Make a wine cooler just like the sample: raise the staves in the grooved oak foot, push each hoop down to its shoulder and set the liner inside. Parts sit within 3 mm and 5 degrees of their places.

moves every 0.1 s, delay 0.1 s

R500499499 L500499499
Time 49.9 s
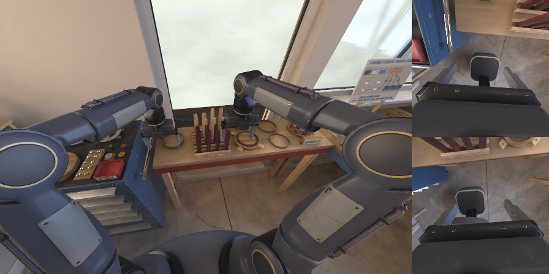C545 R529599348500600500599500514110e564535278 L451611349500600500599500514110e428537275

R500497499 L500497499
R500490499e500491501 L500490499e500491501
R500481499e500482501 L500481499e500482500
R500474499e500476500 L500474499e500476500
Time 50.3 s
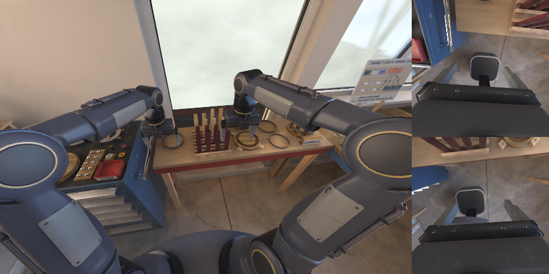C545 R529598348500600500599500514110e564536278 L451610349500600500599500514110e428539275

R500475498e499477500 L500475498e500477500
R500478499e499478501 L500478499e500478501
R500485499e500482501 L500485499e500482502
hold
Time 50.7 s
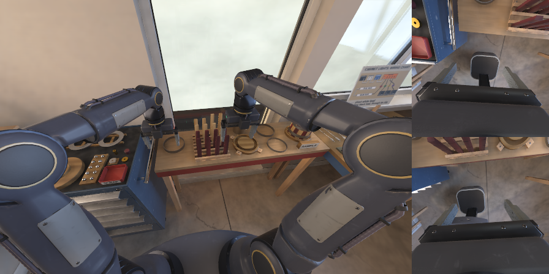C545 R529598348500600500599500514110e564536278 L451610349500600500599500514110e428538275

hold
hold
hold
hold
B501499500
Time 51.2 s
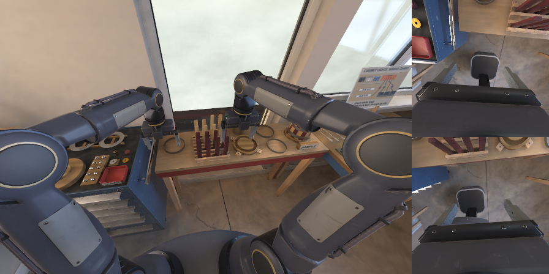C545 R529599348500600500599500514110e564535278 L451611349500600500599500514110e427537275

B506496500
B515490500
B525484501
B534478501
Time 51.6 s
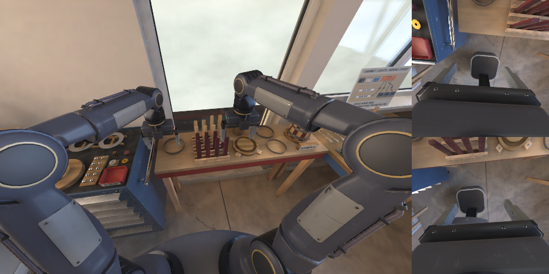C544 R529598349500600500599500514110e565535281 L451610350500600500599500514110e429538278

B541474501
B547470500
B552466501
B558462501
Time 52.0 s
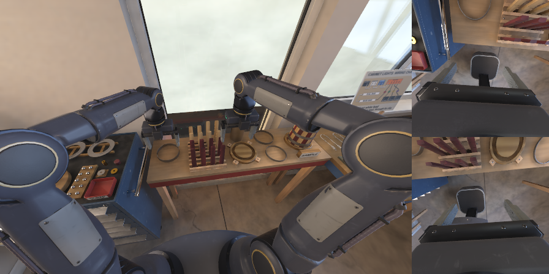C545 R529599348500600500599500514110e566535282 L451611349500600500599500514110e429537279

B560461501
B561461501
B559462501
B558463501
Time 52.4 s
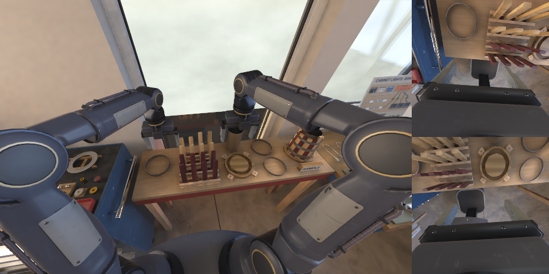C545 R529599348500600500599500514110e564535278 L451611349500600500599500514110e427537275

B552466501
L499499498 B547470501
B542473501
B535477500
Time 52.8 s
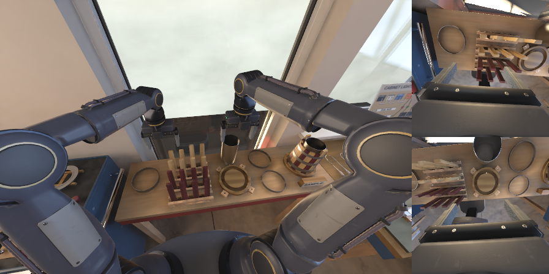C545 R529599348500600500599500514110e564535277 L451611349500600500599500514110e427537275

B525483500
B517489500
hold
hold
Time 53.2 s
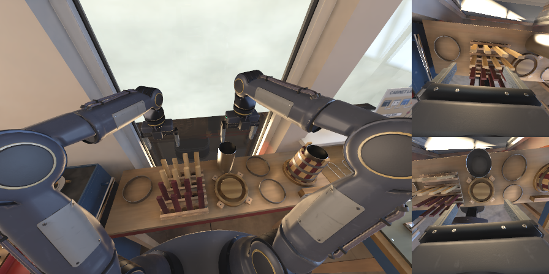C545 R529599347500600500599500514110e564535277 L450611348500600500599500514110e427537274

R498499498
hold
hold
hold
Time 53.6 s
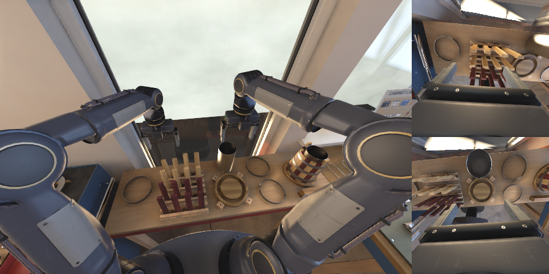C545 R529598348500600500599500514110e564535278 L451610349500600500599500514110e428537275

hold
hold
R517500495501498500494 L509502501500488500489
R535500492502496500485 L519505503500474501472
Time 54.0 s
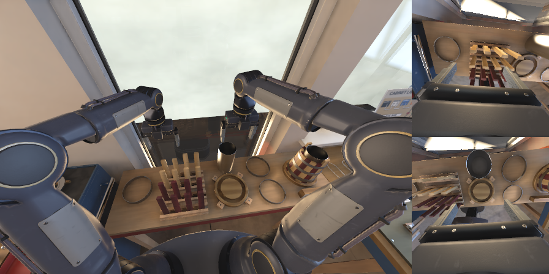C545 R529599348500600500599500514110e564535278 L451611349500600500599500514110e427537275

R553501489503494501500 L529507505500463501500
R560501488504493501484 L533508506500458501460
R563501487504493501500 L534509506499456501467
R564500487504493501491 L534509506499455501465
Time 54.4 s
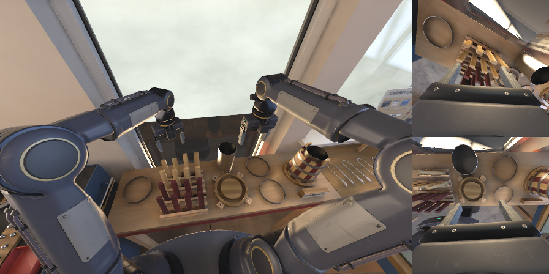C545 R550599344499600505597500523087e571534263 L462614352499600499578502563077e438539281

R563500487503493500500 L534509506499455500500
R563500486503493500491 L534510506499455500478
R562500486503493501500 L533511506499456500500
R563500487504493501493 L531513506500458500494
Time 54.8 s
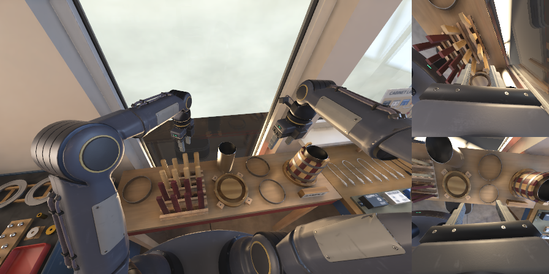C545 R573600339497600508595500531069e571534256 L475617354499600497533504594036e447541285

R558500488504493500500 L521515504500470500500
R551500488503494500500 L511516501500483500500
R535500491502496500500 L503512500500493500500
R522500495501498500500 L501507499
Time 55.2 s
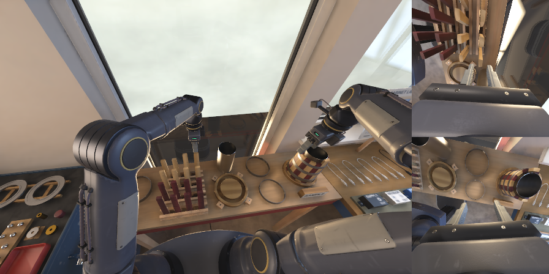C545 R597600334494599513592500540062e570534255 L484624356500600496489504599030e455544289

R510499497
R503499498500499500497
hold
hold
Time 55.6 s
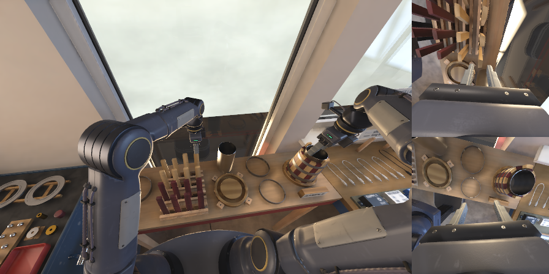C545 R604600333493599514591500542062e571534256 L485626356500600496487504599030e456545289

hold
hold
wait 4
R498498498 L498499498
hold
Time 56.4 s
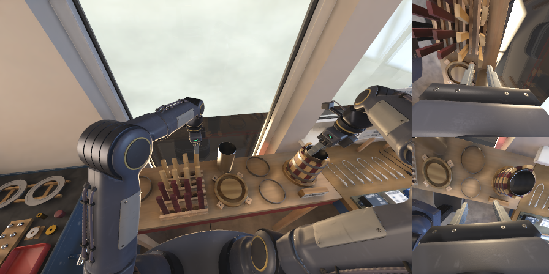C545 R604600333493599513591500542059e571534256 L485626356500600496487504599030e456545289

L498499498
R499499498
hold
L499500498
L499506498
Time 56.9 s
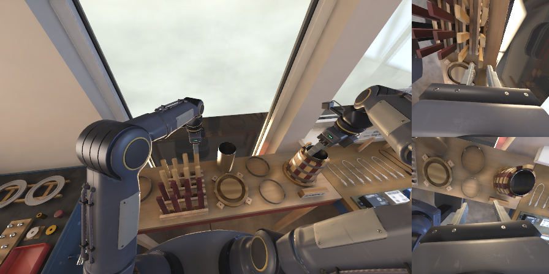C545 R603600333493599513591500542059e571534256 L484626356500600496487504599030e456544289

L499513498
L499517498
L499517498
L499514498501500499500
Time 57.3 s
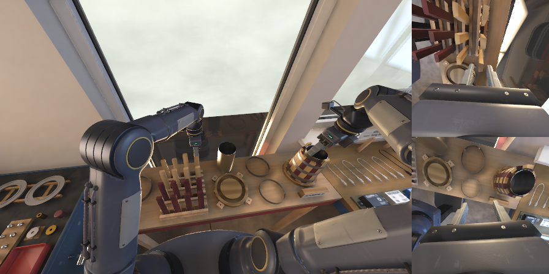C545 R603600333493599513591500542059e571534256 L484632356500600496487504599030e456545290

L498511498
L498505498
hold
hold
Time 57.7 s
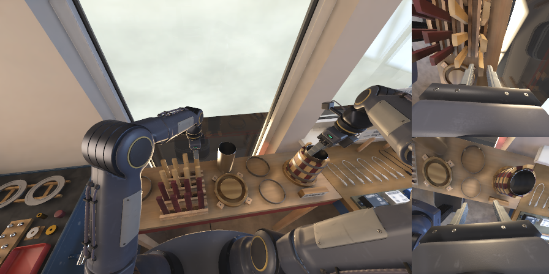C545 R603600333493599513591500542059e571534256 L484635355501600496487504599030e456546290

L500499499500500500470
hold
hold
hold
hold
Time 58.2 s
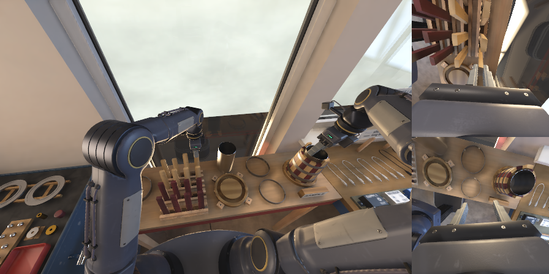C545 R603600333493599513591500542059e571534256 L484635355501600496487504599011e456546290

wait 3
L499484499
L501470498500503500500
L511472496500516500500
L521486493500531500500
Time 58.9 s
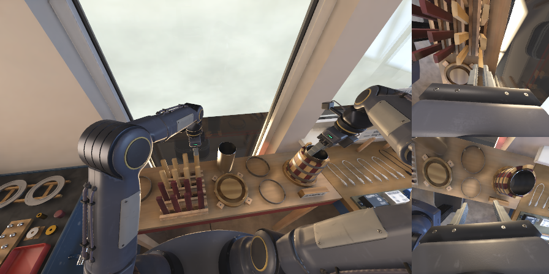C545 R603600333493599513591500542059e571534256 L484629355501600496488504599011e456544289

L525496493500541500500
L522498494500546500500
L518499495500546500500
L517499495500546500500
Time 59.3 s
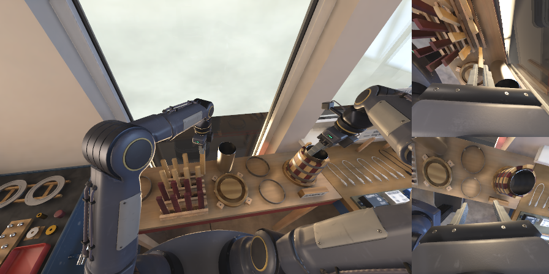C545 R603600333493599513591500542059e570534256 L494626353498600496547504588011e457546290

L517499495500547500500
L517499496500547500500
L516499496500546499500
L516499496500547499500
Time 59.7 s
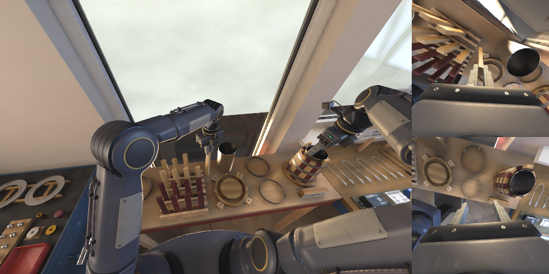C545 R603600333493599513591500542059e571534256 L501625352496600498587504549011e458547292

L515499496501547500500
L516499496501546500500
L517499495500547500500
L516499495500546500500
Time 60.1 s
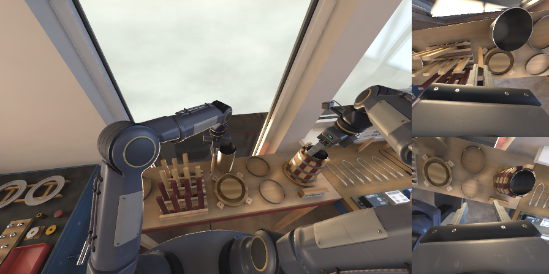C545 R603600333493599513591500542059e571534256 L508625351496600501599504484011e458549294

L517500495500546500500
L518499495500546500500
L519499495500546500500
L521499494501545500500
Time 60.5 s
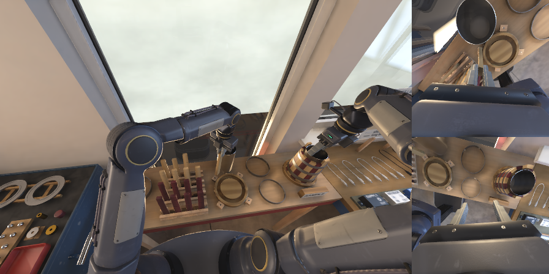C545 R603600333493599513591500542059e571534256 L515625349497600503568504427011e459551296

L525499494501539499500
L527500493500530499500
L521505494500518500500
L513508496
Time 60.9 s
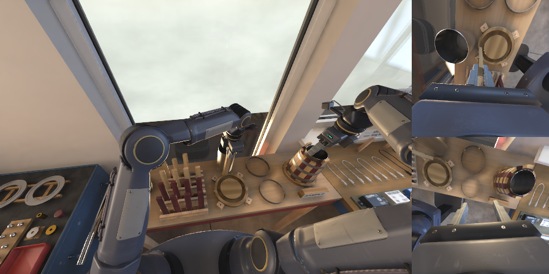C545 R603600333493599513591500542059e571534256 L525625347500600504519504402011e462555299

L505508498
L500505498
hold
L499500499
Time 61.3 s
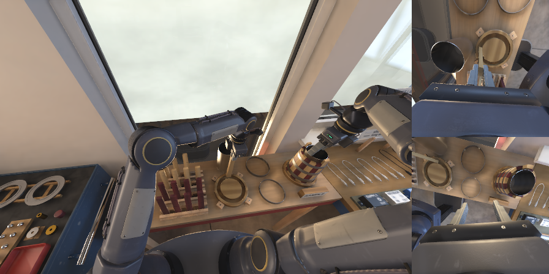C545 R603600333493599513591500542059e570534256 L529629346500600504513504401011e465556300

hold
hold
L500502499501501501508
L501506499
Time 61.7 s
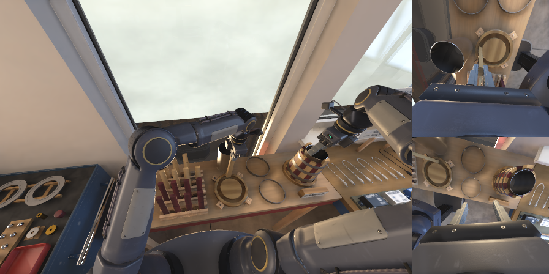C545 R603600333493599513591500542059e570534256 L529629346500600504514504401011e465556300

L501508499
L500508499
L499508499
L498507498
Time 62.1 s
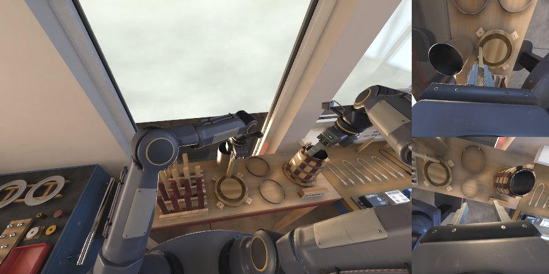C545 R603600333493599513591500542059e570534256 L529632346499600505513505401011e466557300

L499504498500500500508
L499501499500500500510
L500499499500500500507
L499499499
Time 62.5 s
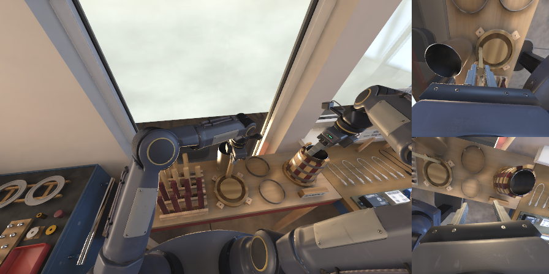C545 R603600333493599513591500542059e570534256 L529634346499600505513505401021e466558301

hold
hold
L499499499500500500496
hold
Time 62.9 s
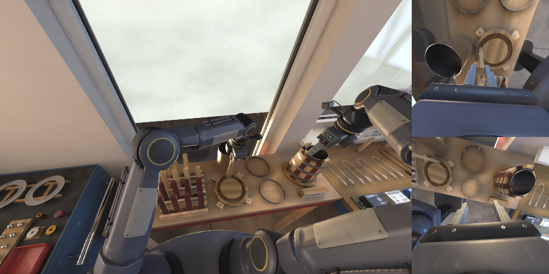C545 R603600333493599513591500542059e570534256 L529634346499600505513505401018e466558301

hold
hold
hold
L499498500
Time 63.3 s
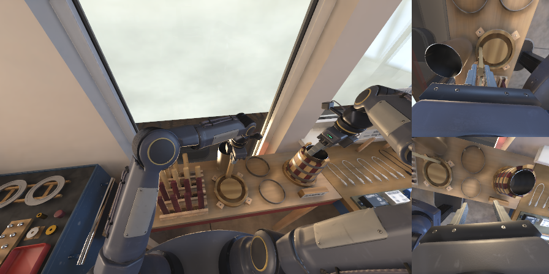C545 R603600333493599513591500542059e570534256 L529634346499600505513505401017e466558301

L499495500
L497485499
L492476495500500500504
L475479486499500500500e475484492
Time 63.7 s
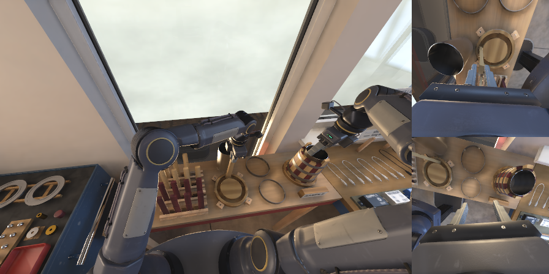C545 R603600333493599513591500542059e570534256 L529631347499600505513505401017e466558300

L458488477498500499507e459478489
L448496473497500499500
L447498471496500499504
L447500470496500500500
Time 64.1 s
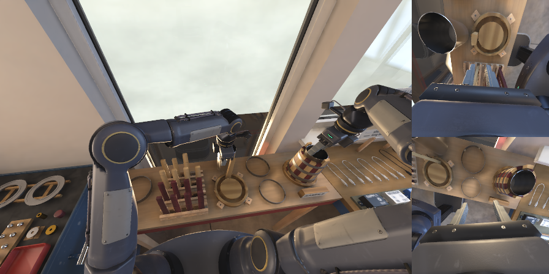C545 R603600333493599513591500542059e571534256 L510626337500600501513501401028e447547293

L448500470496500500500
L454503473496500500500
L462507478497500499500
L476511486
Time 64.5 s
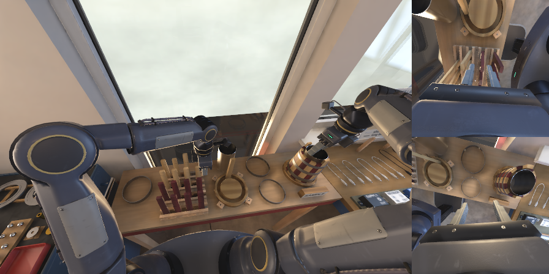C545 R603600333493599513591500542059e571534256 L493627327500600497513497401028e435542286

L488512493499500500503
L496509498
L498505499
hold
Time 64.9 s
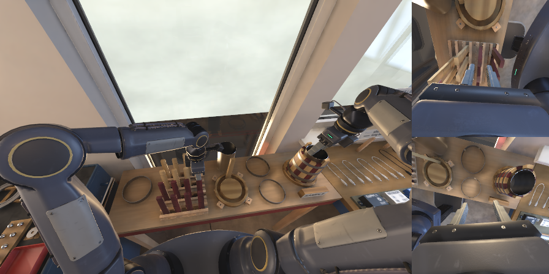C545 R604600333493599513591500542059e571534256 L488631325501600496513496401030e430541283

hold
L500500499
L500500499
hold
hold
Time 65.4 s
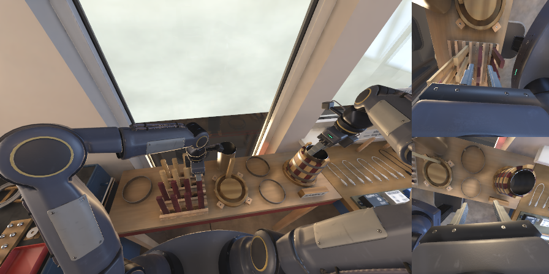C545 R604600333493599513591500542059e571534256 L488632325501600496513496401031e431541284

L499506499
L500514499
L500519499
L501518499
L500516499500499500500
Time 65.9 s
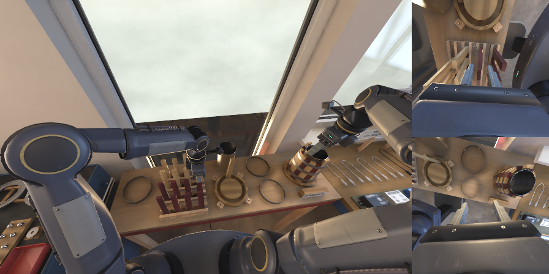C545 R604600333493599513591500542059e571534256 L489636325501600496513496401031e432542286

L500511499
L499506499
hold
hold
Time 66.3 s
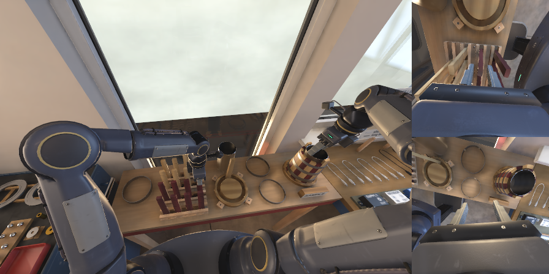C545 R604600333493599513591500542059e571534256 L489642325501600496514496401031e433543288

L499499499500500500470
hold
hold
hold
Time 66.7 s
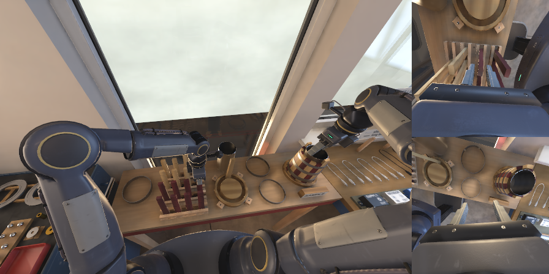C545 R604600333493599513591500542059e571534256 L489642325501600496514496401019e433544288

hold
hold
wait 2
L500484498
L503471499500498500500
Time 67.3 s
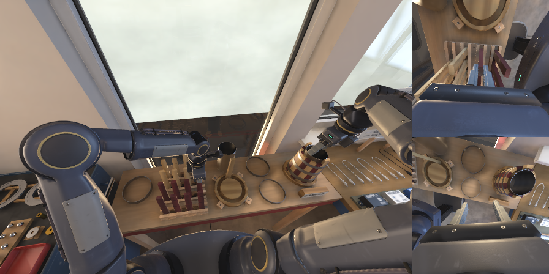C545 R604600333493599513591500542059e571534256 L489641325500600496514496401011e433543288

L517472500500485500500
L531486501500470500500
L536495501500460500500
L534498501500455500500
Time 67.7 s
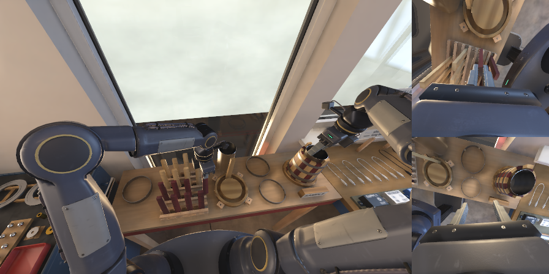C545 R603600333493599513591500542059e571534256 L499632326502600496547496412011e440542286

L529499502500453499500
L527500502501453499500
L525499503501453500500
L525499504500453500500
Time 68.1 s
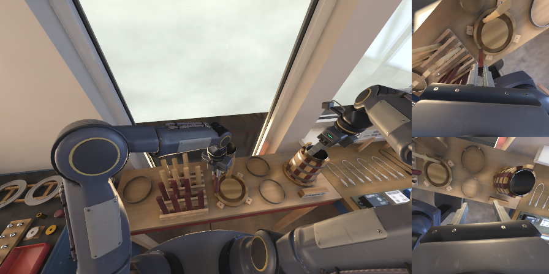C545 R603600333493599513591500542059e571534256 L511632327504600498591496459011e451541285

L524499504500453500500
L523500504500454500500
L523499505500454500500
L524499507501453499500
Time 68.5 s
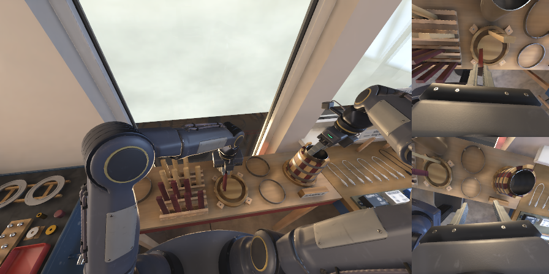C545 R603600333493599513591500542059e570534256 L520632329504600500599496515011e459542284

L525499508501452499500
L524499510500453500500
L523499514500454500500
L523500519501456500500
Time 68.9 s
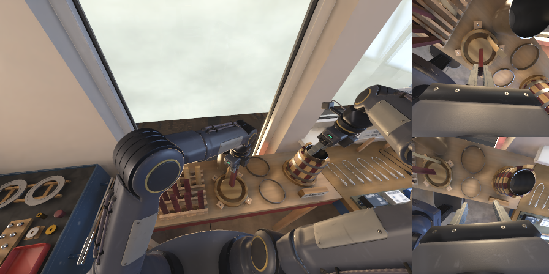C545 R603600333493599513591500542059e570534256 L530632333503600502568496573011e472545282

L517500527501463500500
L509501531500474500500
L501504525500486499500
L498508514
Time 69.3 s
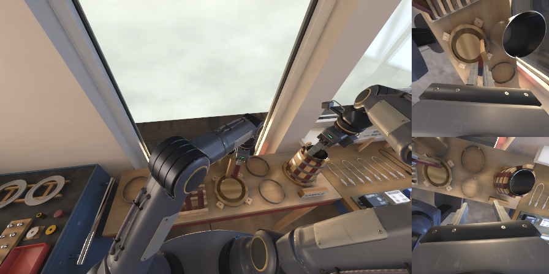C545 R603600333493599514591500542059e570534256 L536633344501600503528497596011e483553285

L498508504
L499505500501500500500
L499502499
hold
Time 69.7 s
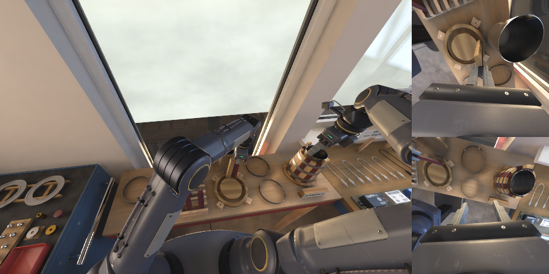C545 R603600333493599514591500542059e570534256 L536636346501600504525496597011e484556288

hold
hold
L496502499500500500508
L494505499
L494507499
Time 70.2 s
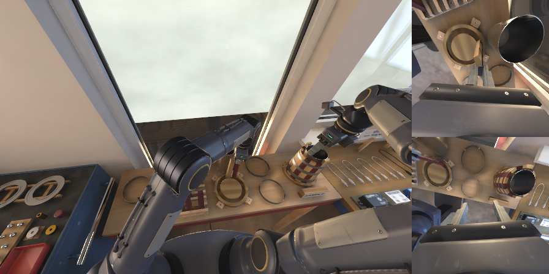C545 R603600333493599513591500542059e570534256 L535636346501600504526496597011e484556288

L496508499
L498509499
L498508499
L499504499501500499508
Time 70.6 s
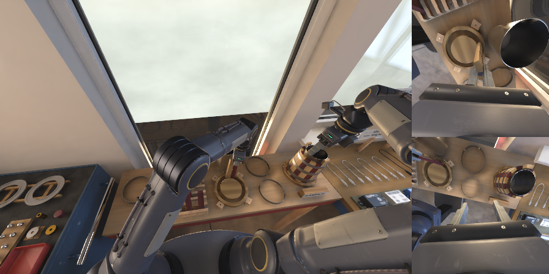C545 R603600333493599513591500542059e570534256 L534640347501600504525496597011e484556288

L499501498501500499510
L499500498500500500507
hold
hold
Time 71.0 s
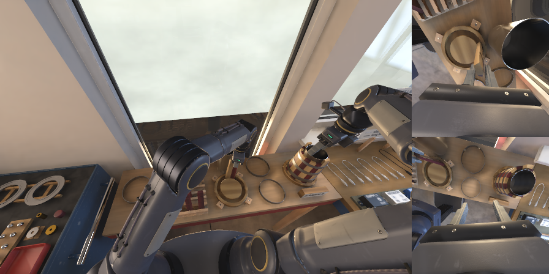C545 R603600333493599513591500542059e570534256 L534641346502600504525495597021e484556288

hold
hold
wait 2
L500497500
L500494501
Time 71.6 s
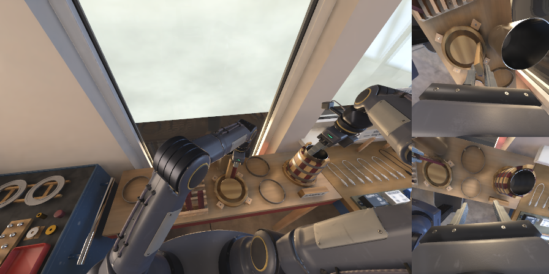C545 R603600333493599513591500542059e570534256 L534641346501600504525495597018e484556288

L499482501
L497469498
L490458491500498500500
L479457481499495500504
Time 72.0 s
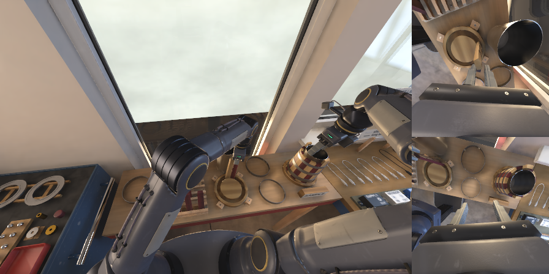C545 R603600333493599513591500542059e570534256 L534635347502600504525495597018e482555287

L465471470498491500500e469468477
L456487461497489501507
L450497456497488501500
L449499455497487501503
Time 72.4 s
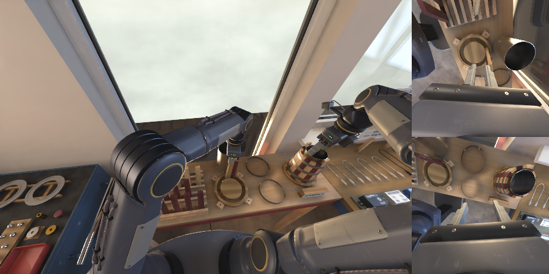C545 R603600333493599513591500542059e570534256 L522623337501600502515498599025e471543278

L450500456497487501500
L450501457497487500500
L455506460497489500500
L462512466497490500500
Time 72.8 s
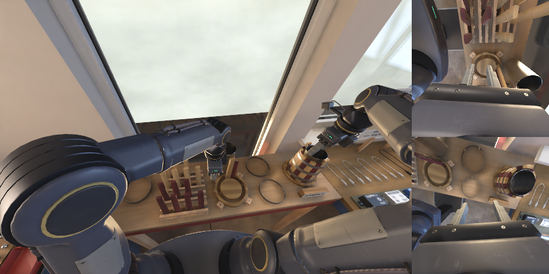C545 R603600333493599513591501542059e570534256 L501623319501600499497501600028e455533264

L475518477498494501500
L487519489499497501500
L495514496
L498507498
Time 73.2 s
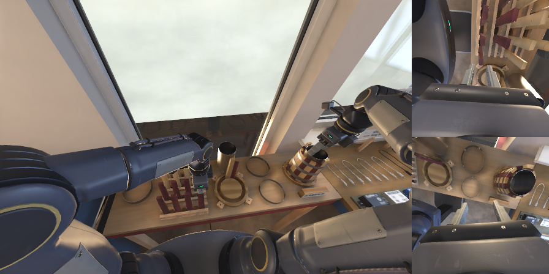C545 R604600333493599513591500542059e571534256 L490630310500600496487504599028e448531260

L499503499
hold
hold
hold
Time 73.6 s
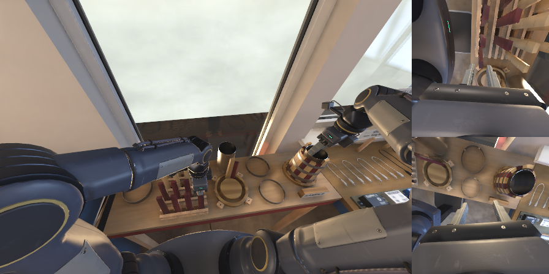C545 R603600333493599513591500542059e571534256 L490632310500600496487504599028e449531260

L500507499
L500514499
L500518499
L500518499
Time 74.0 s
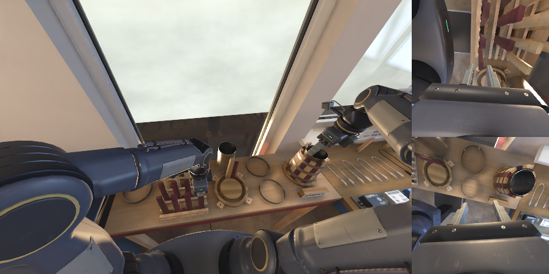C545 R603600333493599513591500542059e571534256 L490636310500600496487504599028e450531261

L500515499
L499512498
L499506498
hold
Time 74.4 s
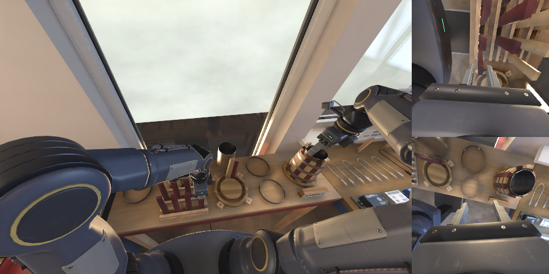C545 R603600333493599513591500542059e571534256 L491642309500600496487504599028e453533264

hold
L499499499500500499472
hold
hold
hold
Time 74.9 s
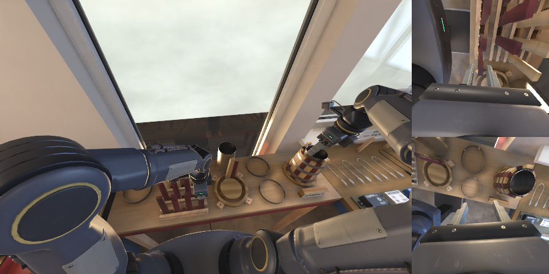C545 R603600333493599513591500542059e571534256 L491642309501600496487504599024e453533265

hold
hold
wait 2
L500484499
L501471501500502500500
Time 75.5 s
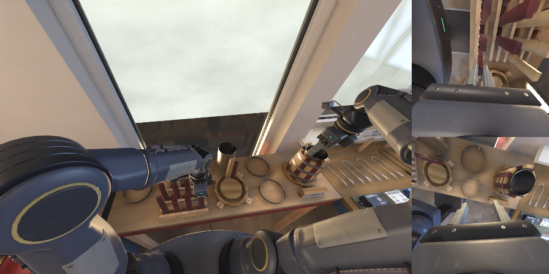C545 R603600333493599513591500542059e571534256 L491642309501600496487504599011e453533265

L508473509500515500500
L515486518500530500500
L518495521500541500500
L517499519500545500500
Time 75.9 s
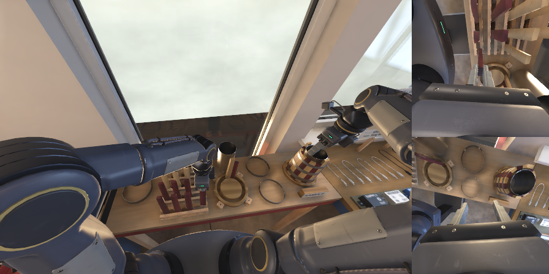C545 R604600333493599514591500542059e571534257 L494633313500600496507504600011e452532265

L514500516500545500500
L513500515501546500500
L512499515501546499500
L512499514500545499500
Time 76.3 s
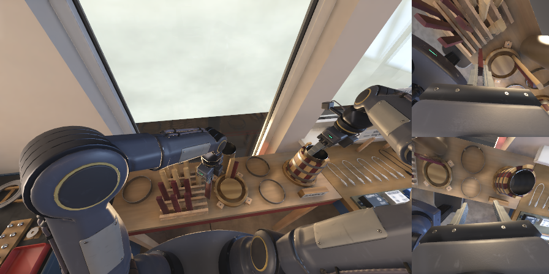C545 R603600333493599514591500542059e571534256 L501633321497600497566505575011e455536273

L512499514500546500500
L512500514500546500500
L513500514500546500500
L512499514500545500500
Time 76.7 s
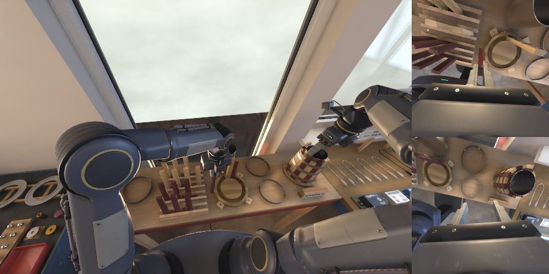C545 R603600333493599514591500542059e571534256 L506633327496600499598504520011e456539281

L513499514501545500500
L514499515501546499500
L515499517500547499500
L516499518500545500500
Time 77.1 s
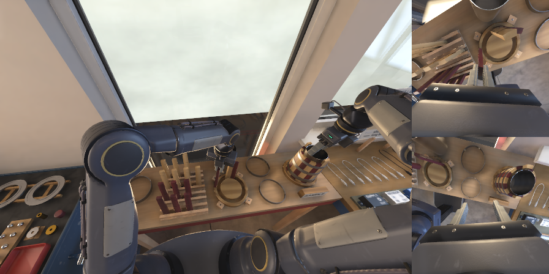C545 R603600333493599514591500542059e570534256 L512632333496600502590504457011e456544288

L519500520500537500500
L520501521501529500500
L514505516501516500500
L508508509
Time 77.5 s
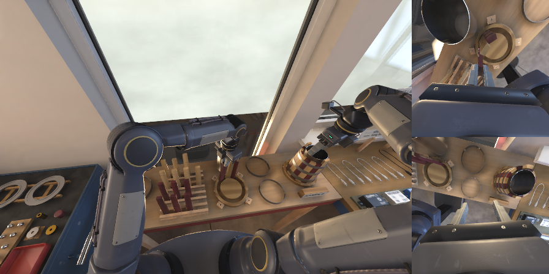C545 R603600333493599514591500542059e570534256 L520633342497600503555504417011e460551296

L503508503
L501505500500500499500
hold
hold
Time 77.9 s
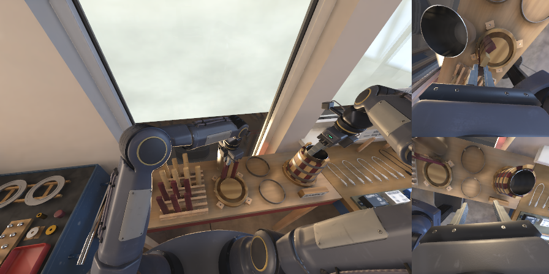C545 R603600333493599513591500542059e570534256 L522636345498600504550504414011e462554298

hold
L501502500500500501508
L503505500501500502500
L504508500
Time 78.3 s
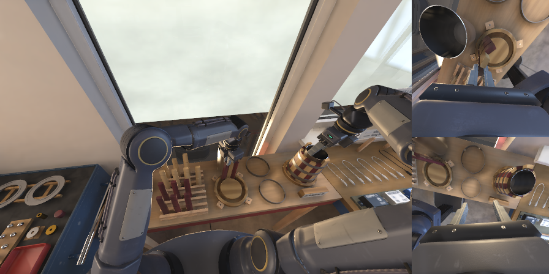C545 R603600333493599513591500542059e571534256 L523637345497600503550504414011e463554299

L502508499
L500509499
L499508499500500500508
hold
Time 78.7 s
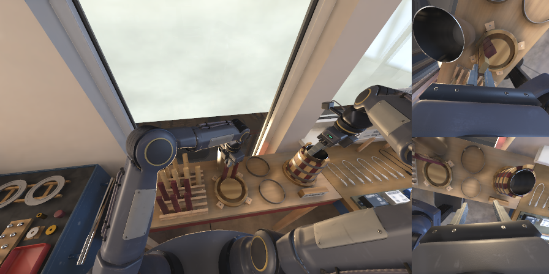C545 R603600333493599513591500542059e570534256 L524641345496600504550505414011e465556299

L499501499500500500510
L499500499500500500507
hold
hold
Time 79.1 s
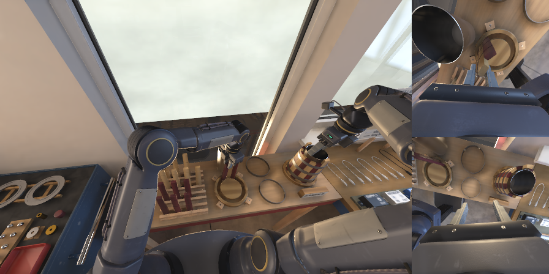C545 R603600333493599513591500542059e570534256 L524642345496600504550505414021e465556300

hold
L500499499500500500496
hold
hold
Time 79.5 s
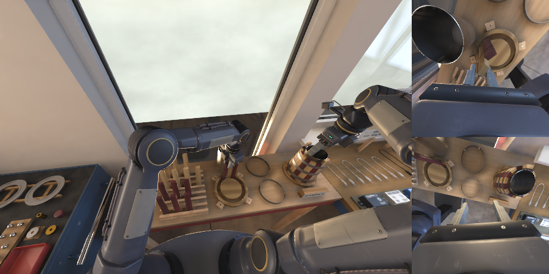C545 R603600333493599513591500542059e570534256 L524641345496600504550505414020e465556300

hold
hold
L498497500
L497494500
L498482500
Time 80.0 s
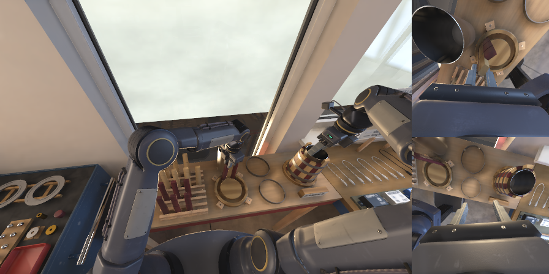C545 R603600333493599513591500542059e570534256 L524641345496600504550505414017e465557300

L495470499500501499504
L480464496499506499500
L461468493498512499508
L445479491497516498500
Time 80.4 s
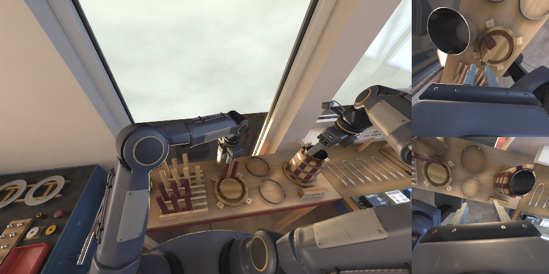C545 R603600333493599513591500542059e570534256 L518630345497600503546504411025e461553297

L438492490496518498504
L438501490495518498500
L443504490496518499500
L460509492497512500500
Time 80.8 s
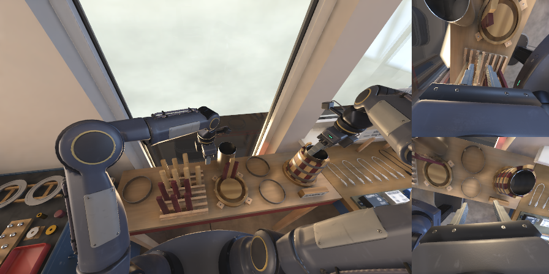C545 R603600333493599513591500542059e571534256 L495627342501600498522498403029e441546292

L477513495498507500500
L492511498
L496507499
L499502499
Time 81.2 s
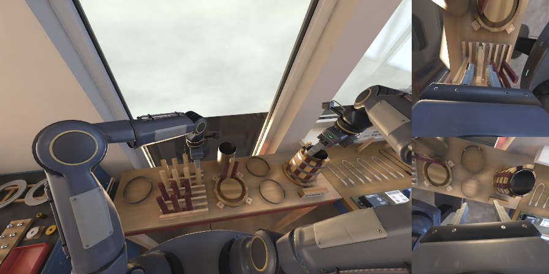C545 R604600333493599513591500542059e571534256 L486631340501600496513496401029e433545291

hold
hold
hold
L500507499
L500515499
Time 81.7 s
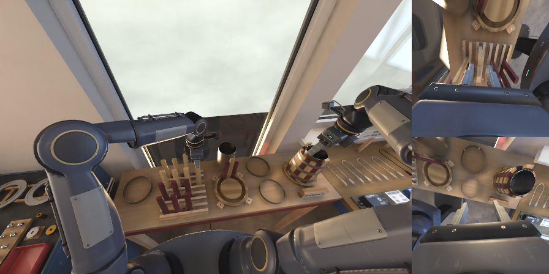C545 R604600333493599513591500542059e571534256 L486632340500600496513496401029e433545291

L500519499
L500519499
L500515499
L499511499
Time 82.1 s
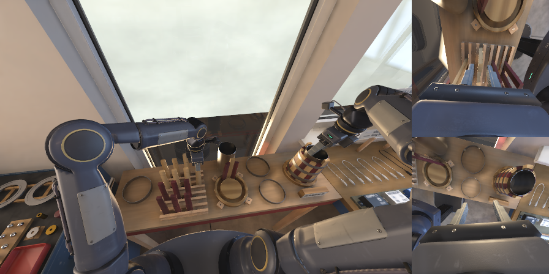C545 R604600333493599513591500542059e571534256 L487639340500600496513496401029e434547294

L499506499
hold
hold
L499499499500500500471
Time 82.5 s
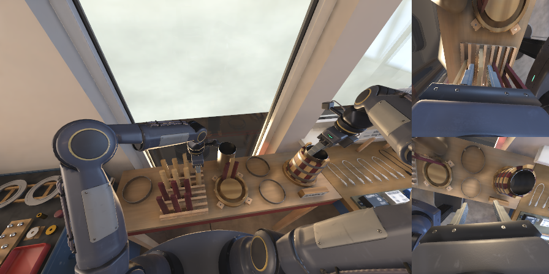C545 R604600333493599513591500542059e571534256 L487642340500600496513496401029e435548295

hold
hold
hold
hold
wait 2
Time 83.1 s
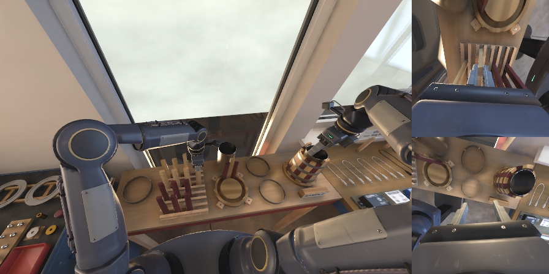C545 R604600333493599513591500542059e571534256 L487642340500600496513496401011e435548295

hold
L500484498
L503471497500498500500
L518473493500486500500e507494493
L534485488500471500500
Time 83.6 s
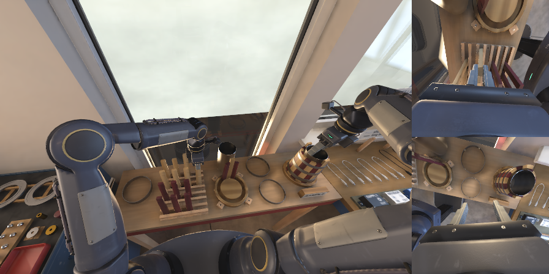C545 R604600333493599513591500542059e571534256 L487636340500600496514496401011e435547293

L540494487500460500500
L537498489500456500500
L533500491500455499500
L531499492501454499500
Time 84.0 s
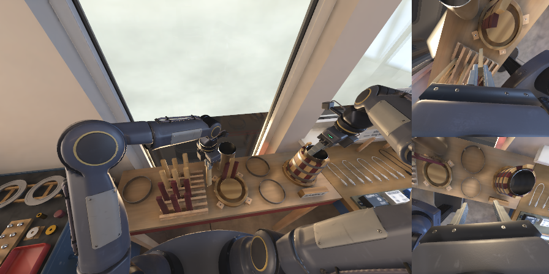C545 R603600333493599513591500542059e570534256 L501633336502600496560496420011e444545291

L529499493501454500500
L529499493500454500500
L530499495500454500500
L529499496500454499500
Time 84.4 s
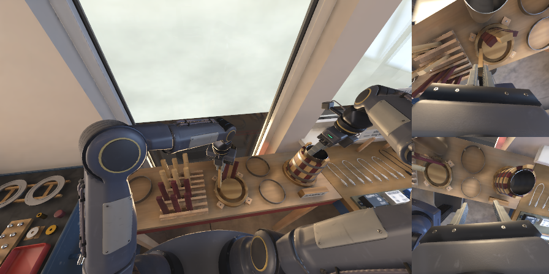C545 R603600333493599513591500542059e571534256 L514633333504600499596496473011e456544288

L531499497500454499500
L532499499500454500500
L534499504500454500500
L534500509501456500500
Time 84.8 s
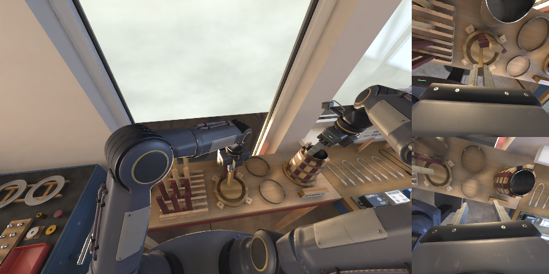C545 R603600333493599513591500542059e571534256 L527632333504600501593496537011e469546285

L530500519501465500500
L523501526501476499500
L512504523500488499500
L504508512
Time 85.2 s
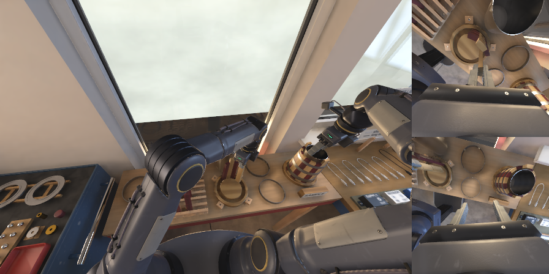C545 R603600333493599514591500542059e570534256 L540633340502600503564496577011e482554286

L499508504
L498505500501500500500
L499502499
hold
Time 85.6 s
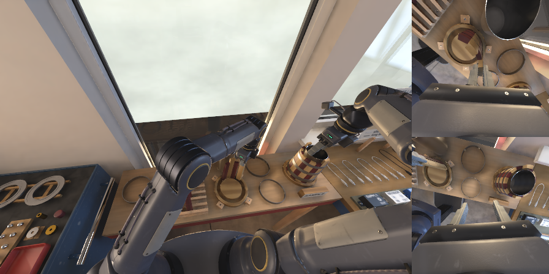C545 R603600333493599514591500542059e570534256 L541636343503600503561496579011e484557289

hold
hold
L496502500500500499508
L494505501
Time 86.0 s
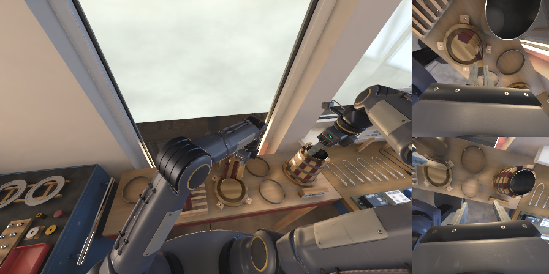C545 R603600333493599513591500542059e570534256 L541636343503600503561496579011e484557289

L494507501
L497508499
L498508499
L499507499500500500508
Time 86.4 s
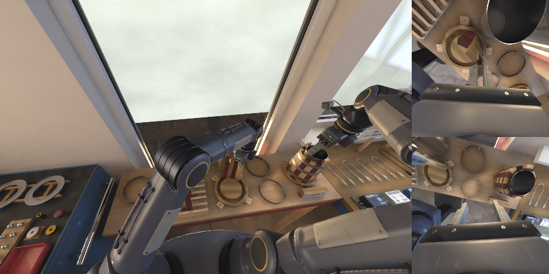C545 R603600333493599513591500542059e570534256 L539640344503600503561495579011e484557289

L499504499
L499502499500500500510
L499499499500500500507
hold
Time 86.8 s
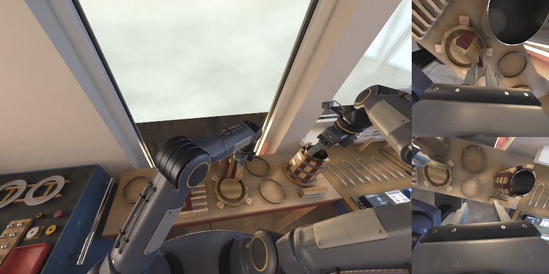C545 R603600333493599513591500542059e570534256 L539641344503600503561496579021e484558290

hold
hold
hold
hold
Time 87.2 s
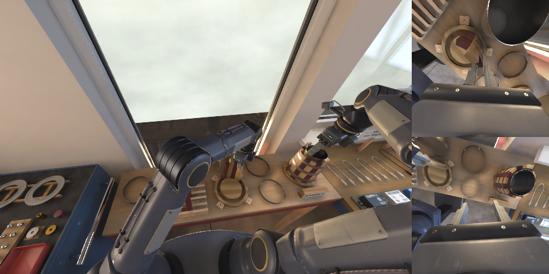C545 R603600333493599513591500542059e570534256 L539641344503600503561496579018e484558290

hold
hold
L500498500
L500494501
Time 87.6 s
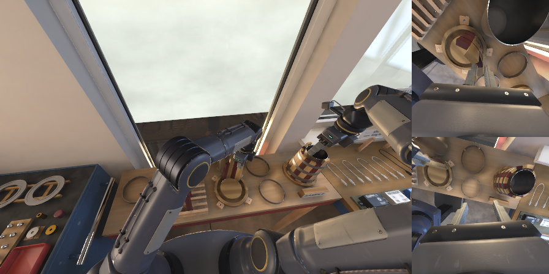C545 R603600333493599513591500542059e570534256 L539641344503600503561496579018e484558290

L499482500
L495469499500498500503
L478463497500493500500
L458468495499487501504
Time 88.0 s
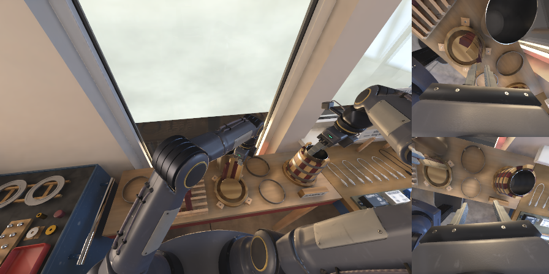C545 R603600333493599513591500542059e570534256 L538633344503600503559496580018e483556289

L442481493498481501500
L435493492498478501503
L431499492497477501500
L433499492497478501503
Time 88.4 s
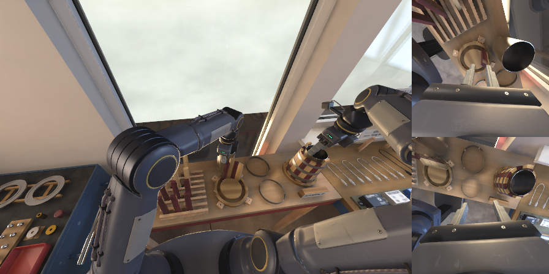C545 R603600333493599513591500542059e571534256 L512626342501600501532499595025e466543282

L431499492497478501500
L433500492497478501500
L433501492497478501500
L440504493498480501503
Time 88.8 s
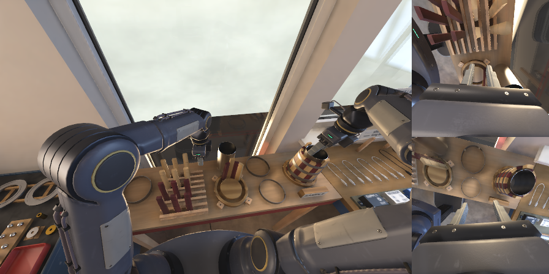C545 R603600333493599513591500542059e571534256 L484627339501600497501503600028e453537276

L457509495499486501500
L476513497499492501500
L490511498
L496507499
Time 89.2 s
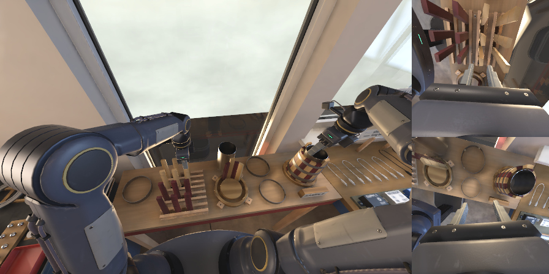C545 R604600333493599513591500542059e571534256 L472631338501600496487504599031e448536275

L499503498500500500500
hold
hold
hold
L499506499
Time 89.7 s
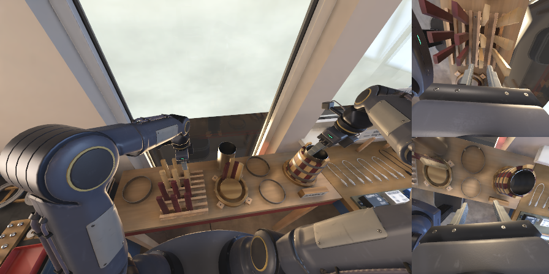C545 R604600333493599513591500542059e571534256 L472632338501600496487504599031e448536276

L500514499
L500519499
L500518499
L499515498
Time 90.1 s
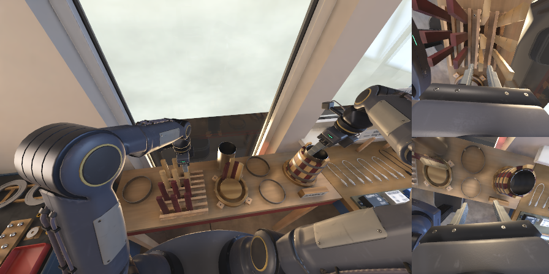C545 R603600333493599513591500542059e571534256 L473638338500600496487505599031e450537278

L499511498
L500506499
hold
hold
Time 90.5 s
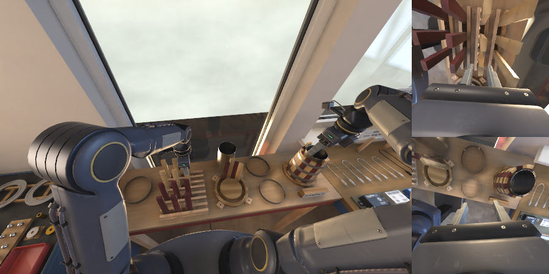C545 R603600333493599513591500542059e571534256 L473642338501600496487504599031e451538280

L499499499500500500470
hold
hold
hold
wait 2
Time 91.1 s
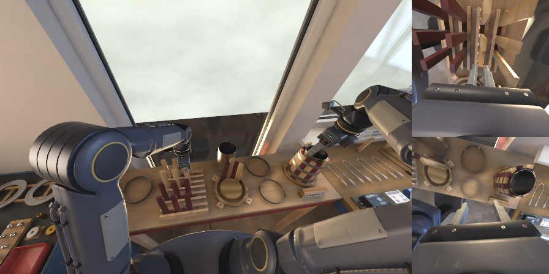C545 R603600333493599513591500542059e571534256 L473642338500600495487505599011e451538280

hold
hold
L499484498
L502472499500502500500
L514472499501515500500
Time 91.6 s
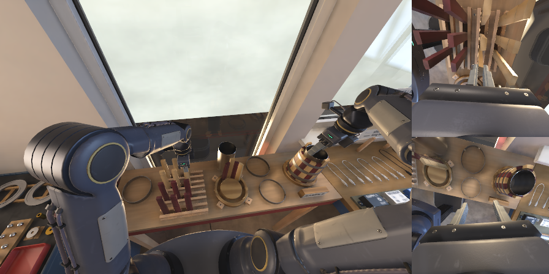C545 R603600333493599513591500542059e571534256 L473638338501600496487504599011e451538279

L525485500500529500500
L530494501500539500500
L528498501500544500500
L523499500500545500500
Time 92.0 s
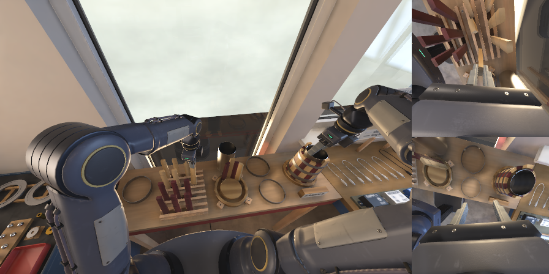C545 R603600333493599513591500542059e571534256 L483633339498600496529504596011e451538278

L522499499500545499500
L521499500500544499500
L521500500500545500500
L521500500500545500500
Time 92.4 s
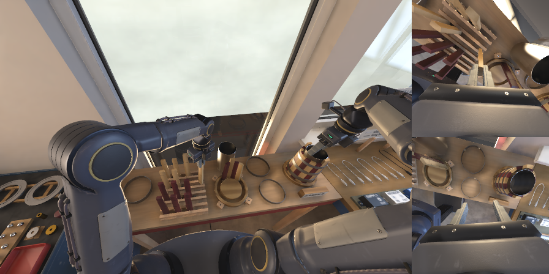C545 R603600333493599514591500542059e571534256 L492632339497600497581504559011e453540282

L521499500500544500500
L522499501500544499500
L522499500500544499500
L523499500500544500500
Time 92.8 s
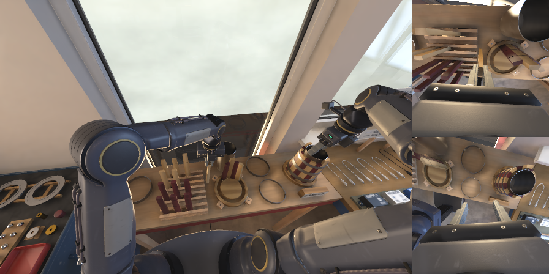C545 R603600333493599513591500542059e571534256 L501632340496600500600504499011e454542286

L526499500501543500500
L531500501501537500500
L531501501500527500500
L523505499500515500500
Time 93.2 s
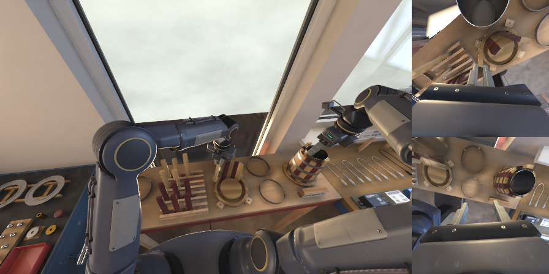C545 R603600333493599513591500542059e571534256 L513633340496600502585504447011e458546291

L513508499
L504508499
L500504499
L499502499
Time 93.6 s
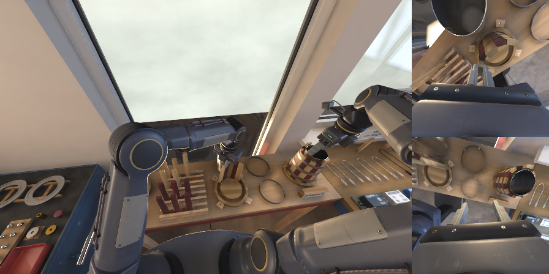C545 R603600333493599513591500542059e570534256 L518636340496600503579504439011e462549293

hold
hold
hold
L500502500500501500508
L502505501
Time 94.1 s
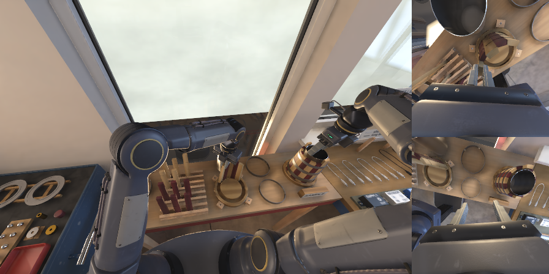C545 R603600333493599513591500542059e570534256 L518636340496600503580504440011e462549293

L502508501
L501509500
L500509500
L500507500501500500508e501504505
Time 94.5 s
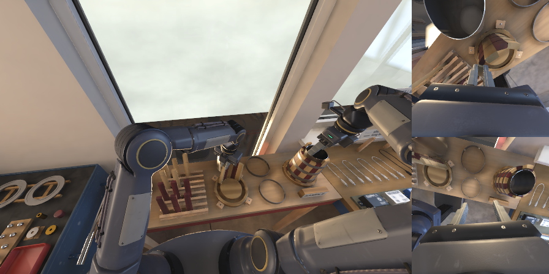C545 R603600333493599513591500542059e570534256 L519640341496600503579504439011e463551295

L499504499
L499501499500500500510
L499499499500500500507
hold
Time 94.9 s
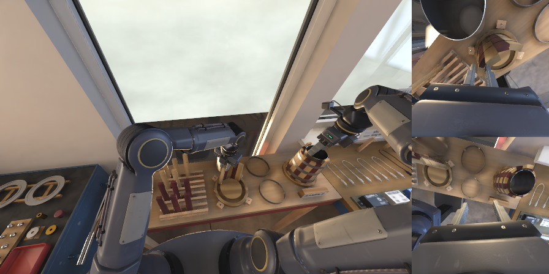C545 R603600333493599513591500542059e570534256 L519642341496600503579505439021e463552296

hold
hold
L499499499500500500496
hold
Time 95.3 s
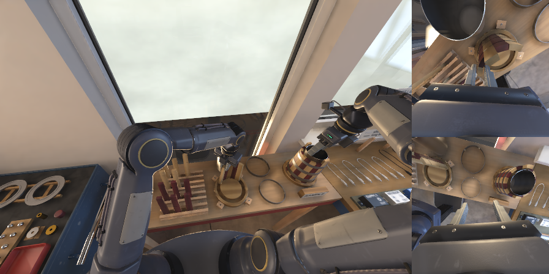C545 R603600333493599513591500542059e570534256 L519641341496600503579505439017e464552296

hold
L498498499
L497495500
L497483500
L496471498500501500503
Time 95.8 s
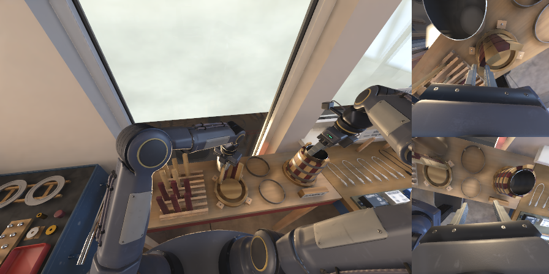C545 R603600333493599513591500542059e570534256 L519640342496600503579505439017e463552296

L484464492500508499500
L467467485499516498506
L451478479498524498500
L444492476497528498504
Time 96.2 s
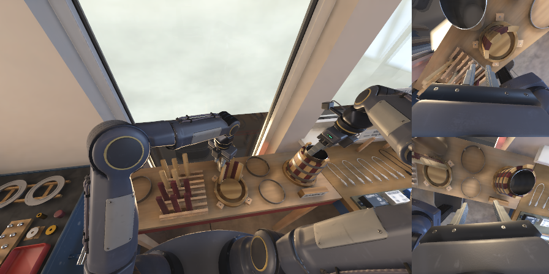C545 R603600333493599513591500542059e570534256 L510627338498600503569503428023e454546291

L441499474497530498500
L442500474497529499500
L445502475497527499500
L451506478496525499503
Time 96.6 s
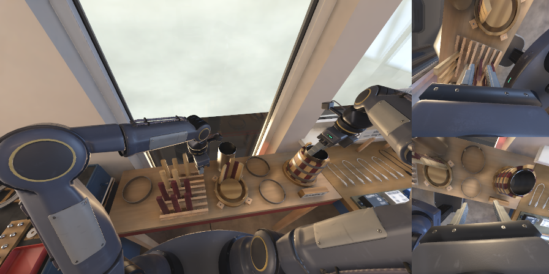C545 R603600333493599513591500542059e571534256 L487626328501600499534499406027e434539281

L464510484497518500500
L480513491498510500500
L493510496
L498506498
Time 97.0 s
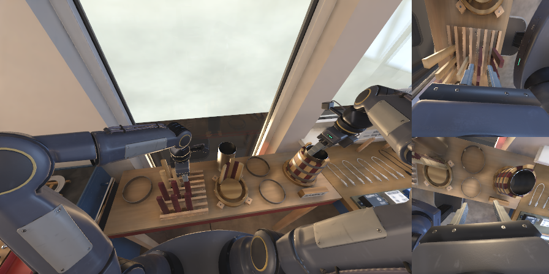C545 R604600333493599513591500542059e571534256 L474631323501600495513495401030e424538275

hold
hold
L499500499
hold
L499501499
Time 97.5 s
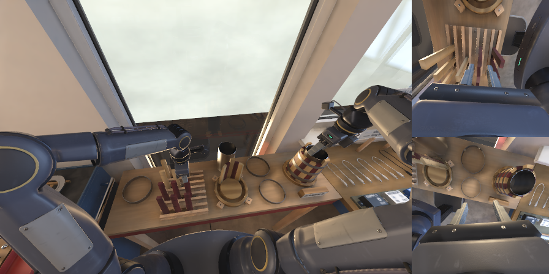C545 R604600333493599513591500542059e571534256 L474632323501600495513495401030e424538276

L500507499
L500514499
L500518499
L500518499
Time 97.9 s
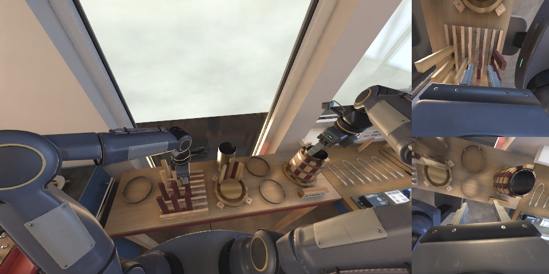C545 R604600333493599513591500542059e571534256 L474637323501600495513495401030e425540279

L501515499501501500500
L500512498
hold
L499502499
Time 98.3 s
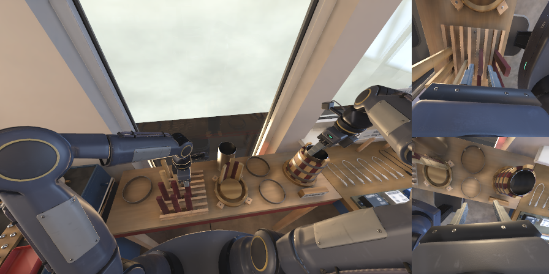C545 R604600333493599513591500542059e571534256 L475642323501600496512496401030e425540281

hold
L499499499500499500470
L499499499
hold
hold
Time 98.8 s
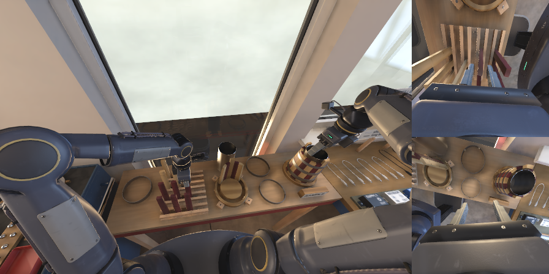C545 R604600333493599513591500542059e571534256 L475642323501600496513496401030e426541281

hold
hold
hold
hold
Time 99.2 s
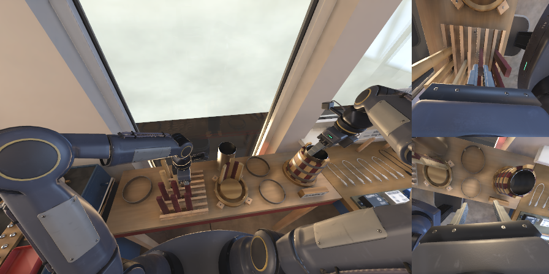C545 R604600333493599513591500542059e571534256 L475642323501600496513496401011e426541281

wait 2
L500484499
L504471498500498500500
L525473496500487500500
L546486495500473500500
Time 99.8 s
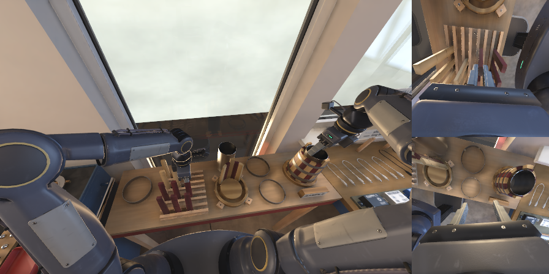C545 R604600333493599514591500542059e571534256 L479634323501600496520496402011e427539278

L555495497500463501500
L554498499500456500500
L548499500500455499500
L545499502501454499500
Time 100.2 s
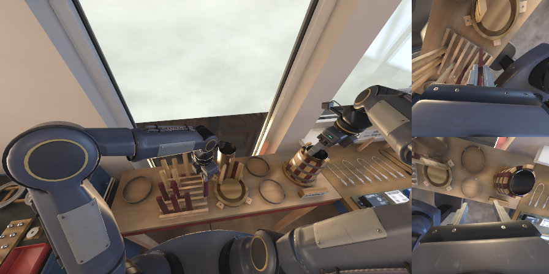C545 R603600333493599513591500542059e570534256 L498633322502600496565496424011e438539282

L544499504501454500500
L544500506501454500500
L544500508500453499500
L544499510501454499500
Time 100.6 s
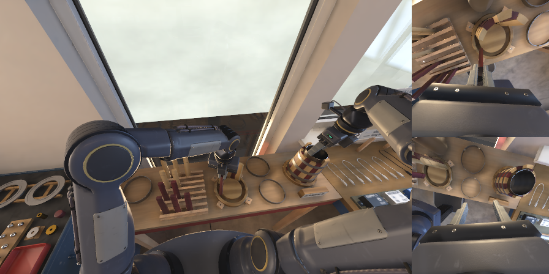C545 R603600333493599514591500542059e571534256 L516633324503600499598497479011e454541283

L547499514501454499500
L549499518501457500500
L546500523500468499500
L537501524500482499500
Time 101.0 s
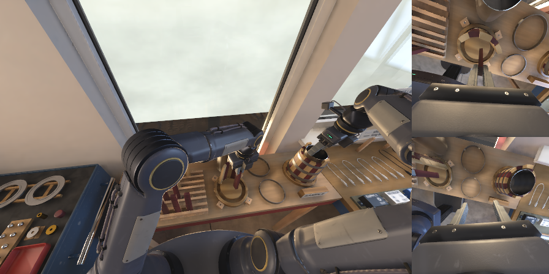C545 R603600333493599514591500542059e570534256 L536633331503600502592497540011e473547284

L521505519500492499500
L509508511
L501508505
L499504501501500500500
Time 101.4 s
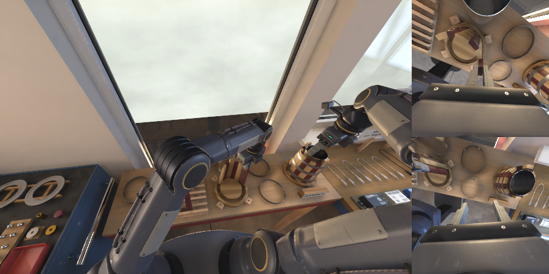C545 R603600333493599513591500542059e570534256 L545635338504600502587496550011e483556288

L499502499
hold
hold
hold
L497502501500500499508
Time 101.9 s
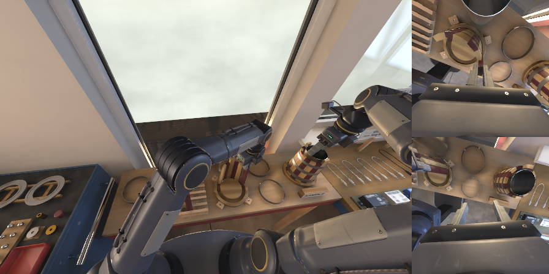C545 R603600333493599513591500542059e570534256 L545636338503600502587496550011e484557289

L495505502
L495507502
L497508500
L499508500
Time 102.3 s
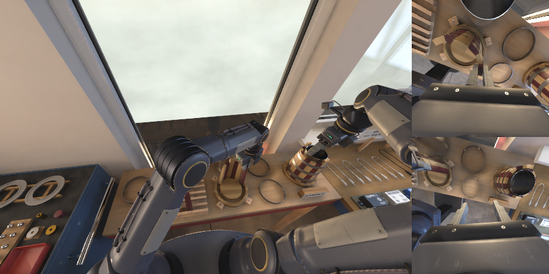C545 R603600333493599513591500542059e570534256 L544639339504600502586495550011e483557289

L499507500
L499504500500500499508
L498501499500500499510
L499499498500500500507
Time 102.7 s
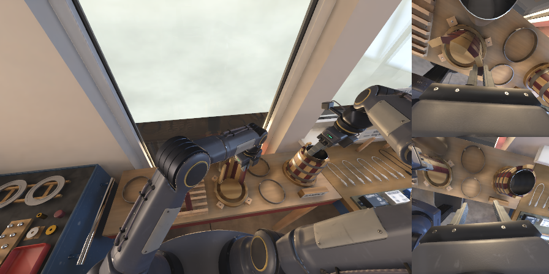C545 R603600333493599513591500542059e570534256 L543642340505600502586495550018e484558290

hold
hold
hold
hold
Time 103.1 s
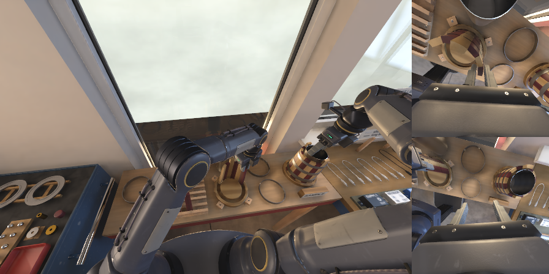C545 R603600333493599513591500542059e570534256 L543642339504600502587495550018e484558290

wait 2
L500498500
L501494500
L500483500
L497471498500499500500
L483464491500492500500
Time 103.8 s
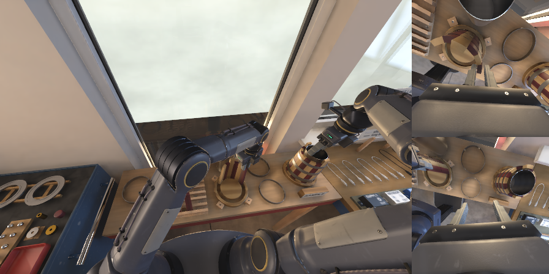C545 R603600333493599513591500542059e570534256 L544637340504600502586495550018e484558290

L466466483500484501503
L452479476499477501500
L444491472498473502506
L442499472498471502500
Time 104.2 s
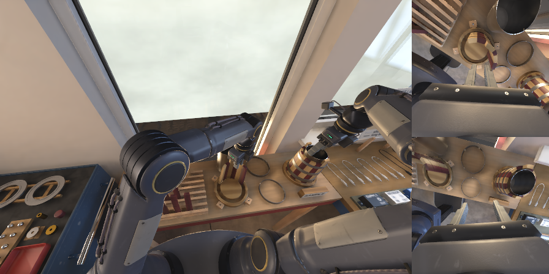C545 R603600333493599513591500542059e570534256 L526626332502600502568497573018e471543279

L442500471498471502508
L441500470498471501500
L441499470497471501500
L442499471497471501500
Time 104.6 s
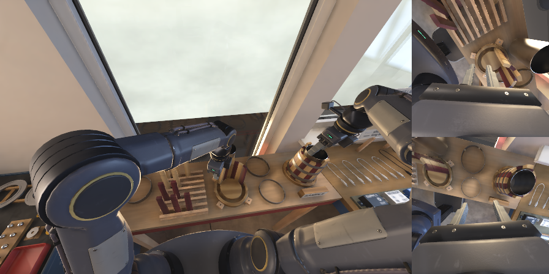C545 R603600333493599513591500542059e571534256 L506627322501600500538499592026e460536270

L442500471497471501504
L445502473498473501500
L451505476498476501500
L466510483498483501500
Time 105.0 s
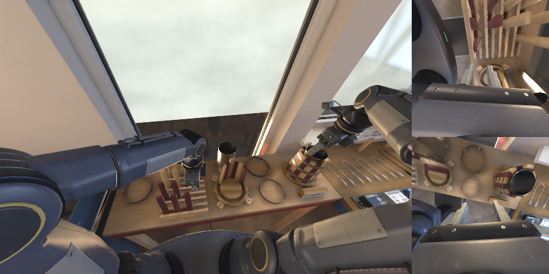C545 R603600333493599513591500542059e571534256 L483627311501600497499503600030e444530259

L481513490499491501500
L493511496
L498506499
L499502500500500500500
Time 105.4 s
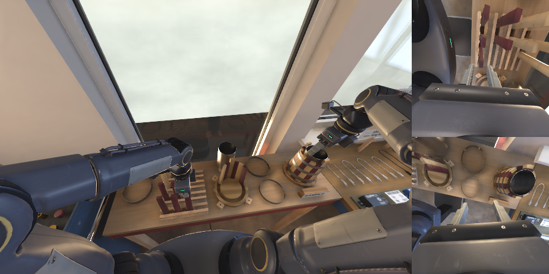C545 R604600333493599513591500542059e571534256 L476632308501600496487504599030e439530255

L499500499
hold
hold
L500507499
L500514499
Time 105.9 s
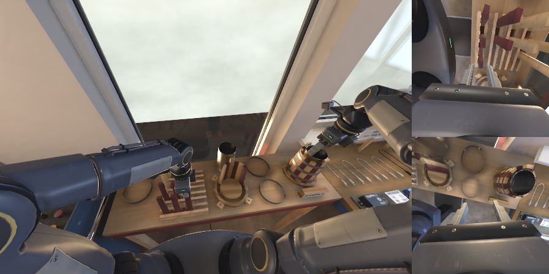C545 R604600333493599513591500542059e571534256 L476632308501600496487504599030e440530256

L500519499
L500518499
L500515499
L499511499
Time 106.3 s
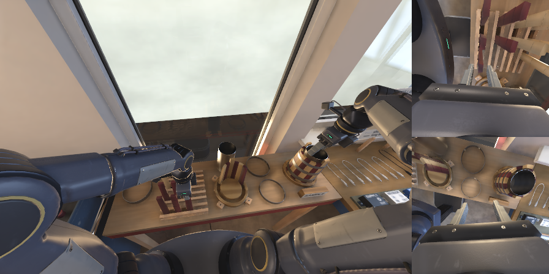C545 R603600333493599513591500542059e571534256 L477640308501600496487504599030e444531260

L499506499
hold
hold
L499499499500500500470
hold
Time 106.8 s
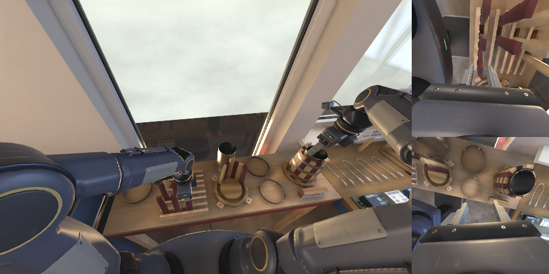C545 R603600333493599513591500542059e571534256 L477642308501600496487504599030e445531261

hold
hold
hold
hold
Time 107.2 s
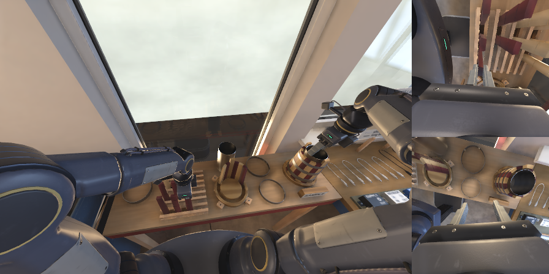C545 R603600333493599513591500542059e571534256 L477642308501600496487504599011e445531261

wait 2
L499486499
L502473500500502500500
L513474508500514500500
L524484516500528500500
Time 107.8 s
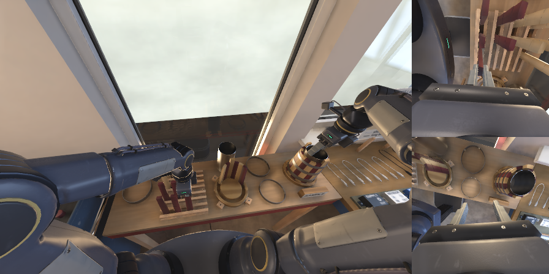C545 R604600333493599513591500542059e571534256 L478635308501600496489504599011e442530258

L529493520500538500500
L527498519500543500500
L523500516500544500500
L522500515501543499500
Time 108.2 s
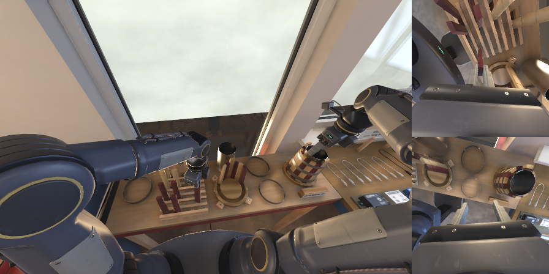C545 R603600333493599513591500542059e571534256 L489633316497600496543505590011e448532265

L522499514501543499500
L521499514500544499500
L522499515500545500500
L522500515500544500500
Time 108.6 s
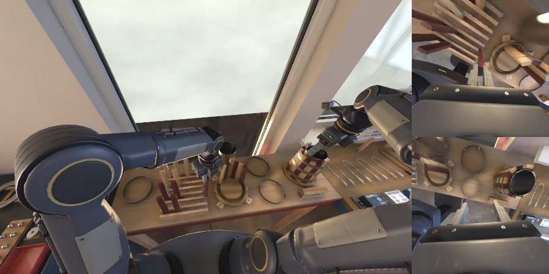C545 R603600333493599514591500542059e571534256 L498633323496600498587505548011e452536273

L525499516500544500500
L525499517500541500500
L527500519501534499500
L527501518500524499500
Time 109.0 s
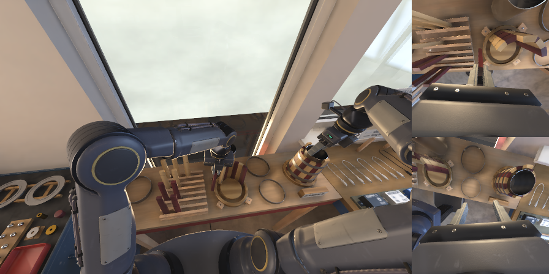C545 R603600333493599514591500542059e571534256 L509633330495600500599505490011e457540282

L520505512500512500500
L510508505500504500500
L502508502
L499505500
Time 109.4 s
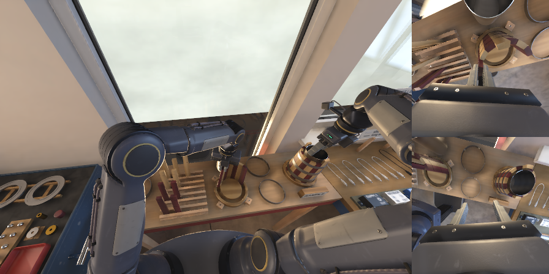C545 R603600333493599513591500542059e570534256 L516635335496600501596504474011e462546288

hold
hold
hold
L500502501501500500508
L501505502
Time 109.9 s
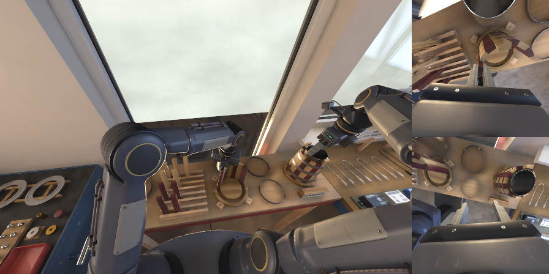C545 R603600333493599513591500542059e570534256 L516636335496600501596504474011e463546289

L501508502500499501500
L501508501
L500509500500500500500
L499507500500500499508
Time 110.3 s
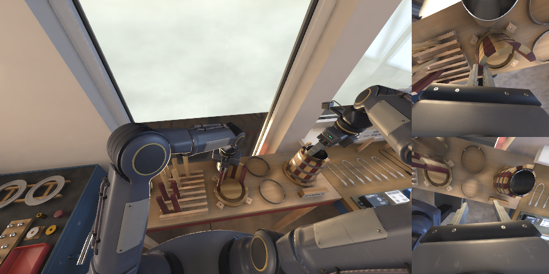C545 R603600333493599513591500542059e570534256 L517640336495600501597505475011e465548290

L499504499
L499501499500500500510
L499500499501500500507
L499499499
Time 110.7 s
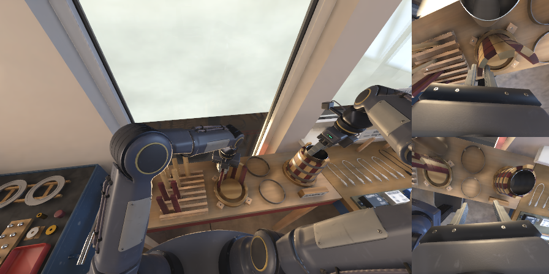C545 R603600333493599513591500542059e570534256 L517641336495600501597505475021e465548291

L499499499500500500500
hold
hold
hold
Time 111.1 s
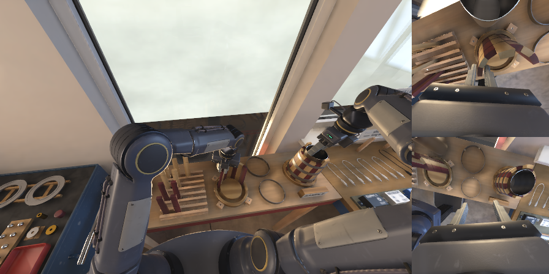C545 R603600333493599513591500542059e570534256 L517641336495600501597505475018e465548291

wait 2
L498498499
L497494499
L497483499
L496472499500502500500
L483465498500510499500
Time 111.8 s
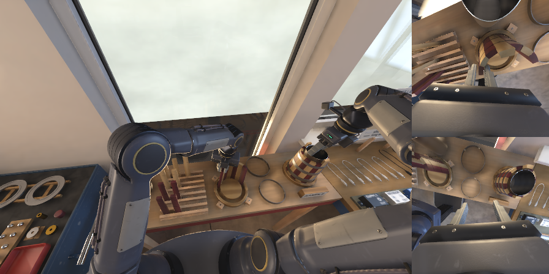C545 R603600333493599513591500542059e570534256 L516639336495600501597505475018e464547290

L467466499500519499504
L451478499499527498500
L444492499498532498507
L439499499498535498500
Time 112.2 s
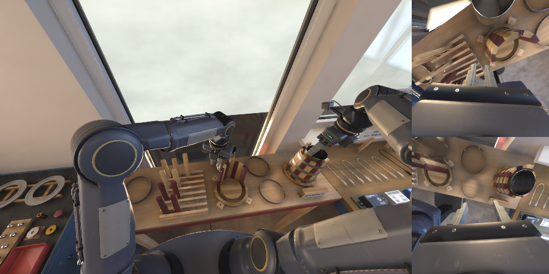C545 R603600333493599513591500542059e570534256 L505627336497600501588503453018e451542286

L438500498498536498509
L438499498498537498500
L439500498498536499500
L442503498498534499500
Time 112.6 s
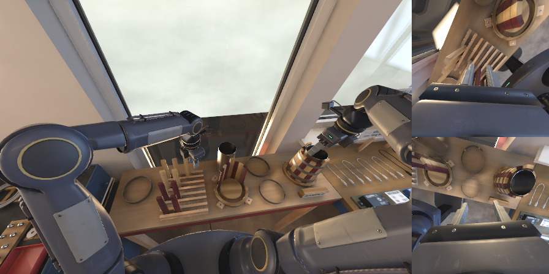C545 R603600333493599513591500542059e571534256 L480626336501600499554499416028e432539281

L450506498498529500500
L467510498499520500500
L483512499499510500500
L494510499499504500500
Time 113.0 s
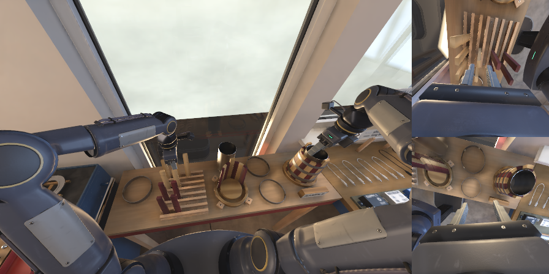C545 R604600333493599513591500542059e571534256 L460629336501600497517497401028e421540277

L498505499
L499502499
hold
hold
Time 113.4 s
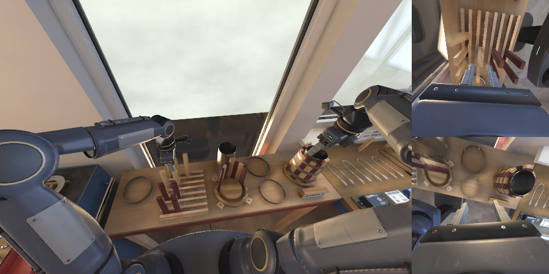C545 R604600333493599513591500542059e571534256 L459632336501600496513496401028e420540278

hold
L500507499
L500514499
L500519499
L500518500501500500500
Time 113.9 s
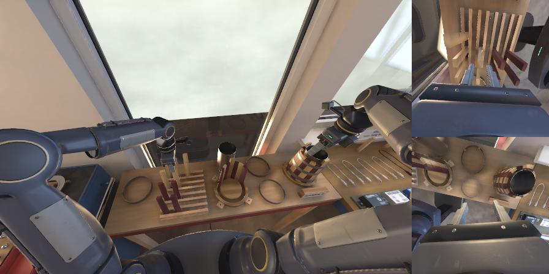C545 R604600333493599514591500542059e571534256 L459635336501600496513496401028e421541280

L500515499
L500511499
hold
L499502499
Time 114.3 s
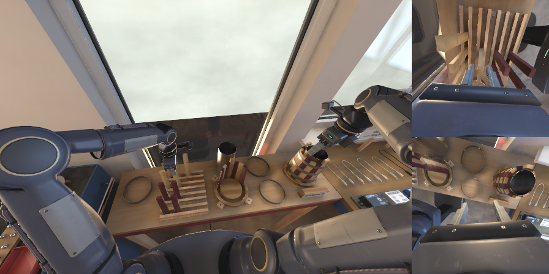C545 R604600333493599513591500542059e571534256 L459641336501600496513496401028e421542282

hold
L499499499500500500472
L500499499
hold
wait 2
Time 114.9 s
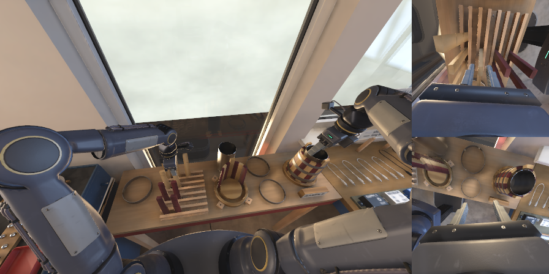C545 R604600333493599513591500542059e571534256 L459642337501600496513496401028e421543283

hold
hold
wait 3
L499485499
L503472497500499500500
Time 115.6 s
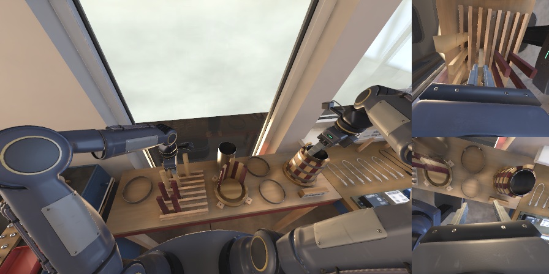C545 R604600333493599513591500542059e571534256 L459642337501600496513496401011e421543283

L523473491500492500500
L545485485500483500500
L559494483500473500500
L563498485500466500500
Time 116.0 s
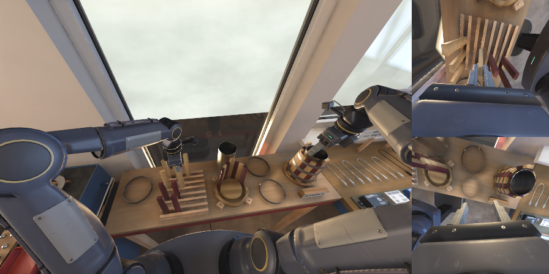C545 R604600333493599514591500542059e571534256 L468633334501600496525496403011e425540280

L564499487500461500500
L564500488500458499500
L563500491500456499500
L563499493501455499500
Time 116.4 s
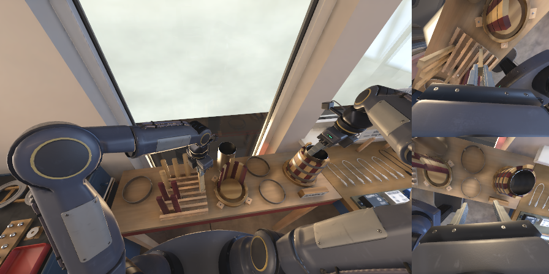C545 R603600333493599513591500542059e571534256 L497633328503600497575496434011e445540283

L564499495501456499500
L563499498501459499500
L562500503500464499500
L561499507500469499500
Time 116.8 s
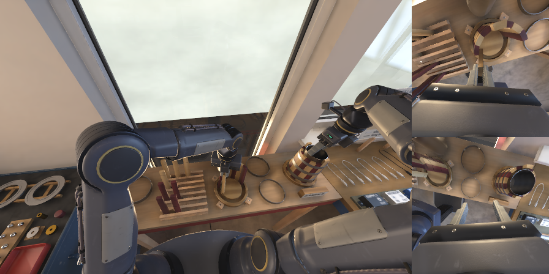C545 R603600333493599514591500542059e570534256 L520633327504600500598496482011e461542284

L553500512500480499500
L542501514501490499500
L525505512
L511507507
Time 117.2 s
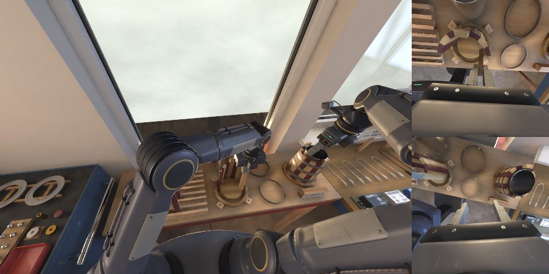C545 R603600333493599514591500542059e570534256 L544633332504600501599496514011e481553287

L502507503
L499505500
L499502499
hold
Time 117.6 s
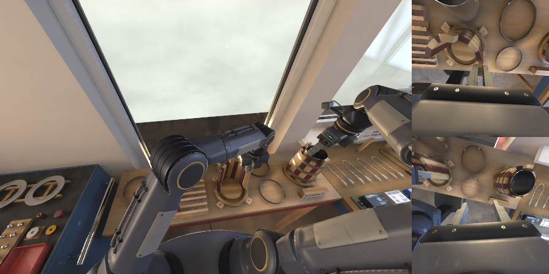C545 R603600333493599513591500542059e570534256 L546636333504600501599495513011e482555288

hold
hold
L498503501499500500508
L497506503
L497508503
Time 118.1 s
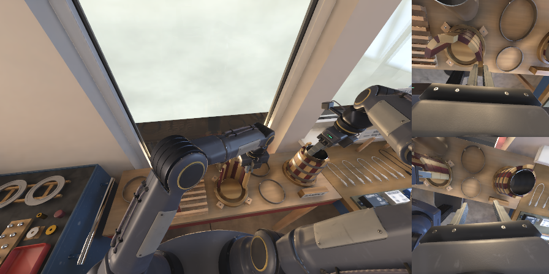C545 R603600333493599513591500542059e570534256 L546637333504600501599496513011e482555288

L498507501
L498508499
L498508499
L499505500500500500508
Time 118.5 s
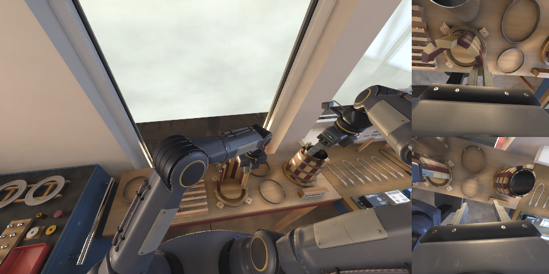C545 R603600333493599513591500542059e570534256 L545640334504600500599496513011e483556290

L499501500500500500510
L499500499500500500507
hold
hold
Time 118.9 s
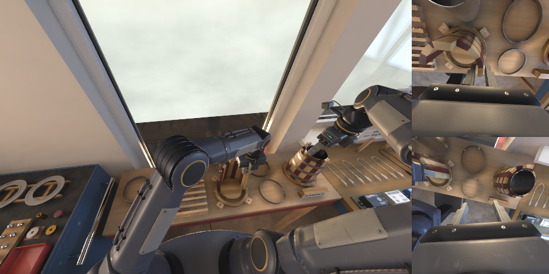C545 R603600333493599513591500542059e570534256 L545642335504600500599496513021e483557290

hold
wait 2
L500498499
L501494499
L501483499
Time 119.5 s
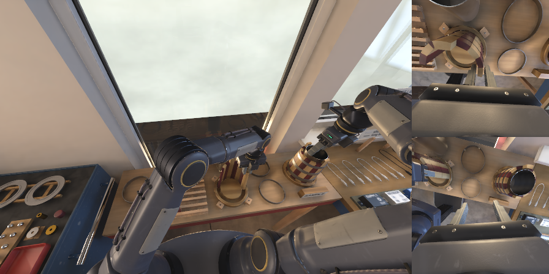C545 R603600333493599513591500542059e570534256 L545641335504600500599496513018e483557290

L497471498500502499500
L482465496500509499500
L465466493500518500503
L449478491500526500500
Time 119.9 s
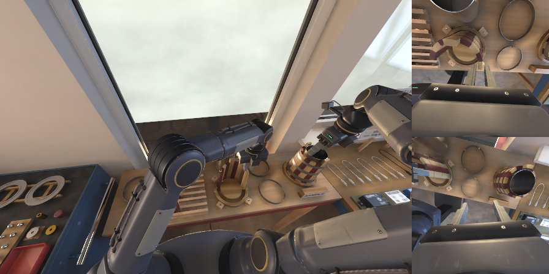C545 R603600333493599513591500542059e570534256 L543632334505600500600495509018e479553288

L441491489500531500505
L438499489500532501500
L437499488500533501500
L437499488500533501500
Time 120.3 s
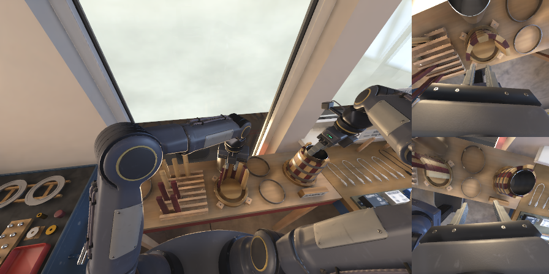C545 R603600333493599513591500542059e571534256 L521627331505600498595495469023e460543285

L437499488500533500503
L438499489500533500500
L437499489500533501500
L438499489500533501500
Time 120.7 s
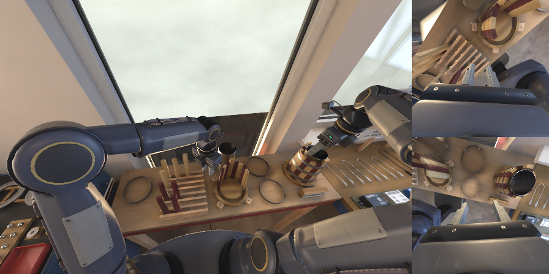C545 R603600333493599513591500542059e571534256 L492626326503600497566496425026e435537277

L438500489499532501504
L441502489500531500500
L447506490500528500500
L464510493500519500500
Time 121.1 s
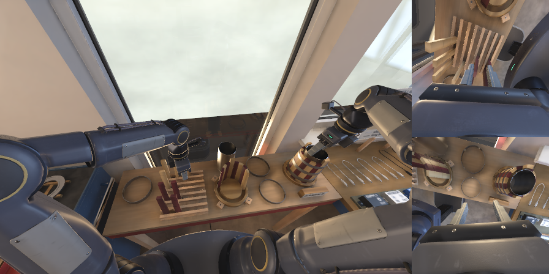C545 R604600333493599513591500542059e571534256 L471627323502600496532496405030e424536270

L481512496500510501500
L493510498500504501500
L498506499
hold
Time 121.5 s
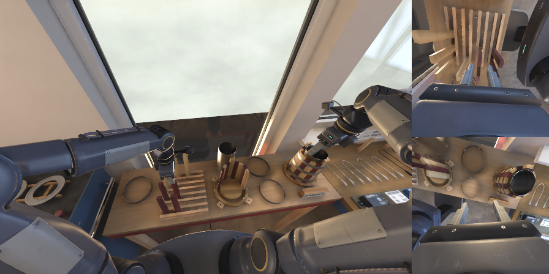C545 R604600333493599513591500542059e571534256 L461631321500600496513496401030e420536267

hold
hold
hold
L500507499
L500514499
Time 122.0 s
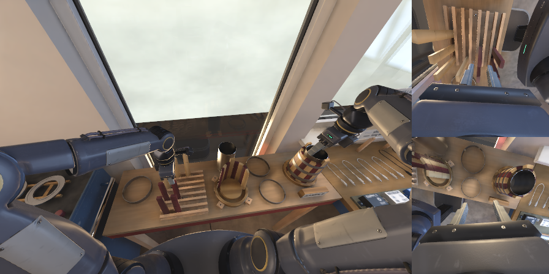C545 R604600333493599513591500542059e571534256 L461632321500600496513496401030e420536268

L500519498
L500518499
L500516499
L499511499
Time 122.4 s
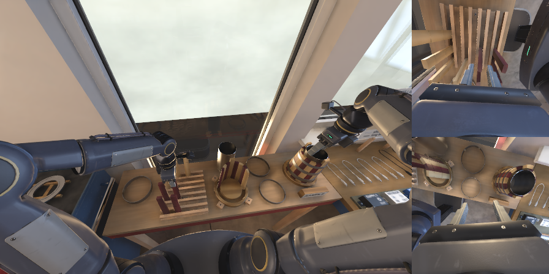C545 R604600333493599513591500542059e571534256 L461639321500600496513496401030e421537271

L499506499
hold
hold
L500499499500500500470
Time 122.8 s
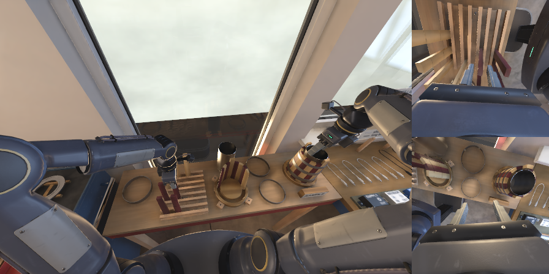C545 R604600333493599513591500542059e571534256 L461642321500600496513496401030e421538273

hold
hold
hold
hold
hold
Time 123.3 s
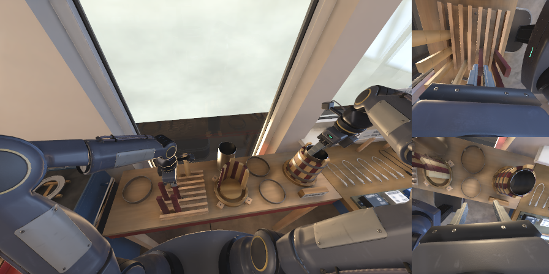C545 R604600333493599513591500542059e571534256 L461642321500600496513496401011e421538273

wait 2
L499486499
L503473499500499500500
L522473500500494500500
L543484501500488500500
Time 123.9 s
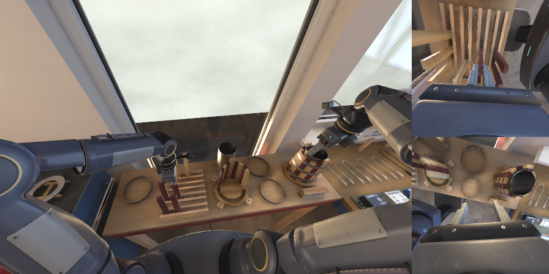C545 R604600333493599513591500542059e571534256 L461637321500600496514496401011e421537270

L557494503500481500500
L561497503500475499500
L563499503500469499500
L562499502501467500500
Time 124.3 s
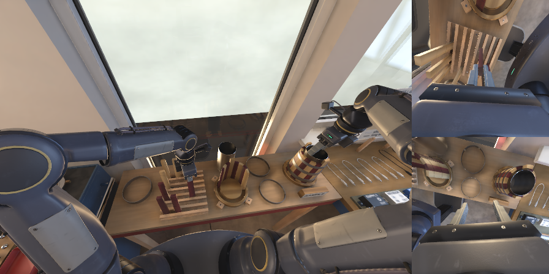C545 R603600333493599513591500542059e571534256 L482633322501600496538495407011e431538277

L561500502501466500500
L562499503501466499500
L561500504500467499500
L561499504500469499500
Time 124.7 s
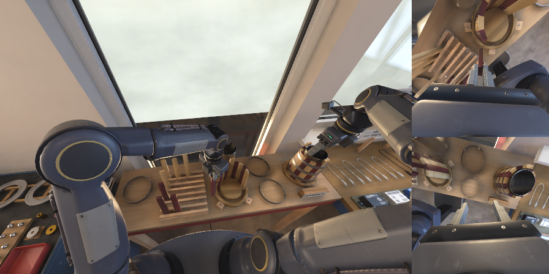C545 R603600333493599514591500542059e571534256 L508633324503600497576496435011e449540283

L561499504501472499500
L559499504501477499500
L551500503500486500500
L539501504500494500500
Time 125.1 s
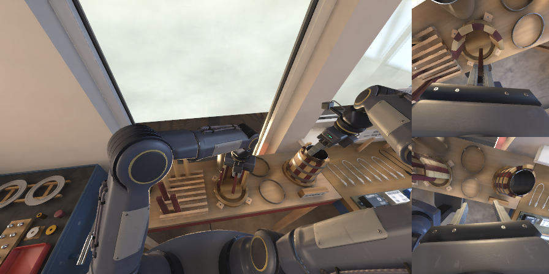C545 R603600333493599514591500542059e570534256 L536633326504600499596496472011e473549286

L523505503
L511508501
L503508500
L500504499
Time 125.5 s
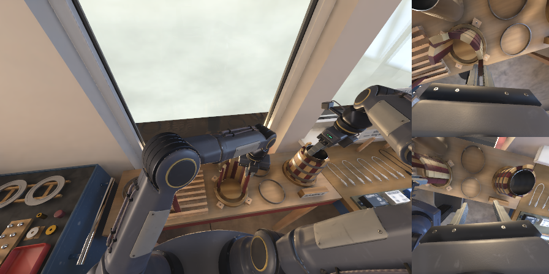C545 R603600333493599513591500542059e570534256 L544635327503600499597496474011e479552287

L499502499
hold
hold
hold
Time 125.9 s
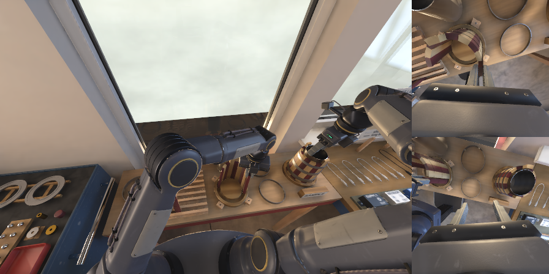C545 R603600333493599513591500542059e570534256 L545636327504600499597496474011e479553288

L498502501500500499508
L498505503499500499500
L498508502
L500508501
L500508499
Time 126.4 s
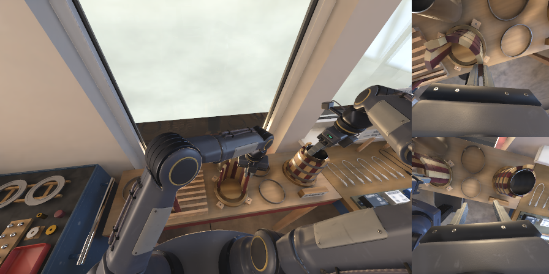C545 R603600333493599513591500542059e570534256 L545638328504600498597495474011e479554289

L500507500
L499504499500500499508
L499501499500500500510
L499500499500500500507
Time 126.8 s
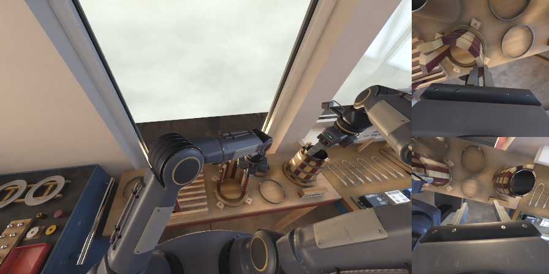C545 R603600333493599513591500542059e570534256 L545641329505600498596495474011e480555290

hold
L499499499
hold
L499499498500500500496
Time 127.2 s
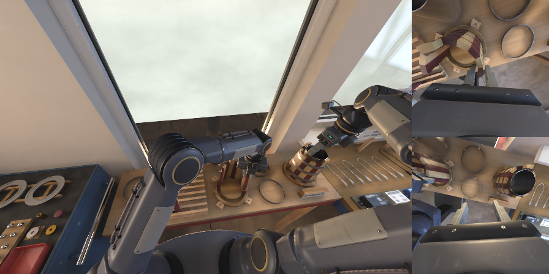C545 R603600333493599513591500542059e570534256 L545642329505600498596495474021e480555290

hold
hold
L499499499
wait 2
L500498499
L501494498
L501482498
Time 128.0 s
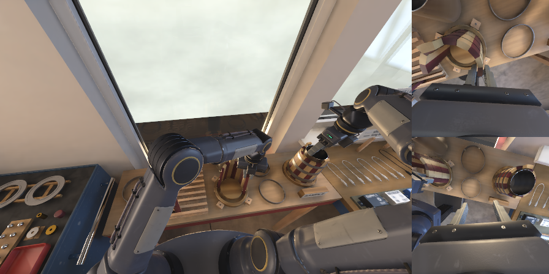C545 R603600333493599513591500542059e570534256 L545641329505600497596495474017e480555290

L497469499501501500503
L480465504501507500500
L461467508500514500504
L445480513500520500500
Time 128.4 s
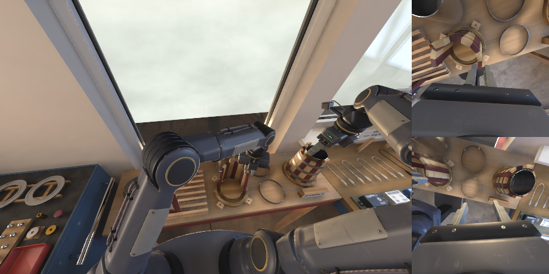C545 R603600333493599513591500542059e570534256 L543631329504600498595495471017e477552288

L438492515500523500500
L437499515500524500500
L435500515500524500504
L436500514500524500500
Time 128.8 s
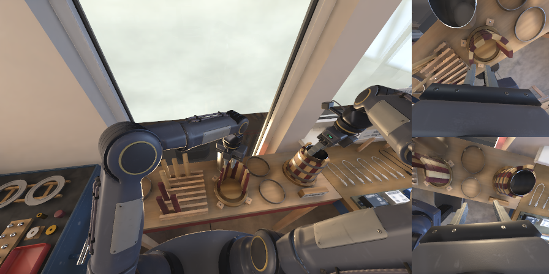C545 R603600333493599513591500542059e570534256 L516626336504600497580495440025e454545289

L436499515501524501500
L436499515501524501500
L434499515500525500503
L435500515500524500500
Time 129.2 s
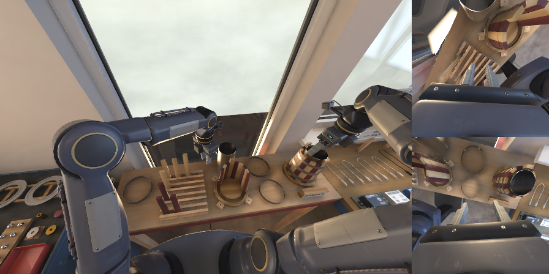C545 R603600333493599513591500542059e571534256 L490626343503600496555496416028e437543289

L437500514500524500500
L439502514501523500500
L443504513501521500500
L460509509500515501500
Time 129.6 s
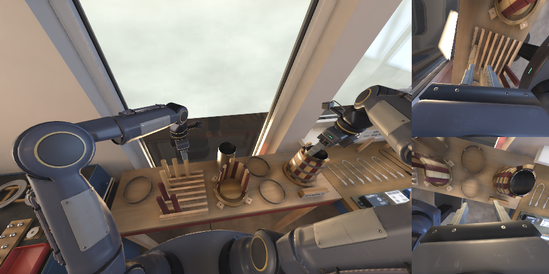C545 R604600333493599513591500542059e571534256 L465627349502600496524496403028e425544287

L478513504500509501500
L492511501
L497507500
hold
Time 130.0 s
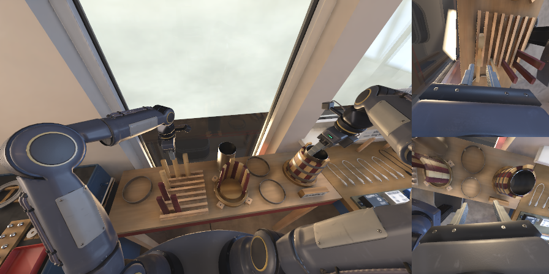C545 R604600333493599513591500542059e571534256 L456632352501600496513496401028e422546288

hold
hold
L500506499
L501514499
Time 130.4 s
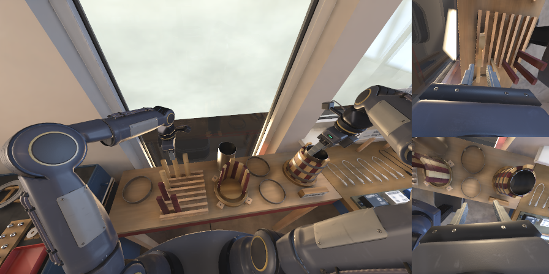C545 R604600333493599513591500542059e571534256 L456632352501600496513496401028e422546288

L501519499
L500518499
L500515499
L500512499e497506506
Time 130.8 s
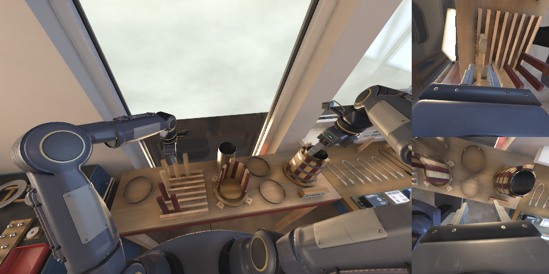C545 R604600333493599513591500542059e571534256 L457640352501600496513496401028e423548291

hold
L499501499
hold
L500499499500500500472
hold
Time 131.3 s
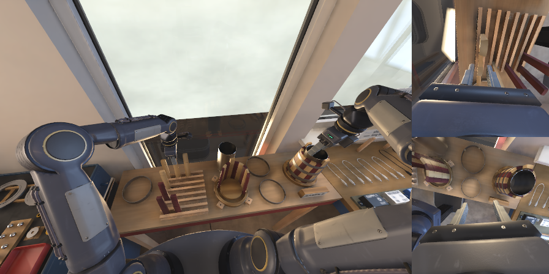C545 R604600333493599513591500542059e571534256 L457642352501600496514496401028e422549292

hold
hold
hold
hold
hold
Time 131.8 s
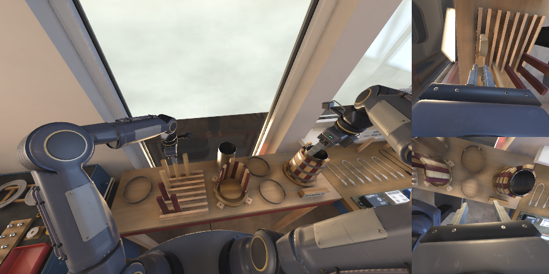C545 R604600333493599513591500542059e571534256 L457642352501600496514496401011e422549292

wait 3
L499484498
L502470494
L515471477501496500500
L530487459500491500500
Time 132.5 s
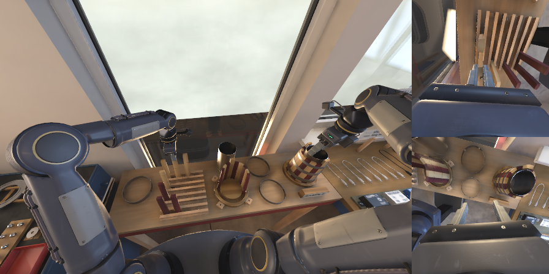C545 R604600333493599513591500542059e571534256 L458634350501600496514496401011e422547290

L543496454500487500500
L551498459499484500500
L557499467499481500500
L562500473500479499500
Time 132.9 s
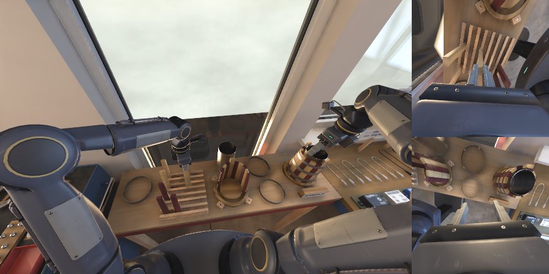C545 R604600333493599513591500542059e571534256 L476632333501600496533496406011e427541282

L563500480500478499500
L564499484500478499500
L567499487500478500500
L566499491500480500500
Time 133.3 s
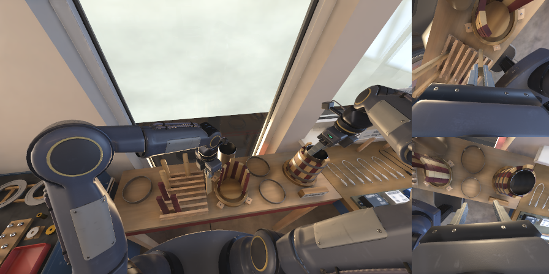C545 R604600333493599513591500542059e571534256 L503633325502600497560496420011e442540284

L565499493500482499500
L564499495500485499500
L559499495501490499500
L549500496501495499500
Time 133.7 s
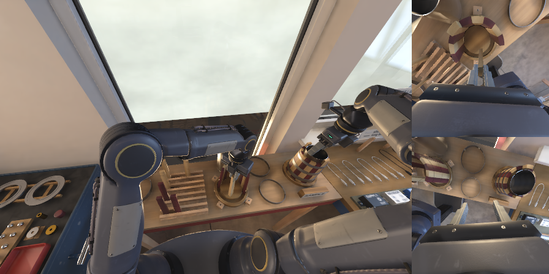C545 R603600333493599514591500542059e570534256 L530632323503600497578496437011e462545287

L532504497
L516508498
L505508499
L501505499
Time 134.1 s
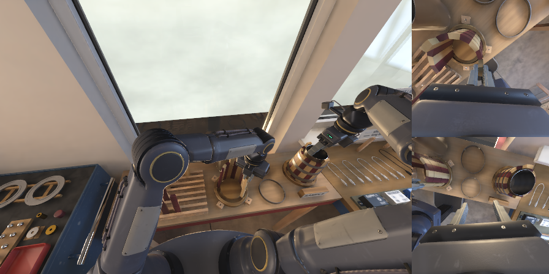C545 R603600333493599513591500542059e570534256 L542635322503600498579496439011e473550289

L499502499500500500500
hold
hold
hold
L500503501499500500508
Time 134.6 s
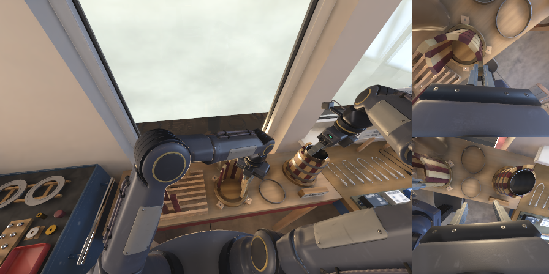C545 R603600333493599513591500542059e570534256 L542636322503600498579496439011e474551289

L500506503
L500508503
L500508501500500499500
L500509500
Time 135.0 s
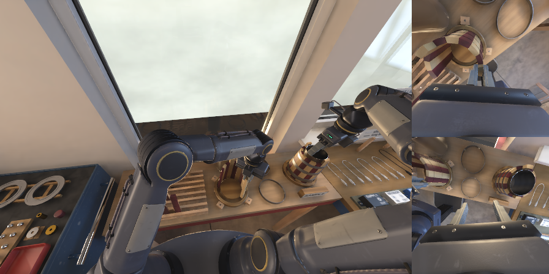C545 R603600333493599513591500542059e570534256 L542639323503600497579495439011e475552290

L499508499500500500508
hold
L499501499500500500510
L500499499500500500507
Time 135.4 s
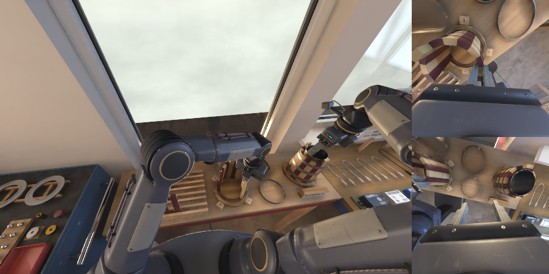C545 R603600333493599513591500542059e570534256 L542641324504600496579495439021e476554291

hold
hold
hold
L499500499500500500496
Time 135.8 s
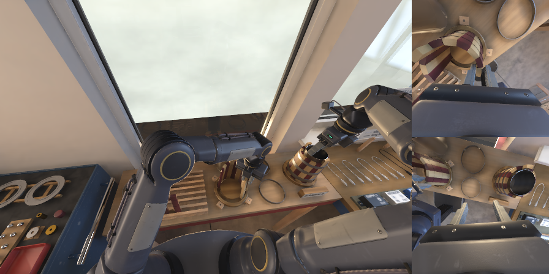C545 R603600333493599513591500542059e570534256 L543641324503600496579495439018e476554291

hold
hold
hold
hold
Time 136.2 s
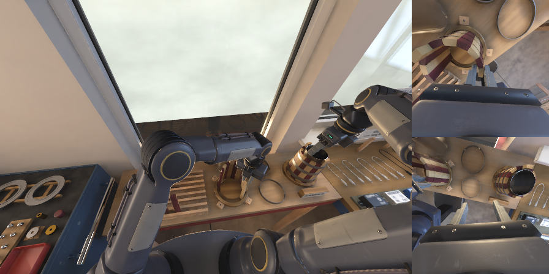C545 R603600333493599513591500542059e570534256 L543641324503600496579495439017e476554291

hold
L500497498
L500494497
L500481497
L496469497501501499503
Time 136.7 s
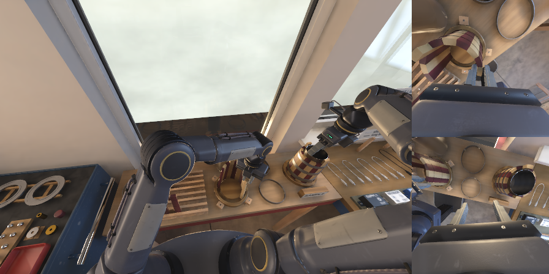C545 R603600333493599513591500542059e570534256 L543639323503600496579495439017e476553291

L479463494501505499500
L458469490500511500505
L442480487500516500500
L436493485500518501507
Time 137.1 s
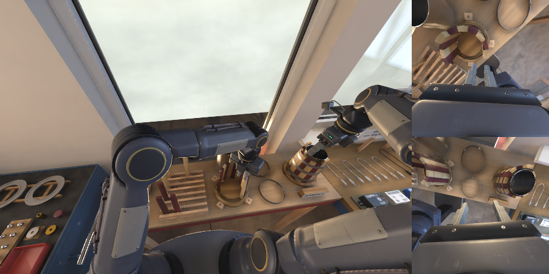C545 R603600333493599513591500542059e570534256 L529626320504600496570495429022e461544286

L433499483500519501500
L433500483500519501500
L432500484500519500500
L433500484500518500504
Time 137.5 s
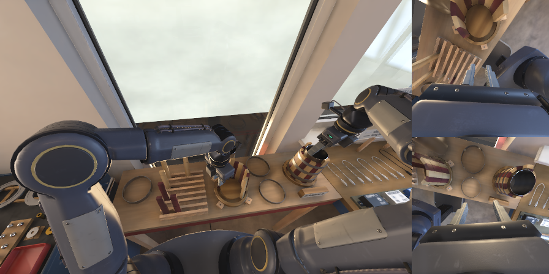C545 R603600333493599513591500542059e571534256 L505626315503600496552496415024e445538280

L432499484500518501500
L433500483500519501500
L436502484500518500500
L440504485500517500500
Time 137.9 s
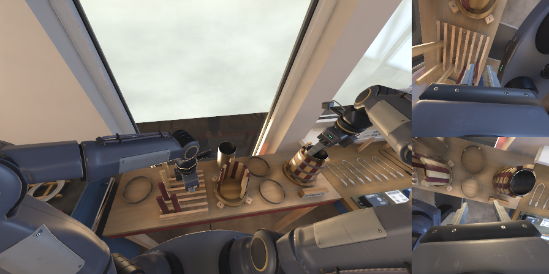C545 R604600333493599513591500542059e571534256 L475627308502600496526496403028e422534262

L456509489500512501500
L475513493500507501500
L490512497
L496507499
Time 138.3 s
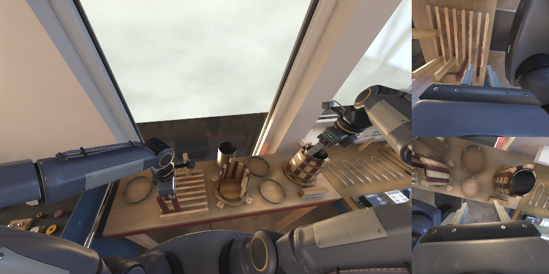C545 R604600333493599513591500542059e571534256 L463631306501600496514496401028e418534256

hold
hold
hold
L507487501500498500503
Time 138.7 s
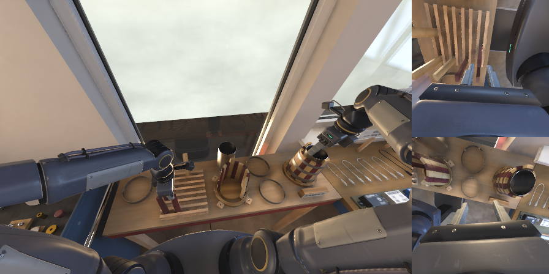C545 R604600333493599513591500542059e571534256 L463632306501600496514496401028e418534256

L517477503500496500500
L536477507500490500500
L551487511500486500500
L561495513500483500500
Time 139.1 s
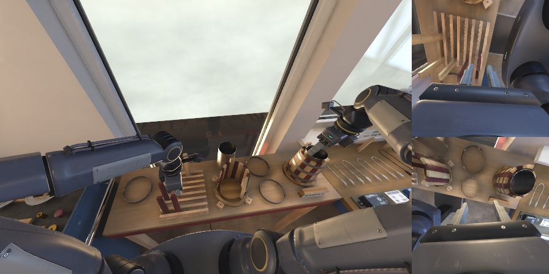C545 R604600333493599514591500542059e571534257 L473625308501600496523496403031e420534258

L563499514500482500500
L563500513500482500500
L563499513500482499500
L562499513500482499500
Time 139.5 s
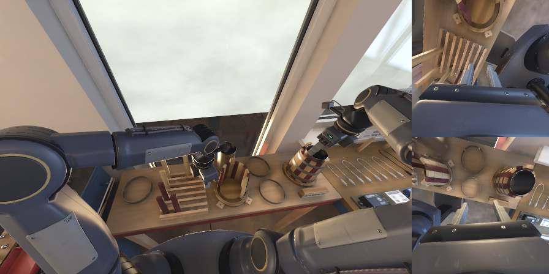C545 R603600333493599514591500542059e571534256 L498624313501600496546496411031e434536274

L562500514501482499503
L563500514501482499500
L560500513501483499500
L557504512500484499500
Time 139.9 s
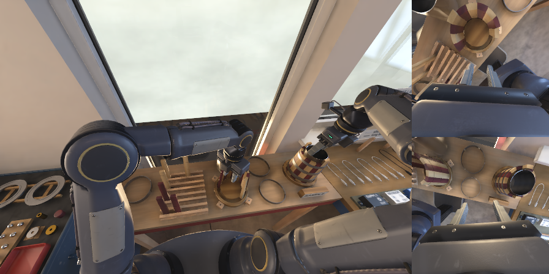C545 R603600333493599514591500542059e570534256 L524624319502600497567496426034e454541284

L550510511500485500500
L532515507500490500500
L516517503501495499500
L504513501
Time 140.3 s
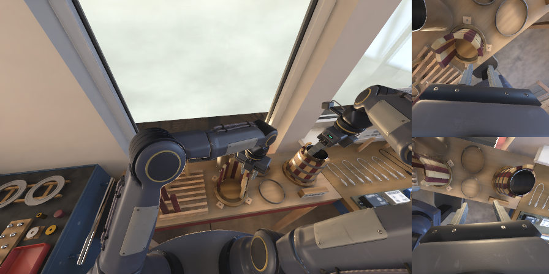C545 R603600333493599513591500542059e570534256 L541629323502600496579496439034e472550288

L500507500
hold
hold
hold
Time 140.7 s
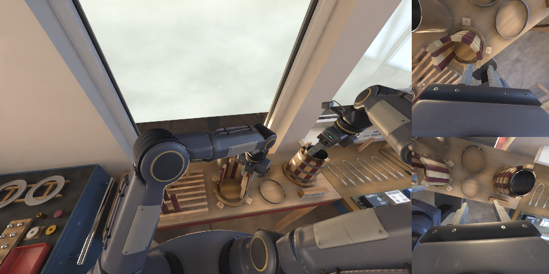C545 R603600333493599513591500542059e570534256 L542632323503600497579496439034e474551289

hold
L499506499
L499514499
L498519498
L499518499
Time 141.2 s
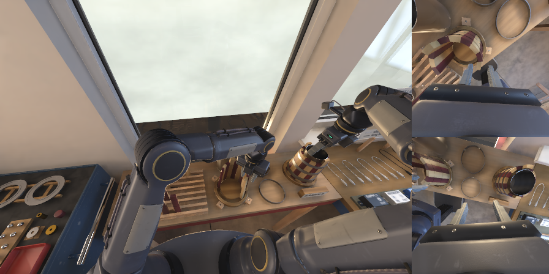C545 R603600333493599513591500542059e570534256 L542635323503600497579496439034e474551290

L499515498
L500511498
L500505498
hold
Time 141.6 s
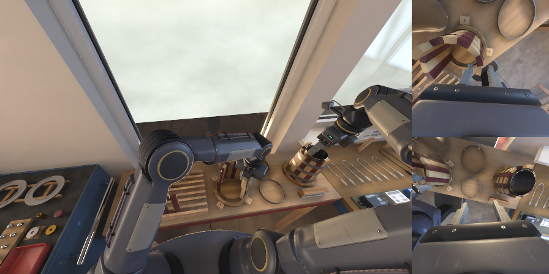C545 R603600333493599513591500542059e570534256 L542641323503600497579496439034e475553291

hold
L499499499500500500466
hold
hold
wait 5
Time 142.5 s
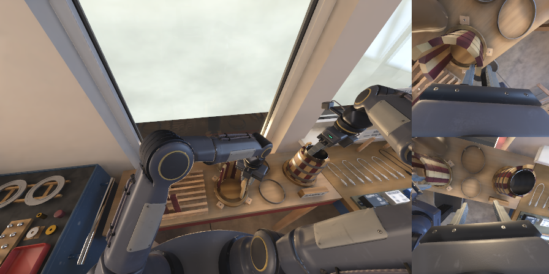C545 R603600333493599513591500542059e570534256 L542641323503600497579496439019e475553291

hold
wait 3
L499500500500500500508
L499500500499500500500
L499500500
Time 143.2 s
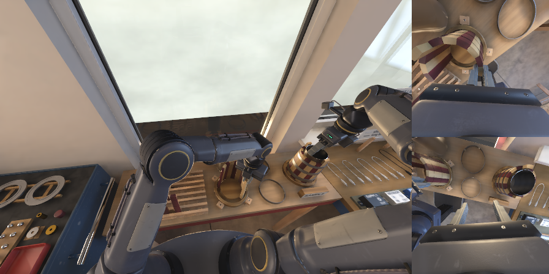C545 R603600333493599513591500542059e570534256 L542641323503600497579496439011e475553291

L499500499500500500510
L499500499500500500507
hold
hold
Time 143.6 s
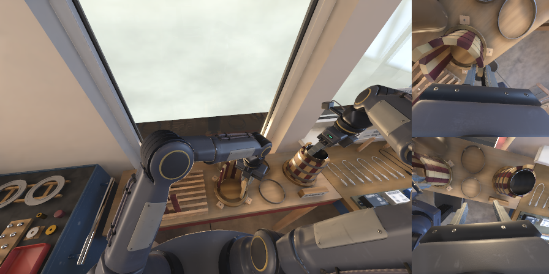C545 R603600333493599513591500542059e570534256 L542642324503600496579495439021e475554292

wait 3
L500498498
L501494497
L501481497
L496468497500501500500
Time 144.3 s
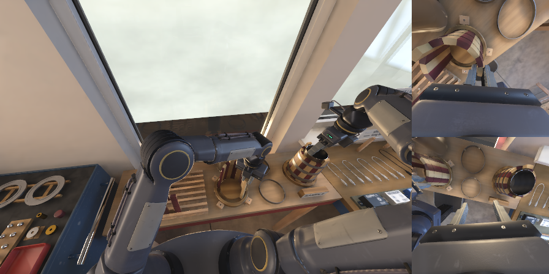C545 R603600333493599513591500542059e570534256 L543640323503600496579495439018e475553291

L478463494500506499500
L458468490500511499504
L442481487501515500500
L436492485501518501506
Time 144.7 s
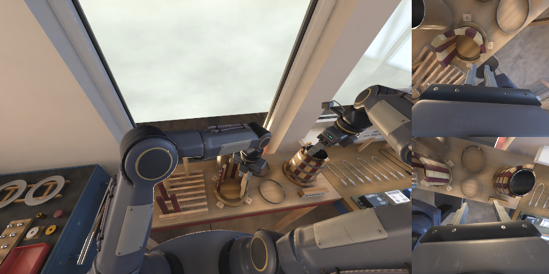C545 R603600333493599513591500542059e570534256 L535628321504600496574494433018e466547288

L434499484500519501500
L434500484500518500508
L433500484500518500500
L432500484500519501500
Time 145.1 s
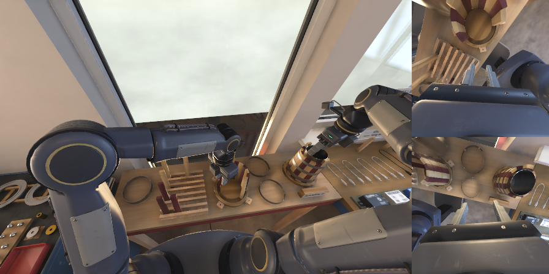C545 R603600333493599513591501542059e571534256 L505626315503600496553495415026e439537277

L432500484500519501500
L433500484500519501504
L435502485500518500500
L441504486499517500500
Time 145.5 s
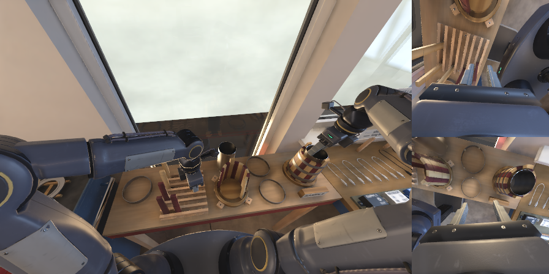C545 R604600333493599513591500542059e571534256 L481626310502600496531496405030e426534267

L457509489499512501500
L475513493500507501500
L489512497
L496507499
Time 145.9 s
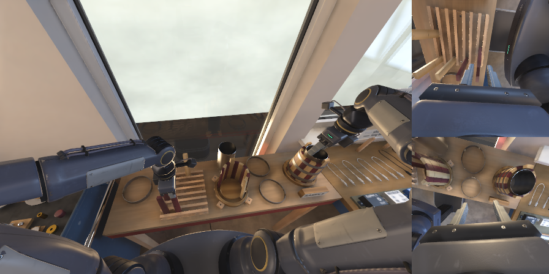C545 R604600333493599513591500542059e571534257 L464630306501600496514496401030e418534256

L499503499
hold
hold
hold
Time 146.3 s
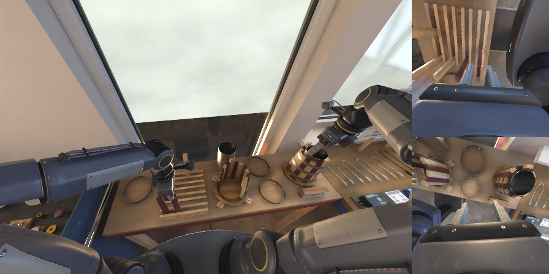C545 R604600333493599513591500542059e571534256 L463632306501600496513496401030e418534257

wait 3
L500500499
hold
L500499499
L500499499
L501498499
L509490501500498500500
L521483504500494500500
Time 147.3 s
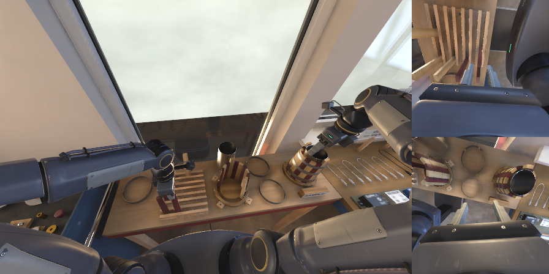C545 R604600333493599513591500542059e571534256 L463631306501600496514496401030e418534257

L538485508500489500500
L552492511500485500500
L561497513500483500500
L563499513500482500500
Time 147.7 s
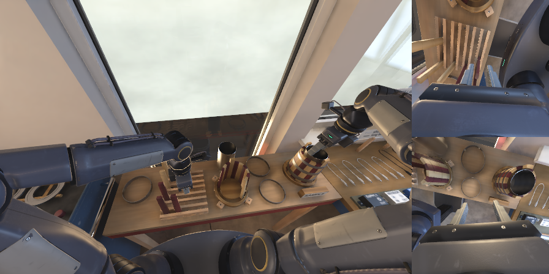C545 R604600333493599514591500542059e571534256 L484626310501600496533496406030e427535269

L561499512500483500500
L562499512501482499500
L562499513501482499500
L561500513501482499500
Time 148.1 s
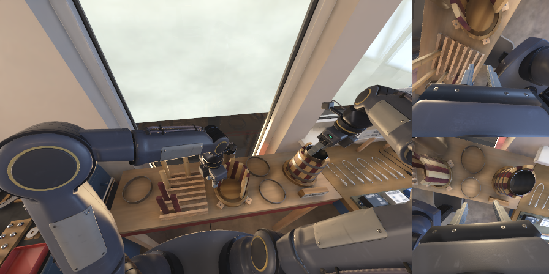C545 R603600333493599514591500542059e571534256 L509626316502600496555496417030e445538281

L561500513500483499500
L560500513500483499500
L556504512500484499500
L548510510501486500500
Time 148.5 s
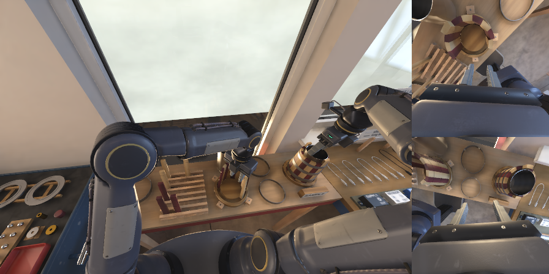C545 R603600333493599514591500542059e570534256 L531626320503600496572495430030e460544286

L532515507501490500500
L516516503501495499500
L503512501
L499507500
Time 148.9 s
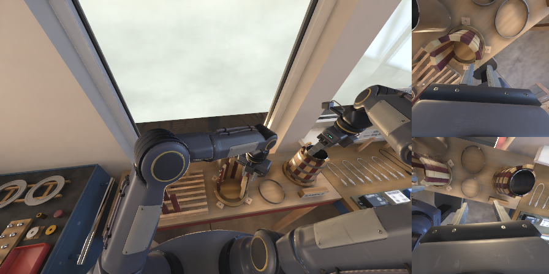C545 R603600333493599513591500542059e570534256 L542633323503600497579496439030e474551289

hold
hold
hold
hold
hold
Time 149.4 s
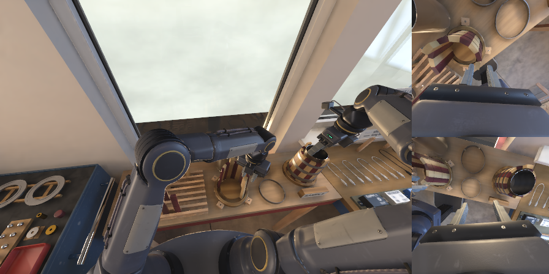C545 R603600333493599513591500542059e570534256 L543634323503600497579496439030e474551290

hold
L499508498
L499517497
L499519497
L500513497
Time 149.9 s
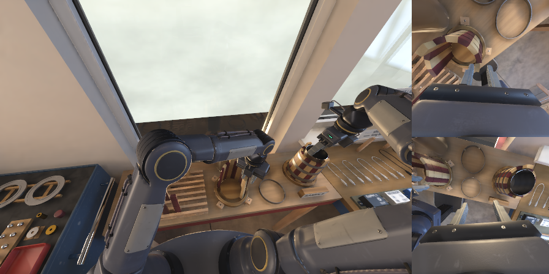C545 R603600333493599513591500542059e570534256 L543638323503600497579496439030e475552290

L502506497
L502502496
L502499496
L502499497
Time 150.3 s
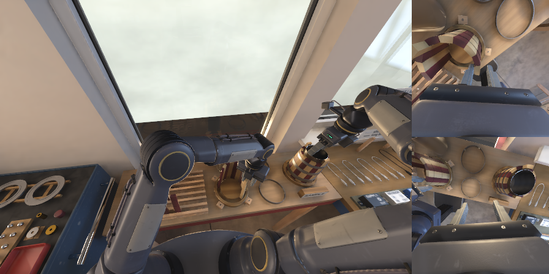C545 R603600333493599513591500542059e570534256 L543641322503600497579496439030e476553291

L501499498
hold
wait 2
L498496499
L497491500
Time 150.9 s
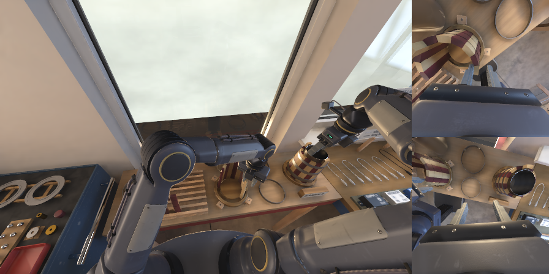C545 R603600333493599513591500542059e570534256 L544641321503600497579496439030e476553291

L495479499500501500500
L489469498500502500500
L472466493500507500500
L453473489500513500500
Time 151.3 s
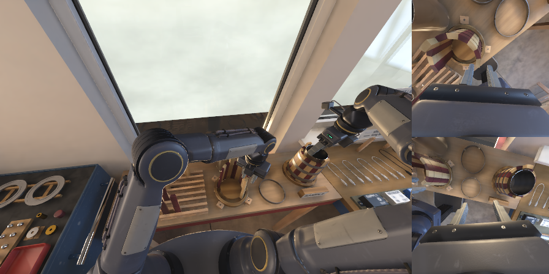C545 R603600333493599513591500542059e570534256 L539630321503600497577496436030e470548288

L439484487500516500500
L436494486500517500500
L434499486500518501500
L434500485500519501500
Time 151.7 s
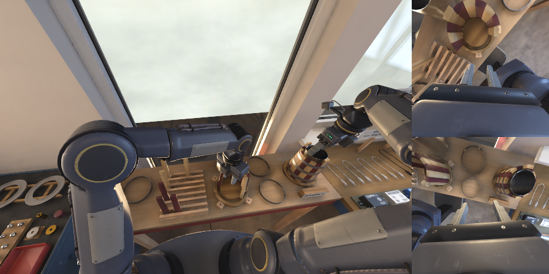C545 R603600333493599513591500542059e571534256 L517626317503600497562496421030e454541283

L434500485499519501500
L433500485499519500500
L434500485500518500500
L433500485500518501500
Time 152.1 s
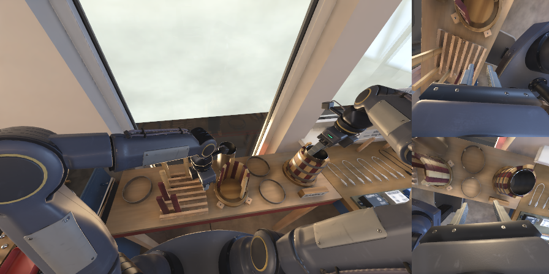C545 R604600333493599513591501542059e571534256 L487626311502600496536496407030e429535270

L437502486500517501500
L444504488500515501500
L459509491500511501500
L476513494500507501500
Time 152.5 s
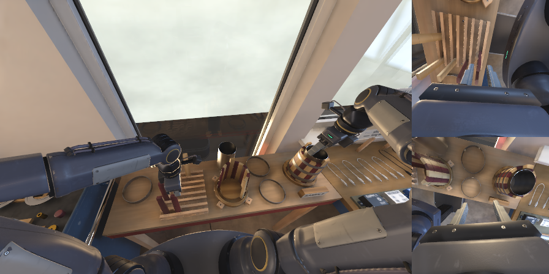C545 R604600333493599513591500542059e571534257 L465628306501600496516496401030e418534256

L490512497
L497507499
hold
hold
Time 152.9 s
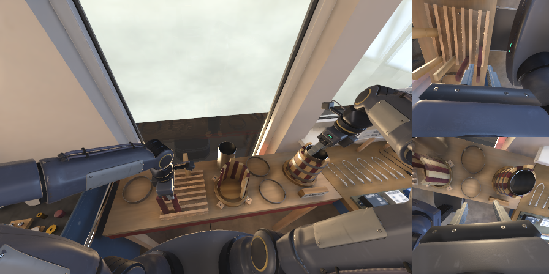C545 R604600333493599513591500542059e571534256 L463632306500600496513496401030e418534257

hold
L507488500500498500500
L518477503500495500500
L536477507500490500500
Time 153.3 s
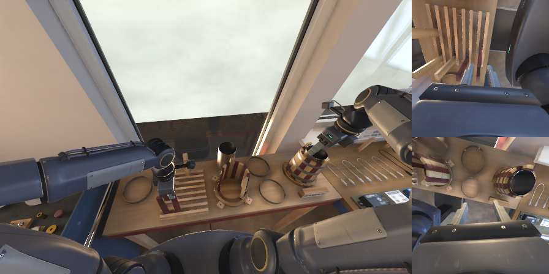C545 R604600333493599513591500542059e571534256 L465629306500600496515496401030e418534257

L551488511500486500500
L561495513500483500500
L562498513500482499503
L563499513500482499500
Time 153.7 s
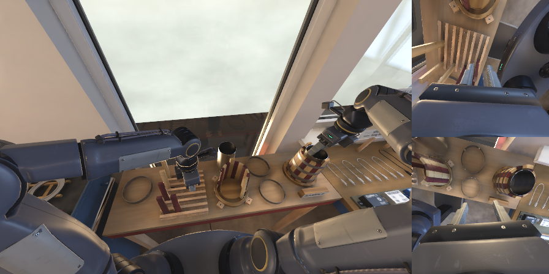C545 R603600333493599514591500542059e571534256 L489624311501600496538496408030e430535271

L562500513500482499500
L562500513500482499500
L561500513500482499500
L561500513501483500500
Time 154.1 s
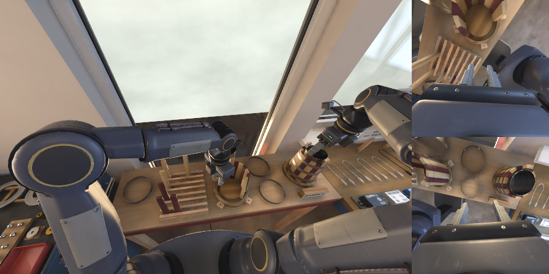C545 R603600333493599513591500542059e571534256 L511624316502600496557495418030e444538280

L562500513501483500500
L557504512501483499500
L550509511500485499500
L532514507501491499500
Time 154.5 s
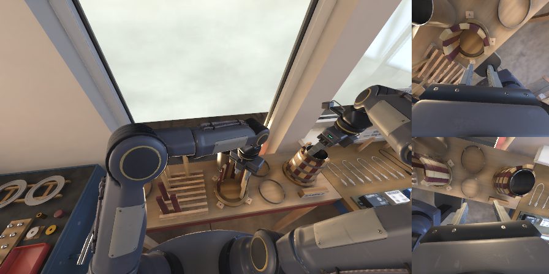C545 R603600333493599514591500542059e570534256 L538626322503600496577496436033e469548288

L515516503501496499500
L503512501
L499507500500499499500
L499503500
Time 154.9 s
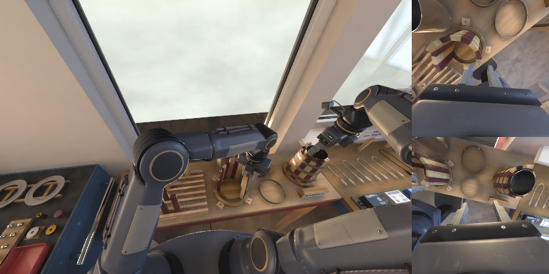C545 R603600333493599513591500542059e570534256 L542631323503600497579496439033e473551289

hold
hold
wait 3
L498499498
hold
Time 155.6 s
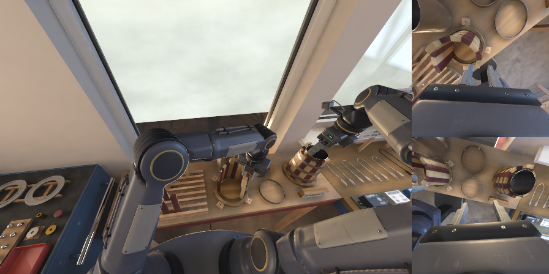C545 R603600333493599513591500542059e570534256 L542632323504600497580495440033e473551290

hold
hold
L499507499
L499514499
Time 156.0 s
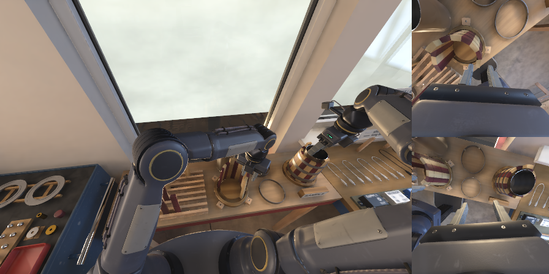C545 R603600333493599513591500542059e570534256 L542632323504600497579495440033e473551290

L499519499
L499518499
L499515499
L499511499
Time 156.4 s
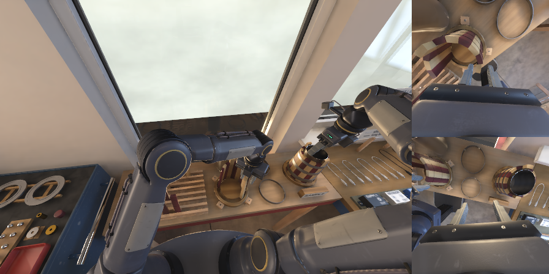C545 R603600333493599513591500542059e570534256 L542640323504600497580495440033e475553291

L499506499
hold
hold
L500499499501501500467
hold
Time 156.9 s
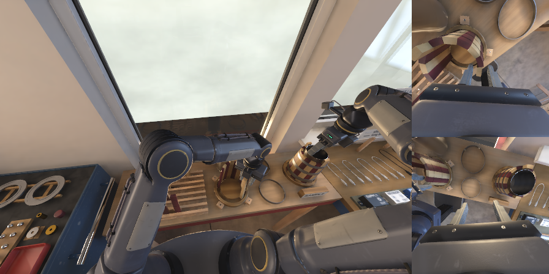C545 R603600333493599513591500542059e570534256 L542642323504600497580495440033e475554292

L499499498500500500500
hold
hold
hold
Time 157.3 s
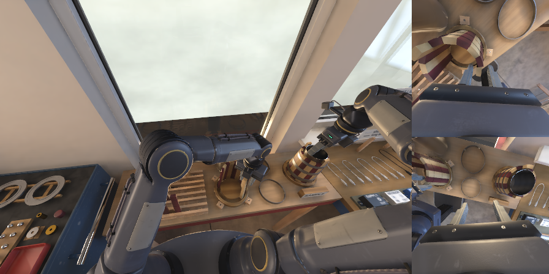C545 R603600333493599513591500542059e570534256 L542642323503600497579496439033e475553292

hold
hold
hold
L500498499
L500497499
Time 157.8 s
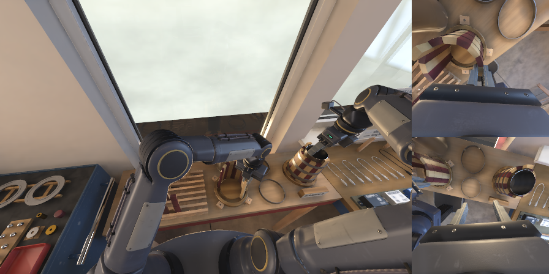C545 R603600333493599513591500542059e570534256 L542642323503600497579496439011e475553292

L500496498
hold
hold
hold
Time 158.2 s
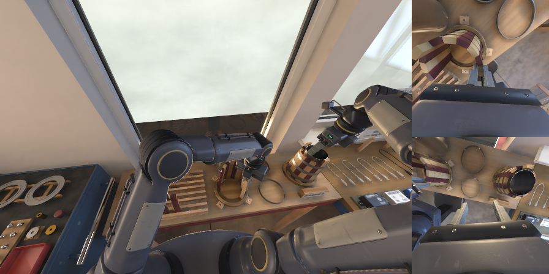C545 R603600333493599513591500542059e570534256 L542641323503600497579496439011e475553291

L499500500500500500508
L499501500
hold
L499501499
L499501499
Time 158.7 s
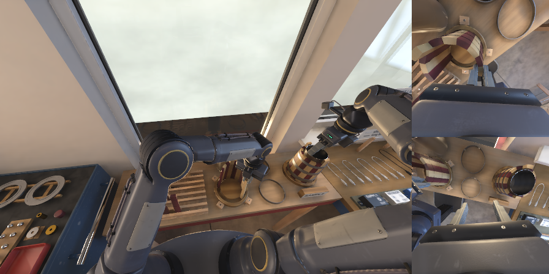C545 R603600333493599513591500542059e570534256 L542641323503600497579496439011e475554292

L499501499500500500510
L499500499500500499507
hold
hold
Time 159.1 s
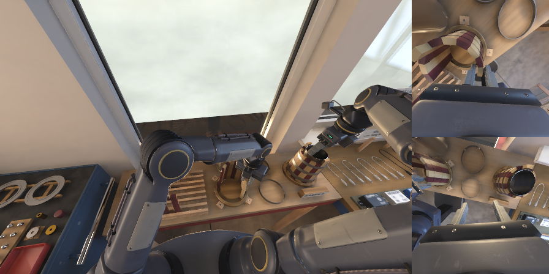C545 R603600333493599513591500542059e570534256 L542642323504600497579495439021e475554292

hold
hold
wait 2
L499497498500500500506
L499493498
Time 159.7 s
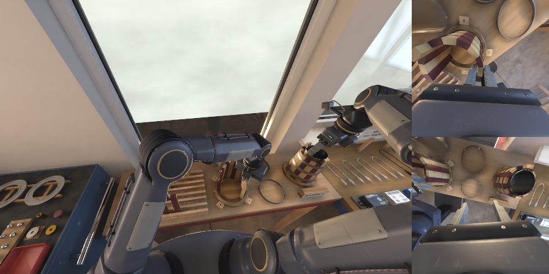C545 R603600333493599513591500542059e570534256 L542642323504600497579495439018e475553292

L499480498
L496468498500501500507
L479464494501506500500
L459469490501511500500
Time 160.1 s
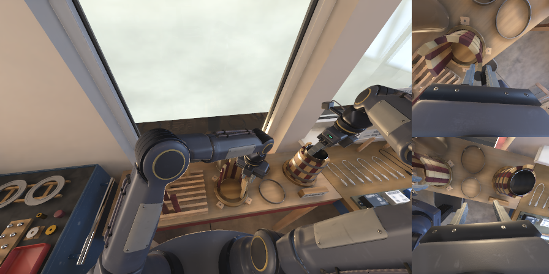C545 R603600333493599513591500542059e570534256 L542634323504600497579495439025e473551290

L443481487500515500500
L435492485500518501500
L434500485500519501503
L432500484500519501500
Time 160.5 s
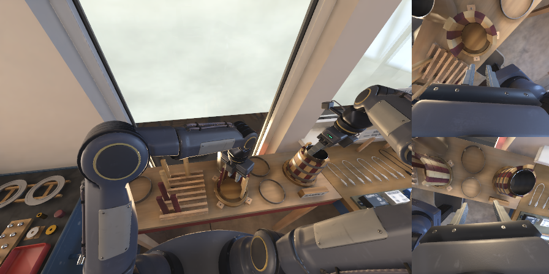C545 R603600333493599513591500542059e571534256 L522626319504600497566495425025e455542285

L432500484499519501500
L432500484499519501500
L433500484500519500500
L434500484500518500500
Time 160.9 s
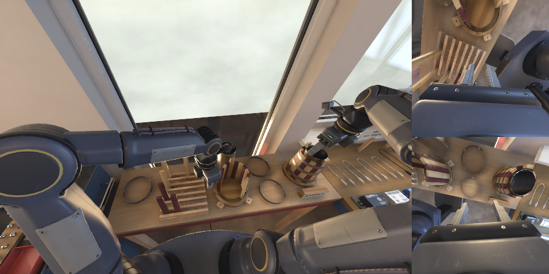C545 R603600333493599513591500542059e571534256 L495626313502600496543496410028e434536275

L435501484500518501503
L439504486500517501500
L458509490500512501500
L476513494500506501500
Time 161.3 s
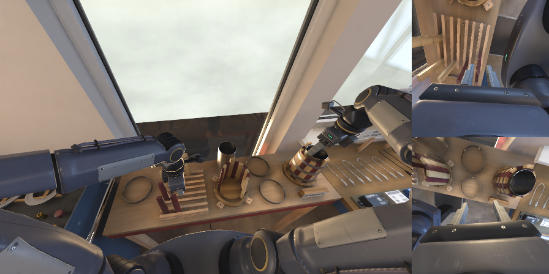C545 R604600333493599513591500542059e571534256 L469627307501600496519496402028e419534259

L490512497499503501500
L496507499500501500500
L499503499
hold
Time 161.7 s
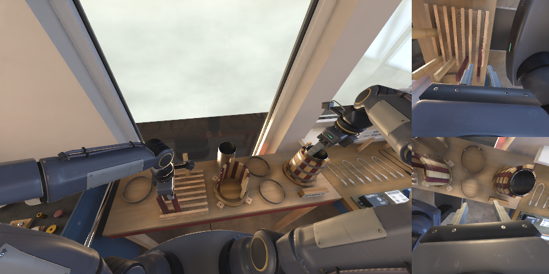C545 R604600333493599513591500542059e571534256 L463631306501600496513496401031e417534257

hold
hold
hold
L500507499
L500514499
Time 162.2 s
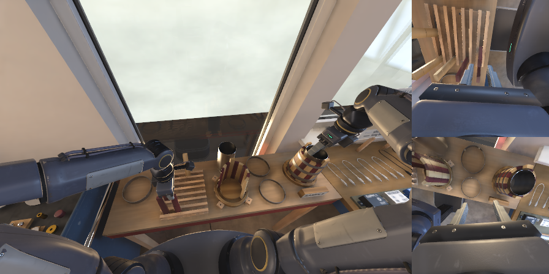C545 R604600333493599513591500542059e571534256 L463632306501600496513496401031e417534257

L500519499
L500519500
L500516499
L500511499500500500500
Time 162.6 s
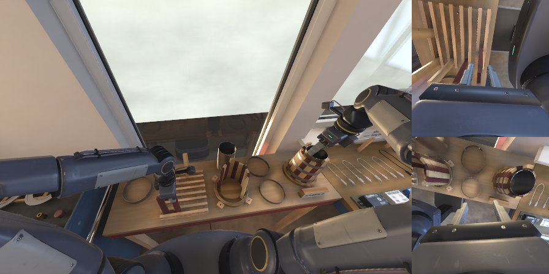C545 R604600333493599513591500542059e571534256 L463640306501600496513496401031e418535262

hold
hold
hold
L499500499500500500469
hold
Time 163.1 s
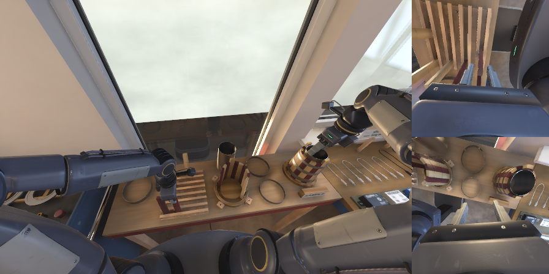C545 R604600333493599513591500542059e571534256 L463642306500600496513496401031e419535264

hold
hold
hold
hold
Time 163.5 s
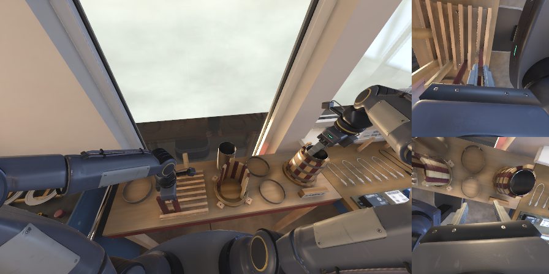C545 R604600333493599513591500542059e571534256 L463642306500600496513496401011e419535264

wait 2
L500485499
L504472499500499500500
L524473503500497500500
L545485507500495500500
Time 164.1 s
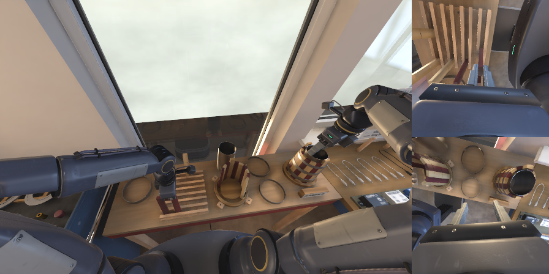C545 R604600333493599513591500542059e571534256 L464637306500600496514496401011e418535261

L559495510500492500500
L563498511500489500500
L562499510500488499500
L562499510500487499500
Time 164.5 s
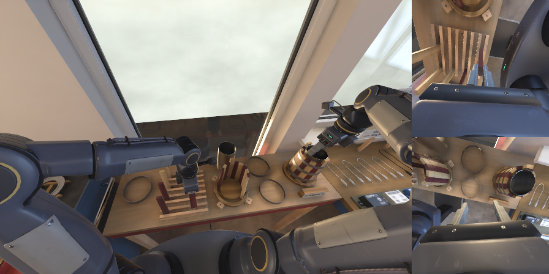C545 R603600333493599513591500542059e571534256 L485633310500600495524496403011e429536273

L563499510501487499500
L563500510501487499500
L562500510501489499500
L561499510500490499500
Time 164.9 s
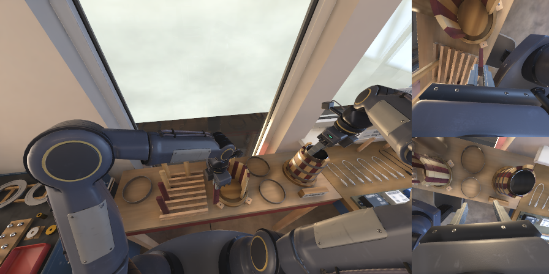C545 R603600333493599514591500542059e571534256 L514633315501600496543496410011e452542286

L555499510500493499500
L543501507
L527505504
L513508501501500500500
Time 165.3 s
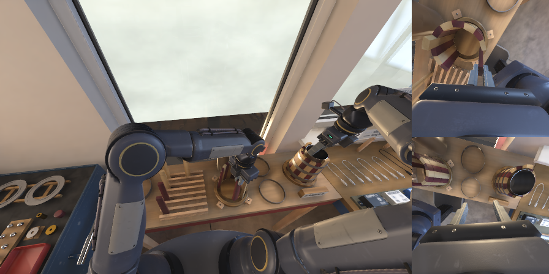C545 R603600333493599514591500542059e570534256 L533633318502600495550495414011e465547289

L503508500
L500505500
hold
L499500499
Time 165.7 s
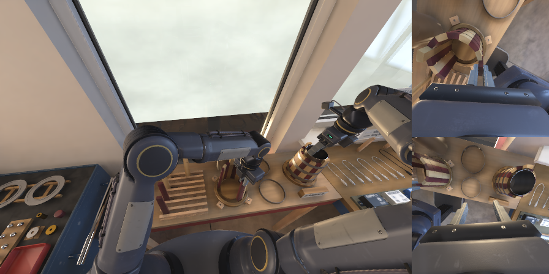C545 R603600333493599513591500542059e570534256 L537636319502600496550496414011e469550291

hold
hold
L501502500500500500508
L502506502499500499500
L502508502
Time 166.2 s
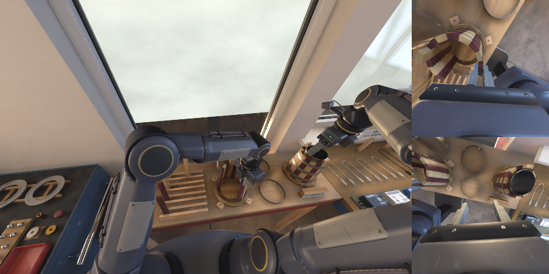C545 R603600333493599513591500542059e570534256 L537637319502600496550496414011e469550291

L501508500
L500508499
L499508499500500500508
hold
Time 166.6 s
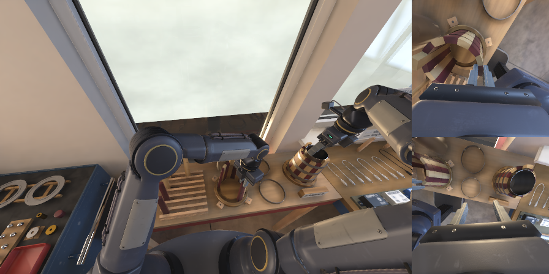C545 R603600333493599513591500542059e570534256 L538641320503600495550495414011e470552292

L499501499500500500510
L499499499501500500507
hold
L499499499500500500500
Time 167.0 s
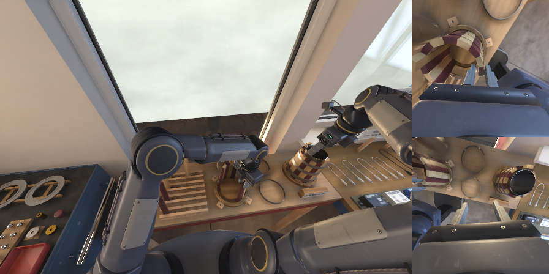C545 R603600333493599513591500542059e570534256 L538641320502600496550495414021e470552293

hold
hold
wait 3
L500498498
L501494497
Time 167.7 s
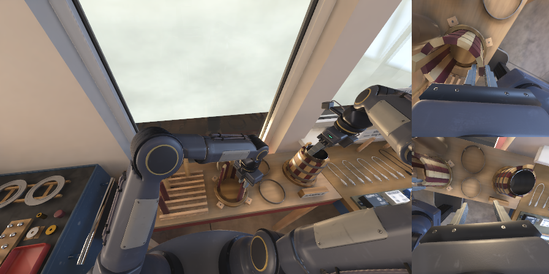C545 R603600333493599513591500542059e570534256 L538641320502600495550495414018e470552293

L500483497
L497472498500498500500
L484465501501487500500
L469467504501475501503
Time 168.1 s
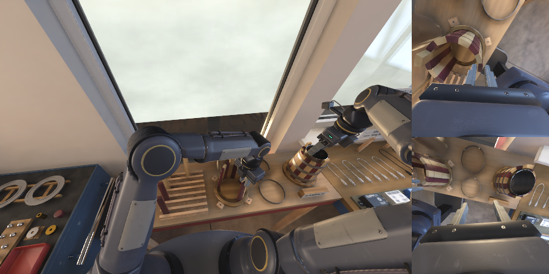C545 R603600333493599513591500542059e570534256 L537633319503600495552495415018e467548289

L456478506501465501500
L449491507500459501500
L447499508500456501500
L448500508500456502500
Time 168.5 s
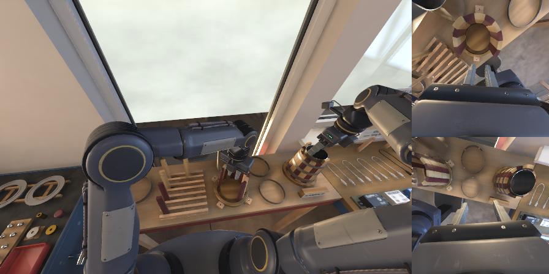C545 R603600333493599513591500542059e571534256 L520626322503600498588496452021e455540282

L448499507500457502500
L447499507500457502503
L446500507500456502500
L447500507500456502500
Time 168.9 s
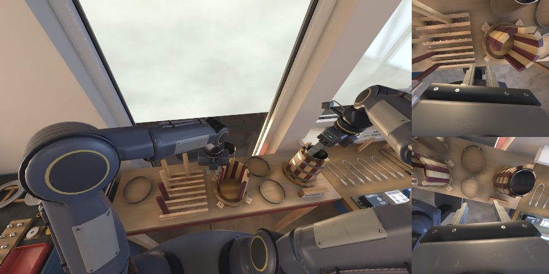C545 R603600333493599513591500542059e571534256 L501626326502600499600498504024e448536276

L447500507500456502500
L447499507499456502503
L447499506499456501500
L448499506499457501500
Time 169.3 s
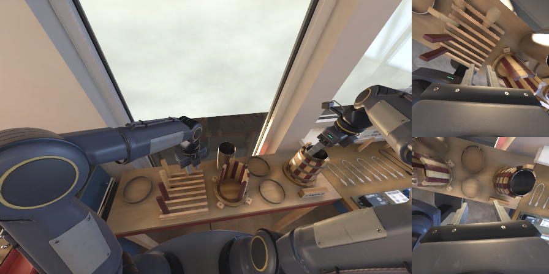C545 R604600333493599513591500542059e571534256 L480627329500600499578501562027e441534271

L448500506499457501500
L447500507498457501503
L450502506498459501500
L455505506499462501500
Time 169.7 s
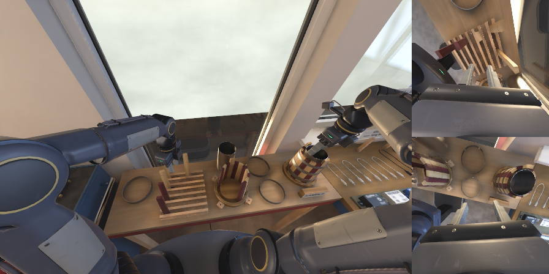C545 R604600333493599513591500542059e571534256 L458627332500600497527503596030e435533268

L468510503500473501500
L483512501500486500500
L494510500500495500500
L498506500
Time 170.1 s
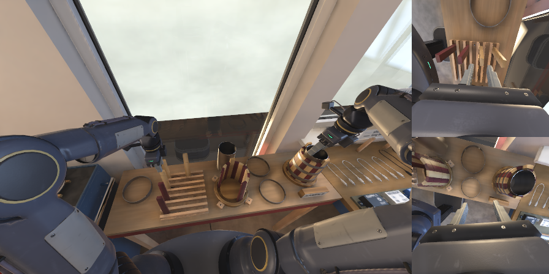C545 R604600333493599513591500542059e571534256 L445630334501600496488504599030e434534269

hold
hold
hold
hold
hold
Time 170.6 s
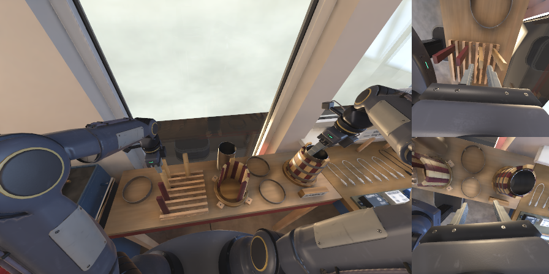C545 R604600333493599513591500542059e571534256 L445632335501600496487504599030e434534270

L500500499
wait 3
L500507499
L500514499
L500519498
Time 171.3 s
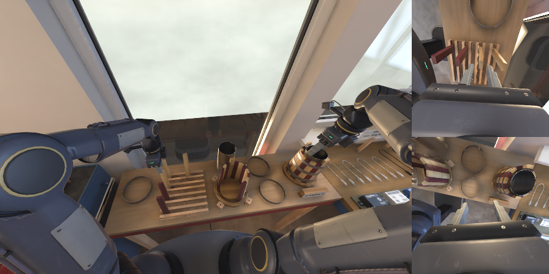C545 R604600333493599513591500542059e571534256 L445635335501600496487504599030e435535271

L500518499
L500515499
L499511499
L499505499
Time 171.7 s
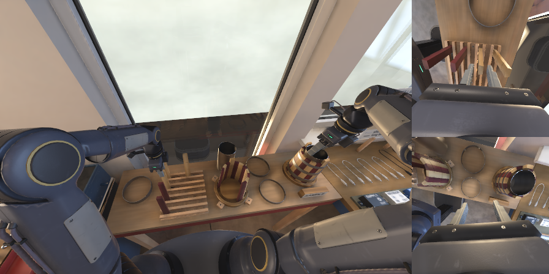C545 R604600333493599513591500542059e571534256 L445641335501600496487504599030e436536274

hold
hold
L500500499500500501470
hold
hold
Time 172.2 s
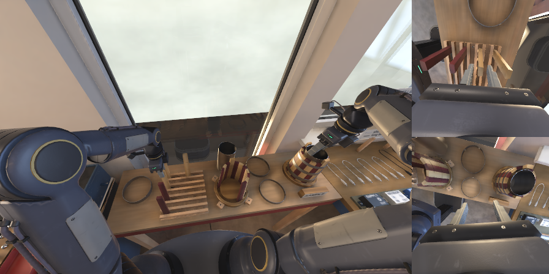C545 R604600333493599513591500542059e571534256 L445642335501600496487504599030e436536275

L499499499
hold
hold
hold
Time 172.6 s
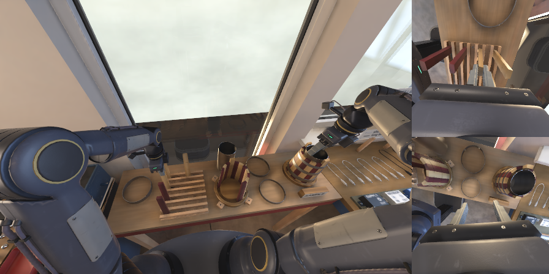C545 R604600333493599513591500542059e571534256 L445642335500600496487504599011e436536275

hold
L500484499
L504471498500502499500
L524472494500511499500
L546486489500523500500
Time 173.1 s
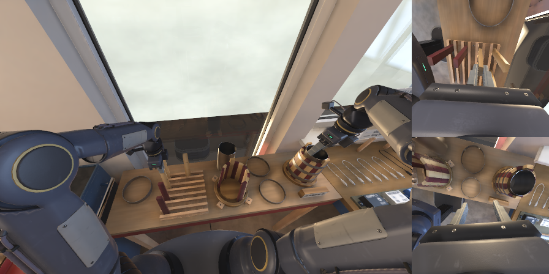C545 R604600333493599513591500542059e571534256 L447635334501600496489504599011e435535272

L558495487500535501500
L560498486500543500500
L557499487500546499500
L552499489500545499500
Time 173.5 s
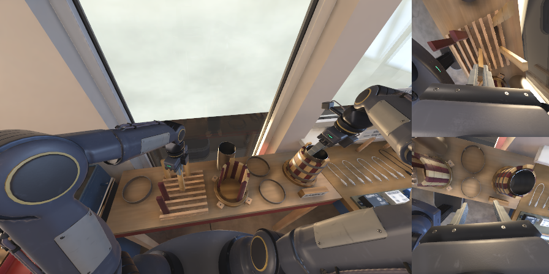C545 R603600333493599513591500542059e571534256 L470633329498600496540505592011e440534271

L553500491500546500500
L555500492500546500500
L558499495500544499500
L560499499500541499500
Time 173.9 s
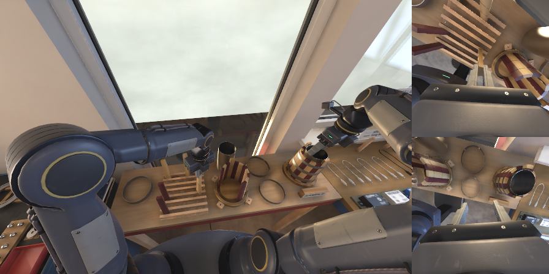C545 R603600333493599513591500542059e571534256 L495633326496600498591505542011e450537277

L556499503500530500500
L547501506500517500500
L529505506500506499500
L514509504
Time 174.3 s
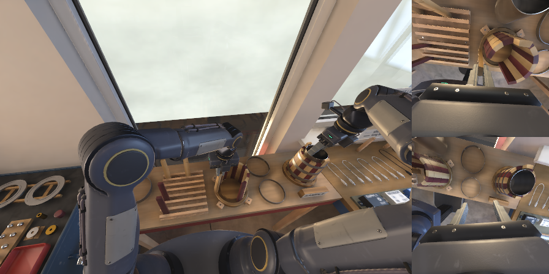C545 R603600333493599514591500542059e570534256 L515634328495600499599505513011e462543283

L503508501
L500505500
L499502499501500500500
hold
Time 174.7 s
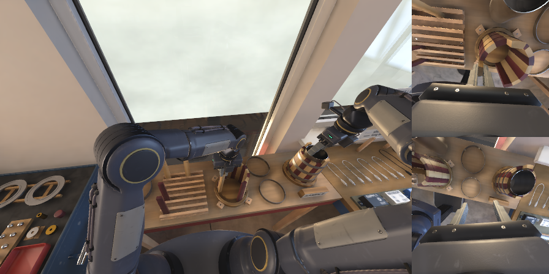C545 R603600333493599514591500542059e571534256 L516636329496600499599504513011e463544285

hold
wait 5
L499502501500500500508
L499505503500500501500
L499508503
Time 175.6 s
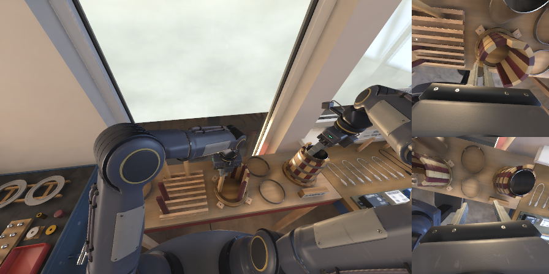C545 R603600333493599513591500542059e570534256 L516637329496600500599504513011e464544285

L499508501
L498508500
L499507499
L499504499500500500508
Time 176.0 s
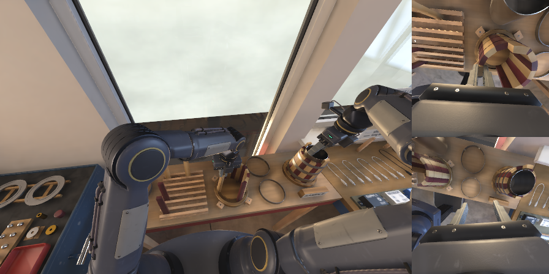C545 R603600333493599513591500542059e570534256 L516640330495600499599505513011e465545286

L499501499500500500510
L499499499500500500507
hold
hold
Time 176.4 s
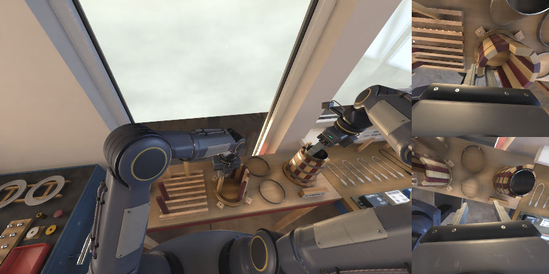C545 R603600333493599513591500542059e570534256 L516641330495600499599505513021e465546287

hold
L499500499500500500496
hold
hold
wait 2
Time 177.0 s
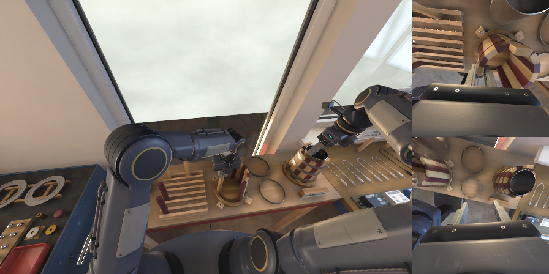C545 R603600333493599513591500542059e570534256 L516642330494600499599506513017e466546287

hold
L498497499
L497494498
L497483498
L496473498500498499503
L484466497501490499500
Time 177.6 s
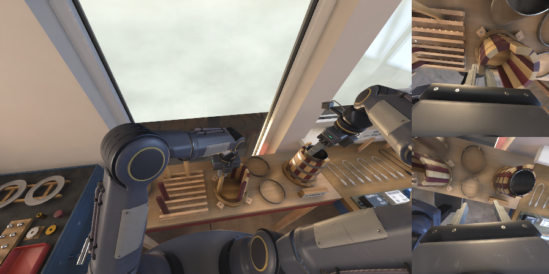C545 R603600333493599513591500542059e570534256 L515639330494600499599506513017e464545286

L467467494500480500505
L452478491500470500500
L444491489500464500506
L439498489500460500500
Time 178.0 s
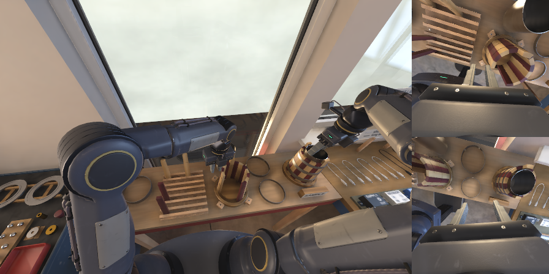C545 R603600333493599513591500542059e570534256 L504627329496600498593505538022e455538278

L439500489500461500500
L438500489500460500500
L439500488499461500504
L439499489499460500500
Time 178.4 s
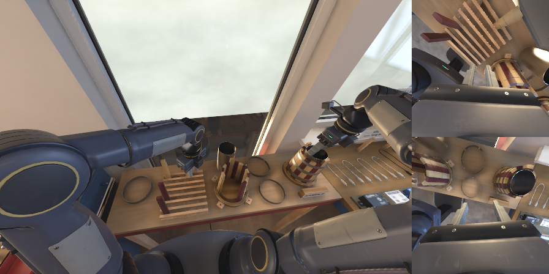C545 R603600333493599513591500542059e571534256 L480626325498600497559504581024e442533268

L442500489500462501500
L444503490500464501500
L452506491500469500500
L466510494500478500500
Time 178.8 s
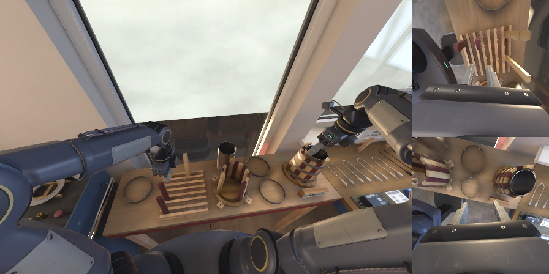C545 R604600333493599513591500542059e571534256 L453627320500600495502505600028e429531257

L482512496500489501503
L494510498500496501500
L498505499
L499502499
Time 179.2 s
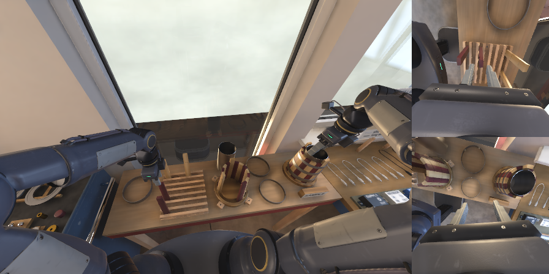C545 R604600333493599513591500542059e571534256 L447631319501600495487505599029e428532258

hold
hold
hold
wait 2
L500507499
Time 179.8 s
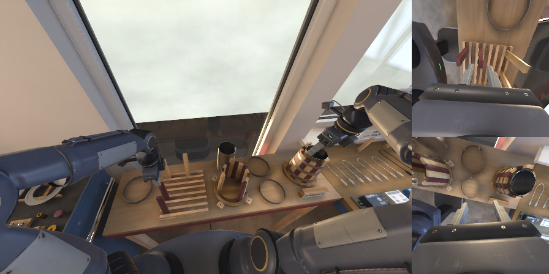C545 R604600333493599513591500542059e571534256 L447632319501600495487505599031e428532258

L500514499
L500518498
L500518499
L500516499
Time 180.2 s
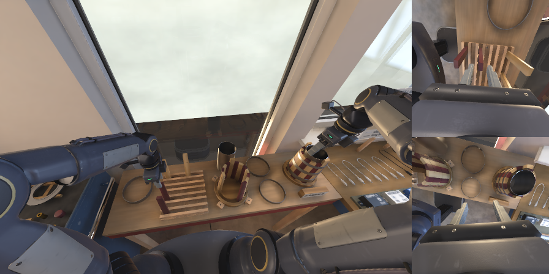C545 R604600333493599513591500542059e571534256 L447637319501600495487505599031e430532261

L500511499
L500505498
L500502498501500500500
hold
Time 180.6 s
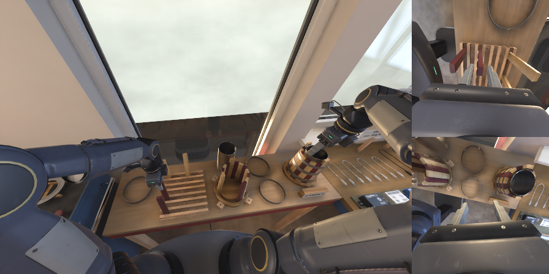C545 R604600333493599513591500542059e571534256 L447642319501600495487505599031e432532264

L499499499500500500469
hold
hold
hold
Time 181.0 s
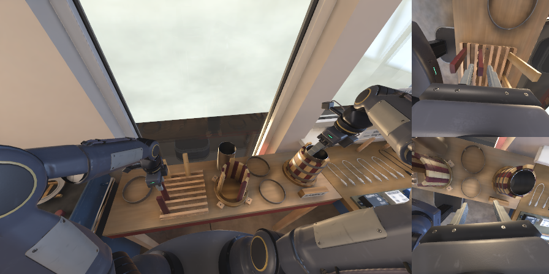C545 R604600333493599513591500542059e571534256 L447642319501600496487505599031e432532264

hold
hold
hold
hold
L500485499
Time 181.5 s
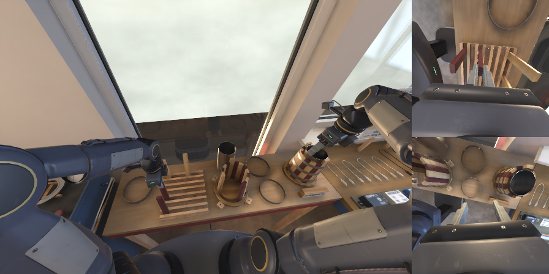C545 R604600333493599513591500542059e571534256 L447642319501600495487505599011e432532264

L504472499501502500500
L523473499501508500500
L544485498500516500500
L559494496499525500500
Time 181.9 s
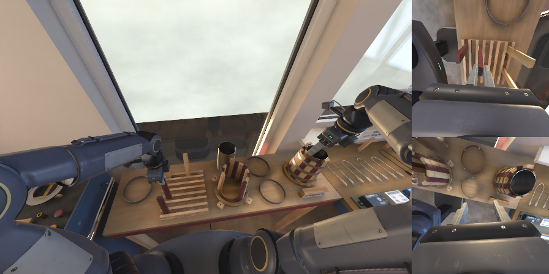C545 R604600333493599514591500542059e571534256 L453633319500600496494504600011e430532260

L563498494500532500500
L562500492500536500500
L562499492500538499500
L562499494500538499500
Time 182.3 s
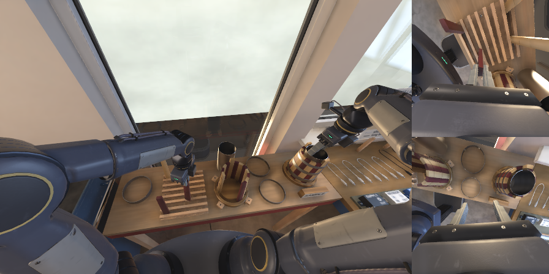C545 R603600333493599513591500542059e571534256 L478633317497600496539505592011e440532264

L563499497500538499500
L562500502500535500500
L559500508500529499500
L549500514500519499500
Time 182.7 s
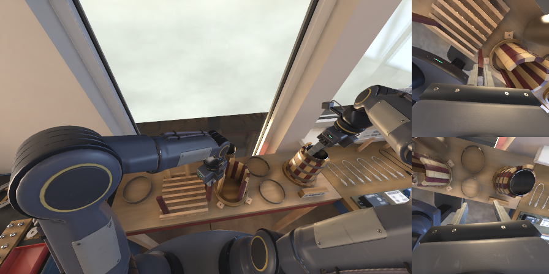C545 R603600333493599514591500542059e571534256 L504632317496600497579505561011e453535272

L538501518500510499500
L522505515
L510508508
L502507503
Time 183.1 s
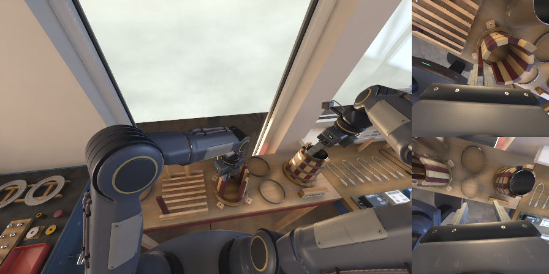C545 R603600333493599513591500542059e570534256 L518635323496600497587505550011e465542280

L499504500501500500500
L498502499
hold
hold
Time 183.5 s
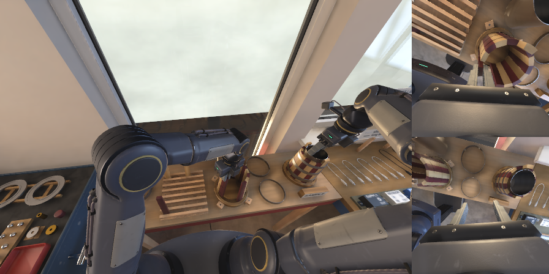C545 R603600333493599513591500542059e570534256 L518636324496600498587504550011e466542281

L499502501500500500508
L498506503499500500500
L498508503
L498509502
L499508500
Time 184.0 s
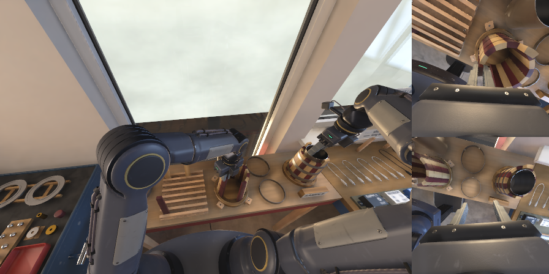C545 R603600333493599513591500542059e570534256 L518638325496600497587505550011e466543282

L499507499500499500508
L499504499
L499502499500500500510
L499500499500500500507
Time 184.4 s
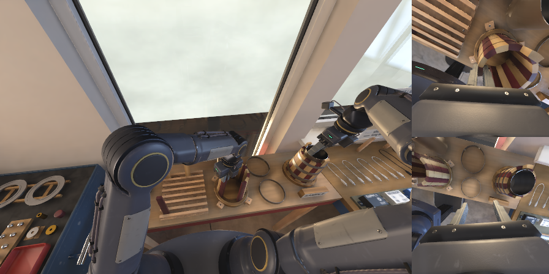C545 R603600333493599513591500542059e570534256 L518641325496600497586505551011e467544284

hold
hold
hold
L499499499501500500496
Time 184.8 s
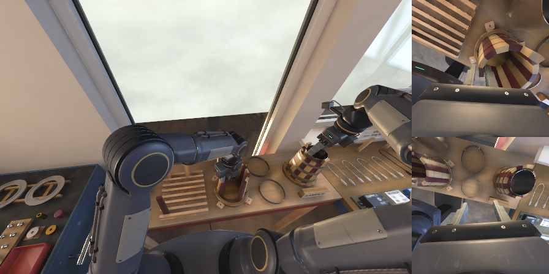C545 R603600333493599513591500542059e570534256 L518642325496600497586505551021e467544284

hold
hold
hold
hold
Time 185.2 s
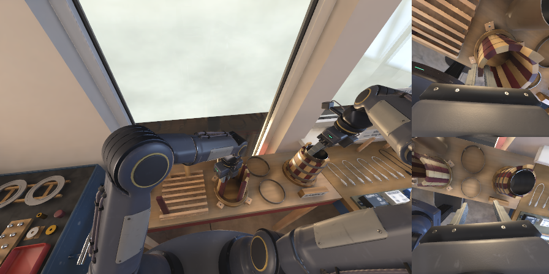C545 R603600333493599513591500542059e570534256 L518641325496600497586505551017e467544283

hold
L498498498
L497494498
L497482498
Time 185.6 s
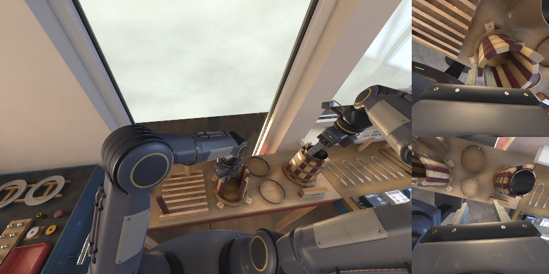C545 R603600333493599513591500542059e570534256 L518641325496600497586505551017e467544283

L495469499500499500503
L480464505500492500500
L462468511500483500505
L446481516500476500500
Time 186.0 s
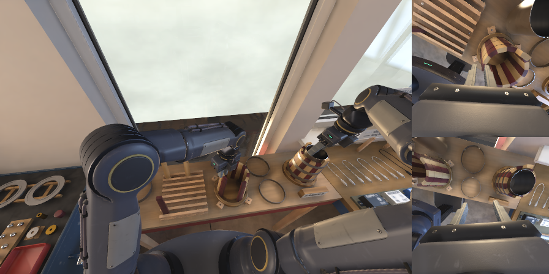C545 R603600333493599513591500542059e570534256 L512630327496600497582505557017e462541280

L440492517500474500504
L437499519500472500500
L437500519500472500500
L437500519500472500500
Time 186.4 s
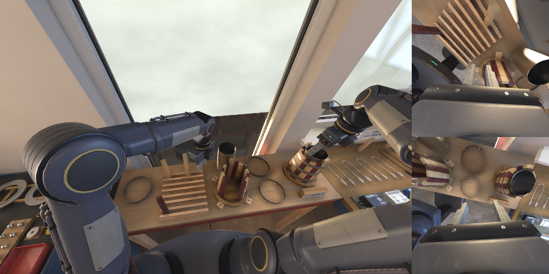C545 R603600333493599513591500542059e571534256 L485626335498600496552505586023e448537277

L436499520500472500504
L436500519500472500500
L438500519501472500500
L439502519501472501500
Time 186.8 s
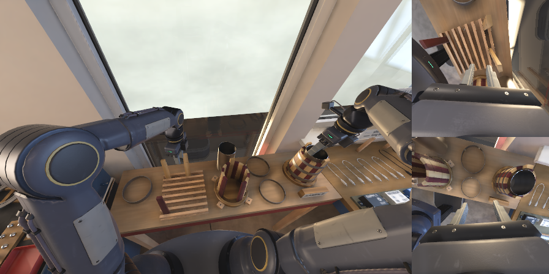C545 R604600333493599513591500542059e571534256 L460627344500600495514505599027e440537277

L446504517500476501500
L461509511500483500500
L477513506501490500503
L491511501
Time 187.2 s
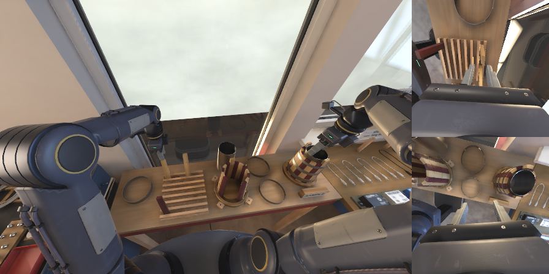C545 R604600333493599513591500542059e571534256 L443630350501600496487504599027e437539281

L498506499
L500502499
L500501499500500500500
hold
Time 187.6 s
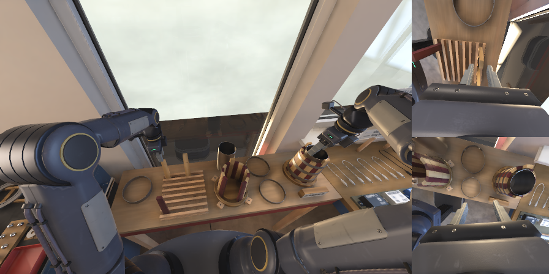C545 R604600333493599513591500542059e571534256 L443632350501600496487504599030e437539281

hold
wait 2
L500506499
L500514499
L500518499e498505509
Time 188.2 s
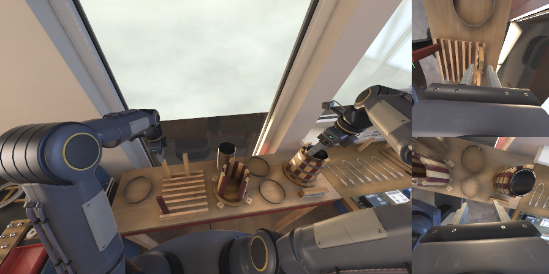C545 R604600333493599513591500542059e571534256 L443635350501600496487504599030e437540283

L499518499
L499515499
L500511499
L500506499
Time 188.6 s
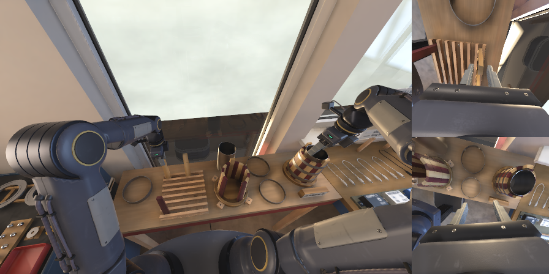C545 R604600333493599513591500542059e571534256 L443641350501600496487504599030e437541285

hold
hold
L499499499500500500470
hold
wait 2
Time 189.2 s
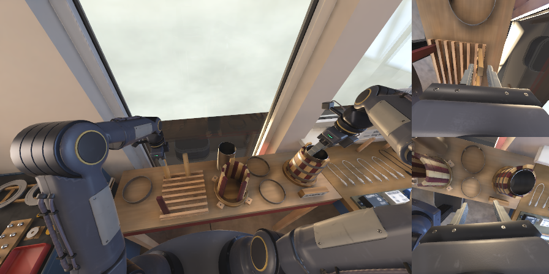C545 R604600333493599513591500542059e571534256 L443642350501600496487504599030e437542286

hold
hold
hold
hold
L500483498
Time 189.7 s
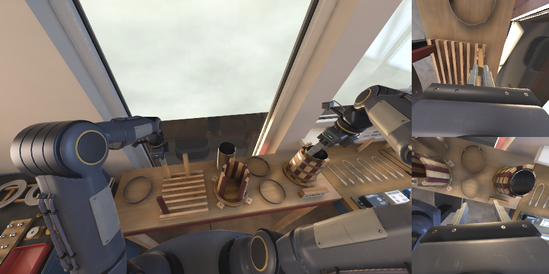C545 R604600333493599513591500542059e571534256 L443642350501600496487504599011e437542286

L504470496500501500500
L524473486500505500500
L545486475500509500500
L556495466500513500500
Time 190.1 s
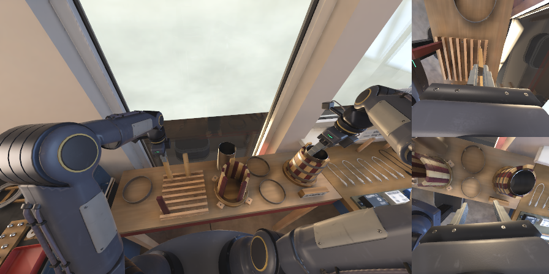C545 R604600333493599513591500542059e571534256 L450633347501600496491504600011e437539281

L556498462500516500500
L555499460500519500500
L554500459500521500500
L555500459499522500500
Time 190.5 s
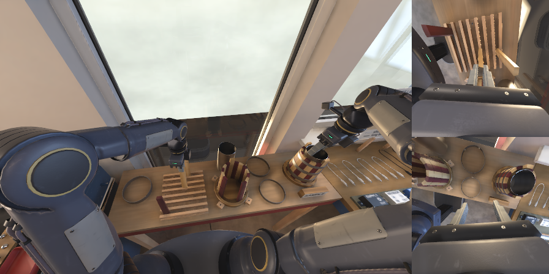C545 R604600333493599513591500542059e571534256 L472633332499600496515504599011e442535273

L554499460499522500500
L556499462500521499500
L557500466500519499500
L560499476500518500500
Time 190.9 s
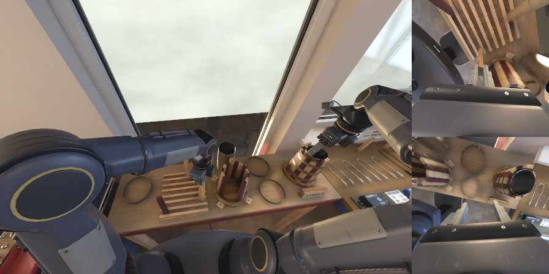C545 R603600333493599513591500542059e571534256 L495633316498600497544504590011e449534269

L561499488500516500500
L552499507500510499500
L539501522500505499500
L522505523
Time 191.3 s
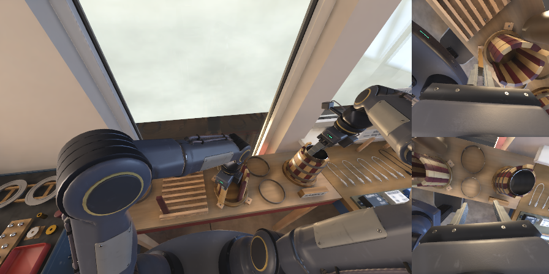C545 R603600333493599514591500542059e570534256 L518632314497600497560504580011e463537272

L510509515
L501508506
L499504502
hold
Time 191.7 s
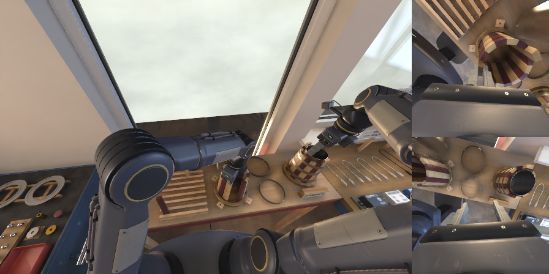C545 R603600333493599514591500542059e570534256 L523636319497600497561504579011e469542278

L499500499
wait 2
L497503500499500500508
L496506502
L497508502499500500500
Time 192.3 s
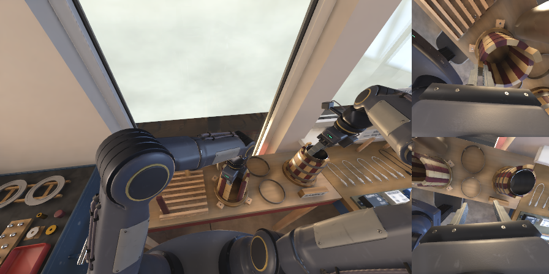C545 R603600333493599513591500542059e570534256 L522636320497600497561504579011e469542278

L498508501
L498509500
L498508499
L498504499500500500508
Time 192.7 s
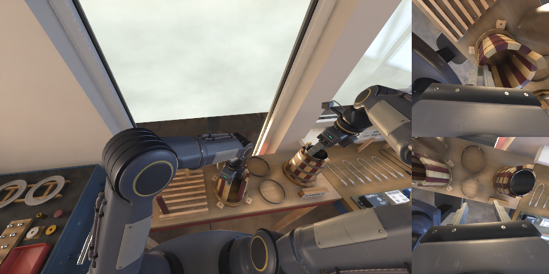C545 R603600333493599513591500542059e570534256 L522640321497600495561505579011e470543280

L499501499500500500510
L499500499500500500507
hold
hold
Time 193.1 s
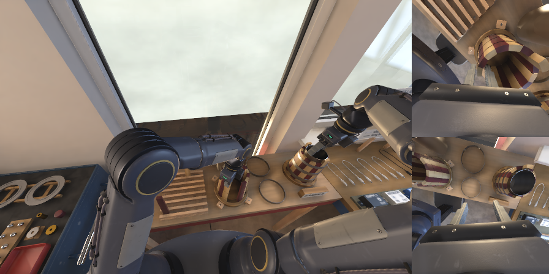C545 R603600333493599513591500542059e570534256 L521642321497600495560505579021e470544280

hold
L499499499500500500496
hold
hold
L498498498
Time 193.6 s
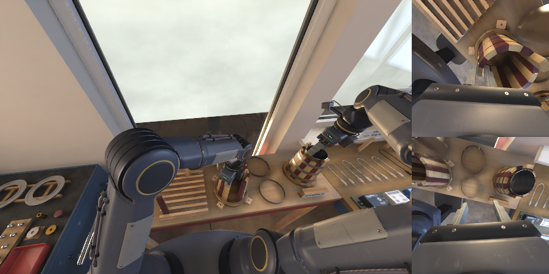C545 R603600333493599513591500542059e570534256 L521642321497600495561505579017e470544280

L498494497
L498483497
L496471497500499500503
L482465495500495499500
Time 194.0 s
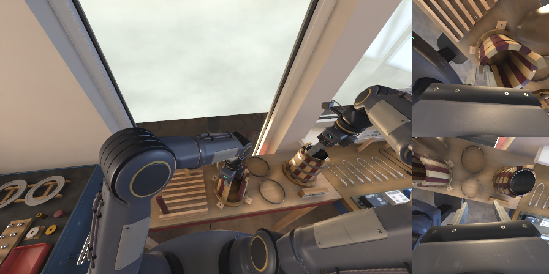C545 R603600333493599513591500542059e570534256 L521637320497600495560505579017e469543279

L465466491500490499505
L449479487500485500500
L440491485500482501500
L438499485500481501500
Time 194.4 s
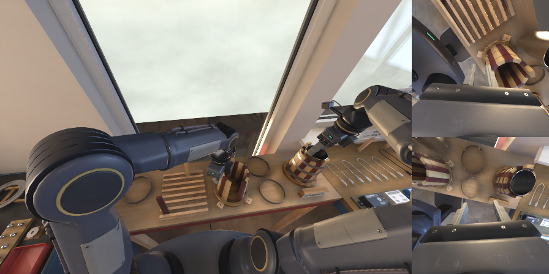C545 R603600333493599513591500542059e571534256 L506626317499600495547505588022e457535271

L438500485500480500504
L437500484500480500500
L438500484500481501500
L437500485500481501500
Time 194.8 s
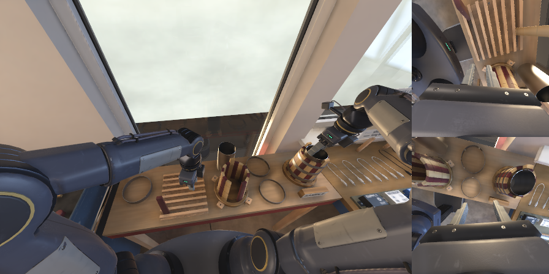C545 R604600333493599513591500542059e571534256 L477626310500600495518505598026e436531258

L439500485500481501504
L441502486500482501500
L447505487500484501500
L463510491500489501500
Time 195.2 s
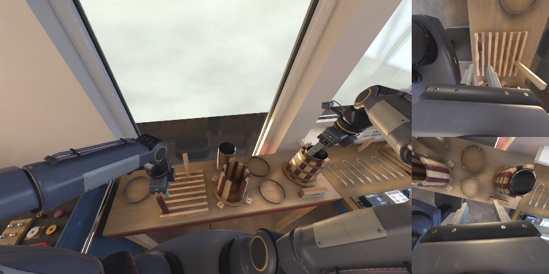C545 R604600333493599513591500542059e571534257 L456627306501600495495505600030e424531249

L481513495500494501500
L493511498
L498506499
hold
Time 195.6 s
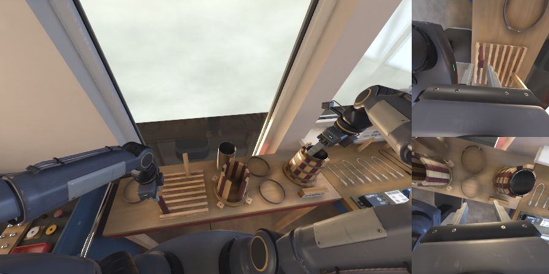C545 R604600333493599513591500542059e571534256 L449632304501600495487505599030e420532246

hold
hold
L500507500
L500515500
L500519499
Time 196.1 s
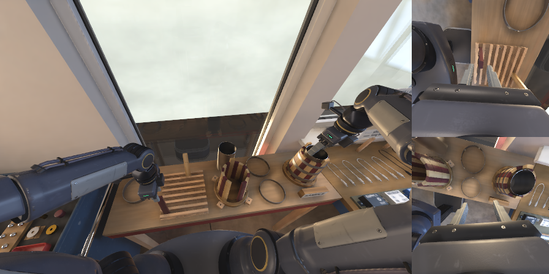C545 R604600333493599514591500542059e571534256 L449634304501600495487505599030e421532247

L500519499501500500500
L500515499
L500511499
L499506499
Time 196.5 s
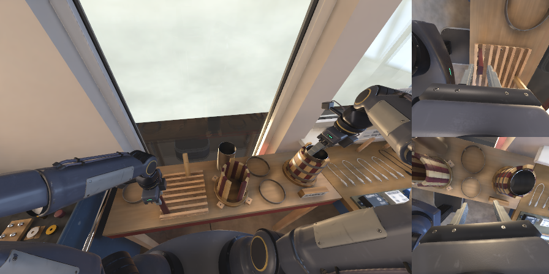C545 R604600333493599514591500542059e571534256 L449641304500600496487504599030e425531252

L499502499
hold
L500499499500500500470
hold
hold
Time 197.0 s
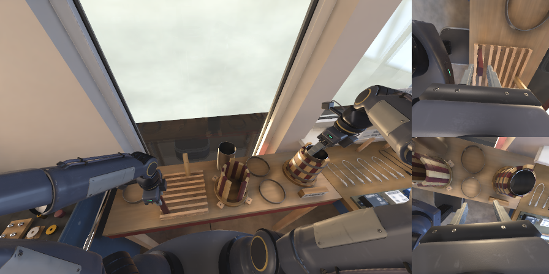C545 R604600333493599513591500542059e571534256 L449642304501600496487504599030e425531253

hold
hold
hold
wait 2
L499485499
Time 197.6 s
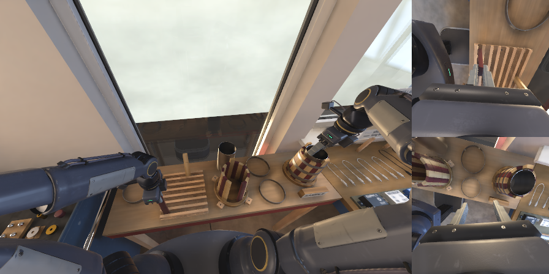C545 R604600333493599513591500542059e571534256 L449642304500600496487504599011e425531253

L503473499
L522473500500502500500
L544485501500504500500
L559493501500507500500
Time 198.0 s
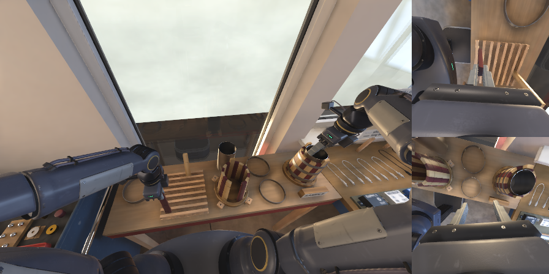C545 R604600333493599514591500542059e571534257 L458633305500600496490504599011e426531250

L562498499500509500500
L562500496500510499500
L563500495500511499500
L563499495500511499500
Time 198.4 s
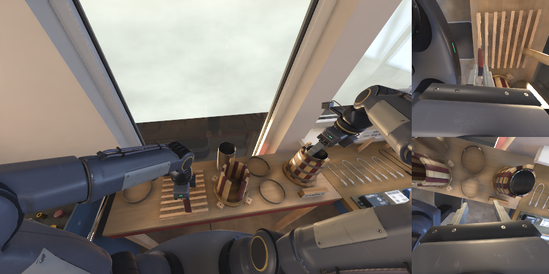C545 R603600333493599513591500542059e571534256 L480633304499600496501504600011e435530256

L562499496500511499500
L561500498500511499500
L563500500500511499500
L562500506501510499500
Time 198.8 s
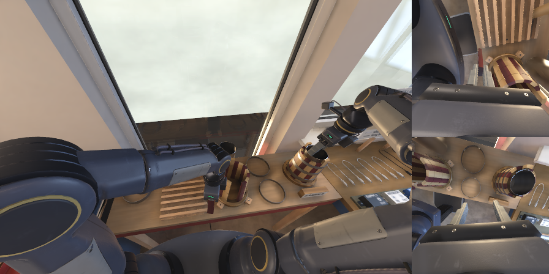C545 R603600333493599514591500542059e571534256 L509633303499600495519505598011e456533265

L557499513501508499500
L542500522
L524501528
L509505523
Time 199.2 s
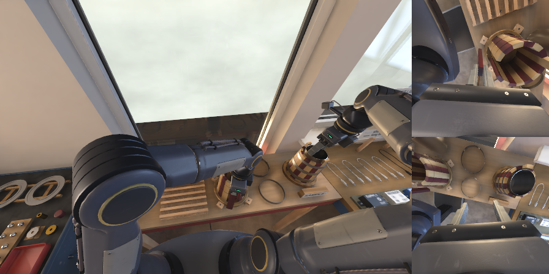C545 R603600333493599514591500542059e570534256 L526633309499600496526504597011e468538270

L502508512
L499507503
L499505500
hold
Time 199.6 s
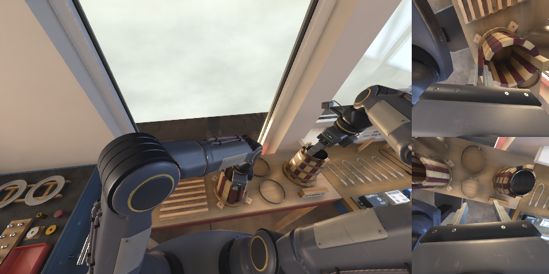C545 R603600333493599514591500542059e570534256 L528636314499600496525504597011e472541275

hold
hold
L498501504500501500508
L497503509499501500500
L497506510
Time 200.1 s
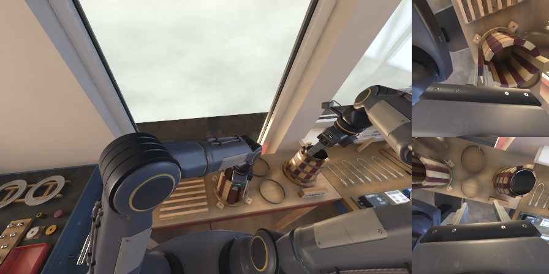C545 R603600333493599513591500542059e570534256 L527636315499600496526504597011e472541275

L498508507
L498510502
L498509500
L498506499500500500508
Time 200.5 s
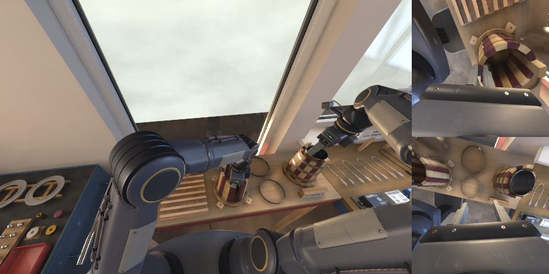C545 R603600333493599513591500542059e570534256 L527640318499600495526505596011e473544278

L499502499500500500510
L499500499500500500507
hold
hold
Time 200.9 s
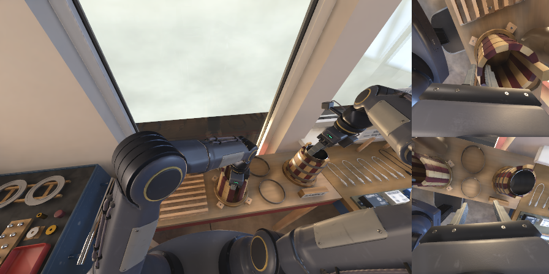C545 R603600333493599513591500542059e570534256 L527641318499600495526505596021e474544279

hold
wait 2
L499498497
L499494496
L499482497
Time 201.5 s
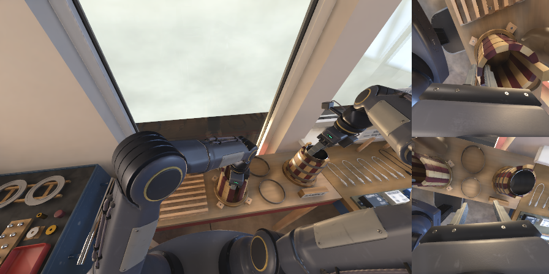C545 R603600333493599513591500542059e570534256 L527641318499600495526505596018e473544279

L498469499
L495455502500499500500
L488449506500497500503
L472460516500494500500
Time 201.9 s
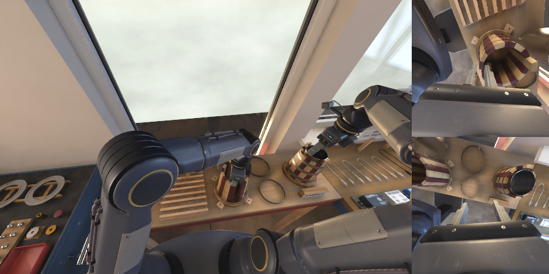C545 R603600333493599513591500542059e570534256 L526630318499600495526505596018e470541275

L456480526500492500505
L447494532500490500500
L447498533500489500500
L446499533500489501500
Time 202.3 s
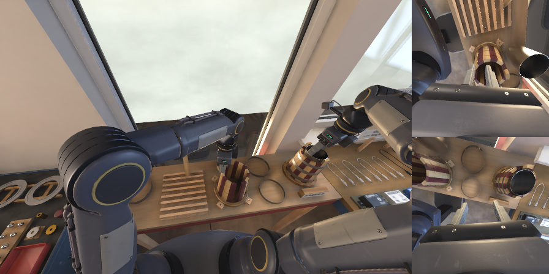C545 R603600333493599513591500542059e571534256 L508619329500600495514505599023e458538276

L446499533500490501505
L446499533501490500500
L447500532501489500500
L449502531501490500500
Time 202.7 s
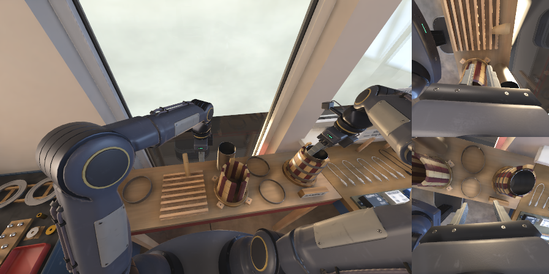C545 R603600333493599513591500542059e571534256 L487619344500600495499505600028e450539280

L455506527500491501500
L469510519500494500500
L484512509500497500500
L493510502501499500500
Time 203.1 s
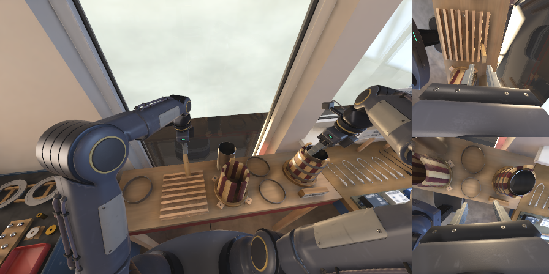C545 R604600333493599513591500542059e571534256 L472622353501600495488505599028e447541284

L498506499
L499502499
hold
hold
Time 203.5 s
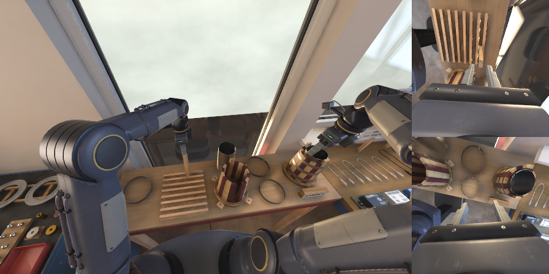C545 R604600333493599513591500542059e571534256 L470625354501600496487504599028e447541286

L500507498
L500514498
L499519499
L499518499
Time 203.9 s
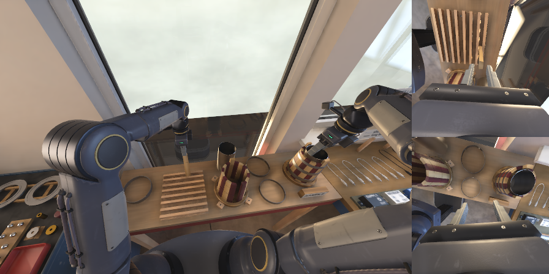C545 R604600333493599513591500542059e571534256 L471628354500600496487504599028e447542286

L499516499
L500511498
L500506499
hold
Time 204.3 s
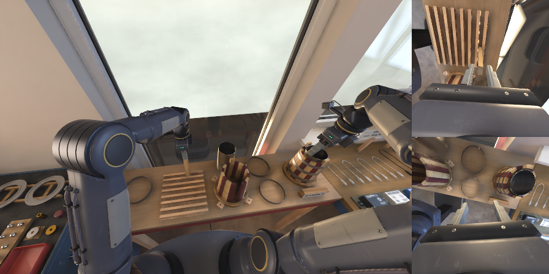C545 R604600333493599513591500542059e571534256 L471634354500600496487504599028e448543288

hold
L499499499500499500472
hold
L499499499500500500500
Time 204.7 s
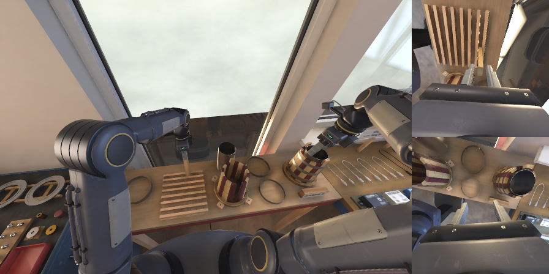C545 R604600333493599513591500542059e571534256 L471635354500600496486504599027e448543289

hold
hold
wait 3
L499484498
L502471495
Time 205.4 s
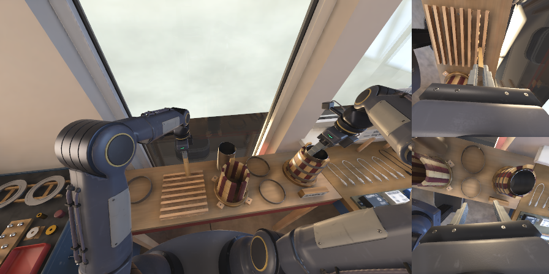C545 R604600333493599513591500542059e571534256 L471635354500600495487505599011e448543288

L515472478
L530485460
L541494450
L543498450
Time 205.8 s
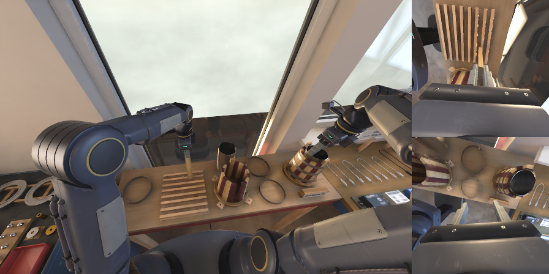C545 R604600333493599513591500542059e571534256 L477626346500600496487504599011e449539281

L543500452
L545499452
L548499453
L549499455
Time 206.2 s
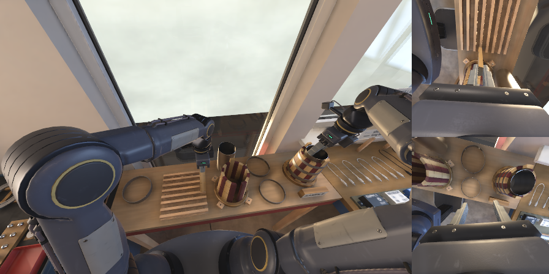C545 R603600333493599513591500542059e571534256 L495626327500600496487504599011e453535271

L551500457
L552499460e523502491
L554499467
L555499477
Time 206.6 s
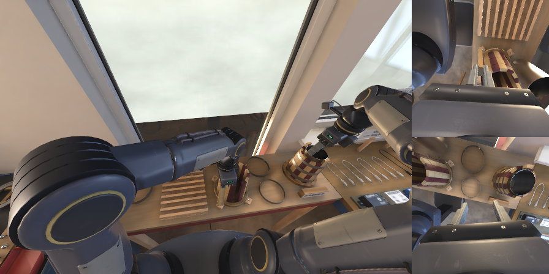C545 R603600333493599513591500542059e570534256 L518626308500600496487504599011e464535265

L542500501
L523501523
L506505527
L500508515
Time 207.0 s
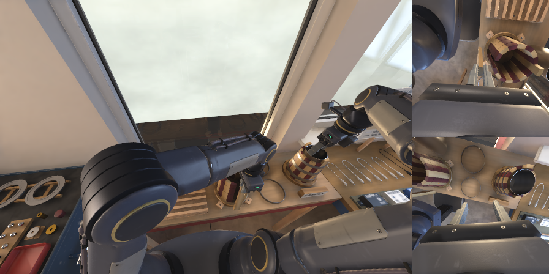C545 R603600333493599514591500542059e570534256 L533626309500600496487504599011e473539268

L498508505
L499505500
hold
L499500499
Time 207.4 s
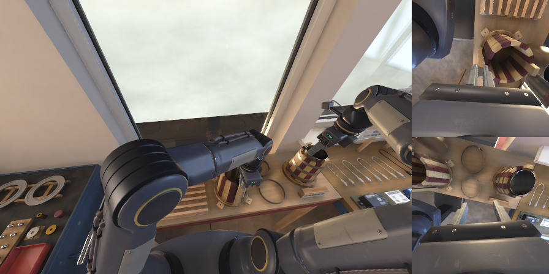C545 R603600333493599514591500542059e570534256 L533629313500600496487505599011e475541271

hold
hold
L498500504
L498501508
L497502511
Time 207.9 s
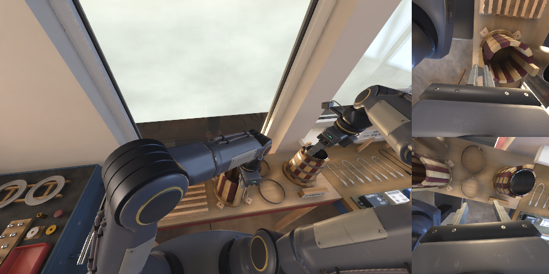C545 R603600333493599513591500542059e570534256 L533629314500600496487504599011e475541271

L497503510
L497505507
L499507503
L499509500
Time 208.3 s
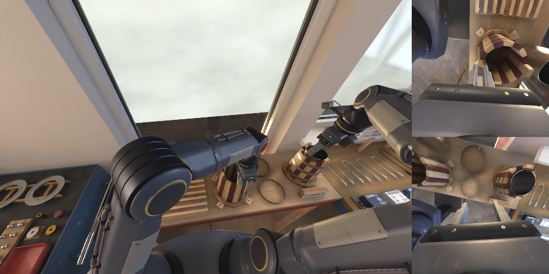C545 R603600333493599513591500542059e570534256 L532632318500600496487505599011e476543274

L499509499
hold
L499501499
hold
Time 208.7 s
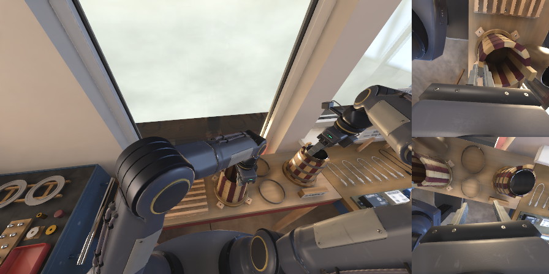C545 R603600333493599513591500542059e570534256 L532634318500600496487504599011e477543275

hold
L499500499501500500510
L499500499501500500508
hold
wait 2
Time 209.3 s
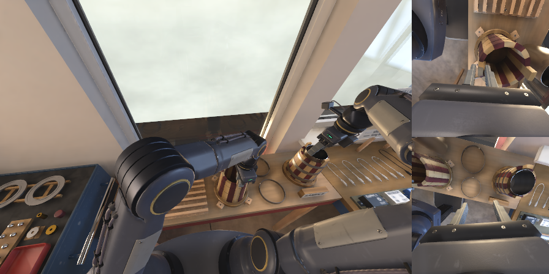C545 R603600333493599513591500542059e570534256 L532635318500600496487504599019e477543274

hold
L499498498
L500497497
L498489496500501500500
L495476498500503500500
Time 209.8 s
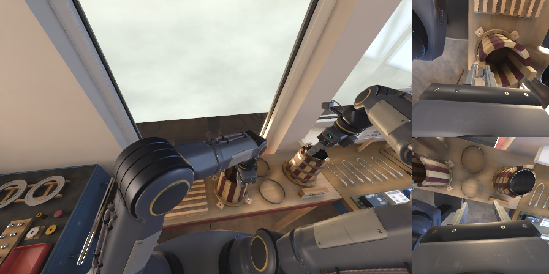C545 R603600333493599513591500542059e570534256 L532634318500600496487504599019e477543274

R487502498500499500503 L481470501500512499505
R466507497500496499500 L460476504500526500500
R448511497499493499500 L442486506500537500511
R439513497499492499500 L436493507501542500500
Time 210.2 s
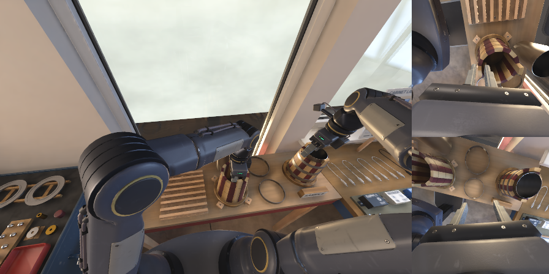C545 R592603333493599513588500547062e570534252 L518624319499600496519504598030e463537273

R436515496499491500500 L435498508501544501505
R436515496499491500500 L436500507501544501500
R435515496499491500503 L434500508500545501506
R436515496500491500500 L435499508500543500500
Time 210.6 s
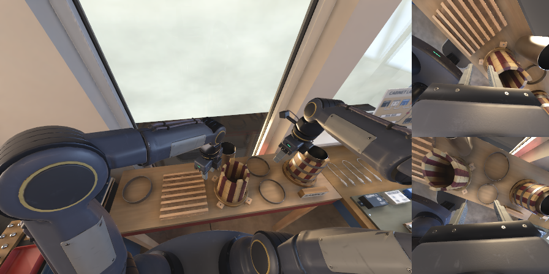C545 R566609332493599510582500557065e571534250 L492623323498600499573503568041e444534271

R436515496500491500500 L435499508501543500505
R436515496499491499500 L435499507501544500500
R436515496499491499503 L436499507501544500506
R436515496499491500500 L436500508501544500500
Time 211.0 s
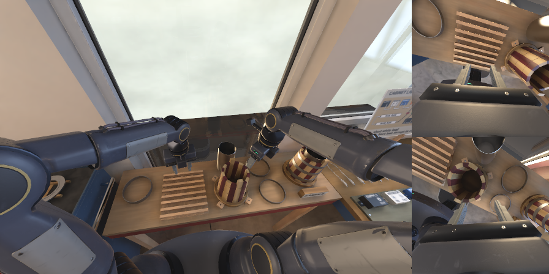C545 R543615331493599508575499566068e572534254 L469623326498600501598502521051e431534267

R437514496499491500500 L436500508501544500505
R437515496499491500500 L436499507500544501500
R437515496500491500503 L437499507500543501505
R435516496500491500500 L435499507501545500500
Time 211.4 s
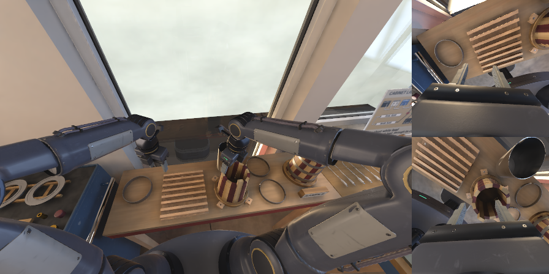C545 R517622330493600506566500575071e569534268 L443623330500600502592501460061e420534261

R437515497499491500500 L437500507500544499506
R437515497499491500500 L437499507500544500500
R437515497500492500503 L437499508500544500505
R437515496500491499500 L436499508501545500500
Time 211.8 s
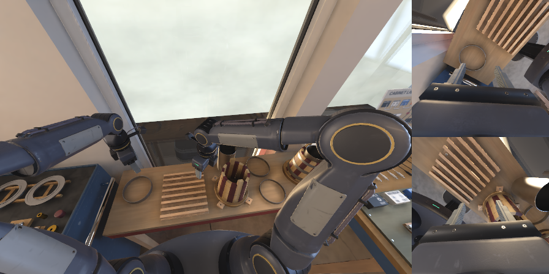C545 R488629329494600504555500584074e552537290 L414623334503600502545500411073e412537259

R436515497500491499500 L436500507500545500506
R436515497500491500500 L437502506500544500500
R438515497500491500503 L448509505500537500500
R438515497500491500500 L464519504500526501500
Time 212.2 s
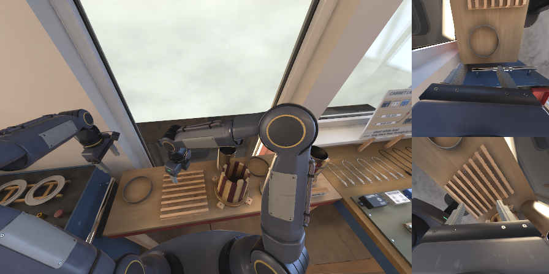C545 R465635328495600503545500589077e537541299 L391624337504600500493500400079e408540263

R437515497500491500500 L481527502500515501500
R438515497500491500500 L493529500500507501500
R441517497500491499500 L499528499
R445519498500492499500 L501526499
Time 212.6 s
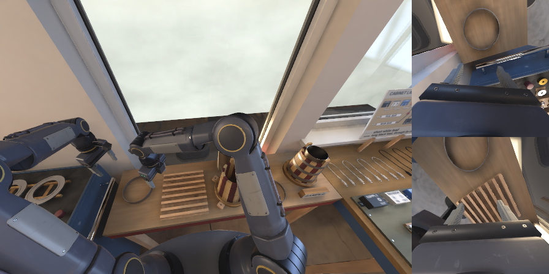C545 R440641327496600502533500594077e515552306 L384635338504600499474500403079e403544269

R456524498500494500503 L502527499
R473529499500496501500 L502526500
R488531500 L502526500
R497528501 L502526499
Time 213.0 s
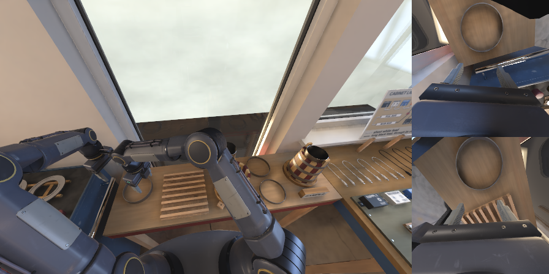C545 R424652326497600501526500597079e498565307 L384647338503600499474500403079e401547273

R501527500 L501527499
R502528500 L501527499
R502525500 L501526499
R501522500 L501526499
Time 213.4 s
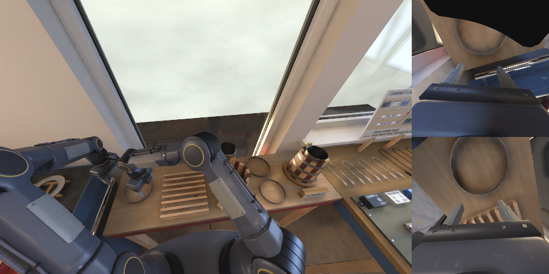C545 R423664327497600501526500597080e494570309 L384658338503600499474500403079e399551277

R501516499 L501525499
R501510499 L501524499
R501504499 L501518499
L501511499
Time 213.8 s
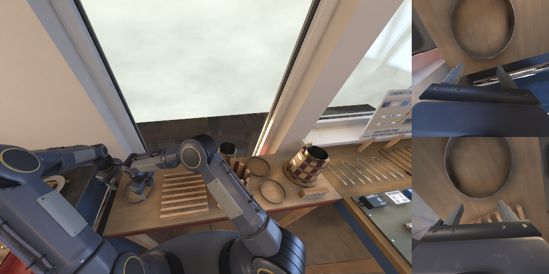C545 R423670327496600501526500597080e492574310 L384669338503600499474500403079e396557283

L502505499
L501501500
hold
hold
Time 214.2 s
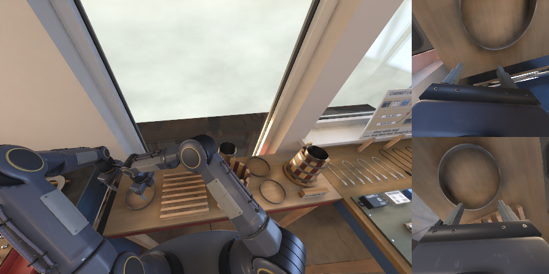C545 R423671327496600501526500597080e492574310 L384671338503600499474500403079e396557283

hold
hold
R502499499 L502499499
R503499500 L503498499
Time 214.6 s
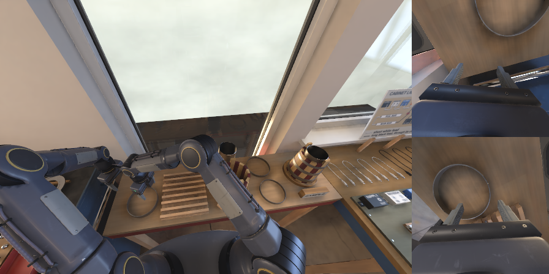C545 R423671327496600501526500597080e492574310 L384671338503600499474500403079e396558283

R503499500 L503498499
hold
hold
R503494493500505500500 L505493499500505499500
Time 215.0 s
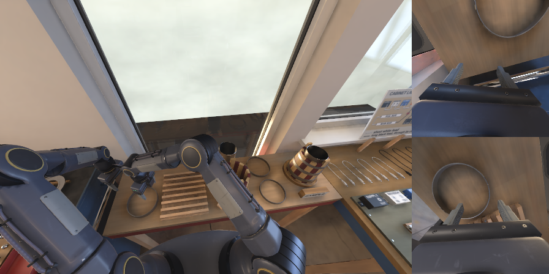C545 R424671327496600501526500597080e493574310 L384671338503600499474500403079e396557283

R505489486500510501500 L509488499500510498500
R507489478501516502500 L514489499500516498500
R507494473502519503500 L518495498499519498500
R506498471502521503500 L520498498499521498500
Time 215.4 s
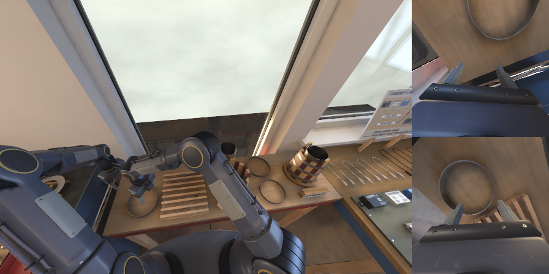C545 R425668321495600502541500591080e494569307 L388668338505600498459500409079e396556282

R505499471501522502500 L521499498499522498500
R504500472501522502500 L522500497498522498500
R503501473502521502500 L523500496498522498500
R503502474502521502500 L524502495498521498500
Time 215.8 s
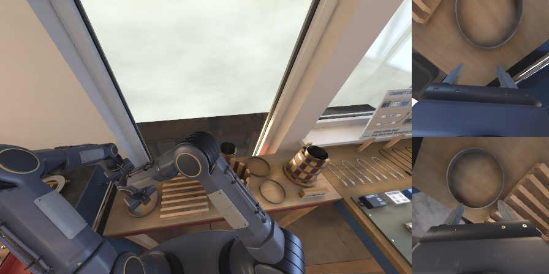C545 R427668309493600507567500574080e492561298 L396668337507600493433500426079e397556282

R502503475502521502500e491493476 L524503495498520498500
R501504480502517502500 L520505495498517498500
R501505487502512501500 L515505496499512499500
R501506492501507500500 L509505497500507499500
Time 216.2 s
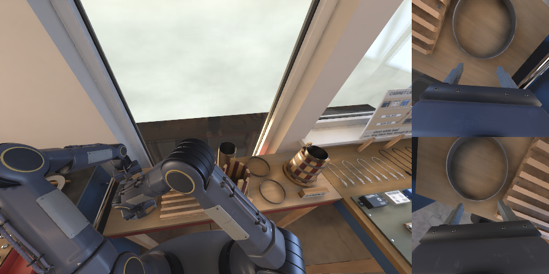C545 R427669301493599512584500554080e489558288 L405669335507599489416500446079e397557284

R501505496500503500500 L505504499500503500500
hold
hold
hold
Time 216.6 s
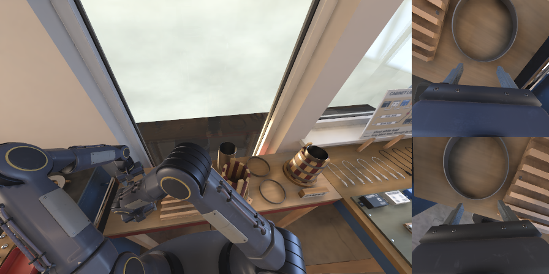C545 R427671299493599512586500550080e487558285 L406671335507599488413500450079e397558286

R500506498 L500505498
R500512498 L500512498
R500516499 L500517498
R500516499 L500516499500500500500
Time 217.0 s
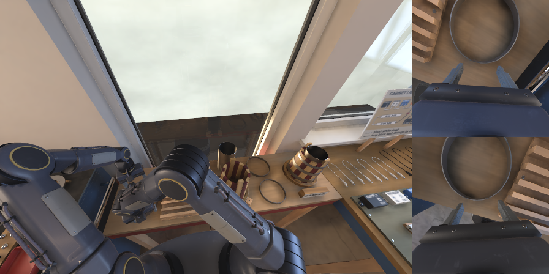C545 R427674299493599512586500550080e485560285 L406674335507599488413500450079e397559287

R501513499 L500513498
R501510499 L501509498
R498505503 L503505494
R496501507 L506501491
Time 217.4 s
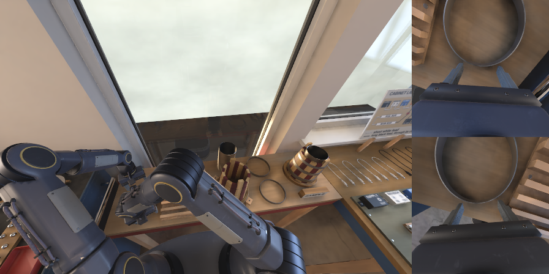C545 R426680299493599512586500550080e482563286 L406680334507599488413500450079e396562289

R495499510 L507499489
R495499509 L507499490
R496499509 L506499490
L506500490
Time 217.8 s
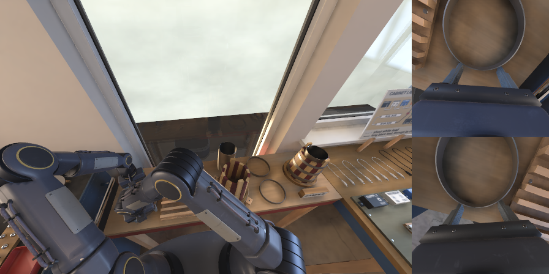C545 R425680301495599511586499550081e482565287 L407680332506599491413500450079e396561288

hold
hold
R496488508 L507490490
R496476508 L507478490
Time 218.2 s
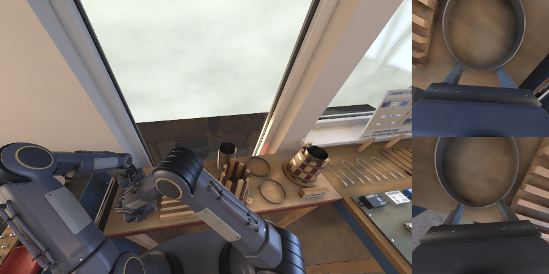C545 R425680301495599510586499551081e482565288 L407679332506599491414500450079e397560288

R496463508 L506466490
R496456508 L507460490
R496452508 L507457490
R497452508 L508457491
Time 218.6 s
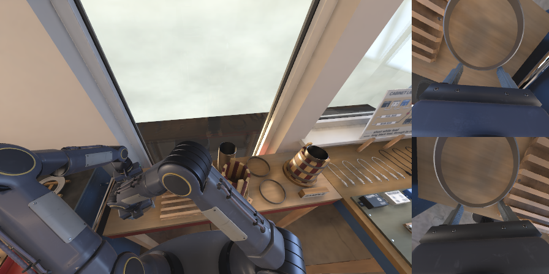C545 R425664301496599510586499550081e489557287 L407662332505600492414500450079e399552279

R500452509503500503500 L510458491
R503453510504499503500 L512458491496499497500
R507453510504498504500 L516459492495498497500
R511456511504498504500 L520461492495498497500
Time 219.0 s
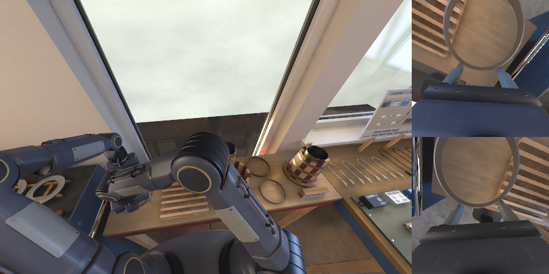C545 R427649301495599510586499551081e495551285 L408647332506599491414500449080e402547272

R517457513504497504500 L525462493495497496500
R522461513505496504500 L529466493494496496500
R528465514505495505500 L534470494494495496500
R532469515505495505500 L539474494494495496500
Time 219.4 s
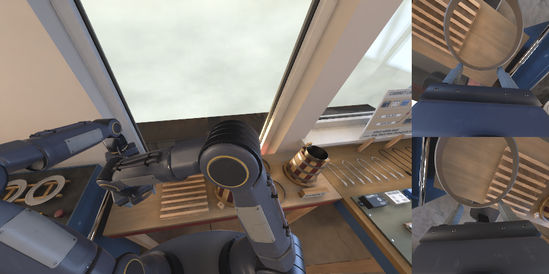C545 R436634303493599512583499555081e507542283 L416632333508599489417500444080e405543268

R536474515506495505500 L543478495494495495500
R538479515506494506500 L545484495493494494500
R540484516506494506500 L547489495493494494500
R541488516506494506500 L549492495494494494500
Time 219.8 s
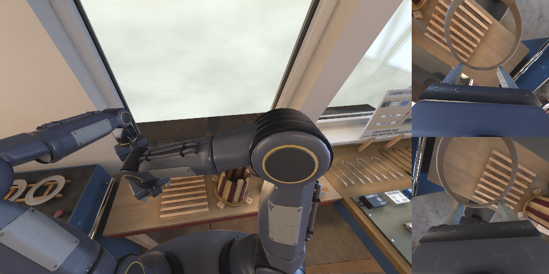C545 R452625306488598515578499563081e525535281 L430624334512598485422500437080e408541269

R541492515506494506500 L549496495494494494500
R541494515506494506500 L549498495494494494500
R541496515505494506500 L550500496494494494500
R542497515505493506500 L551500496494494494500
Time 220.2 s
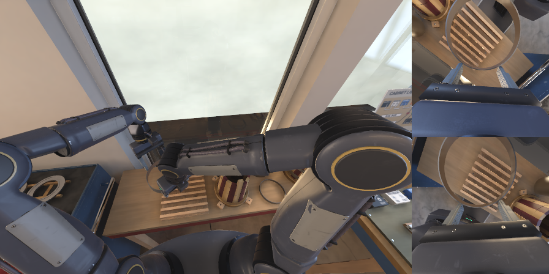C545 R471623309483597518572499570081e544531277 L445622335517597482429500430080e411542274

R540497515505494507500 L550500495495494494500
R541496514506494507500 L551500495495494494500
R540496514506494507500 L551500495495494493500
R539496514505494506500 L551500496495494493500
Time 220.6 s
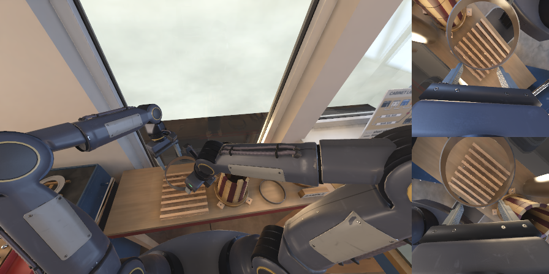C545 R492624314476595520563500577081e566533266 L464623336524595480437500423080e416544281

R539497515505494506500 L551499496495494493500e516503515
R540497514505493506500 L552499496496493494500
R539497514505493507500 L552499496496493494500
R539497513505494507500 L552500496496494493500
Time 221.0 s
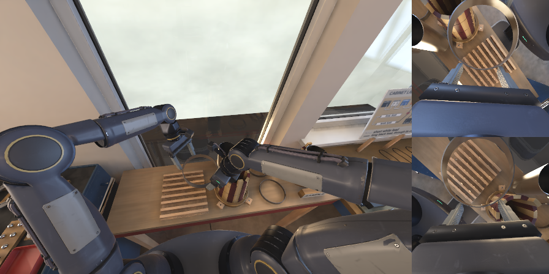C545 R508624317470593520556500583082e574535256 L478623337530593479444500417081e421544285

R539497514505494506500 L552499497497494492500
R538497513505493506500 L551499496497493493500
R537498512504493506500 L551499496497493493500
R536499512504494506500 L551499496497494493500
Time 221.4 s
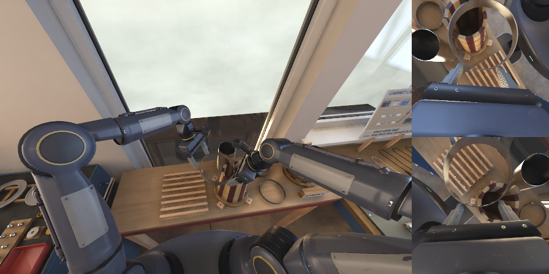C545 R526623321462590520548501588082e578537246 L495623338536591480452499412081e427546290

R534501511504494505500 L550500496497494493500
R530502510503494505500 L546501496498494493500
R522503508503495505500 L539502495498495494500
R514505506502497504500 L532503495498497494500
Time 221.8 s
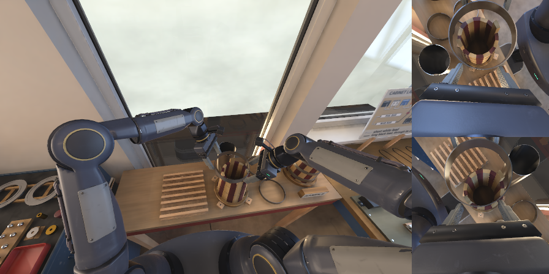C545 R542624325456588519540500592082e578538244 L510624339543588481460500408081e433548295

R505505504 L523504494
R497504502501499502500 L516502494499499496500
L512500493
hold
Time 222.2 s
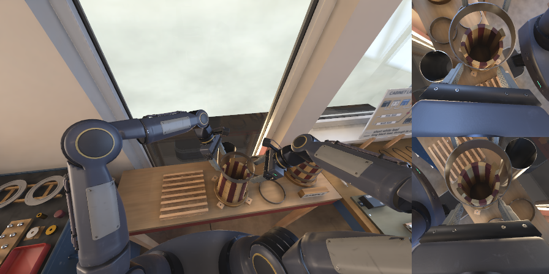C545 R547626326455587519538500592082e577537246 L514626339545588482462500407081e436550297

hold
hold
R491506499 L510506492
R491514498 L510514491
R490520498 L509520492
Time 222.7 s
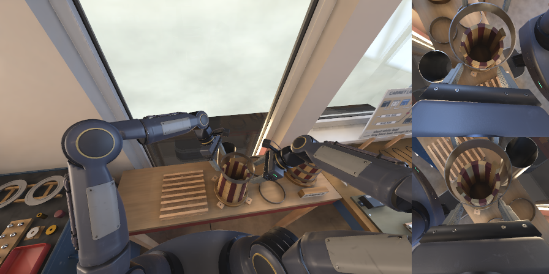C545 R547628326455587519538500592082e576536247 L515628339545588482462500407081e436550297

R491521500 L509521493
R491523500 L510522493
R491524500 L510523493
R491527500 L510527493
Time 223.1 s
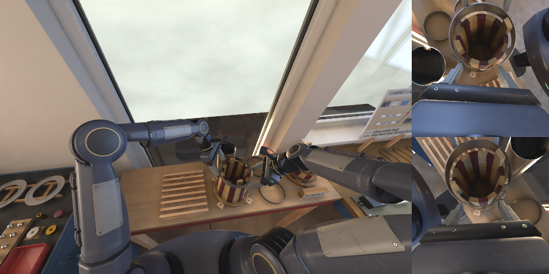C545 R547638325455587519538500592082e573535254 L515637339545587482462500407081e436553300

R491531500 L510531493
R491533501 L510533494
R491533500 L510533494
R491533500 L510533493
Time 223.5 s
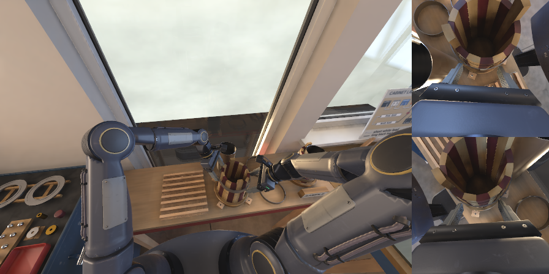C545 R547651325455587519538500592082e567534269 L514650339545587482462500407081e437558305

R491532500 L510532493
R490531500 L510531493
R490527500 L510528493
R490522500501500503500e503516531 L510522493
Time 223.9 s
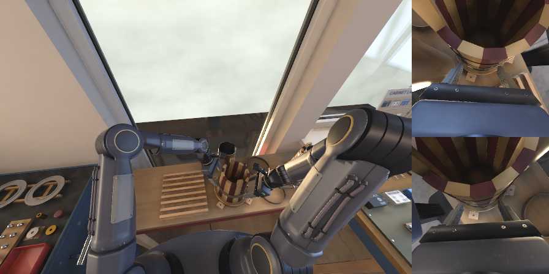C545 R547664325455587519538500592082e565538287 L515664339545587482462500407081e439564310

R490515500e502513524 L510515493
R490511501 L509511494
R490509501 L509510494
R490509501 L510510494
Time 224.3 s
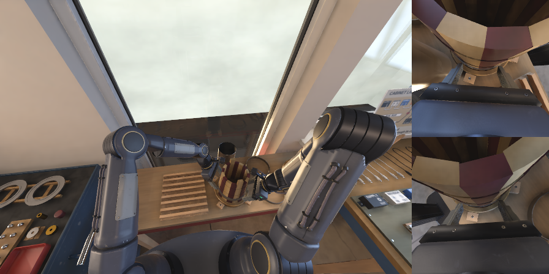C545 R547671325455587519538500592082e567543296 L515671339545587482462500408081e440569313

R491508501 L510509494
R490505501 L510505494
hold
hold
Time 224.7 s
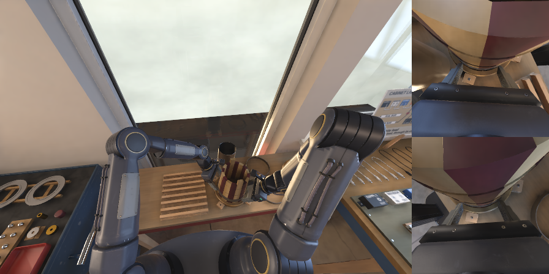C545 R548674325455587519539500592083e568546300 L515673339545587482462500408081e440571315

hold
hold
R500498497501499502505 L500500497499500498507
R508494494 L492497501
R509482494 L491483502e492490493
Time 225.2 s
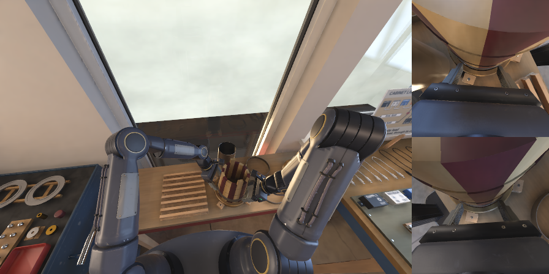C545 R548674324454587519538500592080e569546299 L514673338546587481462500408079e439571314

R505466497 L494465501
R501450499500501500500 L499450498
R503442503499505499490 L499443498
R514450514497515496500 L499441499
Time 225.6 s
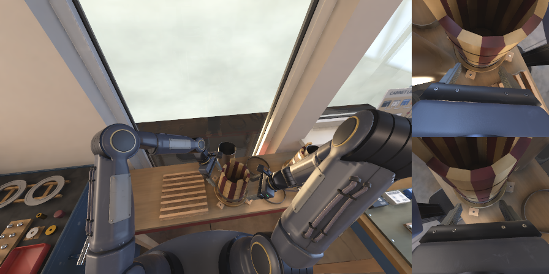C545 R551656324454587521540500591088e567535277 L512655339547586481462500408088e436561307

R527464524495527493478 L499442500
R536481533492535491500e495496489 L496444499500499500500
R541492537490541490488e481497517 L489443497500498501500
R541500537488543491500e467499540 L476453494501496503500
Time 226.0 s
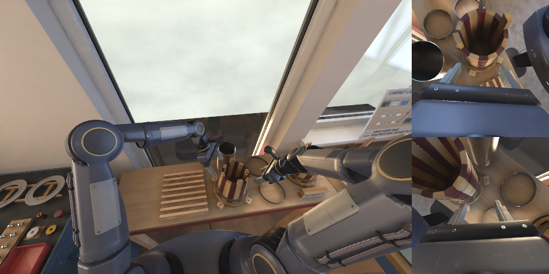C545 R562646335472592527571501571059e567533267 L511635339547586482463500407088e433553301

R543501536487544492489e458504552 L463463492502494505497
R542500535486544494500e454513561 L451476489502491506500
R540500533486543496489e458523564 L444486488502490507500
R538503532486542498500 L440492486501489508500
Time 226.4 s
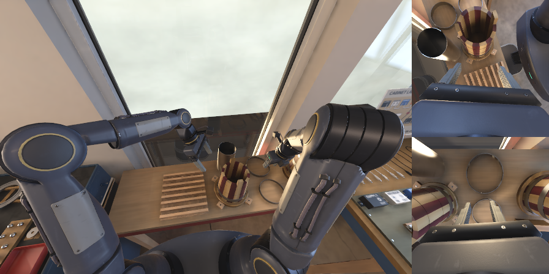C545 R582646351498599515600501508033e548538293 L492621336542590490475501403088e424542282

R537506531487541501497 L439494486501489509500
R527516524491531502500 L439495486501489509497
R517526514494520501500 L437495486501489509495
R506530505 L437495485500489509500
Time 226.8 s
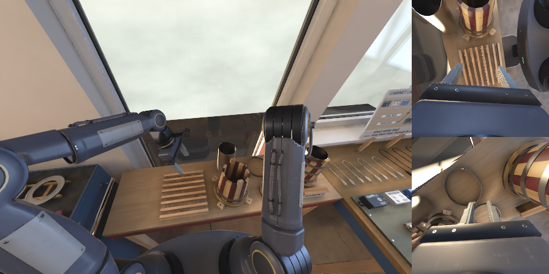C545 R593651360500600501594500466030e545550311 L471619331533594497488500401080e418537269

R502528501500503500500 L437495485500489509500
R500527499e502514513 L438495486500489509500
R500527499 L441495486499490509500
R499525499 L451496488499491507500
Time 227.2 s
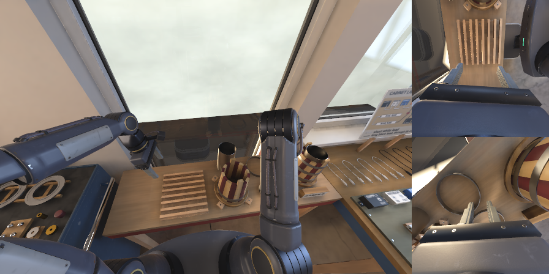C545 R594663362500600500592500461030e546558319 L445617326522598501504500400080e414535254

R500521499 L461497491499493506497
R500515499 L473498493500495504497
R500508499 L485499496500498503497
L493500497500499501497
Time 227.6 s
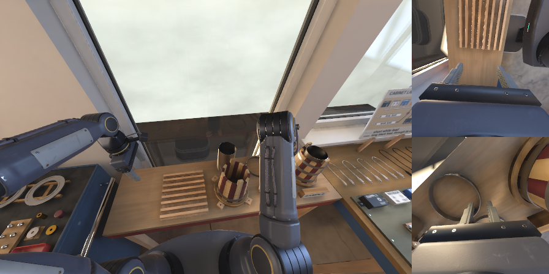C545 R594671362500600500592500462030e548562323 L431616323515599502513500401080e414534247

hold
hold
hold
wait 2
L500499499
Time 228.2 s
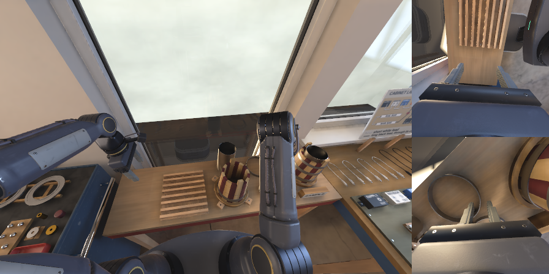C545 R594672362500600500592500462030e548563323 L430616322514599502514500401077e413534246

hold
R499500499
L499500499
hold
R499499499
hold
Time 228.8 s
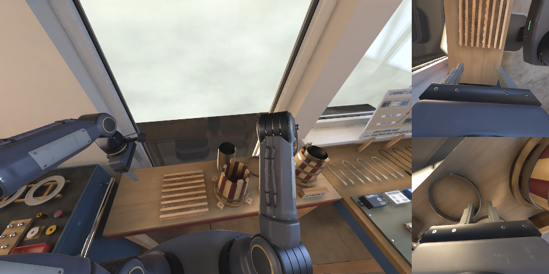C545 R594672362500600500592500462030e548563323 L430616322514599502514500401077e413534246

hold
R500505499
R501512499
R501517500
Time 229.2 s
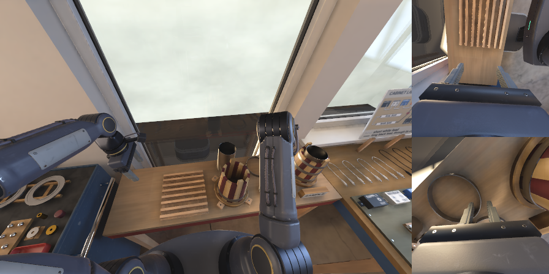C545 R594673362500600500592500462030e548563323 L430616322514599502514500401077e414534246

R501518500
R500516500
R501512499
R501507499
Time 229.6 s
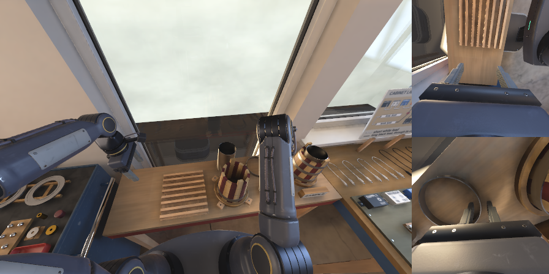C545 R594680362500600500592500462030e550567326 L430616322514599502514500401077e413534246

hold
hold
R500499499500500500470
hold
hold
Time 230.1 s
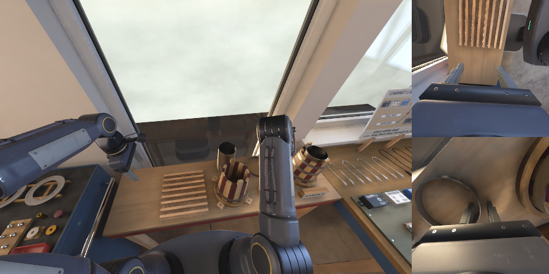C545 R594682362500600500592500462030e550569327 L430616322514599502514500401077e413534246

hold
hold
hold
hold
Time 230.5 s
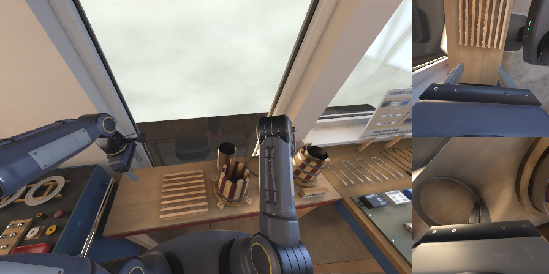C545 R594682362500600500592500462002e550569327 L430616322514599502514500401077e413534246

hold
R499486499
R499472499e493486491
R500459499e491479486
R500454499e492478484
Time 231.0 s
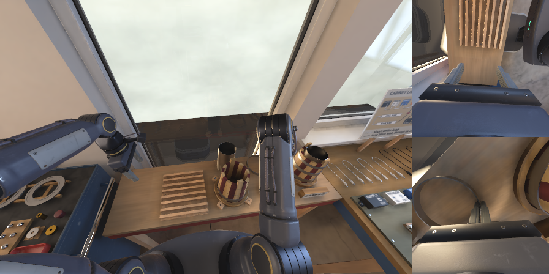C545 R594676362500600500592500462002e549565325 L430616322514599502513500401077e413534246

R500451500e493477482
R500450499e494478481
R500451499e495480482
R500451499e496481482
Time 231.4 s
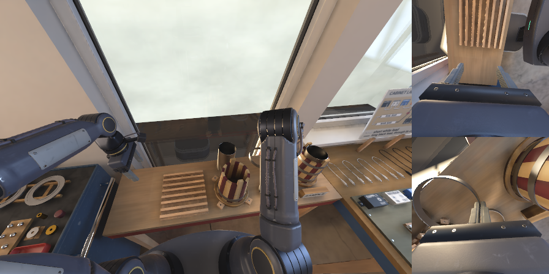C545 R594657362500600500592500462002e546556317 L430616322514599502513500401077e413534246

R499451499e496482481
R496452497e496483480
R488454495e492482478
R480460491e488482476
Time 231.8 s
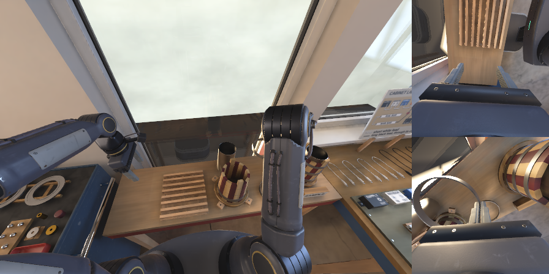C545 R594637362500600500592500462002e544548309 L430616322514599502513500401077e413534246

R470468488e484482473
R463478485e482483471
R458487483e480485472
R455494482e479488472
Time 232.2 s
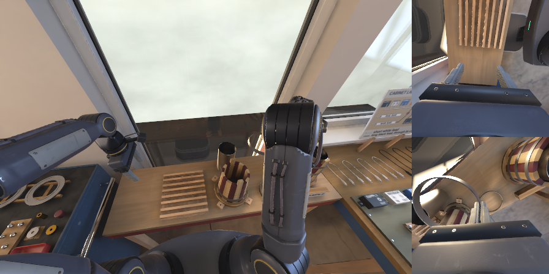C545 R580624357500600500592500462002e535539295 L430616322514599502513500401077e413534247

R455498482e479491473
R455499482e480492474
R455499482e480493474
R455499481e479495474
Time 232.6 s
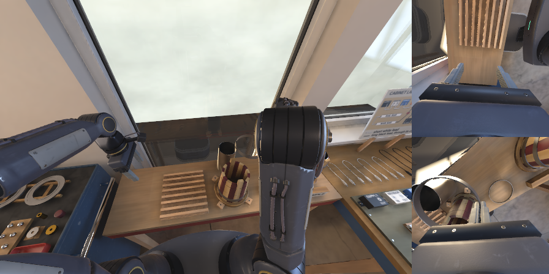C545 R562623350500600500592500462002e527535284 L430616323514599502513500401077e414534247

R455499481
R455499482
R455499482
R455500482
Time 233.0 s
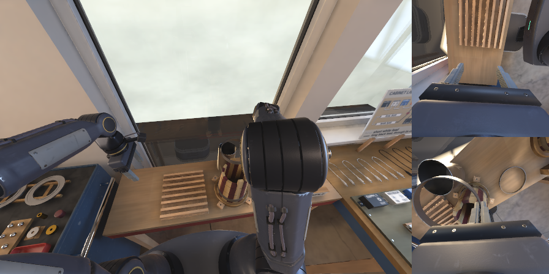C545 R546623344500600500592500462002e521534276 L430616323514599502513500401077e414534247

R456499482e480502476
R455499482e480504477
R455499482e482504477
R456499482e484505478
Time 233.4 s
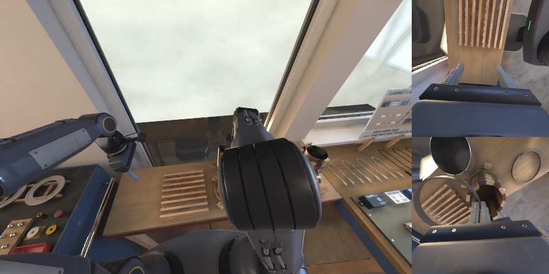C545 R527623337501600500592500462002e512535265 L430616323514599502514500401077e414534247

R456499481e483506478
R456500481
R456500482
R456502483
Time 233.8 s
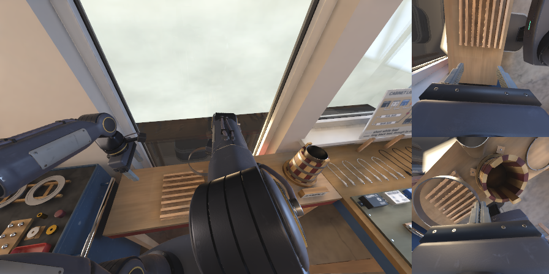C545 R509623330500600500592500462002e505538256 L430616323514599502514500401077e414534247

R459507484
R463512485e483511488
R470519487
R478525490
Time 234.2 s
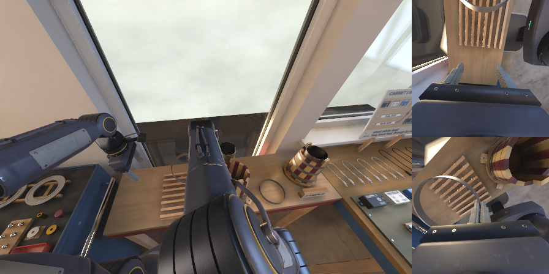C545 R490627323501600500592499462002e497543249 L430616323514599502514500401077e414534247

R485529493
R491529496
R496529497
R500529498e488509507
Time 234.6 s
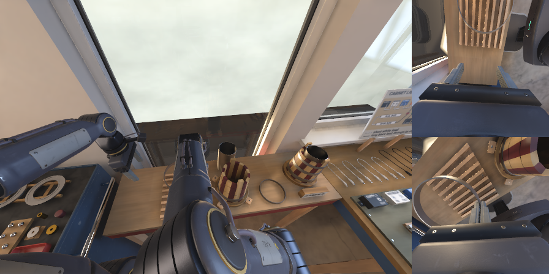C545 R484637321500600500592500462002e493546251 L430616323514599502514500401077e414534247

R501527499
R501527499
R501527499
R502528499
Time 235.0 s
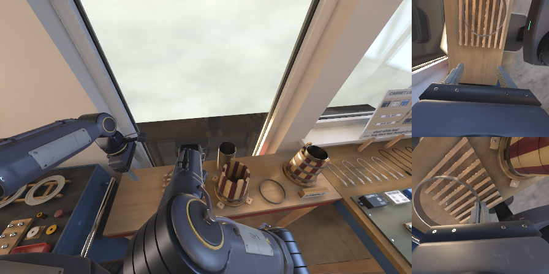C545 R484651321500600500592500462002e487550256 L430616323514599502514500401077e414534247

R501527499
R501528499e488511512
R501527499
R501527499
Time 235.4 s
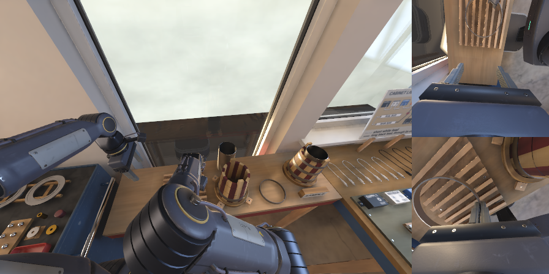C545 R484663321500600500592500462002e482555261 L430616323514599502514500401077e414534247

R501525499
R501522499
R501514500
R500508499500500501523
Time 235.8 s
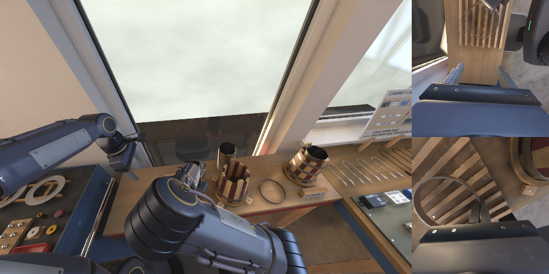C545 R484673320500600500592500462002e480559267 L430616323514599502514500401077e414534247

R501503499
hold
R501499500501500500500
hold
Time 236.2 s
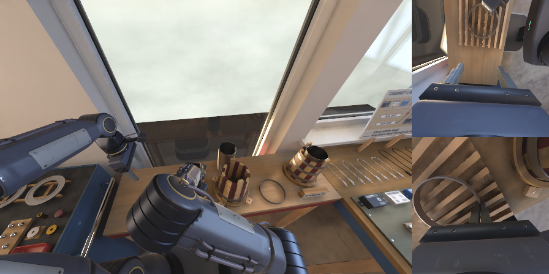C545 R484675321500600500592500462003e480559267 L430616323514599502514500401077e414534247

hold
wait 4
R502500499
hold
hold
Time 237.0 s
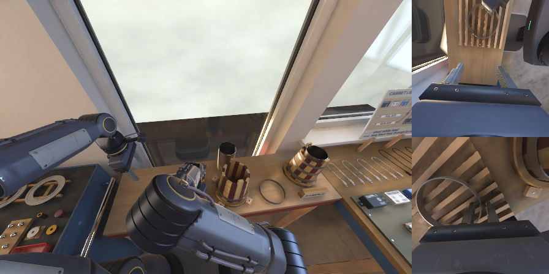C545 R484675321500600500592500462025e480559267 L430616323514599502514500401077e414534247

hold
R501484499e503495490
R501469499500497500508e509487482 L503502500500501501500
R502457499501486500500e518479478 L509514503500506501500
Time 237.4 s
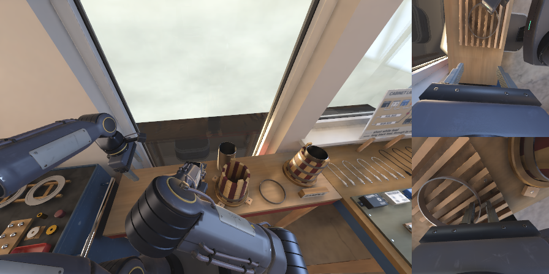C545 R484671321500600500593500462025e480558266 L430616323514599502513500401077e414534247

R503458499502474499519 L516530508500512500500
R504471500503464499500 L522545513500517500500
R503488500504458500523 L526554516500519500500
R504498499504455501500 L529557516500521500500
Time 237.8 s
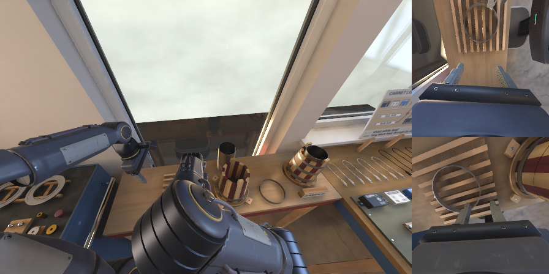C545 R485657321499600504600500509055e491547260 L438633328514599498492500400077e414537262

R503500498504455501511e524483512 L528556516500521500500
R503499498504455501500 L525554513501518500500
R502500497503455502510 L520550511501515500500
R502503497503455503500 L514540507501510500500
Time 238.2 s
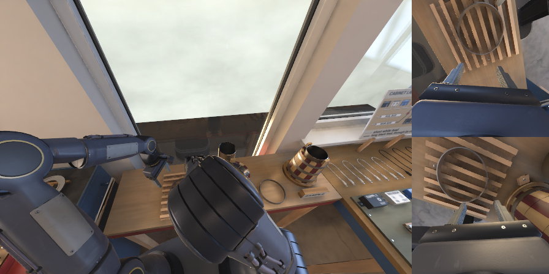C545 R485657320495600507580500561073e499541263 L447653333513599495469499405077e415543279

R502507498503458503500e526492528 L508529504501505500500
R502513498502471502500e513500525 L503516501
R501517498501485501500e502505522 L500508499
R500515498500494501500e498506517
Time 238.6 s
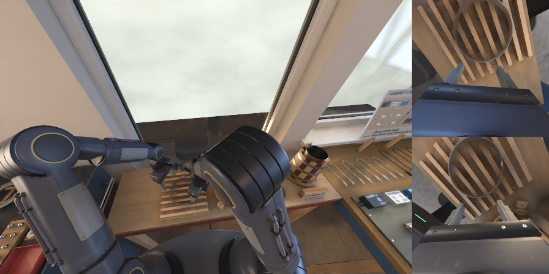C545 R486661320488599506540499592076e509538274 L449664334513599494462500408077e416549290

R500508499 L500500499
hold
R501500499
R501500499
hold
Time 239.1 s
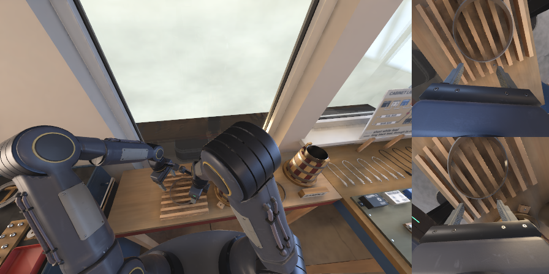C545 R486664319487599505538500593076e509539278 L449665334513599495462500407077e416550290

R501501499 L501500499
R501506499 L501506499
R500512499 L501512499
R500516499 L500515499
R500515499500501500500 L500515499
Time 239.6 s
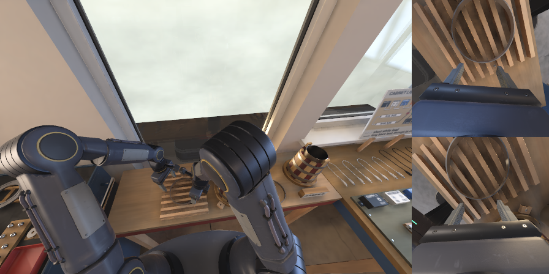C545 R486667319487599505538500593076e508541281 L449667334513599495462500407077e416551292

R501513498 L500513499
R500510499500500500500 L501510498
R496505501 L505505497
R492501503 L509502496
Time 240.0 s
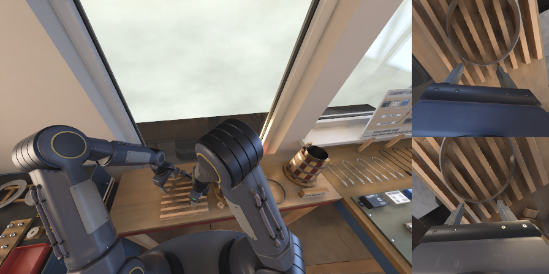C545 R486673319487599505538500592076e506544286 L449673334513599495462500407077e416554295

R490499503 L512500494
R490499503 L512499494
R491499503
L510499496499501499500
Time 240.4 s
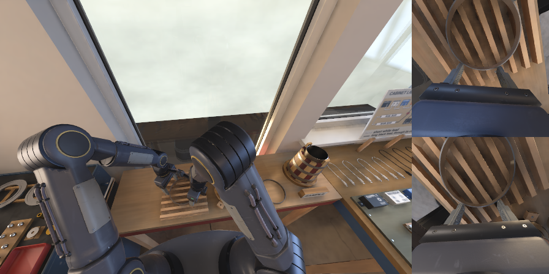C545 R483673320489599504538500592078e503545285 L451673333511599495463500407078e419553295

hold
hold
R492489504 L510489496
R492478504 L510478496
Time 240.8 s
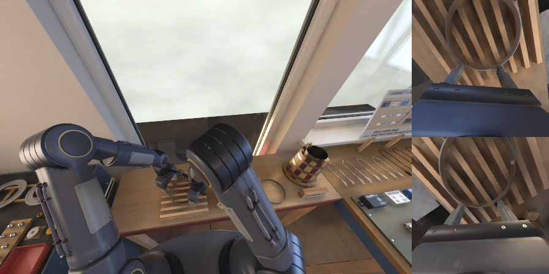C545 R483673320490599504539500592077e502545284 L452673333510599496462500407078e420552295

R491465503 L510466496
R492459503e515483473 L510461495
R493455504e519483472 L512458496
R495456504e523484475 L513458496
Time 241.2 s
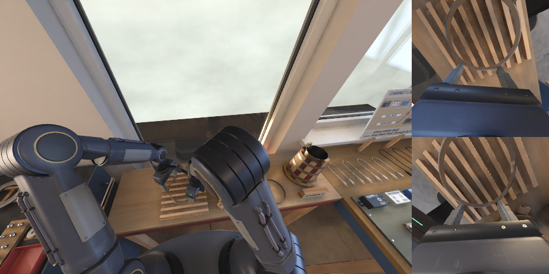C545 R483660320490599504539500592078e508539273 L452660333510599496462500407079e418546286

R498456504502499505500e528485478 L516458497499501496500
R500455504e531485480 L519458497498501495500
R505456504502500505500e535486483 L523459497
R509458505503500506500e538487486 L527461497498500494496
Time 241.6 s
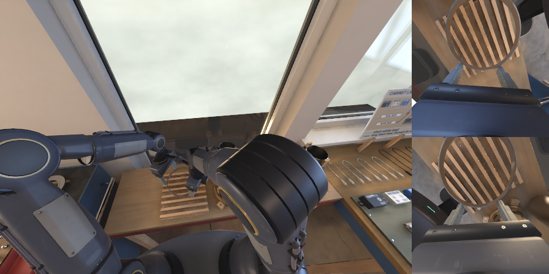C545 R485646320489599504539500592078e515534265 L454645333511599495462500407079e418542279

R514462505503499507500e542489488 L533463497498500493509
R519465506503499507500 L538467498497500493500
R524471506503500508500 L543473499497501492500
R527476506504500508500 L546478499497501491500
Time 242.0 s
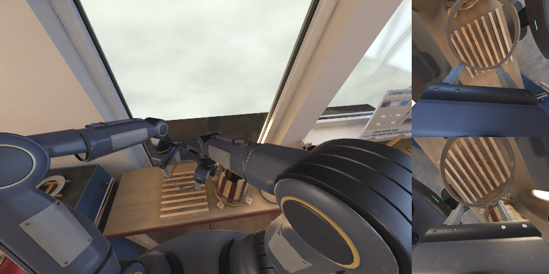C545 R494631321486599506538500592078e531530259 L462631334514599493463499407079e419540276

R530482506504500509490 L549484498498501491500
R531487505504500509490 L550489498498501491500
R528492505503500508490 L547494498498501491500e514503513
R524495504502500507500 L543496497498501492500
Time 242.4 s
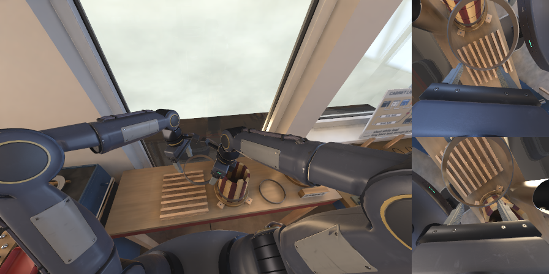C545 R508624323479597509538500592078e555530257 L477624336521597491463499407080e423541280

R521497504502499507500 L541498496498501492500
R525498504503500508503 L546499497497501491500
R532498505504500509500e577545503 L552499498497501490500
R534498505504500509497e560542491 L553498498497501491500
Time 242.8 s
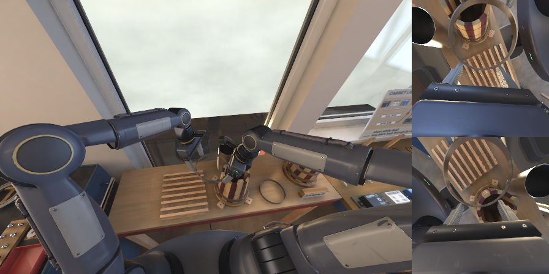C545 R521624324473596511538501592080e584540261 L490624337527596488462499407080e429542285

R532499504504500509500 L551499497497500491500
R530500504504500508500 L548500497498500491500
R526501504503500507500 L544502497498500491500
R519503504503500506500 L537503496498500492500
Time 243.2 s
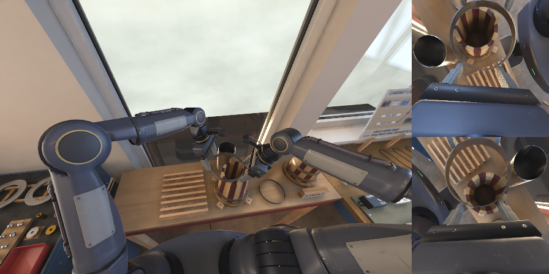C545 R537624325465593514538500592080e603555255 L506624338533593485462499407080e435546292

R512505503502500505500 L530504496498501493500
R503504502 L521503495
R497503501 L515502494
R494501501
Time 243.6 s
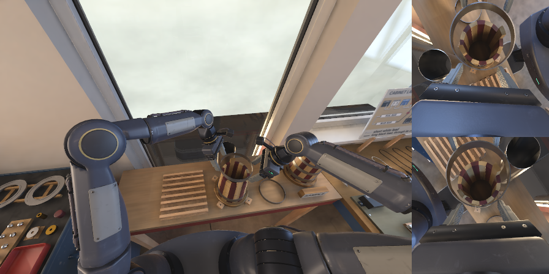C545 R546626326462591516539500592080e608561251 L515627339537591484462499407080e439549296

hold
hold
hold
R492506500 L510505493
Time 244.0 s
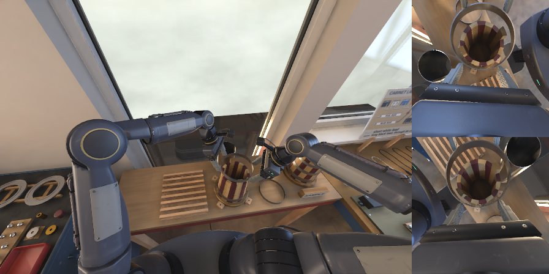C545 R546627326462591516539500592080e608561251 L515627339538591484462499407080e439549296

R492514499e506507505 L510513492
R492519499e506507507 L510519492
R492520500e505505508 L510520492
R492521500e503503509 L509520493
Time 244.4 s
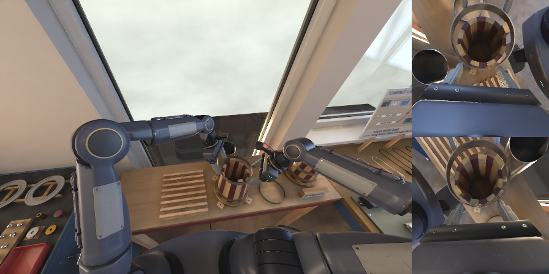C545 R546634326462591516539500592080e609562252 L515634338538591484462499407080e440551299

R492522501e504504511 L509521493
R492525501e504505514 L509525494
R492528501e505506516 L509529494
R492528501e505507517 L509529494
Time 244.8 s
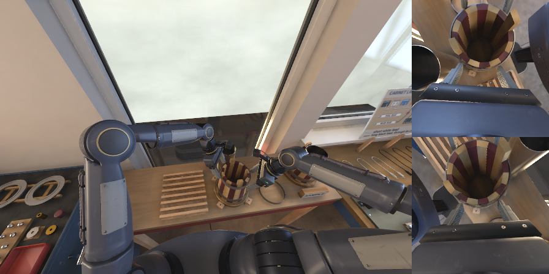C545 R546643326462591516539500592080e610563255 L515643338538591483462499407080e440553301

R492525501e505508517 L509525494
R492520501e505508514 L509519493
R492513501e504507512 L509513493
R491510501e505507510 L509509493
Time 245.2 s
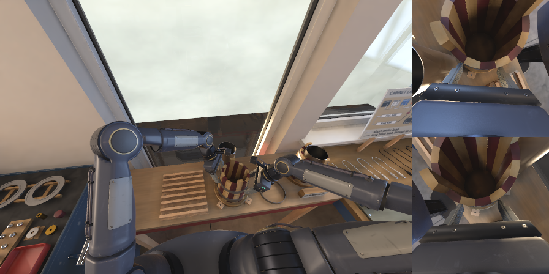C545 R546653325462591516539500592080e611564260 L515653338538591484462499407080e442558305

R491509501e504507510 L509509494
R492510501e505508509 L509509494
R492508501e504508509 L509508494
R492505501e504507507 L509505494
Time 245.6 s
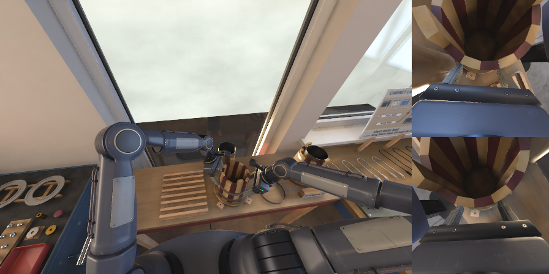C545 R546658325462591516539500592080e612566263 L515658338538591484462499408081e442560307

R492503501501499503500e503505506 L509503494499500497506
Re502504506
hold
hold
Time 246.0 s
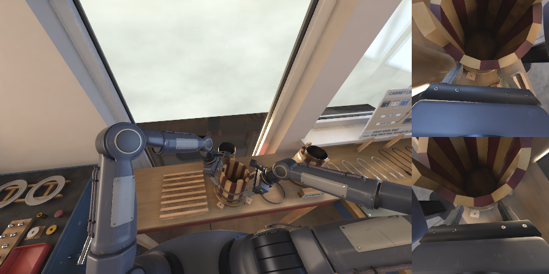C545 R546658326461591516539500592080e612567264 L516658339539591484462500407081e442560308

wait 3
R501500497501499502510 L500501498499500498510
R509497494501500502506 L492498501499500498505
R510487494 L491485501500500499500
R507475495500501499500 L494469500
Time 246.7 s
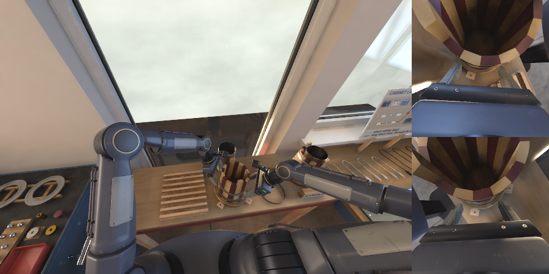C545 R549657324460590517539500592090e613567260 L514658339540590483462499408091e441561307

R507465494499502497491 L498454499
R511460492498504495489 L500446500500501500496
R518457489496506493500e484483468 L507443499501503502500
R524458487495508491493e484487469 L516446497502505505490
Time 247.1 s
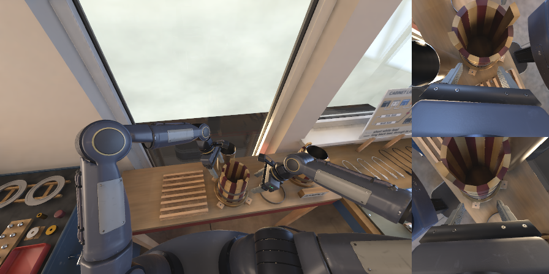C545 R553643322465592517542500591075e609561250 L514639339540590483461500408082e438554301

R528462485494509489500e486490473 L530459496505508510500
R528465485494510489494e488492478 L541472496507512513492
R527468485494510490500e490494483 L547481495508513515500
R523474487494508492500e492495489 L542488496508512513497
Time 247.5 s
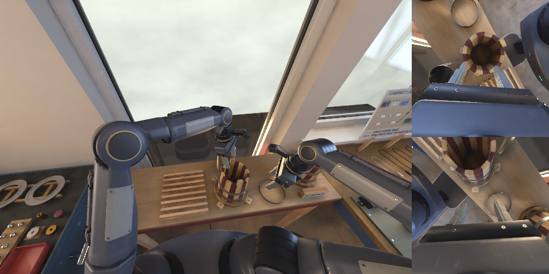C545 R564628317481597513554500584062e603557238 L527623338524596486449500414064e450550298

R516480490495506494500e494496494 L531492496507509509500
R510486493496504495500e496498497 L520494497505506506500
R505492495498503497500e498499499 L510496498503503503500
R503496497499501498497e499499499 L505498499
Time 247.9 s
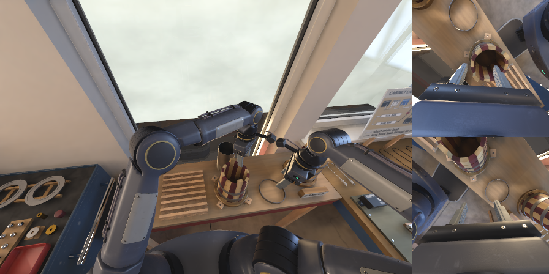C545 R570620314489599508560500580062e600555235 L539620337510599492440500420061e468554296

hold
L500500499500500500500
hold
hold
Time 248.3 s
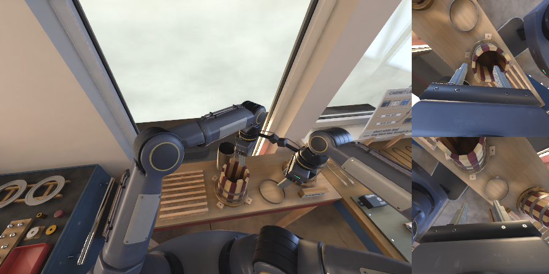C545 R571620313490599507560500580059e600555234 L540620337510599492439500420061e470555296

hold
hold
hold
R499499498
R497499498 L498499498
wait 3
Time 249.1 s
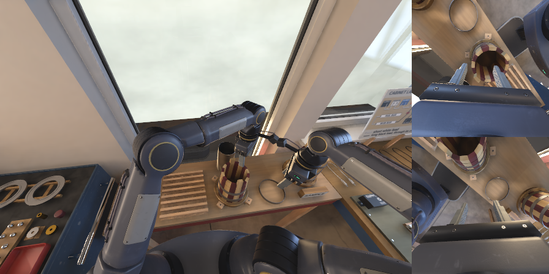C545 R570620313490599507560500580059e600555234 L539620337510599492439500420061e470555296

B500499500
B500491500
B500476500
B500460500
B500449500
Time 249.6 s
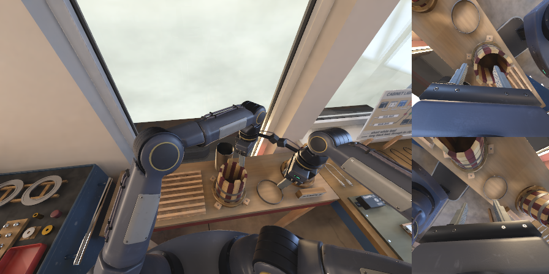C545 R571620313491599507561500580059e600555234 L540620337510599492439500420061e469555296

B499445500
B499449500
B499459500
B500476500
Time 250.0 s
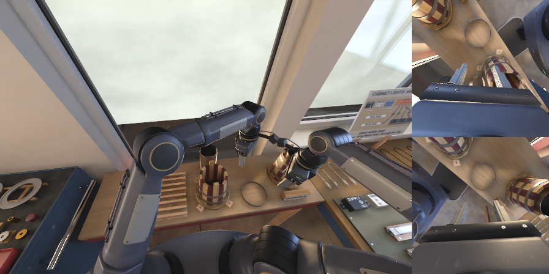C545 R570620313490599507560500580059e597555234 L539620337509599492439499420061e467555296

hold
hold
hold
hold
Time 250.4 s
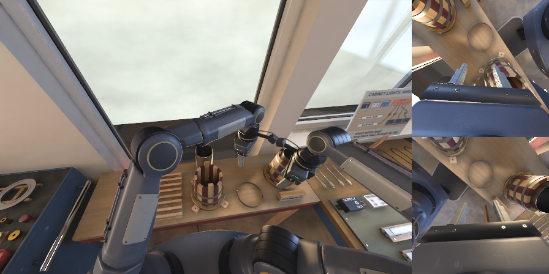C545 R570620313491599507560500580059e600555235 L539620337510599492439500420061e470554296

hold
hold
hold
L498499499
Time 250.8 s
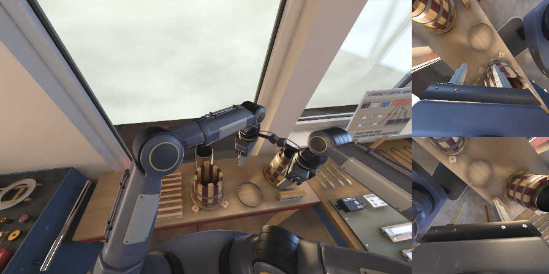C545 R570620313490599507560500580059e600555234 L539620337510599492439500420061e470555296

hold
hold
R499516499 L499516499
R499535499 L499534499
R499552499e497493512 L499553500
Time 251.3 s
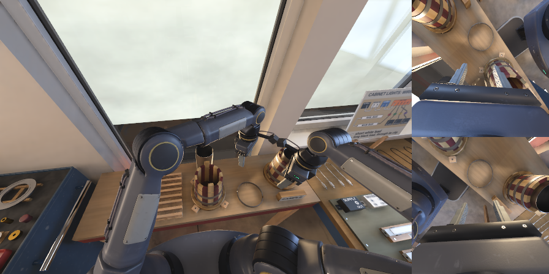C545 R570622313490599508561500580059e600555235 L539622337510599492439500420061e470555297

R499558500e495490521 L499559500
R499560499e496490529 L499562499
R500558499e510503532 L499559499
R499554499e522516533 L499553500
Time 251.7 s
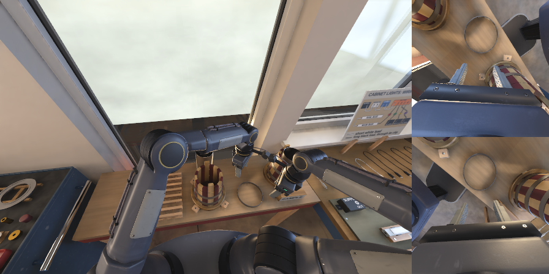C545 R571648313490599507560500580059e599552246 L539648337510599492439499421061e472563303

R499553500e525523535 L499552499
R499544499 L499544499
R499530499 L499530499
R499518498 L499518499
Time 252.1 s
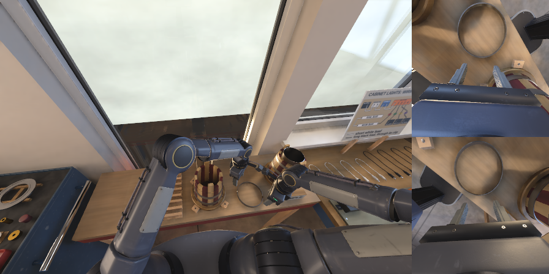C545 R570666313490599507560500580059e607559256 L539666337509599492439499421061e475570306

R499510499 L499510499
hold
hold
R499499499
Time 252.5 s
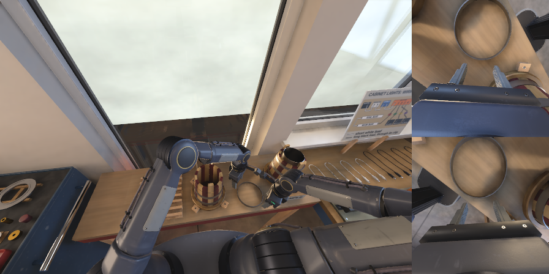C545 R570672313490599507560500580059e610563260 L539672337510599492439500420061e476572307

L499499499
hold
R500504499 L499504499501500500500
R500510499 L500510499
R501515499 L500515499
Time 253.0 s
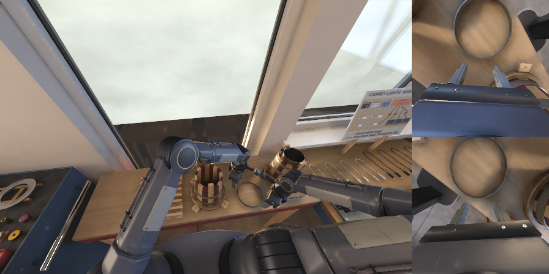C545 R570673313490599507560500580059e610563260 L539673337510599493439500420061e476572307

R501516499 L501516500
R500514499 L500514499
R500511499 L500511499
R497506501 L502506497
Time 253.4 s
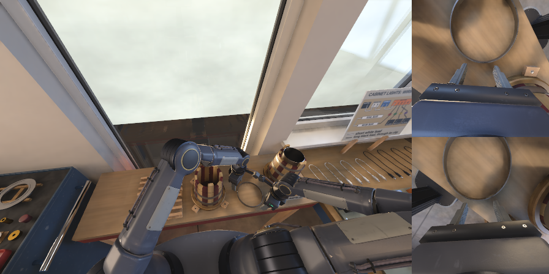C545 R571680313490599507560500580059e614570264 L540680337510599493439500420061e478577309

R493502504 L506502494
R490500505 L509499492
R489499506 L509499491
R491499505 L508499492
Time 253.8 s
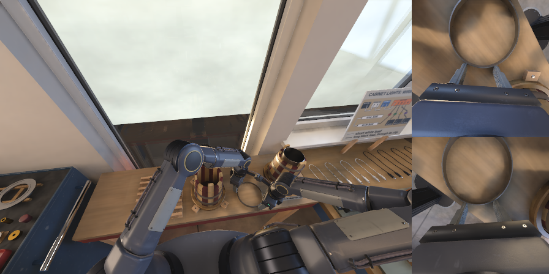C545 R569681315491599507561500580059e615571267 L541681336509599493439500421061e480577308

R491499505
hold
hold
R492489505 L509489492
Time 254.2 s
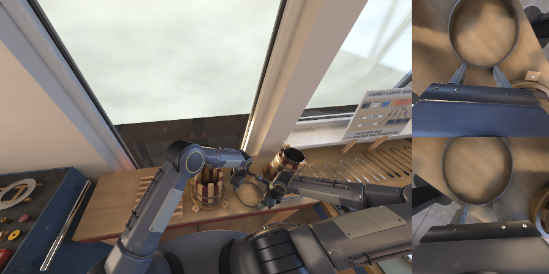C545 R569681315493600505560500580059e614572269 L541681336507600494439500421061e481577308

R492477505 L509477492
R492465504 L509465491
R491460504 L508460491
R492457504 L508456491
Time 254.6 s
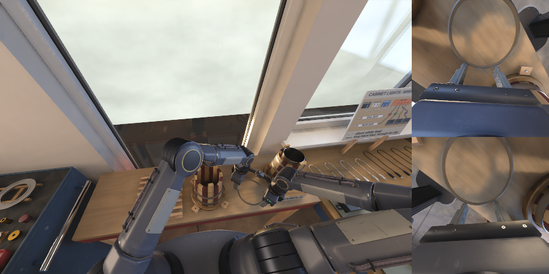C545 R569671315493600505560500580059e611565265 L541672336507600495439500421062e479573306

R492456504 L508455491
R490457504 L507456491
R488456504 L505455491
R486457504 L503456491
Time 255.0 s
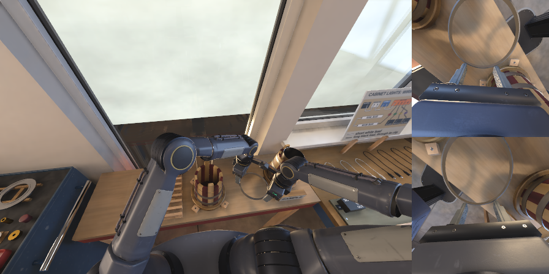C545 R568654315493600505560500580060e602554255 L541654336507600495439500421062e475565302

R484457504 L500457491
R480459505 L496459492497499496500
R476460505503500504500 L492460492
R470463505 L487463492
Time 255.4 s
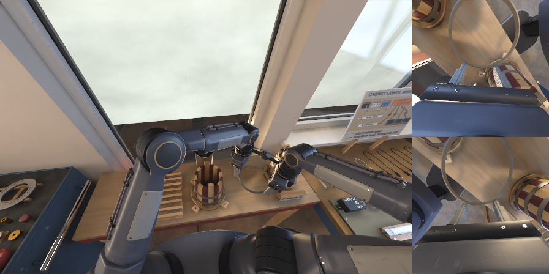C545 R564638315493600505560500580060e598551247 L536638336507600495439500421062e470558299

R466467505503501504500 L482467491
R459472505e496495510 L476472492497499496500
R456479505503501504500e493492513 L472479492
R453486506504501504500 L470487493497500496500
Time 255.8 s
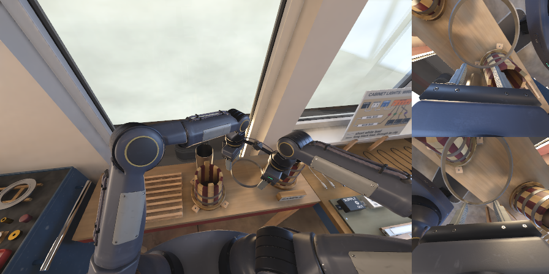C545 R553626316492600506560500580060e597550247 L525626337508600494439501421062e460550296

R452490506 L468491493497500496500
R450494506504500504500 L467496493
R450496506504500505500 L466498493497499496500
R451497506 L468499493496499496500
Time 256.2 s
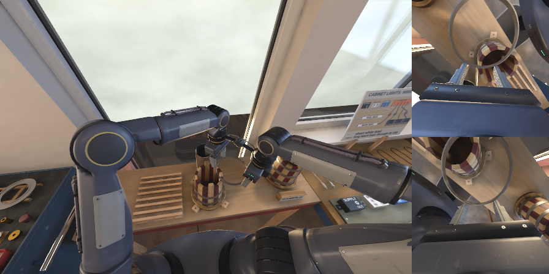C545 R536624317491599507560500580060e589543253 L509624338510599494439501421062e447546292

R452498506 L468499493496500496497
R454499506503501504500 L471501493
R457500506 L474502493
R464501506504501504500 L481504493
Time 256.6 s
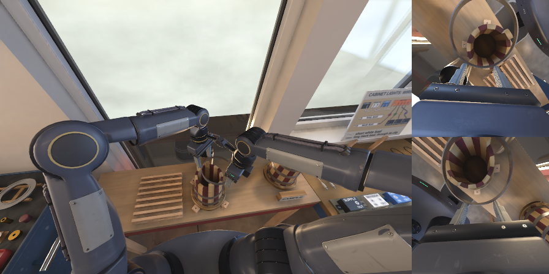C545 R519625318490599507560501580060e572534259 L492624338511599492439501421061e434543288

R472503506 L488505493
R481502505 L498505492497500497500
R487501505 L504504492
R491499505
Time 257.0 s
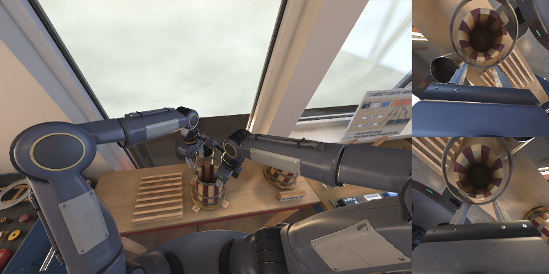C545 R514626318490599508560500580060e566532261 L486626339512599492439501421061e431543287

hold
hold
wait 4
R493503505 L509506492
R493509505 L510511492
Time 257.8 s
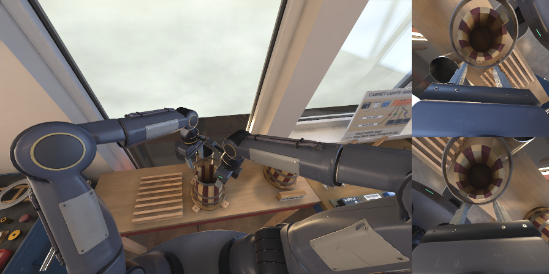C545 R513627318489599508560500580060e565532261 L486626339512599492439501421061e431543287

R493512505 L510514491
R493510505 L509512492
R493509505e488497502 L509512492
R493509505e487497502 L509512492
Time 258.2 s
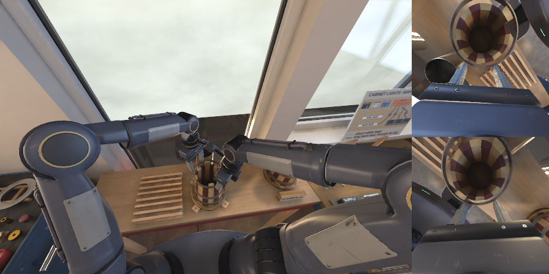C545 R514632318489599508560500580060e562531262 L486632339512599492439501421061e431544288

R492509505e487497503 L508512492
R492509505e488498504 L509512492
R493510505e488498505 L509512492
R493510505e488499505 L509512492
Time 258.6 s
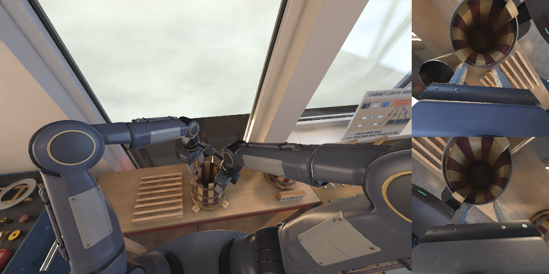C545 R514637318489599508560500580060e557530263 L486637338512599492439501421061e432545290

R492509506e488499506 L509512493
R492509506e488499506 L509512493
R492509505e488499506 L509512492
R492508505e489499506 L509511492
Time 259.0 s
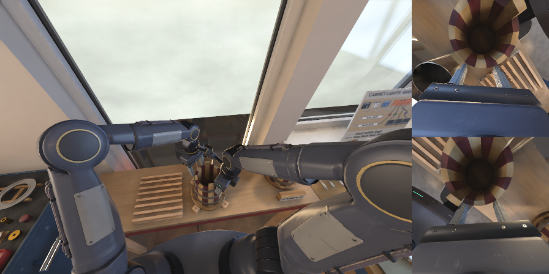C545 R514642318489599508560500580060e552530266 L486642339512599492439501421061e432546292

R492504506e493500504 L508506492
Re496500503 L508503492
hold
hold
hold
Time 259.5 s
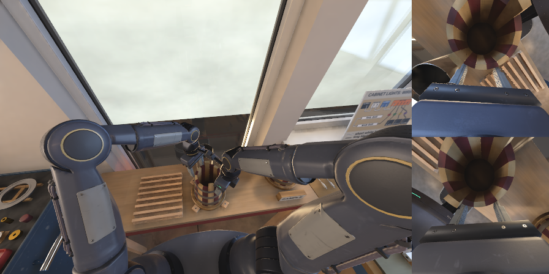C545 R514644318489599508560500580061e550530267 L486643339512599492439501421061e433547294

R502500498 L499502499
R509496492 L490498504498498498500
R510482491 L484485502499492499500
R504465495501500501504 L482470495500485499500
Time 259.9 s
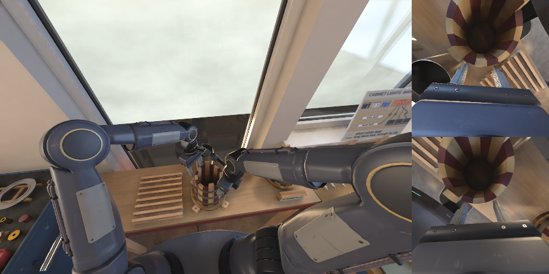C545 R516642316487599510560500580059e554530264 L484643340513599490440500420059e432548293

R498451504500499500500 L474463484500472499500
R493448515499498499517 L464465478500460500500
R485461532498495497500 L457467475500454500500
R477482546497493496525 L458471475500455500500
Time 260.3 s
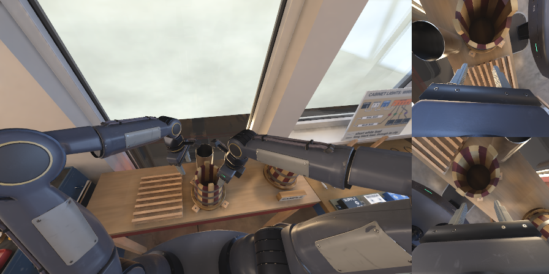C545 R515624320487599510559500581070e569533260 L472629334517599498481501402059e424539278

R472495558497491495500 L456471475499453500500
R472499561497491495513 L456470474499452501500
R473500561497490495500 L456469473499452501500
R473502560498491495508 L457469473499452501500
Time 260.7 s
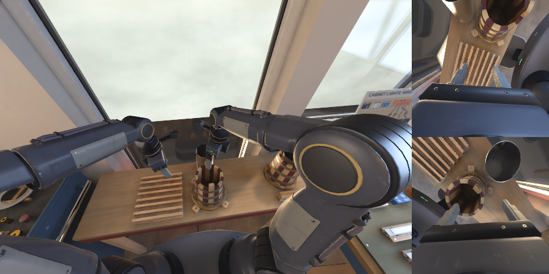C545 R503621346494600502547500588101e534532278 L453615322514599509553501415059e417533247

R476509553498492496500 L457470473499453500500
R480517545499493496500 L457470473499453500500
R488521527 L462474476499460501500
R494521512501498499500 L470479481499467501500
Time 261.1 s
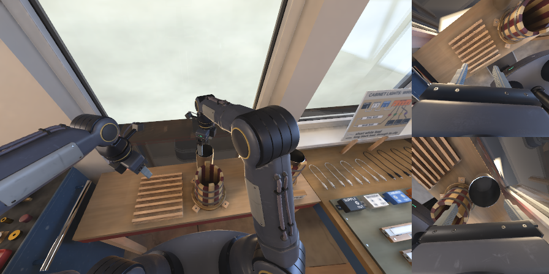C545 R496626364500600500539500592109e522540292 L437605313508599515591499458059e414535232

R499515502 L482486488499479501500
R501509500 L490492493499488501500
R501503500500500501500 L496496497
L499499498500499500500
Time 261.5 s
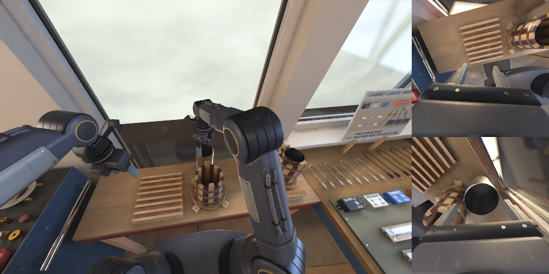C545 R495631366500600500538500592109e519543297 L430600309503599515599500483059e413536223

L501499499500500500500
hold
L501499499
hold
R502499499 L502500499
R503499499
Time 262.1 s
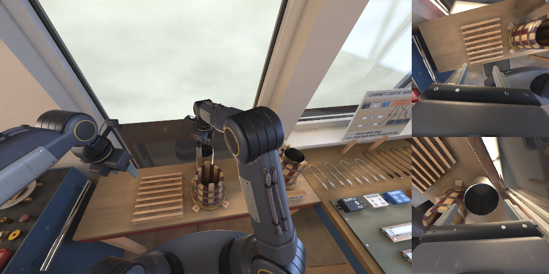C545 R495631366500600500538500593109e519543297 L430600309503599515599500484059e413536223

hold
hold
hold
R501507500
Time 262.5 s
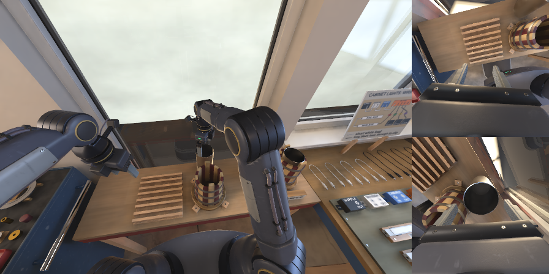C545 R495631366500600500538500593109e520543297 L430600309503599515599500484059e413536223

R501515500
R502519500
R501518500
R501516500
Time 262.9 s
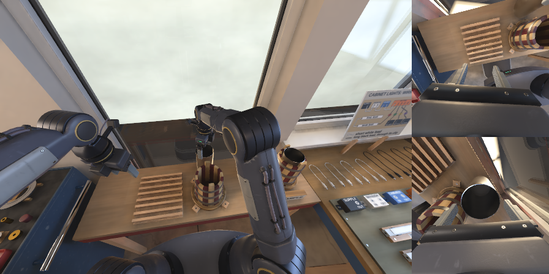C545 R496637366500600500538500592109e519545299 L430600309503599515599500484059e413536223

R501512499
R501506499
R501502499
hold
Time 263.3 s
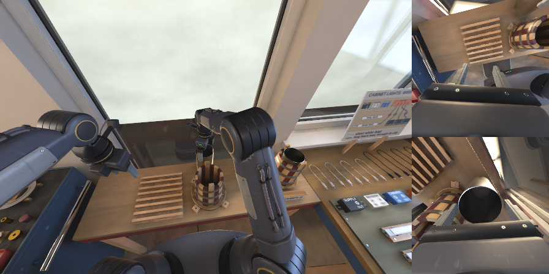C545 R496642366500600500538500593109e518546300 L430600309503599515599500484059e413536223

R501500499500500500460
R501499499500500500460
R501499499500500500460
hold
R501499499500500500460
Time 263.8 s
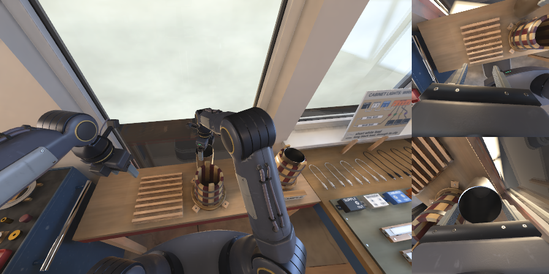C545 R496642366500600500538500593094e518546300 L430600309503599515599500484059e413536223

R501499500500500500490
R501499500500500500490
R501499499501500500490
hold
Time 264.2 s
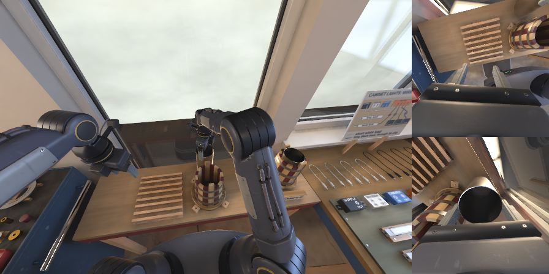C545 R496642366500600500538500593094e518546300 L430600309503599515599500484059e413536223

hold
R501500500500500500500
hold
hold
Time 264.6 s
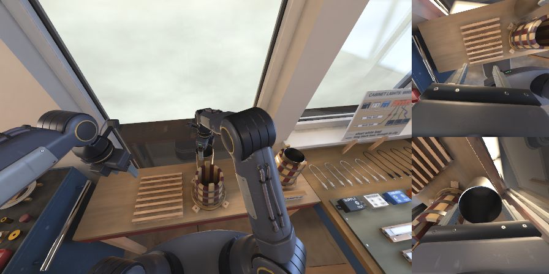C545 R496642366500600500538500593094e518546301 L430600309503599515599500484059e413536223

hold
R501485499
R501470499
R500453499e505489486
R500445499 L502499498
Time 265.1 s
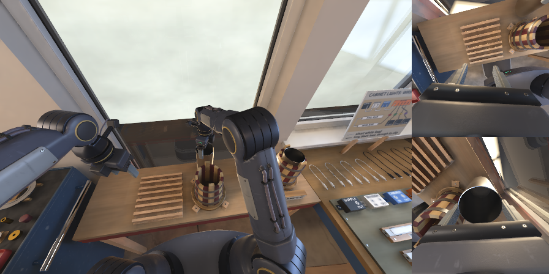C545 R496637366500600500538500593094e519545299 L430600309503599515599500484059e413536223

R499442499
R500443499
R501443499
R501442498
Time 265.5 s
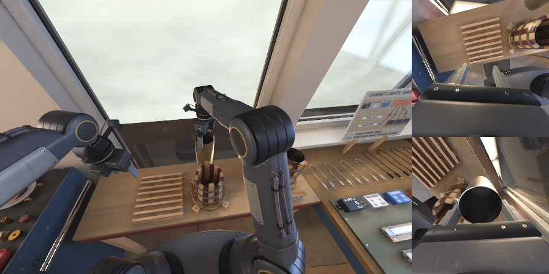C545 R495614366500600500538500593094e522541294 L430600309503599515599500484059e413536223

R502445491500503500500
R502449482500506500500
R505458468501510500500e509486473
R506469456501514500500
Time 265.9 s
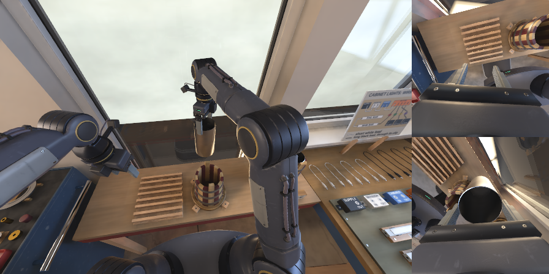C545 R496592363500600500542500591094e525538290 L430600309503599515599500484059e413536223

R508482447500517500500
R508493445499517500500
R508499447499517500500
R507501453500515501500
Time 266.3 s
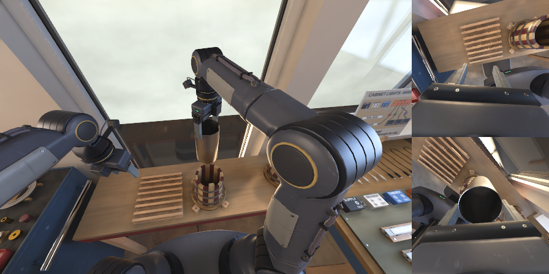C545 R498584343501600500561499580094e534531274 L430600309503599515599500484059e413536223

R505504466500511501500
R503508479500507500500
R501508491
R501505496
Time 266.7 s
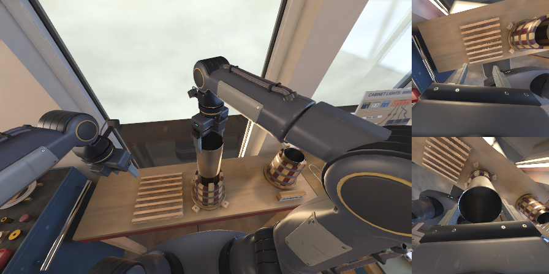C545 R500586329500600501573500568094e545529265 L430600309503599515599500484059e413536224

hold
hold
hold
R501506499499500500500
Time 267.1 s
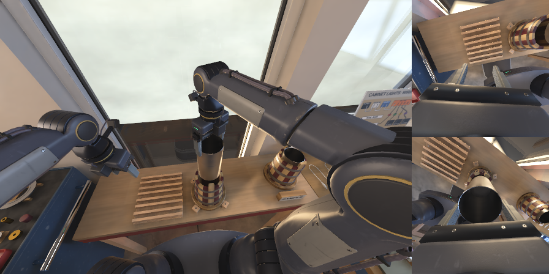C545 R500587328500600500573500568094e546529264 L430600309503599515599500484059e413536224

R501513498498500500500
R502517498
R501516498
R501516498e496499499
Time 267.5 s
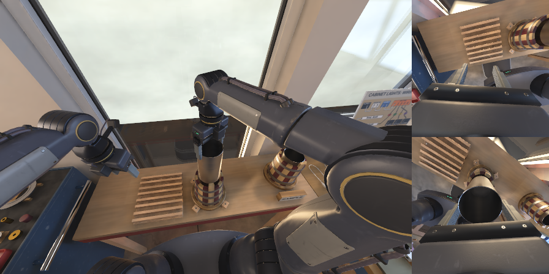C545 R501594328500600499573501568094e545529265 L430600309503599515599500484059e413536224

R501518499
R501522499
R501528499
R500535499
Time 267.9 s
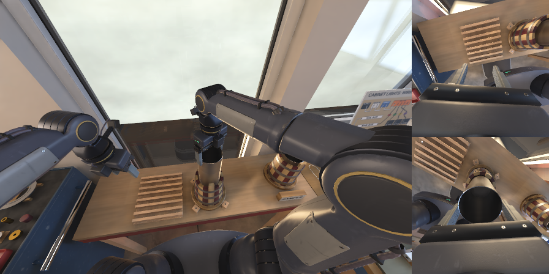C545 R501602328500600499573501568094e544529265 L430600309503599515599500484059e413536224

R501540499
R501544498
R501543498
R501540498e480503509
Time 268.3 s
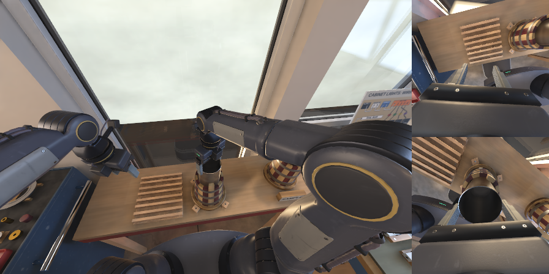C545 R501619328500600499573501568094e540530267 L430600309503599515599500484059e413536224

R501534499
R501525499
R501517499
R501511499
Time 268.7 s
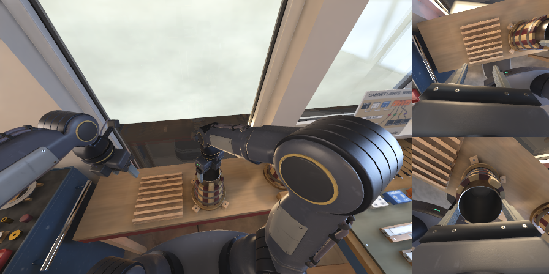C545 R501633328500600499573501568094e533531271 L430600309503599515599500484059e413536224

R501509499
R500505499
hold
hold
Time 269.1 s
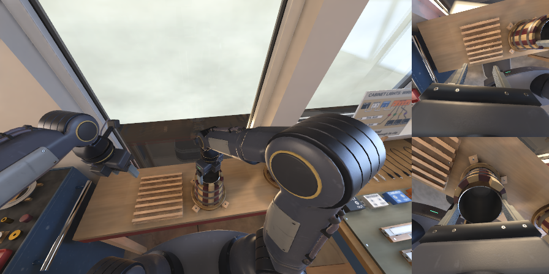C545 R501636328500600499573501568094e531531273 L430600309503599515599500484059e413536224

hold
R501500499500500501515
hold
hold
R500500499500500500500
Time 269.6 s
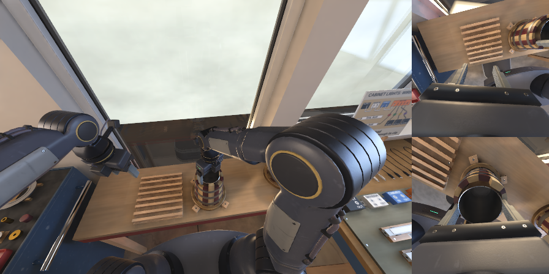C545 R501636328500600499574501568097e531531273 L430600309503599515599500484059e413536224

hold
hold
R501492499
R501478499
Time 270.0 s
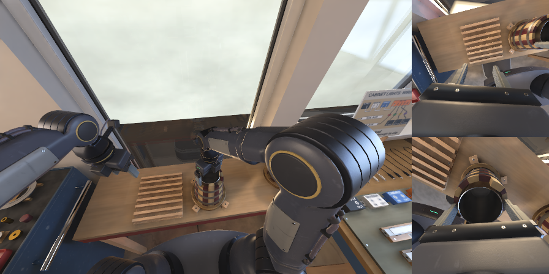C545 R501636328500600499574501568109e531531273 L430600309503599515599500484059e413536224

R505466499500499500500
R512459499501498501500
R524465498501496501500
R537477497502494501500
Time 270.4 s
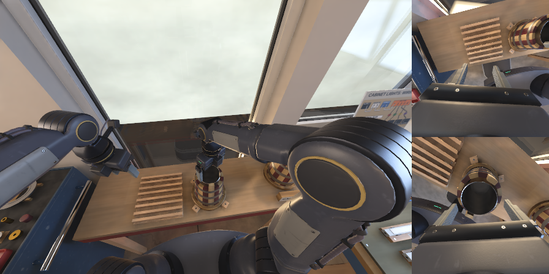C545 R503625328500600499573501569109e539530269 L430600309503599515599500484059e413536224

R546489497502493501500
R549493497502492502500
R550495497502492502500
R550495497502492502500
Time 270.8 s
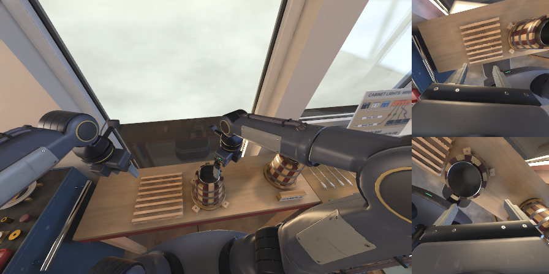C545 R519618327497600502566500575109e558531264 L430600309503599515599500484059e413536224

R549495497502492502500
R548495497502492502500e547519485
R543495497501493502500e542520486
R534496497501494501500
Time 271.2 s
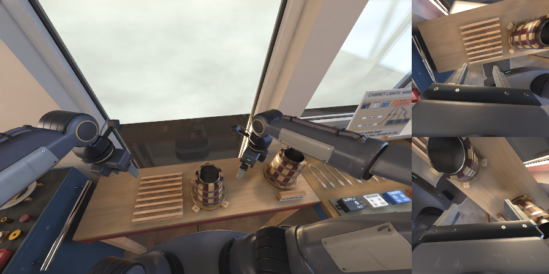C545 R539616326493600504556500583109e579537257 L430600309503599515599500484059e413536224

R523497498501496500500
R514498499
R506499500
R502499500500500500500
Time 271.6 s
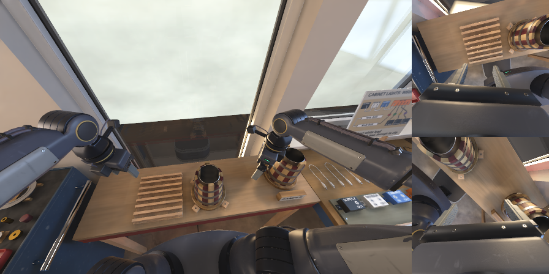C545 R550615325491599505551500586109e589543253 L430600309503599515599500484059e413536224

hold
hold
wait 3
R498500499
hold
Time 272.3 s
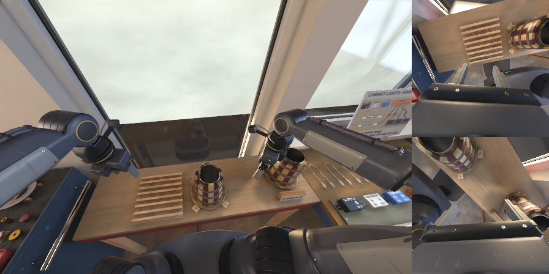C545 R551615326491599505551500586109e589543253 L430600309503599515599500484059e413536224

hold
hold
hold
hold
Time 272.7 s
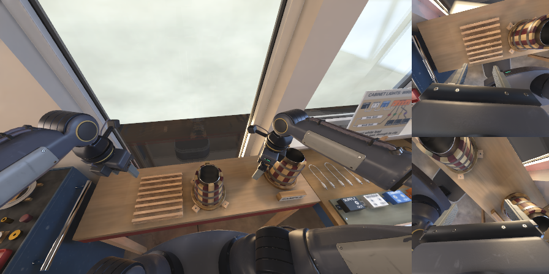C545 R550615326491599505551500586109e589542253 L430600309503599515599500484059e413536224

hold
hold
hold
hold
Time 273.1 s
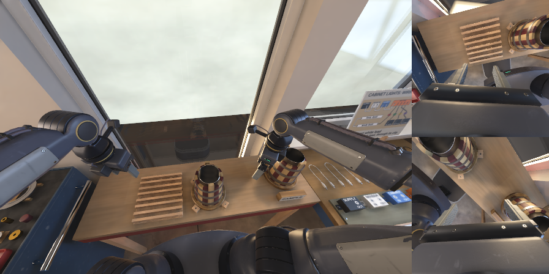C545 R550615326491599505551500586109e589542253 L430600309503599515599500484059e413536224

done
